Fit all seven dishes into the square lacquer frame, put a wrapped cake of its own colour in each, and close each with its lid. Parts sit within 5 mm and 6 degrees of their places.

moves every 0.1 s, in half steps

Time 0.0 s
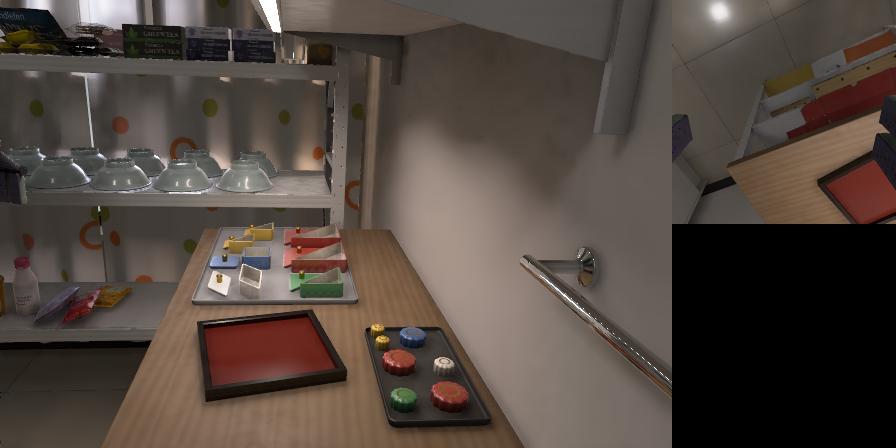C517 R370557433500600500533500594120e295535401

hold
B503502501
B511507503
B522513507
B533520511
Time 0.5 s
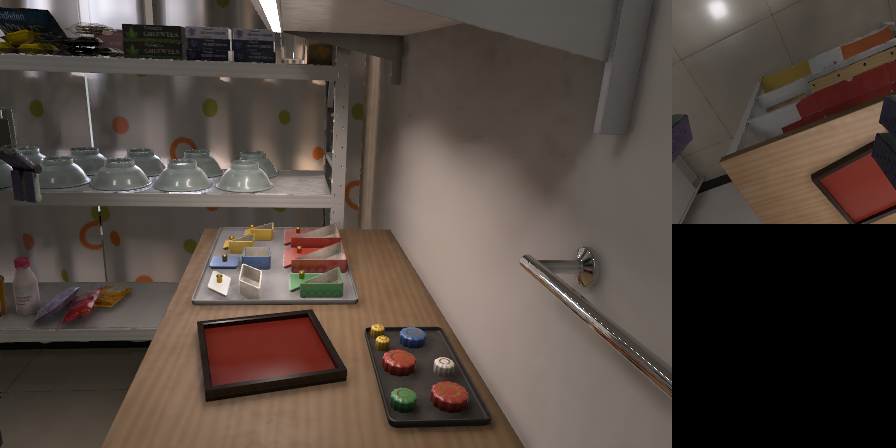C517 R377557436500600500532500595120e301535402

B542526514
B548531515
B553534516
B557536518
B556536518
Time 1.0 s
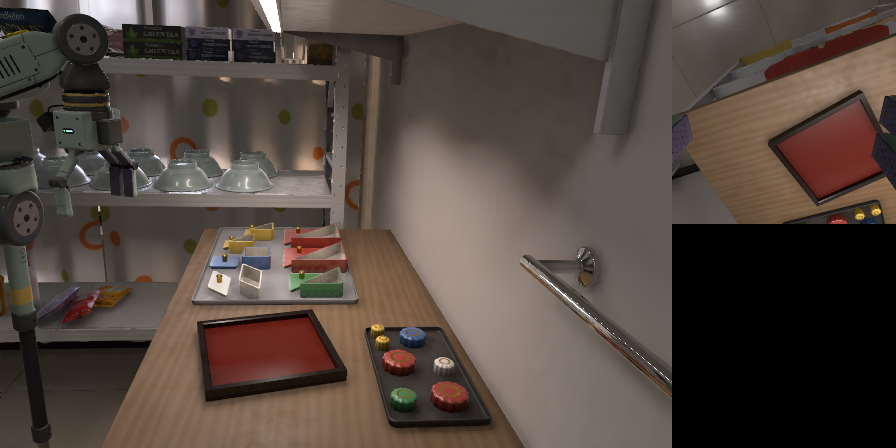C517 R412557451500600500527500596120e335535412

B554535518
B550532516
B545528515
B536522512
B527516509
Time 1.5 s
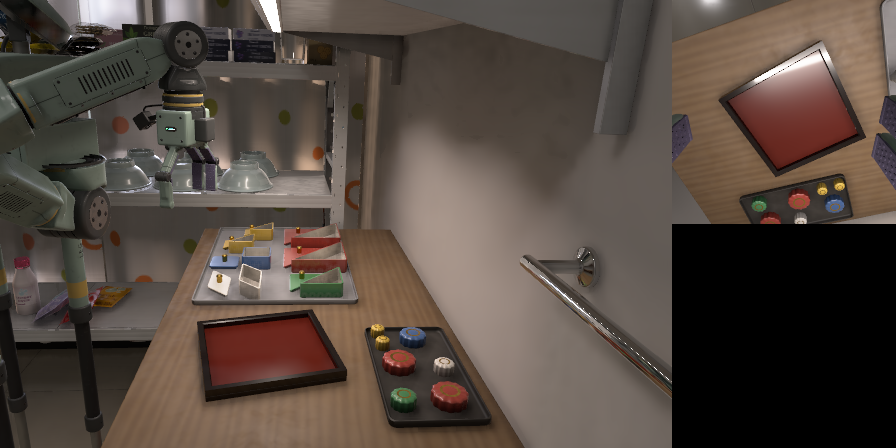C517 R441557466500600500521500598120e369535423

B515510505
hold
hold
hold
hold
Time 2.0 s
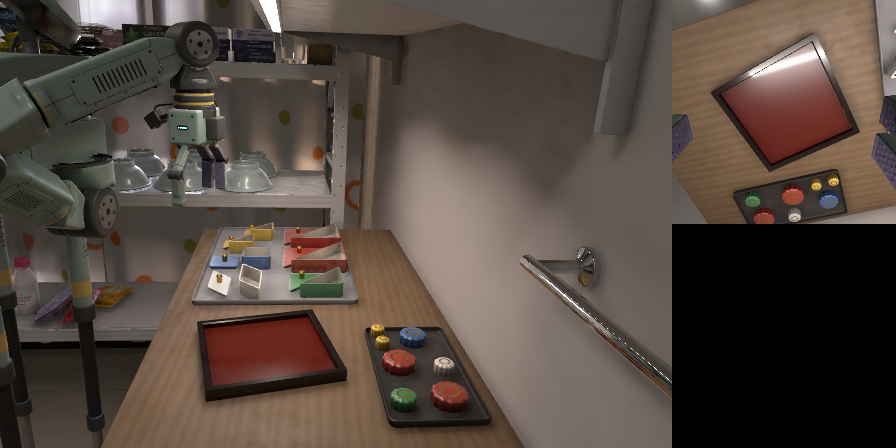C517 R443557467500600500521500598120e373535425

hold
hold
hold
R505512516500508500460e513506498
R508526536500520500460e518500500
R516546560500534500460e528494503
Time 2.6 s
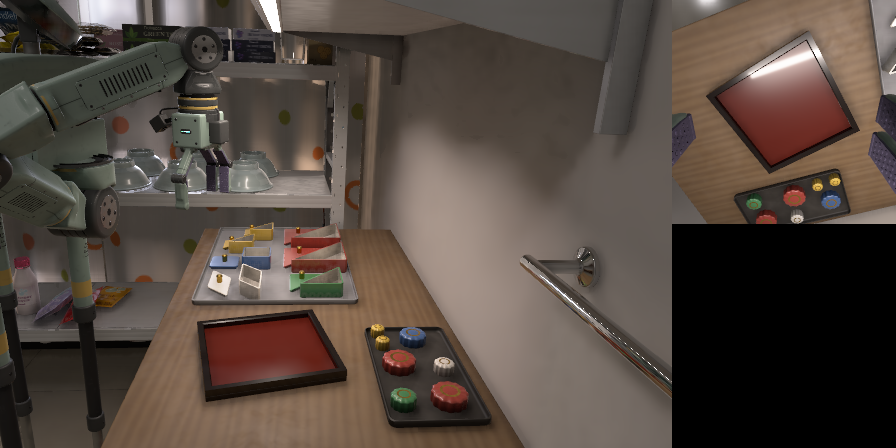C517 R444560471500600500527500596114e376535425

R520560578500544500460e536484510
R524566589500548500460e554492508
R523570593500552500460e571502507
R524570592503552499460e589520506
R524568592503552499460e594520511
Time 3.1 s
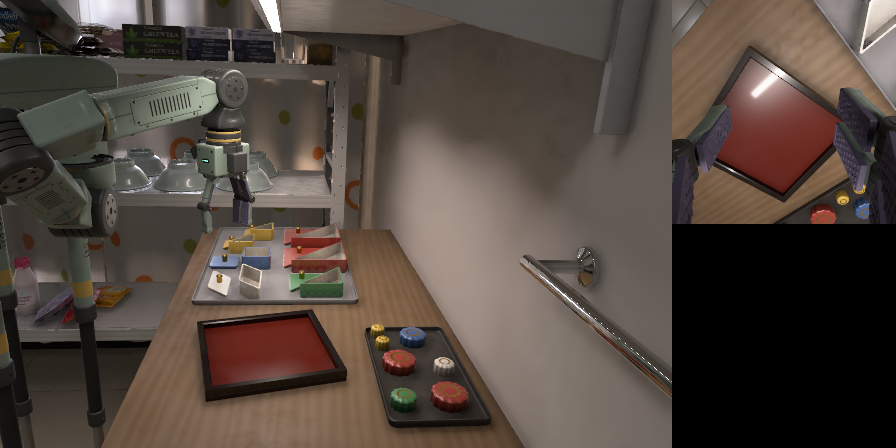C517 R450576493500600499565501576070e391534428

R525570594503552499460e603524518
R523568593501552498460e610536523
R525568594501552498466e617546531
R525570594501552498500e604528543
R525570594501552498500e599526552
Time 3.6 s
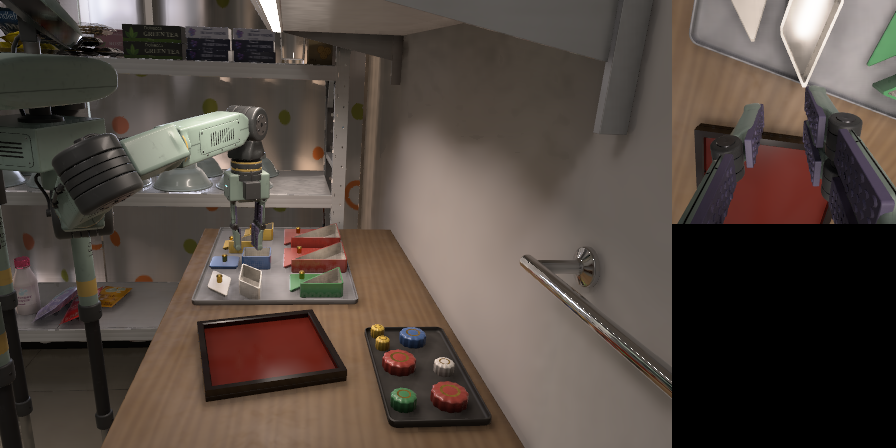C517 R456595517499600499592501539024e419542435

R524568589501550498500e588518557
R518566573503542499500e572524549
R513558549501528498500e554538530
R507542526501514498500e535544511
R503528511503506499500
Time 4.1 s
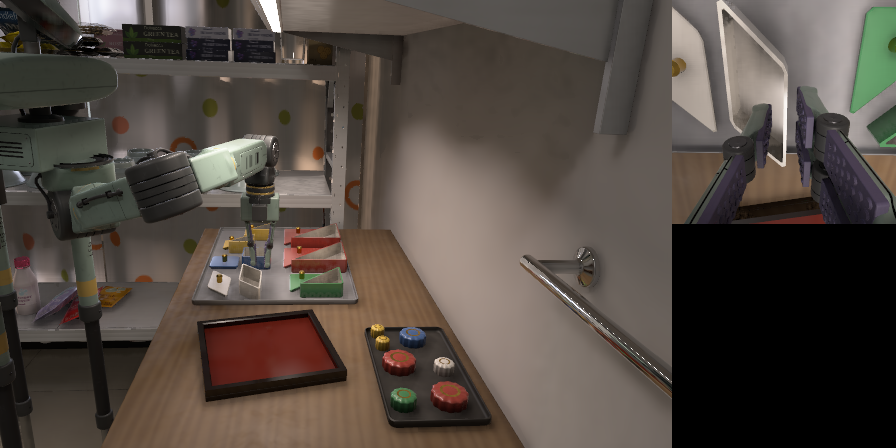C517 R460610533500600499600501509018e436549446

hold
R500504500
hold
hold
R501514498498498499500
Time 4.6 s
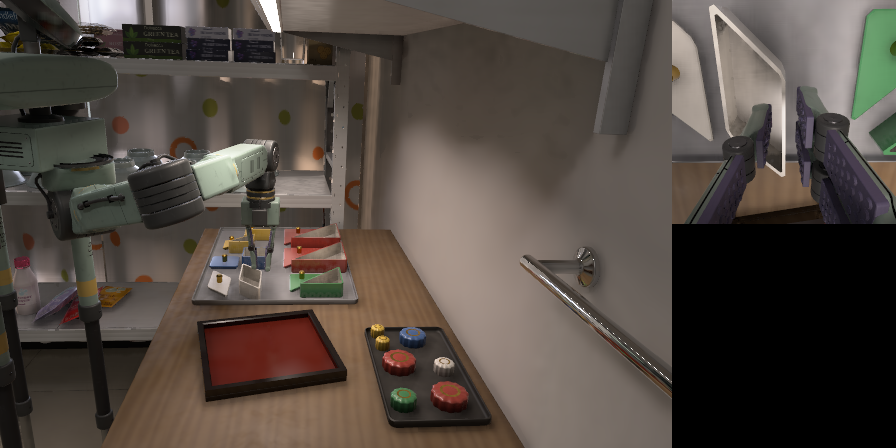C517 R461612533500600500600500508018e437551446

R501526498
R499536497
R500538500
R500530500
R500520500
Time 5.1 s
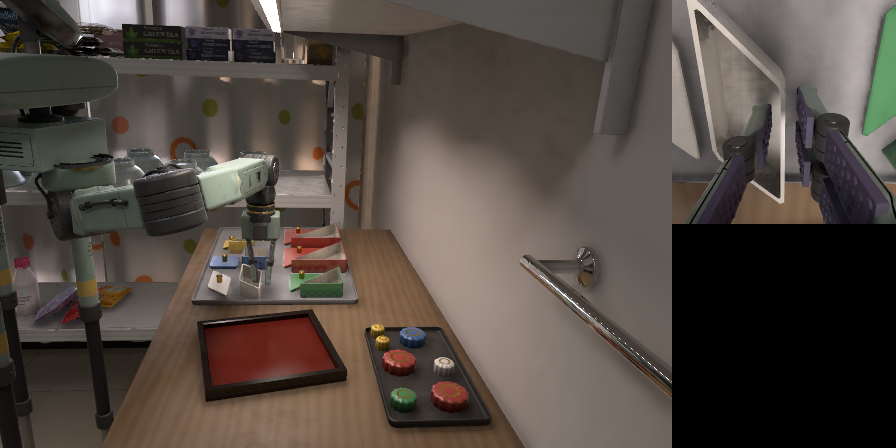C517 R461620533500600500600500508017e438554446

hold
hold
hold
R500500500501500498483
hold
R500500500500500500500
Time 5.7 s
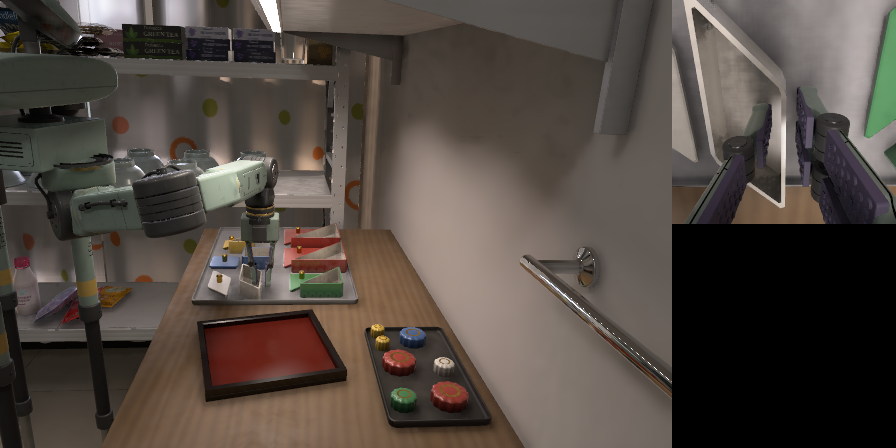C517 R461621533501600500600499509018e438554445

hold
hold
hold
hold
hold
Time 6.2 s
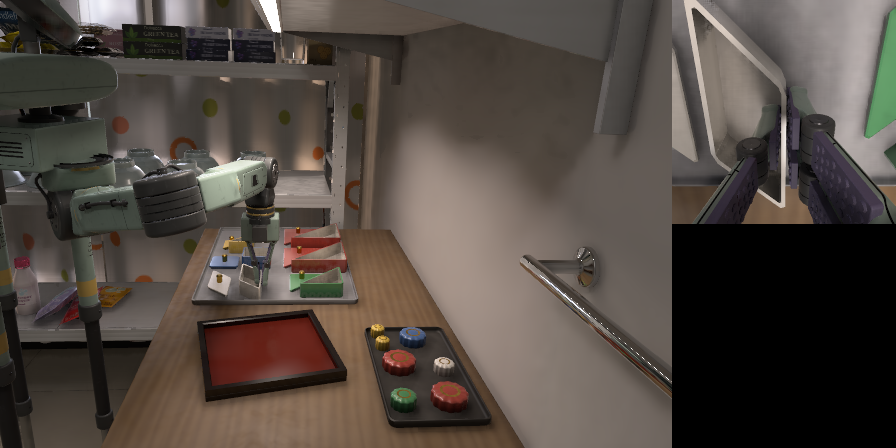C517 R461621533501600500600499508003e438554445

hold
hold
hold
hold
R500490500
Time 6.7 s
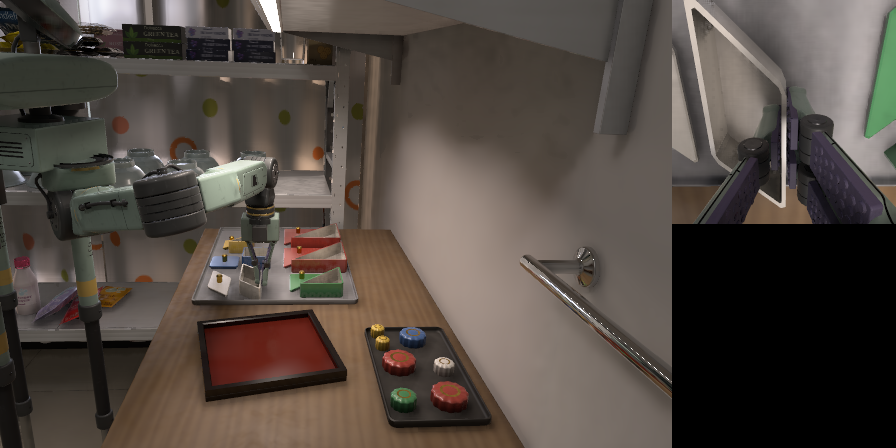C517 R461621533501600500600499508002e438554445

R500470500
R500442496
R498416486
R496422460501496503500
R496452421499492502500
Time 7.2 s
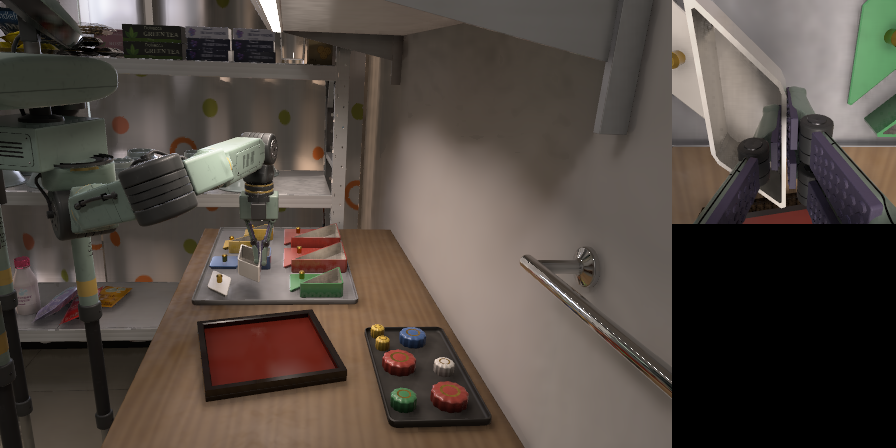C517 R460606529501600500600499509002e433549443

R497484393499490502500
R496498383500490500500
R495500385500490500500
R495502385499490502500
R496500383499490502500
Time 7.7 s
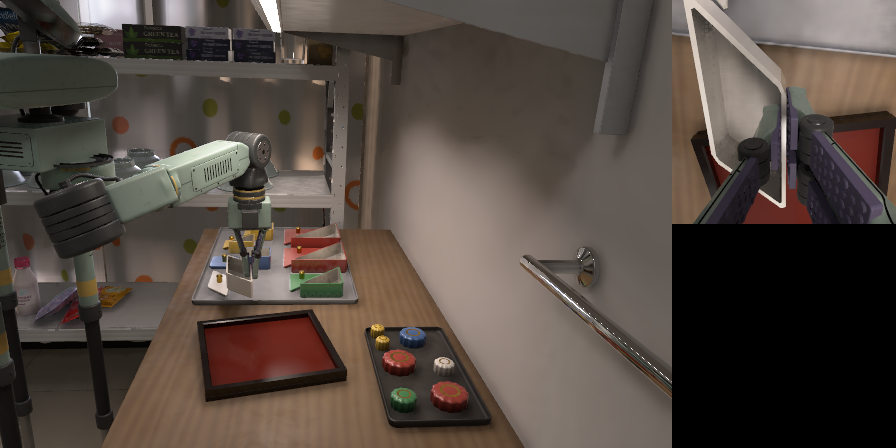C517 R459604500500600501598499519002e410557425

R495500385497490501500e401502464
R494500386498488499500e401494473
R496500387498488499500e412504479
R496512403500492500500e425496488
R498532429499494502500e446492495
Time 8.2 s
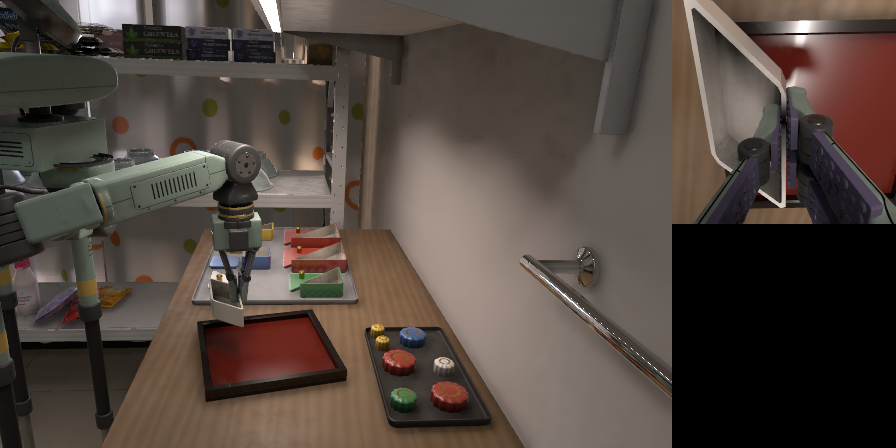C517 R458605471500600501596499528002e386558418

R500538462
R499532484
R499518497498500499500
hold
hold
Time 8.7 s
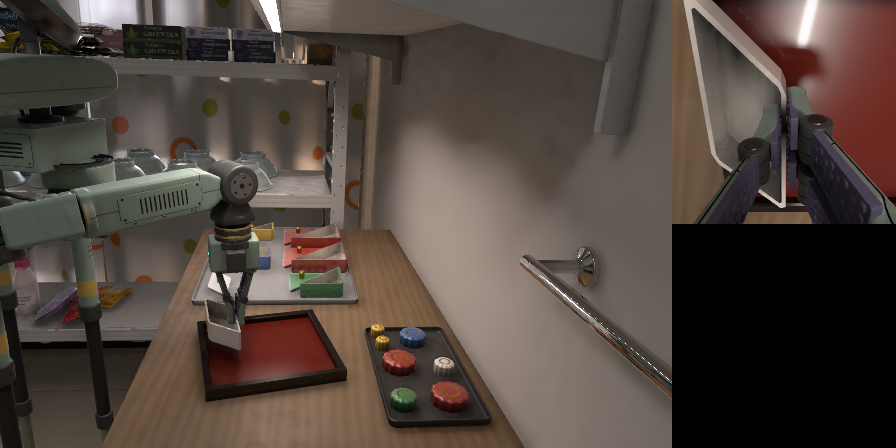C517 R458611467500600500596500529002e382560417

hold
R501512498
R502524496
R500530496
R499528497
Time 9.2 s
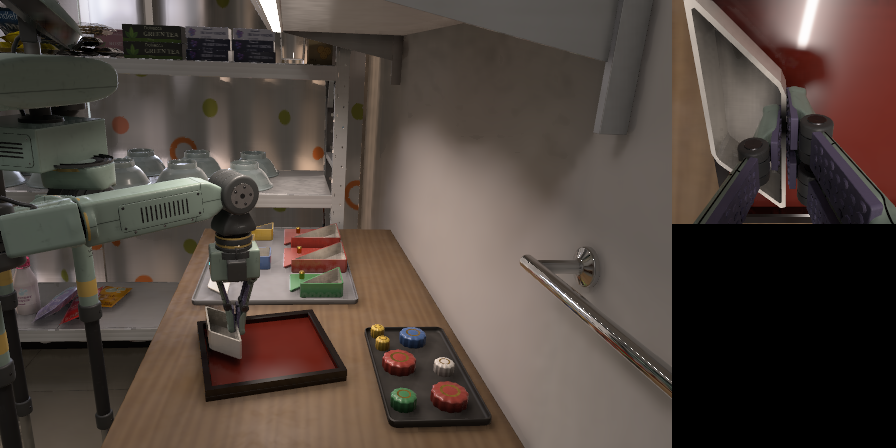C517 R458616466500600500596500529002e382562417

R496524498
R496518498
R498508499
R500502500
hold
hold
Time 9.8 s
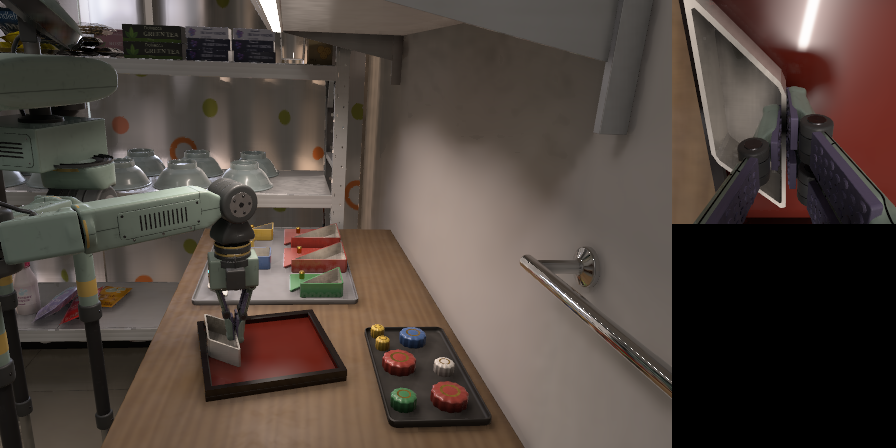C517 R457619466500600500596500529002e382563417

R500502500502500501510
R500502500502500501508
hold
hold
hold
hold
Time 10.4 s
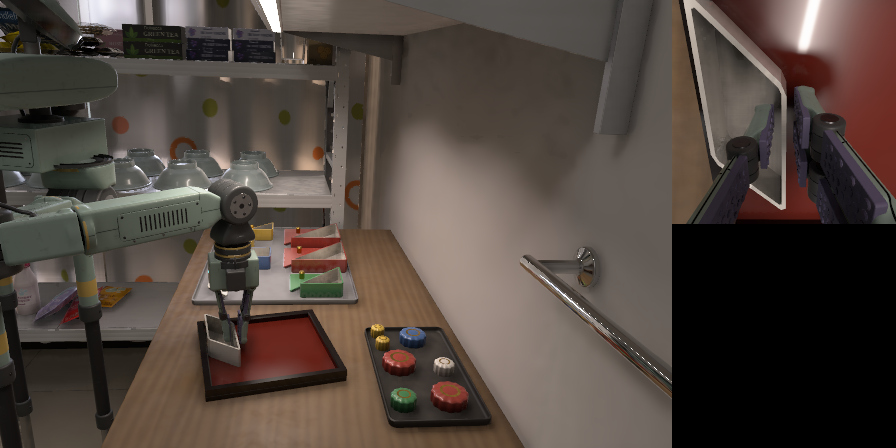C517 R457620466500600501596500529014e382564417

R500488500
R500470500
R500450513
R496436538
R493444569498502499503
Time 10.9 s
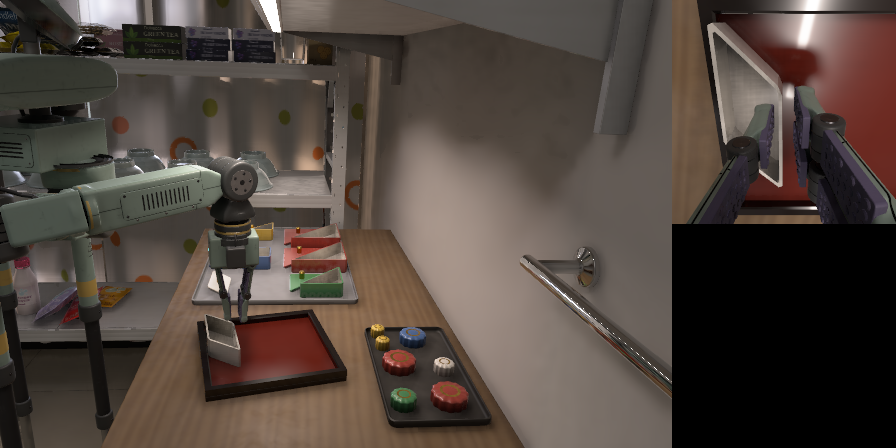C517 R457609471500600500596500529014e383559418

R492470597498504499500
R492494611500506500500
R491502617502506501500
R491500617502506501500
R491500617502506501500
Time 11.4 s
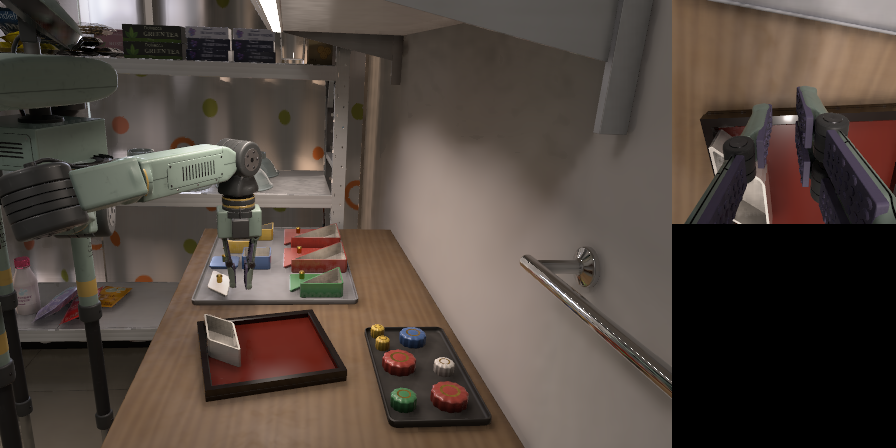C517 R455607500500600499597500524017e401550424

R491500617502506501500
R490500614502506501500e603496554
R492500615e607504563
R493502618503504499500e603496574
R492500615501506498500e602506582
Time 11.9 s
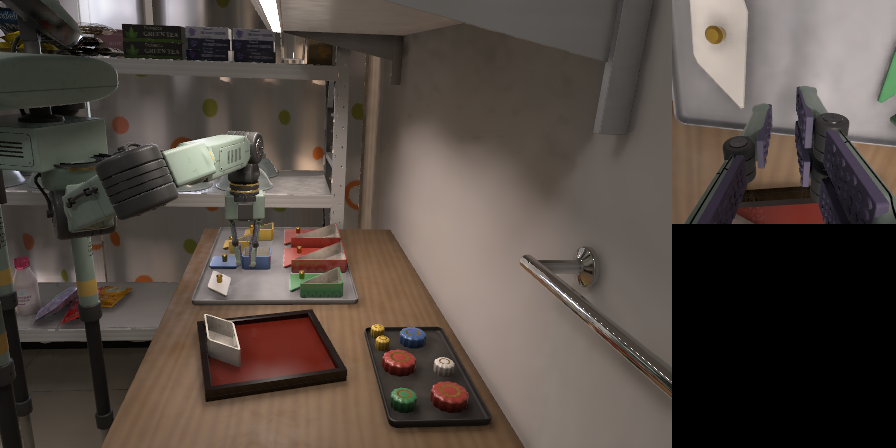C517 R452607530500600500598500519017e428545440

R490500614500506500500e595506590
R491500617502506501500e585500601
R493500618503506499500e581512605
R490500614503506499500e570514609
R491500617e557502615
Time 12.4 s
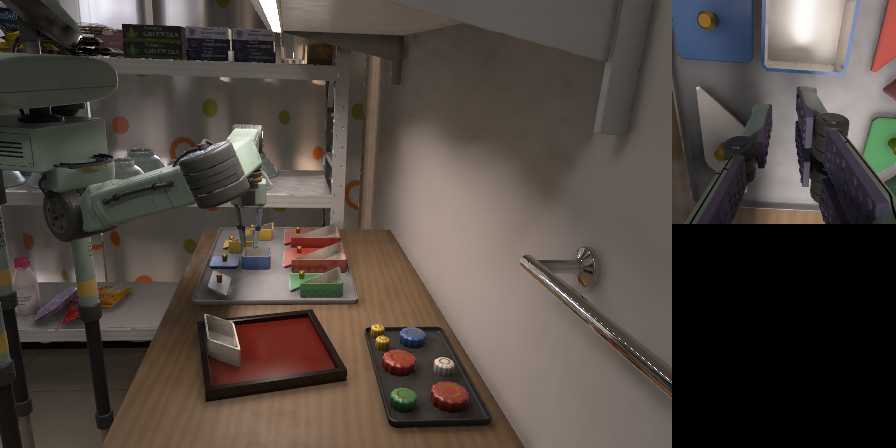C517 R450607560500600500599500514017e450547467

R492500615500504500500
R492500615501506498500
R492500615503506499500
R492500615503506499500
R493506600
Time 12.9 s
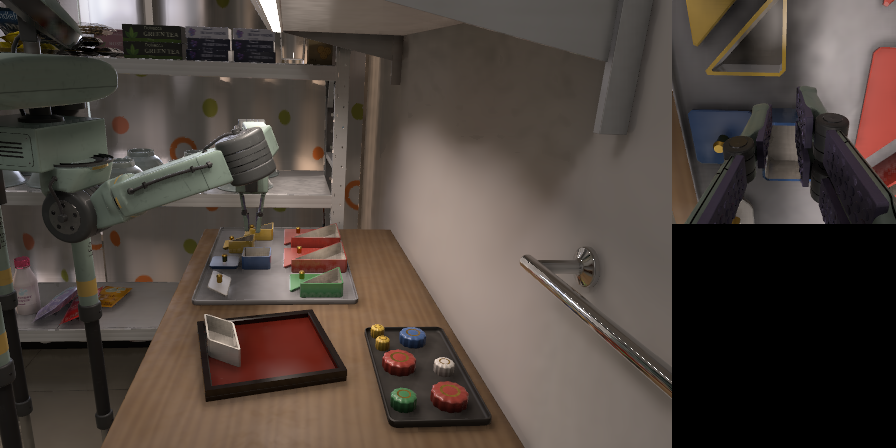C517 R447607590500600499600500510017e459545498

R494518580501504498500
R497526553
R501524523
R503516504
hold
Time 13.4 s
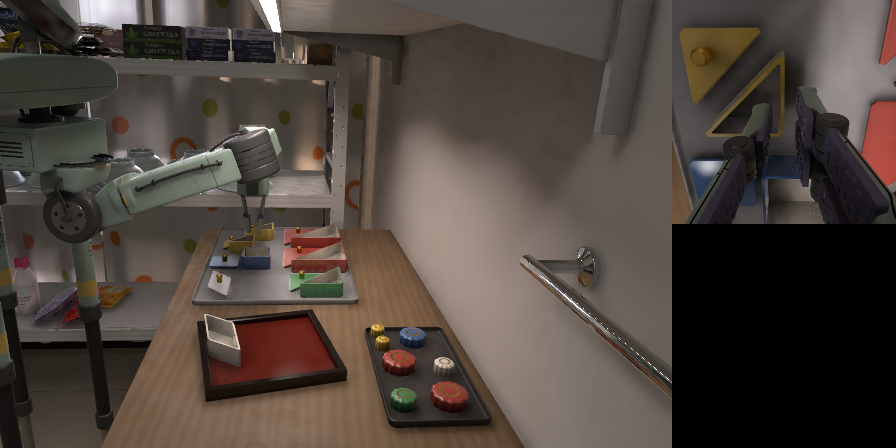C517 R447612599500600500600500508017e460547510

R501502498
hold
hold
R498512499
R498526499
R498536499
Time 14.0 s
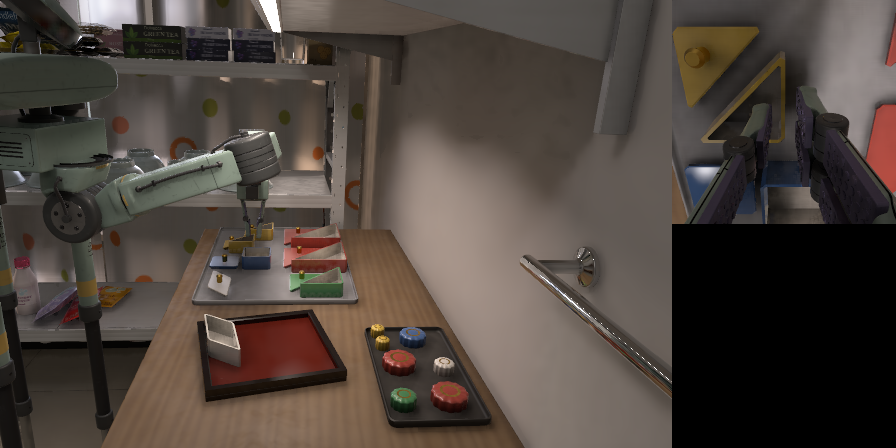C517 R446615599500600500600500508017e460548510

R500536500
R500528500
R500520500
R500508500
hold
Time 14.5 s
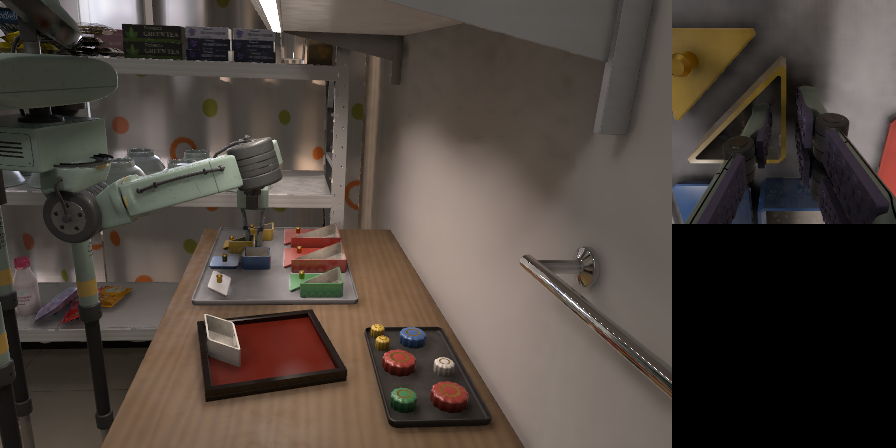C517 R446621599500600500600500508017e461551510

R500500500
R500500500500500500483
hold
hold
hold
hold
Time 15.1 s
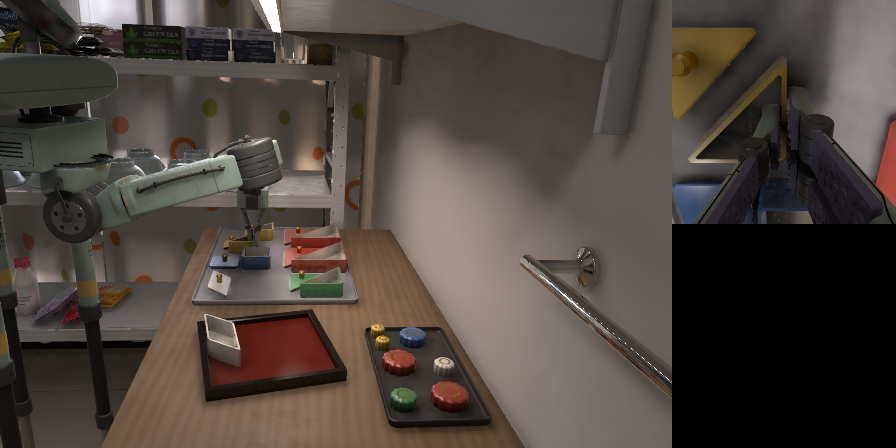C517 R446621599500600500600500508003e461551510

hold
hold
hold
R500490500
R500472500
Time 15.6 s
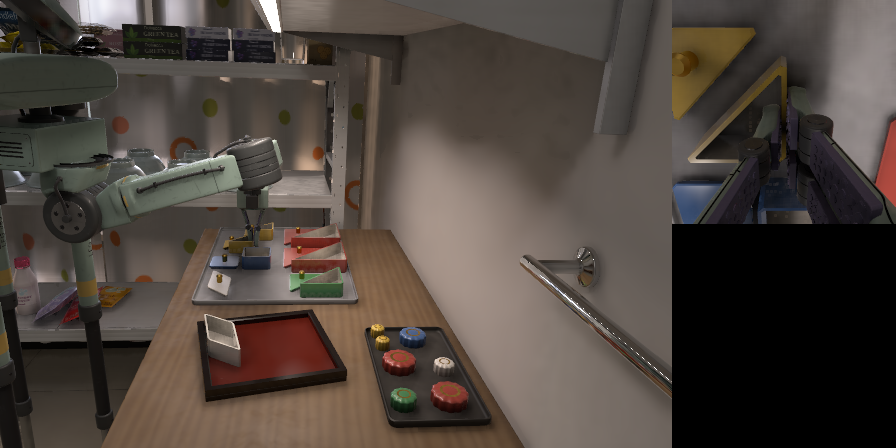C517 R446620599500600500600500508002e461550510

R501444498
R500416491500498500500e490470488
R503414468500492500500e501500469
R510438433499486502500e504514437
R515468406499480502500
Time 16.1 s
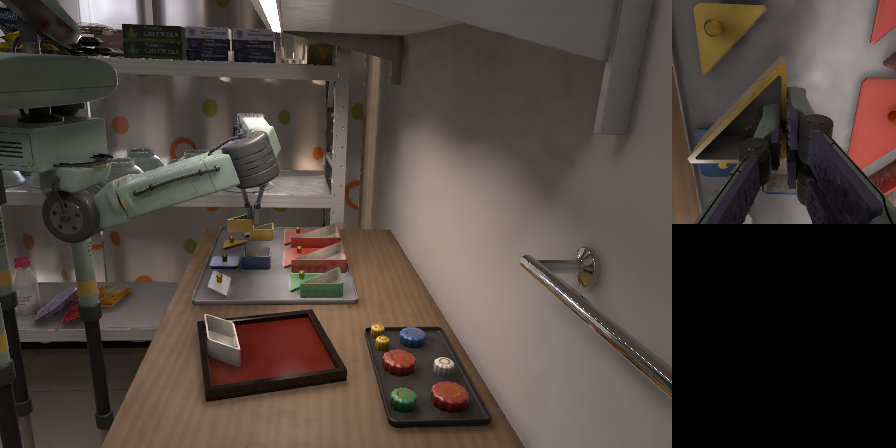C517 R447603592501600501599499513002e460548503

R519486390499476502500
R516498387497476501500
R518502388497476501500e473506387
R518502388497476501500e466508388
R516502387499476502500
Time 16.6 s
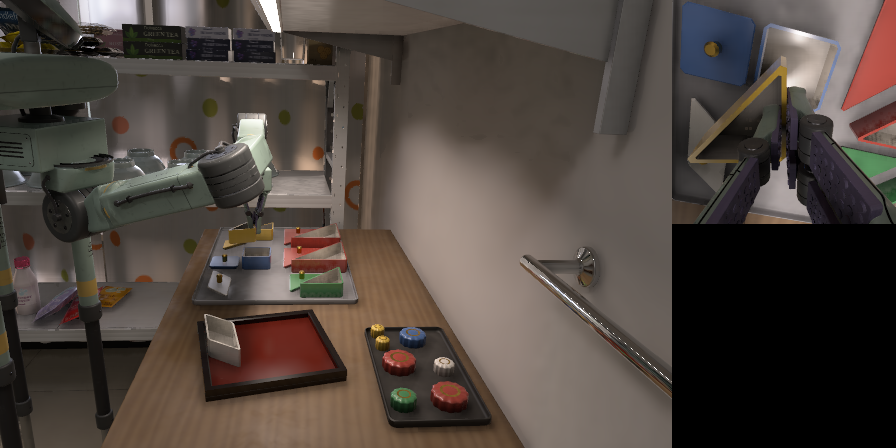C517 R452601564500600500594499534002e455550474

R516502387499474502500
R518502388498474499500
R518500388498476499500e438520402
R517500385497476501500e422498403
R517500385499476502500e412490409
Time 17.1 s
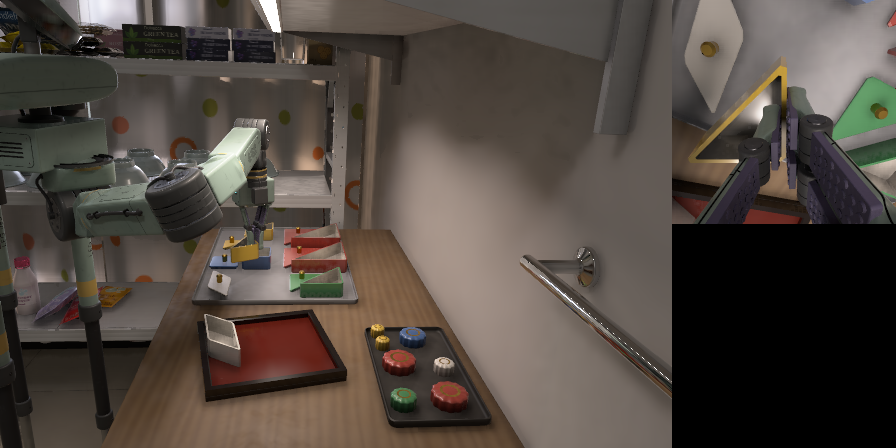C517 R456601535501600501584499554002e440556447

R516500387499474502500e413502416
R517500389498476499500e411498429
R518502388498476499500e409500437
R516500387498476499500e403488445
R517500389499476502500e413498455
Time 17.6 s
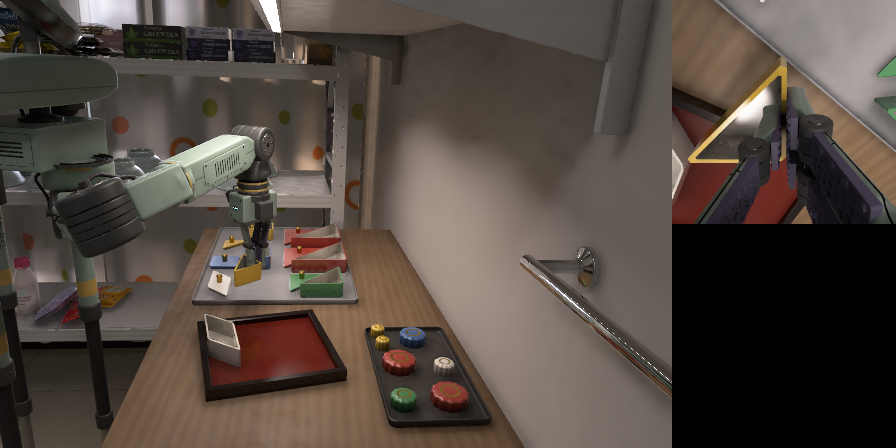C517 R461601505500600501570499571002e415555428

R516500391497476501500e417494464
R518500388498476499500e419496469
R517498389498476499500e430504475
R517500389500476500500e435500482
R516510405500478500500e446490490
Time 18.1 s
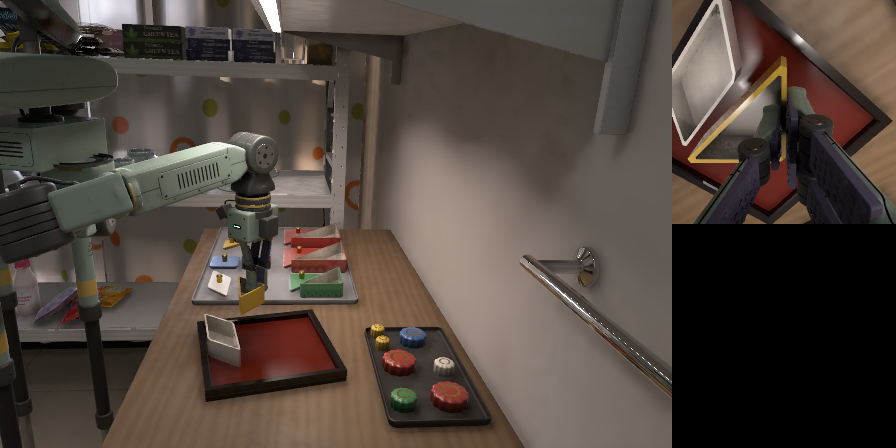C517 R465601477500600501554499584002e396556420

R510526433498484499500
R506532463
R503528486498496499500
R502518496
hold
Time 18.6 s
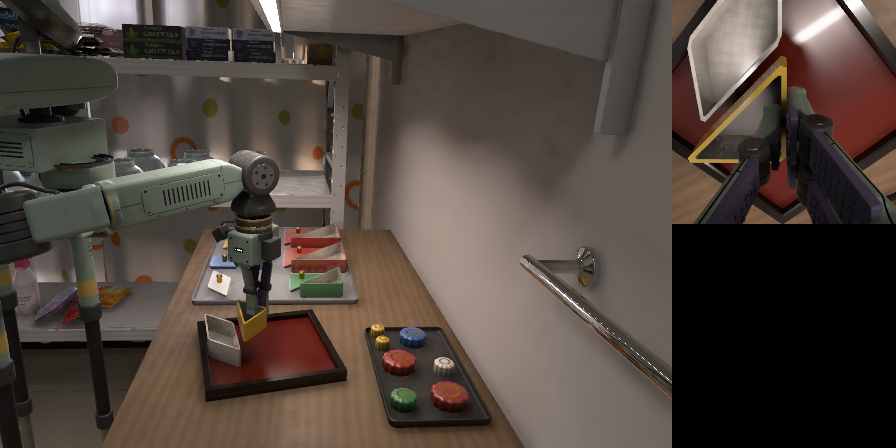C517 R467608467500600500547500588002e391558419

hold
hold
R499512502
R497524501499502502500
R497532501
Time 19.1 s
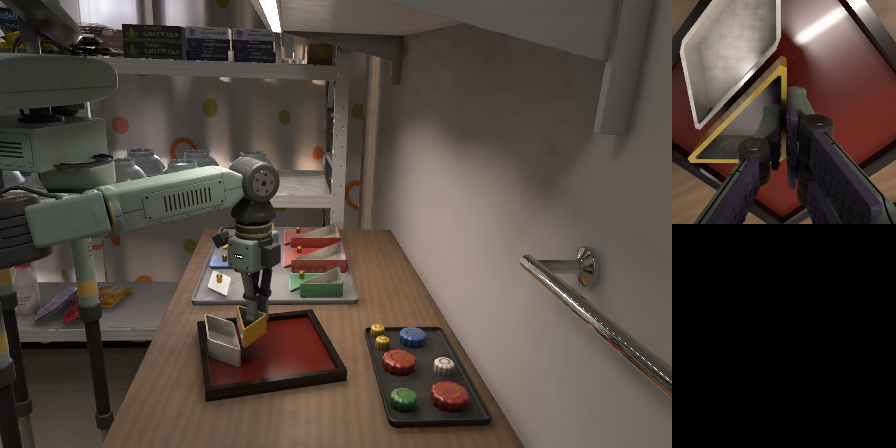C517 R466611467500600500547500588002e391559419

R498534499
R498532499
R496528498
R496524500
R496518498
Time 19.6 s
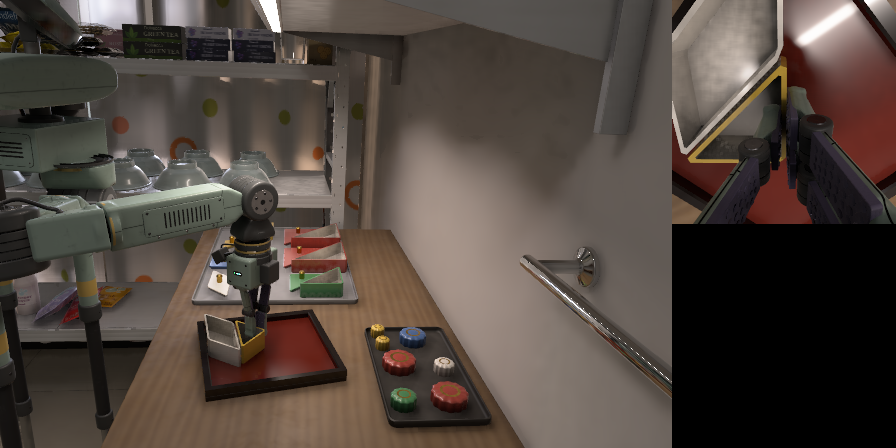C517 R466619467500600500547500588002e390563418

R498510499
hold
hold
R500502500500500500510
R500502500500500500508
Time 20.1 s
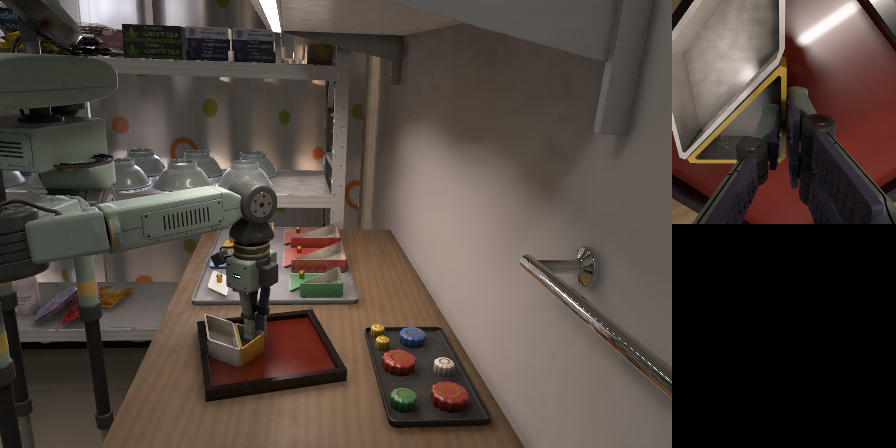C517 R466619467500600500547500588008e390563418

R500500500
hold
R500488500
R500472500
R500452513500502500500
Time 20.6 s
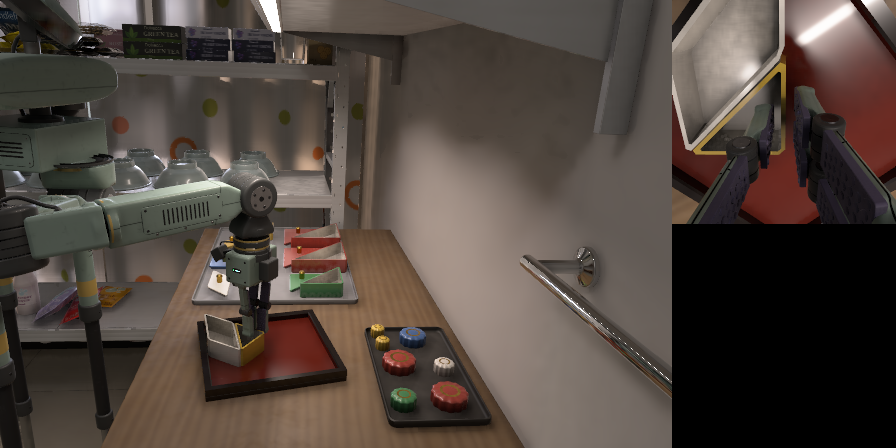C517 R466616467500600500548500588014e390562418

R499438536500508500500
R497446566500518500503
R497472593500526500500
R496494606502528501500
R495500613502530501500
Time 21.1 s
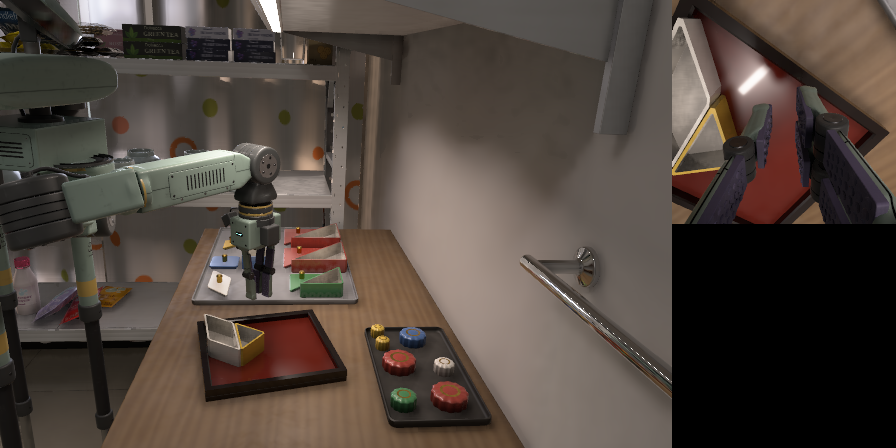C517 R465607488500600500563500577017e400553422

R495500613500530500500
R494500616500530500500
R496500615503532499500e584482551
R497500614503532499500e589498553
R497502614503530499500e588500560
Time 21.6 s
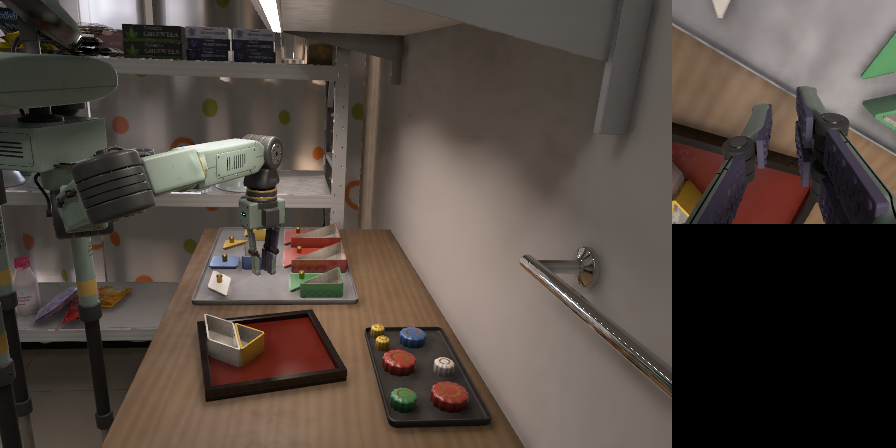C517 R464607517500600499582500557017e422546435

R495502613502530501500e591510568
R495500613502530501500e586506577
R496500615500532500500e581494587
R495500613501532498500e575506589
R495498614503530499500e569510592
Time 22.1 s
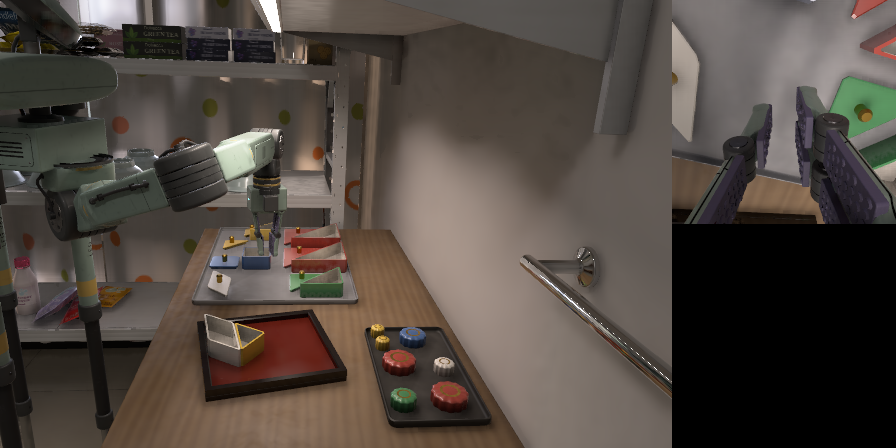C517 R462607547500600500595500532017e444546456

R495500613503530499500e557498598
R496500611500530500500e548488602
R497506600501528498500e547518592
R498518578501522498500e537530571
R498526546503512499500
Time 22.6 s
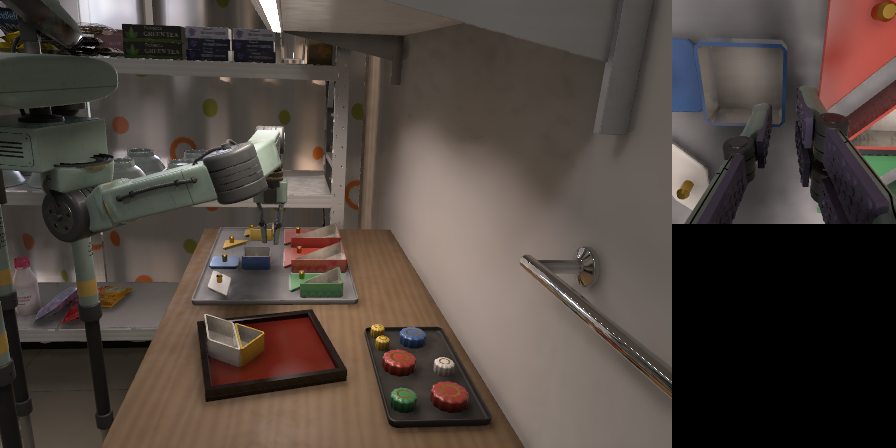C517 R461609571500600499600500510017e457549480

R501524521503506499500
R500516504
R500508500
hold
hold
hold
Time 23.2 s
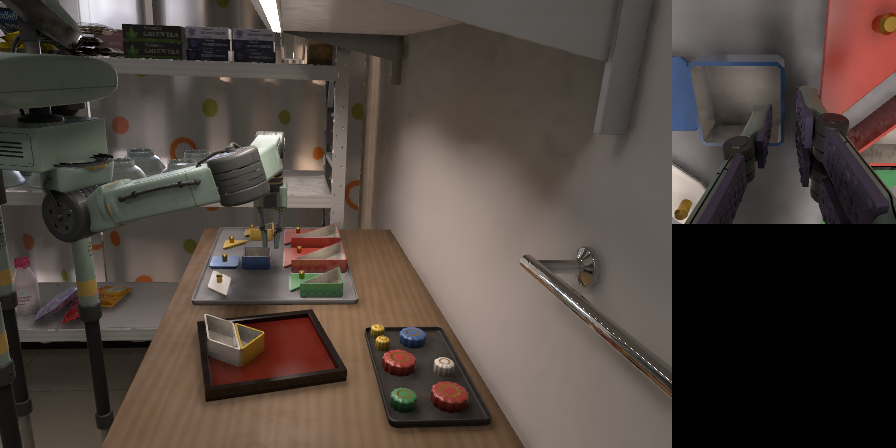C517 R461612573500600500600500508017e458551482

R500512500
R498526499497498501500
R498536499
R500534500
R500528500
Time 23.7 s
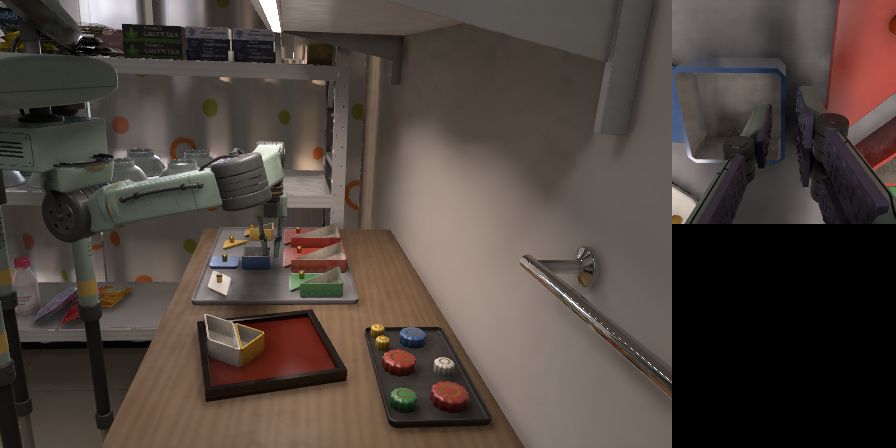C517 R461619573500600499600500509017e459553483

R500518500
R500508500
hold
hold
R500500500500500500483
hold
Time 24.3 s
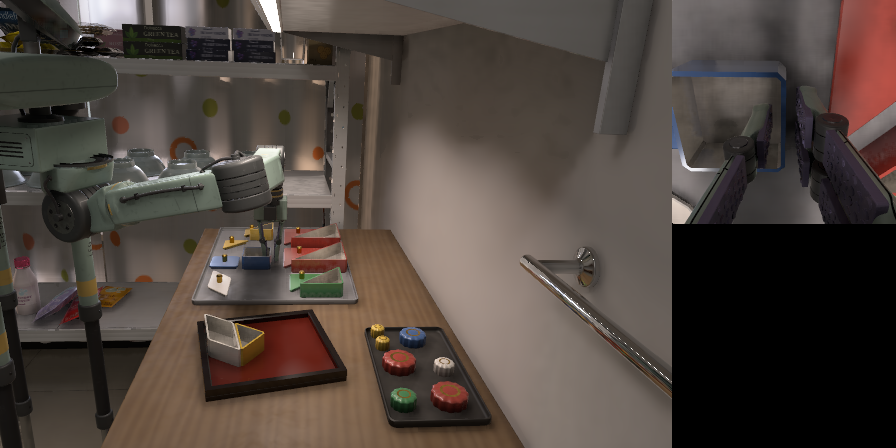C517 R461621573500600499600500509015e459555483

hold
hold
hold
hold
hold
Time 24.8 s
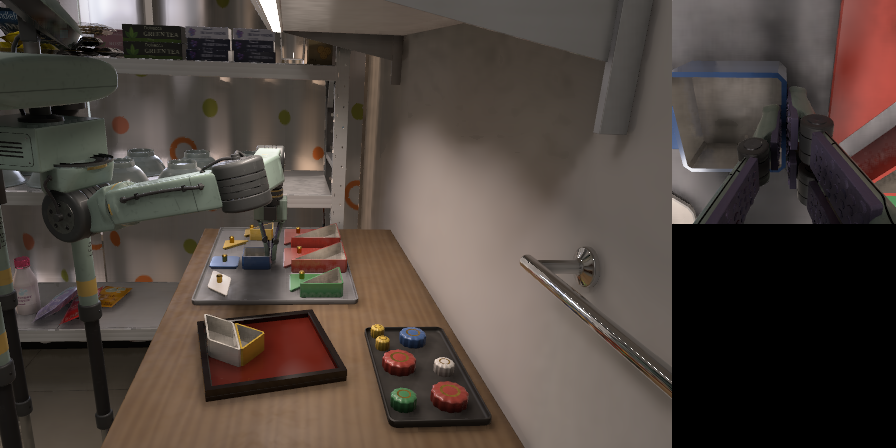C517 R461621573500600499600500509003e459555483

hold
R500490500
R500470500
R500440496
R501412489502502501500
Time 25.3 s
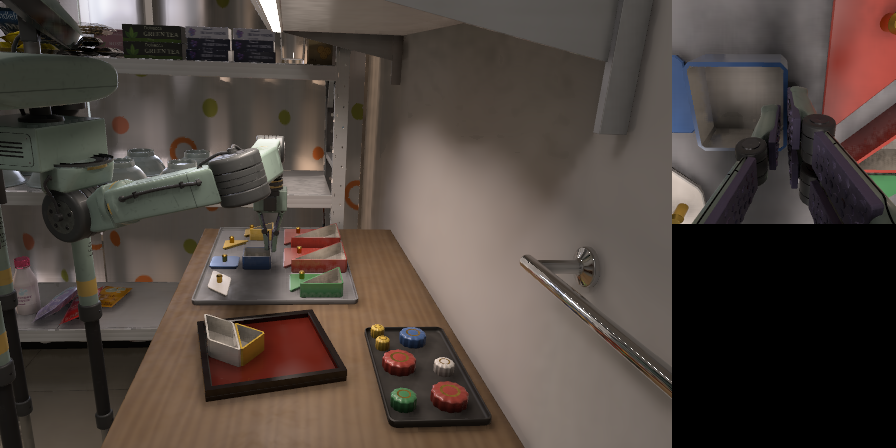C517 R461612572500600500600500509004e458552482

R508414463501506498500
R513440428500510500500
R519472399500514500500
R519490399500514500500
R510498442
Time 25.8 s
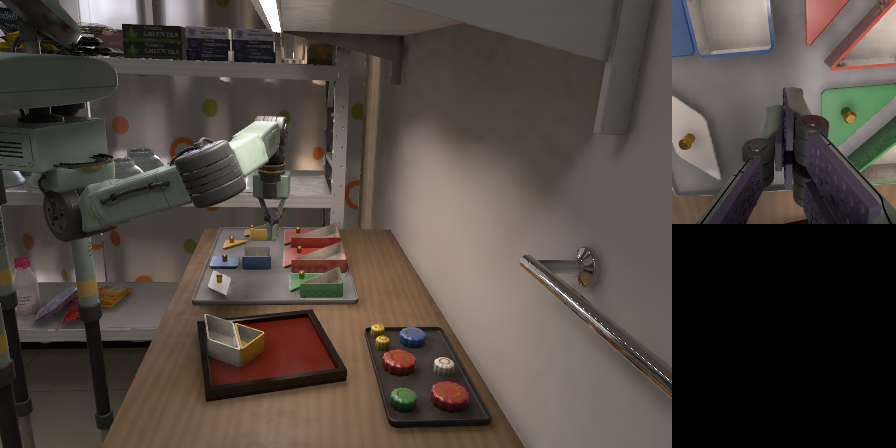C517 R465601552501600501600499499000e449547465

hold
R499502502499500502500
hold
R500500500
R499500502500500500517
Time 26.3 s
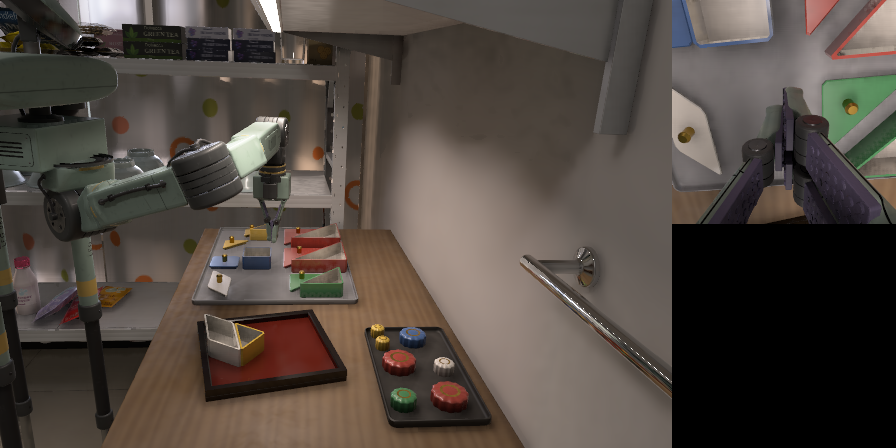C517 R465601552500600500600500499000e448547463

R497506519500498500500
R493512539500494500500
R489520569500490500500
R486526587500488500500
R488534579500490500500
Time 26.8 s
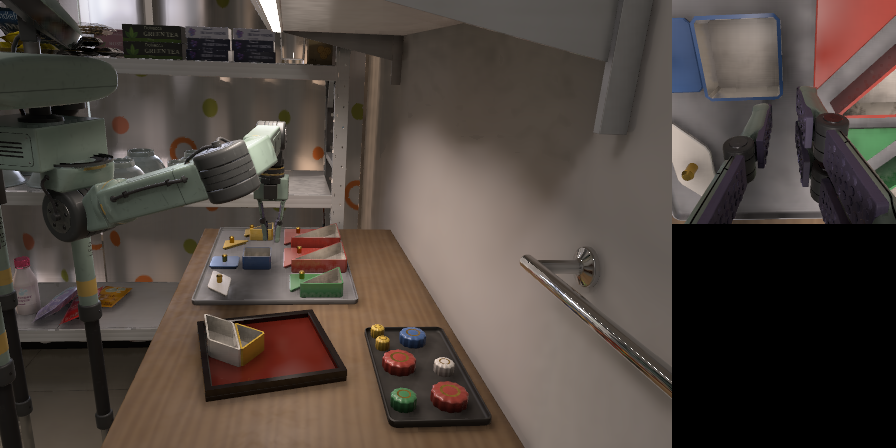C517 R462606567500600500600500506017e454547475

R491538556500492500500
R496534529
R498524512
R499512502
hold
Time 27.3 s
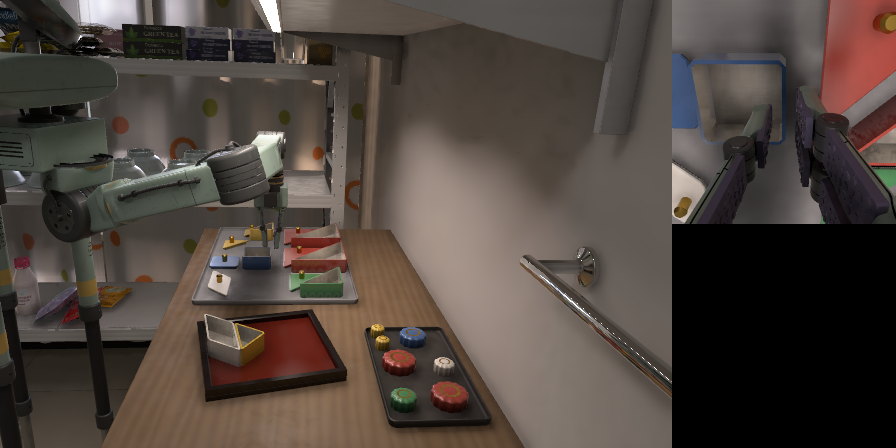C517 R462612572500600500600500509017e458550482

hold
hold
R500512500
R499524502
R499534502
R500534500
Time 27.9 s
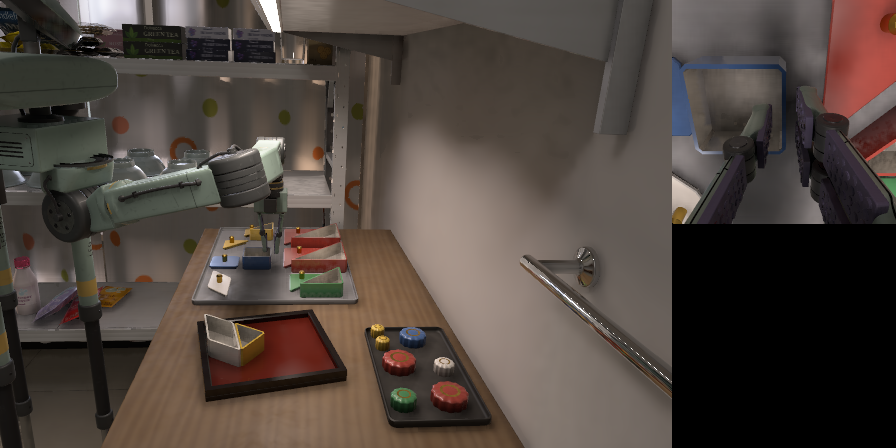C517 R461616573500600500600500509017e458552482

R500528500
R500520500
hold
hold
R500500500
R500500500498500499483
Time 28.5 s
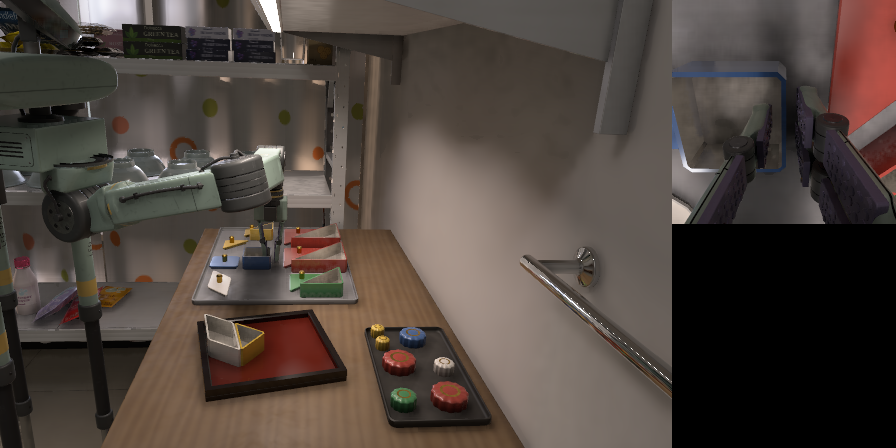C517 R461621573500600500600500509017e459554482

hold
hold
hold
hold
hold
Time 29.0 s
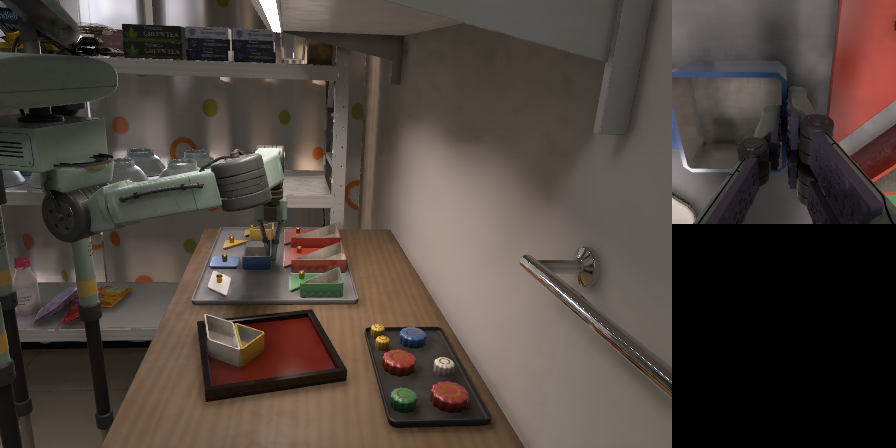C517 R461621573500600499600500509003e459554483

hold
hold
R500490500
R500470500
R500440496502500501500
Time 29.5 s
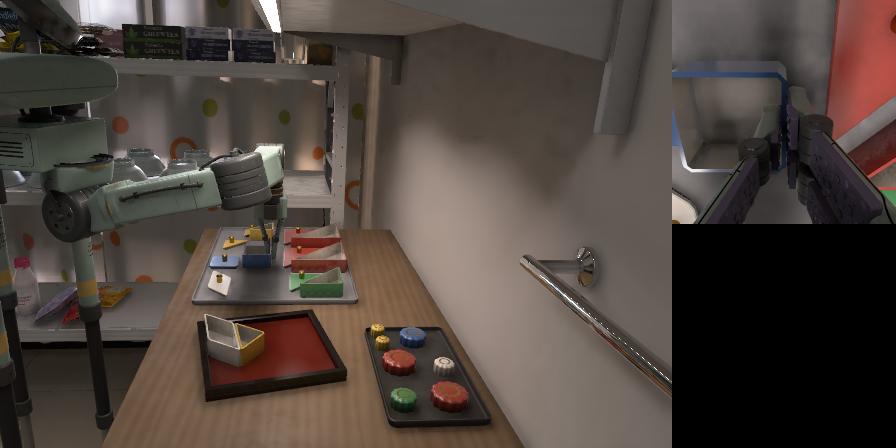C517 R462618573500600499600500509002e459553483

R501410489
R508410463500504500500
R513442428500510500500
R519472399499514502500
R521490387499516502500
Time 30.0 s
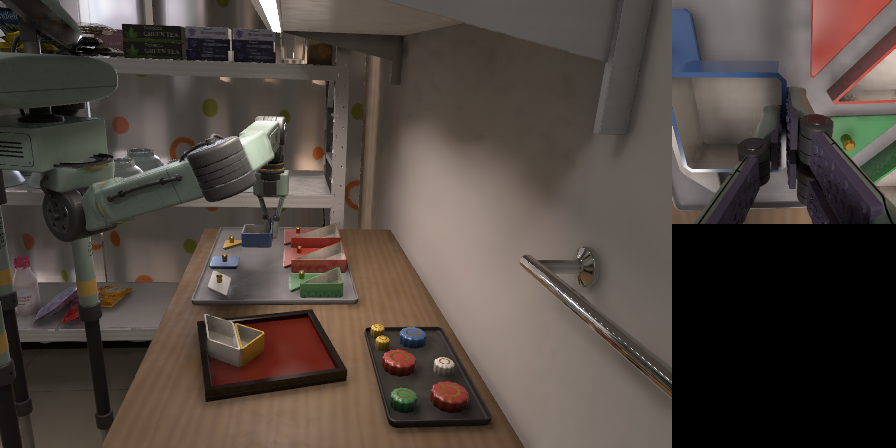C517 R464602559500600501600499503002e451546469

R520498384499516502500
R520500384499514502500
R522500385499514502500
R523500383498516499500
R521500387498516499500
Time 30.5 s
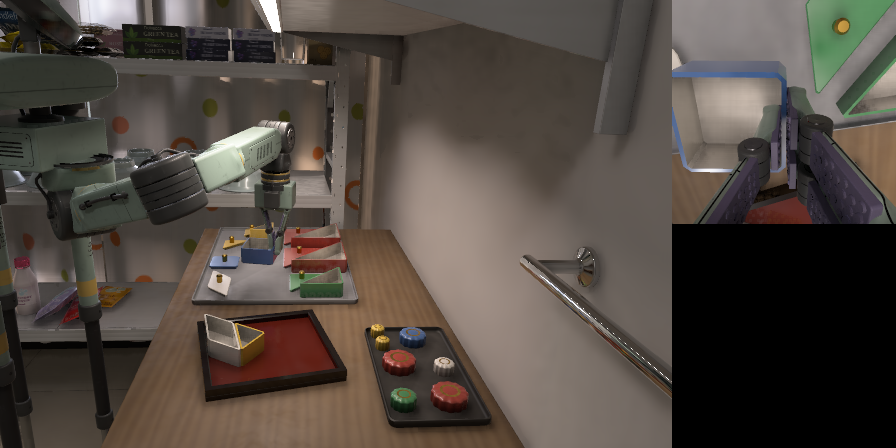C517 R470601529500600501599500489002e436549445

R518500388497516501500e436524433
R520500384499516502500e433524438
R523500383500514500500
R523500383498516499500
R521500387497516501500
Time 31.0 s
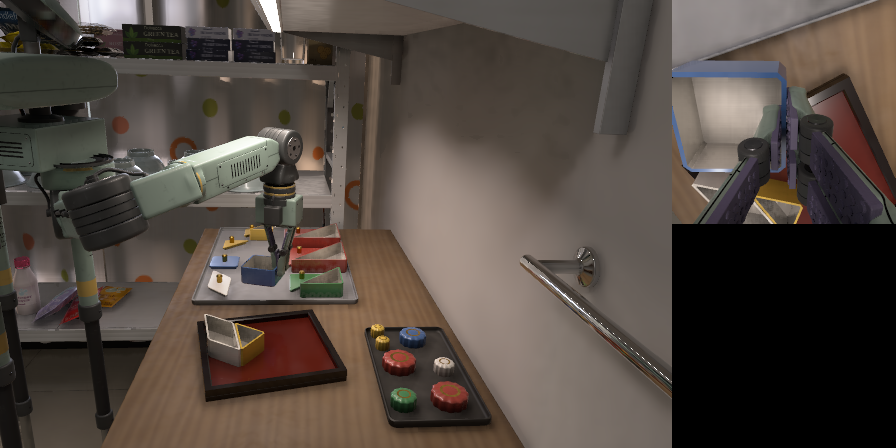C517 R475601499500600501597500475002e418555430

R521500387497514501500
R522500385500514500500
R520500384500516500500e440480480
R520500384500516500500e447476486
R522498385498516499500
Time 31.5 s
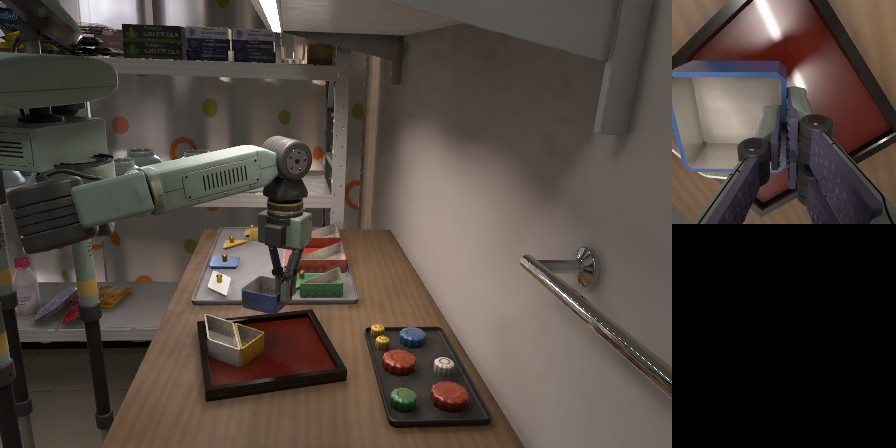C517 R480601469500600501593501462002e403554423

R521500387498514499500
R519508399498514499500
R512524430498510499500
R510532460498506499500
R504530484
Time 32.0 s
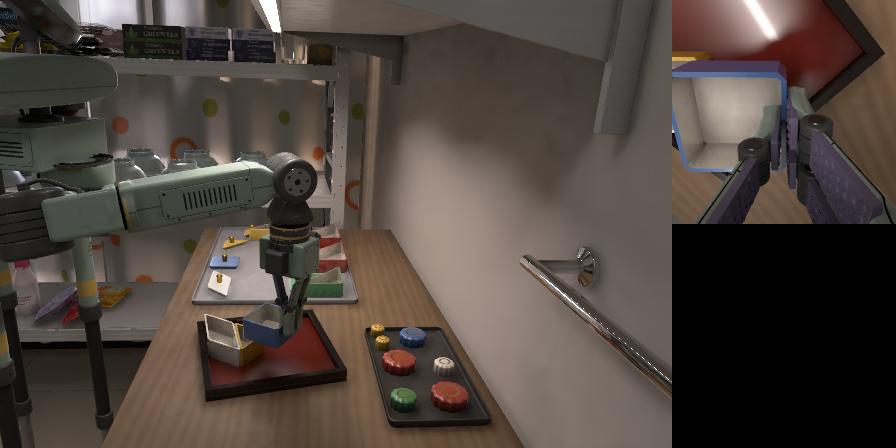C517 R484605447500600500588500453002e398557421

R502518496
hold
hold
hold
hold
R502512501501498503500
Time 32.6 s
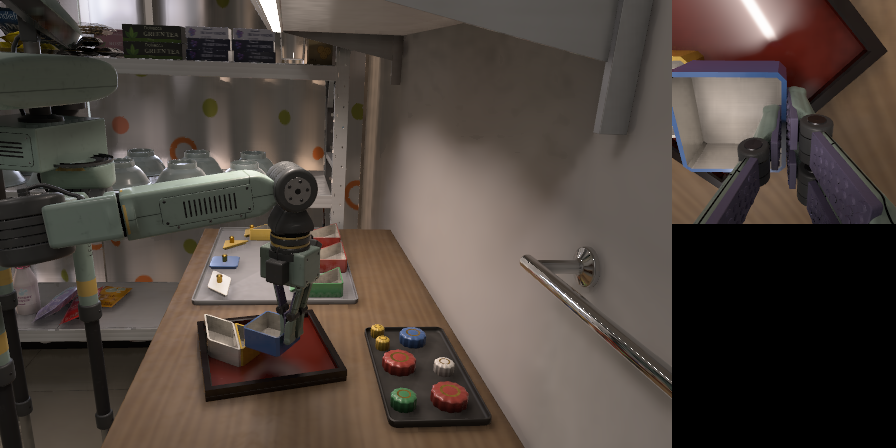C517 R484608447500600500588500453002e398558420

R502524501
R502534501
R499534502
R498530504
R498528504
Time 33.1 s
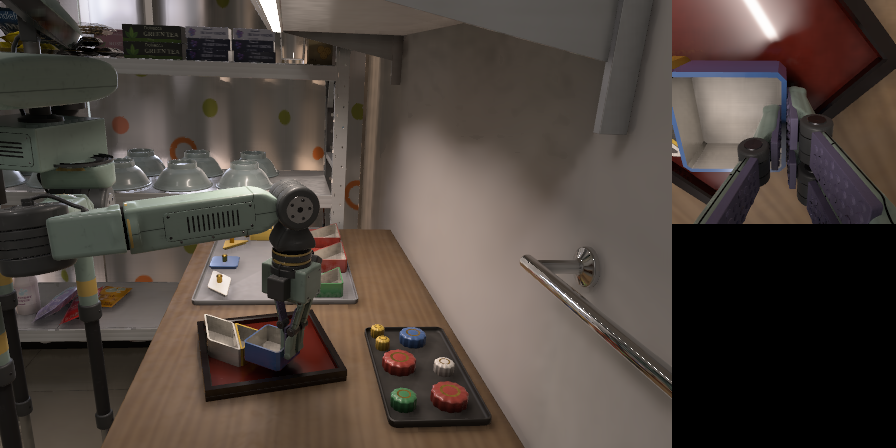C517 R484616447499600500589501454002e399562420

R499522502
R497518501
hold
hold
R500500500
hold
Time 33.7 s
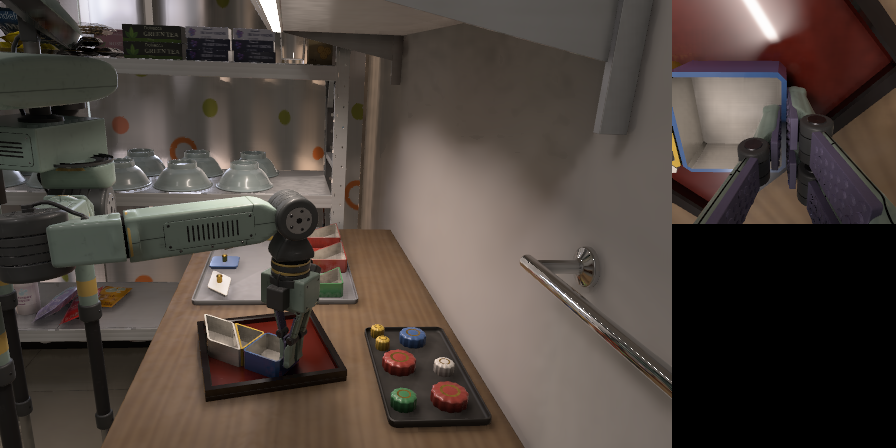C517 R484619447499600500589501454002e399563420

R500502500500500500510
R500502500500500500508
hold
hold
R500496500
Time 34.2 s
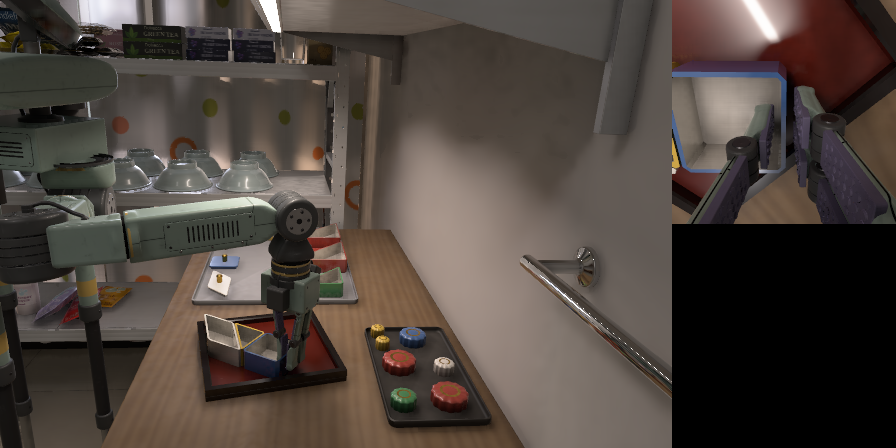C517 R484619447499600500589501454014e399564420

R500480500
R500460504
R496442525500504500500
R490438549501508498503
R484458578498512499500
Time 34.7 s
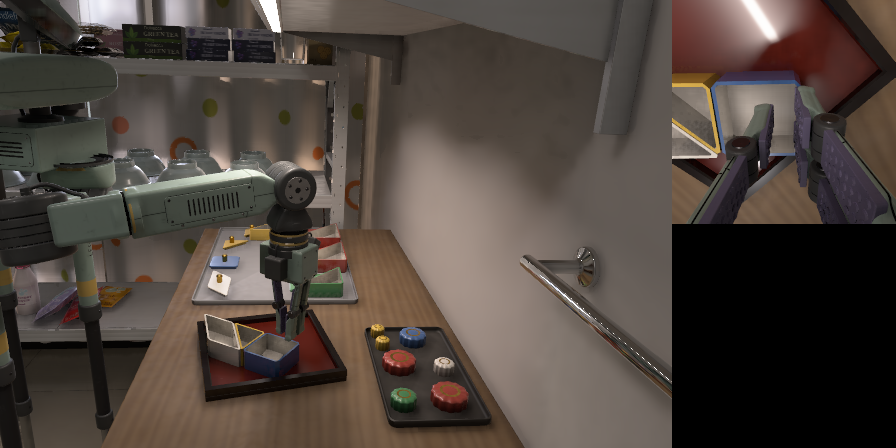C517 R483607454500600500587500450017e399558421

R480486598500516500500
R480500611500518500500
R479500613502520501500
R478500611502518501500
R478500612502518501500
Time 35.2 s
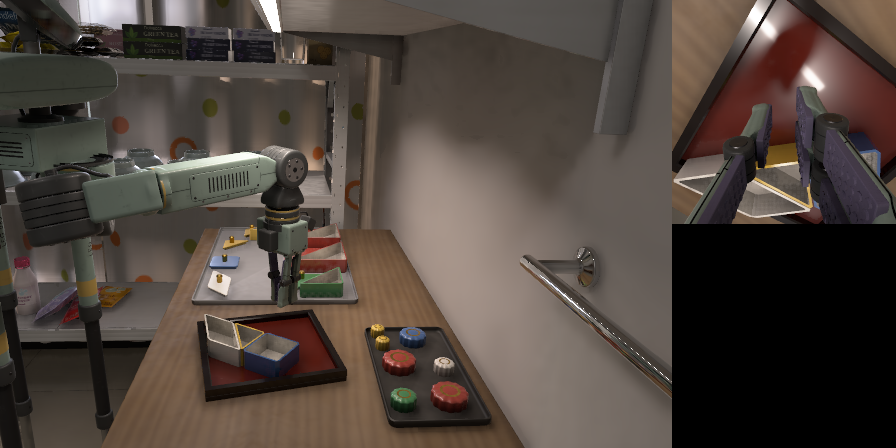C517 R477607483500600500578500437017e406552425

R479500609500518500500
R481500610500520500500
R480500611502520501500
R478500611502518501500
R478500611503518499500e568500547
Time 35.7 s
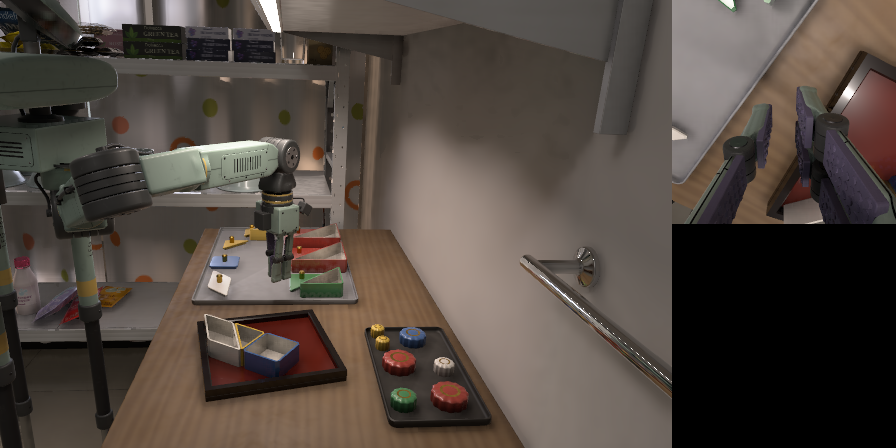C517 R472607511500600499566499425017e421545435

R478500611503518499500e575516550
R478500611502518501500e573506558
R479500609500518500500e570492570
R480500611500520500500e574508575
R480500611502520501500e571512580
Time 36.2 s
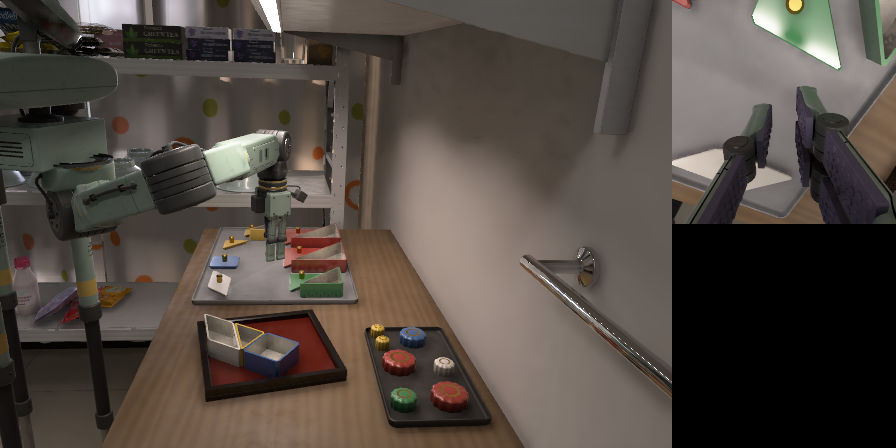C517 R466607540500600499552500415017e440546451

R479500609502518501500e559498585
R478500611501518498500e551488592
R478498612501518498500e555510598
R479500613503518499500e551518601
R479502609502518501500e539506604
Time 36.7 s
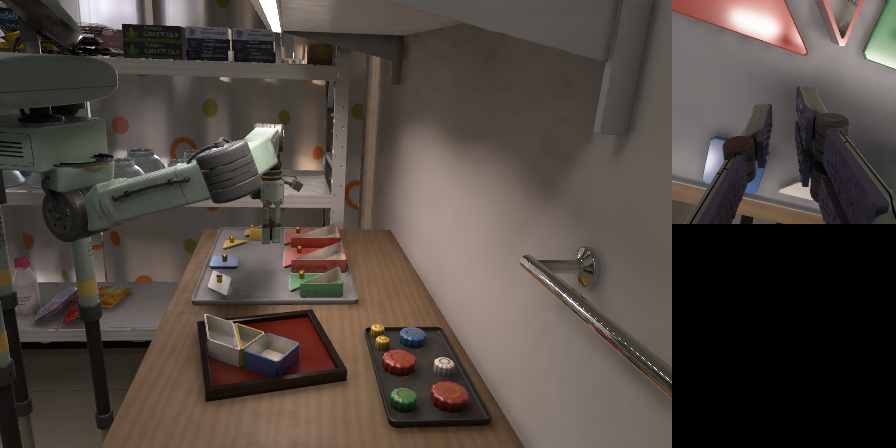C517 R461607569500600500537500407017e455548476

R478500611500520500500e527492604
R478498612501520498500
R478500612501518498500
R478500611503518499500
R479500609503518499500
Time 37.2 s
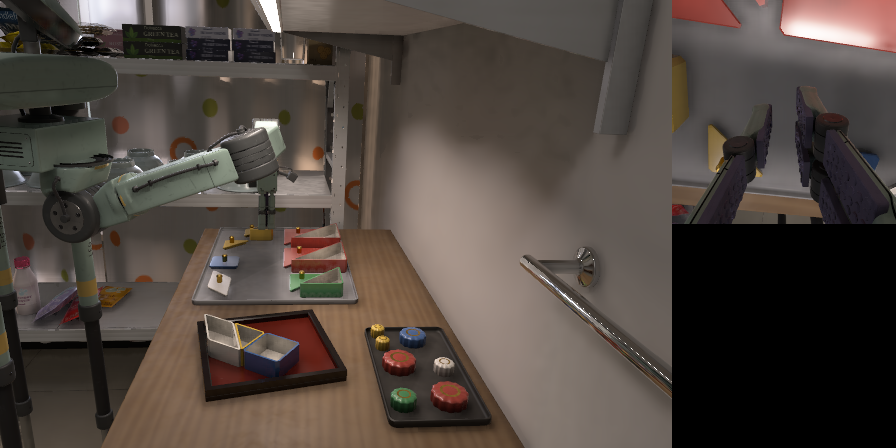C517 R455607598500600499521500402017e459546505

R480500607503518499500
R481500605502518501500
R485512585500514500500
R489524560501510498500
R494528533
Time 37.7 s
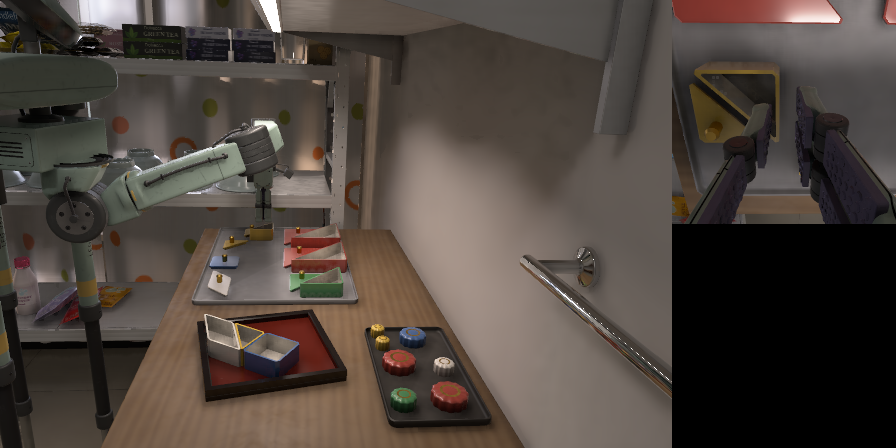C517 R451610620500600499508499400017e457547529

R501520512503502499500
R502510501
R501504498
hold
hold
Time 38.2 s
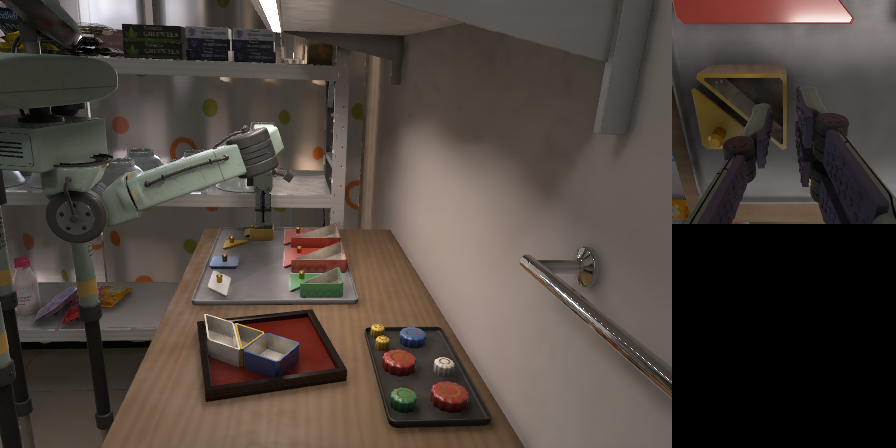C517 R451612620500600500508500400017e457548530

R501512498
R501526498
R500536500
R500536500
R500528500
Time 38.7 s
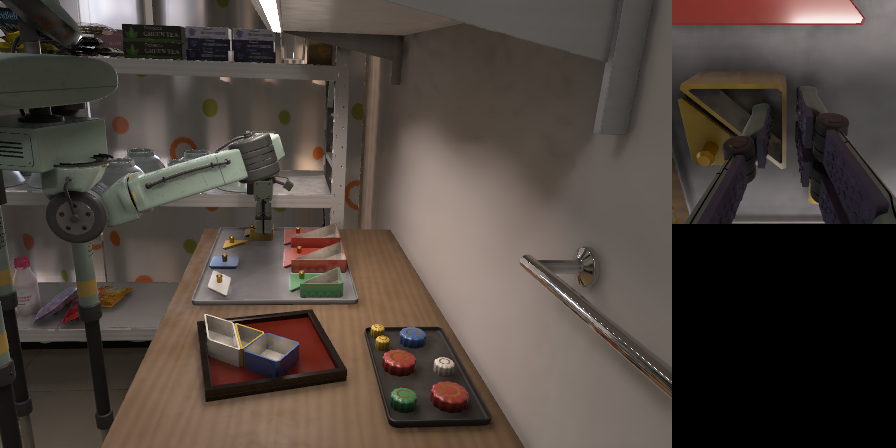C517 R451619620500600500508500400017e458551530

R500518500500500500483
R500510500
hold
hold
hold
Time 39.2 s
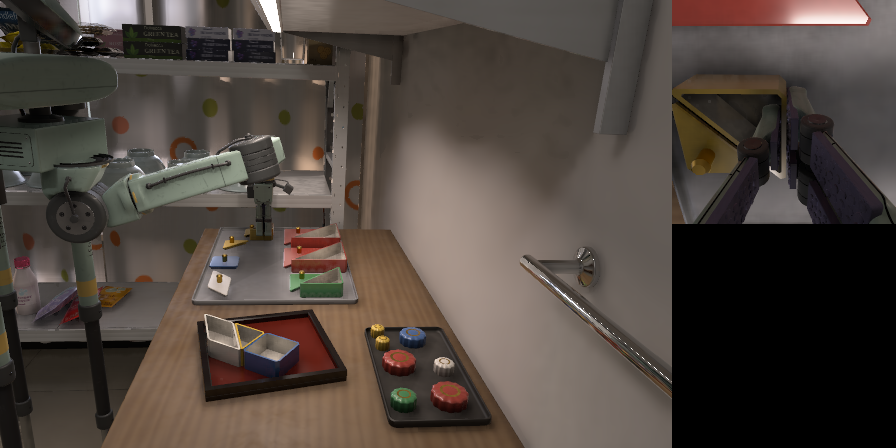C517 R451621620500600500508500400003e458552530

hold
hold
hold
R500496500
R500478500
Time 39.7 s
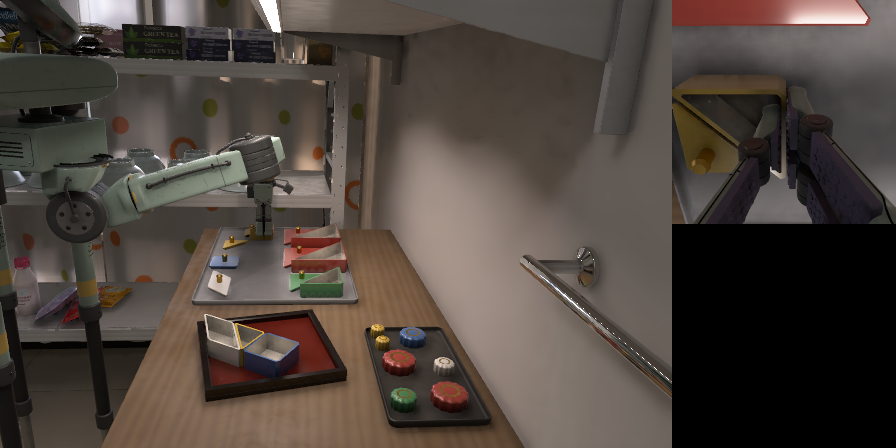C517 R451620620500600500508500400002e458552530

R501456498
R502426492500496500500
R505408482500492500500
R512422450500478500500
R521454416500464500500
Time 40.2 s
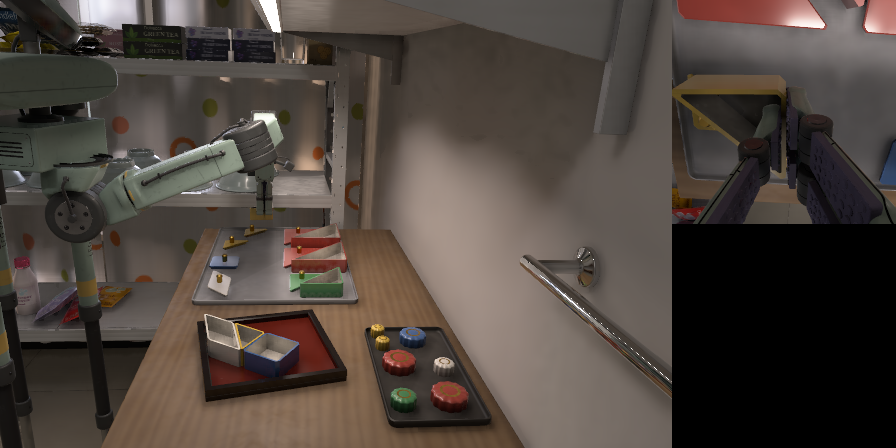C517 R453602613500600500519500402002e457544525

R530480391500454500500e517502394
R530496387499450502500e516518391
R530502387497450501500
R530502387497450501500
R530500387497450501500
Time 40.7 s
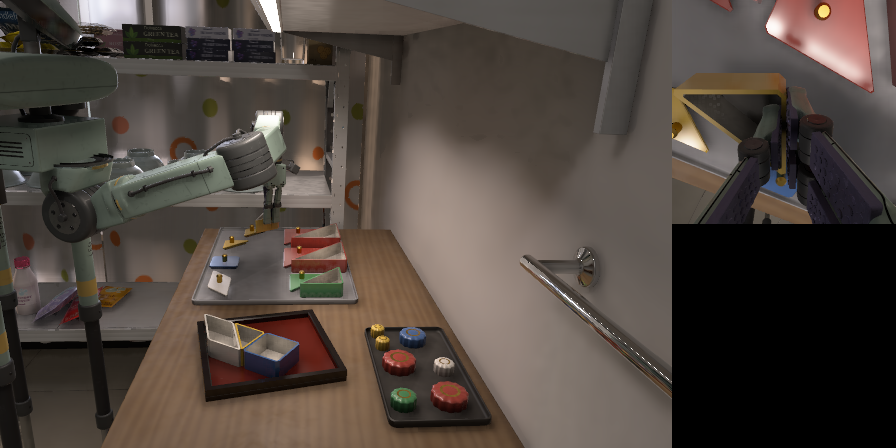C517 R460601584500600501559500419002e459547496

R530502387499450502500
R531502385499450502500
R530502387500450500500
R529502389498452499500
R530502387498452499500
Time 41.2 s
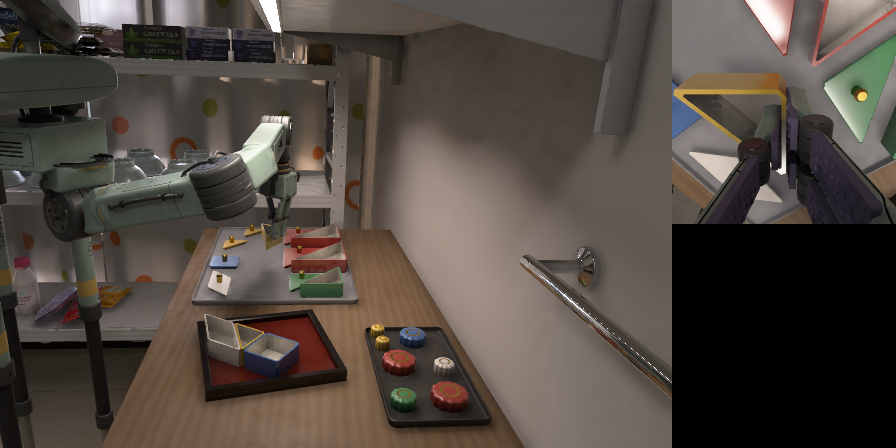C517 R468601555501600500588500452002e454553469

R531500385499450502500e453516408
R530500387499450502500e446504413
R530500387498450499500e441504418
R530500387498450499500e436496424
R530500387500450500500e436500433
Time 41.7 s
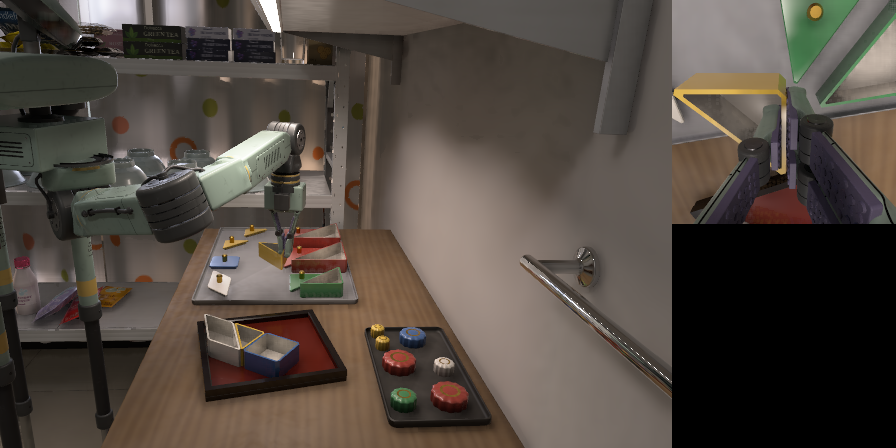C517 R476601525500600500600500495002e439556446

R530500387499450502500e435494439
R528500390500452500500e437496447
R530500387498450499500e440504451
R529500389498450499500e444500460
R530500387498450499500e445492467
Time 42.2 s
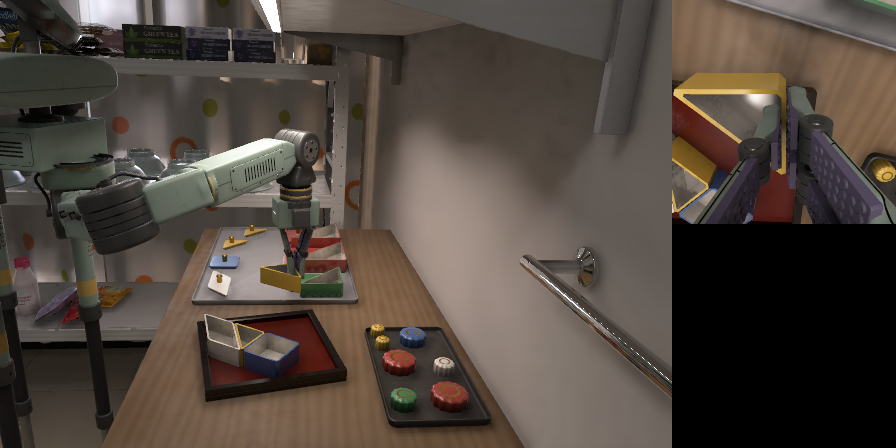C517 R483601496500600501592500538002e423556432

R530498387498450499500e452500471
R529500389500452500500e457500475
R529500389500450500500e462490482
R530500387498450499500e469496486
R530498391498452499500
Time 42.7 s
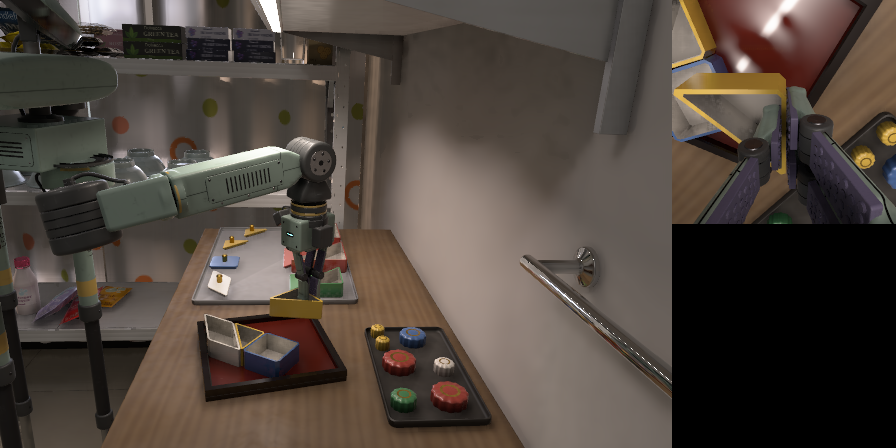C517 R491601467500600501567500574002e412555426

R529504393498452499500
R521518416498462499500
R514530442498474499500
R508532475498486499500
R504524493
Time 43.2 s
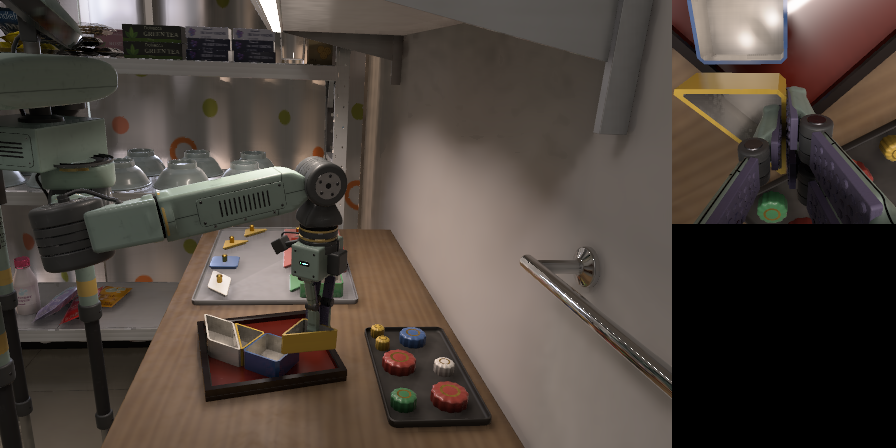C517 R495607451500600500547500588002e410561424

R500512500
hold
hold
hold
R501508503497500496500
R500518504497502494500
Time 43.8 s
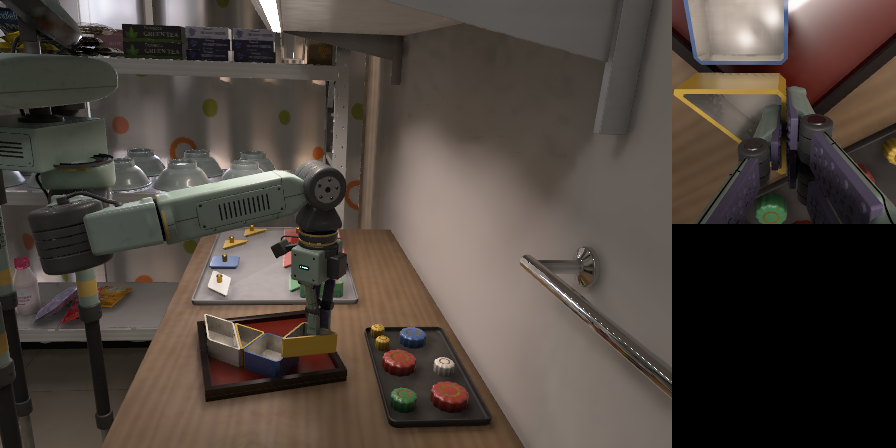C517 R495608451501600499547500588002e410562424

R500526504497502494500
R498530504
R498532504499500497500
R497530501
R496526498
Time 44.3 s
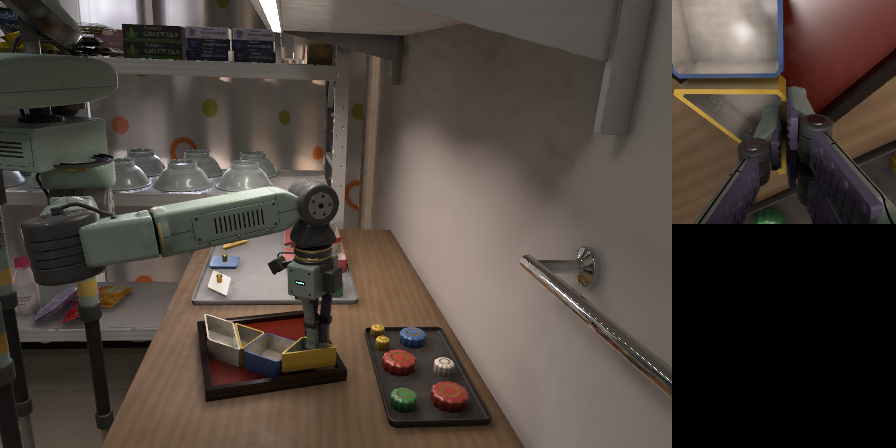C517 R495616452505600498547500588002e408565422

R496520498
R498510499
hold
hold
R500500500500500500510
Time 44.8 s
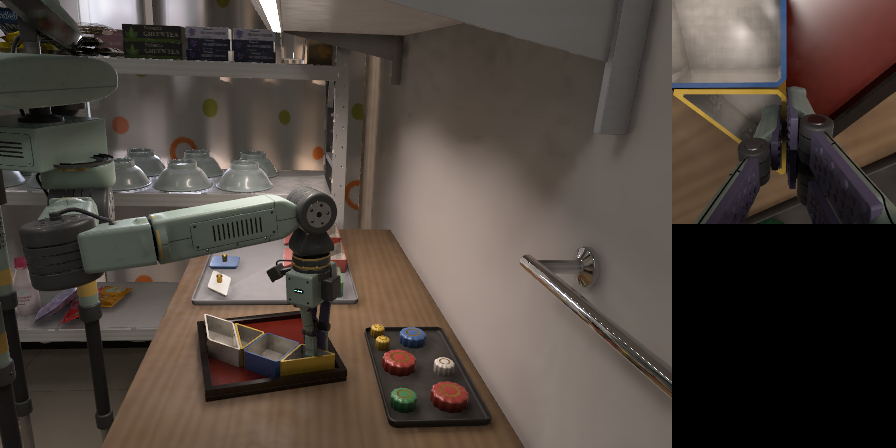C517 R494619452505600498547500588002e407567422

R500500500500500500508
hold
hold
R500490500499500502500
R500470500501500503500
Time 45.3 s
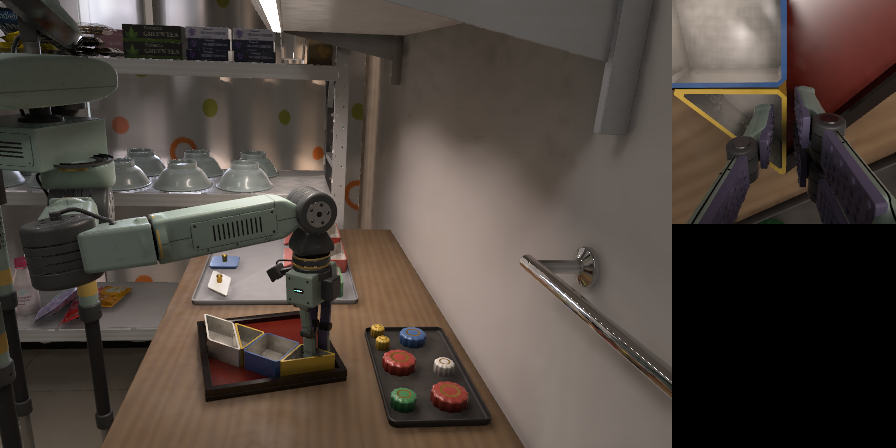C517 R494618452504600498547500588014e407566422

R501452516503498506500
R502442544505494507500
R504452574503488506503
R504476597501484503500
R505494611500482500500
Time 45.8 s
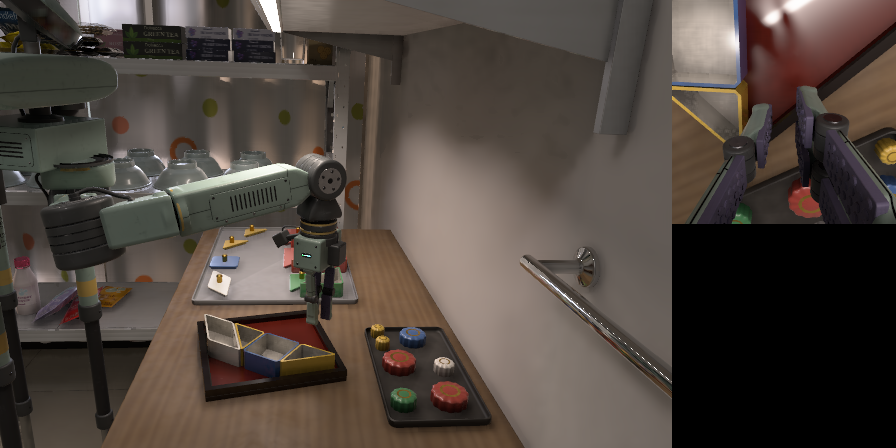C517 R495607465500600500541500591017e414560426

R506500618500482500500
R506500614500484500500
R506500614500484500500
R506500614502484501500
R505500615502482501500
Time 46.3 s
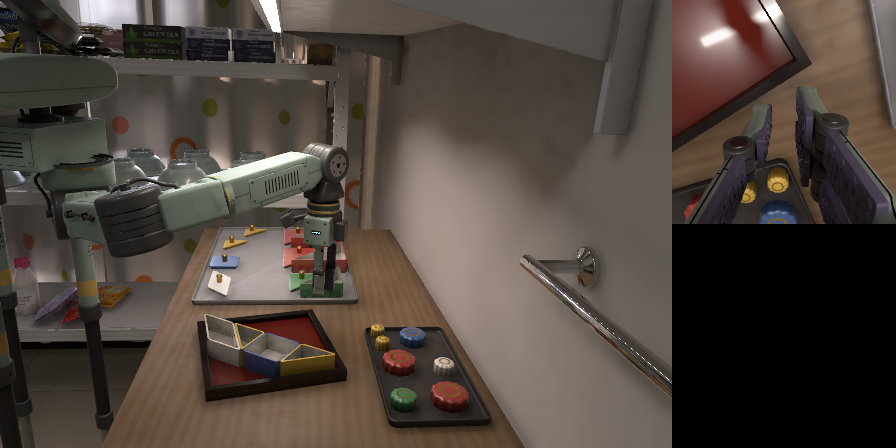C517 R496607496500600500526500596017e430558436

R505500615500482500500
R506500614501482498500
R506500614503482499500
R506500614502482501500
R505500615500484500500
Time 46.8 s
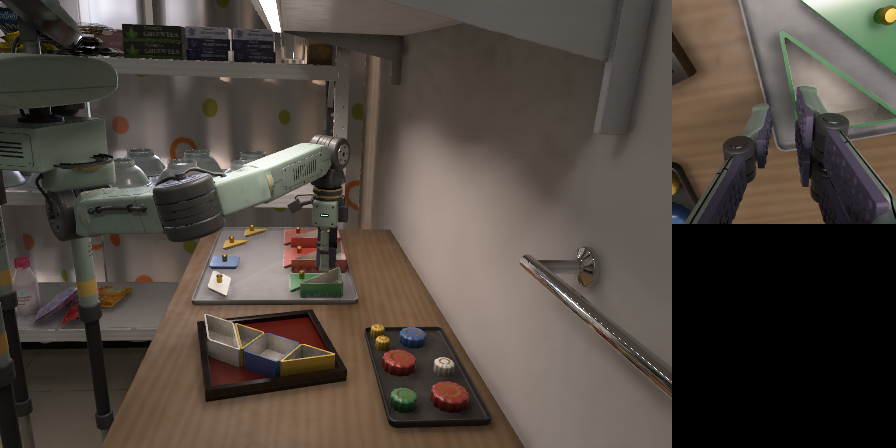C517 R498607525499600500510500599017e445557453

R505500615501484498500
R504500613501482498500
R506500614501482498500
R506506600501486498500
R503518581502488501500
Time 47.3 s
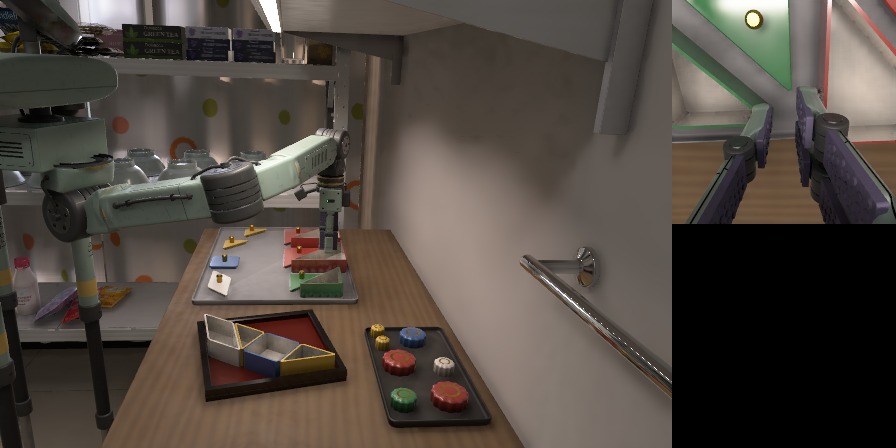C517 R499607555500600499495501600017e457557475

R502526548502492501500
R501524523
R502516505
R500508500501500498500
hold
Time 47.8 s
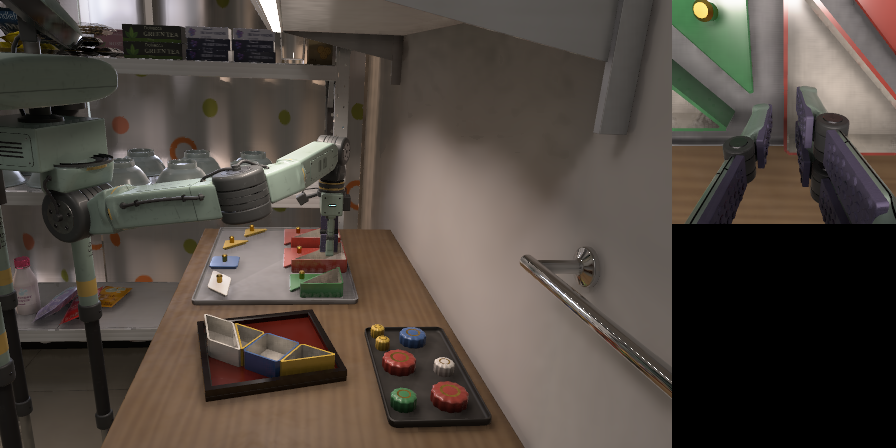C517 R500612561500600500492500600017e460559481

hold
hold
R498512499
R497526501
R497536501
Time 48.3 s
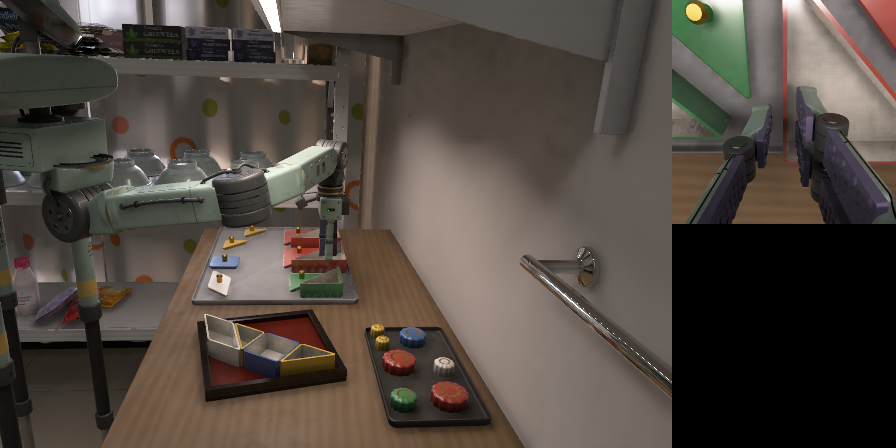C517 R499616562500600500492500600017e460560480

R500534500
R501528498
R500520500500500500483
hold
hold
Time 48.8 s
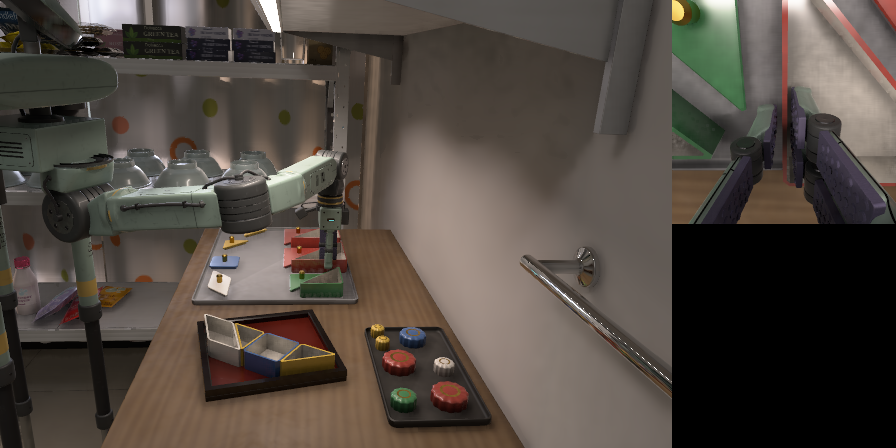C517 R499621561500600500492500600006e460563480

hold
hold
hold
hold
hold
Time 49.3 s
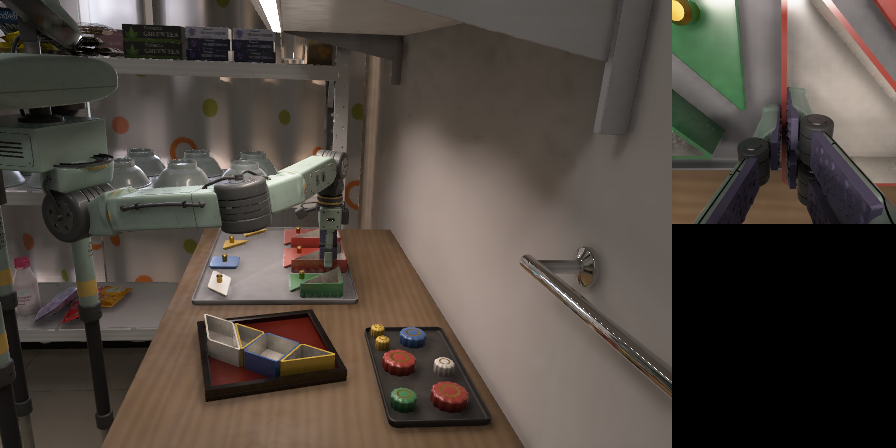C517 R499621561500600500492500600003e460563480

R500496500
R500480500
R500458500
R498426495500504500500
R496408482500512500500
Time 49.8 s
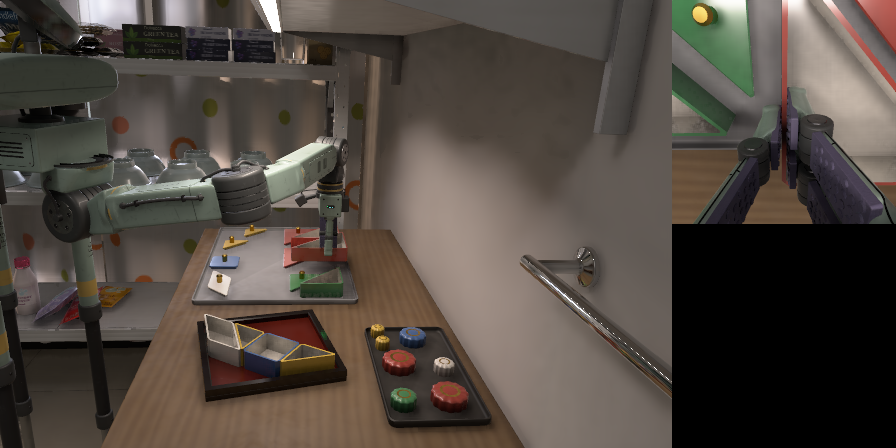C517 R499610561500600500494500600002e459559480

R488422449502536501500
R480450417502560501500
R476478395500574500500
R474492390499578502500
R473500387501582503500
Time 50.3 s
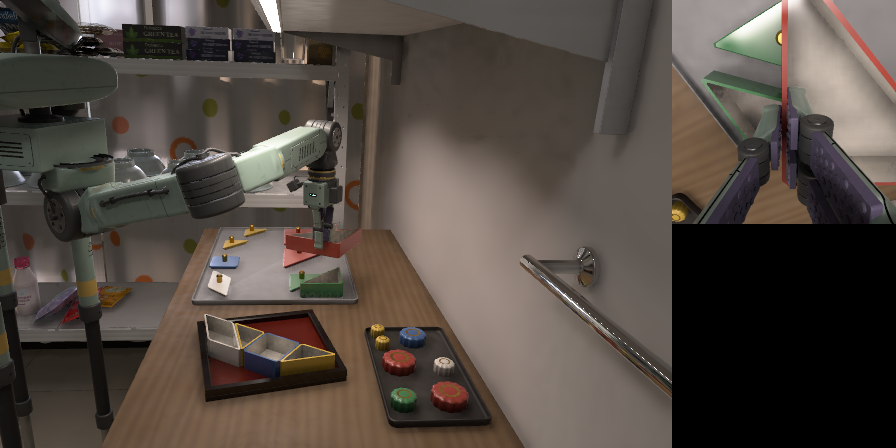C517 R494601538501600500549500587002e450551463

R471500386501582503500
R473500387499580502500
R473500387500580500500
R473500387500580500500
R473500387500580500500
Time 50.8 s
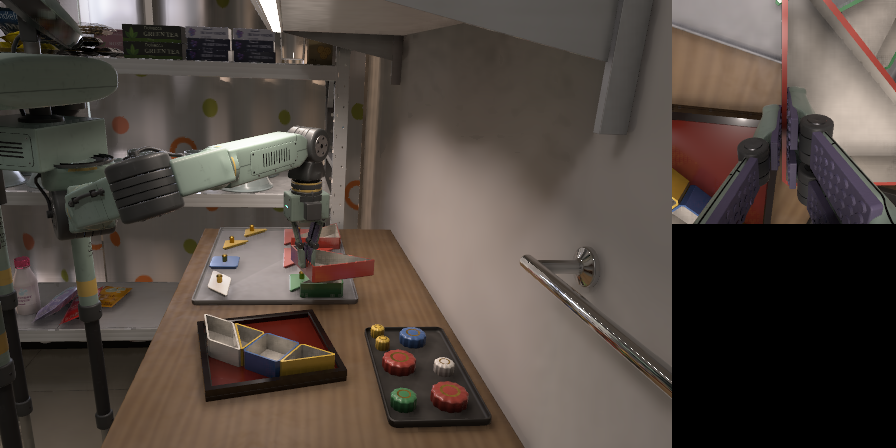C517 R487601508500600500594500533002e430547441

R473498391500580500500
R474500390500580500500
R474498390499578502500
R474502394499576502500
R481516420500558500500
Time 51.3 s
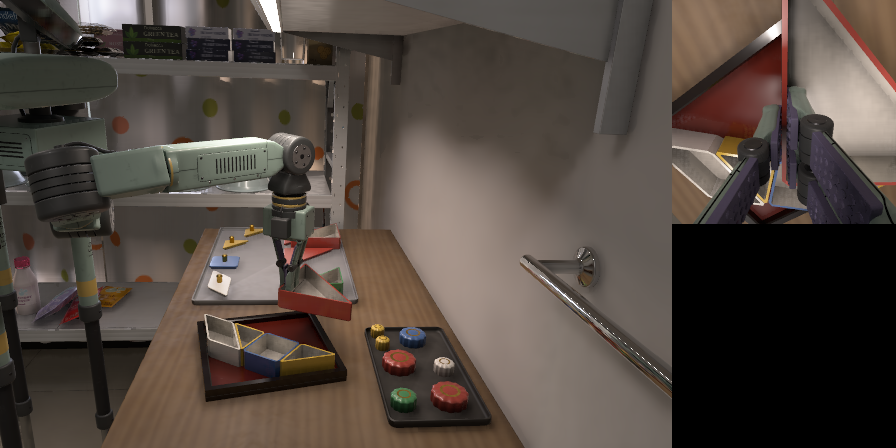C517 R480602481500600500593500464002e408544428

R486530445500540500500
R494532472500520500500
R499522493
R500512500
hold
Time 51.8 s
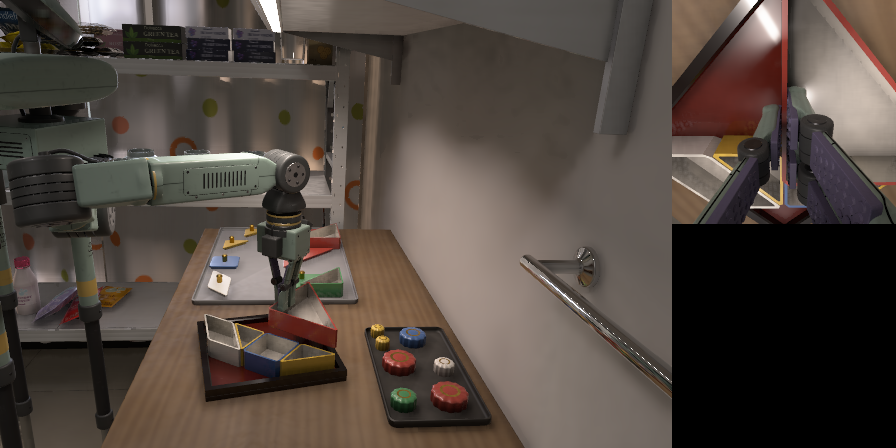C517 R479608475500600501588501453002e403546425

hold
hold
R500510500497500496500
R502522501
R500530500497498496500
R499532497
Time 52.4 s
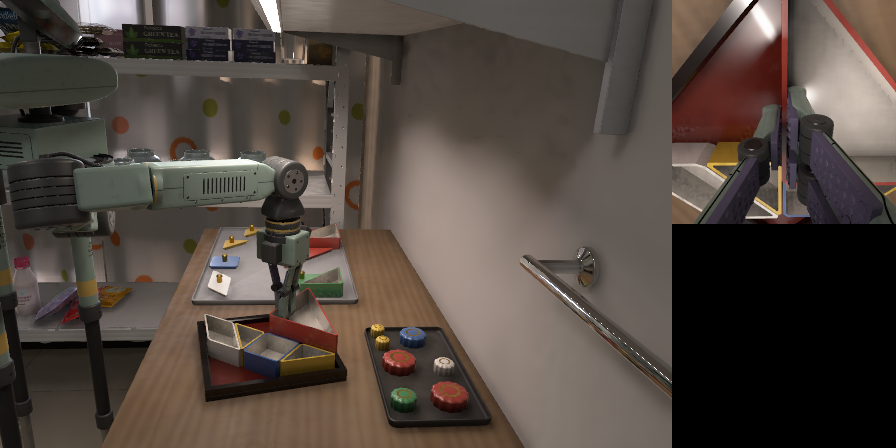C517 R479612475501600499588498453002e403548425

R497532496
R499528497
R501522498
R501516498
hold
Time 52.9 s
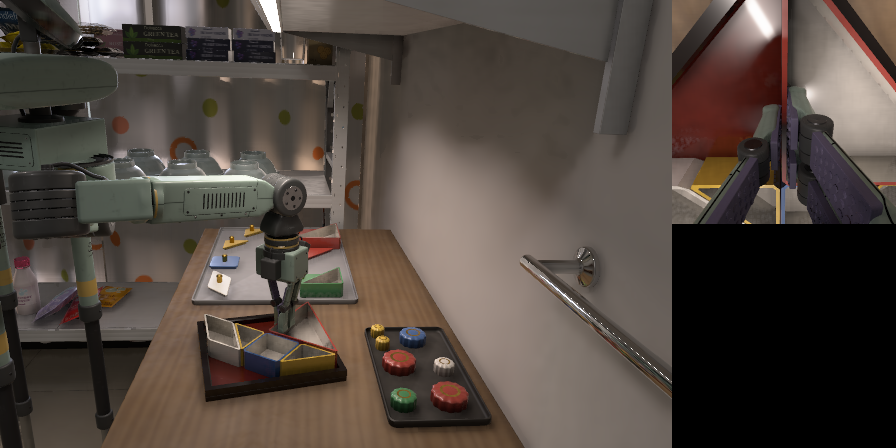C517 R479619475502600499589498453002e403551424

R500502500
hold
hold
R500500500501500498510
R500500500501500498508
hold
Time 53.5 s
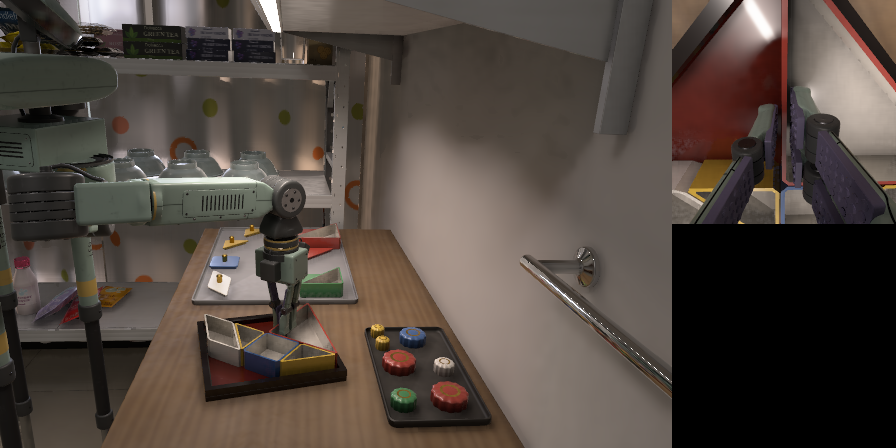C517 R479619475502600499588498453013e403551424

hold
hold
hold
R500488500499500502500
R500470500
R501450516501502503500
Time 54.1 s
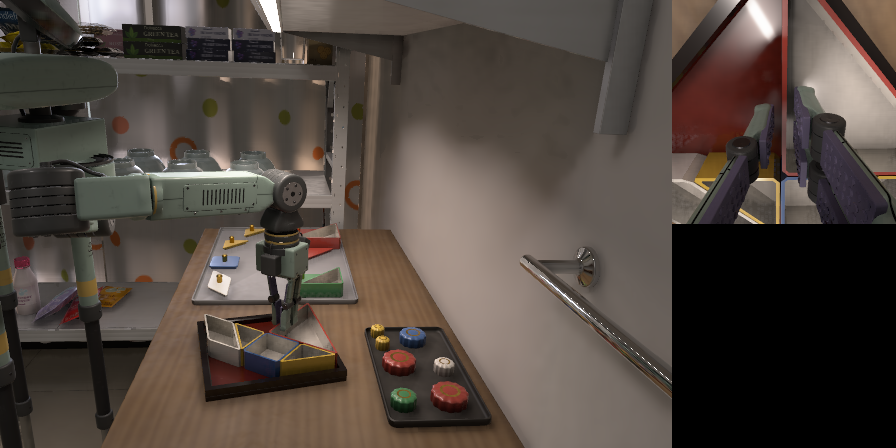C517 R479615475502600499588498453014e403550424

R501440541503502504500
R505448573503502504503e547490522
R507474599499504502500e568508526
R509494613500506500500e578506536
R508502619500504500500
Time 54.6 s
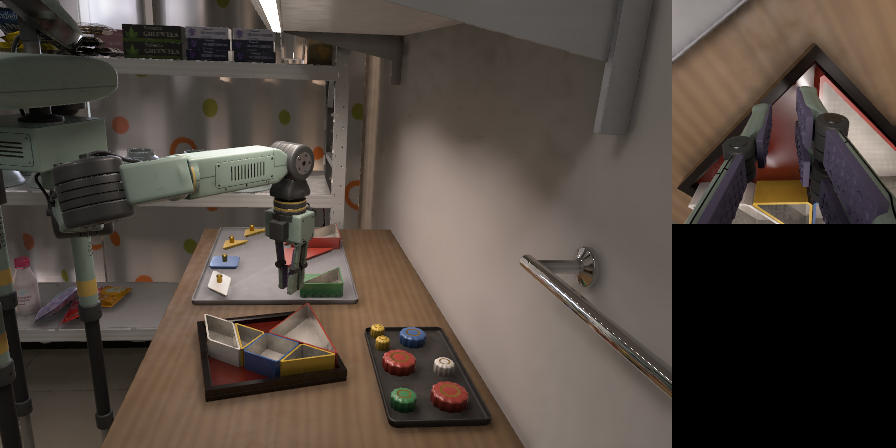C517 R480607497500600500587500450017e416547431

R507500616500504500500
R507500616500504500500
R509500617502506501500e583518561
R508500615502506501500e581528565
R509502617503506499500
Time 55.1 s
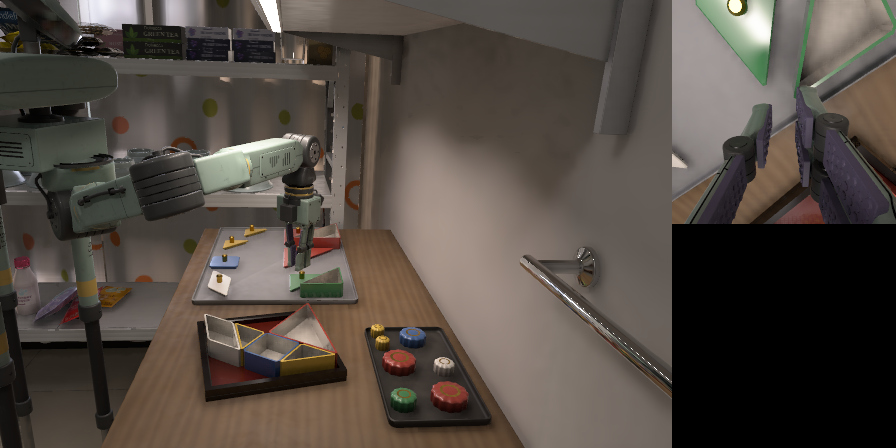C517 R482607528499600500584500446017e437548447

R508500615501504498500
R507498616501504498500
R509500617500506500500
R508500619
R507500616501504498500
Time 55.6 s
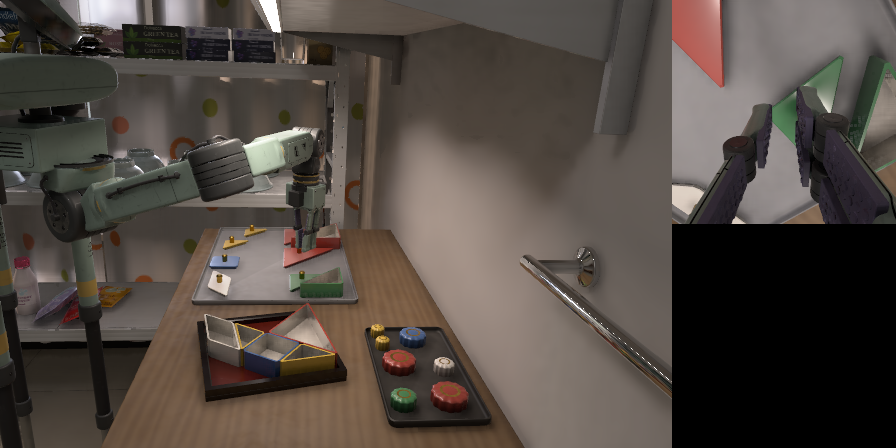C517 R484607558499600499582500443017e452546471

R507500616501504498500
R509500617501506498500
R509500617503506499500
R510500616503506499500
R511500614501504498500
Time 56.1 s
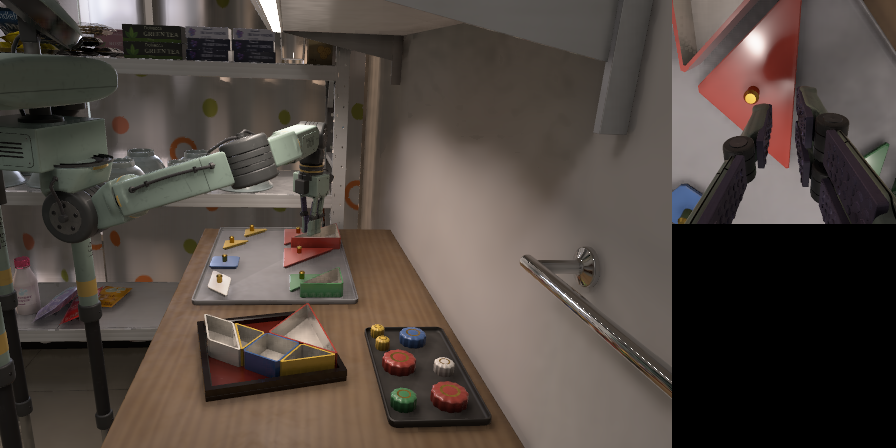C517 R486607589499600500579500439017e460547499

R509500617501504498500
R509500617501504498500
R510500616501504498500
R509508604501504498500
R507518582501504498500
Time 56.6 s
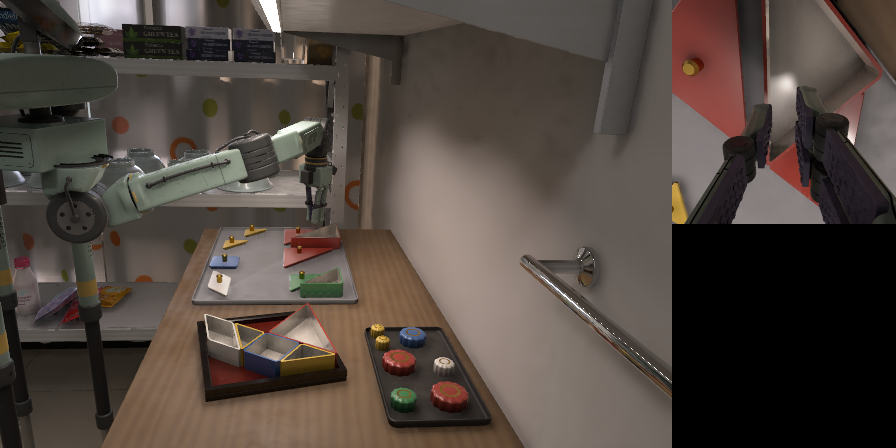C517 R488608618499600499577500436017e458552531

R505526550
R504526522
R504518505
hold
R503502499
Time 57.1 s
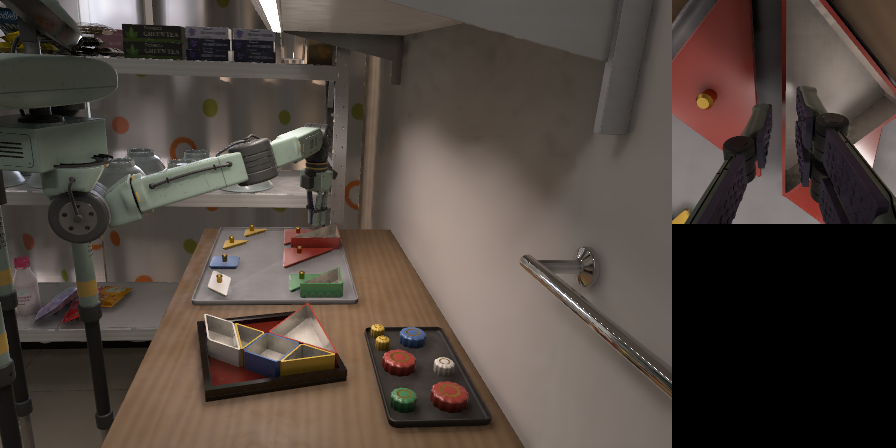C517 R488612622500600499576500435017e456555538

hold
hold
hold
R498512499
R498526499
R498536499
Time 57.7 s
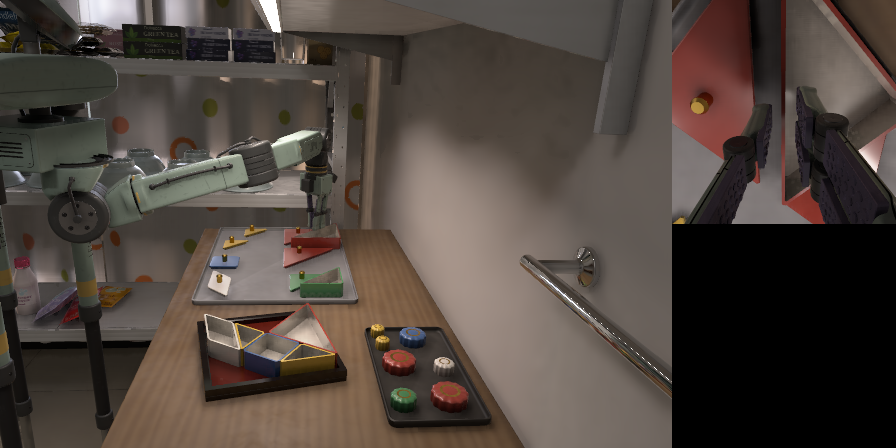C517 R488616622500600499576500435017e456556538

R500534500
R500528500503500499500
R500518500
R500510500
hold
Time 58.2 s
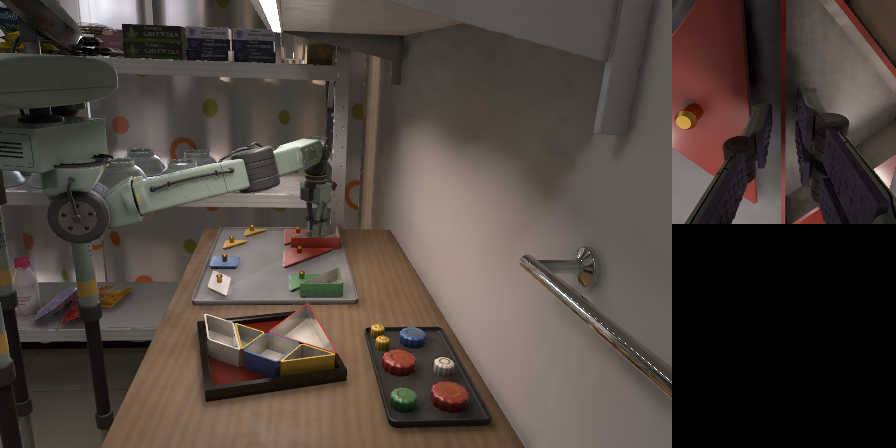C517 R488621622500600501576500435017e458559537

hold
R500498500500500500483
hold
hold
hold
hold
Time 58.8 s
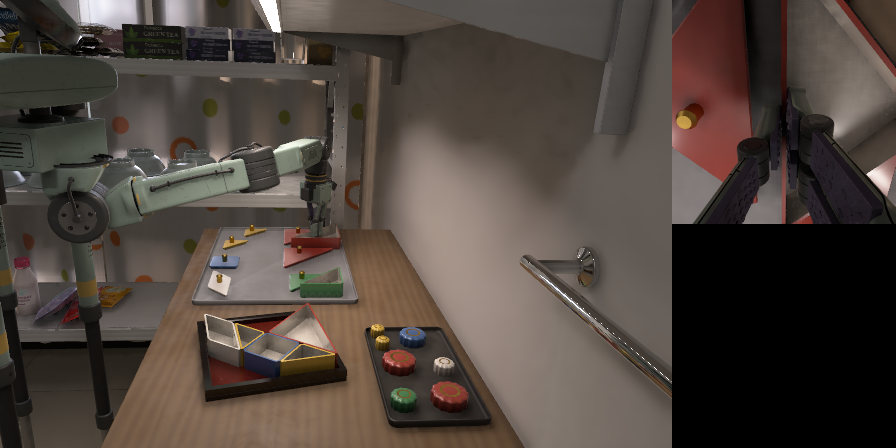C517 R488621622500600501576500435003e458559537

hold
hold
hold
R500498500
R500482500
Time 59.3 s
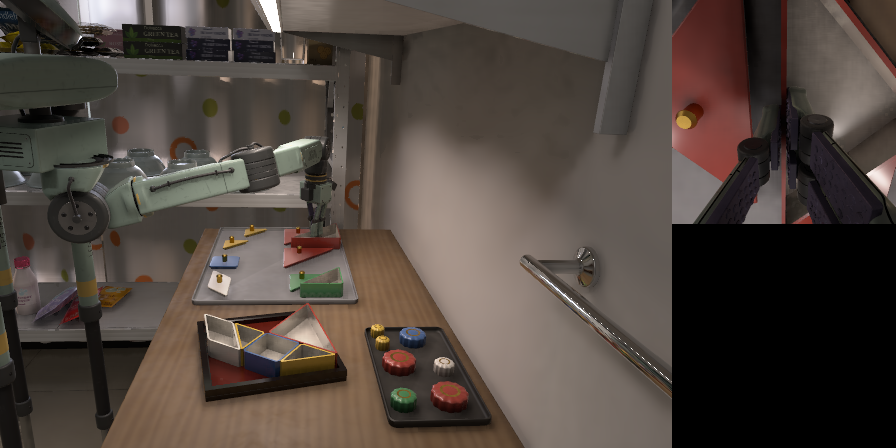C517 R488621622500600501576500435003e458559537

R500458500
R499426493
R497408480498502499500
R491422448498508499500
R484448417499510502500
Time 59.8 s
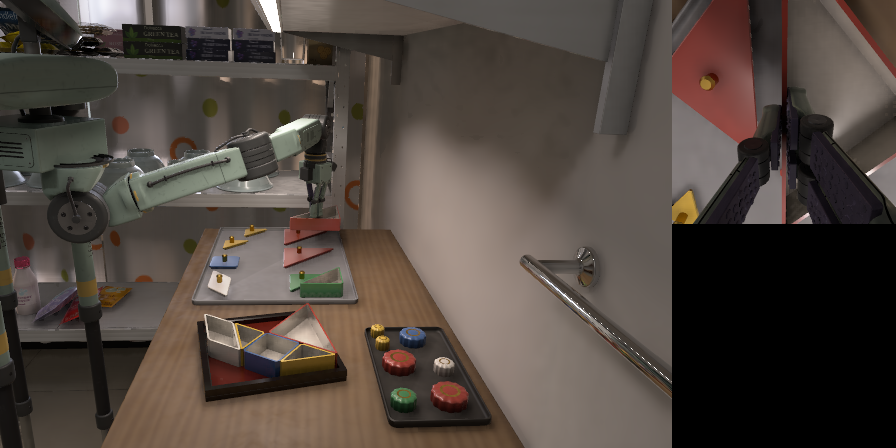C517 R487604618501600500575500434002e457550532

R481478393499512502500
R481492389499514502500
R480500388499514502500
R479500390499514502500e502500388
R480500388497514501500e500516387
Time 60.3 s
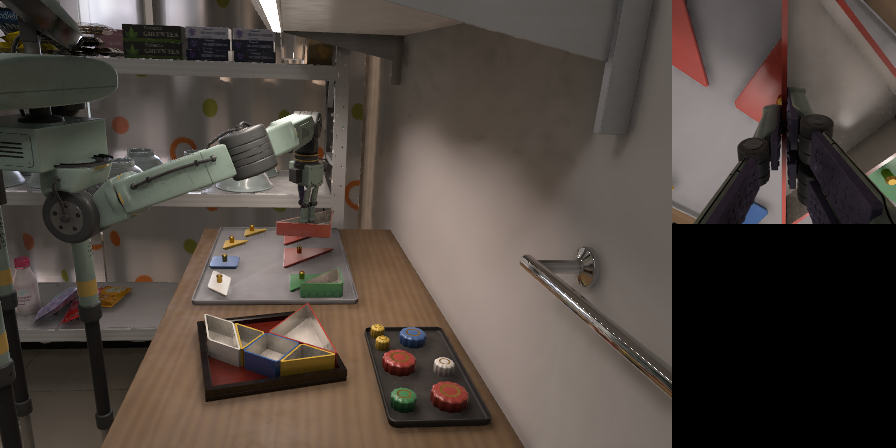C517 R482601590501600501567500425002e459544502

R480500386497514501500
R480500386499514502500
R480500388499514502500
R478500387499514502500
R480500388499514502500
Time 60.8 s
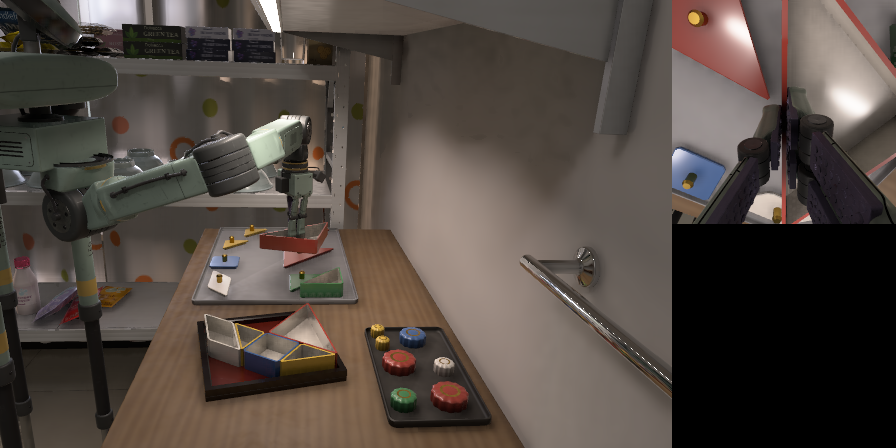C517 R477601560501600501557500418002e453545473

R480500388499514502500
R480500386499516502500
R480500388499516502500
R480500388499514502500e433514413
R480500388499514502500
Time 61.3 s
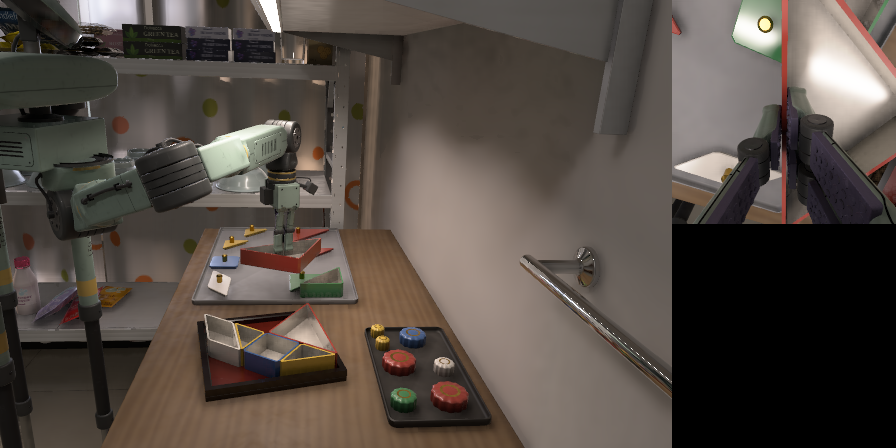C517 R472601532501600501545501411002e437546448

R480500388497514501500
R480500388497514501500
R479500385499514502500
R480500386499514502500
R480502395500512500500e408504452
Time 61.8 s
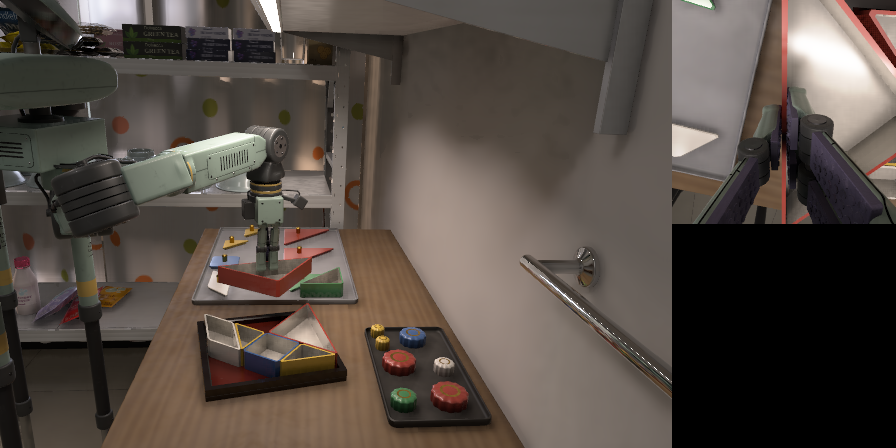C517 R467601503500600501534501406002e414550429

R484516417498510499500e424502465
R489530447498508499500e455512479
R495532475
R500524491
R500510500
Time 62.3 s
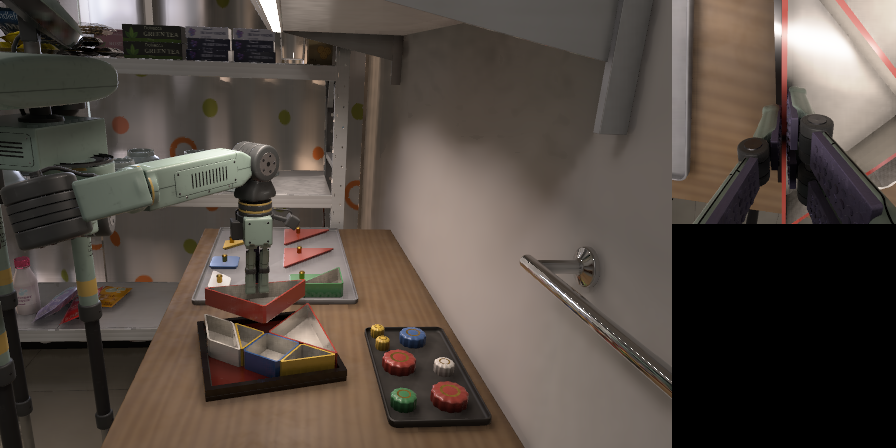C517 R464607490500600500529500404002e403553423

hold
hold
hold
R502512496497498501500
R503524495
R503532495498498499500
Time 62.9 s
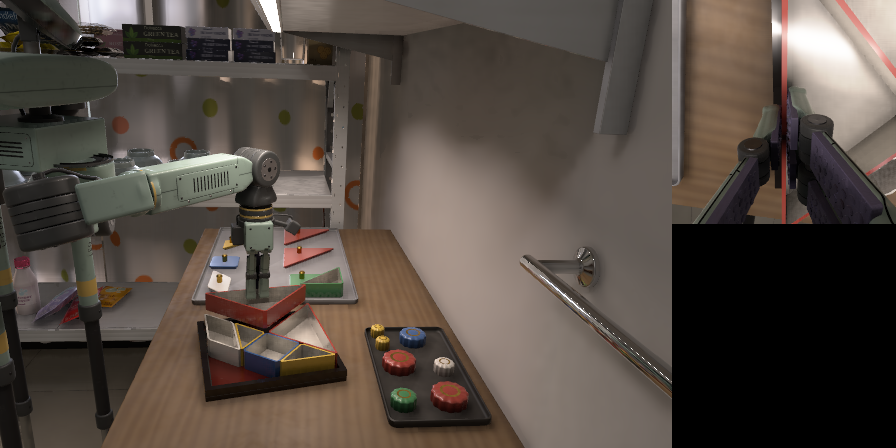C517 R464610489500600499530499404002e403554423

R503532495498500499500
R501530494
R499528497
R501522498
R500518500
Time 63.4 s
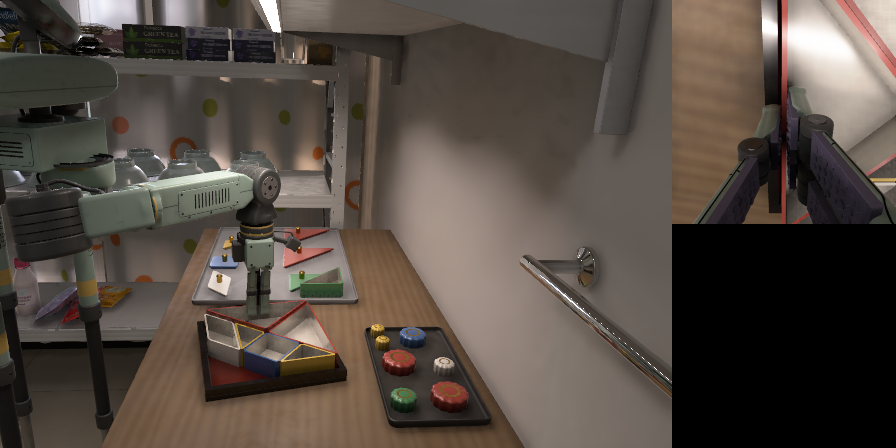C517 R465618488500600499530499404002e404557422

R500508500
hold
hold
R500502500500500500510
R500502500500500500508
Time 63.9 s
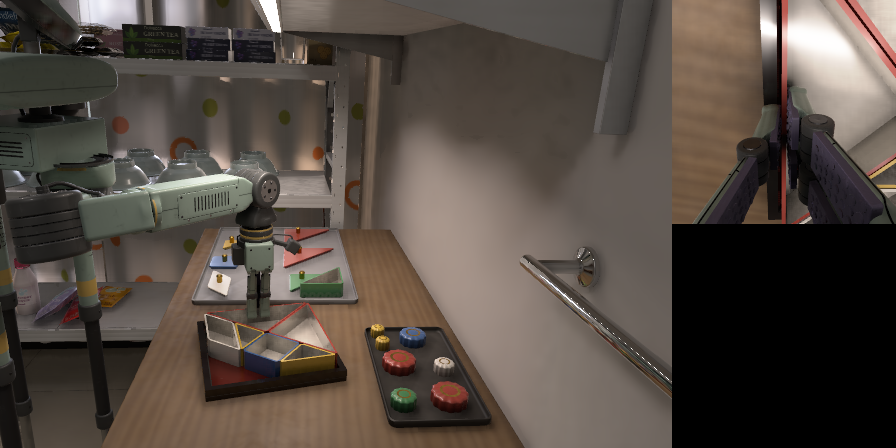C517 R465619488501600499530498404007e403558422

hold
hold
R500496500
R500480500
R503460504
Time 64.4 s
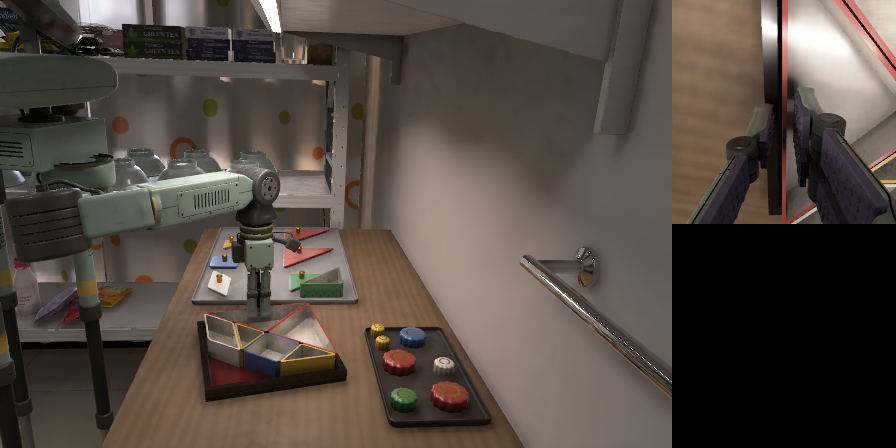C517 R465617488501600499530499404014e403557422

R519442519502504501500
R538440540504506502503
R560460563502510501500
R573484576500514500500
R581500583500516500500
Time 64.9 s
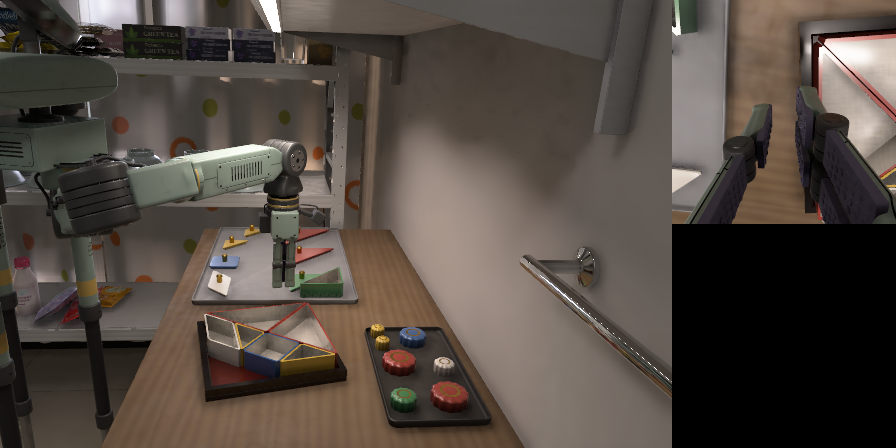C517 R478607502500600500521500402017e418550431

R582502585500514500500
R580500585501514498500
R580502585501514498500
R565514565501512498500
R549524548499510497500
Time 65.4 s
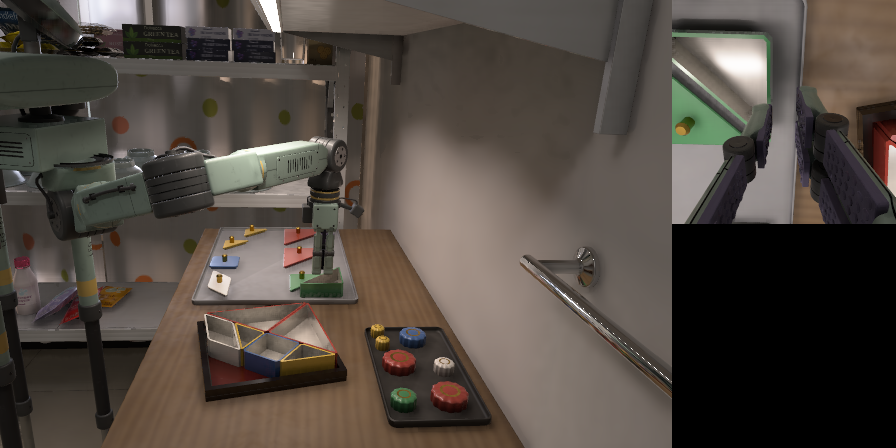C517 R497608522499600500510500400017e440548450

R526528527
R510522512501502498500
R502514501
hold
hold
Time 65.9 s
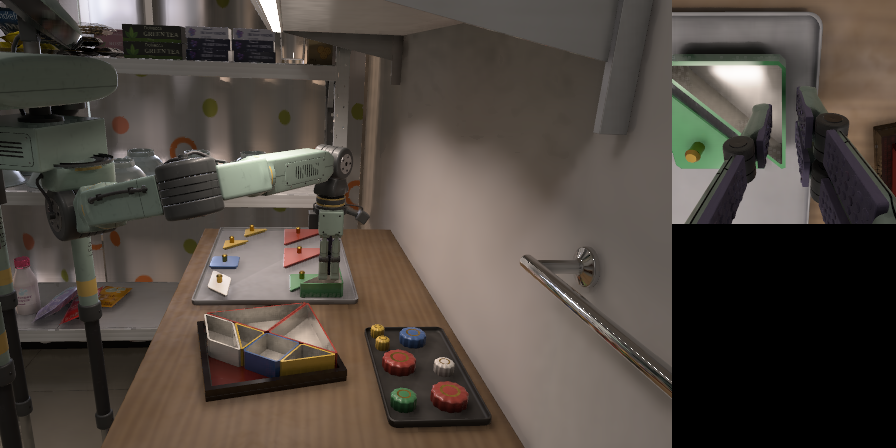C517 R500612525500600500508500400017e444550453

hold
R503512499
R503526499
R503534499
R502534501
R500528500
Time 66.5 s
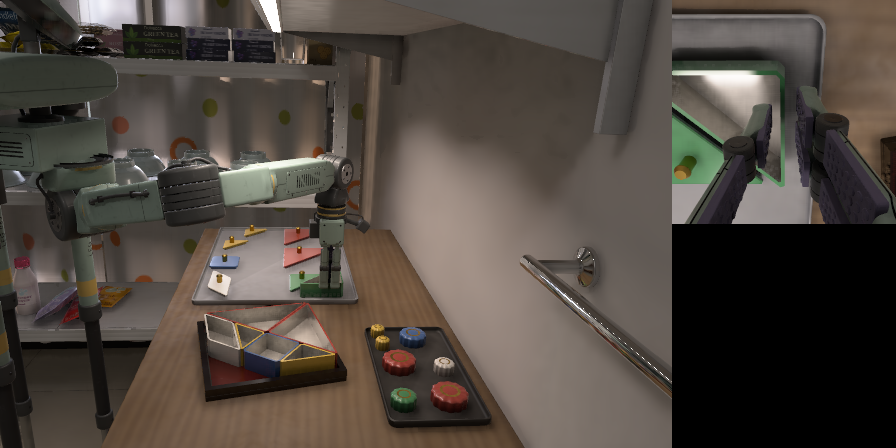C517 R500618524500600500508500400017e444553453

R500520500500498500483
R500508500
hold
hold
hold
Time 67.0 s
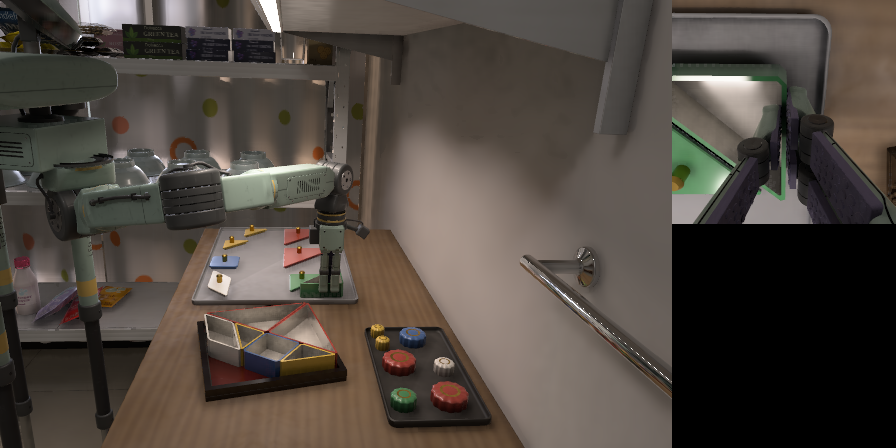C517 R500621525500600500509500400003e445555453

hold
hold
hold
R500498500
R500482500
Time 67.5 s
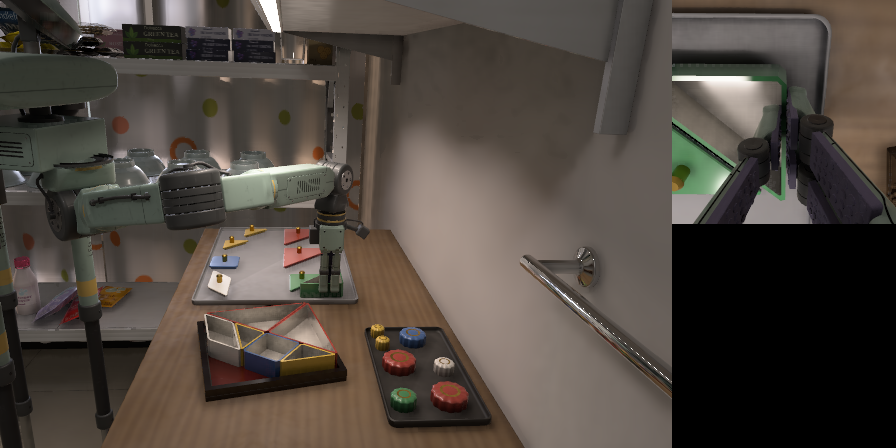C517 R500621525500600500509500400002e445554453

R498458499
R497426496500502500500e489472499
R493408487500506500500
R478424459500520500500
R460452430500532500500
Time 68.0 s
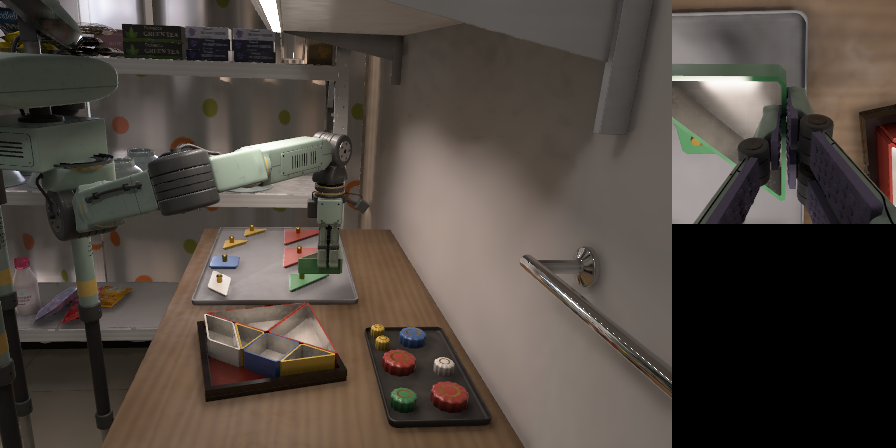C517 R498604521500600500503500400002e440547451

R449478408500542500500
R445494402501544503500
R445500402501546503500
R444502401499546502500e416514436
R445500402499544502500e418532437
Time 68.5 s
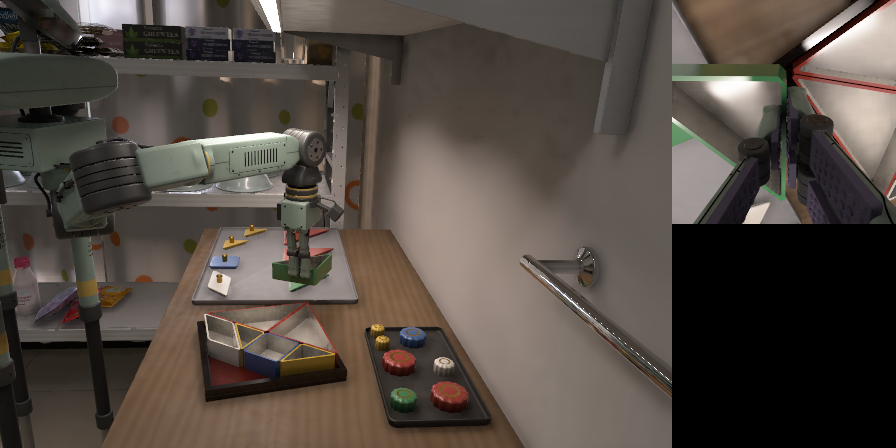C517 R484601496501600500464500407002e418544434

R445502402499544502500e413524446
R444500399499546502500
R444500401500546500500
R444500401502546501500
R445500402501544503500
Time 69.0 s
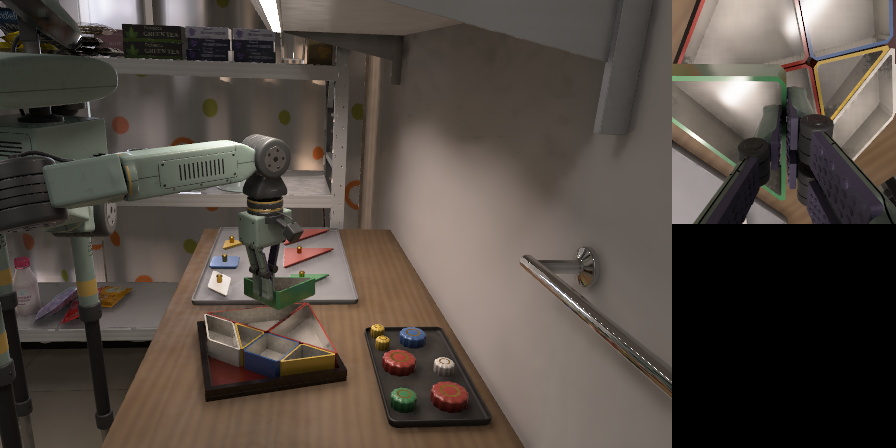C517 R470601471501600500430501428002e393547422

R445500402499544502500
R445500402499544502500
R445500402500546500500
R449502408500544500500e420510499
R459516427497534501500
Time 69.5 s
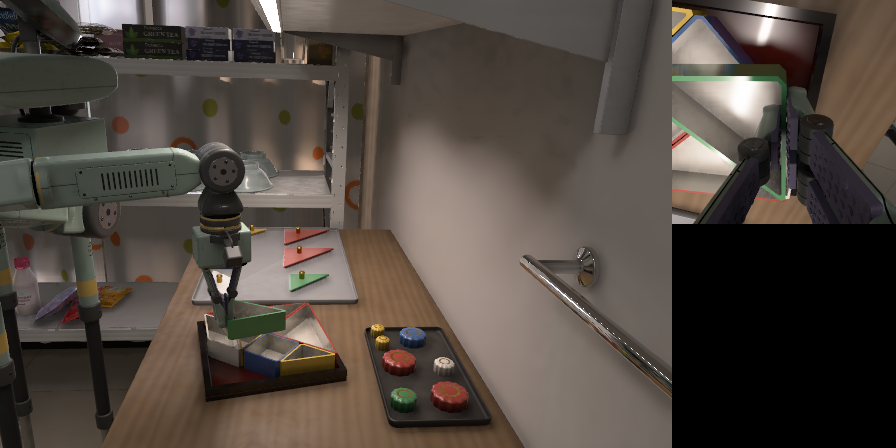C517 R456602445500600501408501462002e369548420

R473530452499522502500
R488532476
R497524492
R500512500498500499500
hold
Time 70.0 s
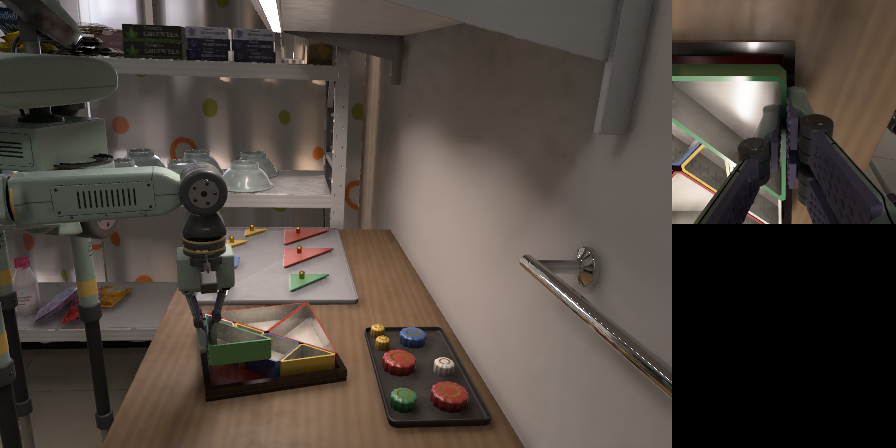C517 R452608439500600500404500471002e364551420

hold
hold
R502510501501498498500
R504524500
R504532502
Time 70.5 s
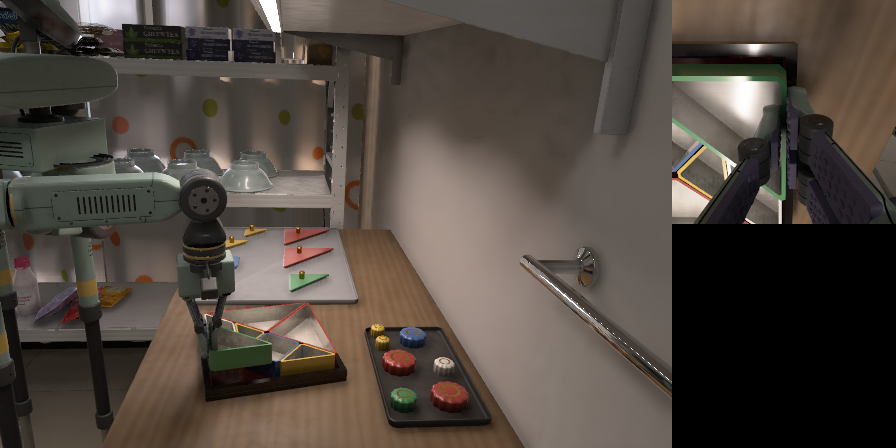C517 R452611439500600500404500471002e364552419

R503534504501500498500
R503532504
R503528504
R502522501
R500516500
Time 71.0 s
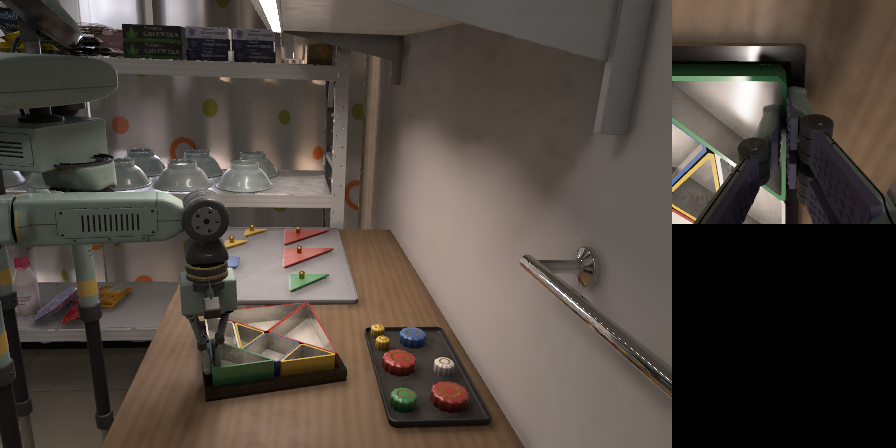C517 R453618439501600501404501471002e364556418

R500510500
hold
hold
R500500500500500500510
R500500500500500500508
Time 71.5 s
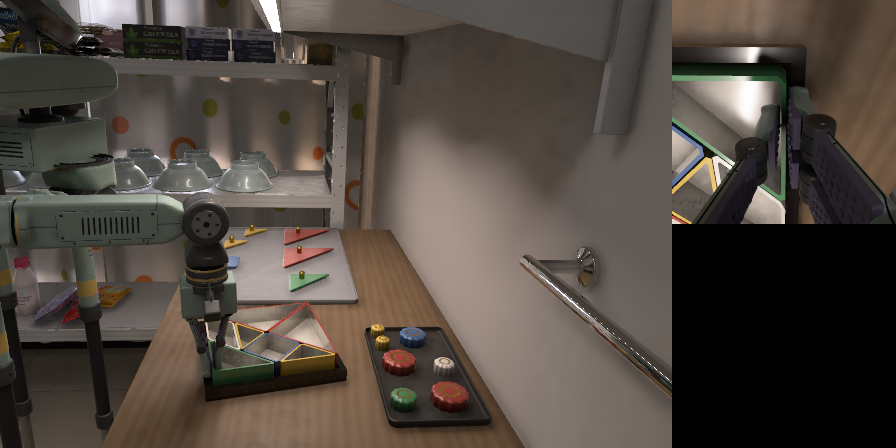C517 R453619439501600501404501471009e364556418

hold
hold
R500498500
R500480500
R498458504
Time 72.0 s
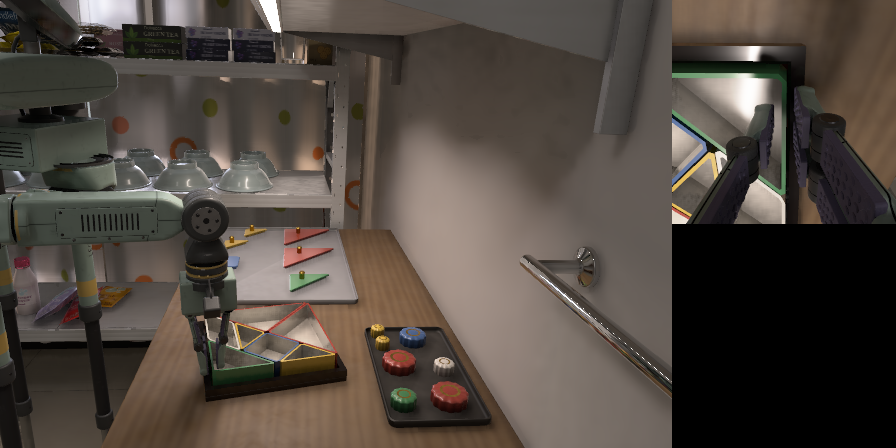C517 R453617439501600501404501471014e364556418

R487432511499500502500
R474418520
R461434532
R456462538
R464484531
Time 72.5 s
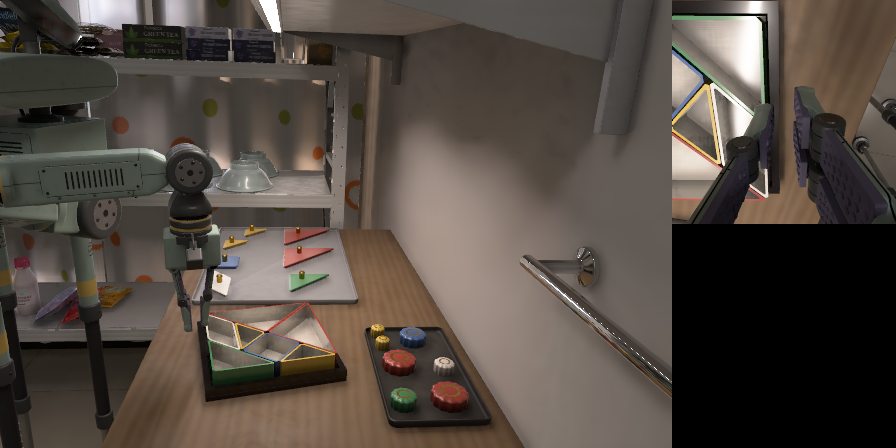C517 R445602446501600500404501471014e358547422

R479492518
R489498508
R496500503
hold
hold
B502498500
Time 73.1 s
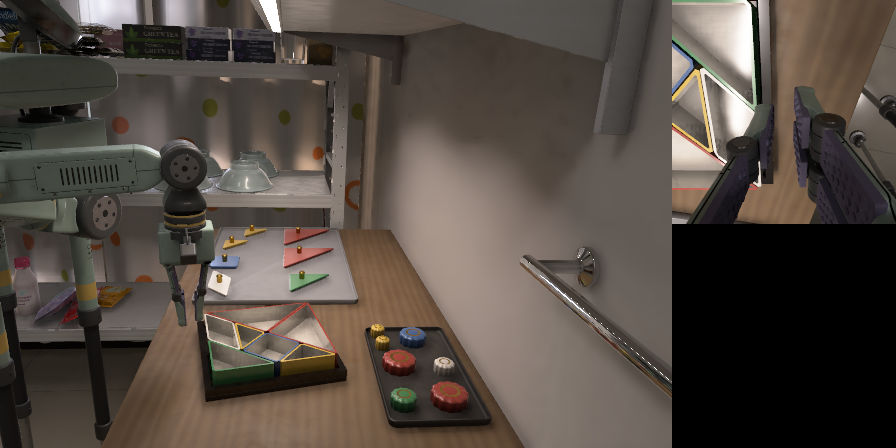C517 R443601448500600500404500471014e356547422

B506491500
B513481500
B518472500
B522466500
B522467500
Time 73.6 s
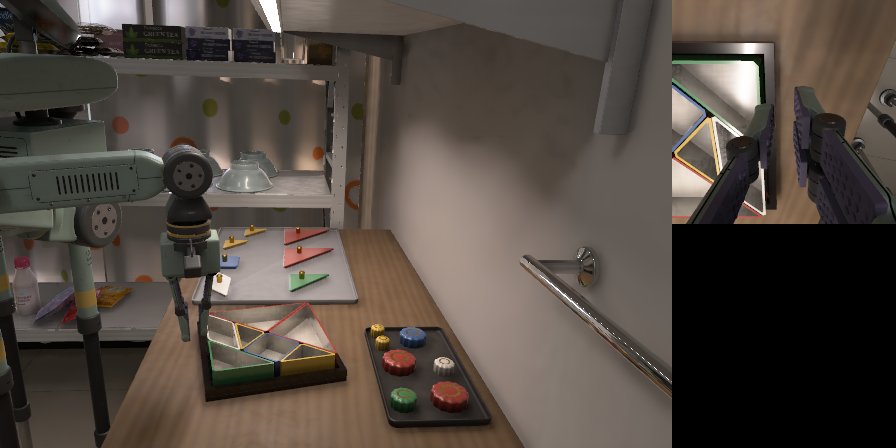C517 R448601434500600500404500471014e360547411

B520470500
B514478500
B508488500
hold
hold
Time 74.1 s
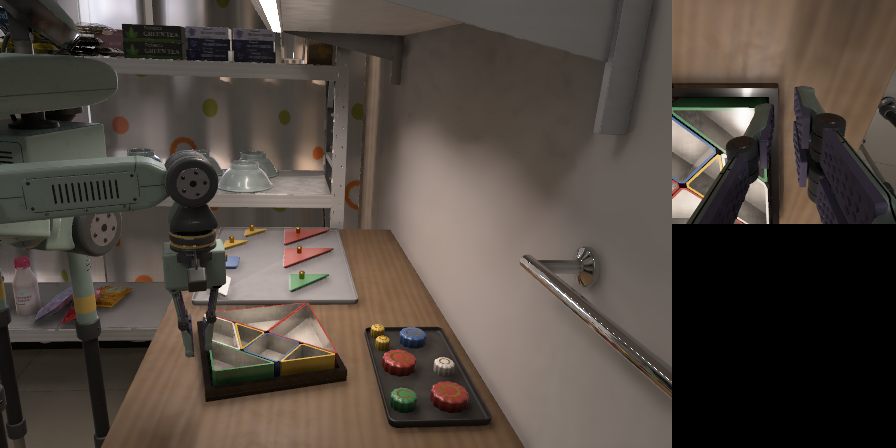C517 R452601426500600500404500471014e365547400

hold
hold
hold
hold
R518502505500500500535
R541504512500502500500
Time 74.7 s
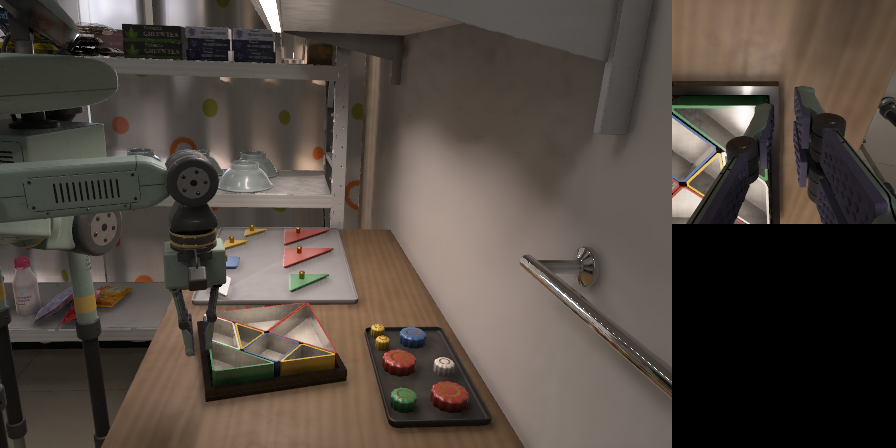C517 R453601426500600500404500471014e366547400

R571508519500504500500
R593510526500504500500
R606510530500504500500
R610510530500504500500
R607510529498506499500
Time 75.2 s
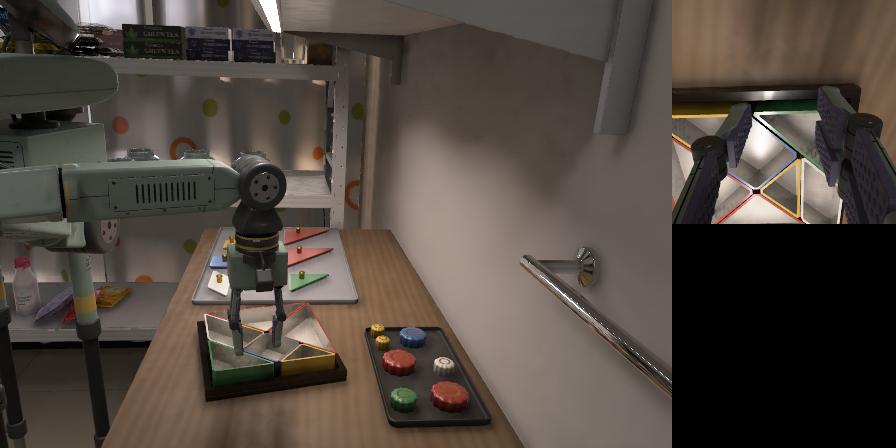C517 R476603432499600501403499474049e392544400

R610510530499506497500
R610510530499504497500
R609512530499504497500e604516529
R609512530499504497500e603518536
R609512530499506497500e600522541
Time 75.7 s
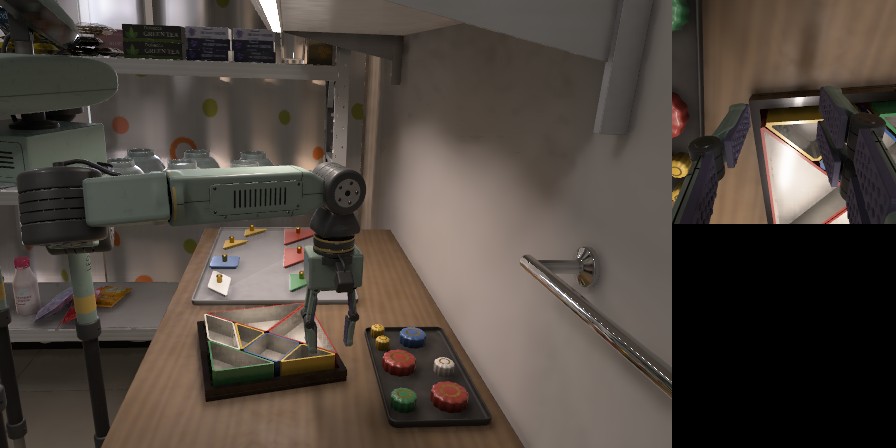C517 R504606440499600500402499478049e420546407

R610510530e600520550
R610510530499506497500
R610512530
R610512530501504498500
R610512530501504498500
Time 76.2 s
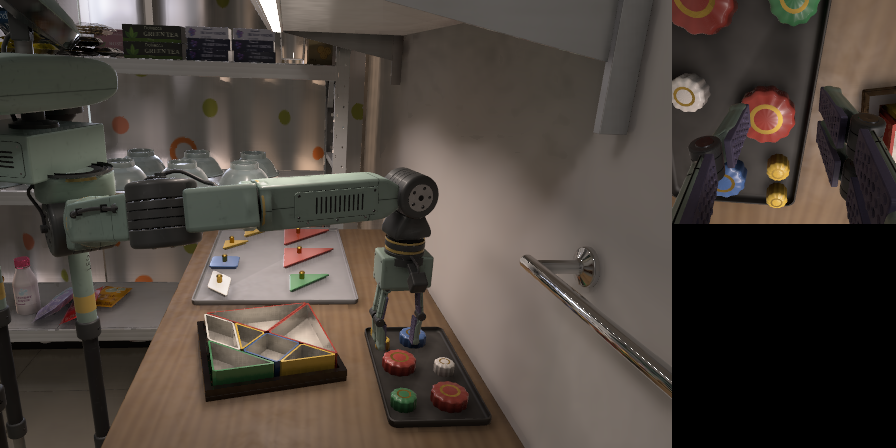C517 R532609448499600501402499482049e446552423

R605514528498506499500
R586520522
R561528516
R533528506497502496500
R512522502
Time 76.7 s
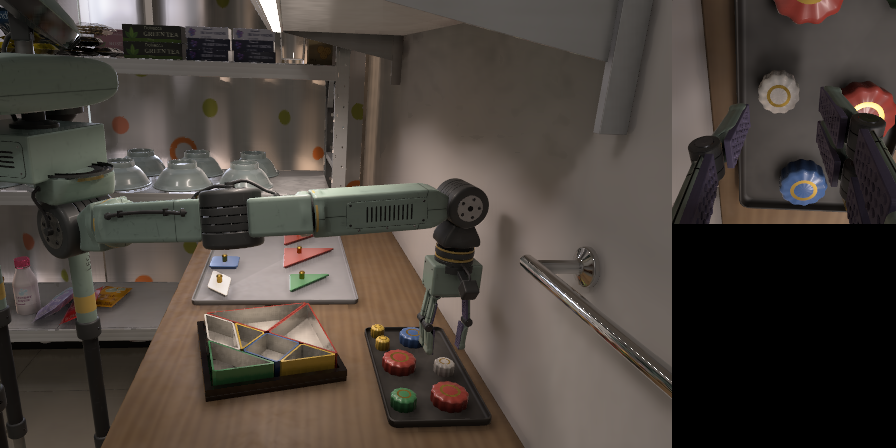C517 R551614454499600500401499485049e462559443

R503512499
R501504498501500498500
hold
hold
R500516500500498500500
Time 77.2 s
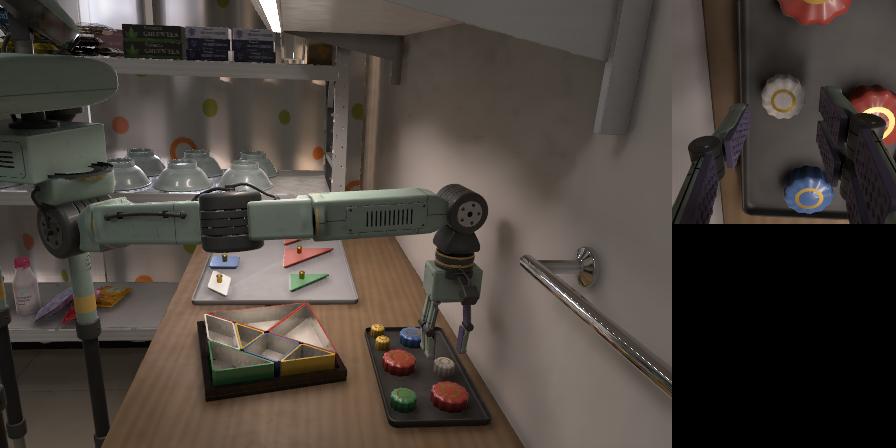C517 R552616453500600500401500486049e462560442

R500530500500496500500
R500532500
R500524500
hold
R500504500
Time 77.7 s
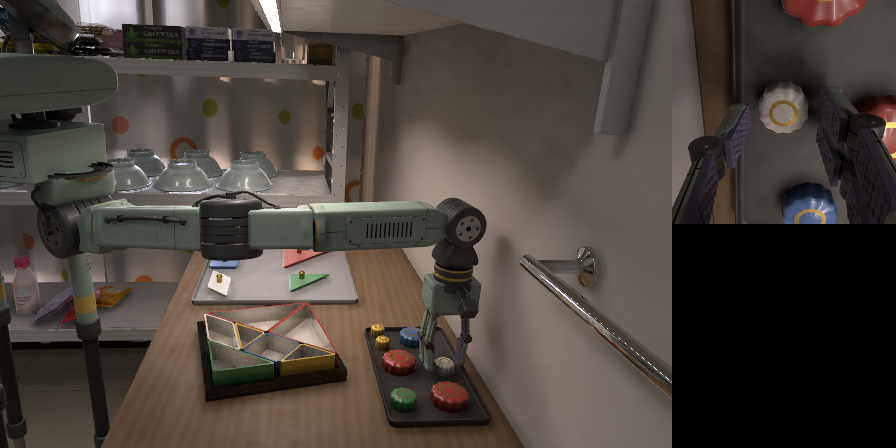C517 R552622453500600500401500484049e462563441

hold
R500500500500500500483
hold
hold
hold
hold
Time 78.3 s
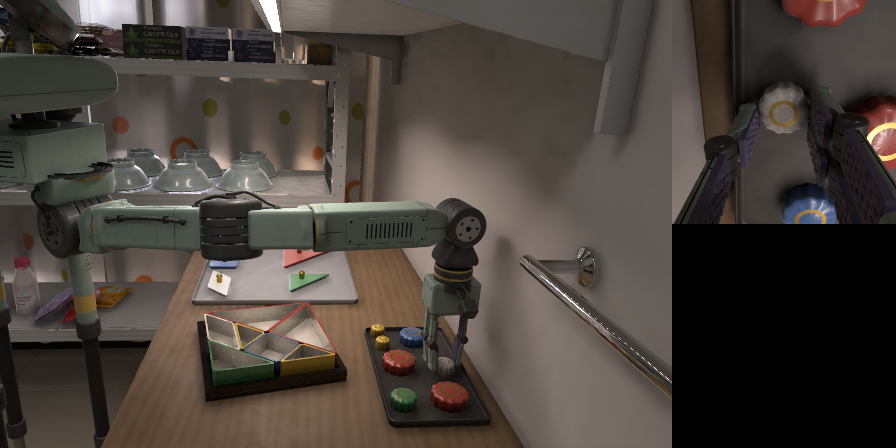C517 R552622453500600500401500484034e462563441

hold
R500490500
R500470500
R496442503
R487416502
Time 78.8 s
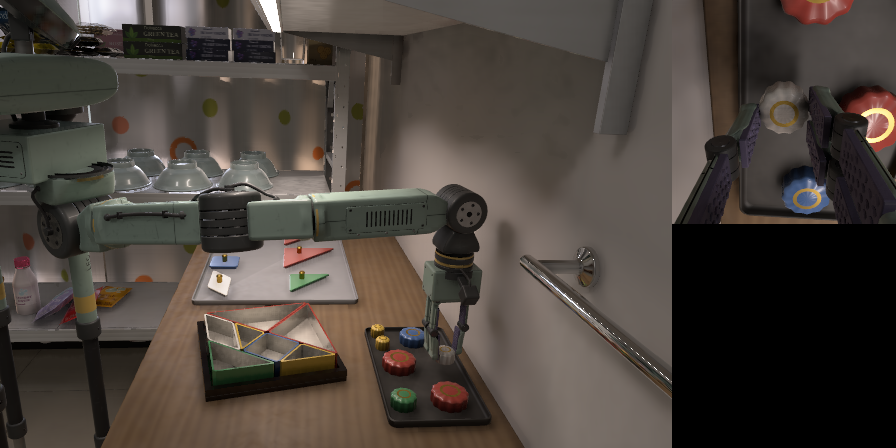C517 R551614454500600500401500484034e462560442

R462414503500498500500
R428438508500496500500
R401468509
R390490512501496503500
R384498514501496503500
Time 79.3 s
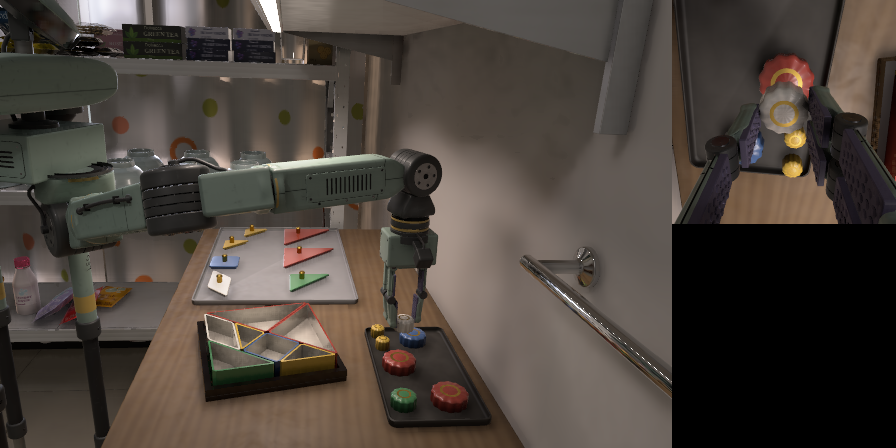C517 R530603456501600499402500481034e447548426

R384500514501496503500
R383500513501496503500
R382502515503496504500e424502442
R384502514503496504500e428522442
R385502512502496501500e428518451
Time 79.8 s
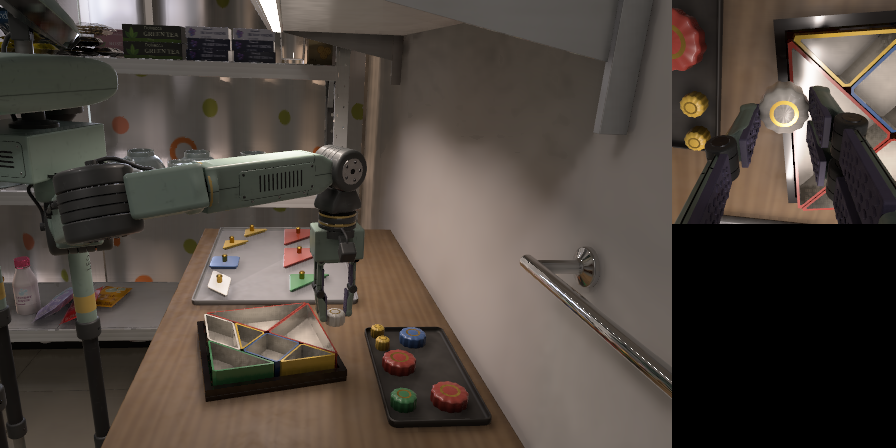C517 R500603460501600499403501477034e427546410

R387500513502496501500
R384500514501496503500
R384500514503496504500
R384502514501494503500
R384500514e422504477
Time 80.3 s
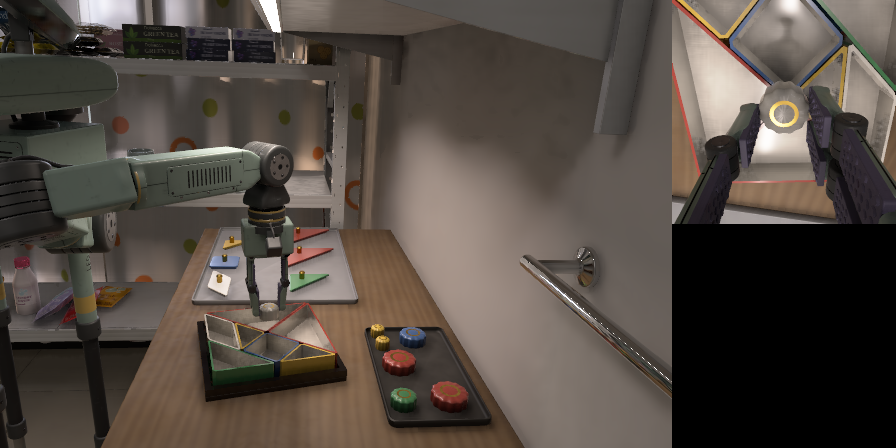C517 R470603463501600499404501473034e406545402

R387500513501496503500
R401510512
R426526509503496504500
R458534507
R483530502
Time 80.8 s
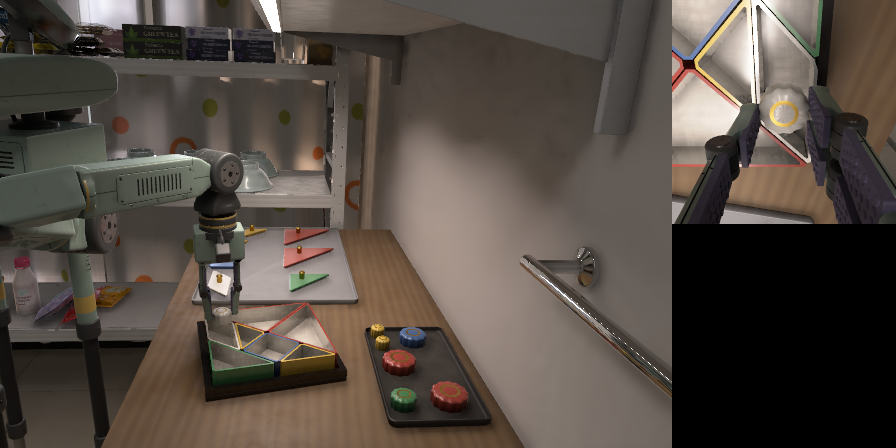C517 R451608465500600500404500471034e391547398

R496518500
hold
hold
R502500501
hold
R500508500
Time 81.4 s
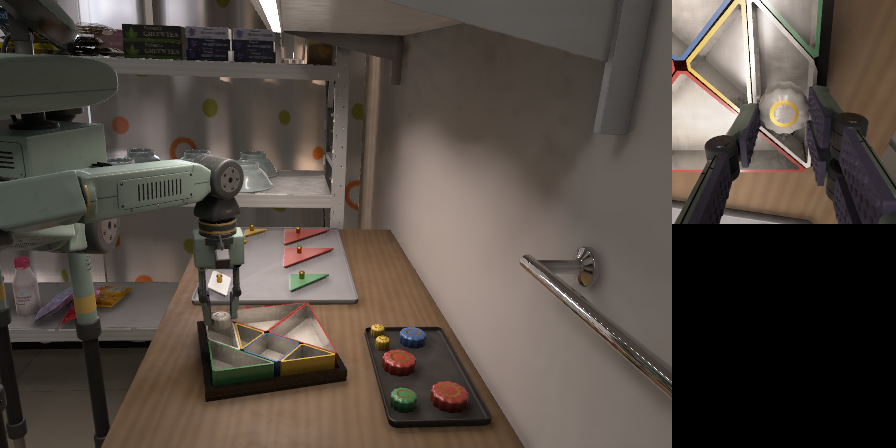C517 R451609465500600500404500471034e391548398

R501518498
R501524498498500499500
R500524500
R500516500
hold
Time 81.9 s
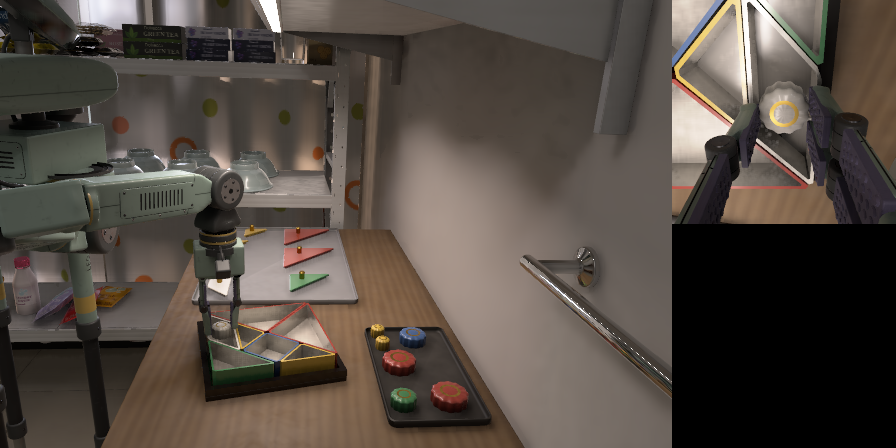C517 R451614465500600500404500471034e391550398

hold
hold
R500500500500500500511
hold
hold
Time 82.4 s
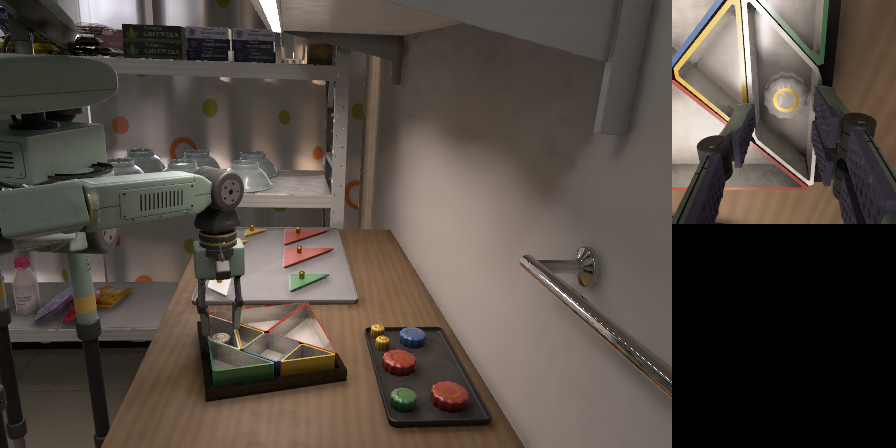C517 R451614465500600500404500471045e391550398

hold
R502490501
R505472503
R529462509500502500500
R566468516e567484515
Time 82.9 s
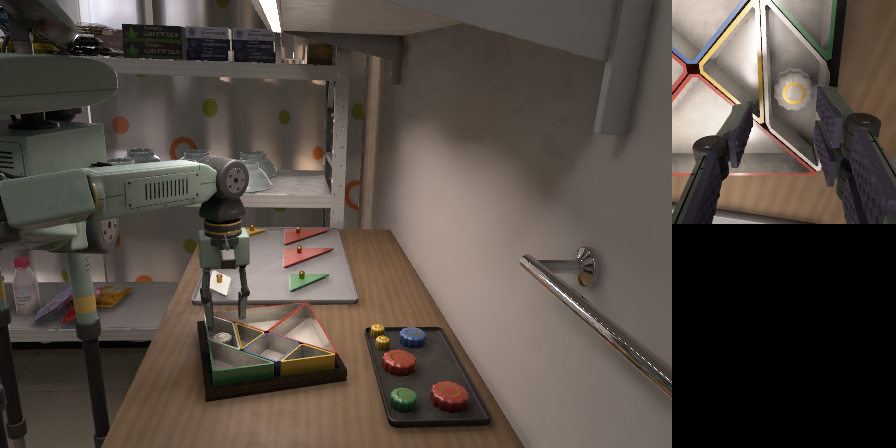C517 R455609466500600500404500472045e393547399

R596480523502504501495
R610492528
R611498529500504500500
R614500528498504499500
R612500527499504497500
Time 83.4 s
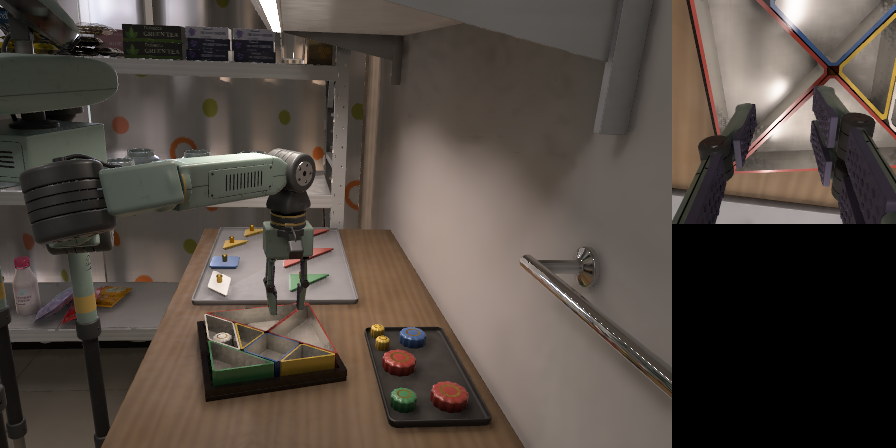C517 R483607473499600500403499475040e419544407

R612502527499504497500
R614502528499504497500e587514550
R612500527499504497500
R614502528501504498500
R610506528501504498500
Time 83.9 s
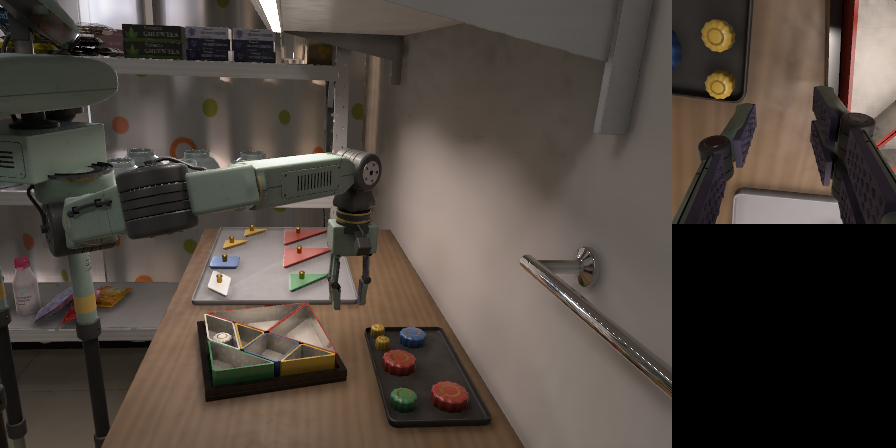C517 R512607481498600500402499478040e441547421

R594520524
R567540515499502497500
R536546505
R515536501
R504520500
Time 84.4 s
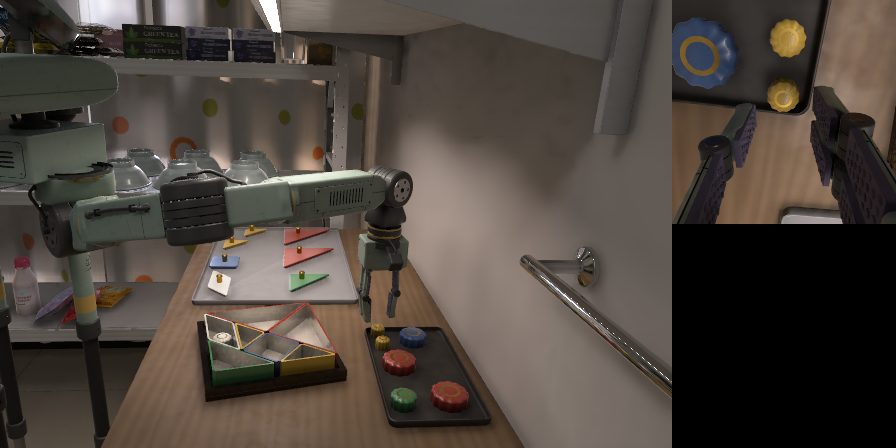C517 R525615484499600500402499479040e452553430

R500508500
hold
hold
hold
R500516500
R500530500499502497500
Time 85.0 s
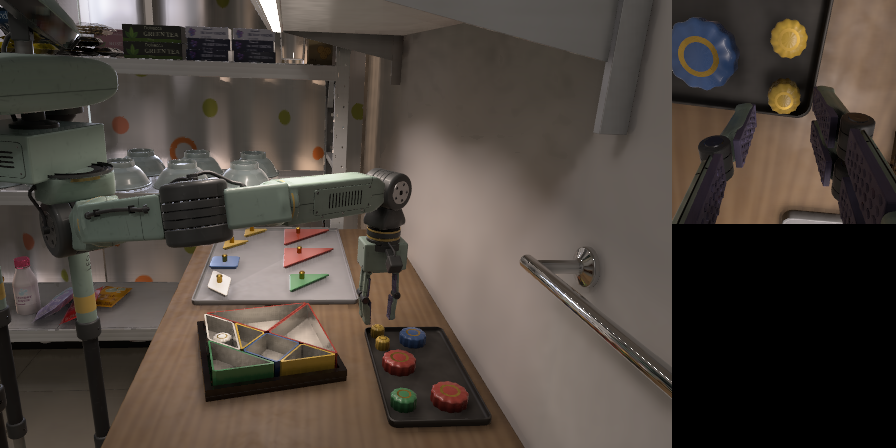C517 R525617483500600500402500479040e452554430

R500534500
R500524500500500500500
R499512502
hold
R500500500
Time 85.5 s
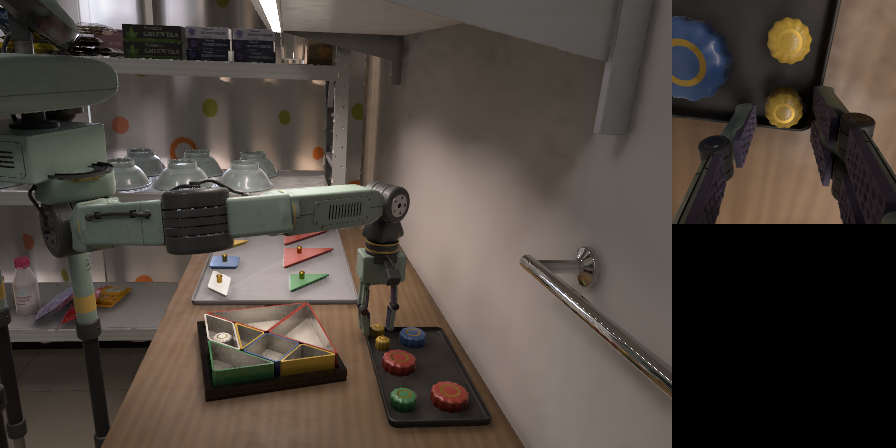C517 R525622484500600500402500480040e452556429

R500500500500500500482
hold
R500500500
hold
hold
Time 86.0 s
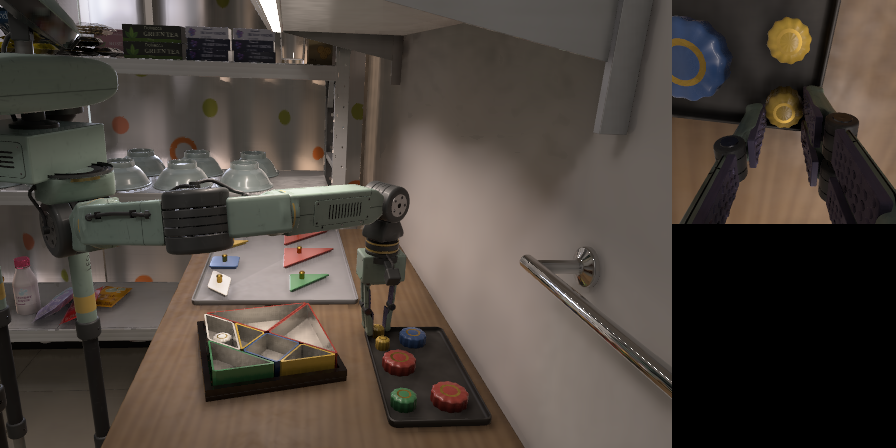C517 R525622484500600500402500480026e452556429

hold
R500496500
R500480500
R498460499
R493430496
R481412493
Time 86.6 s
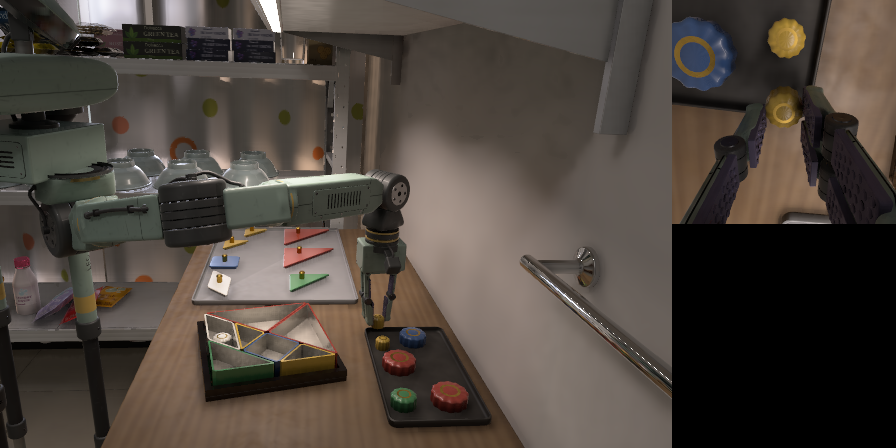C517 R524615483500600500402500480025e451552429

R450422483500498500500
R419450474499496502500
R401478464501496503500e427482437
R393492462501496503500e421494434
R392502462501494503500
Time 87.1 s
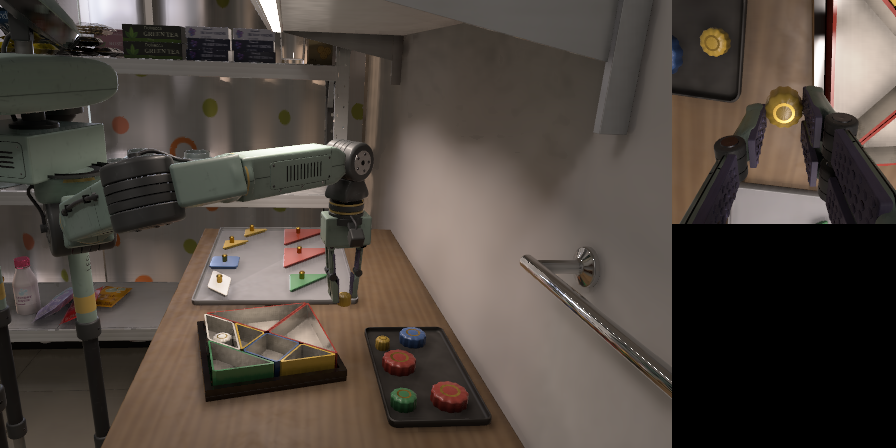C517 R504602476501600500403501477025e435544417

R393502462
R391502463501496503500
R391500463501496503500
R392502464499494502500
R397506464499494502500
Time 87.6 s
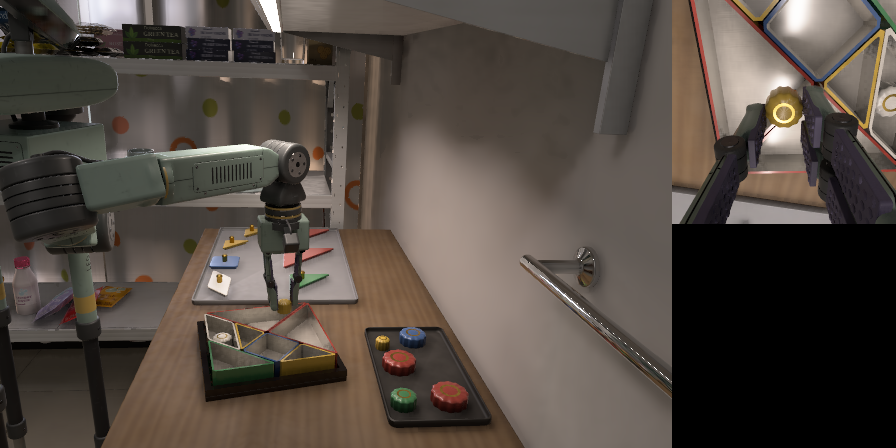C517 R477602467501600500404501473025e411543404

R419518474501496503500e427520471
R448532482
R475534492
R490526497
R498512499
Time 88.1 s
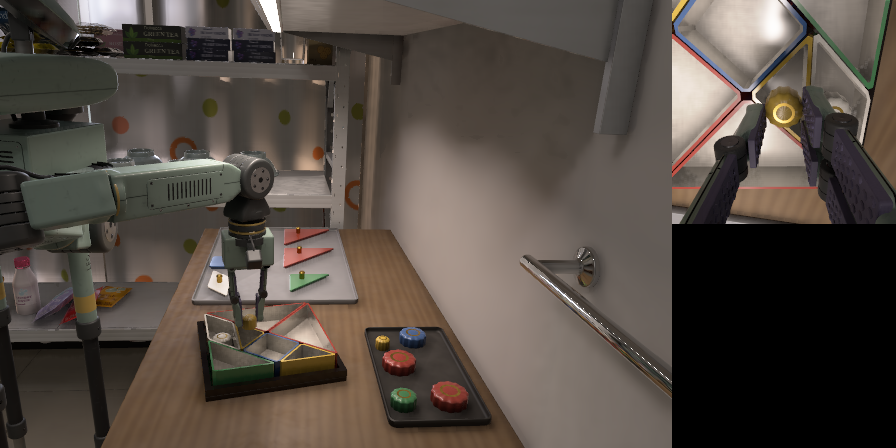C517 R464609463500600500404500471025e400547400

hold
R500500500
hold
R500502500
R500512500
R502524501500498500500
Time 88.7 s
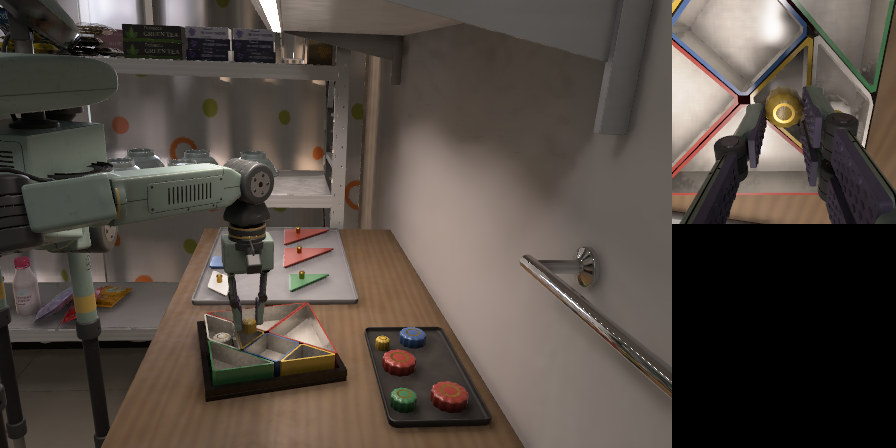C517 R464611463500600500404500471025e400548399

R502526501
R500520500
R499510502
R500504500
hold
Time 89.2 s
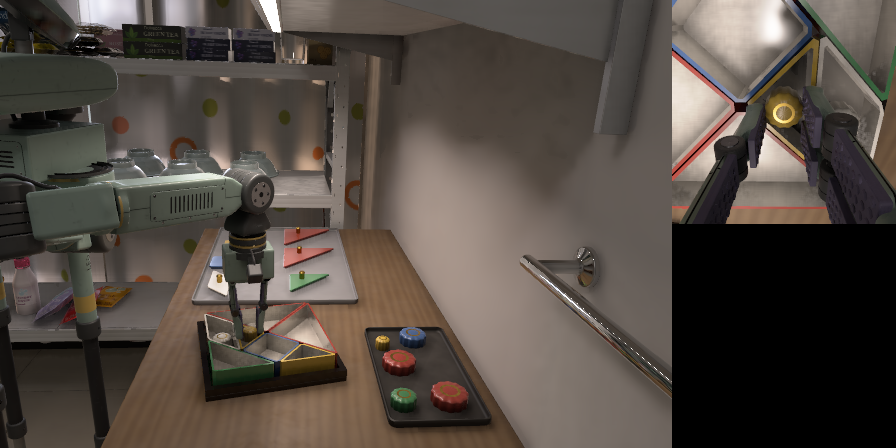C517 R465614463500600500405500470025e400550399

R500500500500500500511
hold
hold
hold
R500498500
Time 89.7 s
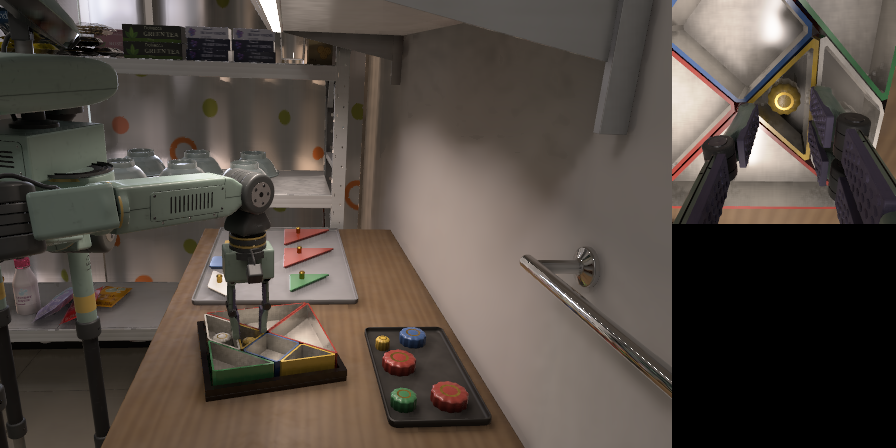C517 R465614463500600500405500470037e400550399

R503482499
R513466500500496500500
R545464505500482500500
R579472512500468500503
R603486515500460500500
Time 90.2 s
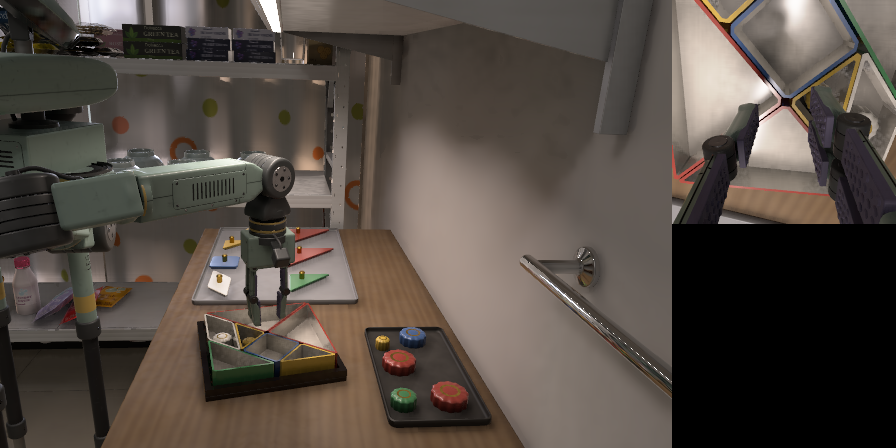C517 R476607464500600500410500456037e408548401

R611496517500458500500e599518531
R613500516498456499500e597526535
R612502515499456497500e588522539
R613500516501456498500
R613500516501456498500
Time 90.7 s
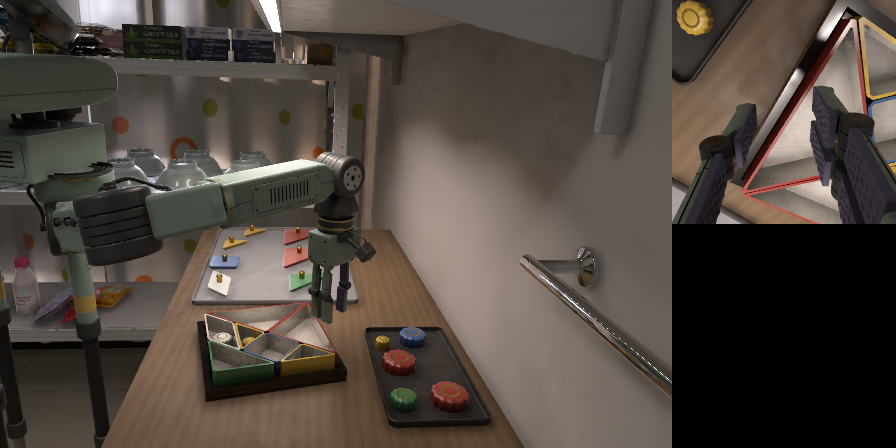C517 R505607468499600501434500425040e432553411

R612506515499458497500
R604514513499460497500
R579530509499470497500
R549544505499482497500
R521542502499492497500
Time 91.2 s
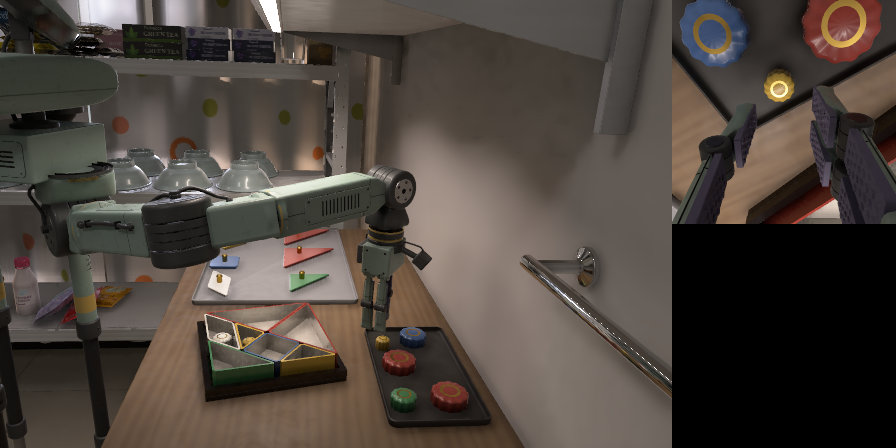C517 R524614471499600500456499410040e448558423

R507528499
R500514500
hold
hold
hold
R502514501
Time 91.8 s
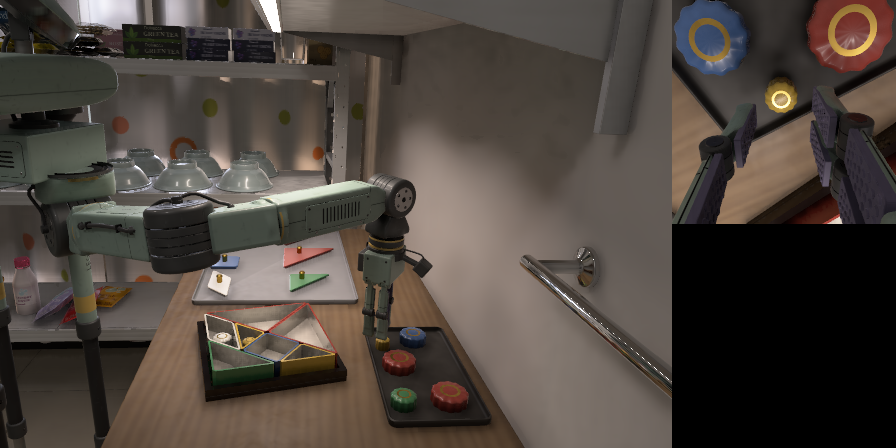C517 R525616471500600500456500410040e448560423

R503528504
R503532504
R502524501501500498483
R500512500
hold
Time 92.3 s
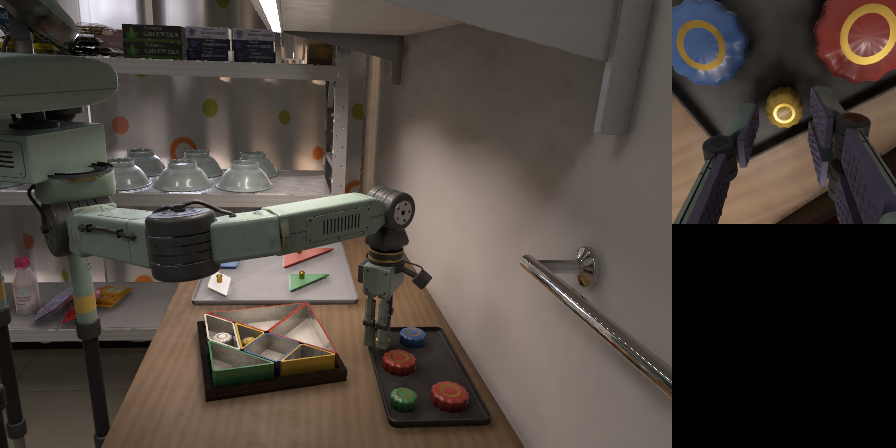C517 R525622472500600500456500410033e449563423

hold
hold
hold
R500496500
R500480500
R498456499
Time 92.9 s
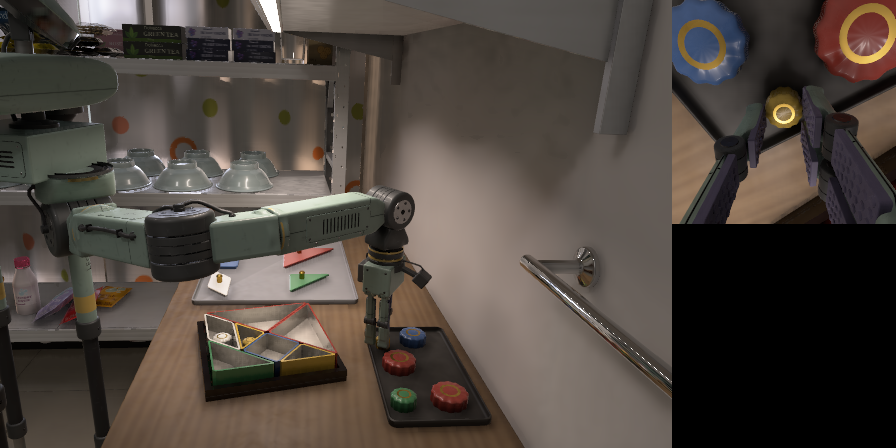C517 R525621472500600500456500410025e449562423

R491426495500496500500
R481408485499488502500
R452424466499470502500
R425458450499456502500
R407482436500446500500e417506430
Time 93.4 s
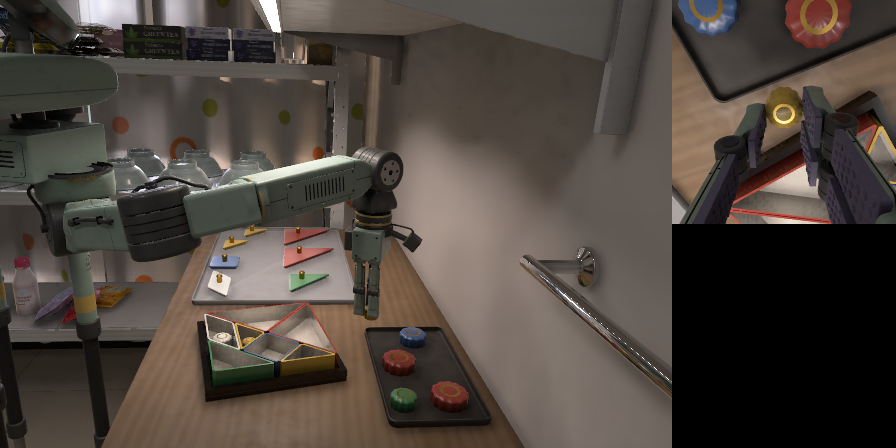C517 R516603466501600500474500404025e440554417

R402494433501442503500
R402502433501442503500
R407504436501444503500
R425518450501454503500
R446532465499468502500
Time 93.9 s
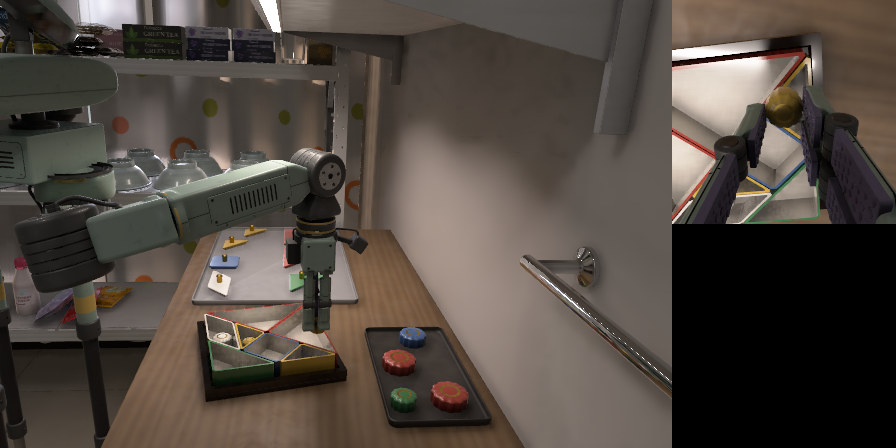C517 R493603449501600500521500402025e417558402

R473536483499484502500
R490528493
hold
hold
hold
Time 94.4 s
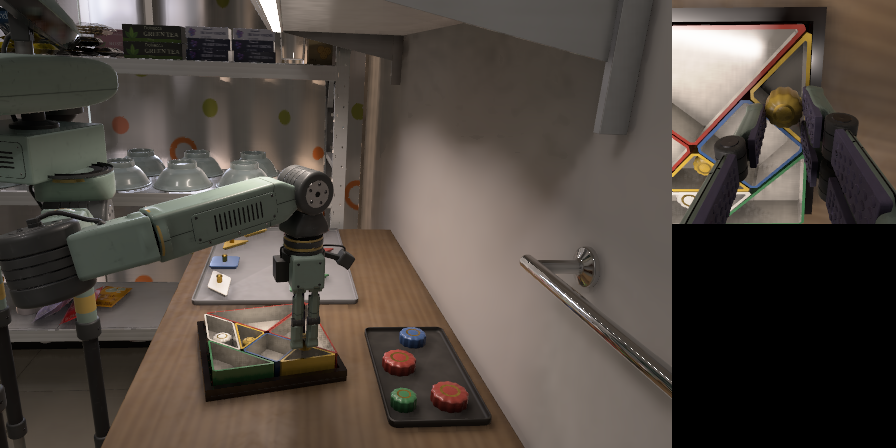C517 R489609447500600500528500404025e413562400

R504512502500498500500
R505524503
R504528502500498500500
R500522500
hold
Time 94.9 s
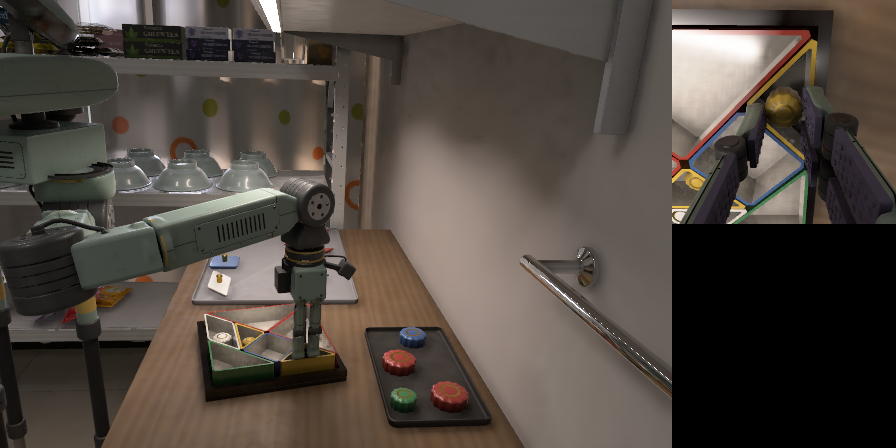C517 R490614447500600500530500405025e414564400

hold
hold
R500500500500500500511
hold
hold
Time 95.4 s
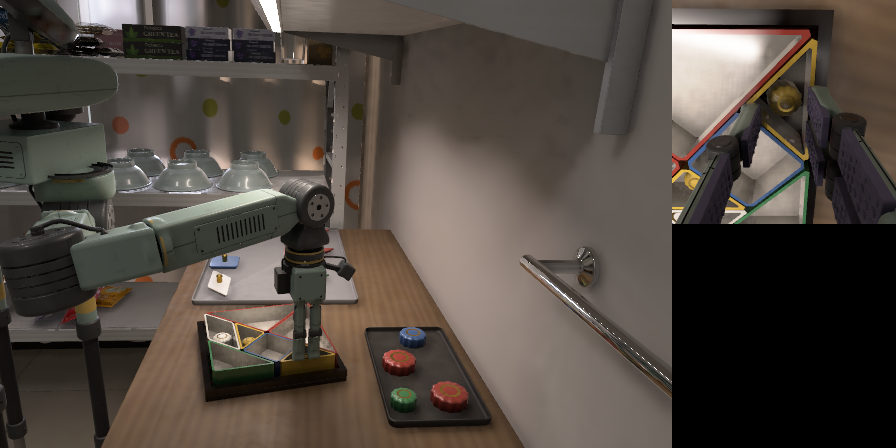C517 R490614447500600500530500405036e414564400

hold
R502498501
R503484499
R509468496500504500500
R533464484500516500500
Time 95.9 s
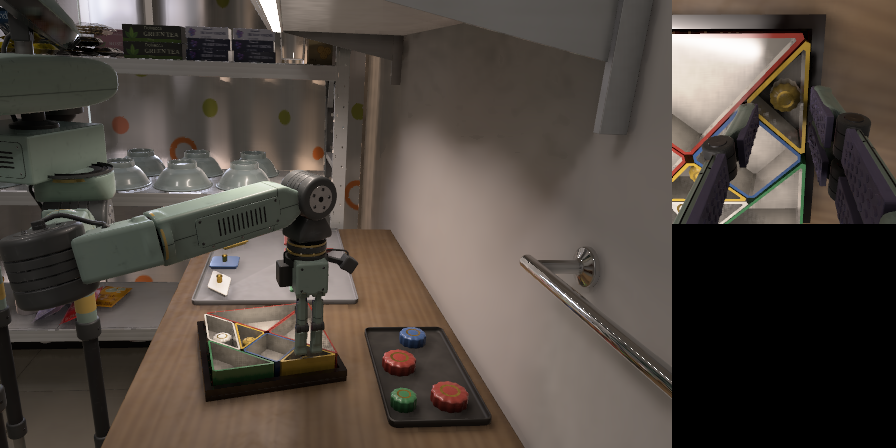C517 R491610447500600500528500404037e414562400

R563470470500530500518
R585484458500540500500
R592496453500544500500
R596500451498546499500
R597502452498546499500
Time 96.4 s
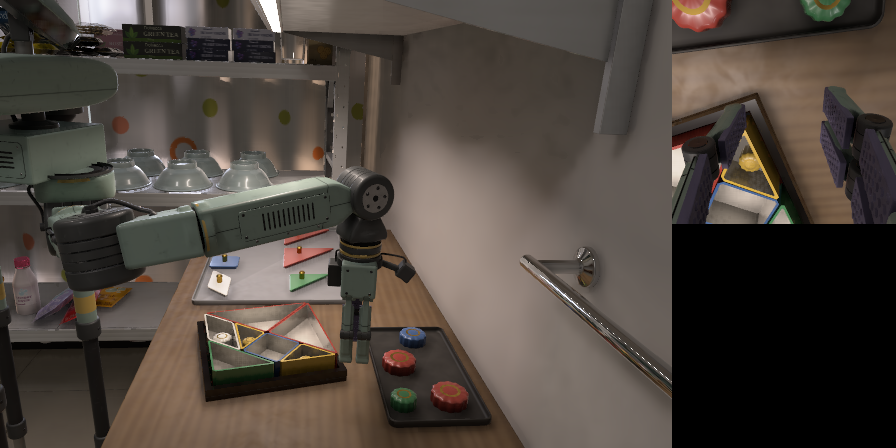C517 R513607436499600500492500400055e427559407

R591508455499544497500
R585518458499540497500
R559532470499528497500
R534544482498516499500
R515540492
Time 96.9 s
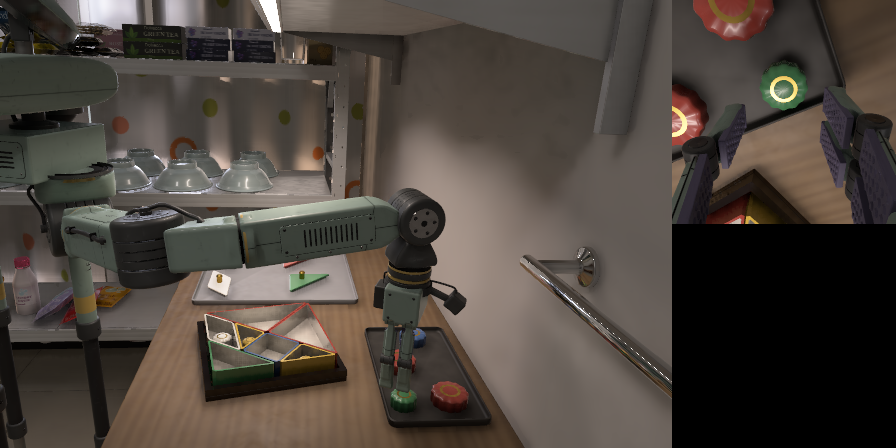C517 R529614428499600501466500406055e440562415

R505526498
R500510500499500497500
hold
hold
hold
R502516501
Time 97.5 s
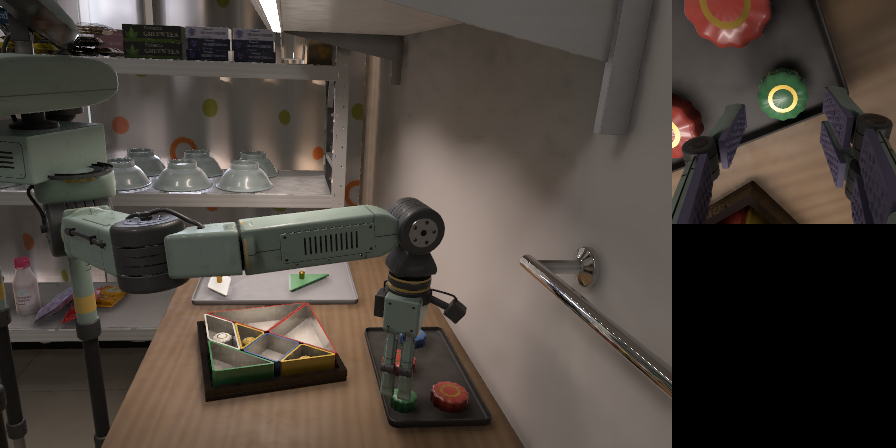C517 R529616428500600500466500406055e440563415

R502530501
R502534501
R502524501
R500512500
R500504500
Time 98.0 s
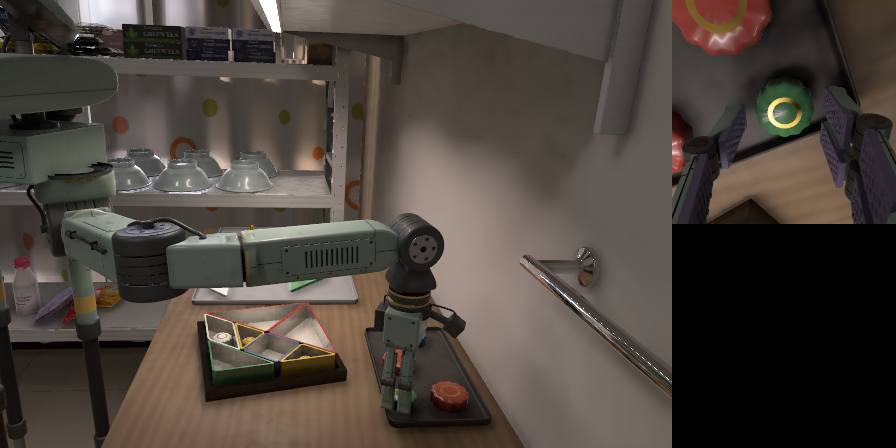C517 R530622428500600500466500406055e440566414

hold
R500500500500500500483
hold
hold
hold
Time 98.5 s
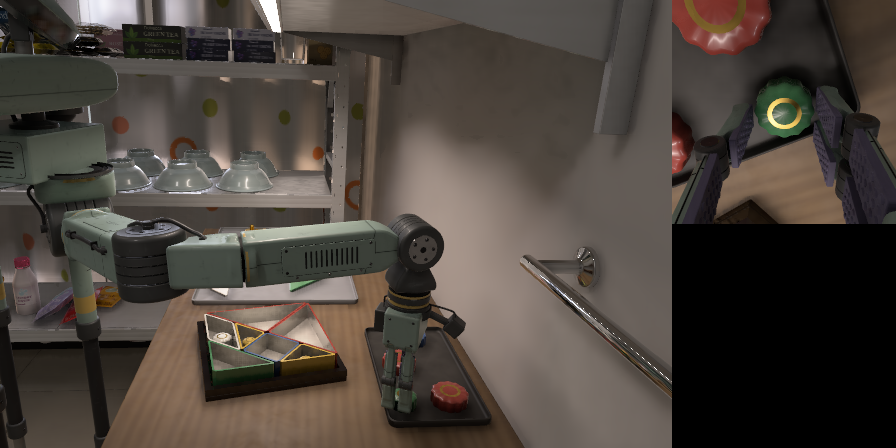C517 R530622428500600500466500406041e440566414

hold
hold
R500496500
R500482500
R500460500
R493432501
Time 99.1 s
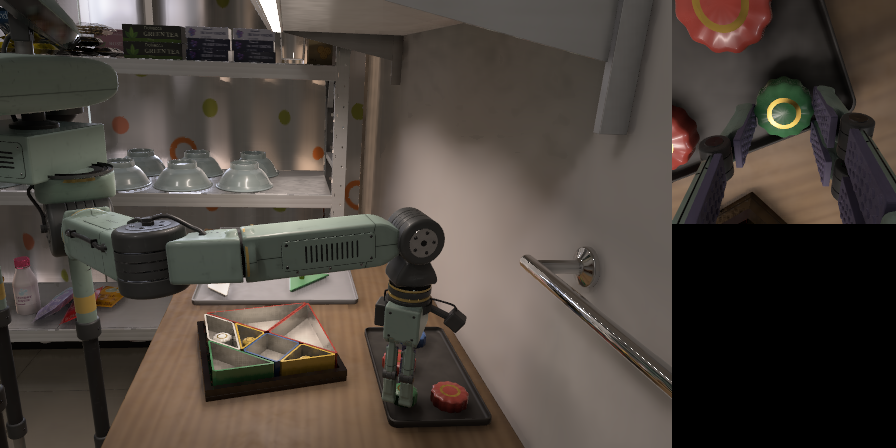C517 R530618428500600500466500406040e440564415

R482414504e488464498
R452424509500498500500
R423450514500496500500
R401476516499496502500
R393492519499494502500
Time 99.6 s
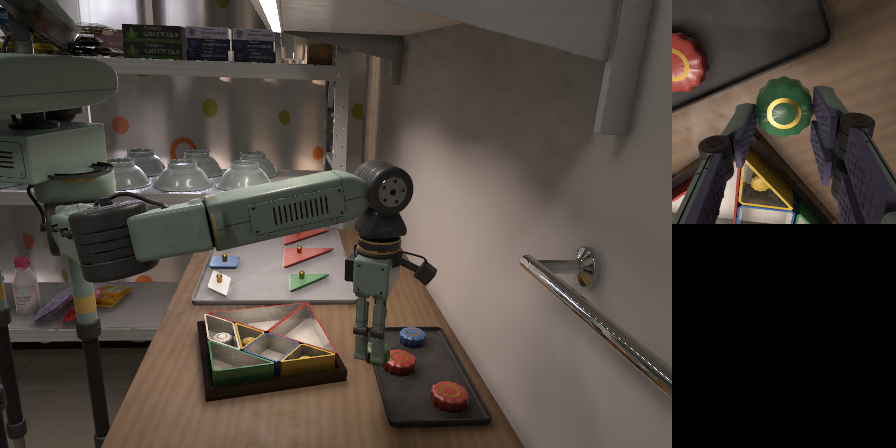C517 R515603431501600499468500405040e429557408

R391500520501494503500
R391502520504494502500
R389500519
R389502519501496503500e414508471
R392500521501494503500
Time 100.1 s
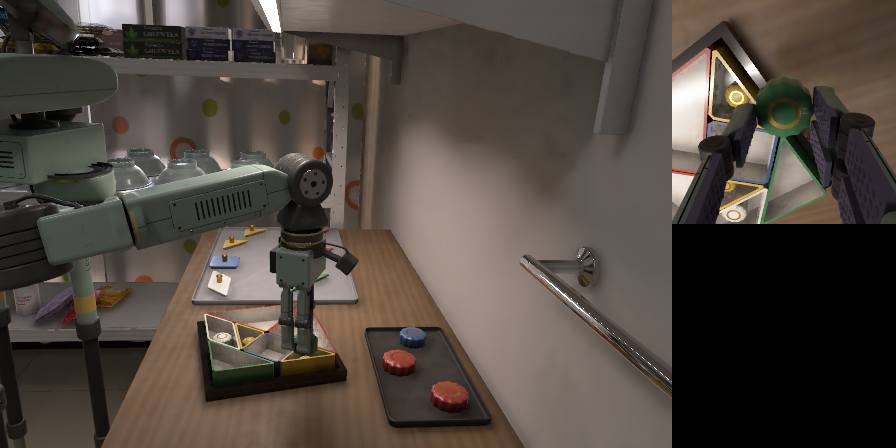C517 R487602435501600499472499404040e406557398

R392502521501494503500
R393500519501494503500e405476491
R398504519e404470498
R422518516504496502500
R449534512
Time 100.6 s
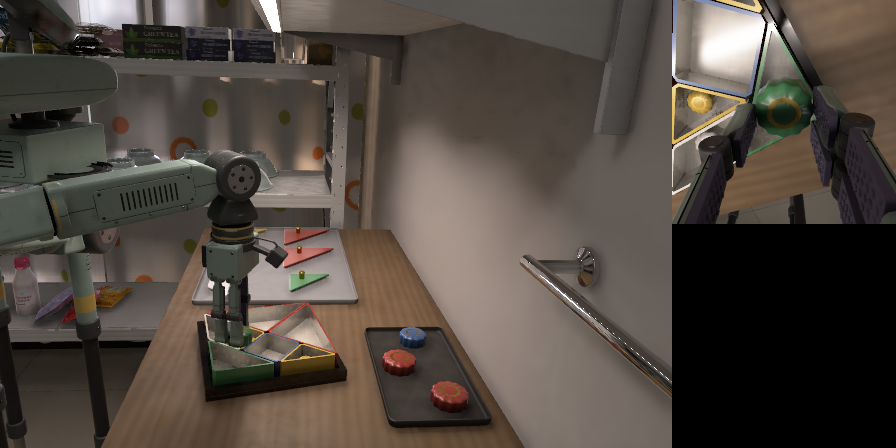C517 R462604440501600499476499403040e383554396

R475536505
R493524501
R500512500499500502500
hold
hold
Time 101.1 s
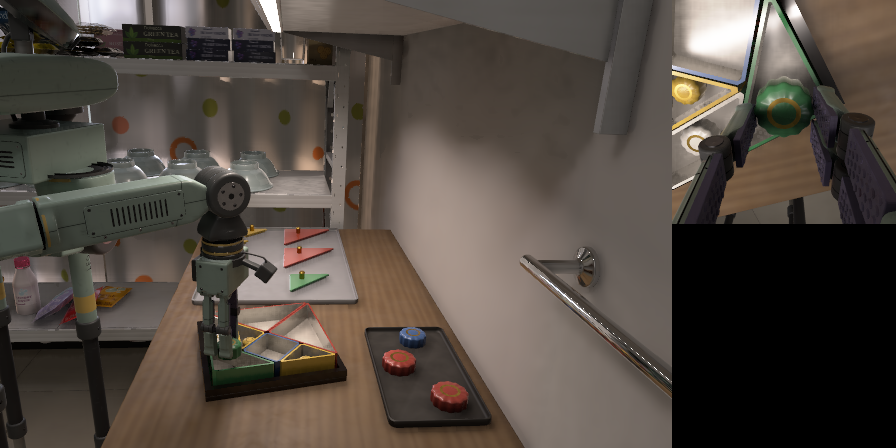C517 R458609441500600500477500403040e381557395

hold
R500506500501498503500
R502512501503498506500
R502518501504500509500
R503518499502500510500
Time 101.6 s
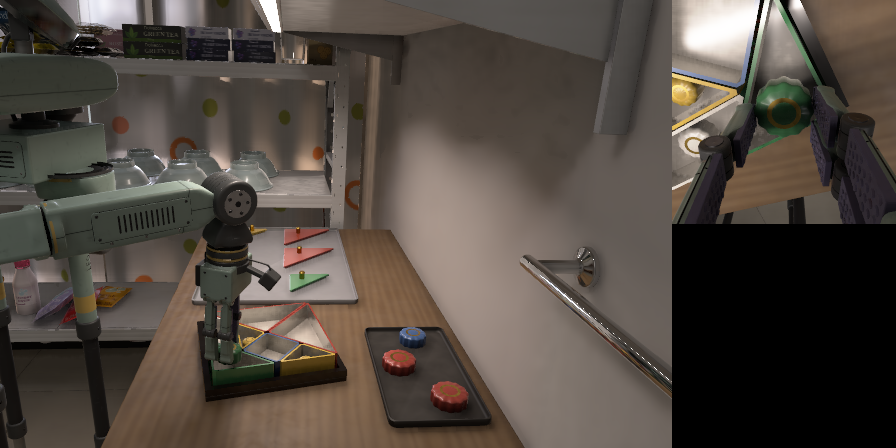C517 R459612441495600502478501403040e383558395

R503514499501500507500
R502510501502500505500
hold
hold
hold
R501500498500500500511
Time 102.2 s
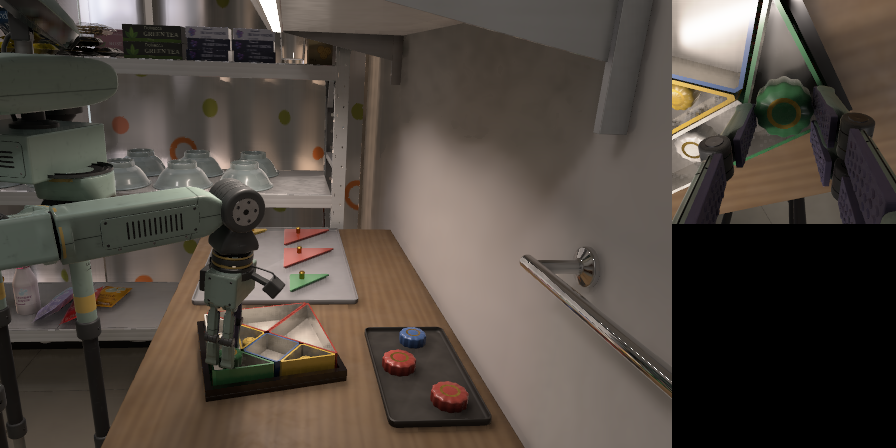C517 R459614441492600503478501403040e385558395

hold
R500500500
hold
R500498500
R500486500498500495500
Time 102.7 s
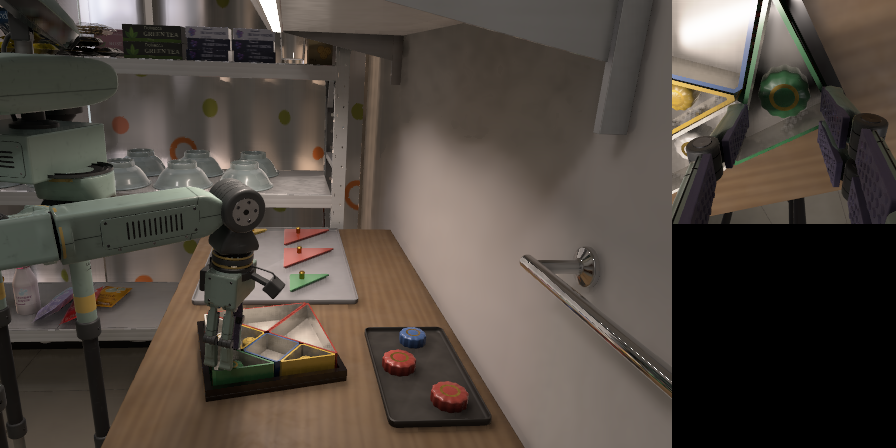C517 R459614441492600503478501403051e385558395

R508474502496500491500
R533468515497506489500
R564472529497512489514
R588482539497518492500
R595494543499520497500
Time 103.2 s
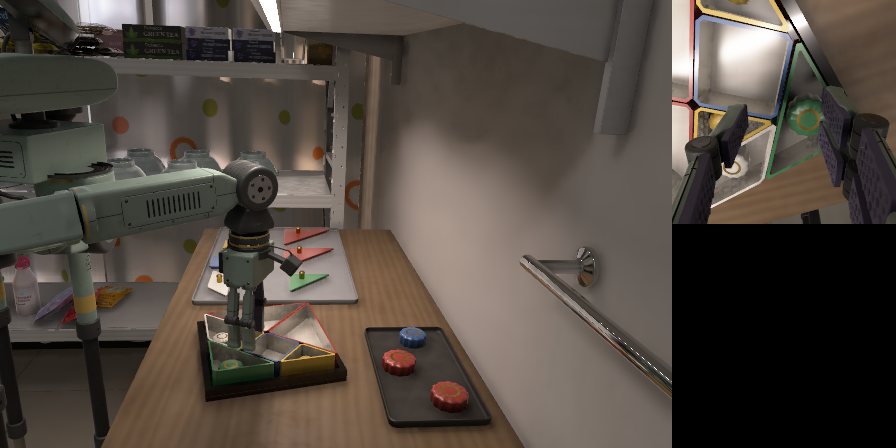C517 R470607446500600500470500405054e395553397

R596498545500520500500
R599500547500520500500
R600500546501520498500
R599502545501520498500
R597502544499520497500
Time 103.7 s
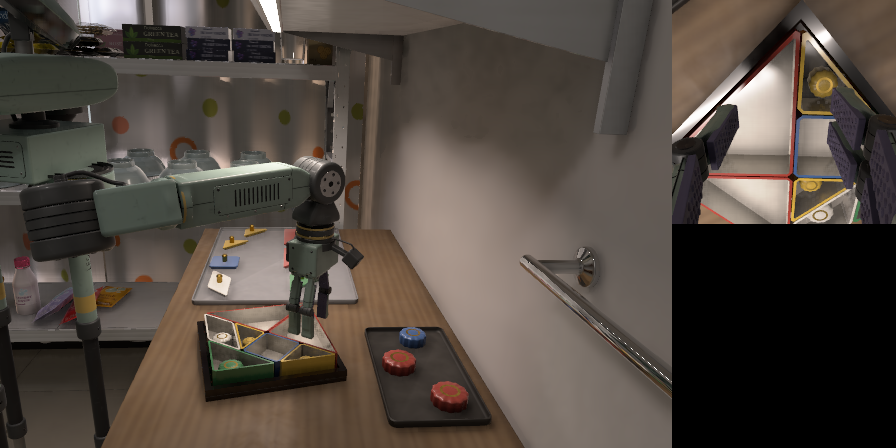C517 R496607457499600500454500411065e421550406

R599500545499520497500
R599500545499520497500
R599500545501520498500
R597502544500520500500
R597502544498520499500
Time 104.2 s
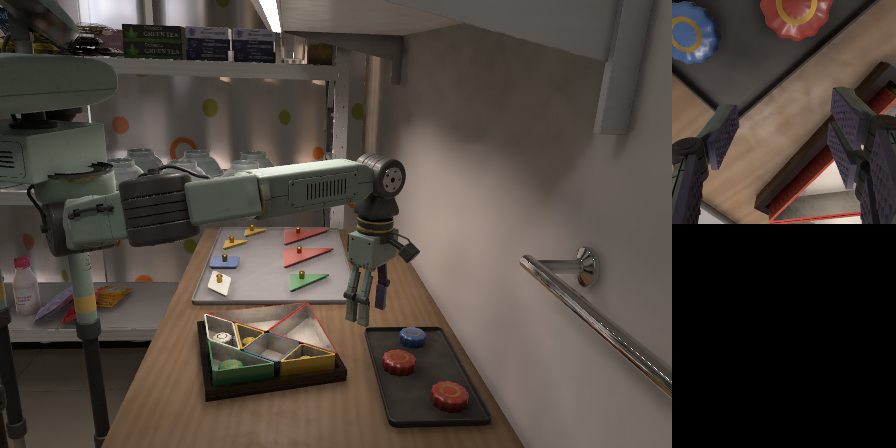C517 R521607469499600500438500421065e444550423

R594508545499520497500
R589516542499518497500
R563532526499514497500
R537544515499508497500
R516540504
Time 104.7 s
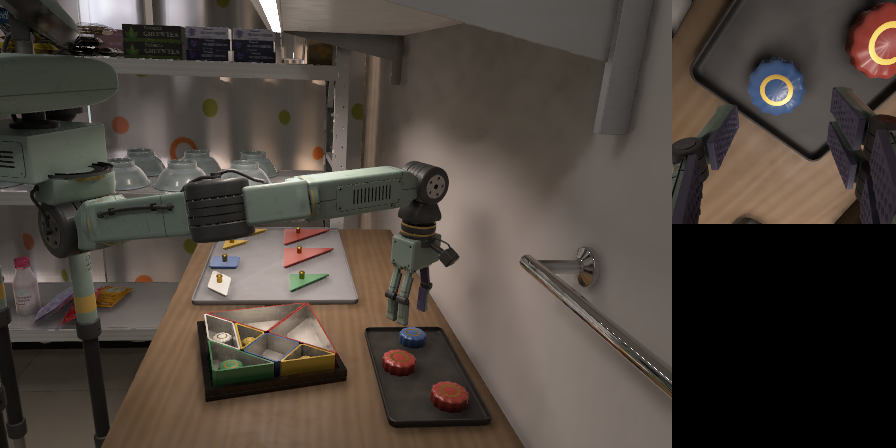C517 R540613478499600500428499430065e459555439

R504526500
R500512500
hold
hold
hold
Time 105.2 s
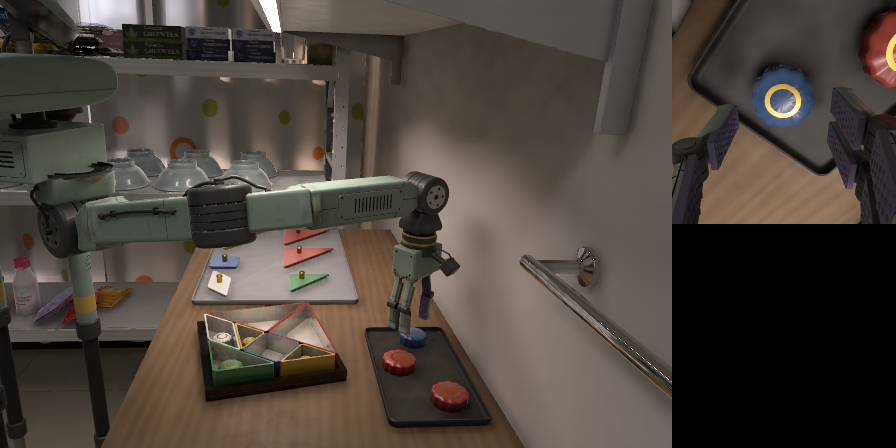C517 R541616478500600500428500430065e459557439

R500516500
R499530502
R499532502
R500524500501500498500
hold
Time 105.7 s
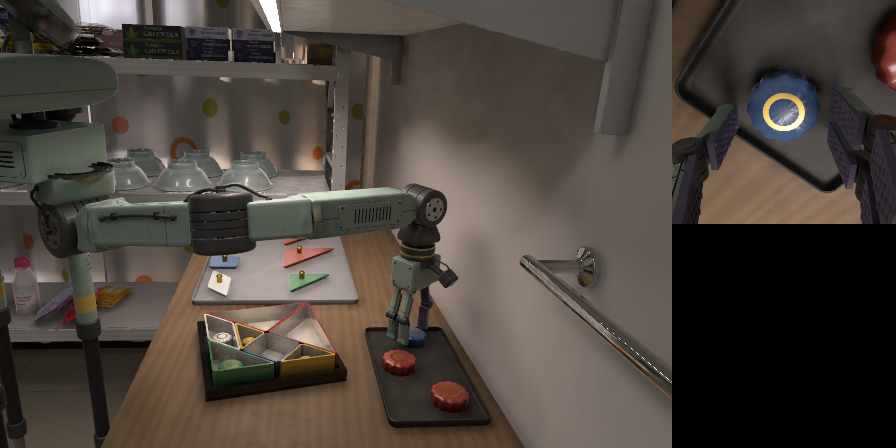C517 R540622478500600500428500431065e459559438

hold
hold
R500500500500500500483
hold
hold
hold
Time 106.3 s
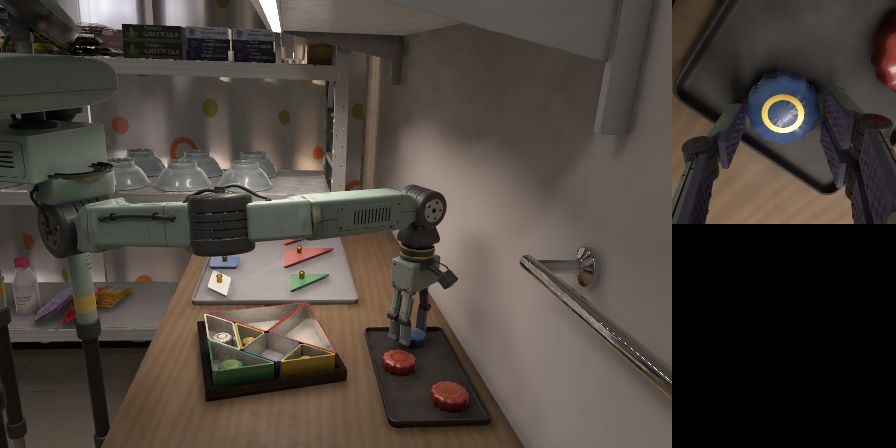C517 R541622478501600500428500431052e459559438

hold
hold
R500490500500500500496
R500474500
R498448499
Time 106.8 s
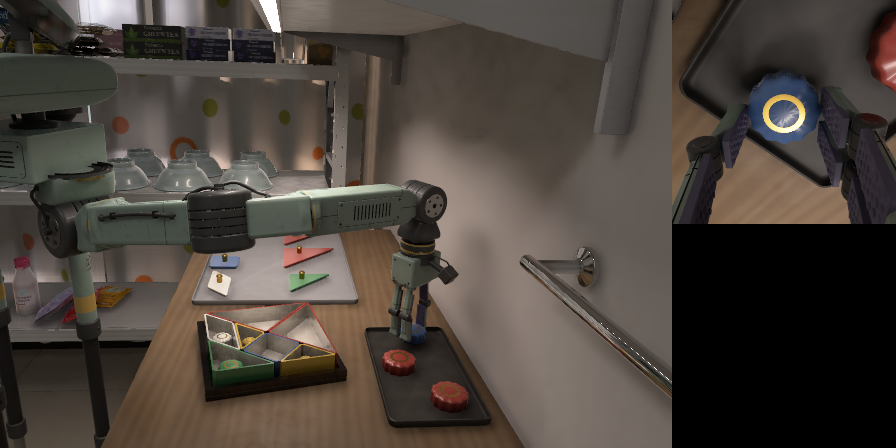C517 R540619478501600500428500431051e459558438

R492422498
R472416490499498502500
R442434477e460466456
R416460466
R403482461502498501500
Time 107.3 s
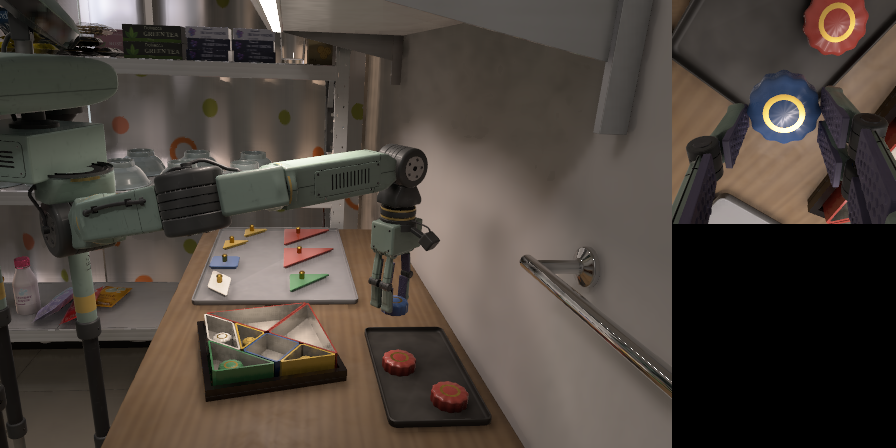C517 R527603473501600499429500430051e451549430

R399496461
R399502461501498503500
R397502460500498504500
R397500460
R397500460501498503500
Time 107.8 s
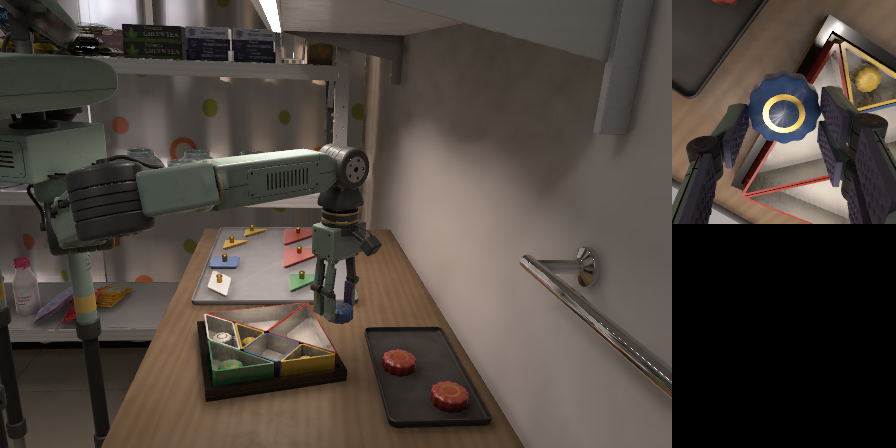C517 R501603463501600499430500429051e429546412

R399500461
R399502461501496503500
R400502459e404510459
R414512466
R440528478
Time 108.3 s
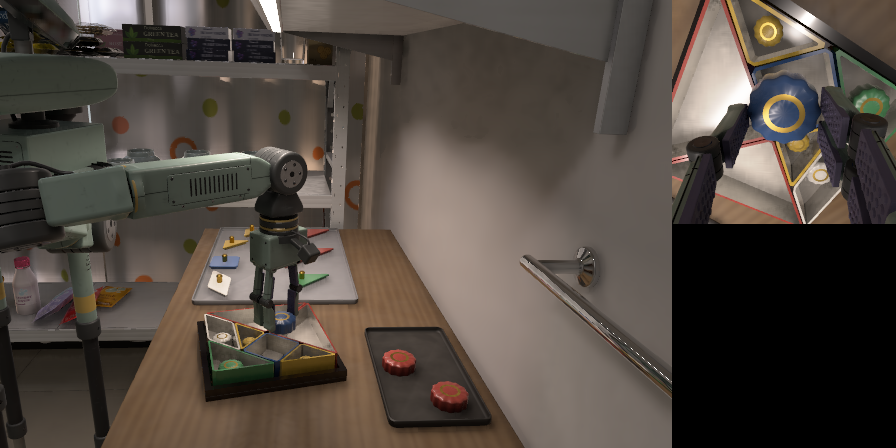C517 R477604453500600500432500427051e405546401

R468536488
R488528496500498500500
R496518498
R500508500500500500500
hold
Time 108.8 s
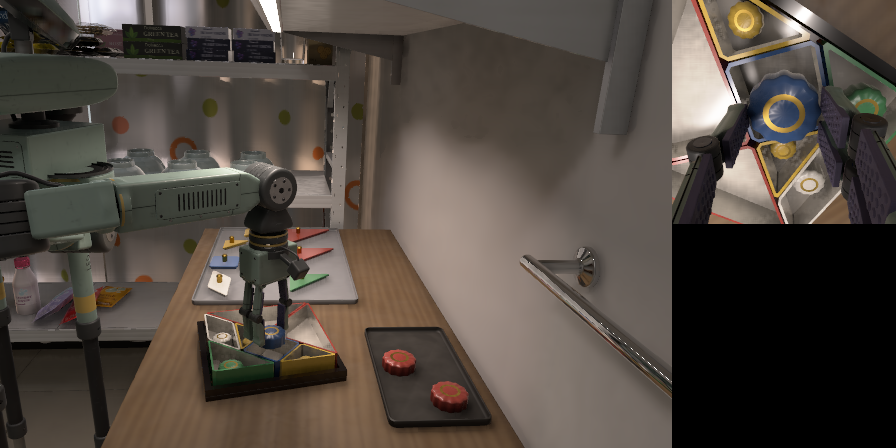C517 R475609452500600500432500427051e401549399

hold
hold
R500506500504500502500
R500512500504500505500
R503518499507500508500
R503518499507500508500
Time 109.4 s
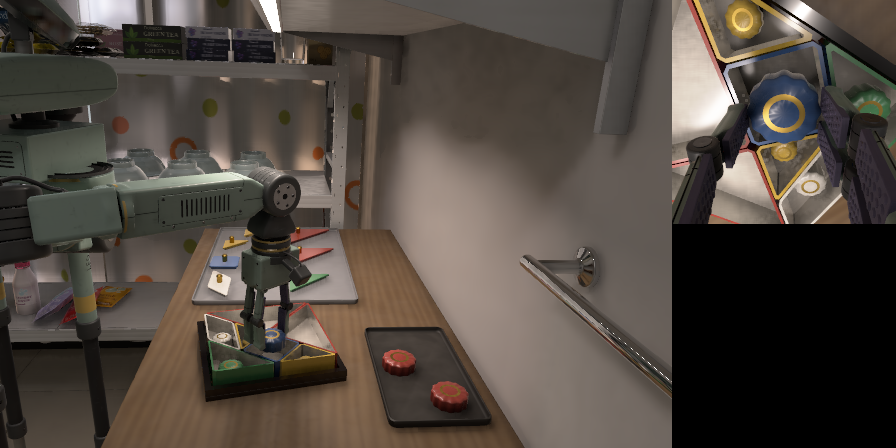C517 R475612452497600503432500427051e403551399

R501514498506500505500
R500508500
R500504500502500501500
hold
hold
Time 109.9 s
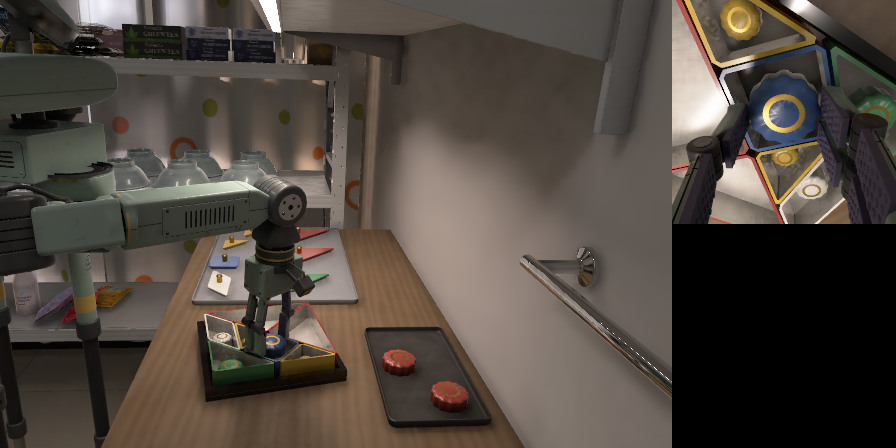C517 R475614452494600506432500427051e403553399

R500500500500500500511
hold
hold
hold
R500498500
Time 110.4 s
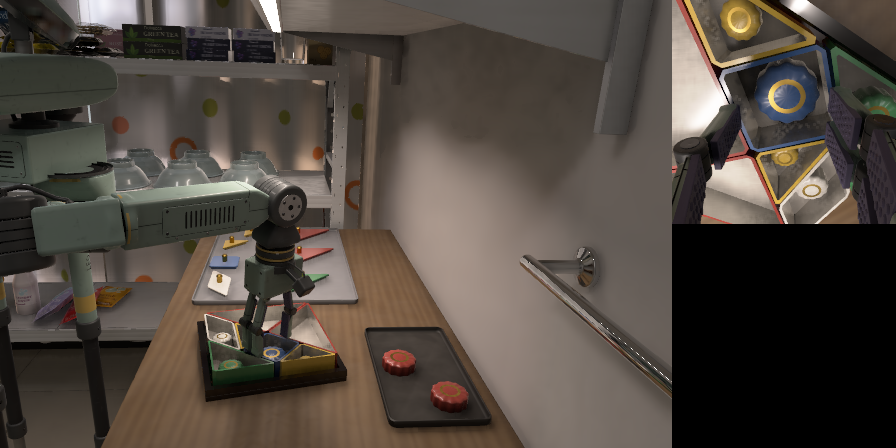C517 R475614452494600506432500427062e403553399

R503484499496500495500
R511470497492500494500
R542466488490506493500
R579472478492512494511
R603486470496516495500
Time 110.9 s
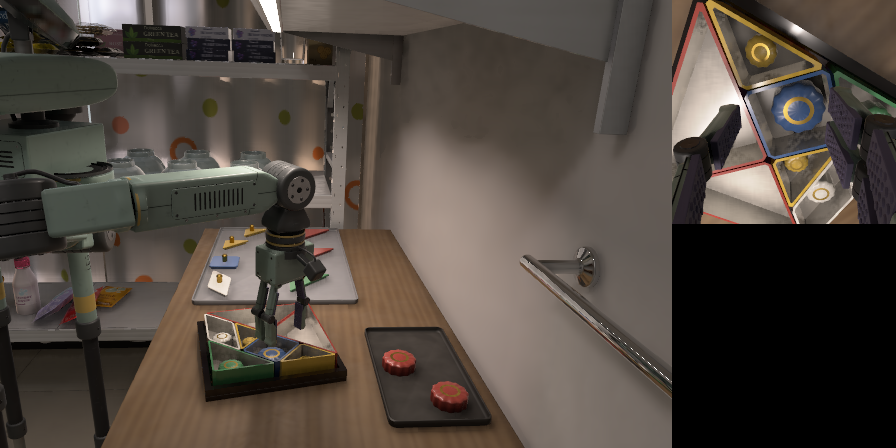C517 R484608450499600501429499430063e408548401

R611496470499516497500
R613500469499518497500
R613500469499518497500
R615500470498518499500
R615502470498518499500
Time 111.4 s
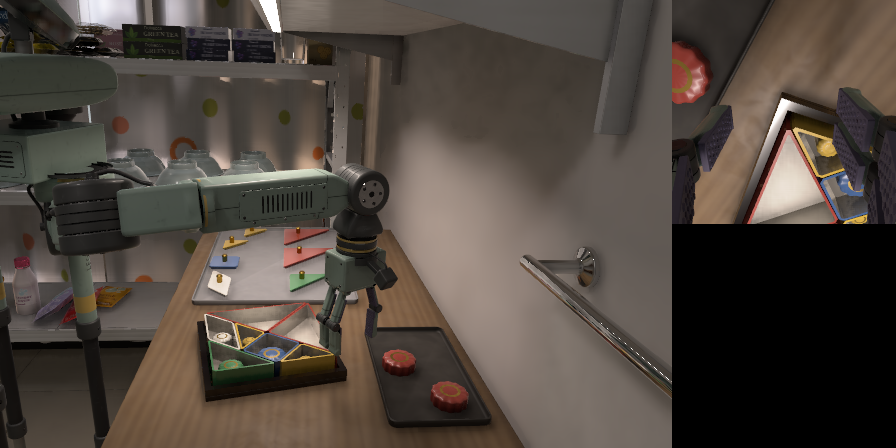C517 R513607442499600500419499441073e429550410

R615502470499518497500
R613502469499518497500
R608504470499516497500
R605508471499516497500
R582526477497512496500
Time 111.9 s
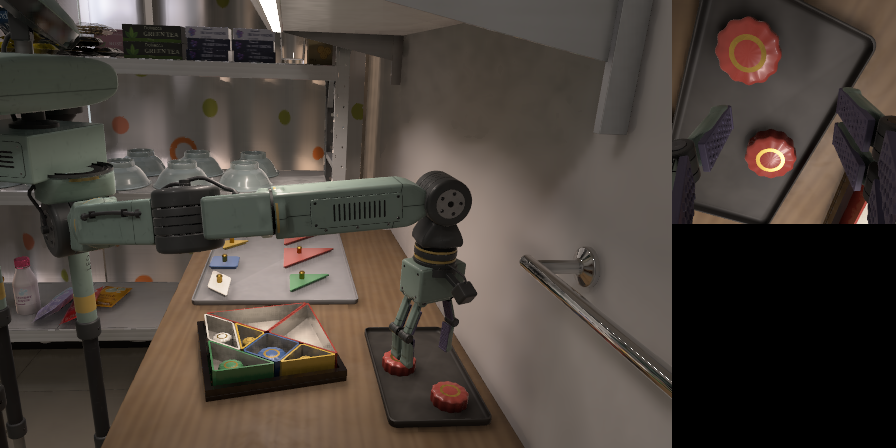C517 R541607434499600501411499455073e452555429

R555544486496508498500
R530546491
R513534496499502497500
R504518497
hold
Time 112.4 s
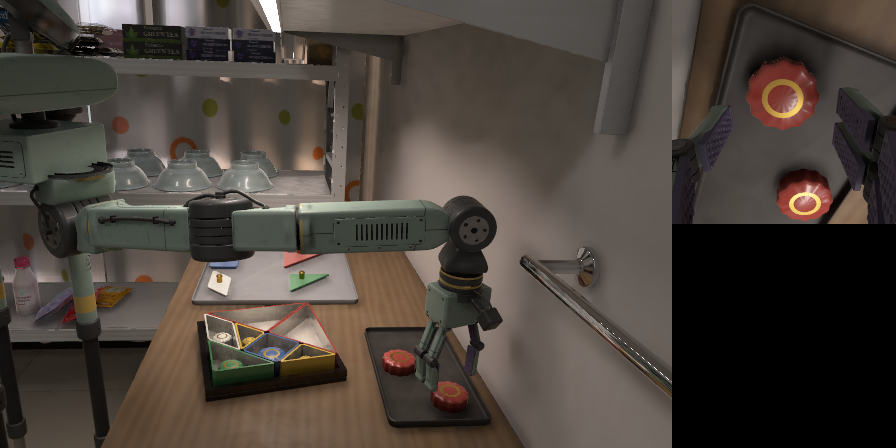C517 R549616432500600500409500458073e459561437

hold
R500500500
hold
R500512500
R501528503
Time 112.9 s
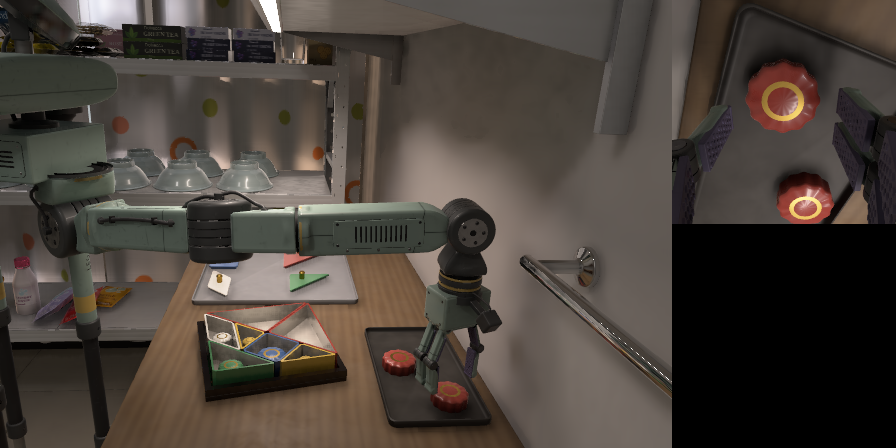C517 R549618432500600500409500458073e459562436

R501534503
R502528501
R501516498
hold
R500500500
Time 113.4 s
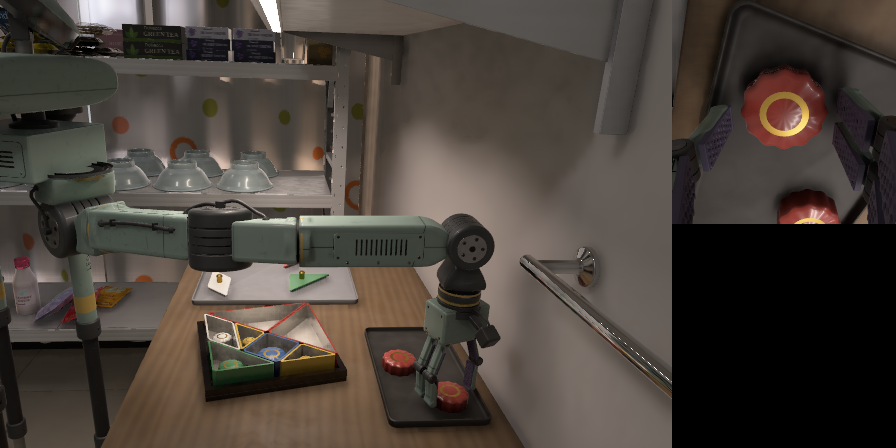C517 R549623432500600500409500458073e459565436

R500498500498500499483
hold
hold
hold
hold
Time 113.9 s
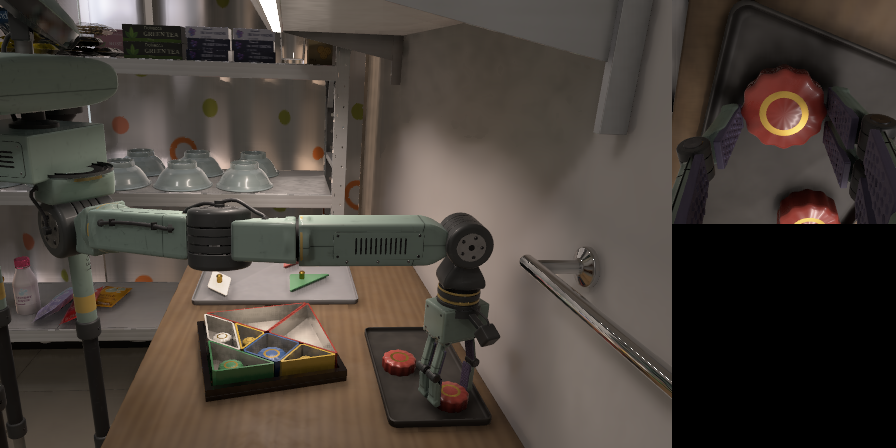C517 R549622432500600499409500458059e459564435

hold
hold
R500486500
R499466502
R494436503
R487414507
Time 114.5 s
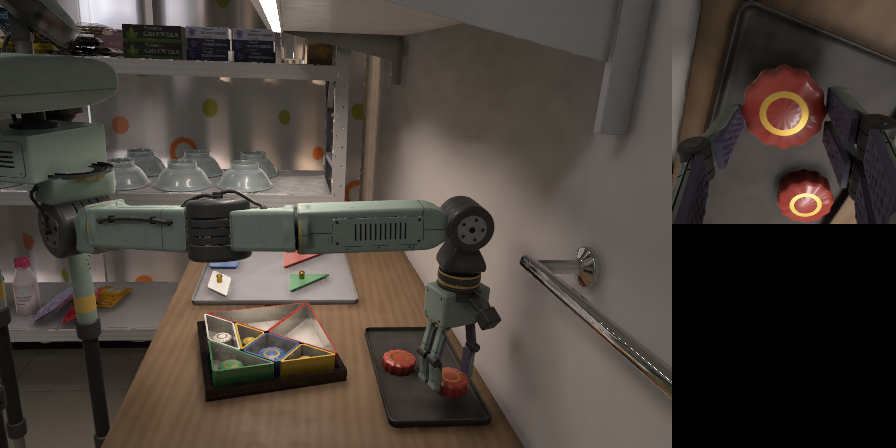C517 R549613432501600499409500458059e458561436

R465418520502500501500
R438442537502498501500
R415472546501496503500
R404488554501496503500
R403498556501496503500e432486440
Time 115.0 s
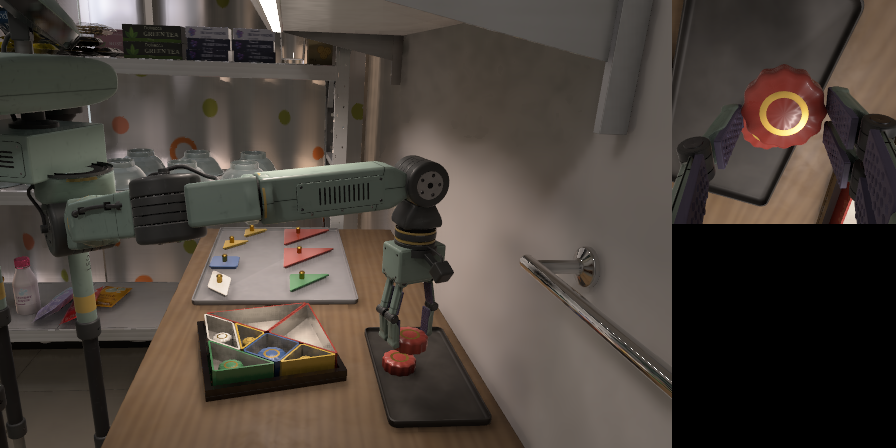C517 R530603443501600499410500456059e444550422

R402500557502494501500e436486449
R404502554e443488459
R403502556503496504500
R402500557503496504500
R405500557503496504500
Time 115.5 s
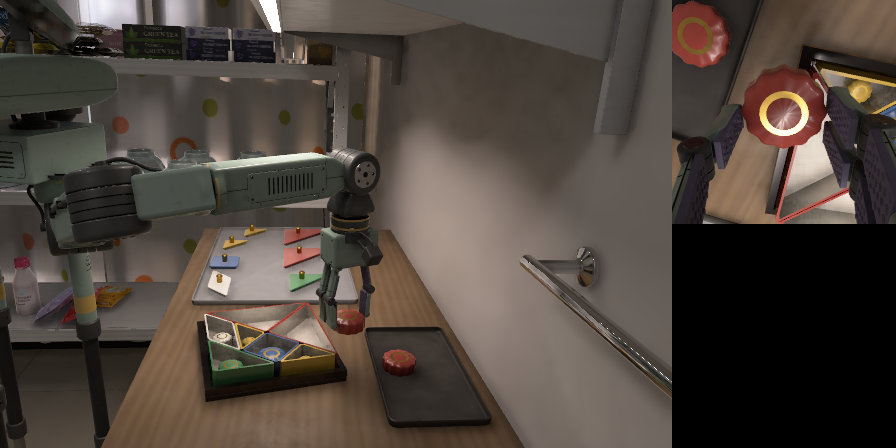C517 R505603457501600499412500452059e429546412

R402500557501496503500
R405500557501494503500e464500479
R402502557e470520475
R403502556502496501500e474520480
R405502557502496501500e475506487
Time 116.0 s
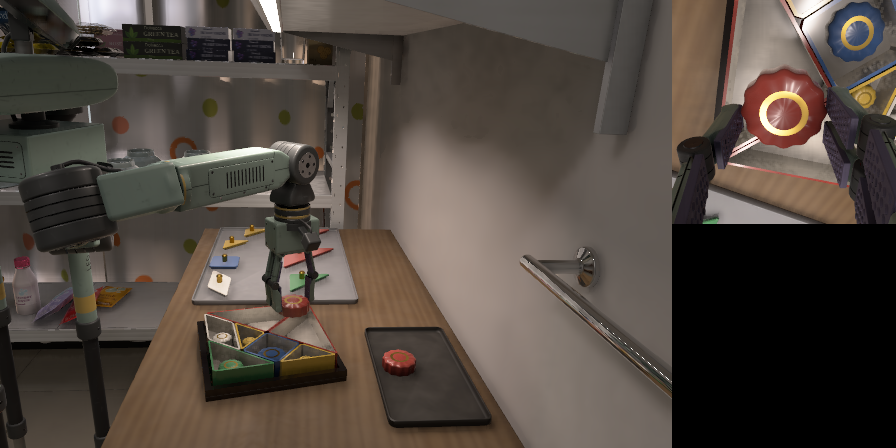C517 R481603471501600499414501449059e419546406

R406500555501496503500
R424514546501496503500
R454530528
R476534515
R493524505
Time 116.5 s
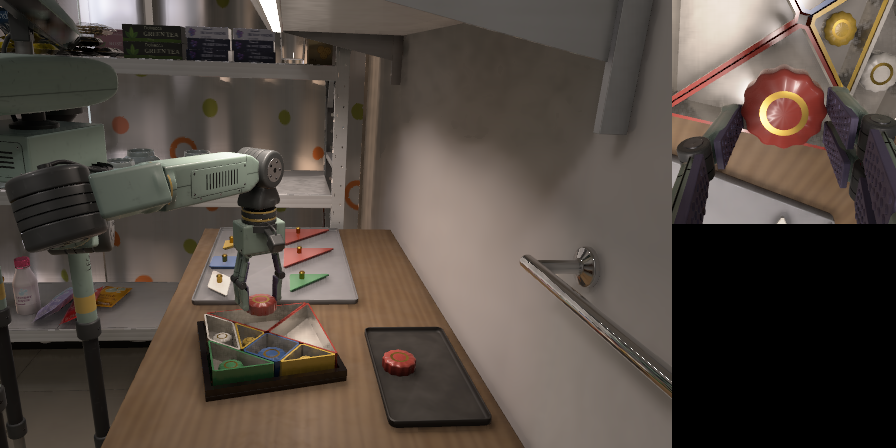C517 R467608480500600499415500447059e416546405

R497514501
hold
hold
hold
R502506501504498502500
R502512501507498504500
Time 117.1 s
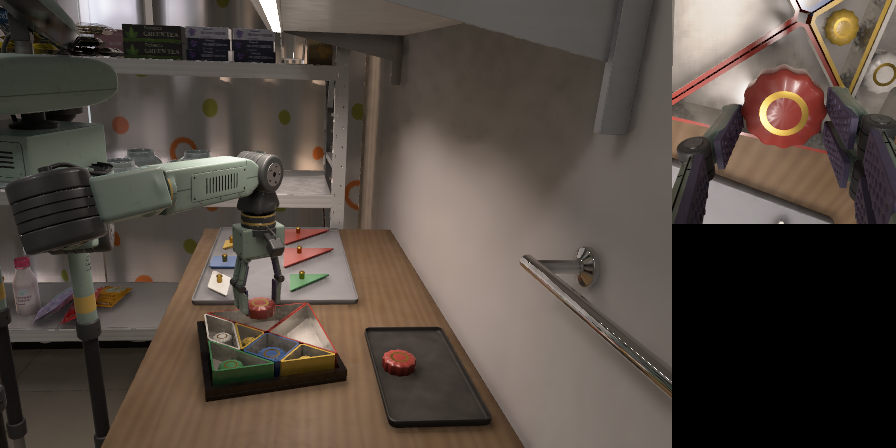C517 R467610480500600500415500447059e416547405

R503518499509498505500
R501518498509500505500
R500514500509500505500
R500508500
R500504500502498501500
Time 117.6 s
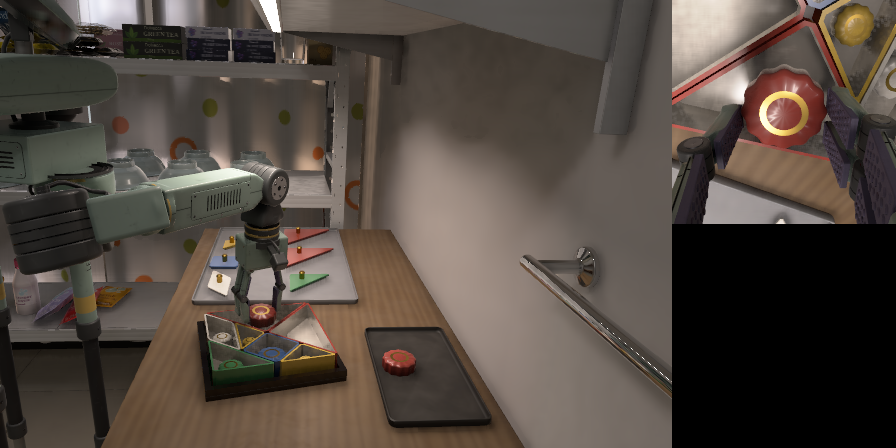C517 R467614480496600507416500446059e415553403

R500502500
hold
R500500500500500500511
R500500500
hold
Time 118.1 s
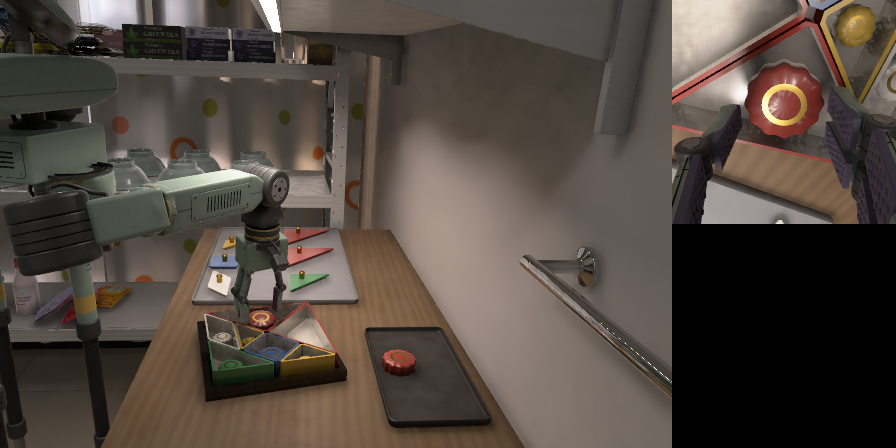C517 R467614480496600508416500446064e415553403

hold
R500498500
R501486498496500498500
R506474497491502495500
R534466486489502494500
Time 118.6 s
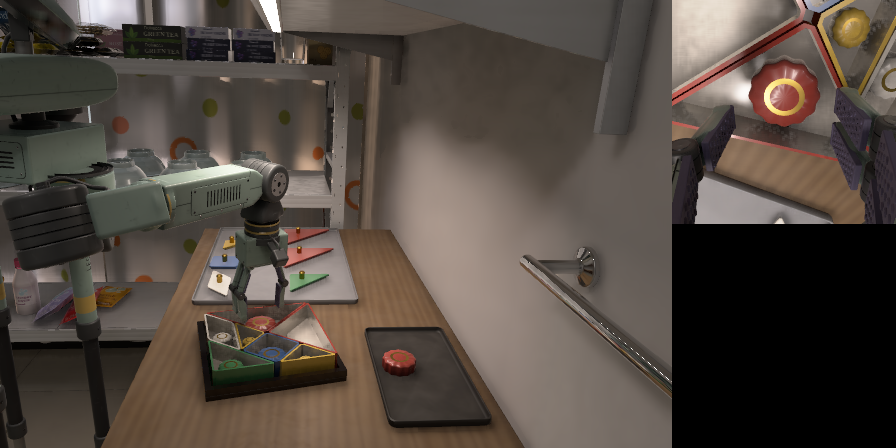C517 R468611479497600505416500446070e416550403

R567468476489502494503
R589480467493502496500e535492518
R598494463496504498500e541508517
R603500463e544514516
R606502461501504498500e546516520
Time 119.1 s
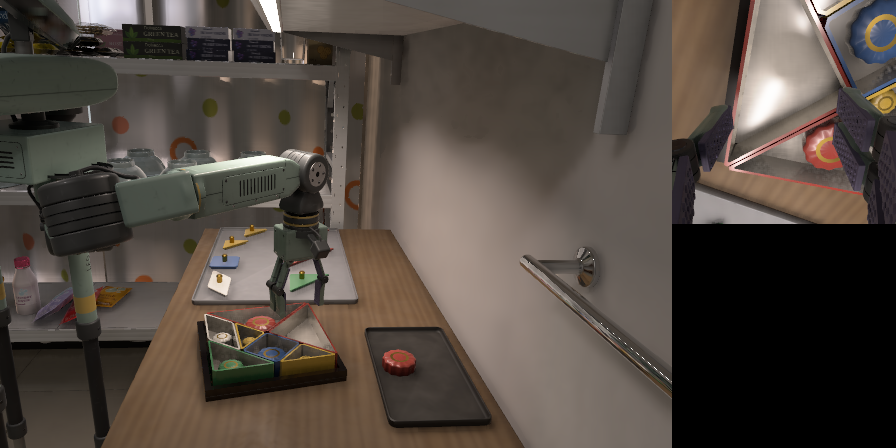C517 R489607471499600500415499448073e425549408

R605500462499504497500
R604502461499504497500
R601500462498504499500
R604502461498504499500
R601508462499504497500
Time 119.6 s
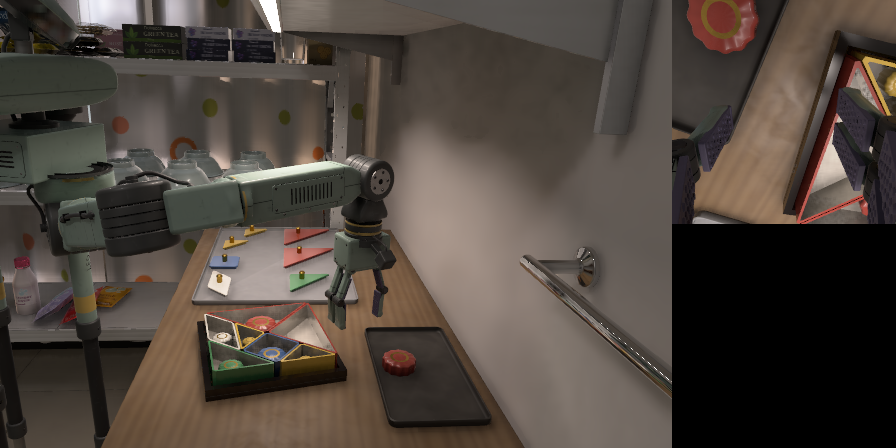C517 R516607461499600500413499451073e438552416

R594516466499504497500
R570532473
R541544485499502497500
R517542493
R506526497
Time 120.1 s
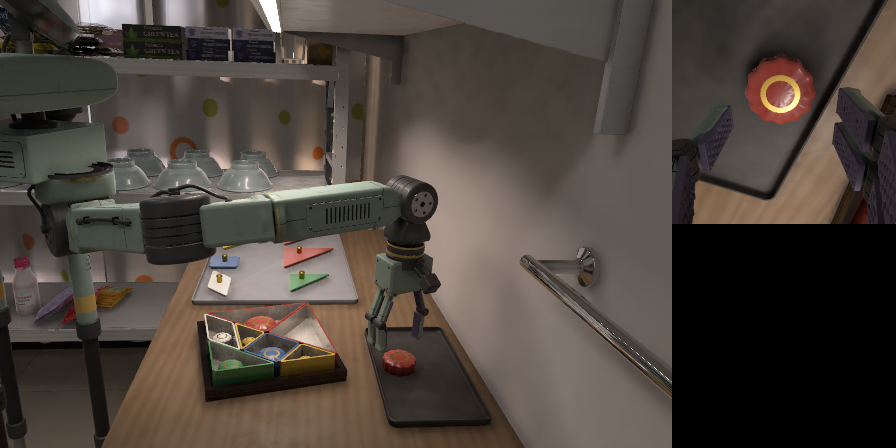C517 R531614456499600500412499453073e447557423

R502512501
R500504500
hold
hold
R500510500500502500500
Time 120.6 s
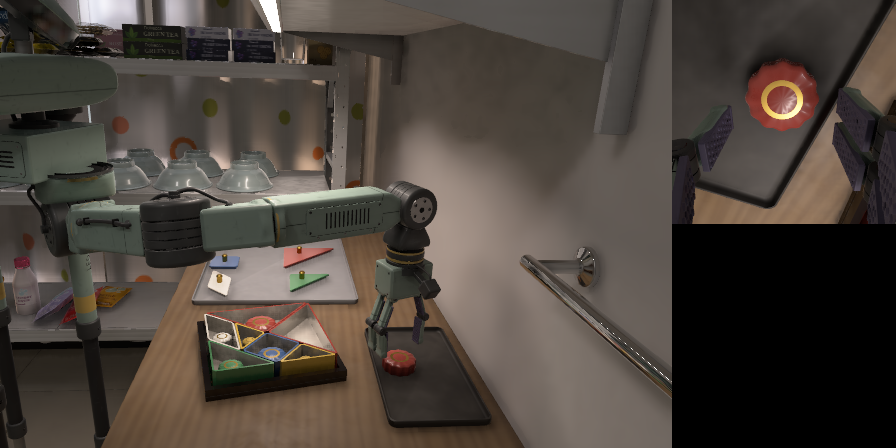C517 R531616456500600500412500453073e447558423

R502520501
R502528501
R502526501
R500520500
R500514500
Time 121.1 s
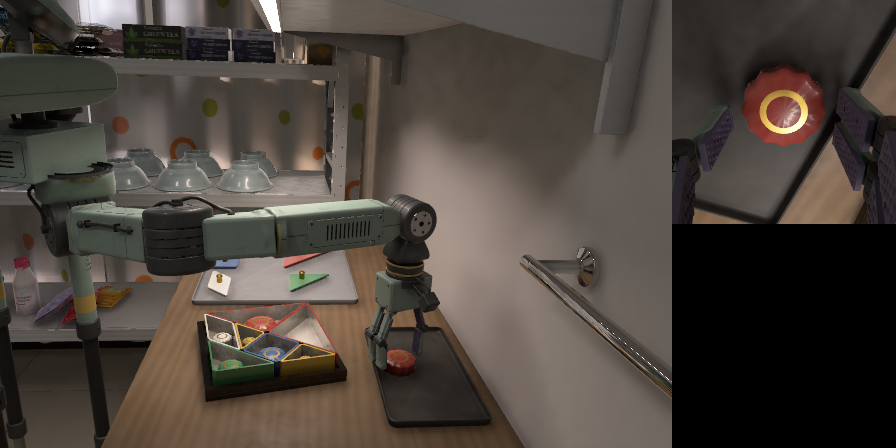C517 R532622456500600500411500454073e448561422

hold
R500502500
R500500500500502500483
hold
hold
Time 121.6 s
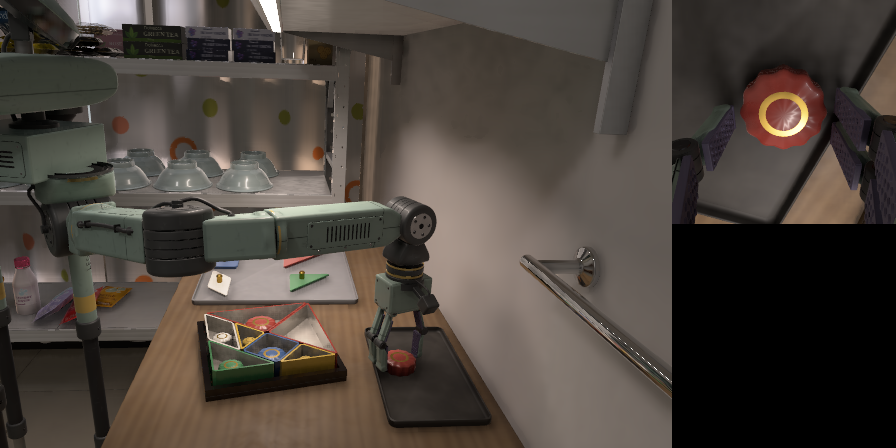C517 R532623456500600500411500455066e448561422

hold
hold
hold
R500498500
R500482500
R500462500
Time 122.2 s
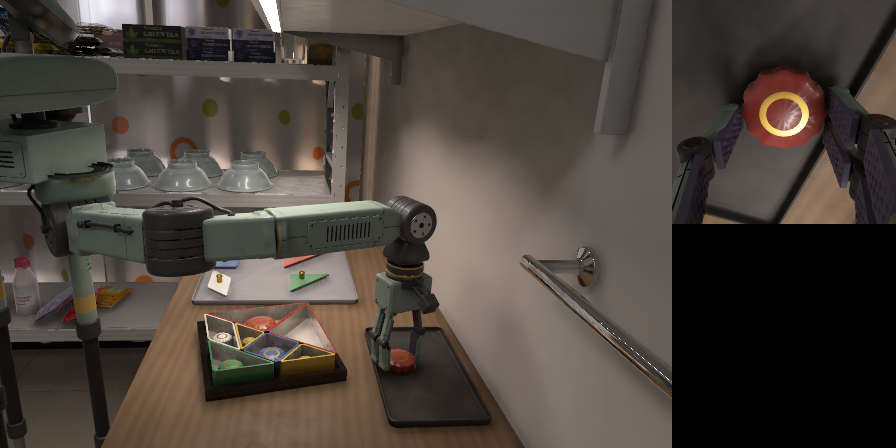C517 R532621456500600500411500455059e448560422

R495434502
R484416505500498500500
R458420512500496500500
R428444521500496500500
R407474526501496503500e445482458
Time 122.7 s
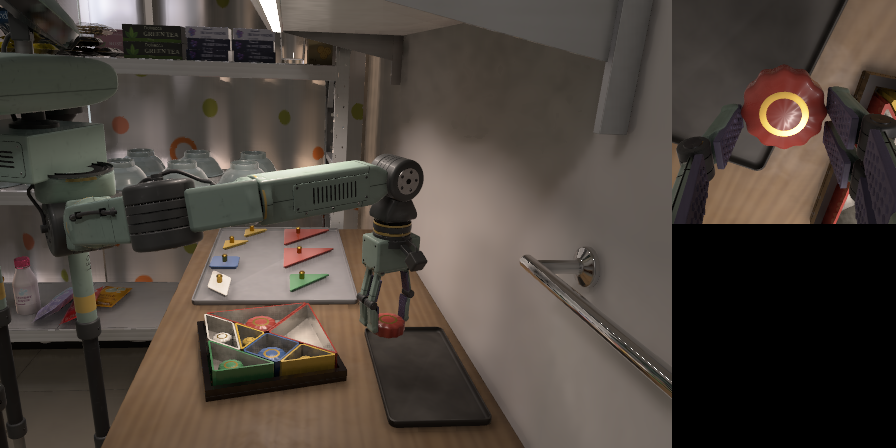C517 R523604458501600500412501453059e442551420

R399492529501494503500
R396500531501494503500
R397500532501494503500
R398500531501494503500
R404504529
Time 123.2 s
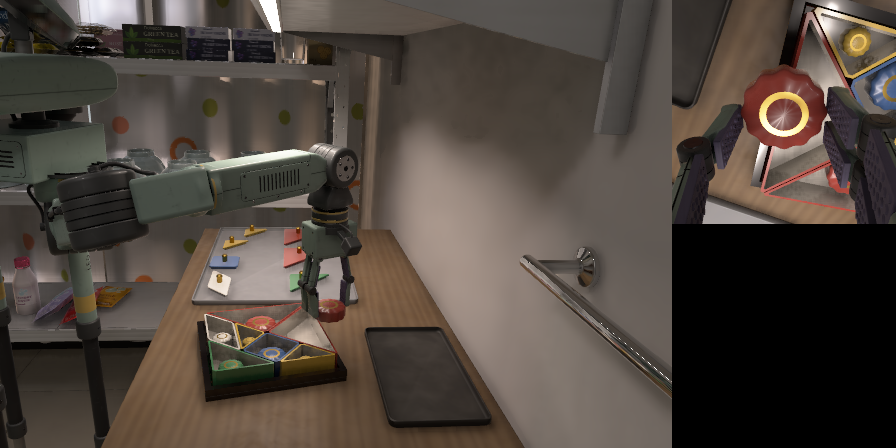C517 R497603466501600499414500448059e426547410

R427520523501496503500
R453534516
R480534508
R493524501
R498510499
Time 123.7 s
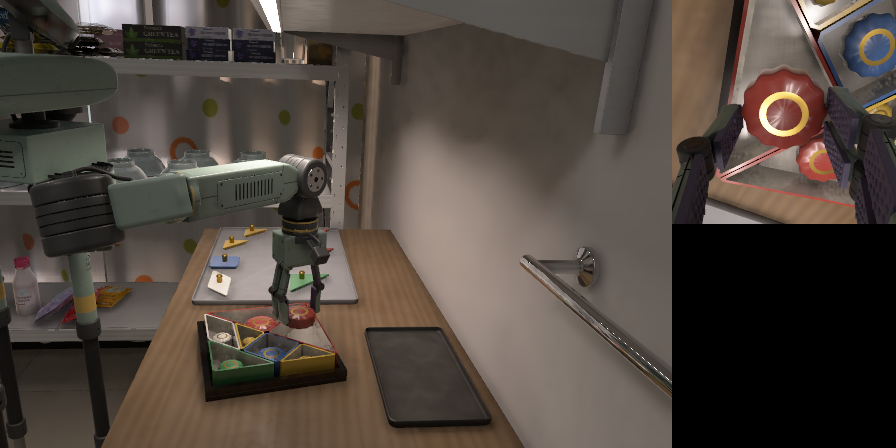C517 R486609469499600500415499447059e421549406

hold
hold
R502506501504500500500
R502514501508500502500e501524494
R503520499509500505500e502528492
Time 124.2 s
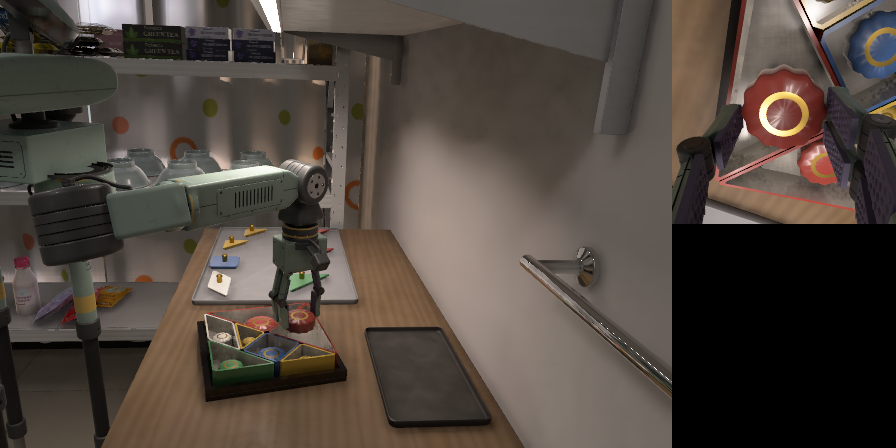C517 R486611469498600503415500447059e421551406

R502520501509500505500e501524494
R500514500507500504500e500518496
R500510500505500503500
hold
R500502500
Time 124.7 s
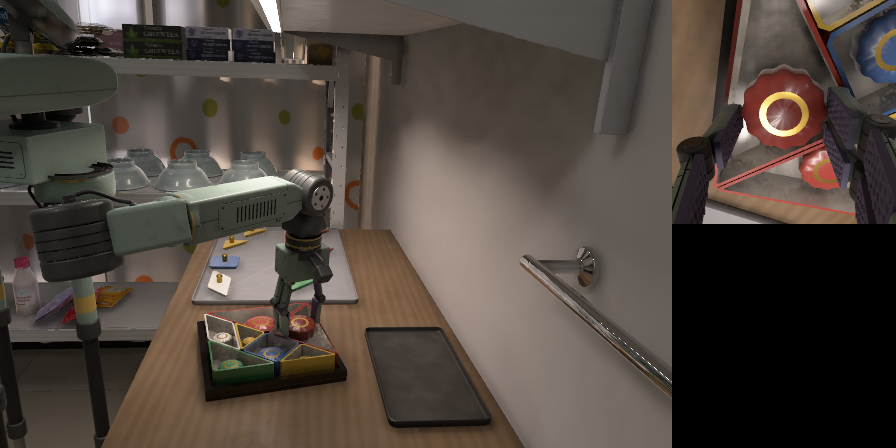C517 R487614469496600508415501447059e421555404

hold
R500500500500500500511
hold
hold
hold
R500498500
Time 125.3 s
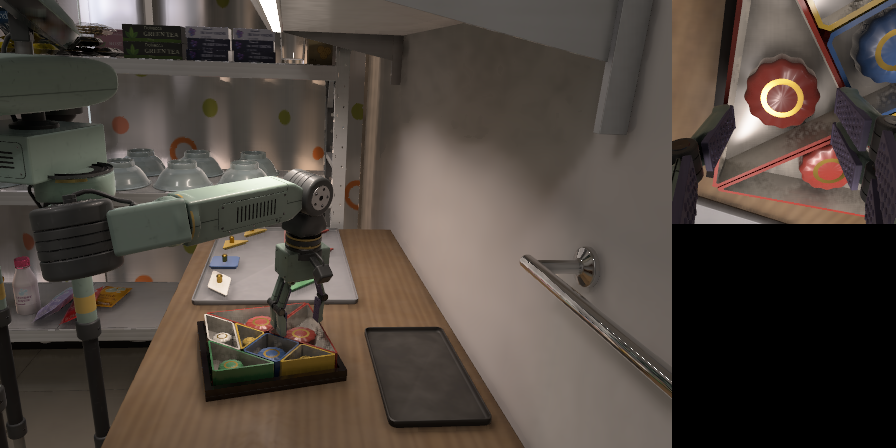C517 R487614469496600508415501447070e421555404

R498484499496500498500
R494466499491500495500
R473448504489500494500
R453442507489500494500
R442454508
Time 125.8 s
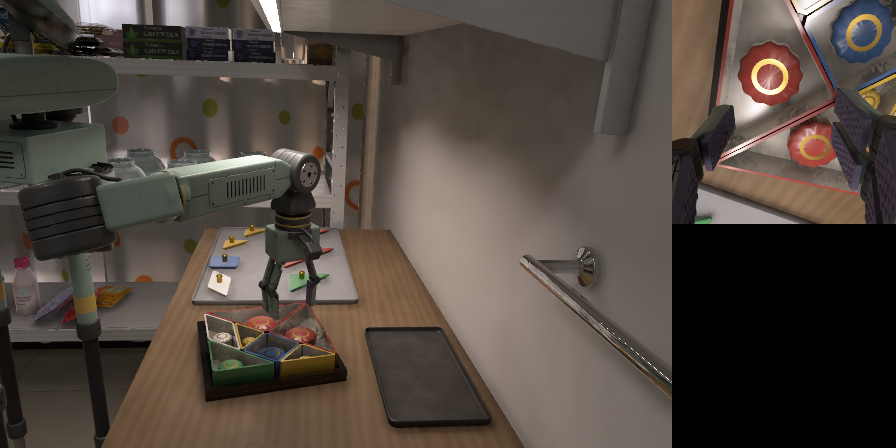C517 R481605470500600501415500447070e418548405

R444476507
R461490505
R476494503
R490498502
hold
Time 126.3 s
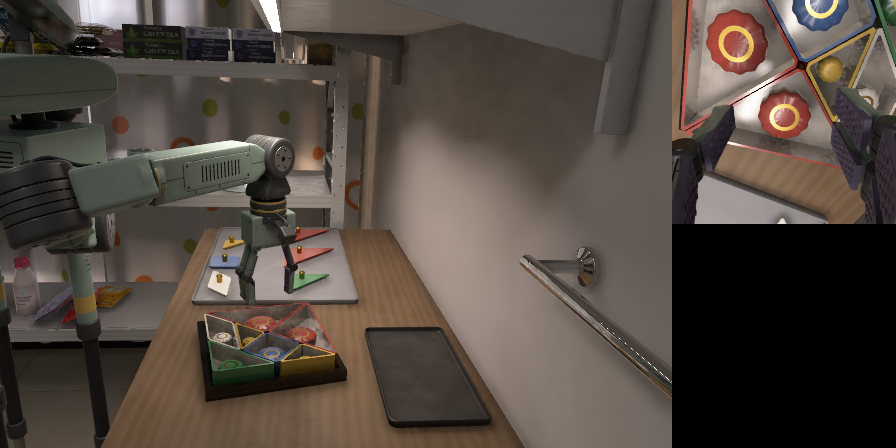C517 R472601471500600500415500447070e412545404

hold
R500500500
R499500497498500499540
R494500481496500503540
R485502460496500507540
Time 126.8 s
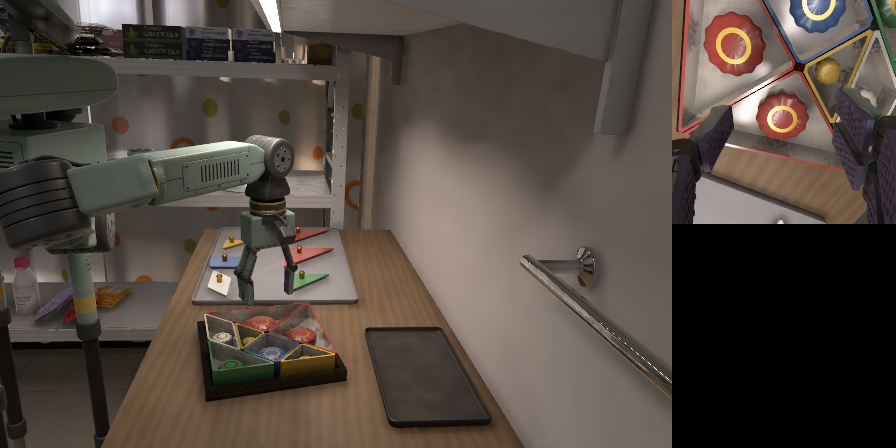C517 R472601470499600499415499447075e411545404

R475506431494500511540e460514481
R467508408491500513538
R462508395489500517500
R463512397489500517500
R474526425492500511500
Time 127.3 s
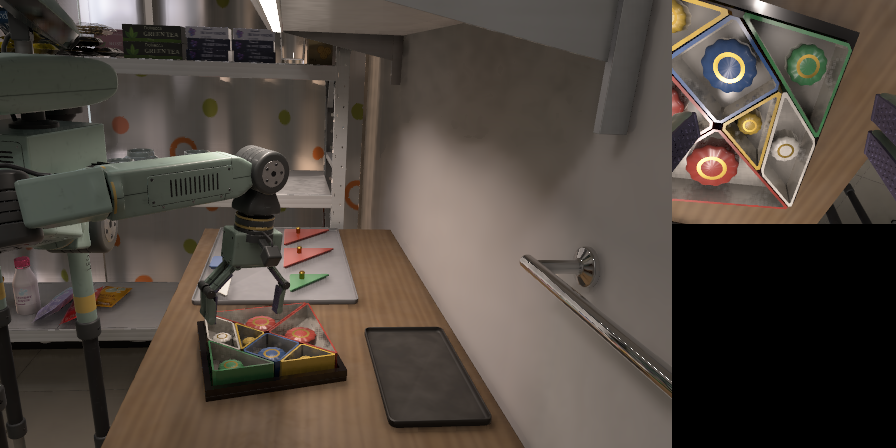C517 R464603447488599492416485447117e398547399

R482542452494500508500
R491540477
R499528493
R500512500
hold
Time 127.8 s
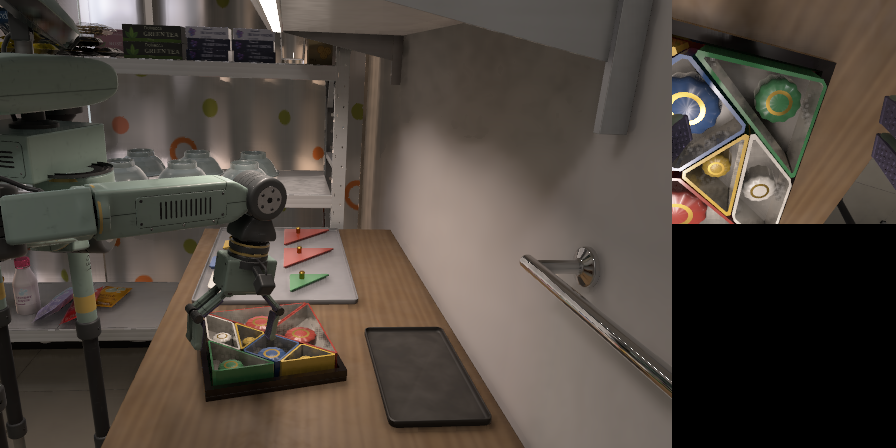C517 R461611441484598490417481448120e395550398

hold
hold
hold
R502512501
R504526502502502501500
R504532502
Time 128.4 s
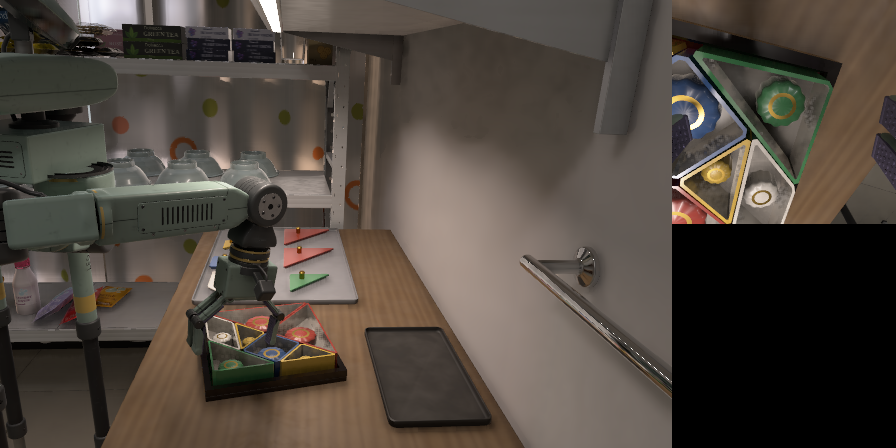C517 R462614441484598490417481448120e396551398

R503530499
R500524500
R500518500
R500510500
hold
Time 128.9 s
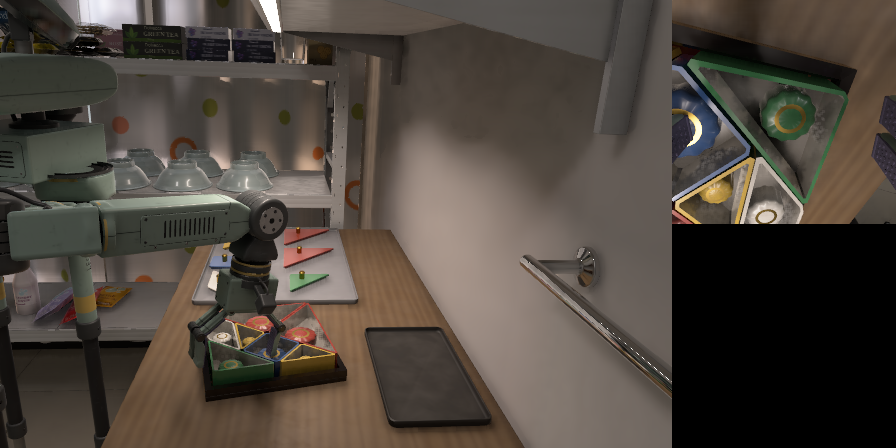C517 R462619441484598491416481448120e397554397

R499502502
R498502504
R499502506
R499502506499500502500
hold
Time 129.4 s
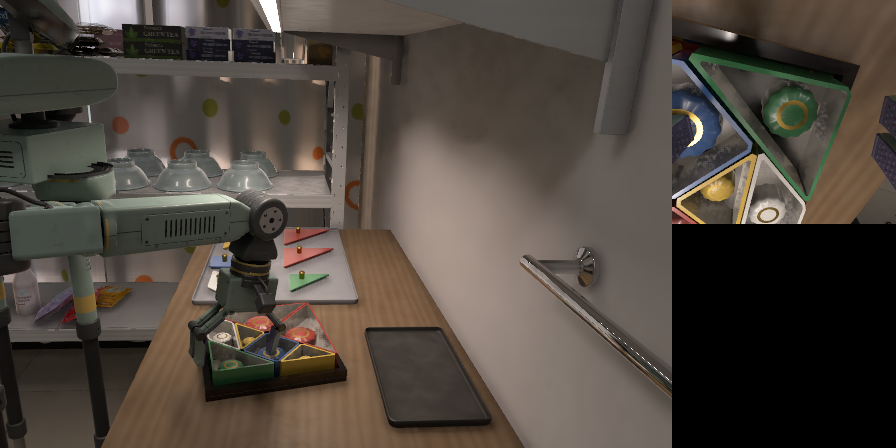C517 R462619442484598490416481449120e397554397

R499500502
R499488502e501504498
R500474500e499494502
R500456500e497480505
R500444500e496472507
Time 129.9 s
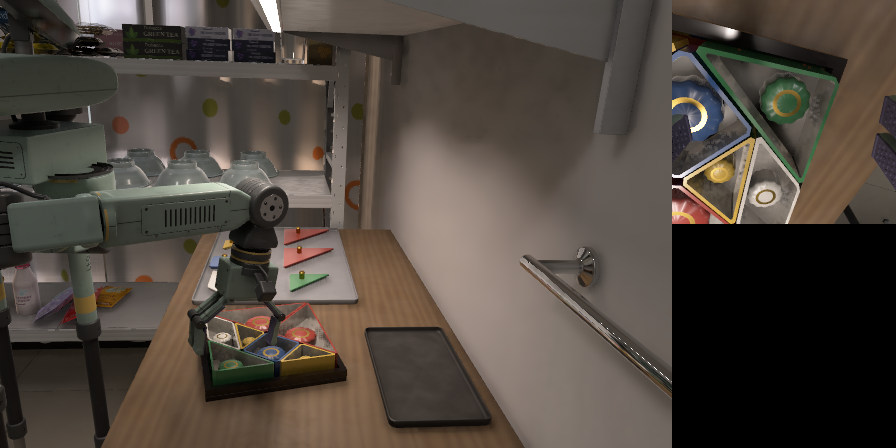C517 R462612442484598490416481449120e397552398

R500444500
R498456499
R501470498
R501482498
R500492500
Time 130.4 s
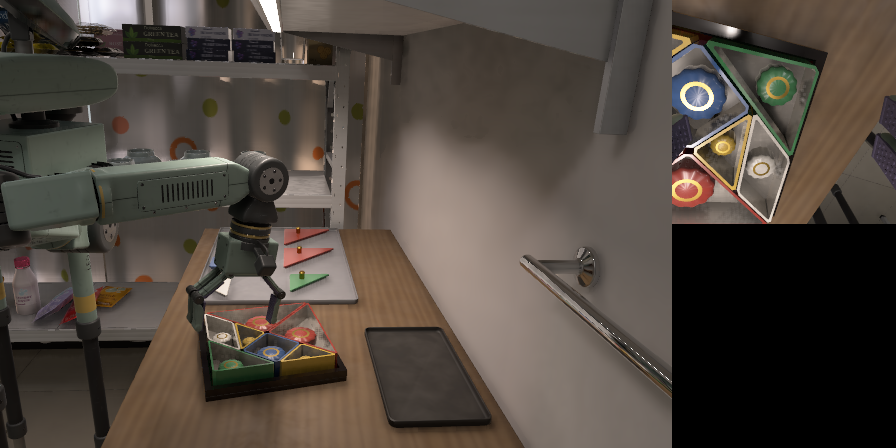C517 R462603442484598490416481449120e396547399

hold
hold
hold
R502500501503502495500
R502500501506502489500
R502500501511500483500
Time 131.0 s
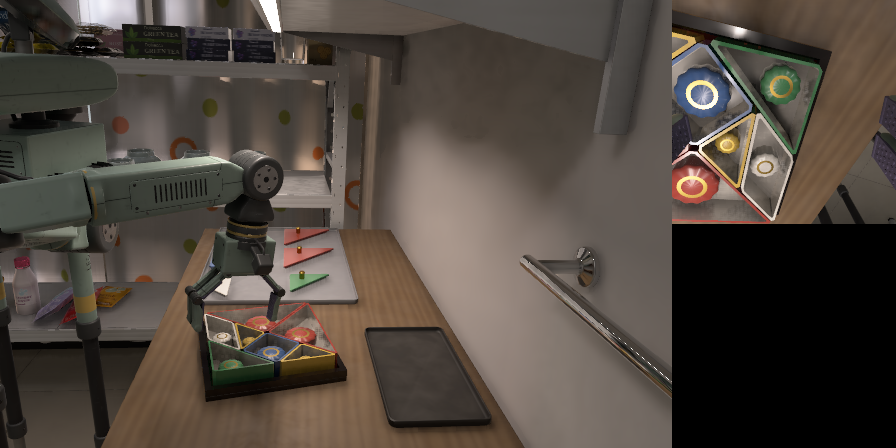C517 R462603442488599493415486449120e394548398

R503500511514498478500
R511500544512496481500
R518500582506492488460
R522502604503490495460
R522502609501490498460e590484522
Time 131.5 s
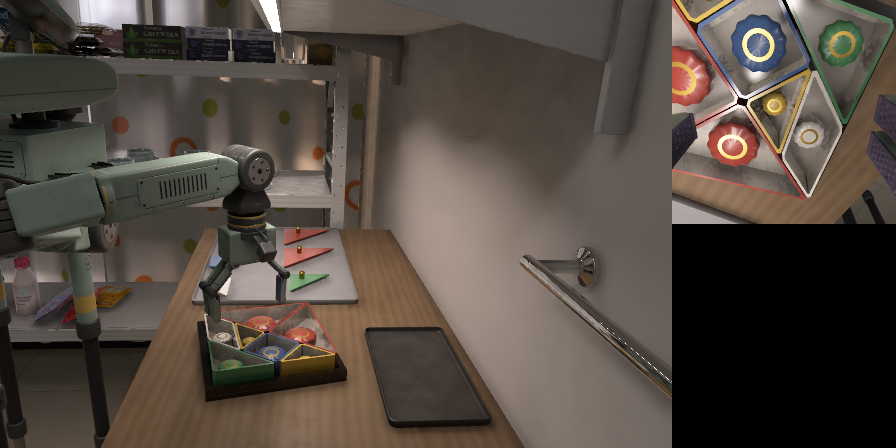C517 R466603459500600499418500443112e397550398

R523500607500490500460
R524500610502490501460
R523500607502490501460
R522500609501490498460
R524500610501490498460e605504555
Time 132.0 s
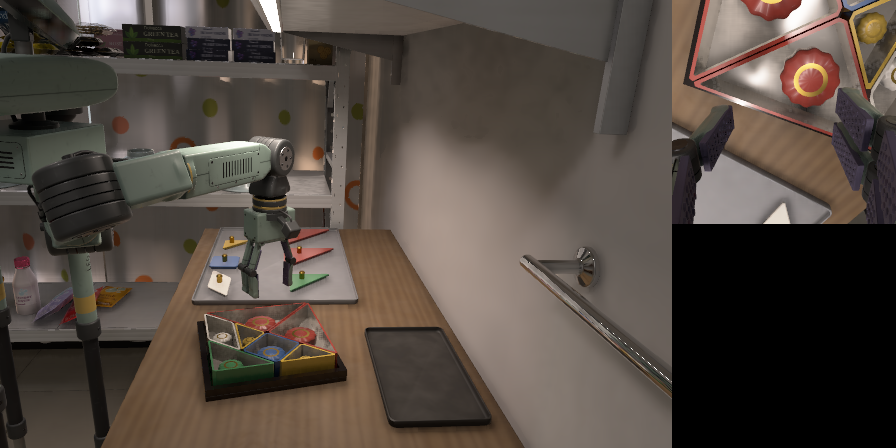C517 R472603488500600499423499436067e422543409

R522500609503490499460e607524558
R522500609502490501465e600516568
R521500606500492500500e585496578
R523500607501492498500
R523500607501490498500
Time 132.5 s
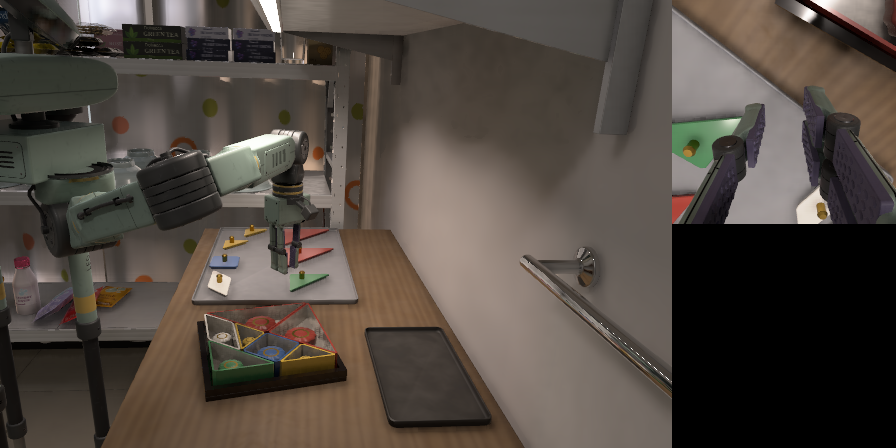C517 R478603516500600499428499430028e447545428

R522500609501490498500
R522502609501490498500
R522510604503490499500
R522522597503490499500e547516588
R514538568e534524560
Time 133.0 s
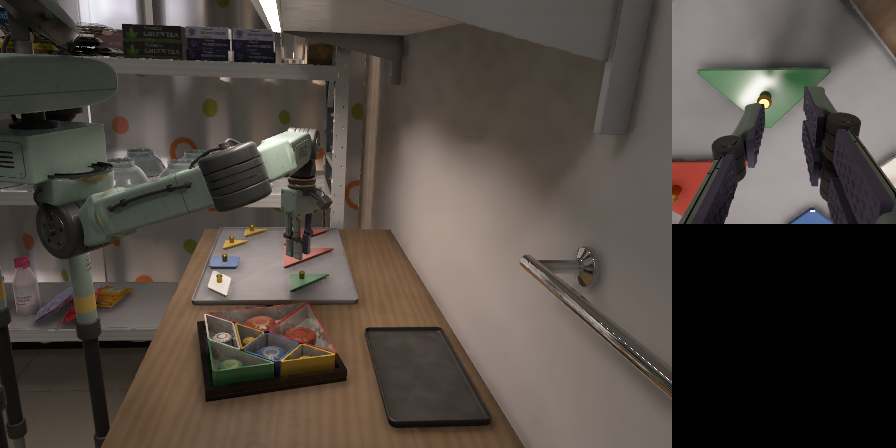C517 R483607542499600500435499424028e462545452

R509548539501496498500e522526532
R505540512
R502526501
R500512500
hold
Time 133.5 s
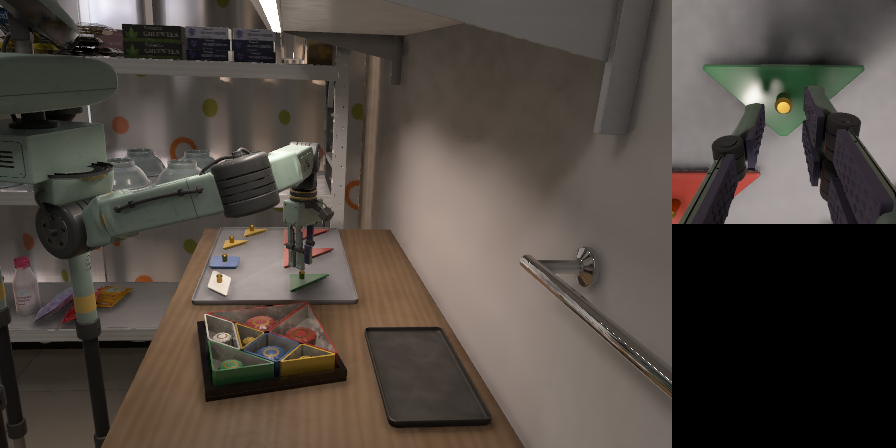C517 R484614545500600500436500423028e465549457

hold
hold
R500512500
R500524500
R500534500
R500532500
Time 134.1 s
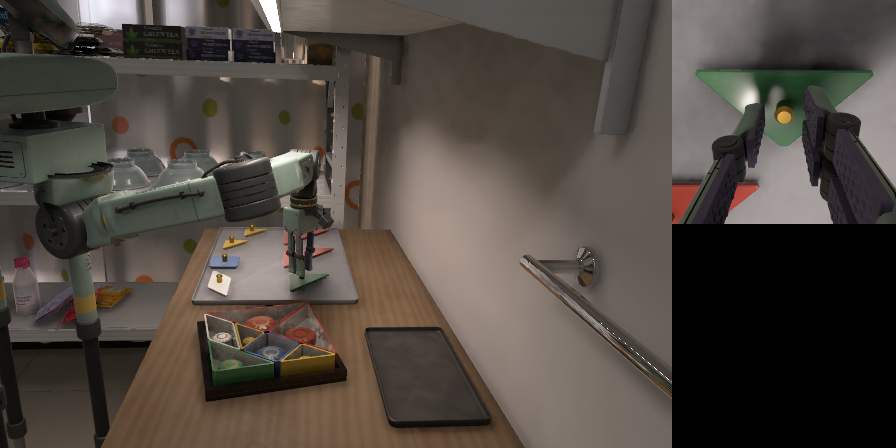C517 R484619545500600500436500424028e466551457

R498526499
R498516499502500501479
R500508500
hold
hold
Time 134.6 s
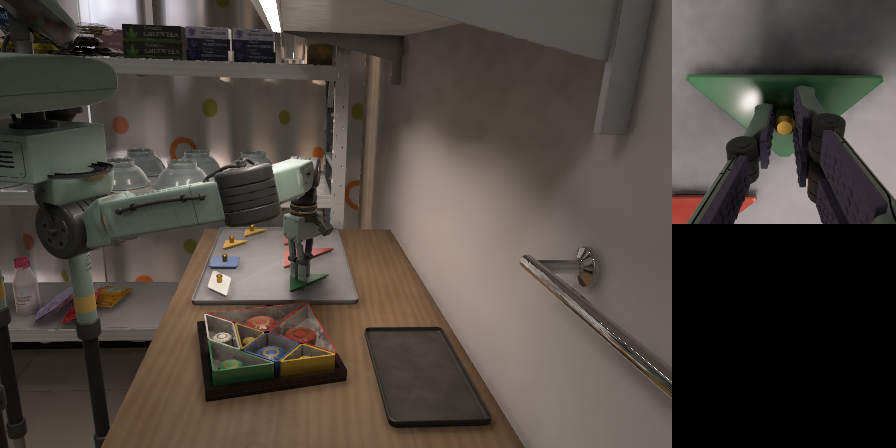C517 R484622545500600501436500424013e466553456

hold
hold
hold
hold
R500496500
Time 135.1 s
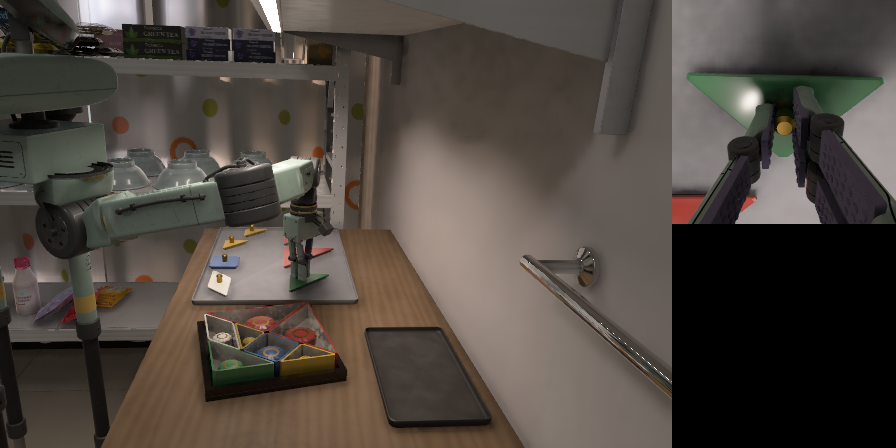C517 R484622545500600501436500424012e466553456

R500482500
R501460498
R499430493498498499500
R496414482498492499500
R488424453500476500500
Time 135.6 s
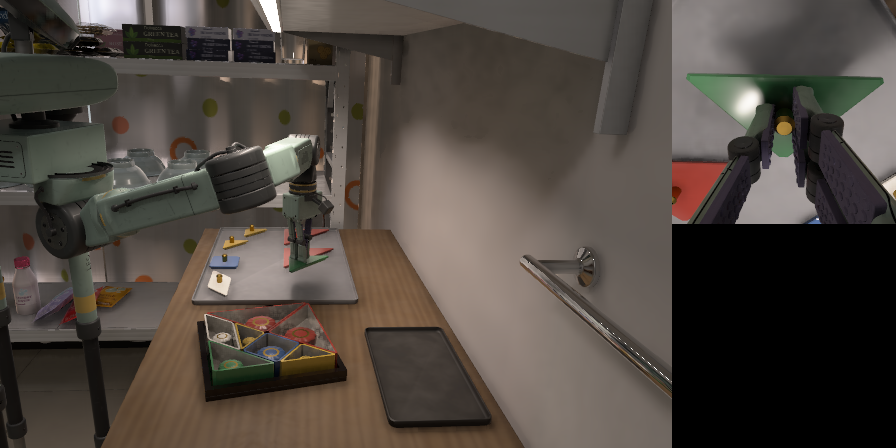C517 R483607543500600500439501421012e464546455

R483450421500462500500e468498427
R478478400499452502500
R477494393499448502500
R475500392499448502500
R475502392497448501500
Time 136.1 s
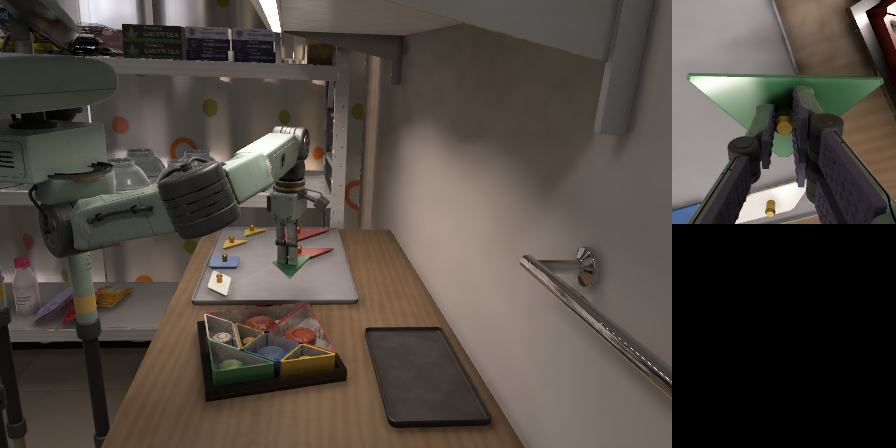C517 R477602517500600501477501403012e453549432

R474502390497446501500
R474502390499444502500
R476500390499446502500e420528420
R476500390499446502500e407516422
R474500390499446502500e397500433
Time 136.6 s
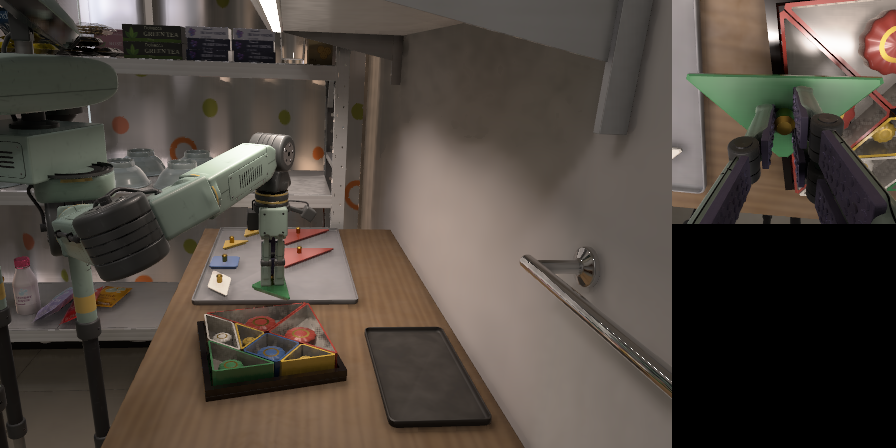C517 R471602489500600500525500403012e433556411

R476500390500446500500e393498442
R476502390498446499500e389498449
R475500392497448501500e395502459
R474500394499448502500e393502467
R476500395500448500500e393498476
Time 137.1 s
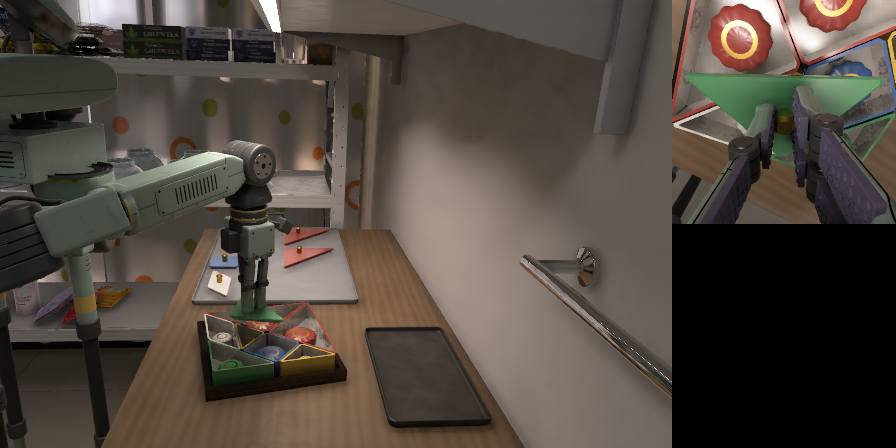C517 R464603461500600500567500426012e404557398

R476500390500446500500e391490484
R477502398500450500500e406502489
R483516421497460501500e438524490
R490532450497474501500e468534492
R496532478497488501500e487524495
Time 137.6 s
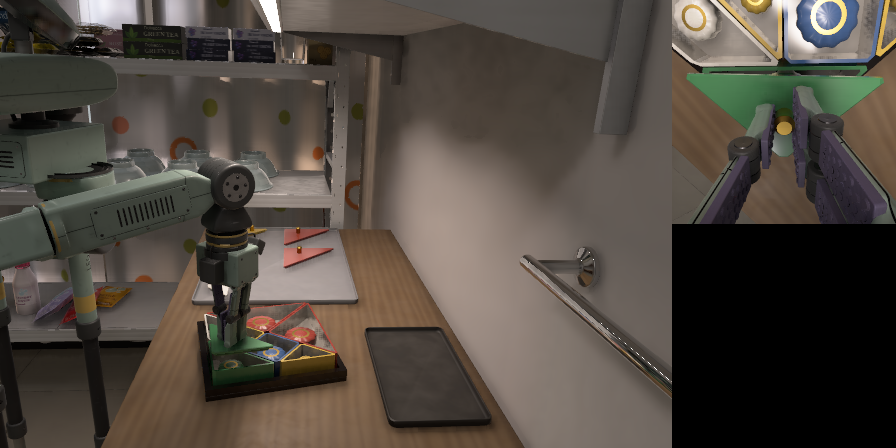C517 R460607440500600500588500452012e384561395

R498522495e495512497
R500510500e498502499
hold
hold
hold
R500506504500498500500
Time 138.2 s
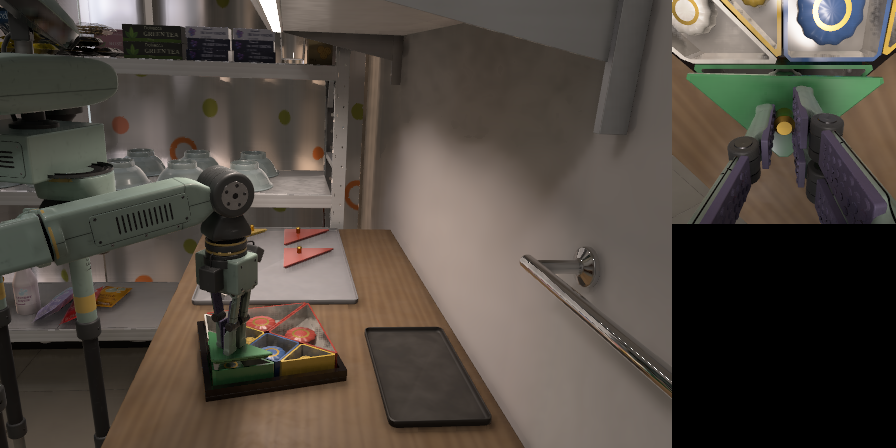C517 R460609440500600499588500453012e383562394

R502512505500496500500
R502514505500496500500
R501514503
R500514500
R500510500
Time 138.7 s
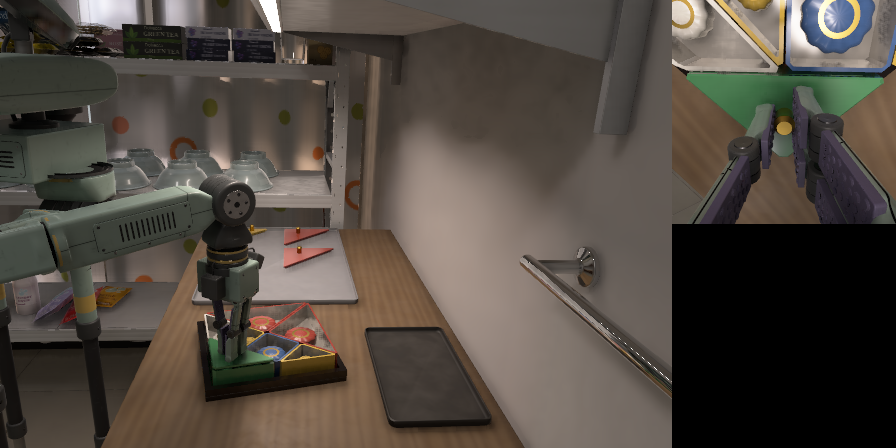C517 R460613441500600499589500455012e384564394

R500506500
hold
hold
R500502500500500500511
hold
hold
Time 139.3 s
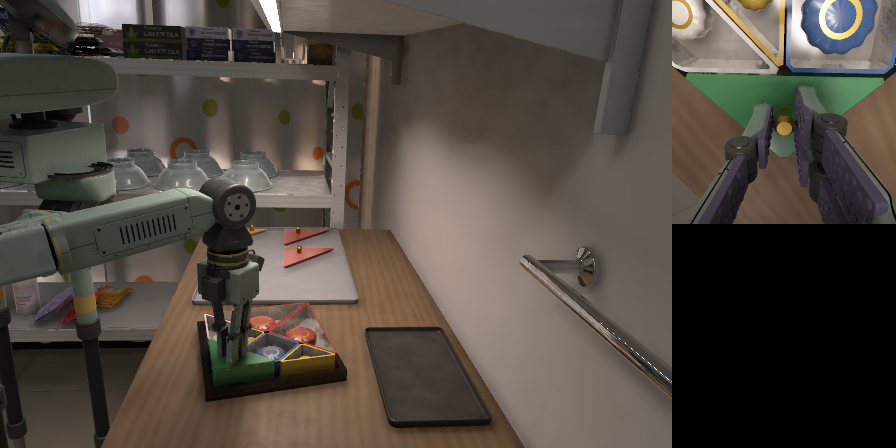C517 R460613441500600500589500455019e384564394

hold
R500488500
R500470500
R498452512500502500500
R496440538500506500500
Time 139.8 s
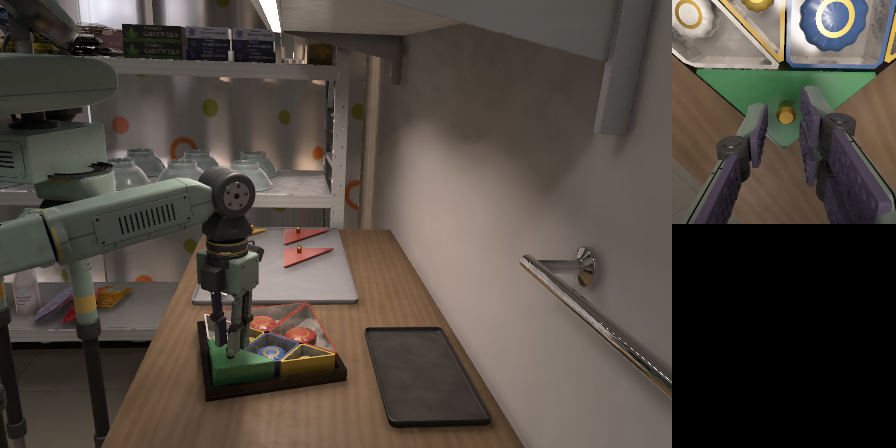C517 R460608442500600500589500454023e384561395

R494450567500510500505
R491474595500514500500
R489494607502516501500
R489500612502516501500
R489500612500516500500
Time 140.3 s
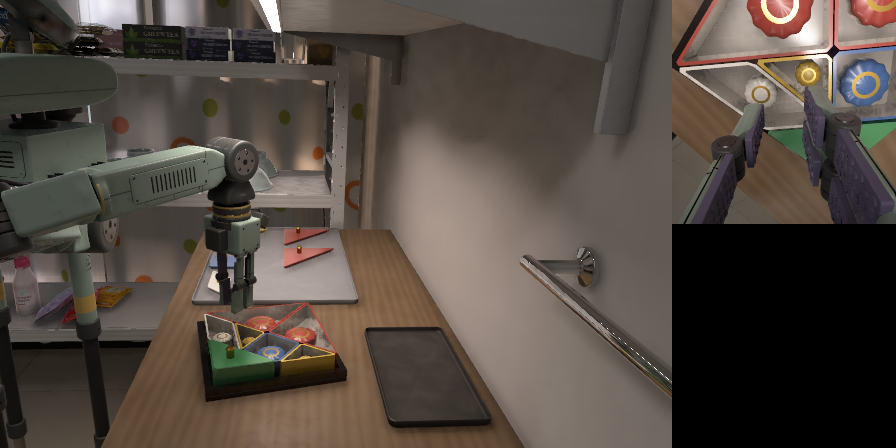C517 R458601465500600499583500444028e398550399

R488502613500518500500
R488502613503518499500e598484537
R488500613503518499500e608496543
R489500612502516501500e616504554
R488500613502516501500e620508565
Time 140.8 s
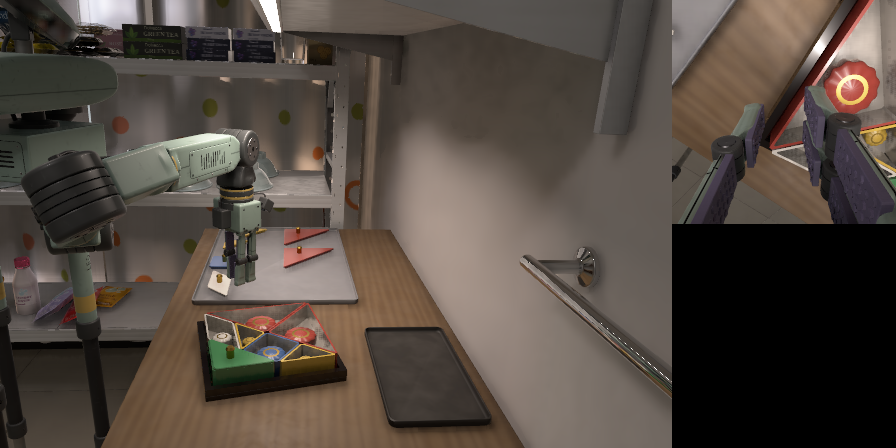C517 R455601494500600499573499432028e423543410

R489502616503516499500e616508576
R488502613503518499500e606506587
R488500613502518501500e599502596
R489500612502518501500e590508603
R489500612501516498500e582506611
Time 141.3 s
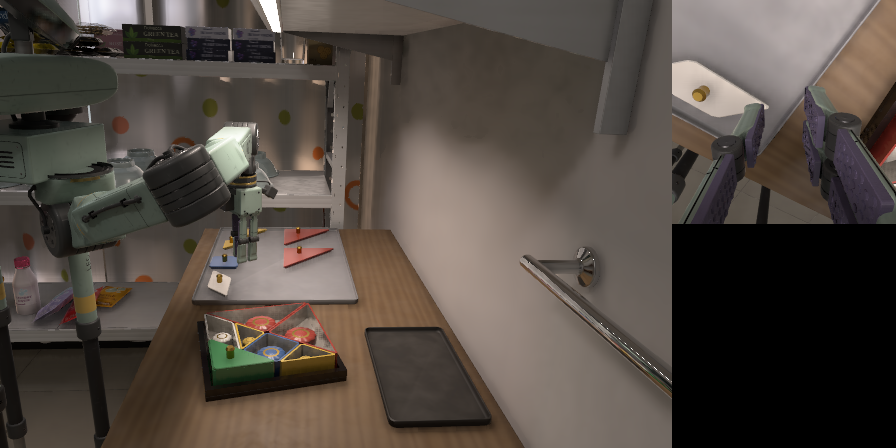C517 R452601524500600499562500421028e451544434

R488502613501516498500e568500612
R489500612503516499500e560512615
R488500613503518499500e549510618
R489500612502518501500e534498617
R490500614501516498500e522488613
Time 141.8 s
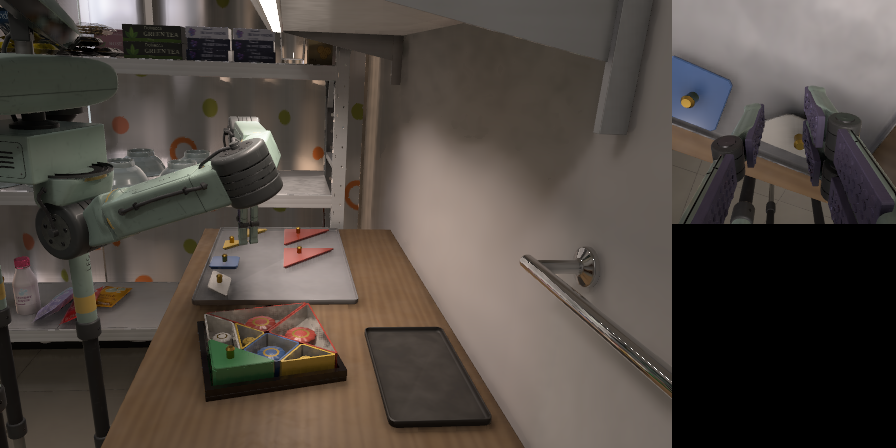C517 R448601553500600499549499413028e466545465

R489500612503516499500e521514615
R489500612503516499500e515522614
R490502610502518501500e503510612
R489500612501518498500e491496608
R489500612501516498500
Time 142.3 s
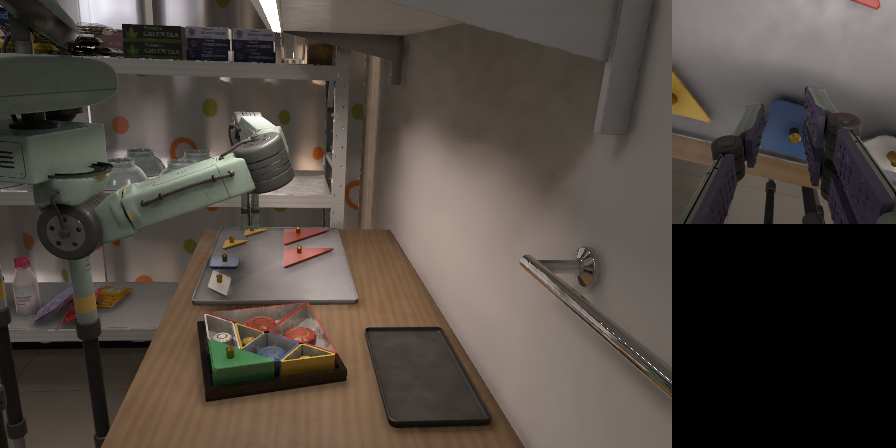C517 R445601582499600499535499406028e468546495

R490500614503516499500
R491500613503516499500
R491500613503518499500
R491500613503516499500
R492500611503516499500
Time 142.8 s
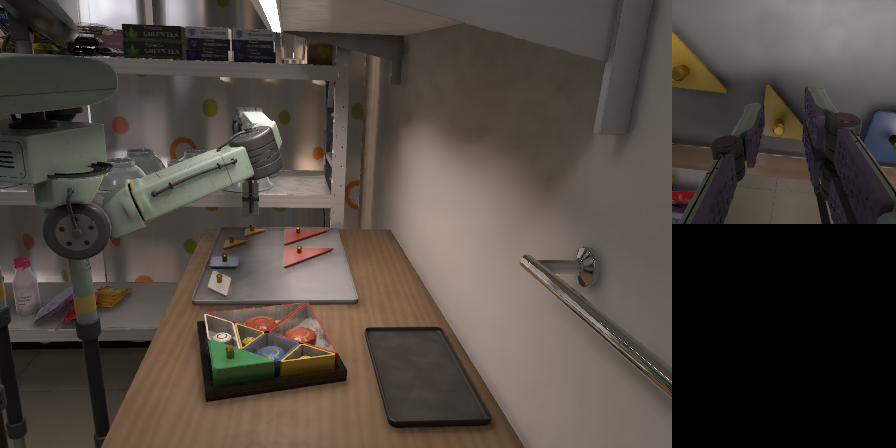C517 R442601611499600499521499402028e459547523

R491508608501516498500
R491524604501516498500
R494542585503512499500
R499556549503508499500
R502552522
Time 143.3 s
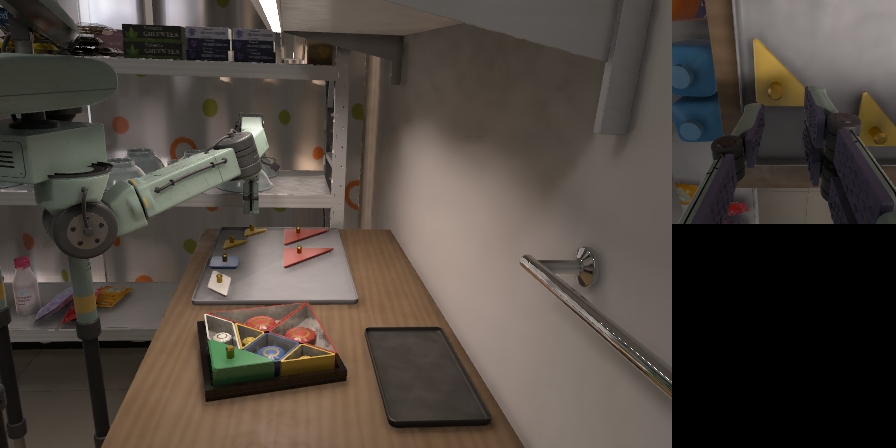C517 R440609634499600499509499400028e446554545

R503538506
R504520502
hold
hold
hold
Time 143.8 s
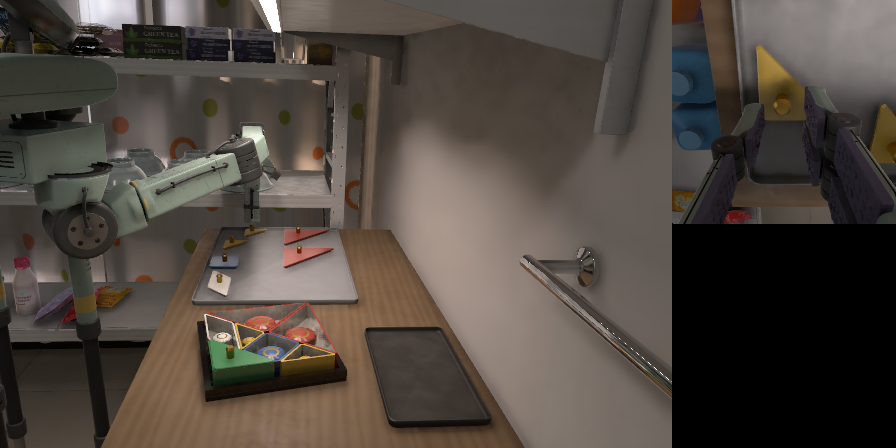C517 R440614635500600500508500400028e446556545

R500512500501500498500
R499524502
R499532502
R499532502
R498526499
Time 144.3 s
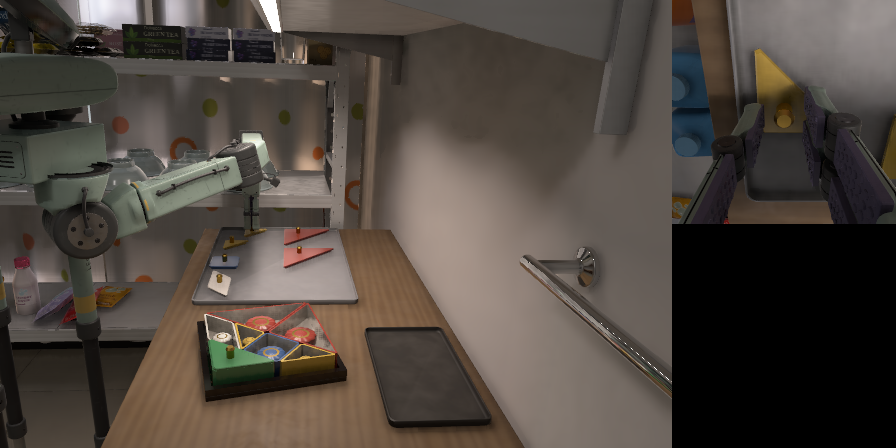C517 R440621635500600500508500400028e447559545

R500516500
R500506500
R500502500
R500500500500500500478
hold
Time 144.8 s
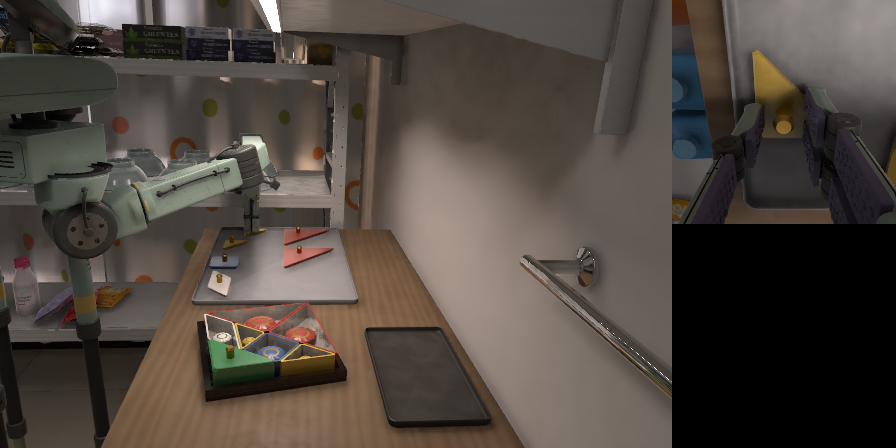C517 R440622635500600500508500400027e447560545

R500500500
hold
hold
hold
hold
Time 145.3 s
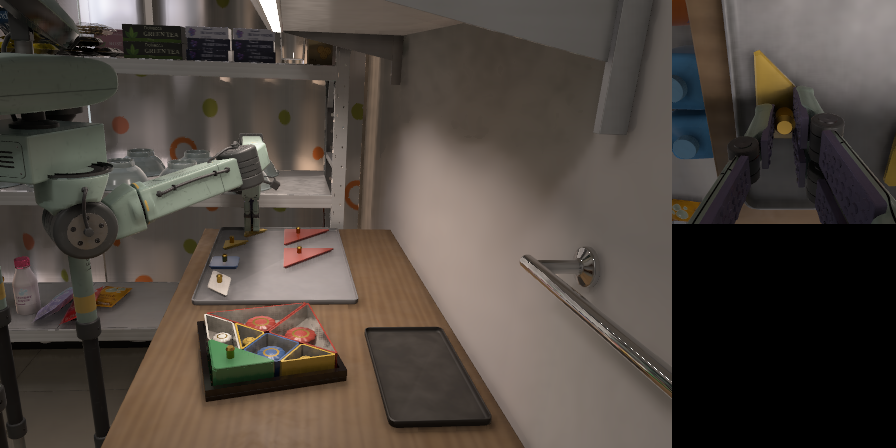C517 R440622635500600500508500400012e447560545

hold
R500498500
R500482500
R501458498
R502428492
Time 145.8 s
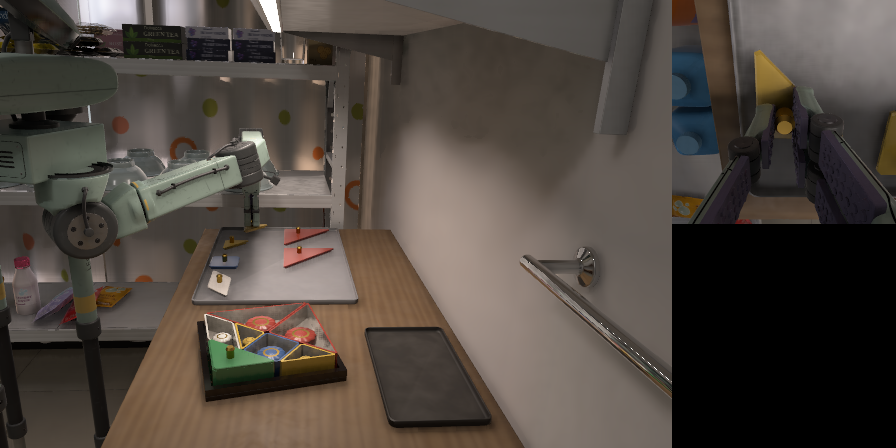C517 R440616635500600500508500400012e447558545

R505410478500502500500
R514424447500506500500
R524454415499508502500
R531480397499510502500
R532494391499510502500
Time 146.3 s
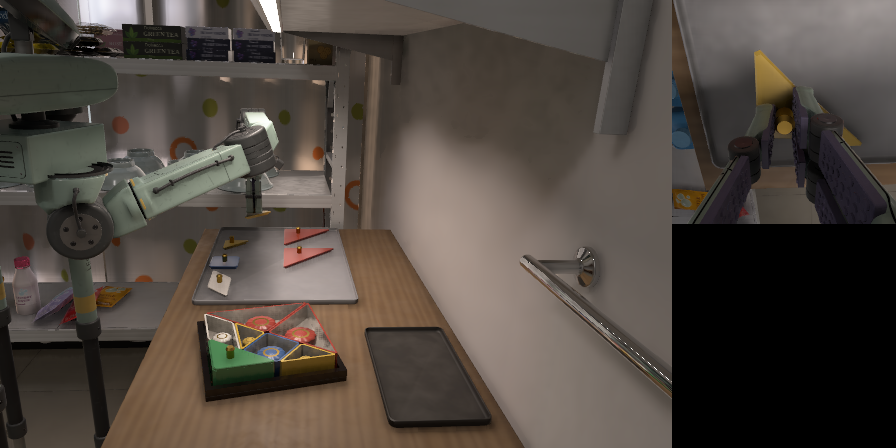C517 R445603617501600501502501400012e456548530

R529500389497510501500e551492398
R529500389497510501500e543494396
R530502390496510503500
R530502390499510502500
R530500391499510502500
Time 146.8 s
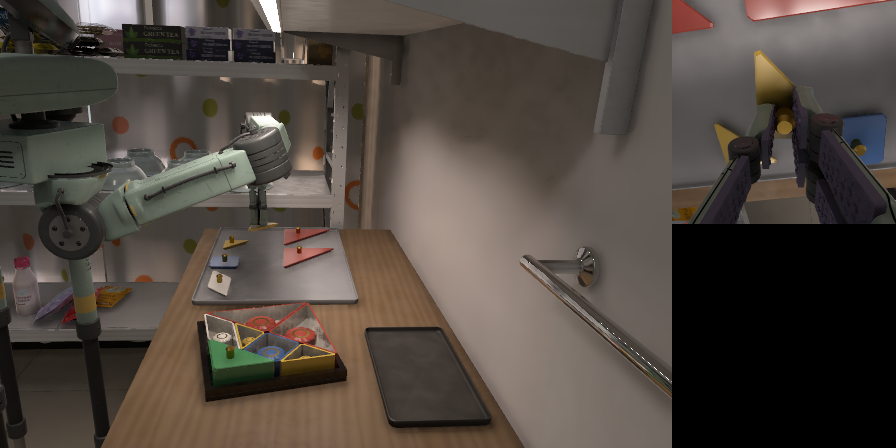C517 R452603588501600501494501400012e466545501

R530500391497510501500
R531500388497510501500
R530502391497508501500
R530500390499510502500
R531500388499510502500
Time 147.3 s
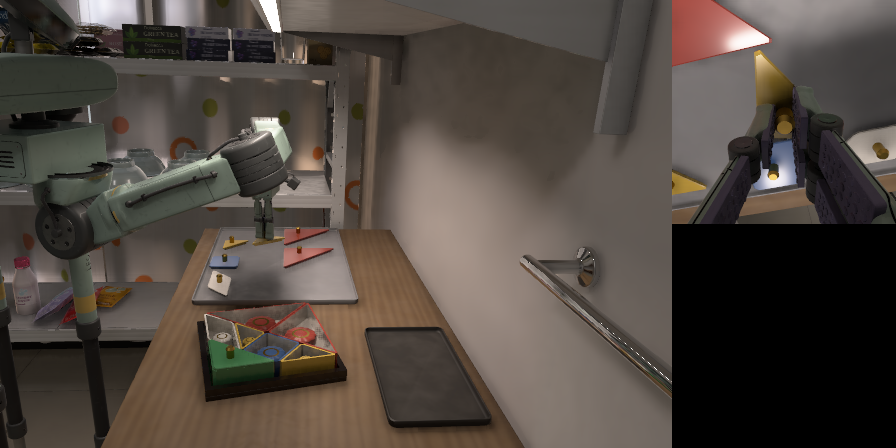C517 R460603560500600501485501401012e466543472

R530500391499510502500e480512391
R530502390497510501500
R530502391497510501500
R530500390497510501500
R531500388500510500500
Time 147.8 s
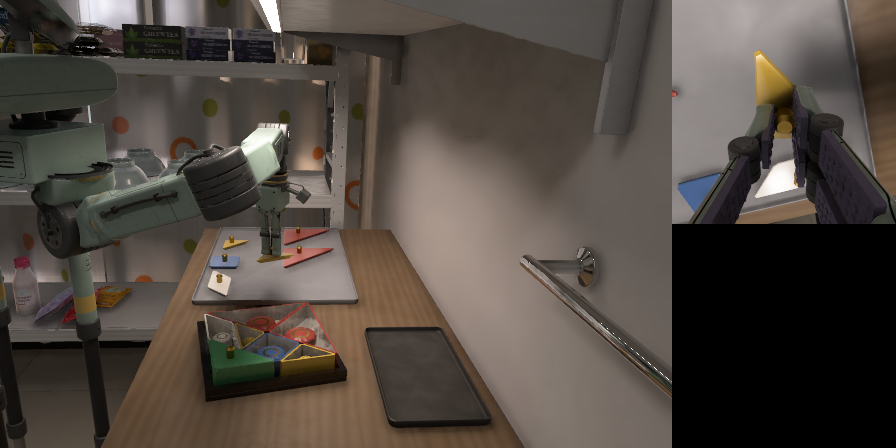C517 R468603531500600500476500403012e458546444

R532500391500508500500
R530500390500510500500e443522410
R529500393497510501500e445524419
R529500393497510501500
R530500391498510499500
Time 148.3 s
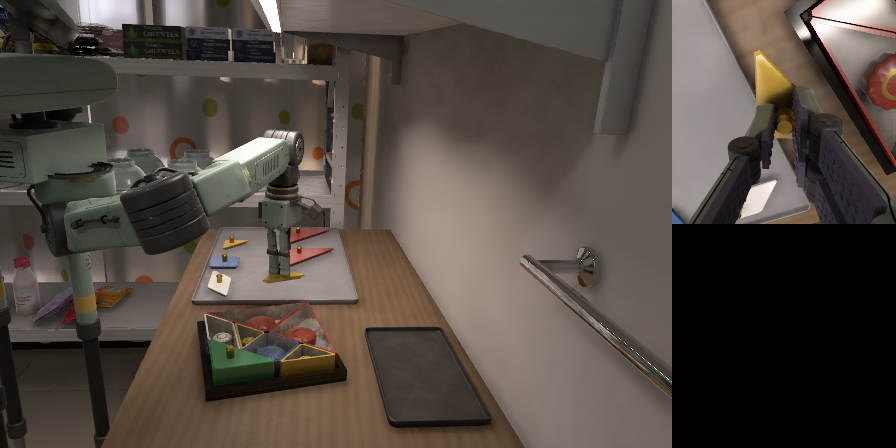C517 R476603503500600500468500405012e444551421

R530500390500510500500
R530500390500508500500
R531500392497508501500
R530500390498510499500
R529500393498510499500
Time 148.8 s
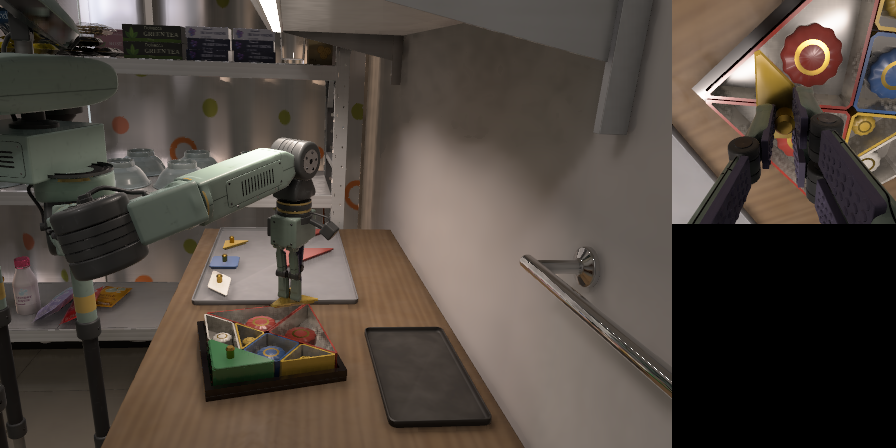C517 R484603474500600500460500408012e427555408

R530500390498510499500
R531500392500510500500e449486480
R529502398500510500500e454480485
R522514419498508499500e470496489
R514530447e485516490
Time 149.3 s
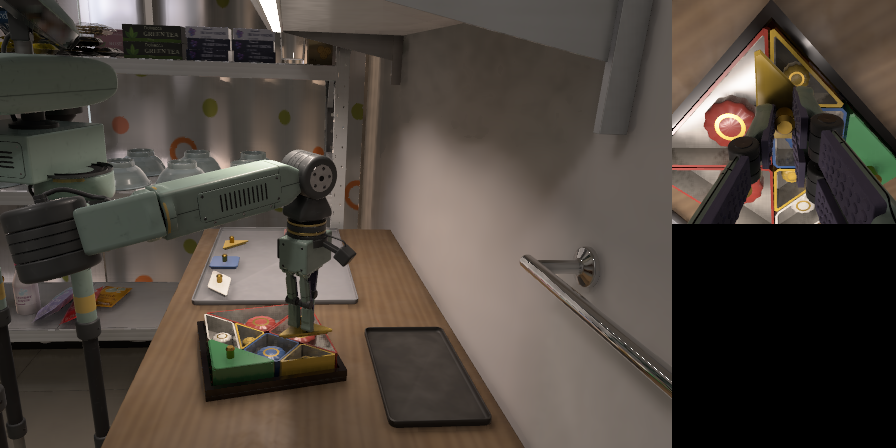C517 R491605450500600500453500412012e415555402

R508534475498502499500
R504524493
R499512502
hold
R500500500
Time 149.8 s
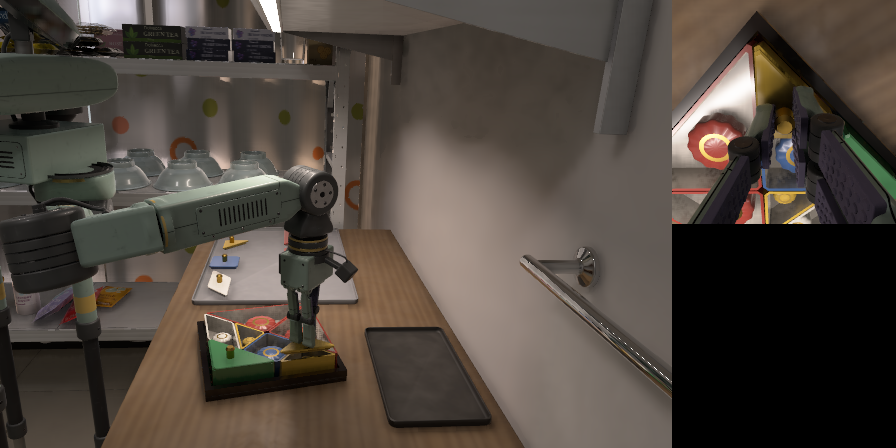C517 R491609448500600500452500412012e414558401

hold
hold
R501502503497498501500
R501506503495496502500
R502510501
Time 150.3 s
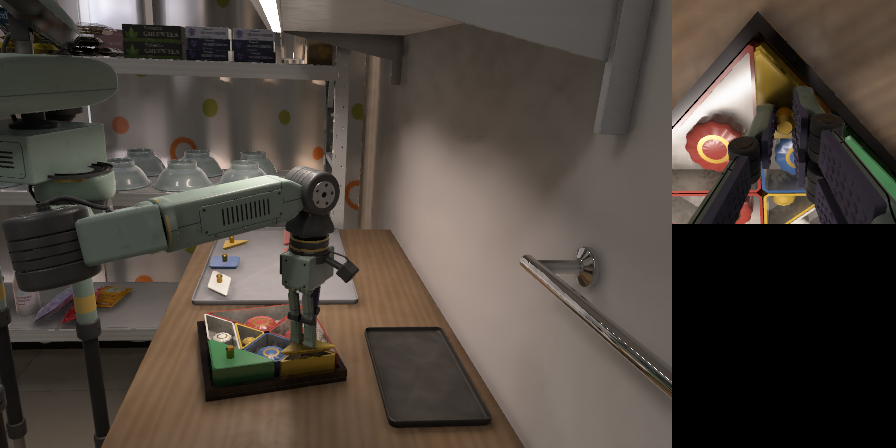C517 R491610448499600498454498411012e415557401

R500514500497498501500
R500516500
R500514500
R500508500
hold
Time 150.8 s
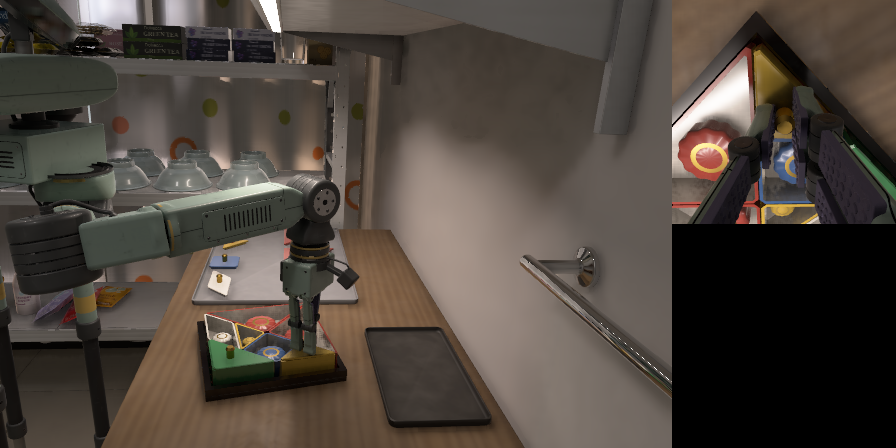C517 R491613448499600497454497411012e416558401

hold
R500502500500500500511
hold
hold
hold
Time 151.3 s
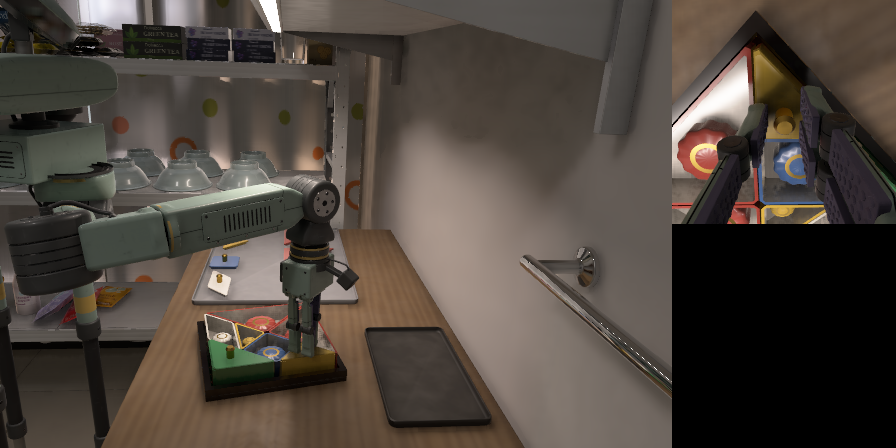C517 R491613448499600497454497411023e416559401

hold
hold
R500490500
R500472500503500499500
R495452513503498499500
R484440535504496500500
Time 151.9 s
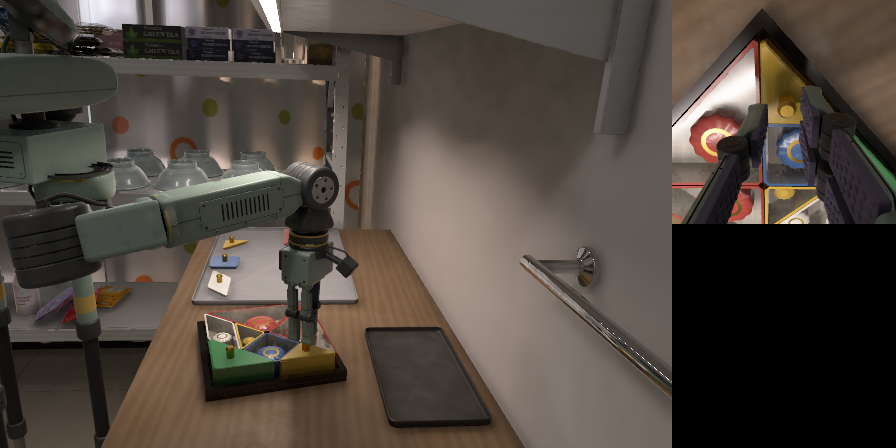C517 R491606450500600498455498411023e415556402

R469448563503492499505
R458472584503488499500
R452494597500486500500
R451502603502486501500
R451502603502486501500e539494520
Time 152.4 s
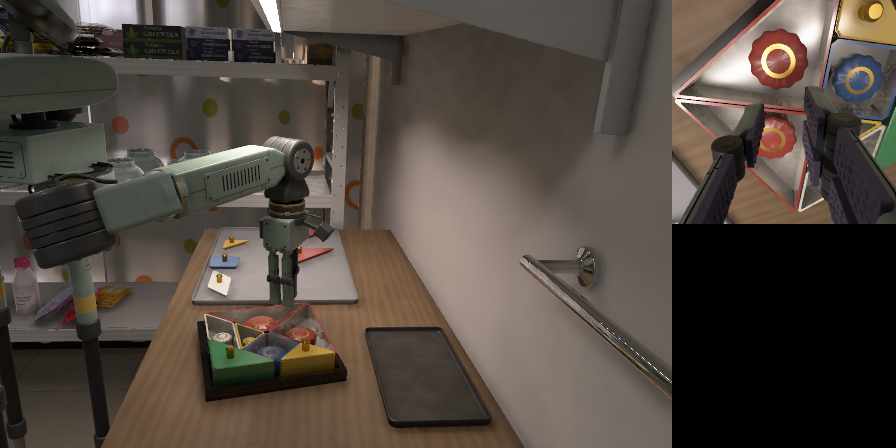C517 R479601473500600500465500406028e419551405

R451500603502486501500
R453500599499488502500
R451500603499488502500
R453500599502488501500
R453500599502486501500
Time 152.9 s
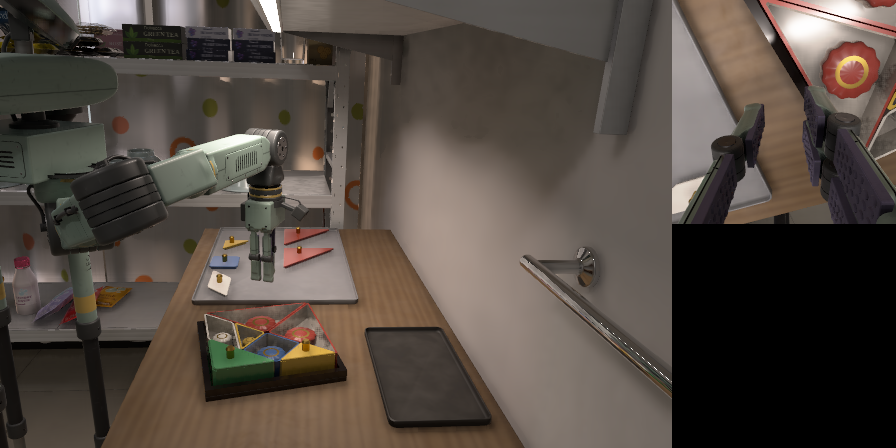C517 R467601498500600499476499403028e432546414

R452502601502486501500
R448502604502486501500e574500566
R451500598502488501500e580518571
R452500601502486501500e575506582
R454500602502486501500e571506593
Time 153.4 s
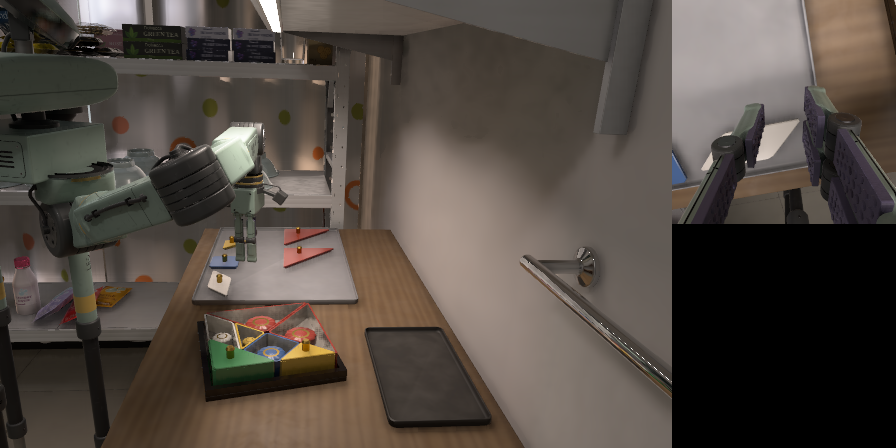C517 R454601525500600499488499401028e450544432

R452500601502486501500e571518602
R452500601502488501500e559506607
R452500601502488501500e542486610
R449500602500486500500e541498616
R453500599503486499500e538520617
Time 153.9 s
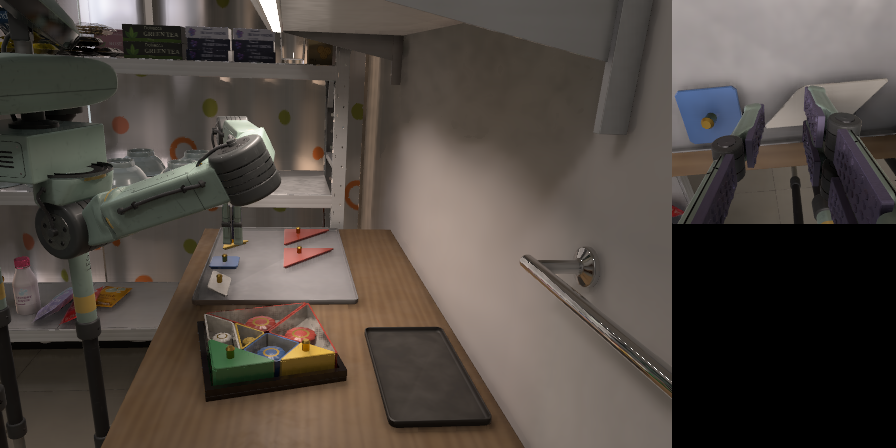C517 R441601551500600499500499400028e464544461

R453510599502488501500e530522619
R456526592500488500500
R463542575500490500500
R479554545503494499500
R492552520
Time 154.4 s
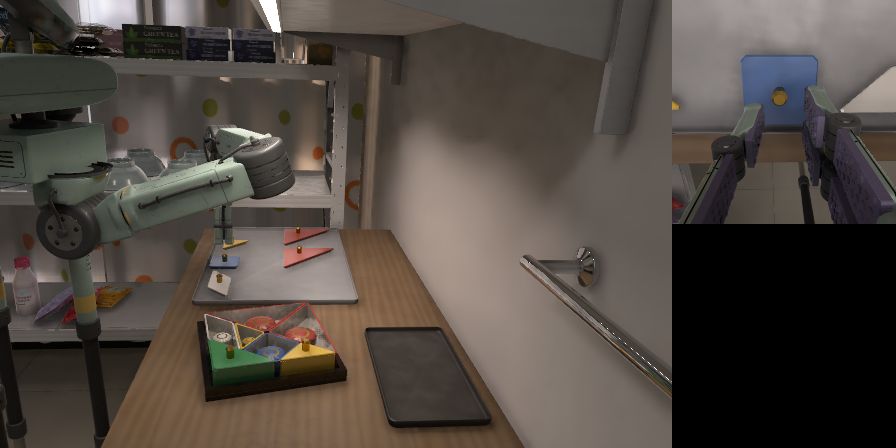C517 R432610569500600499508499400028e469548487

R498538504
R500518500
R501508498
hold
R500500500
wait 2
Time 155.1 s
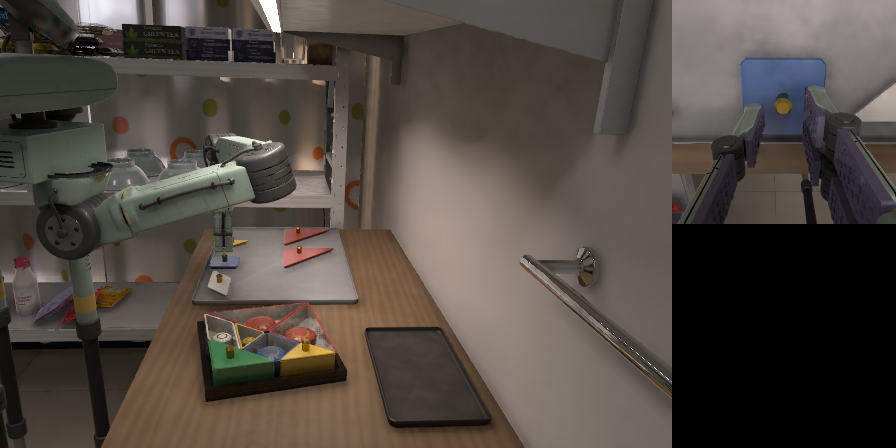C517 R432614570500600500508500400028e470550487

R500512500
R499524502
R499532502
R500530500
R500524500
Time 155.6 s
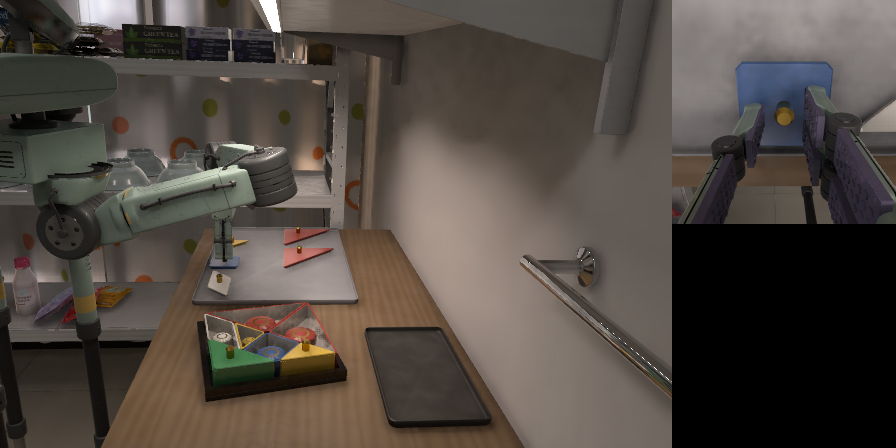C517 R432620570500600500508500400028e470552488

R500516500
R500510500
hold
hold
R500498500500500500478
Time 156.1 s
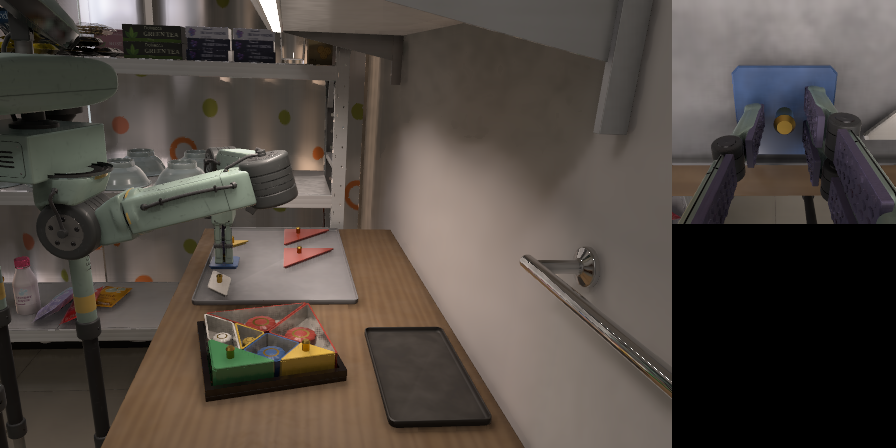C517 R432622570500600500508500400028e470553488

hold
hold
hold
hold
hold
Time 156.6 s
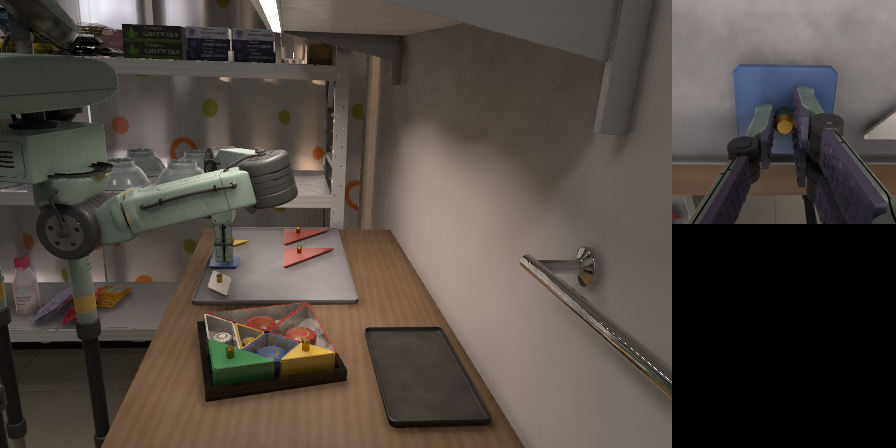C517 R432622570500600500508500400013e470553488

hold
hold
R500498500
R500482500
R500460500
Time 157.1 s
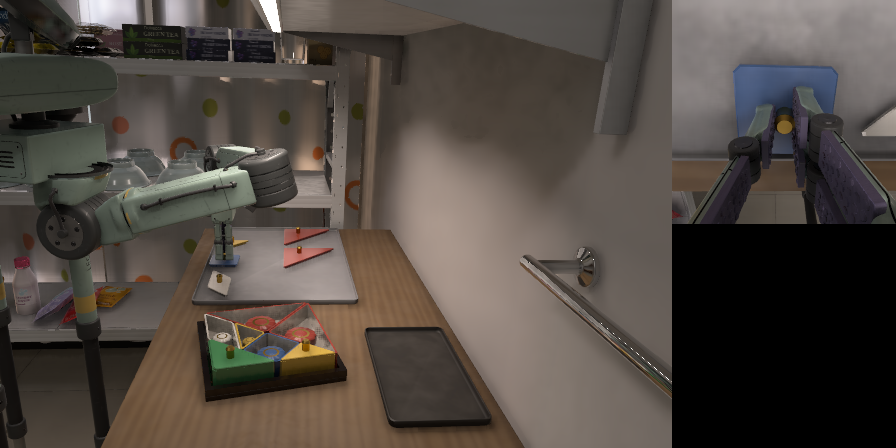C517 R432620570500600500508500400012e470553488

R501432498e493478496
R503410495500498500500
R512420468500490500500
R524444436500484500500
R533472411499480502500
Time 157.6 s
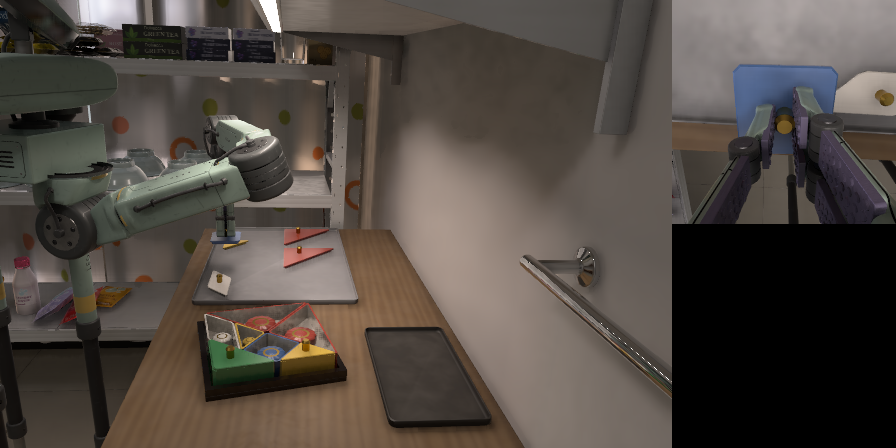C517 R435602561500600501516501401012e468547479

R536492401497478501500
R538500396498474499500e488536388
R539502394498474499500e483544385
R539502394499474502500e471542386
R537500398497476501500e453510383
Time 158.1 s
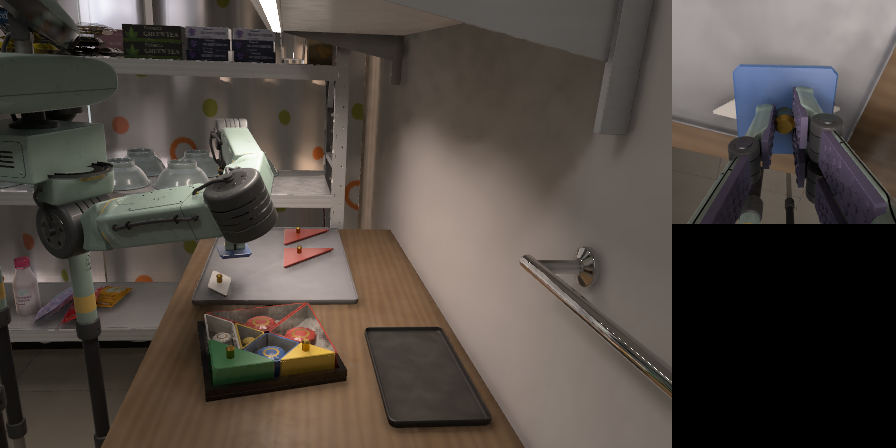C517 R445601535500600501537501407012e464555450

R537500398498476499500e440502385
R539500394498474499500e426492387
R538502396497474501500e424502395
R538502396497476501500e415496404
R538500396500476500500e414508414
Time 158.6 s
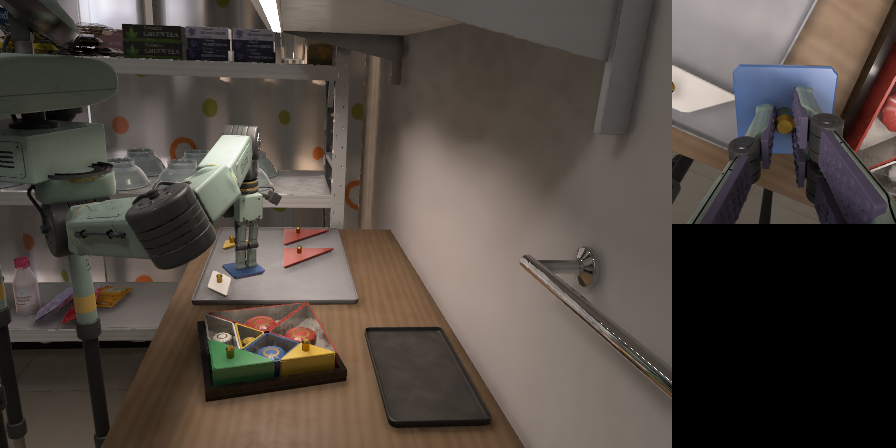C517 R455602507500600500557500418012e445556421

R538498396500476500500e407498422
R537500398498474499500e407488436
R537500398498474499500e411488447
R538500396498474499500e413490455
R540498397500476500500e422494464
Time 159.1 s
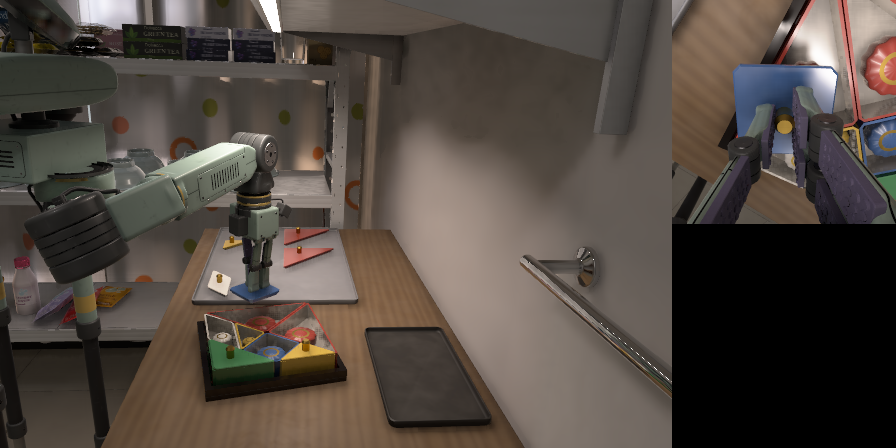C517 R465602481500600500574500433012e422555405

R540498397498476499500e433500472
R537500398498474499500e437494478
R538502396498474499500e446498483
R537504402500476500500e462510487
R528522429498482499500e478528486
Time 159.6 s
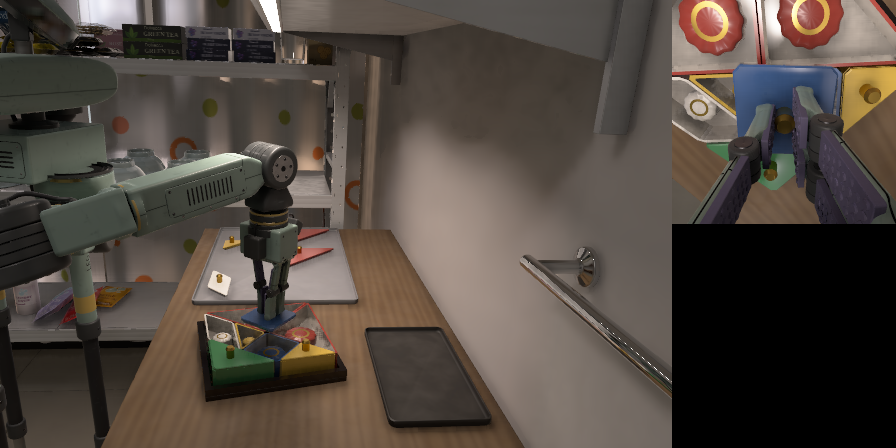C517 R475602455499600501587501450012e407556399

R515540458498490499500e488532489
R507536483e494520495
R503524495
R502510501
hold
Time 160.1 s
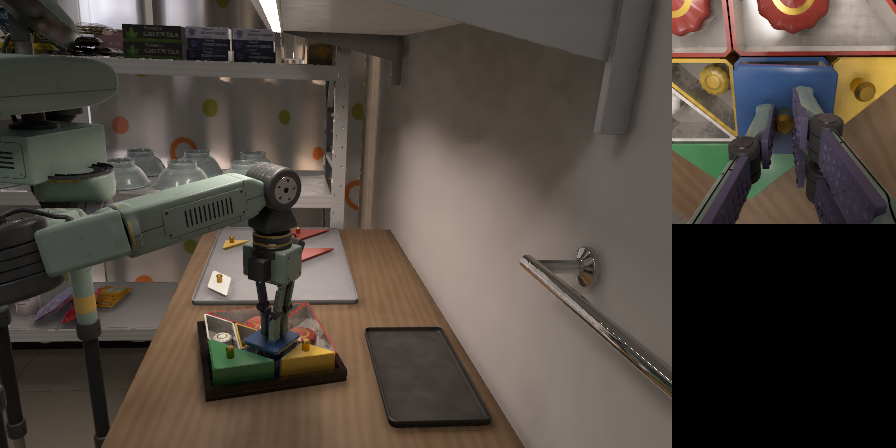C517 R476609451500600500588500453012e405560397

R499500502
hold
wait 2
R499506502500496500500
R499512502500494500500
R499516502
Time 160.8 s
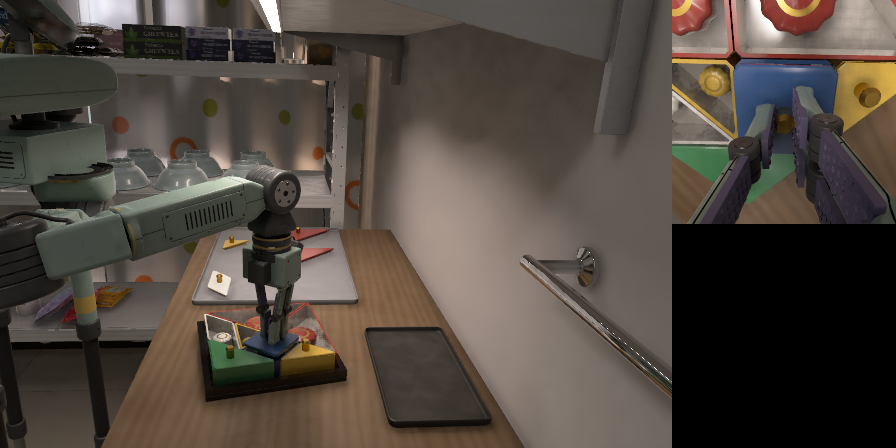C517 R476611451500600500589500455012e405561397

R500514500501498498500
R500512500
R500510500
hold
hold
R500502500500500500511
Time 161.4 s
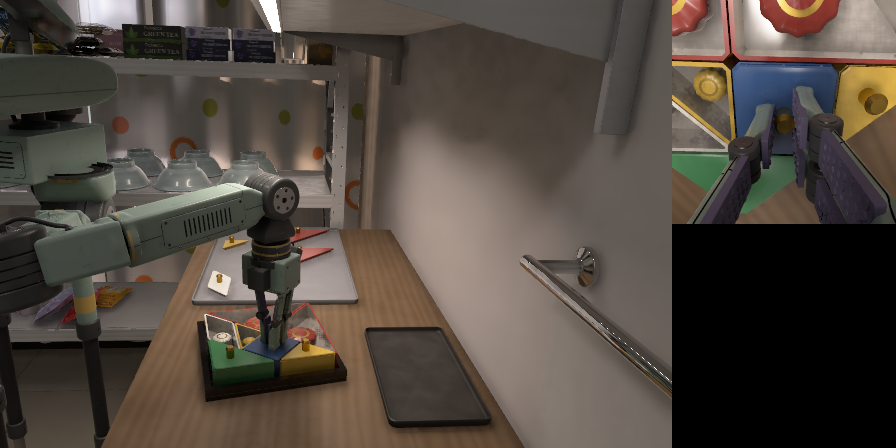C517 R476613451501600500589499455012e404563397

hold
hold
hold
R500496500
R500480500
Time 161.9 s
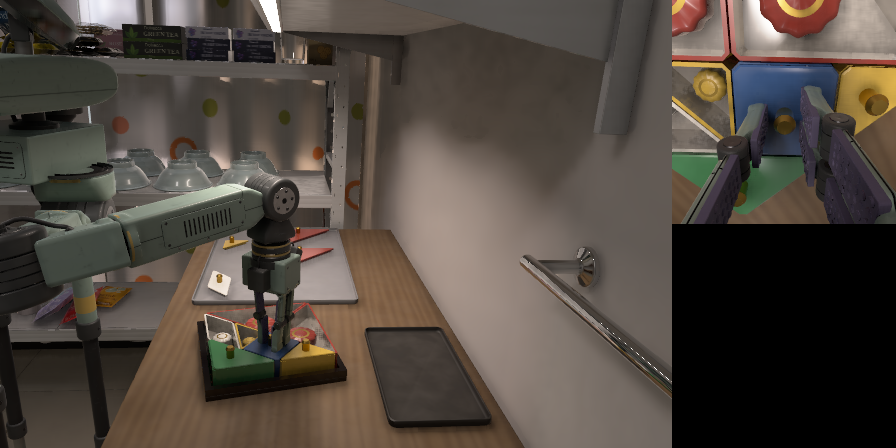C517 R476613451501600500590499455023e404563397

R500462504
R493446526499500502500
R484440553499500502505
R476460580
R471486600
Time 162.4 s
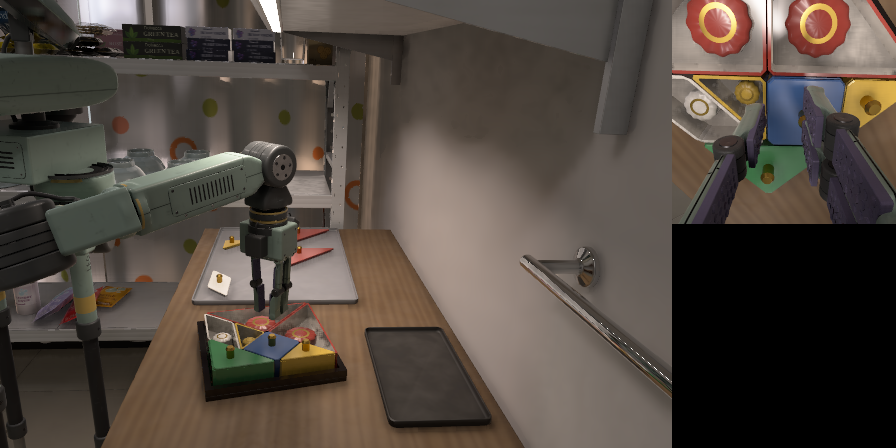C517 R473601461500600499589499455028e409555400

R468500609
R467500607
R467500607502498501500
R467500611
R468502609
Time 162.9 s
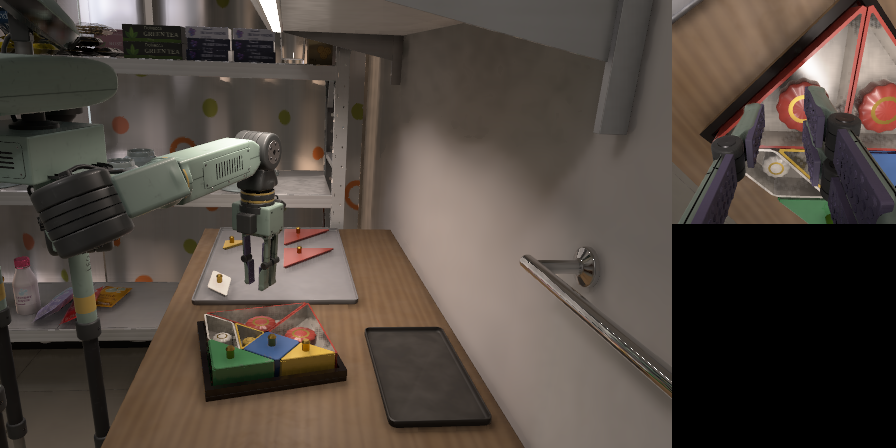C517 R465601489500600499590500456028e425547409

R468500609e577474560
R468500609e591502568
R468500609e591504577
R468502609e590508587
R469500608e583508595
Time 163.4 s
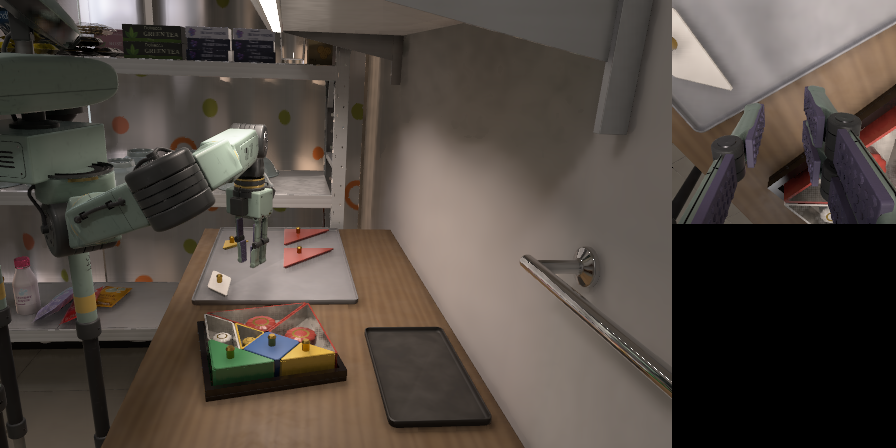C517 R456601517500600499590500456028e447544428

R467500611e573498606
R469500608e565502608
R469500608e561512613
R468502609e547504617
R467500607501498498500e530488615
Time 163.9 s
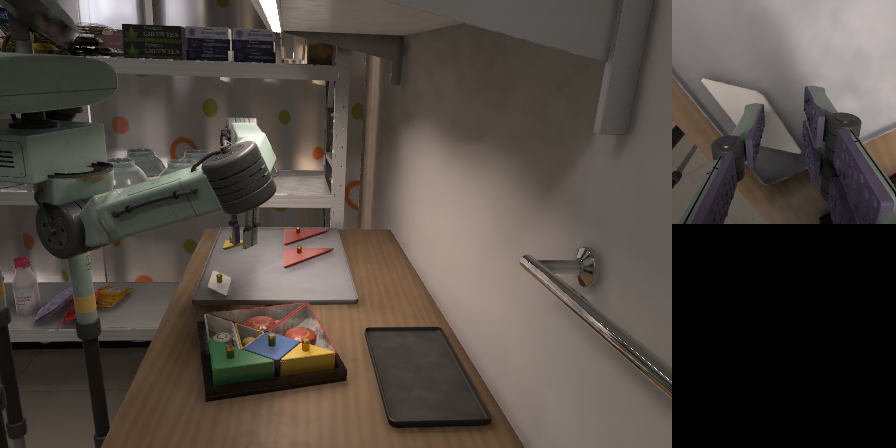C517 R448601546499600499590500456028e464545458

R466498609e523490620
R467500611e524516623
R470502610502500501500e517522619
R468502609e504512617
R469500608
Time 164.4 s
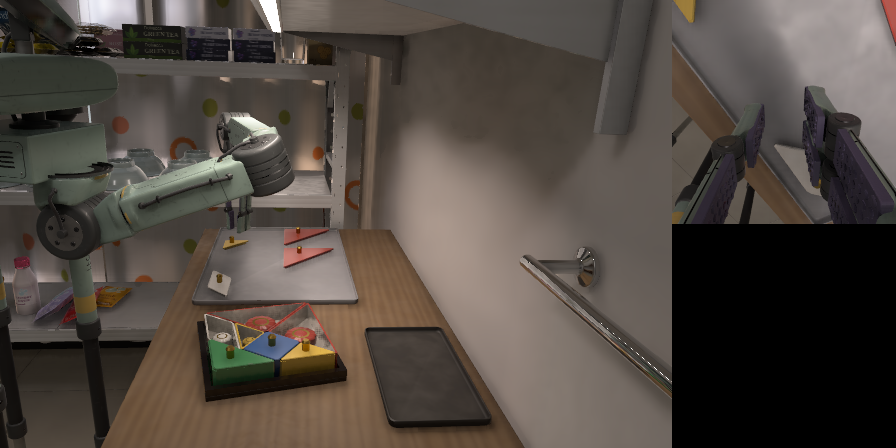C517 R439601575500600499590500457028e468546490

R467500607
R470502606
R471514604503498499500
R473530594
R481548567
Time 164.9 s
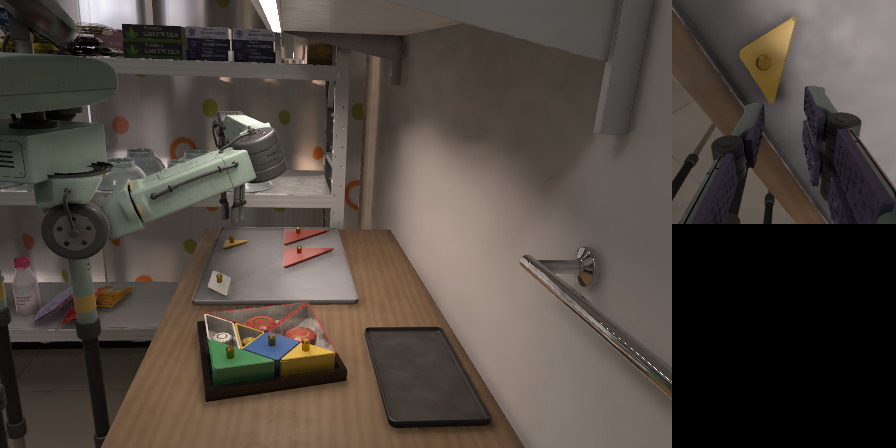C517 R430604601500600499591500458028e462547517

R492556537
R501546512
R503528504
R500512500
hold
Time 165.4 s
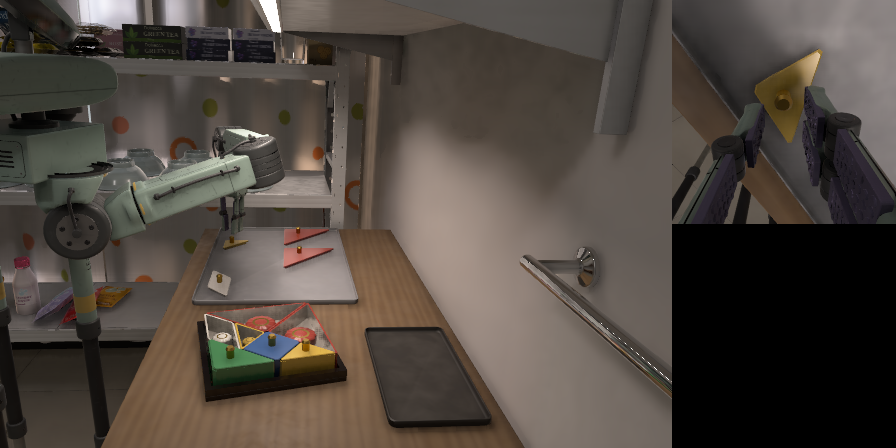C517 R429614606500600500591500458028e461552522

hold
R503500499
hold
hold
R501512503
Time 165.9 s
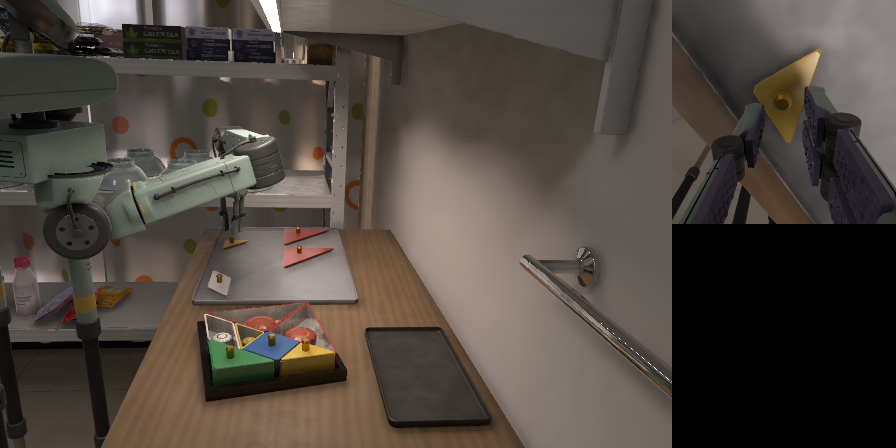C517 R429614606500600500591500458028e462552522

R502524505
R500532504
R499532502
R500526500
R500518500500500500479
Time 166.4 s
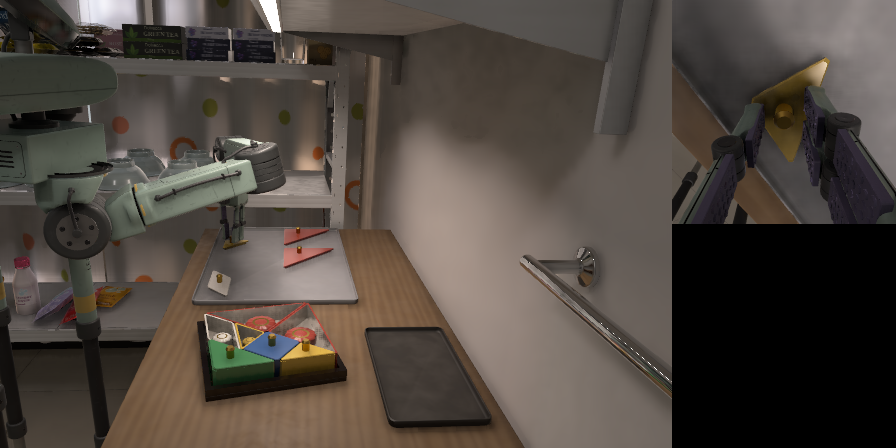C517 R429621607500600500591500458028e462555523

hold
R500502500
hold
hold
hold
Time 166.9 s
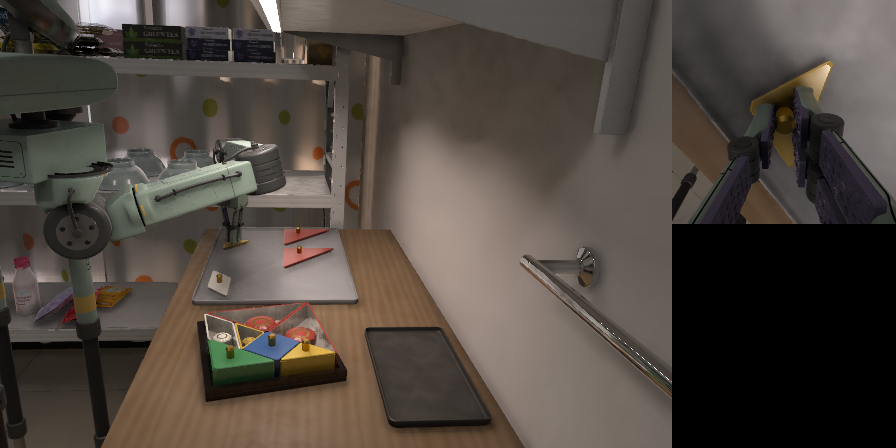C517 R430622607500600500591500458012e462556523

hold
hold
R500496500
R500480500
R500456500
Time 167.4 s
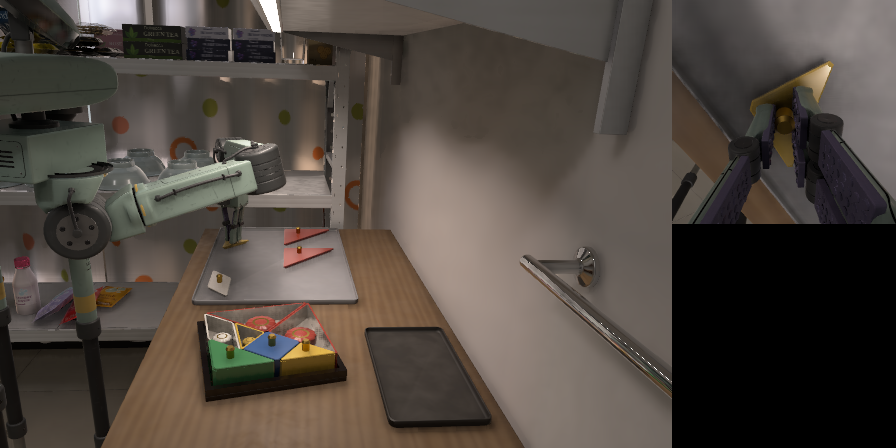C517 R430621607500600500591500458012e462555523

R501424498500502500500
R503404490500506500500
R509420457500518500500
R519450420498532499500
R528480395497544501500e528480399
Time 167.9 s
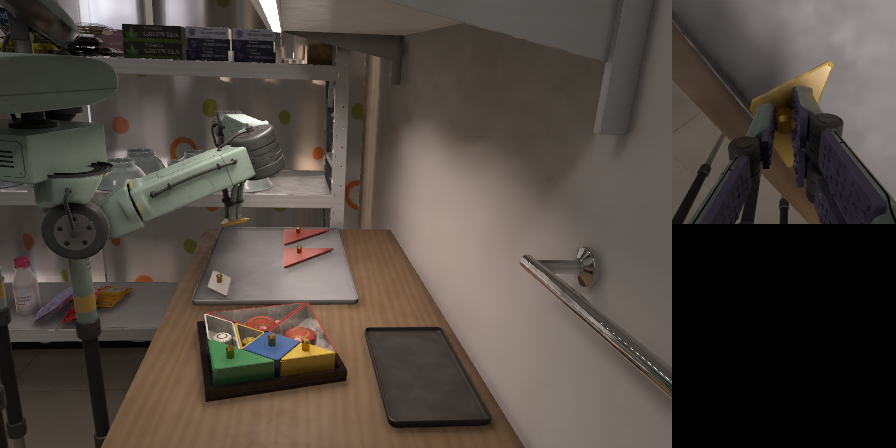C517 R432602599501600501585500447012e462545514

R528494386499548502500e532504391
R526502385499548502500e530522390
R527502383497550501500e521514387
R529502384497550501500
R530500382497550501500
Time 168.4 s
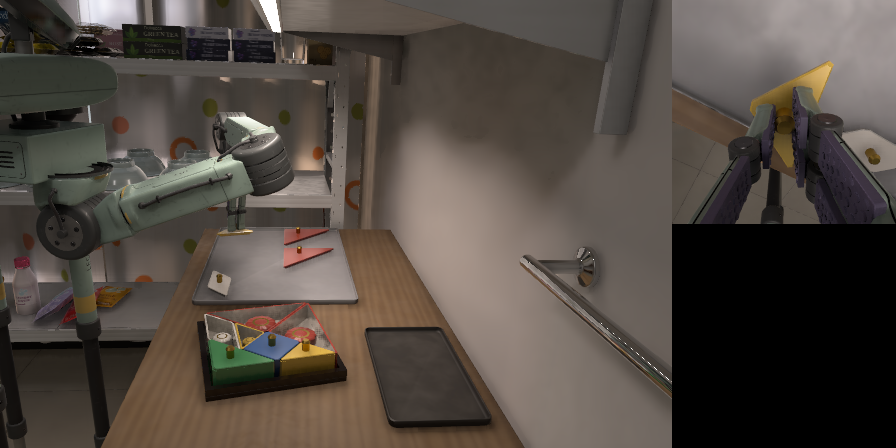C517 R439601570500600501555501416012e468546484

R528500381497550501500
R527502383497550501500
R526502385497548501500e469502373
R528500386499548502500
R529502384499550502500
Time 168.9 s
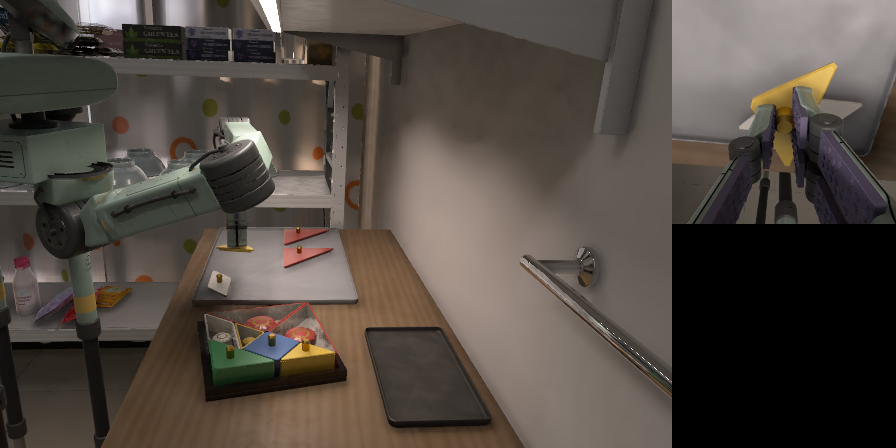C517 R446601540500600501514501401011e461545450

R527502383497550501500
R526500385498548499500
R529500384498548499500e420518390
R530502382499550502500
R527502383499550502500
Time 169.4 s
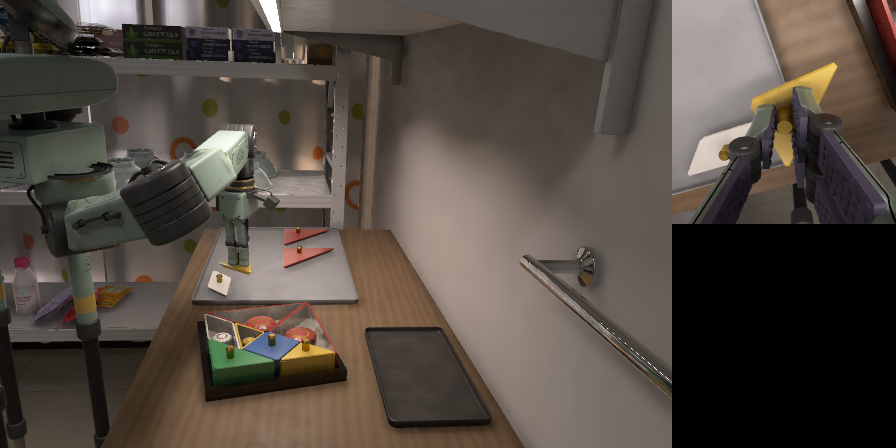C517 R453601510500600500471500404011e441549421

R527500383498550499500e391498419
R527500383498550499500e389496431
R528500386497548501500e399504443
R528500386497548501500e408516452
R529500384498548499500e409512462
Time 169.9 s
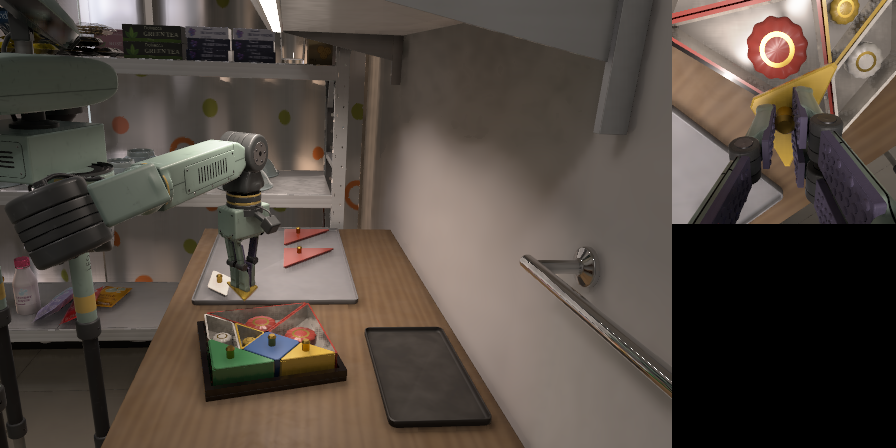C517 R460601480500600500433500426011e415551403

R527504392498546499500e421512470
R521522416498536499500e445516480
R514540442498524499500
R507540474498512499500
R502526492
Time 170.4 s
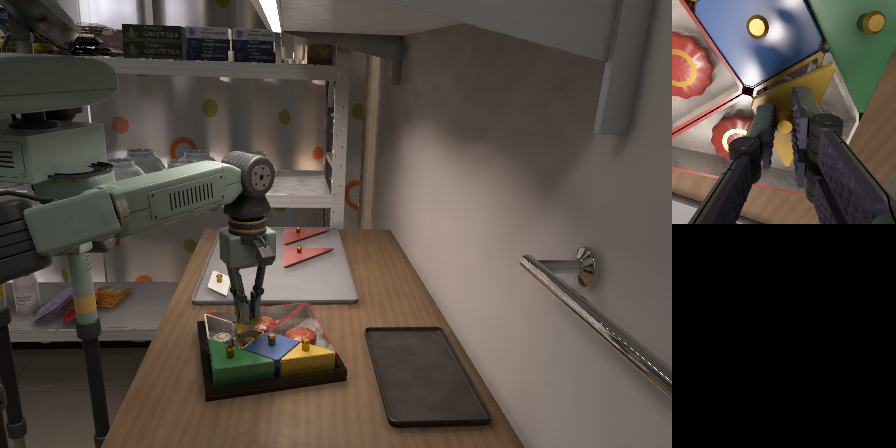C517 R465607461500600500415500448011e401555398

R500512500500500500500
hold
hold
hold
R502502501500494500500
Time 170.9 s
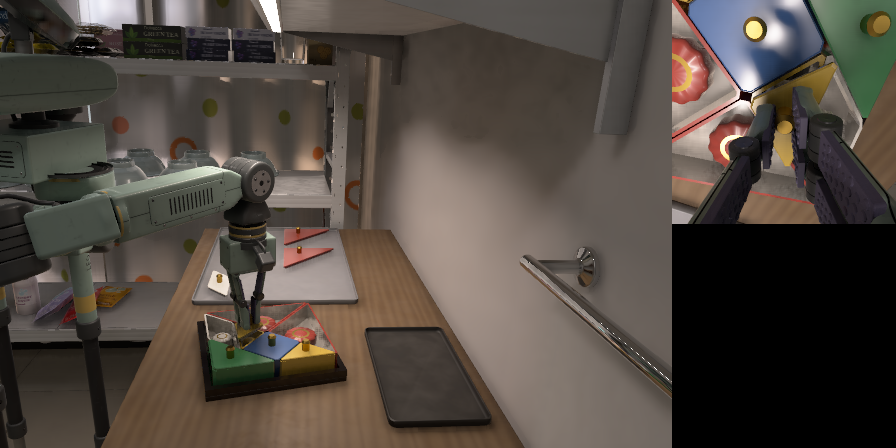C517 R465609461500600500415500447011e401556397

R502502501500488500500
R500502500500488500500
R499500502500492500500
R499500502500496500500
hold
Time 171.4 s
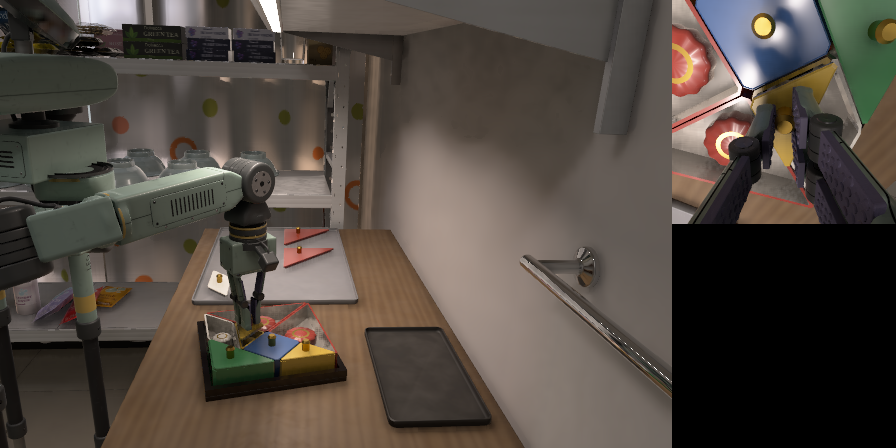C517 R465609461500600500419500441011e402557397

hold
R500504500502500501500
R500508500504500500500
R503512499
R500514500
R500514500
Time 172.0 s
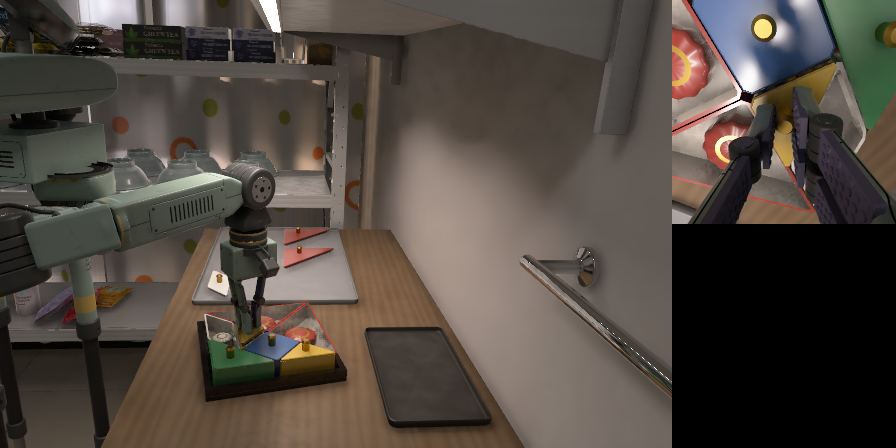C517 R465612461500600502419501441011e401559397

R500512500
hold
R500502500
hold
hold
R500500500500500500512
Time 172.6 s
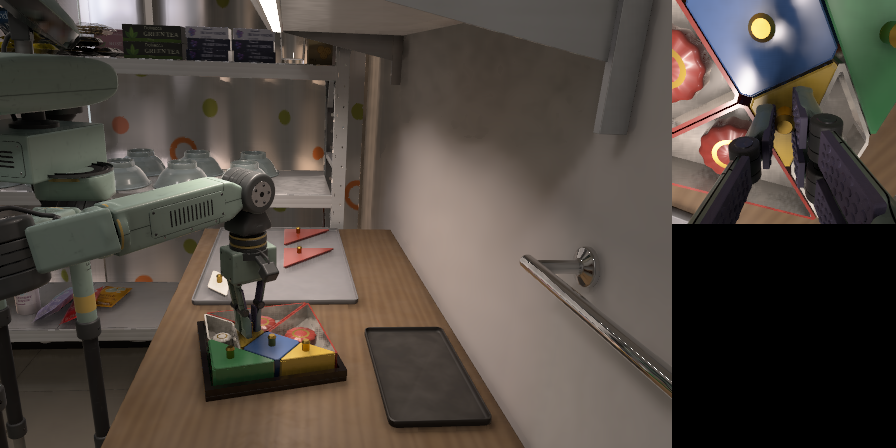C517 R465613461500600502419501441011e401560397

hold
hold
hold
hold
hold
R500490500
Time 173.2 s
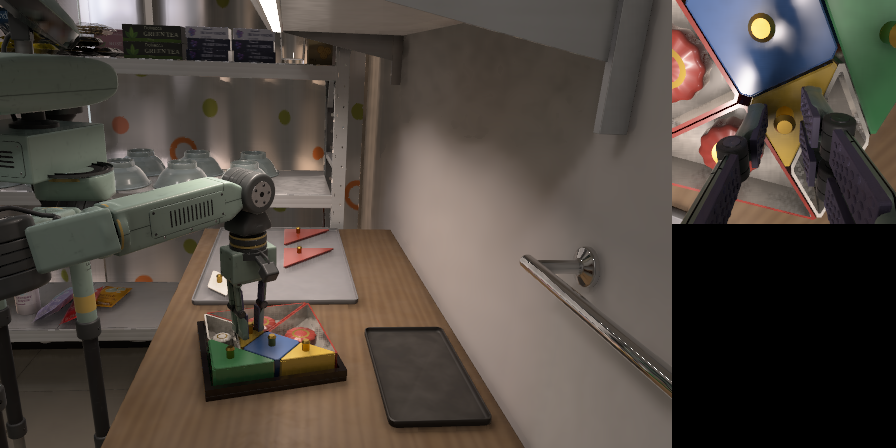C517 R465613461500600502419501441024e401560397

R500472500
R502454514497500501500
R503440538496500500500
R503448567496500500504
R506472593
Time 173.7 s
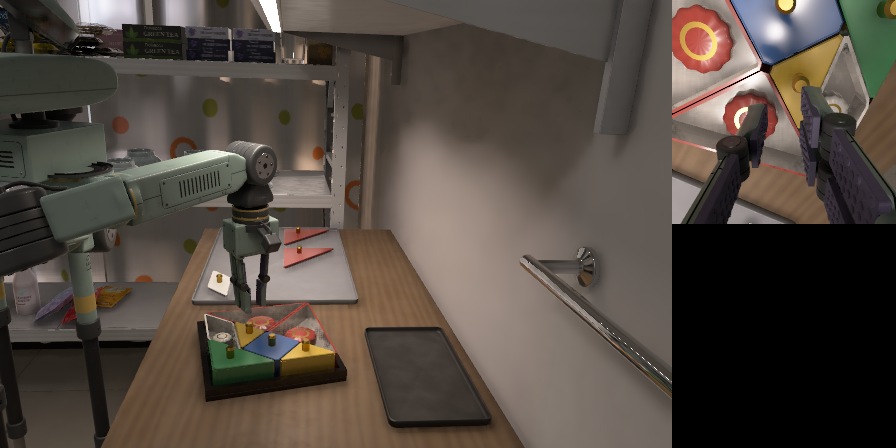C517 R466602468500600500419500441024e407551400

R506494609e592470544
R507502612
R508502615
R508500615e599492565
R507500612e600512568
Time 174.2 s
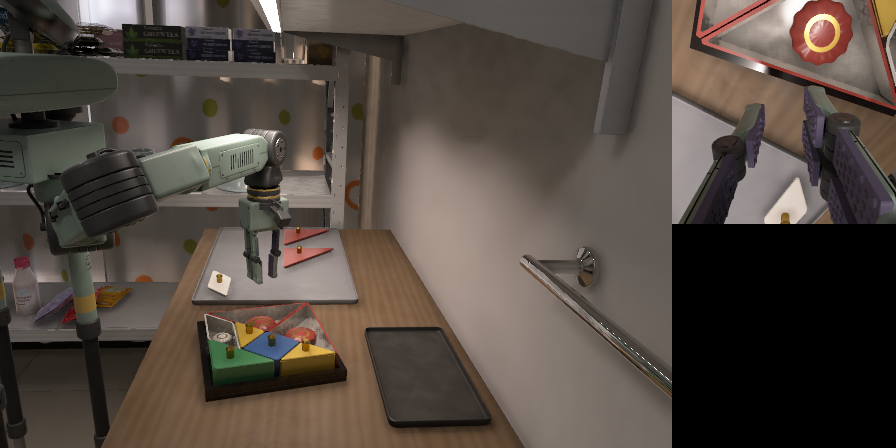C517 R467601497500600499419499441028e432544415

R507500612e593504578
R507500612e579486586
R506500614e579500591
R506502614503502499500e579520595
R508502615e568514599
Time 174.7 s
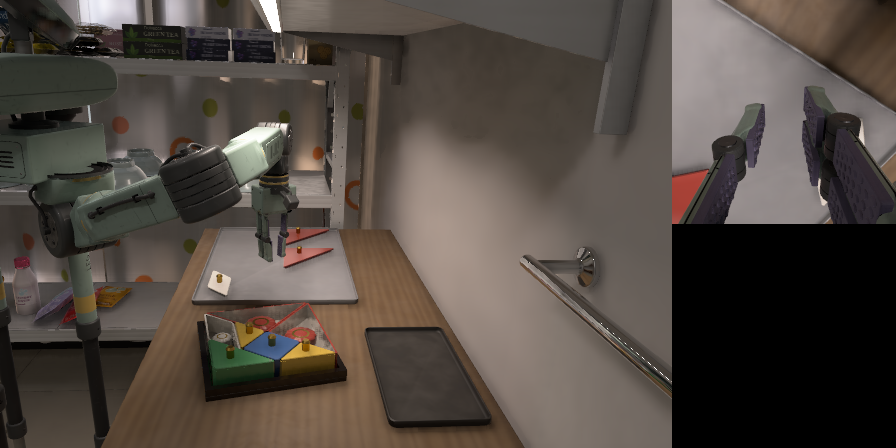C517 R469601527500600499419499442028e455545438

R507500612e553498602
R507498612e542490605
R509500613e536494609
R510502611
R509500613
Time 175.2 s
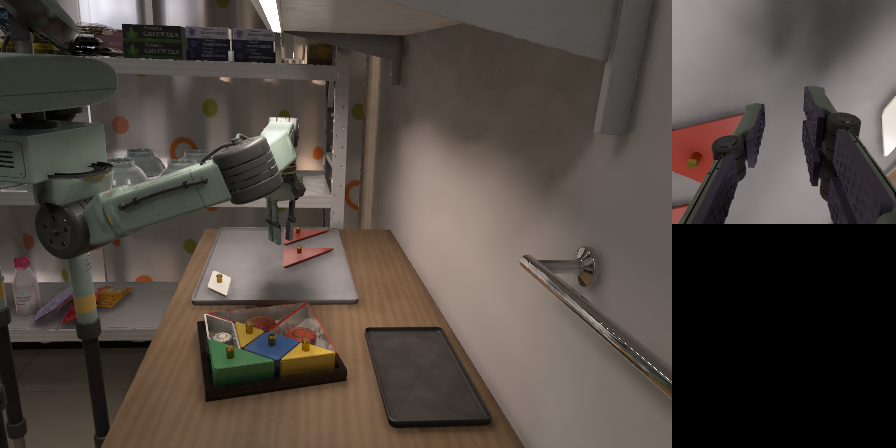C517 R471601556499600499419499442028e466544466

R508500615
R507500612
R509500613
R510500611501502498500
R509500613
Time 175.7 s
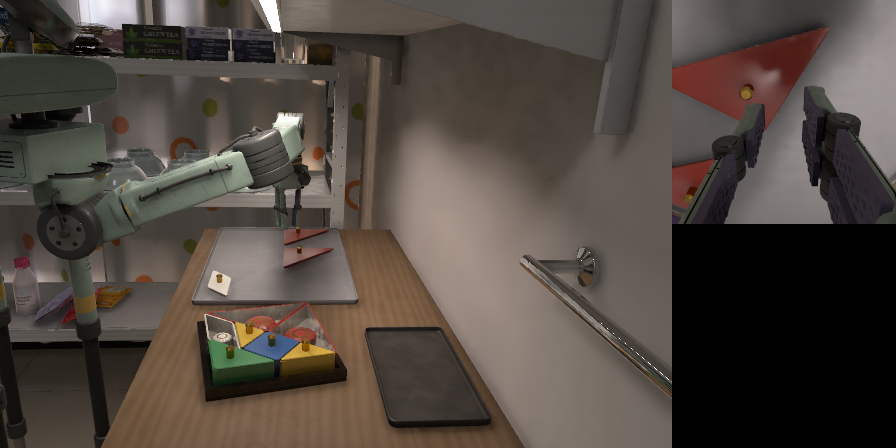C517 R472601585499600499418499442028e467545496

R508500615
R510500611
R511500614
R511502614
R511510609
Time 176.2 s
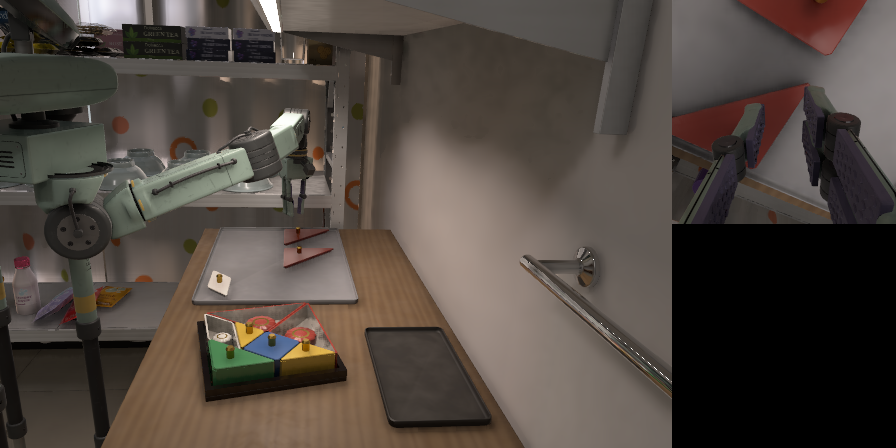C517 R474601615499600499418499443028e458550527

R510524602
R509538582
R508552549
R508552524
R507542508
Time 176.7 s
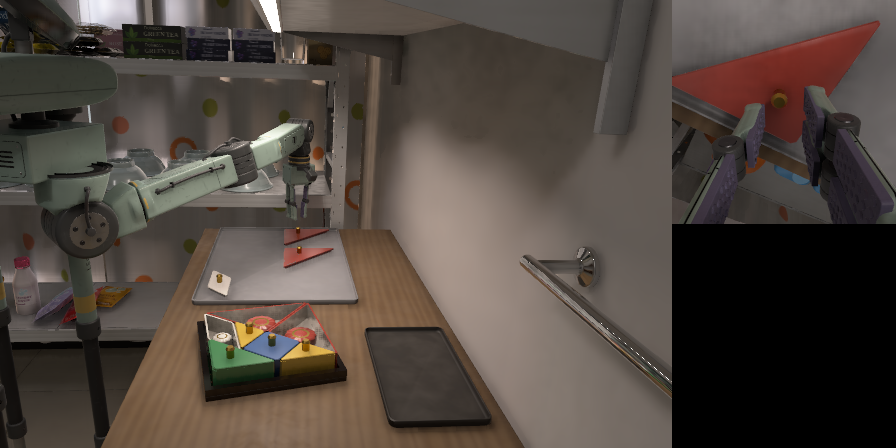C517 R475611632499600499418499443028e443560549

R504522502
hold
hold
hold
R499512502502502501500
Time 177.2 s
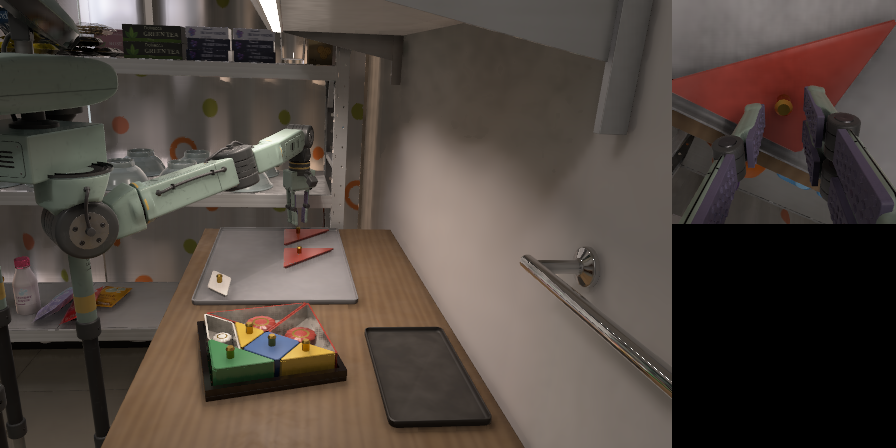C517 R476614633500600500418500443028e444561548

R499522502
R502532501
R502532501
R500526500
R500516500
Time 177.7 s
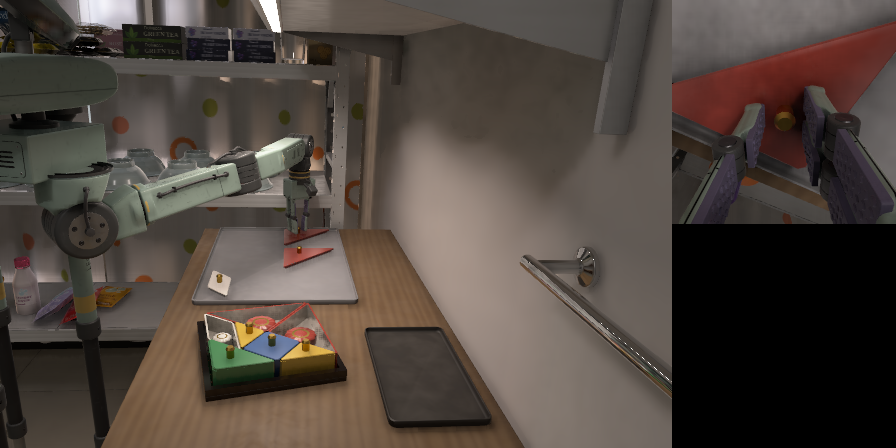C517 R476621633500600500418500443028e446564548

R500508500
hold
hold
R500500500500500500479
hold
hold
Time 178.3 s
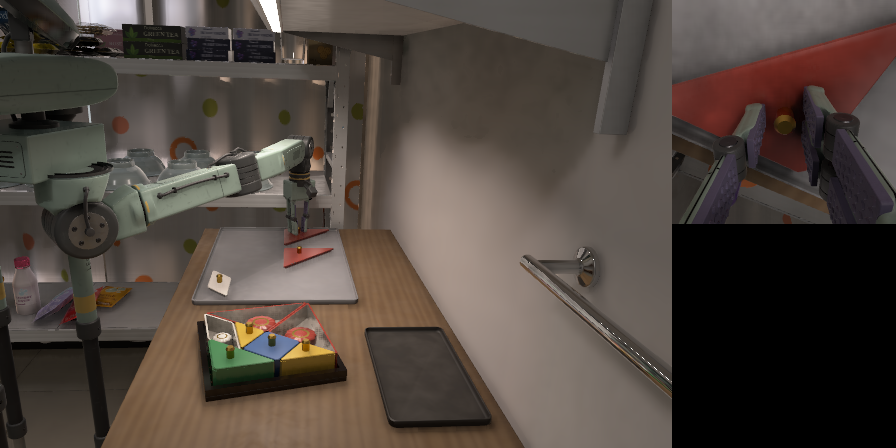C517 R476622633500600500418500443024e446564548

hold
hold
hold
hold
hold
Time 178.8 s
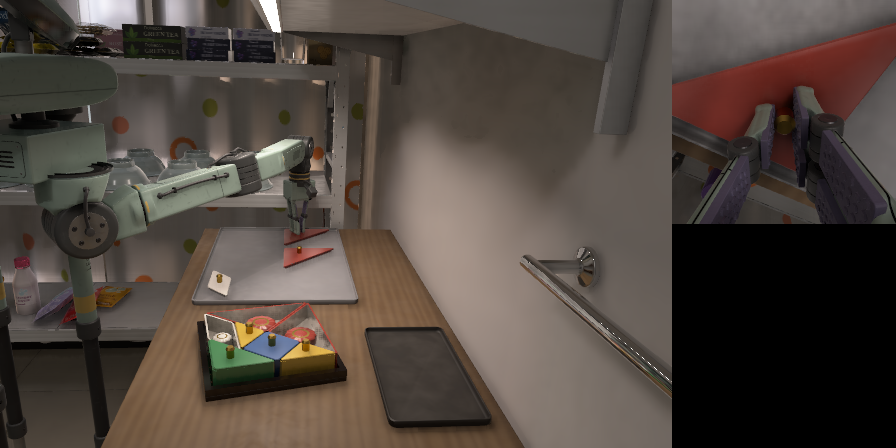C517 R476622633500600500418500443012e446564548

R500496500
R500480500
R500458500
R500426500
R501406494
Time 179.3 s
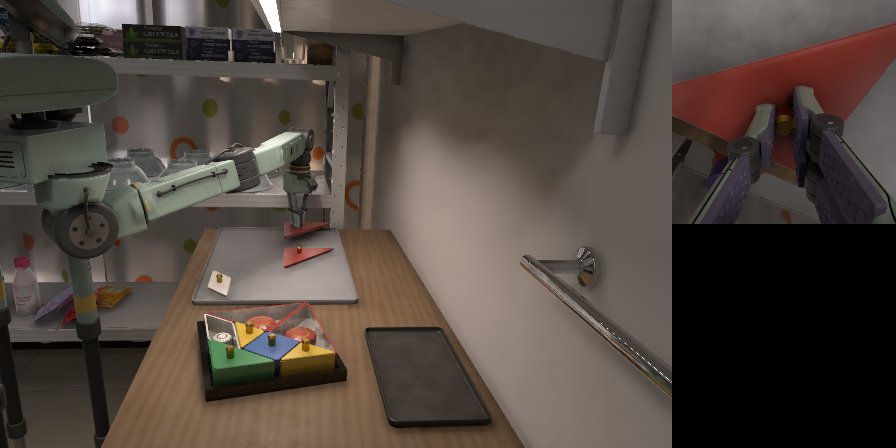C517 R476614633500600500418500443012e444561549

R502418465500494500500
R504446432498488499500
R511474406500484500500
R508490394499482502500
R506498384499480502500
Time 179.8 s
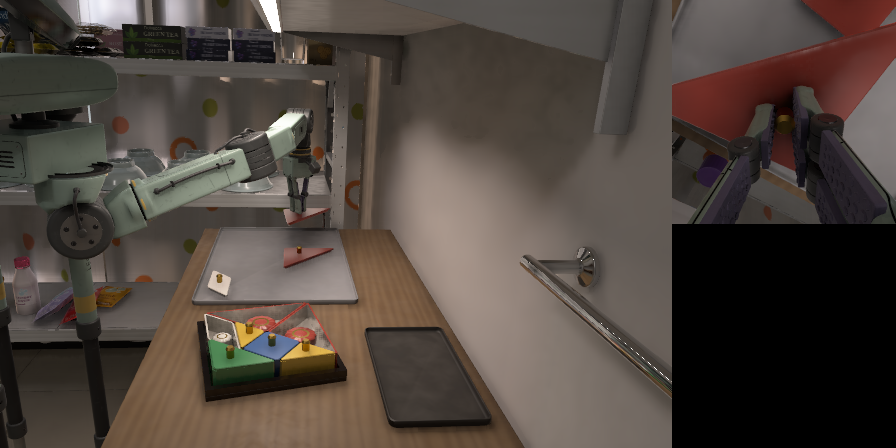C517 R477602616501600501424501435012e458550527

R507500387499480502500
R508500385498480504500
R508500385498480504500
R506500388497480501500
R507500387497480501500
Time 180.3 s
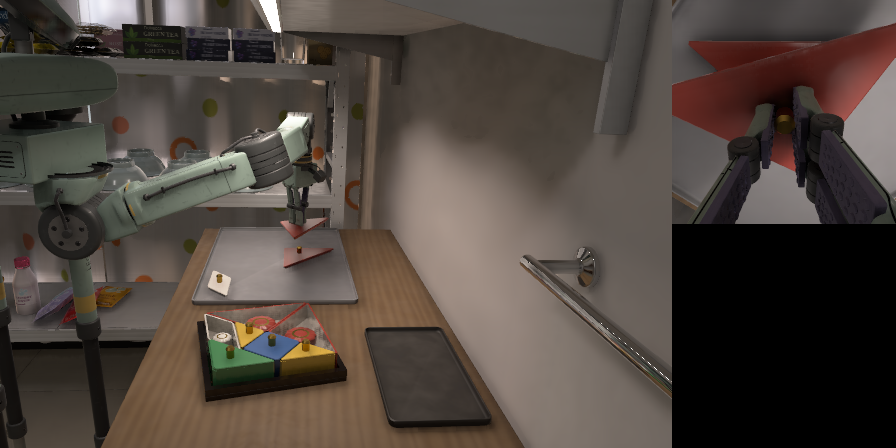C517 R479602587501600501437501422012e467546497

R508500385499480502500
R510500386499482502500
R507500387499480502500
R507500387499480502500
R506498388499480502500
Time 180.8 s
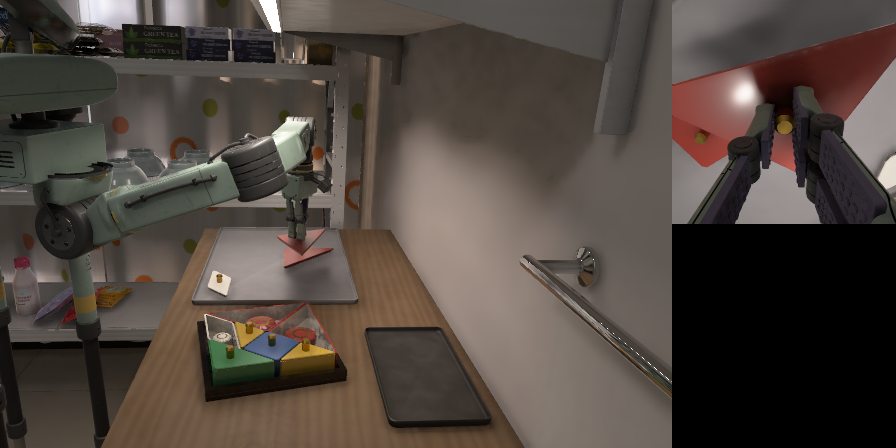C517 R481601557500600501451501413012e467545468

R507500387497480501500
R508500385499480502500
R508500385499480502500
R508500385499480502500
R507500387500480500500
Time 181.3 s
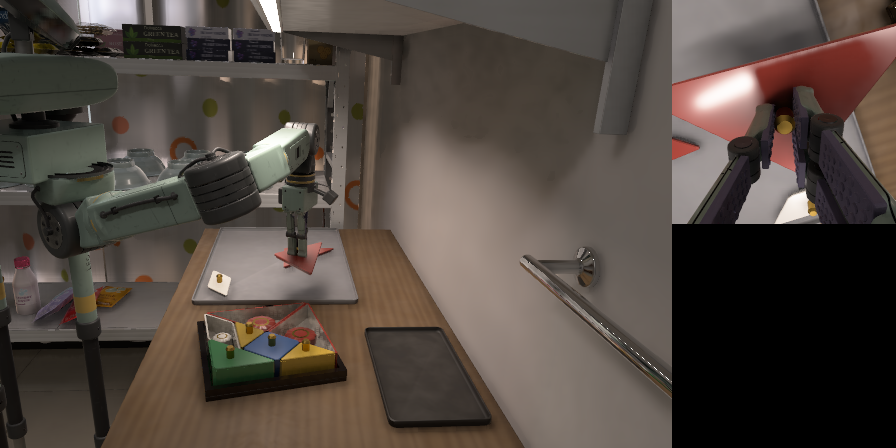C517 R483601528500600500468500405012e458548441

R508500389500480500500e450526413
R508498389498482499500e448526419
R509500387497482501500
R508500385497480501500
R507500387499480502500
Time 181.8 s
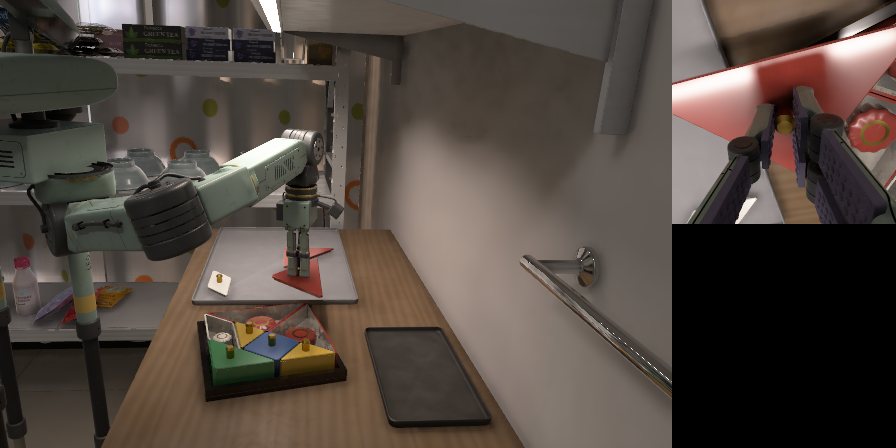C517 R485602498500600500485500401012e443554420

R508498389500480500500e433512443
R507500391500480500500e426494448
R508502389498482499500e427496453
R505516412498486499500e446510465
R505536444500490500500
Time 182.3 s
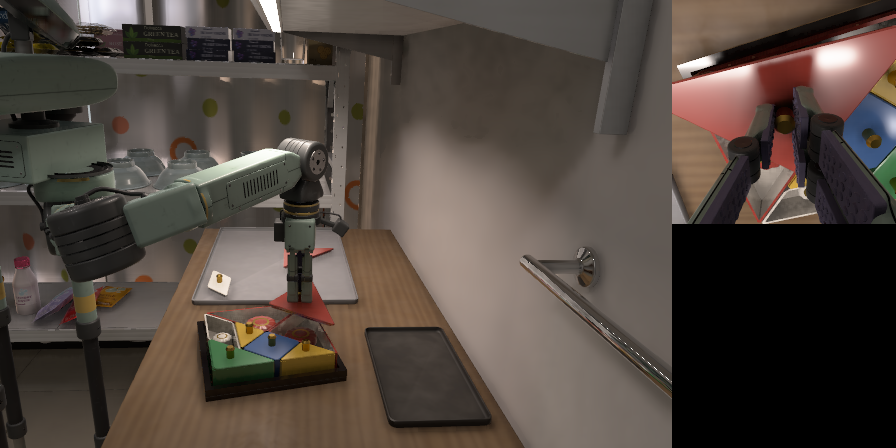C517 R487603471500600500501500400012e425556406

R503538477
R499528493
R498512499
R500504500
hold
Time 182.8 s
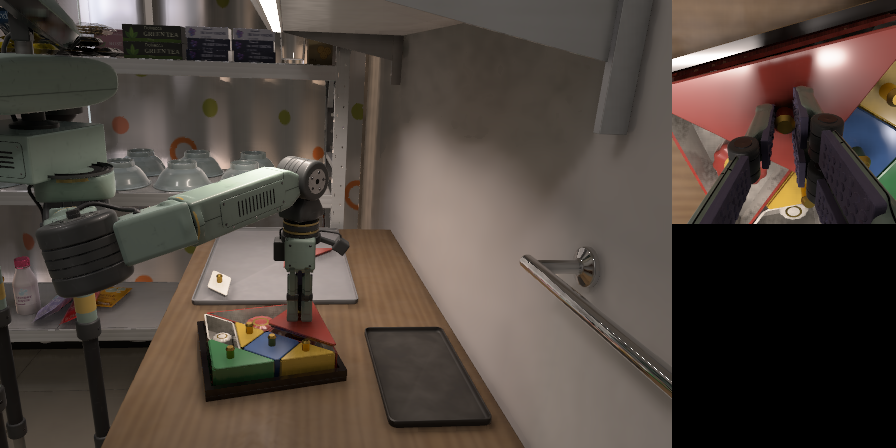C517 R487609468500600500503500400012e424560405

hold
R498504504500496500500
R500510504498494499500
R501514503
R501514503
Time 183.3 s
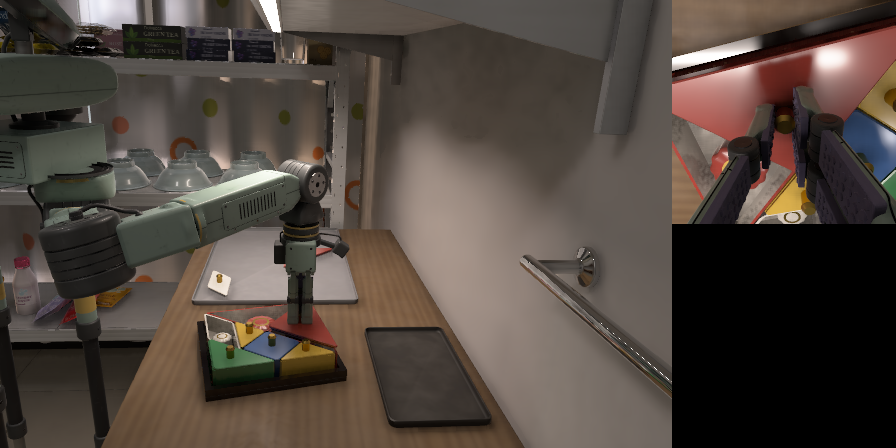C517 R487611469500600499506499400012e424561405

R499512502
R500510500
hold
hold
R500502500500500500511
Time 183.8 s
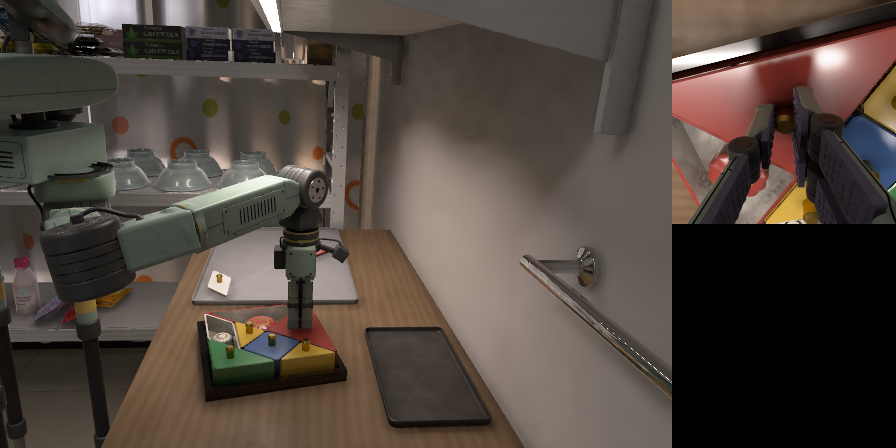C517 R487613469500600499506499400012e424562404

hold
hold
hold
R500498500
R500482500
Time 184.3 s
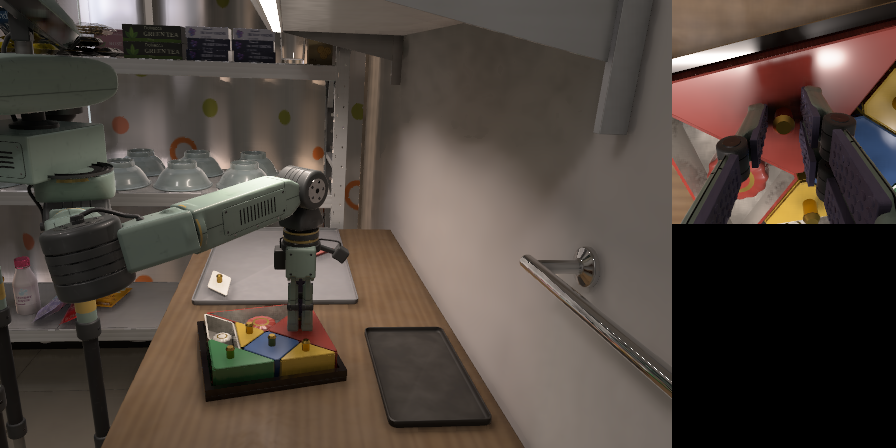C517 R487613469500600499506499400023e424562404

R498464504
R486446518
R472438537502500501505
R453456559
R441482578
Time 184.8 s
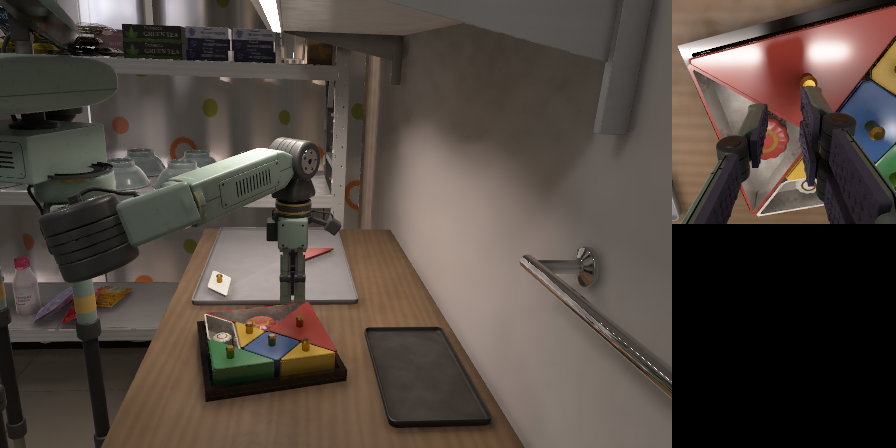C517 R482601476500600500506500400023e425555406

R435500586499498502500
R434502587
R432502587
R433500585e541480535
R431500588
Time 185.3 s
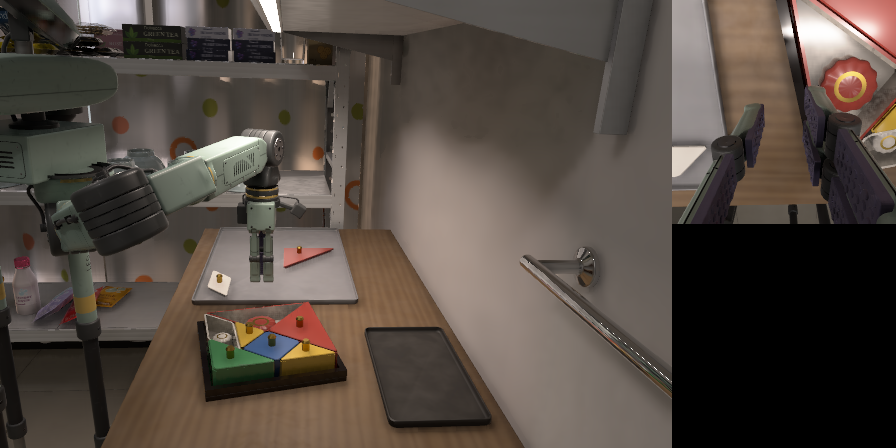C517 R465601498500600499507499400028e433548414

R434500587502498501500
R435502586e551476558
R435500586e567500566
R433500589e570500577
R435504586e570506586
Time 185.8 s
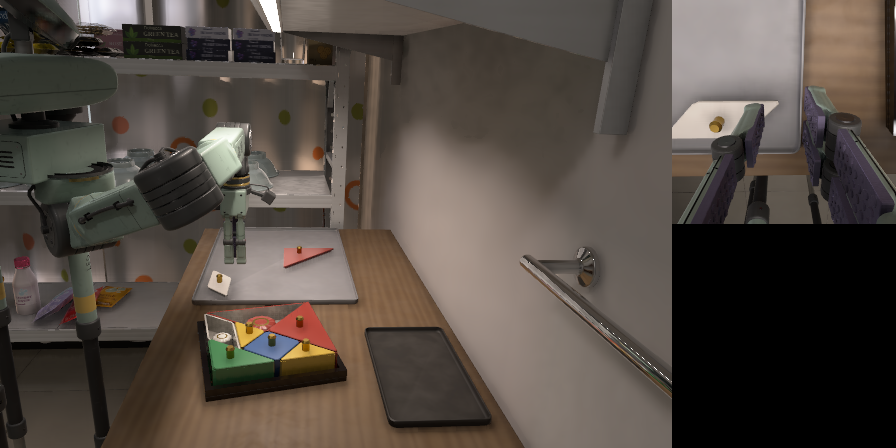C517 R447601520500600499508499400028e448544430

R437520582e567510591
R445536571502498501500e557512586
R463550549
R483552525
R494542508
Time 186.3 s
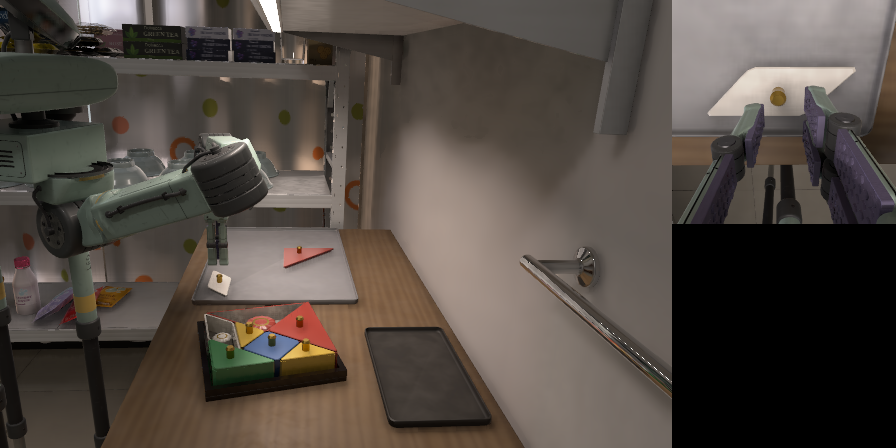C517 R436611536500600499508499400028e461545449

R499526502
R500512500
hold
hold
R501510503
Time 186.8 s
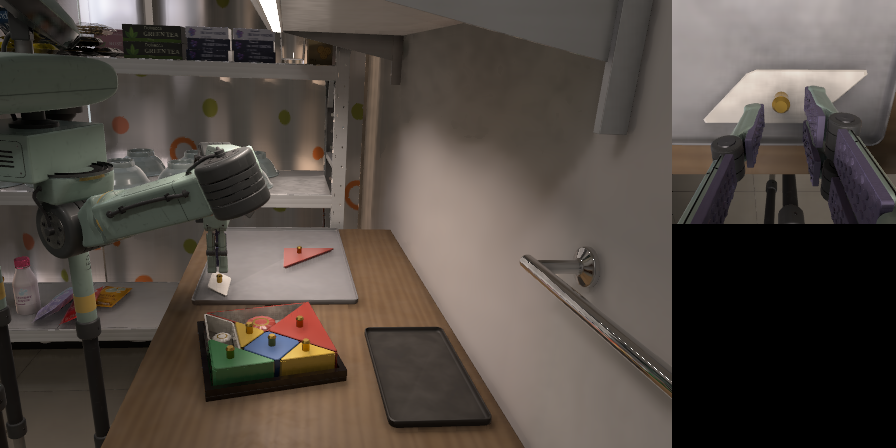C517 R435614536500600500508500400028e461547449

R501522503
R501532503
R501532503
R500526500
R500516500
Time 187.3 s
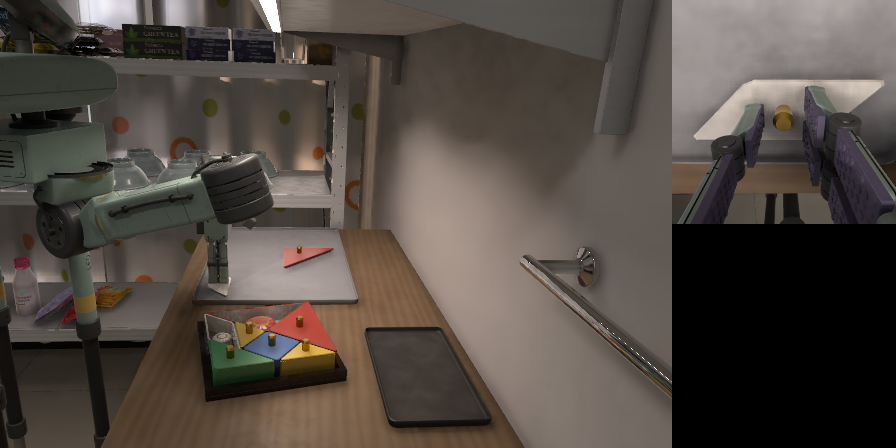C517 R436621536500600500509500400028e463549451

R500508500
hold
hold
R500500500500500500478
hold
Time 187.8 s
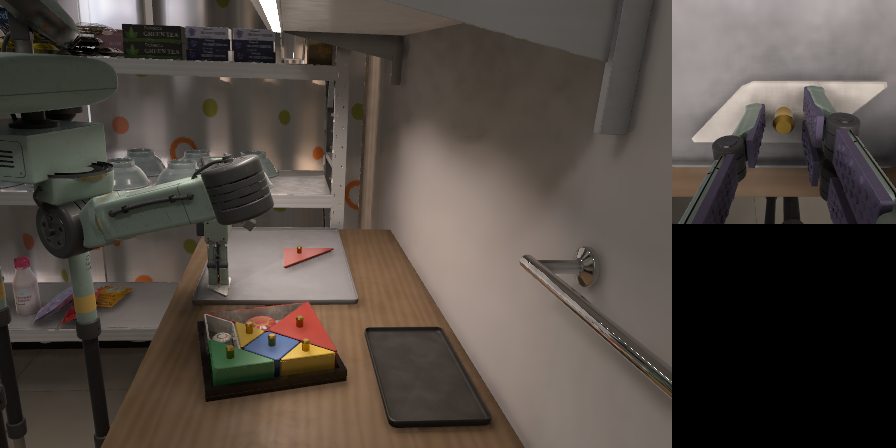C517 R436622536500600500509500400025e463549451

hold
hold
hold
hold
hold
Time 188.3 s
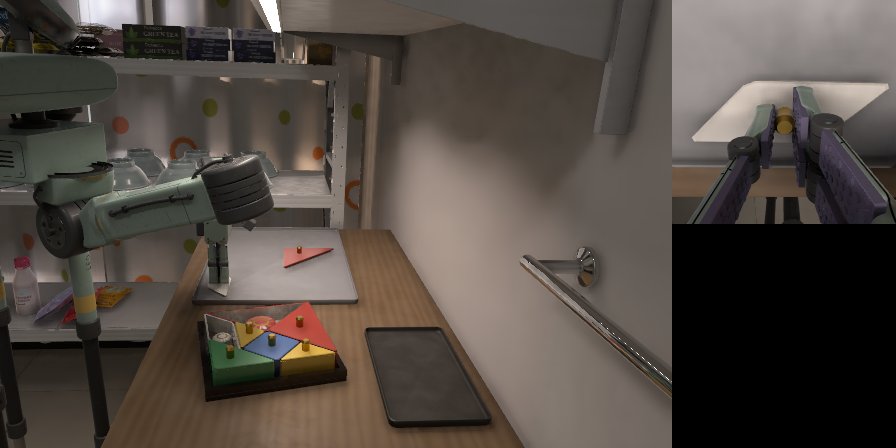C517 R436622536500600500509500400012e463549451

hold
R500496500
R500482500
R500462500
R500434500e489480492
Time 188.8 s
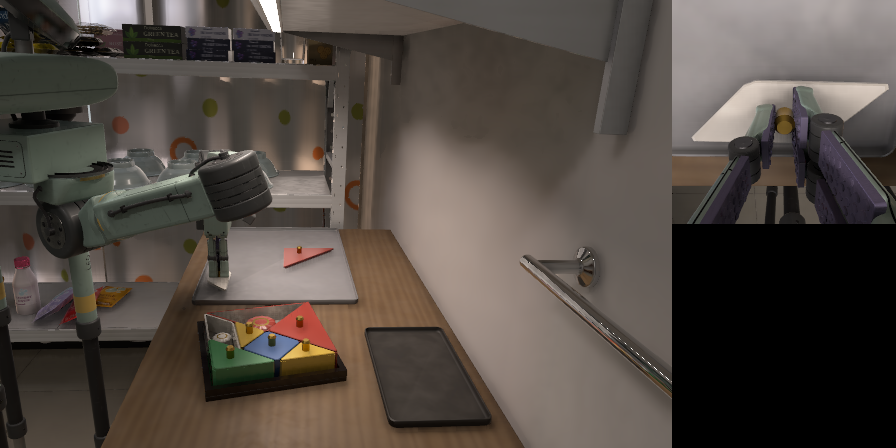C517 R436617536500600500509500400012e462548450

R503414495e484476487
R517420473500498500500e476488463
R532438447500496500500
R544468424499494502500
R551490411497492501500
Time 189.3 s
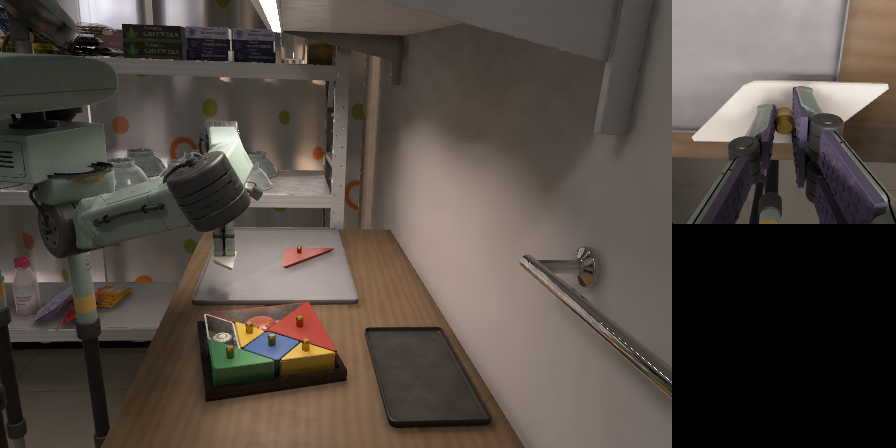C517 R443601524500600500512501401012e455547437

R555500407498492499500
R552502405498492499500
R545500401498492499500e426528416
R537500398498490499500e412514418
R525500396498490499500e397498421
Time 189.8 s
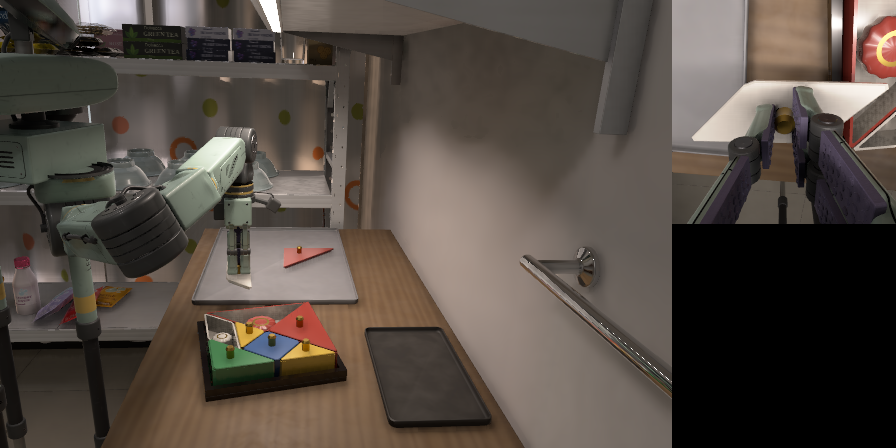C517 R454601499500600500520500402012e437556414

R513500392500492500500e385498427
R499500394500492500500e378492439
R490500393498492499500e377498447
R485502395498492499500e375496459
R485506400497492501500e380500467
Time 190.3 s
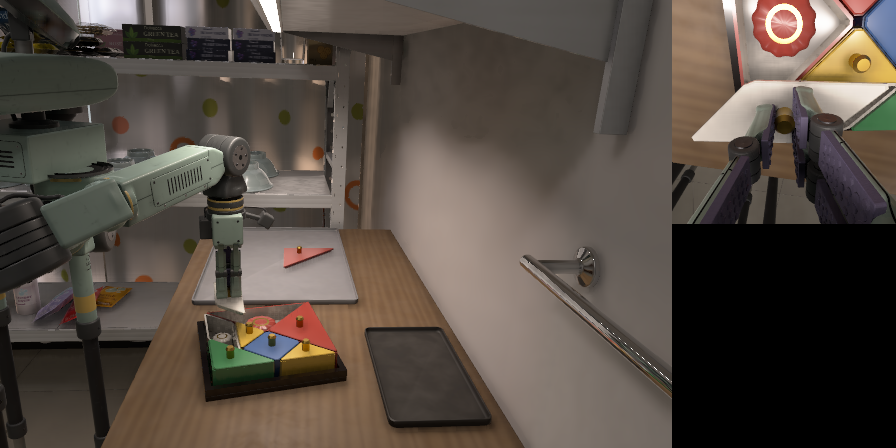C517 R453602472500600501527500404012e406556398

R489524426499494502500e417510482
R494538461e459526488
R497536485
R500524496
hold
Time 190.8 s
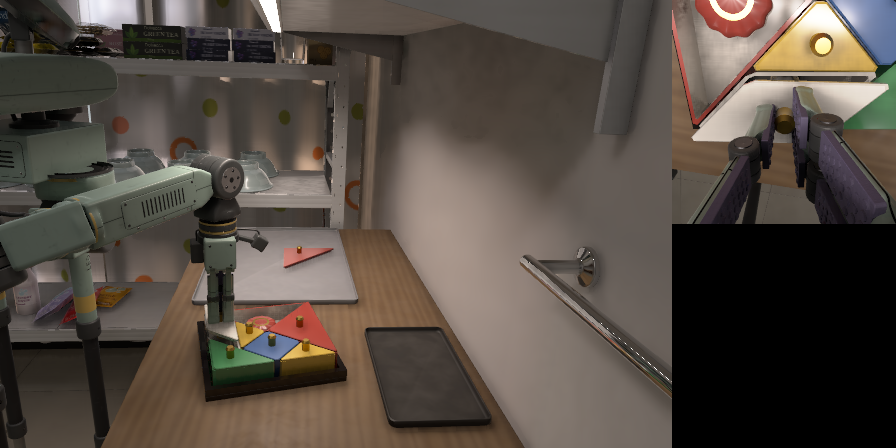C517 R452609464500600500529500404012e394560395

hold
hold
hold
R499506502501496498500
R501512503501494498500
R501514503
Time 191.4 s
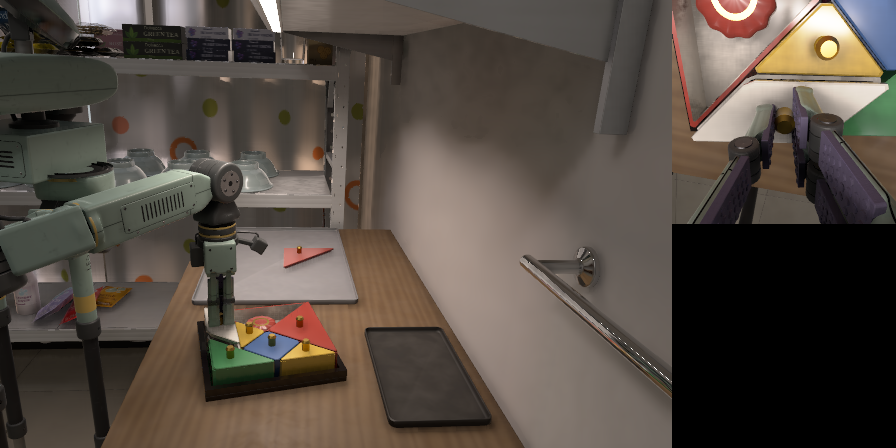C517 R452611464501600500531500405012e394562395

R502512501
R500512500
R500510500
hold
hold
hold
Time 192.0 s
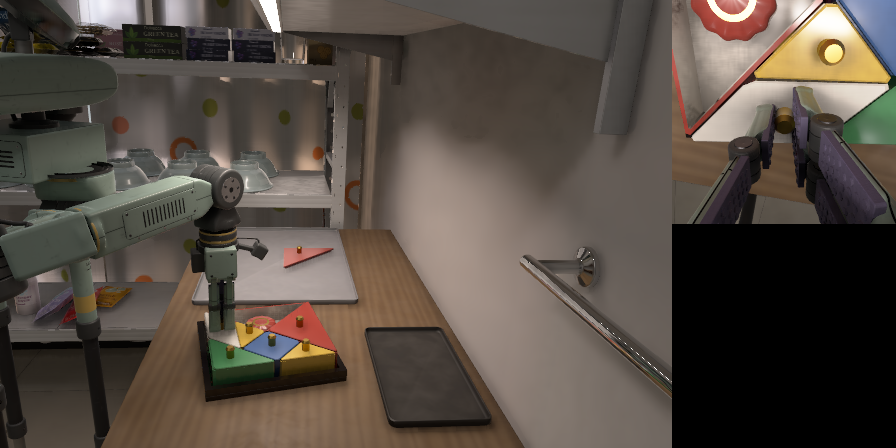C517 R452613464500600501531500405012e394563395

R500500500500500500511
hold
hold
hold
hold
hold
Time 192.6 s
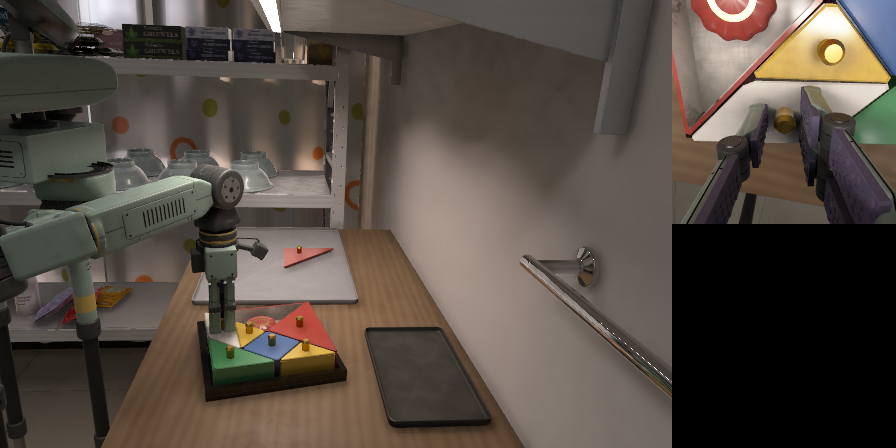C517 R452613464500600501531500405023e394563395

R498490499
R498472499
R503452515
R510440541499500502500
R517450572499498502505
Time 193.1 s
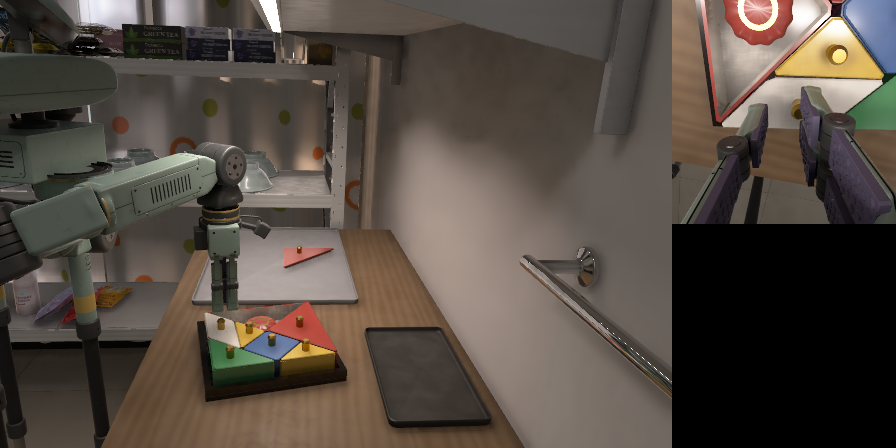C517 R453603469500600500531500405023e398557397

R521476594
R524494610
R524502614
R526502615
R525500612e614488575
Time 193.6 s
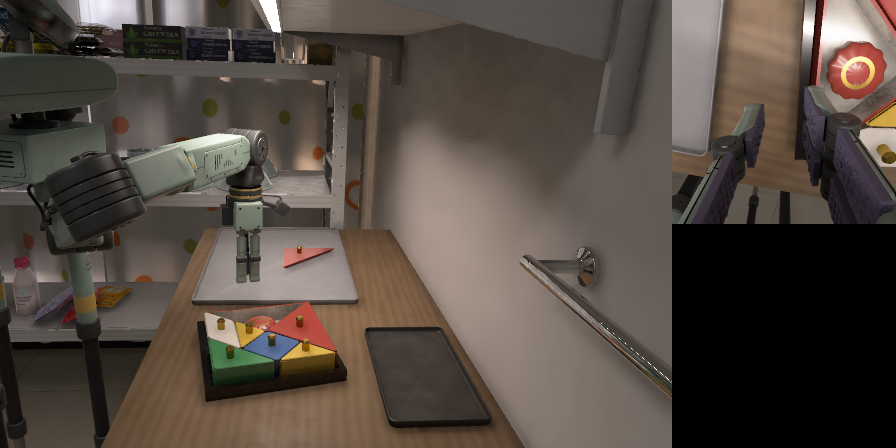C517 R459601498500600499532500405028e426544411

R525500612e615508582
R527502613e604504590
R526500615501498498500e598508598
R525500612e589518598
R525502612e575512602
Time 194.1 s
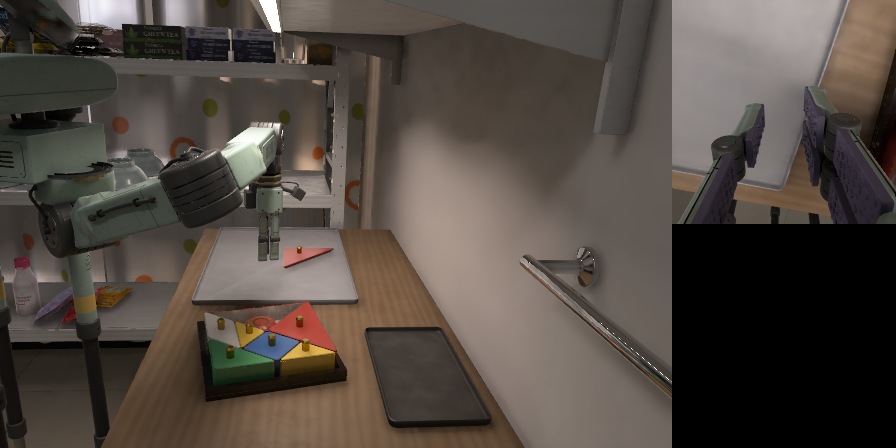C517 R465601527500600499533499406028e453546435

R526502610e558498605
R525500612
R525500612
R527500613
R526500610501498498500
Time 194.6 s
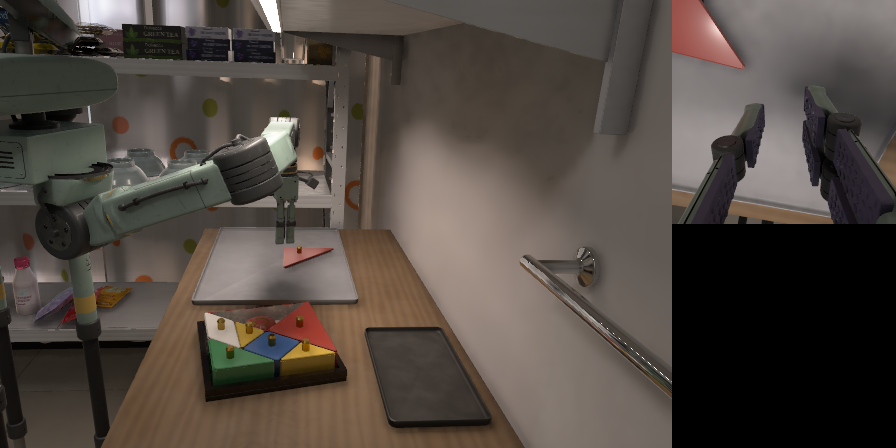C517 R472601556499600499533499406028e465544463

R527500613
R526502610
R526510610
R524524605
R521540585
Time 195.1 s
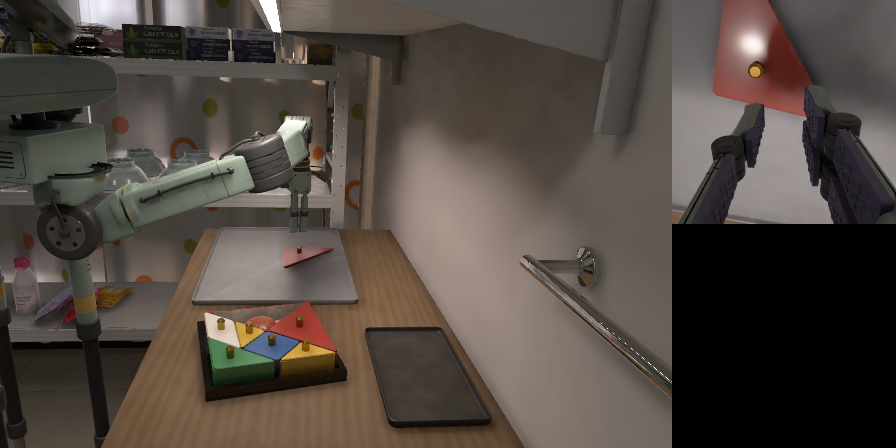C517 R478604584499600499534499406028e468547492

R513556552
R509554523
R505540507503498499500
R504520500
R501508498
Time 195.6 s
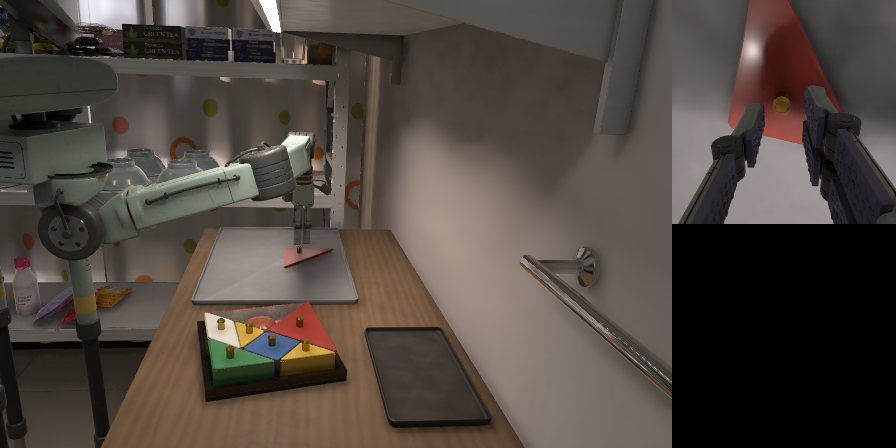C517 R479614589500600500535500406028e469553499

hold
hold
hold
R501512503
R500524504500502500500
R501532503
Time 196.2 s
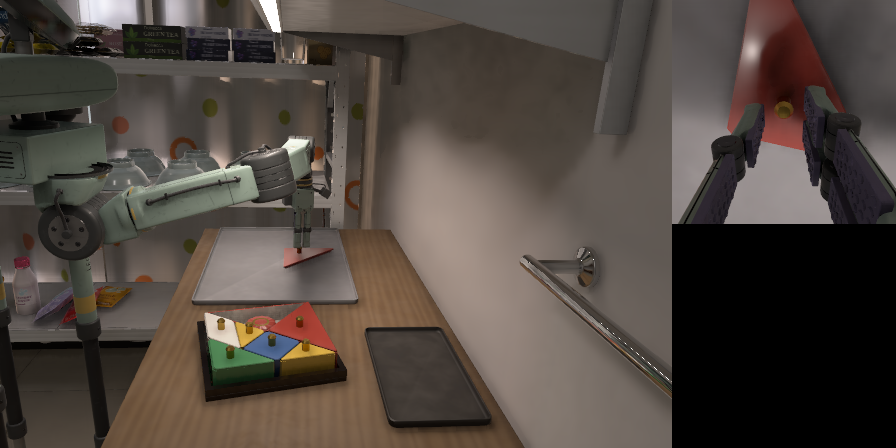C517 R479617590500600500534500406028e469554500

R502530501
R500526500
R500518500500500500478
R500508500
hold
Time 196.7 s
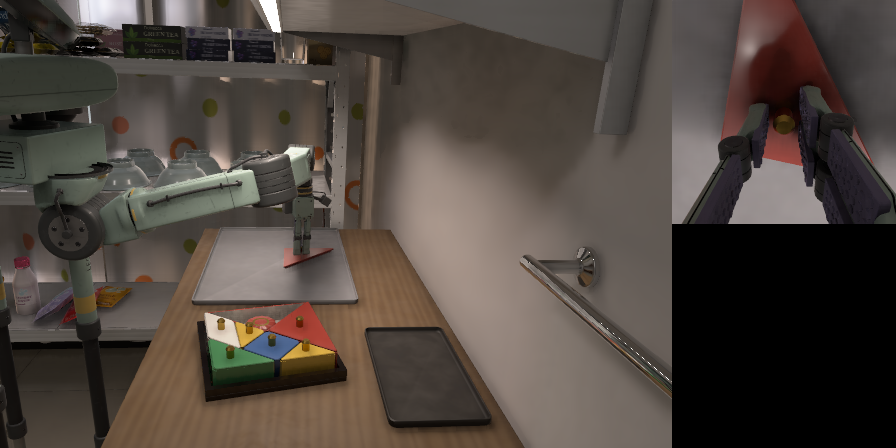C517 R479622590500600500534500406018e470556500

hold
hold
hold
hold
hold
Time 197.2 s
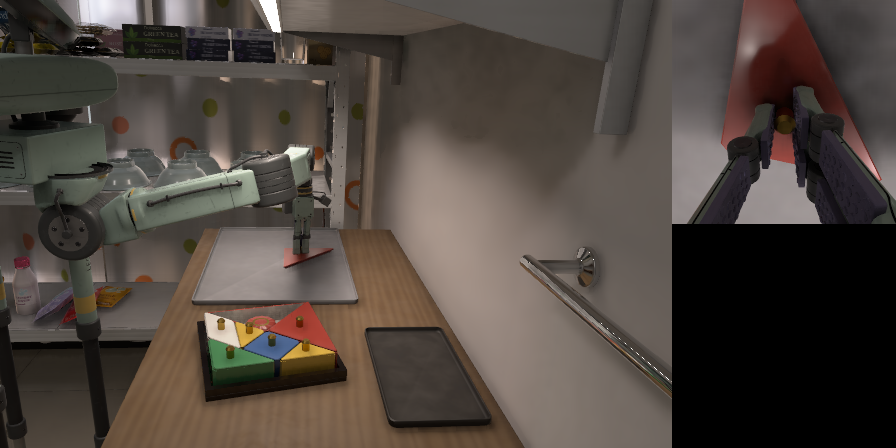C517 R479622590500600500534500406013e470556500

R500496500
R500480500
R500456500
R499422497500498500500
R498404490500492500500
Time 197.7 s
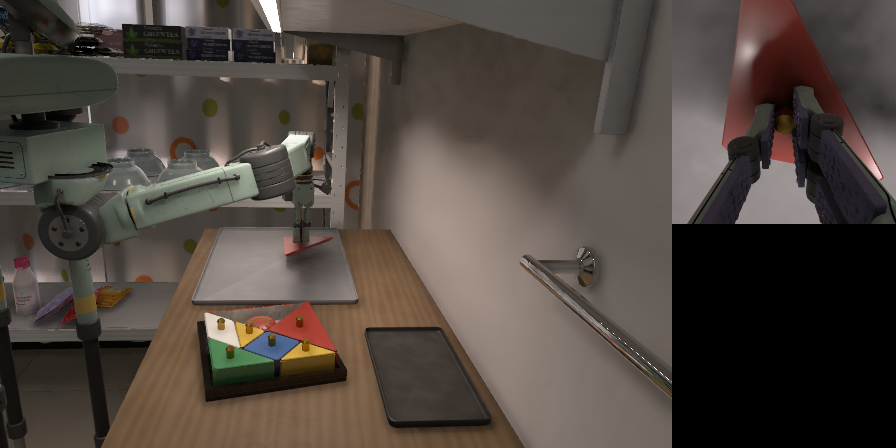C517 R479611589500600500535500406012e469552500

R495418457500472500500
R492448419500448500500e505484421
R490480393499432502500e510506395
R489494386499424502500
R487500383499422502500
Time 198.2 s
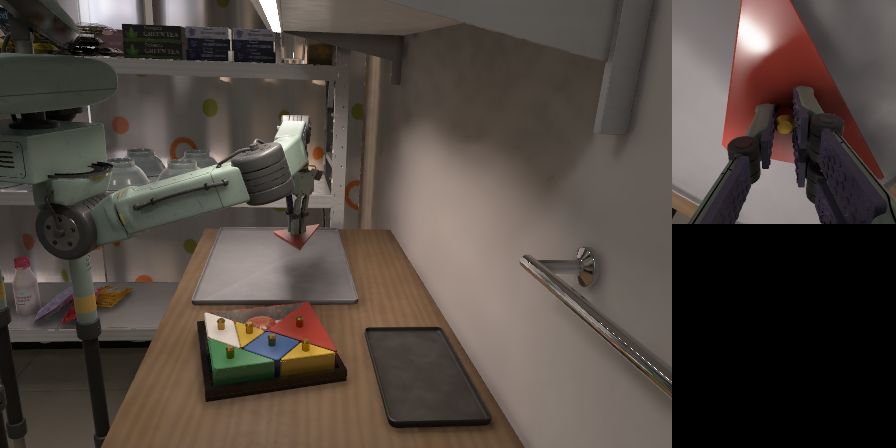C517 R477601566500600501577500436012e469549479

R487500383499422502500
R487500383497422501500
R489500384497422501500
R489500384499422502500
R488502381499420502500e454510388
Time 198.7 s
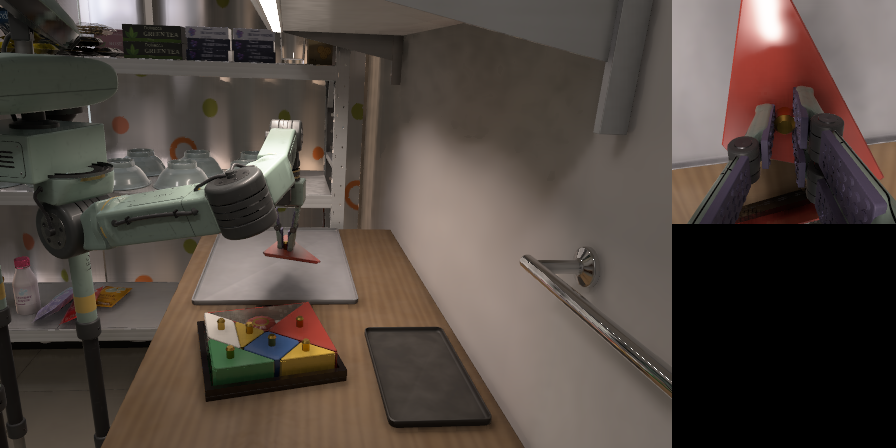C517 R474601536500600501600500500012e464555450

R487502383499422502500e447508394
R487500383497422501500e437504395
R488500385499424502500e429500402
R488500385499424502500e417490405
R489498384500422500500e412504409
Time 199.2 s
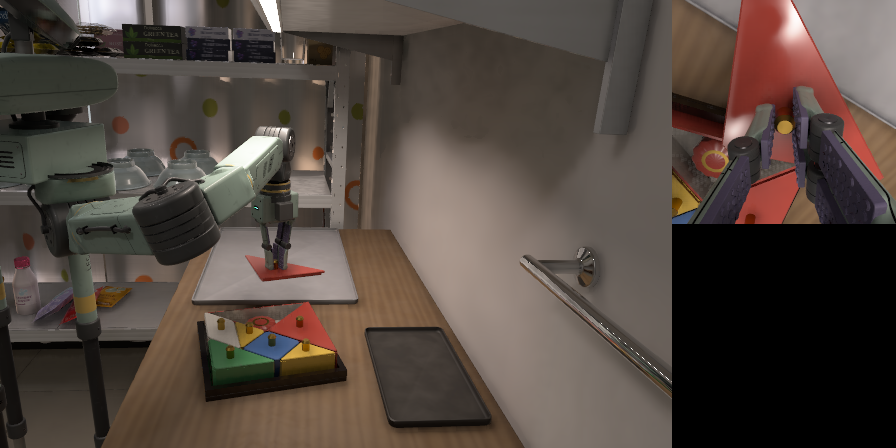C517 R471601506500600500577500564012e447555423

R489500384500422500500e405506414
R489500384499422502500e398500422
R488504388497426501500e401502435
R492520417498444499500e427524450
R495538445500462500500
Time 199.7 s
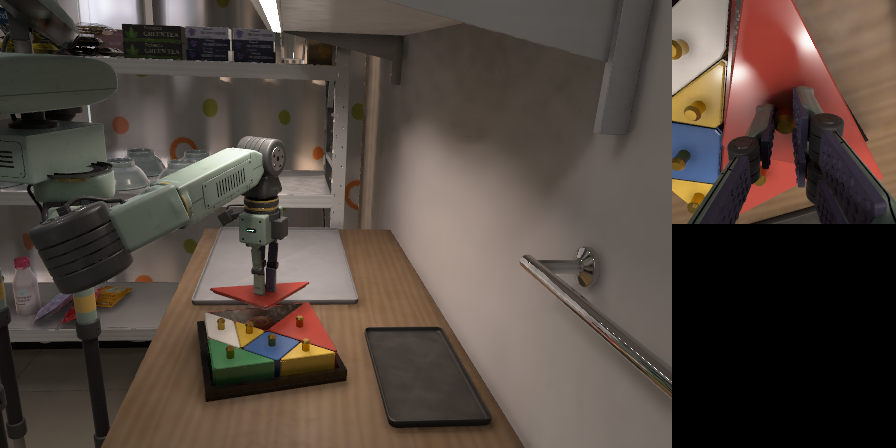C517 R468604480500600500527499596012e423558404

R498540474499480502500
R498528490
R500510500
hold
R500500500
R500500500
hold
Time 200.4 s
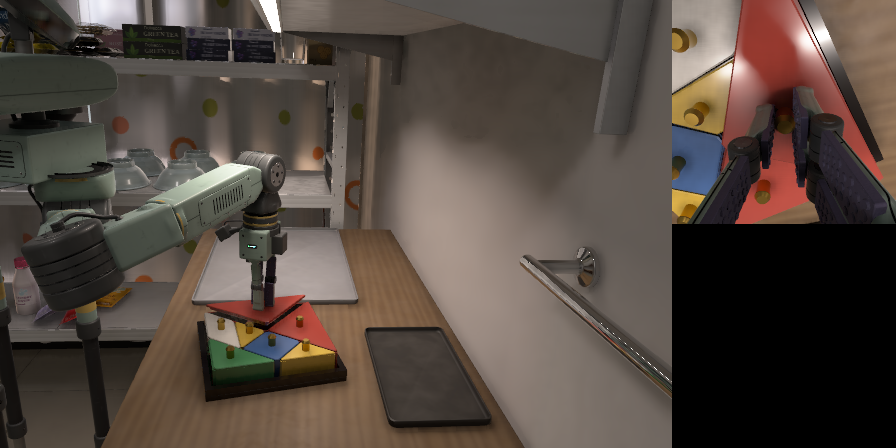C517 R468609478500600500522500598012e421563402

R499502502498502499500
R499506502496504498500
R499510502
R499514502498502499500
R497514501
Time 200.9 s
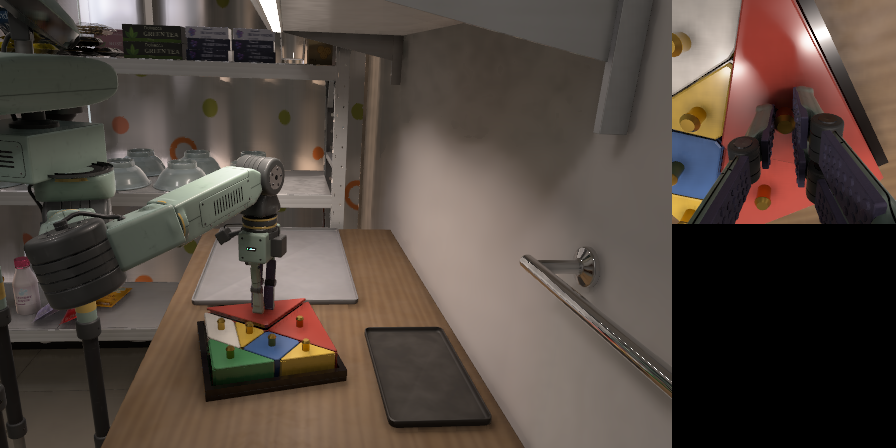C517 R468611478500600498524502597012e421563403

R500512500
R500506500
hold
hold
R500502500498500499511
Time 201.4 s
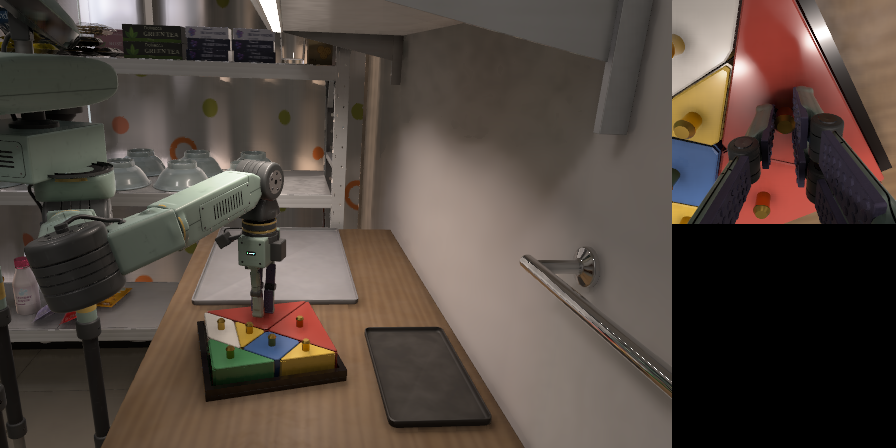C517 R468613478501600498524502597012e421564403

hold
hold
hold
hold
hold
R500492500
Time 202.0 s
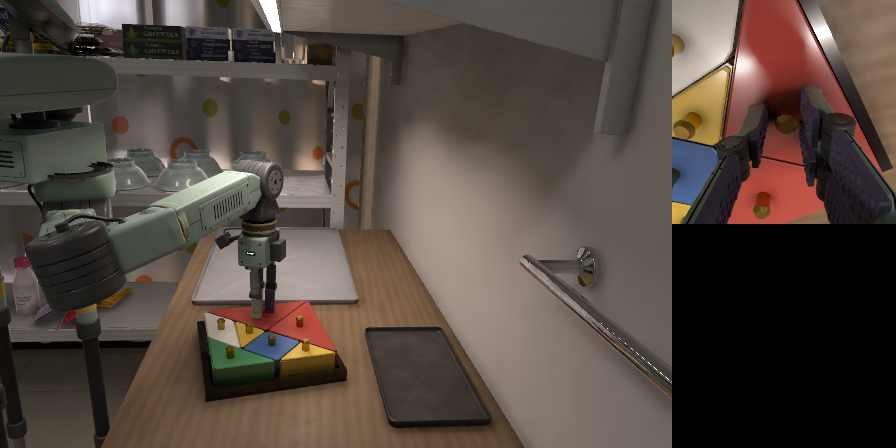C517 R468613478501600497524502597023e421563403

R500478500502500501500
R500454500e495474502
R500430500504500502500e483436507
R500412500e481424510
R500406500502500501500e489440512
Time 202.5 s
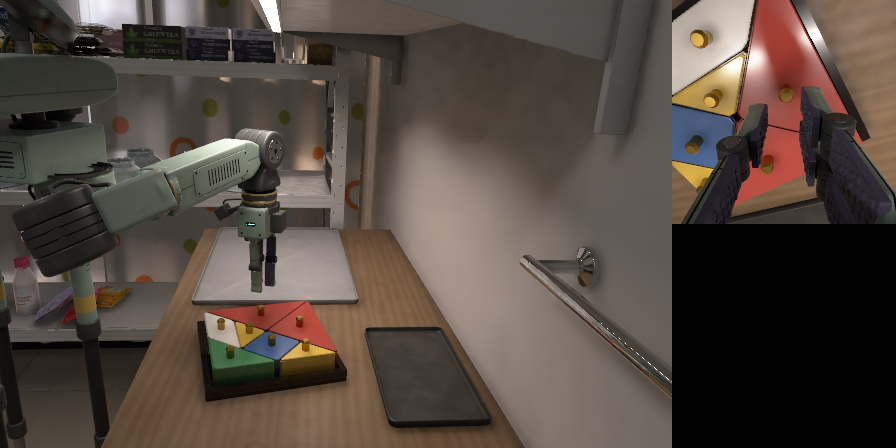C517 R467597478500600499524501597023e419553404

R499416502502500501537e496460512
R499432502
R500452500
R501470498
R500486500
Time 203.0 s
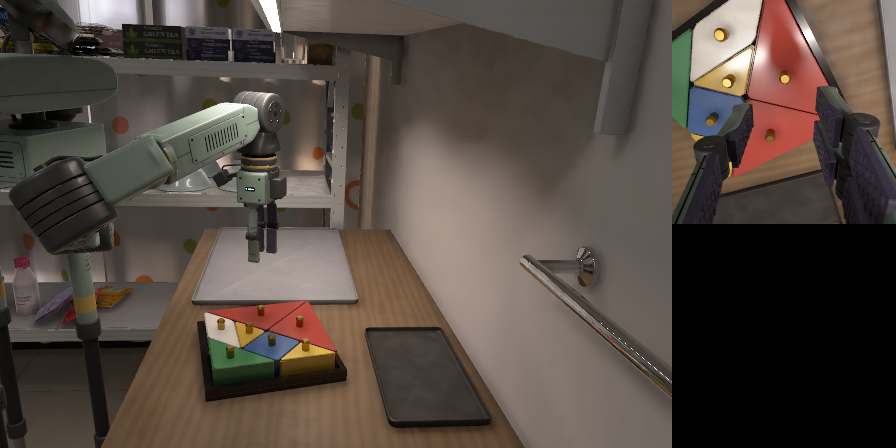C517 R468583478500600500524500597049e418545406

R500494500
hold
hold
hold
hold
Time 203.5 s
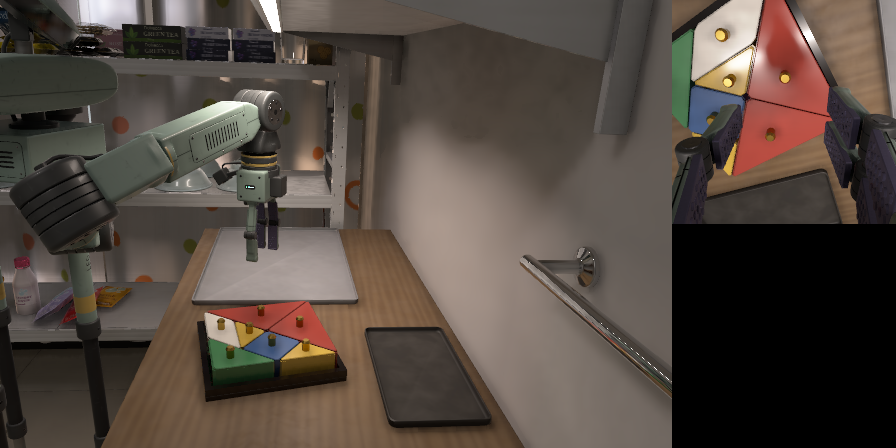C517 R468583478500600500524500597060e418545406

hold
hold
hold
hold
hold
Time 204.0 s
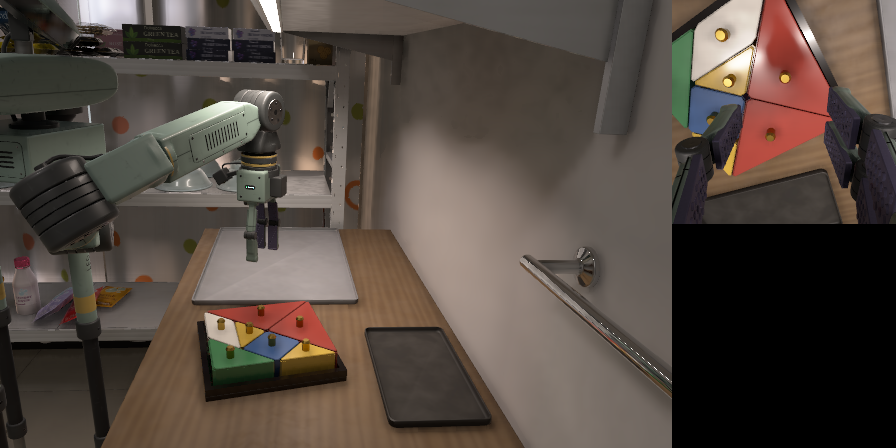C517 R468583478500600500524500597060e418545406

done
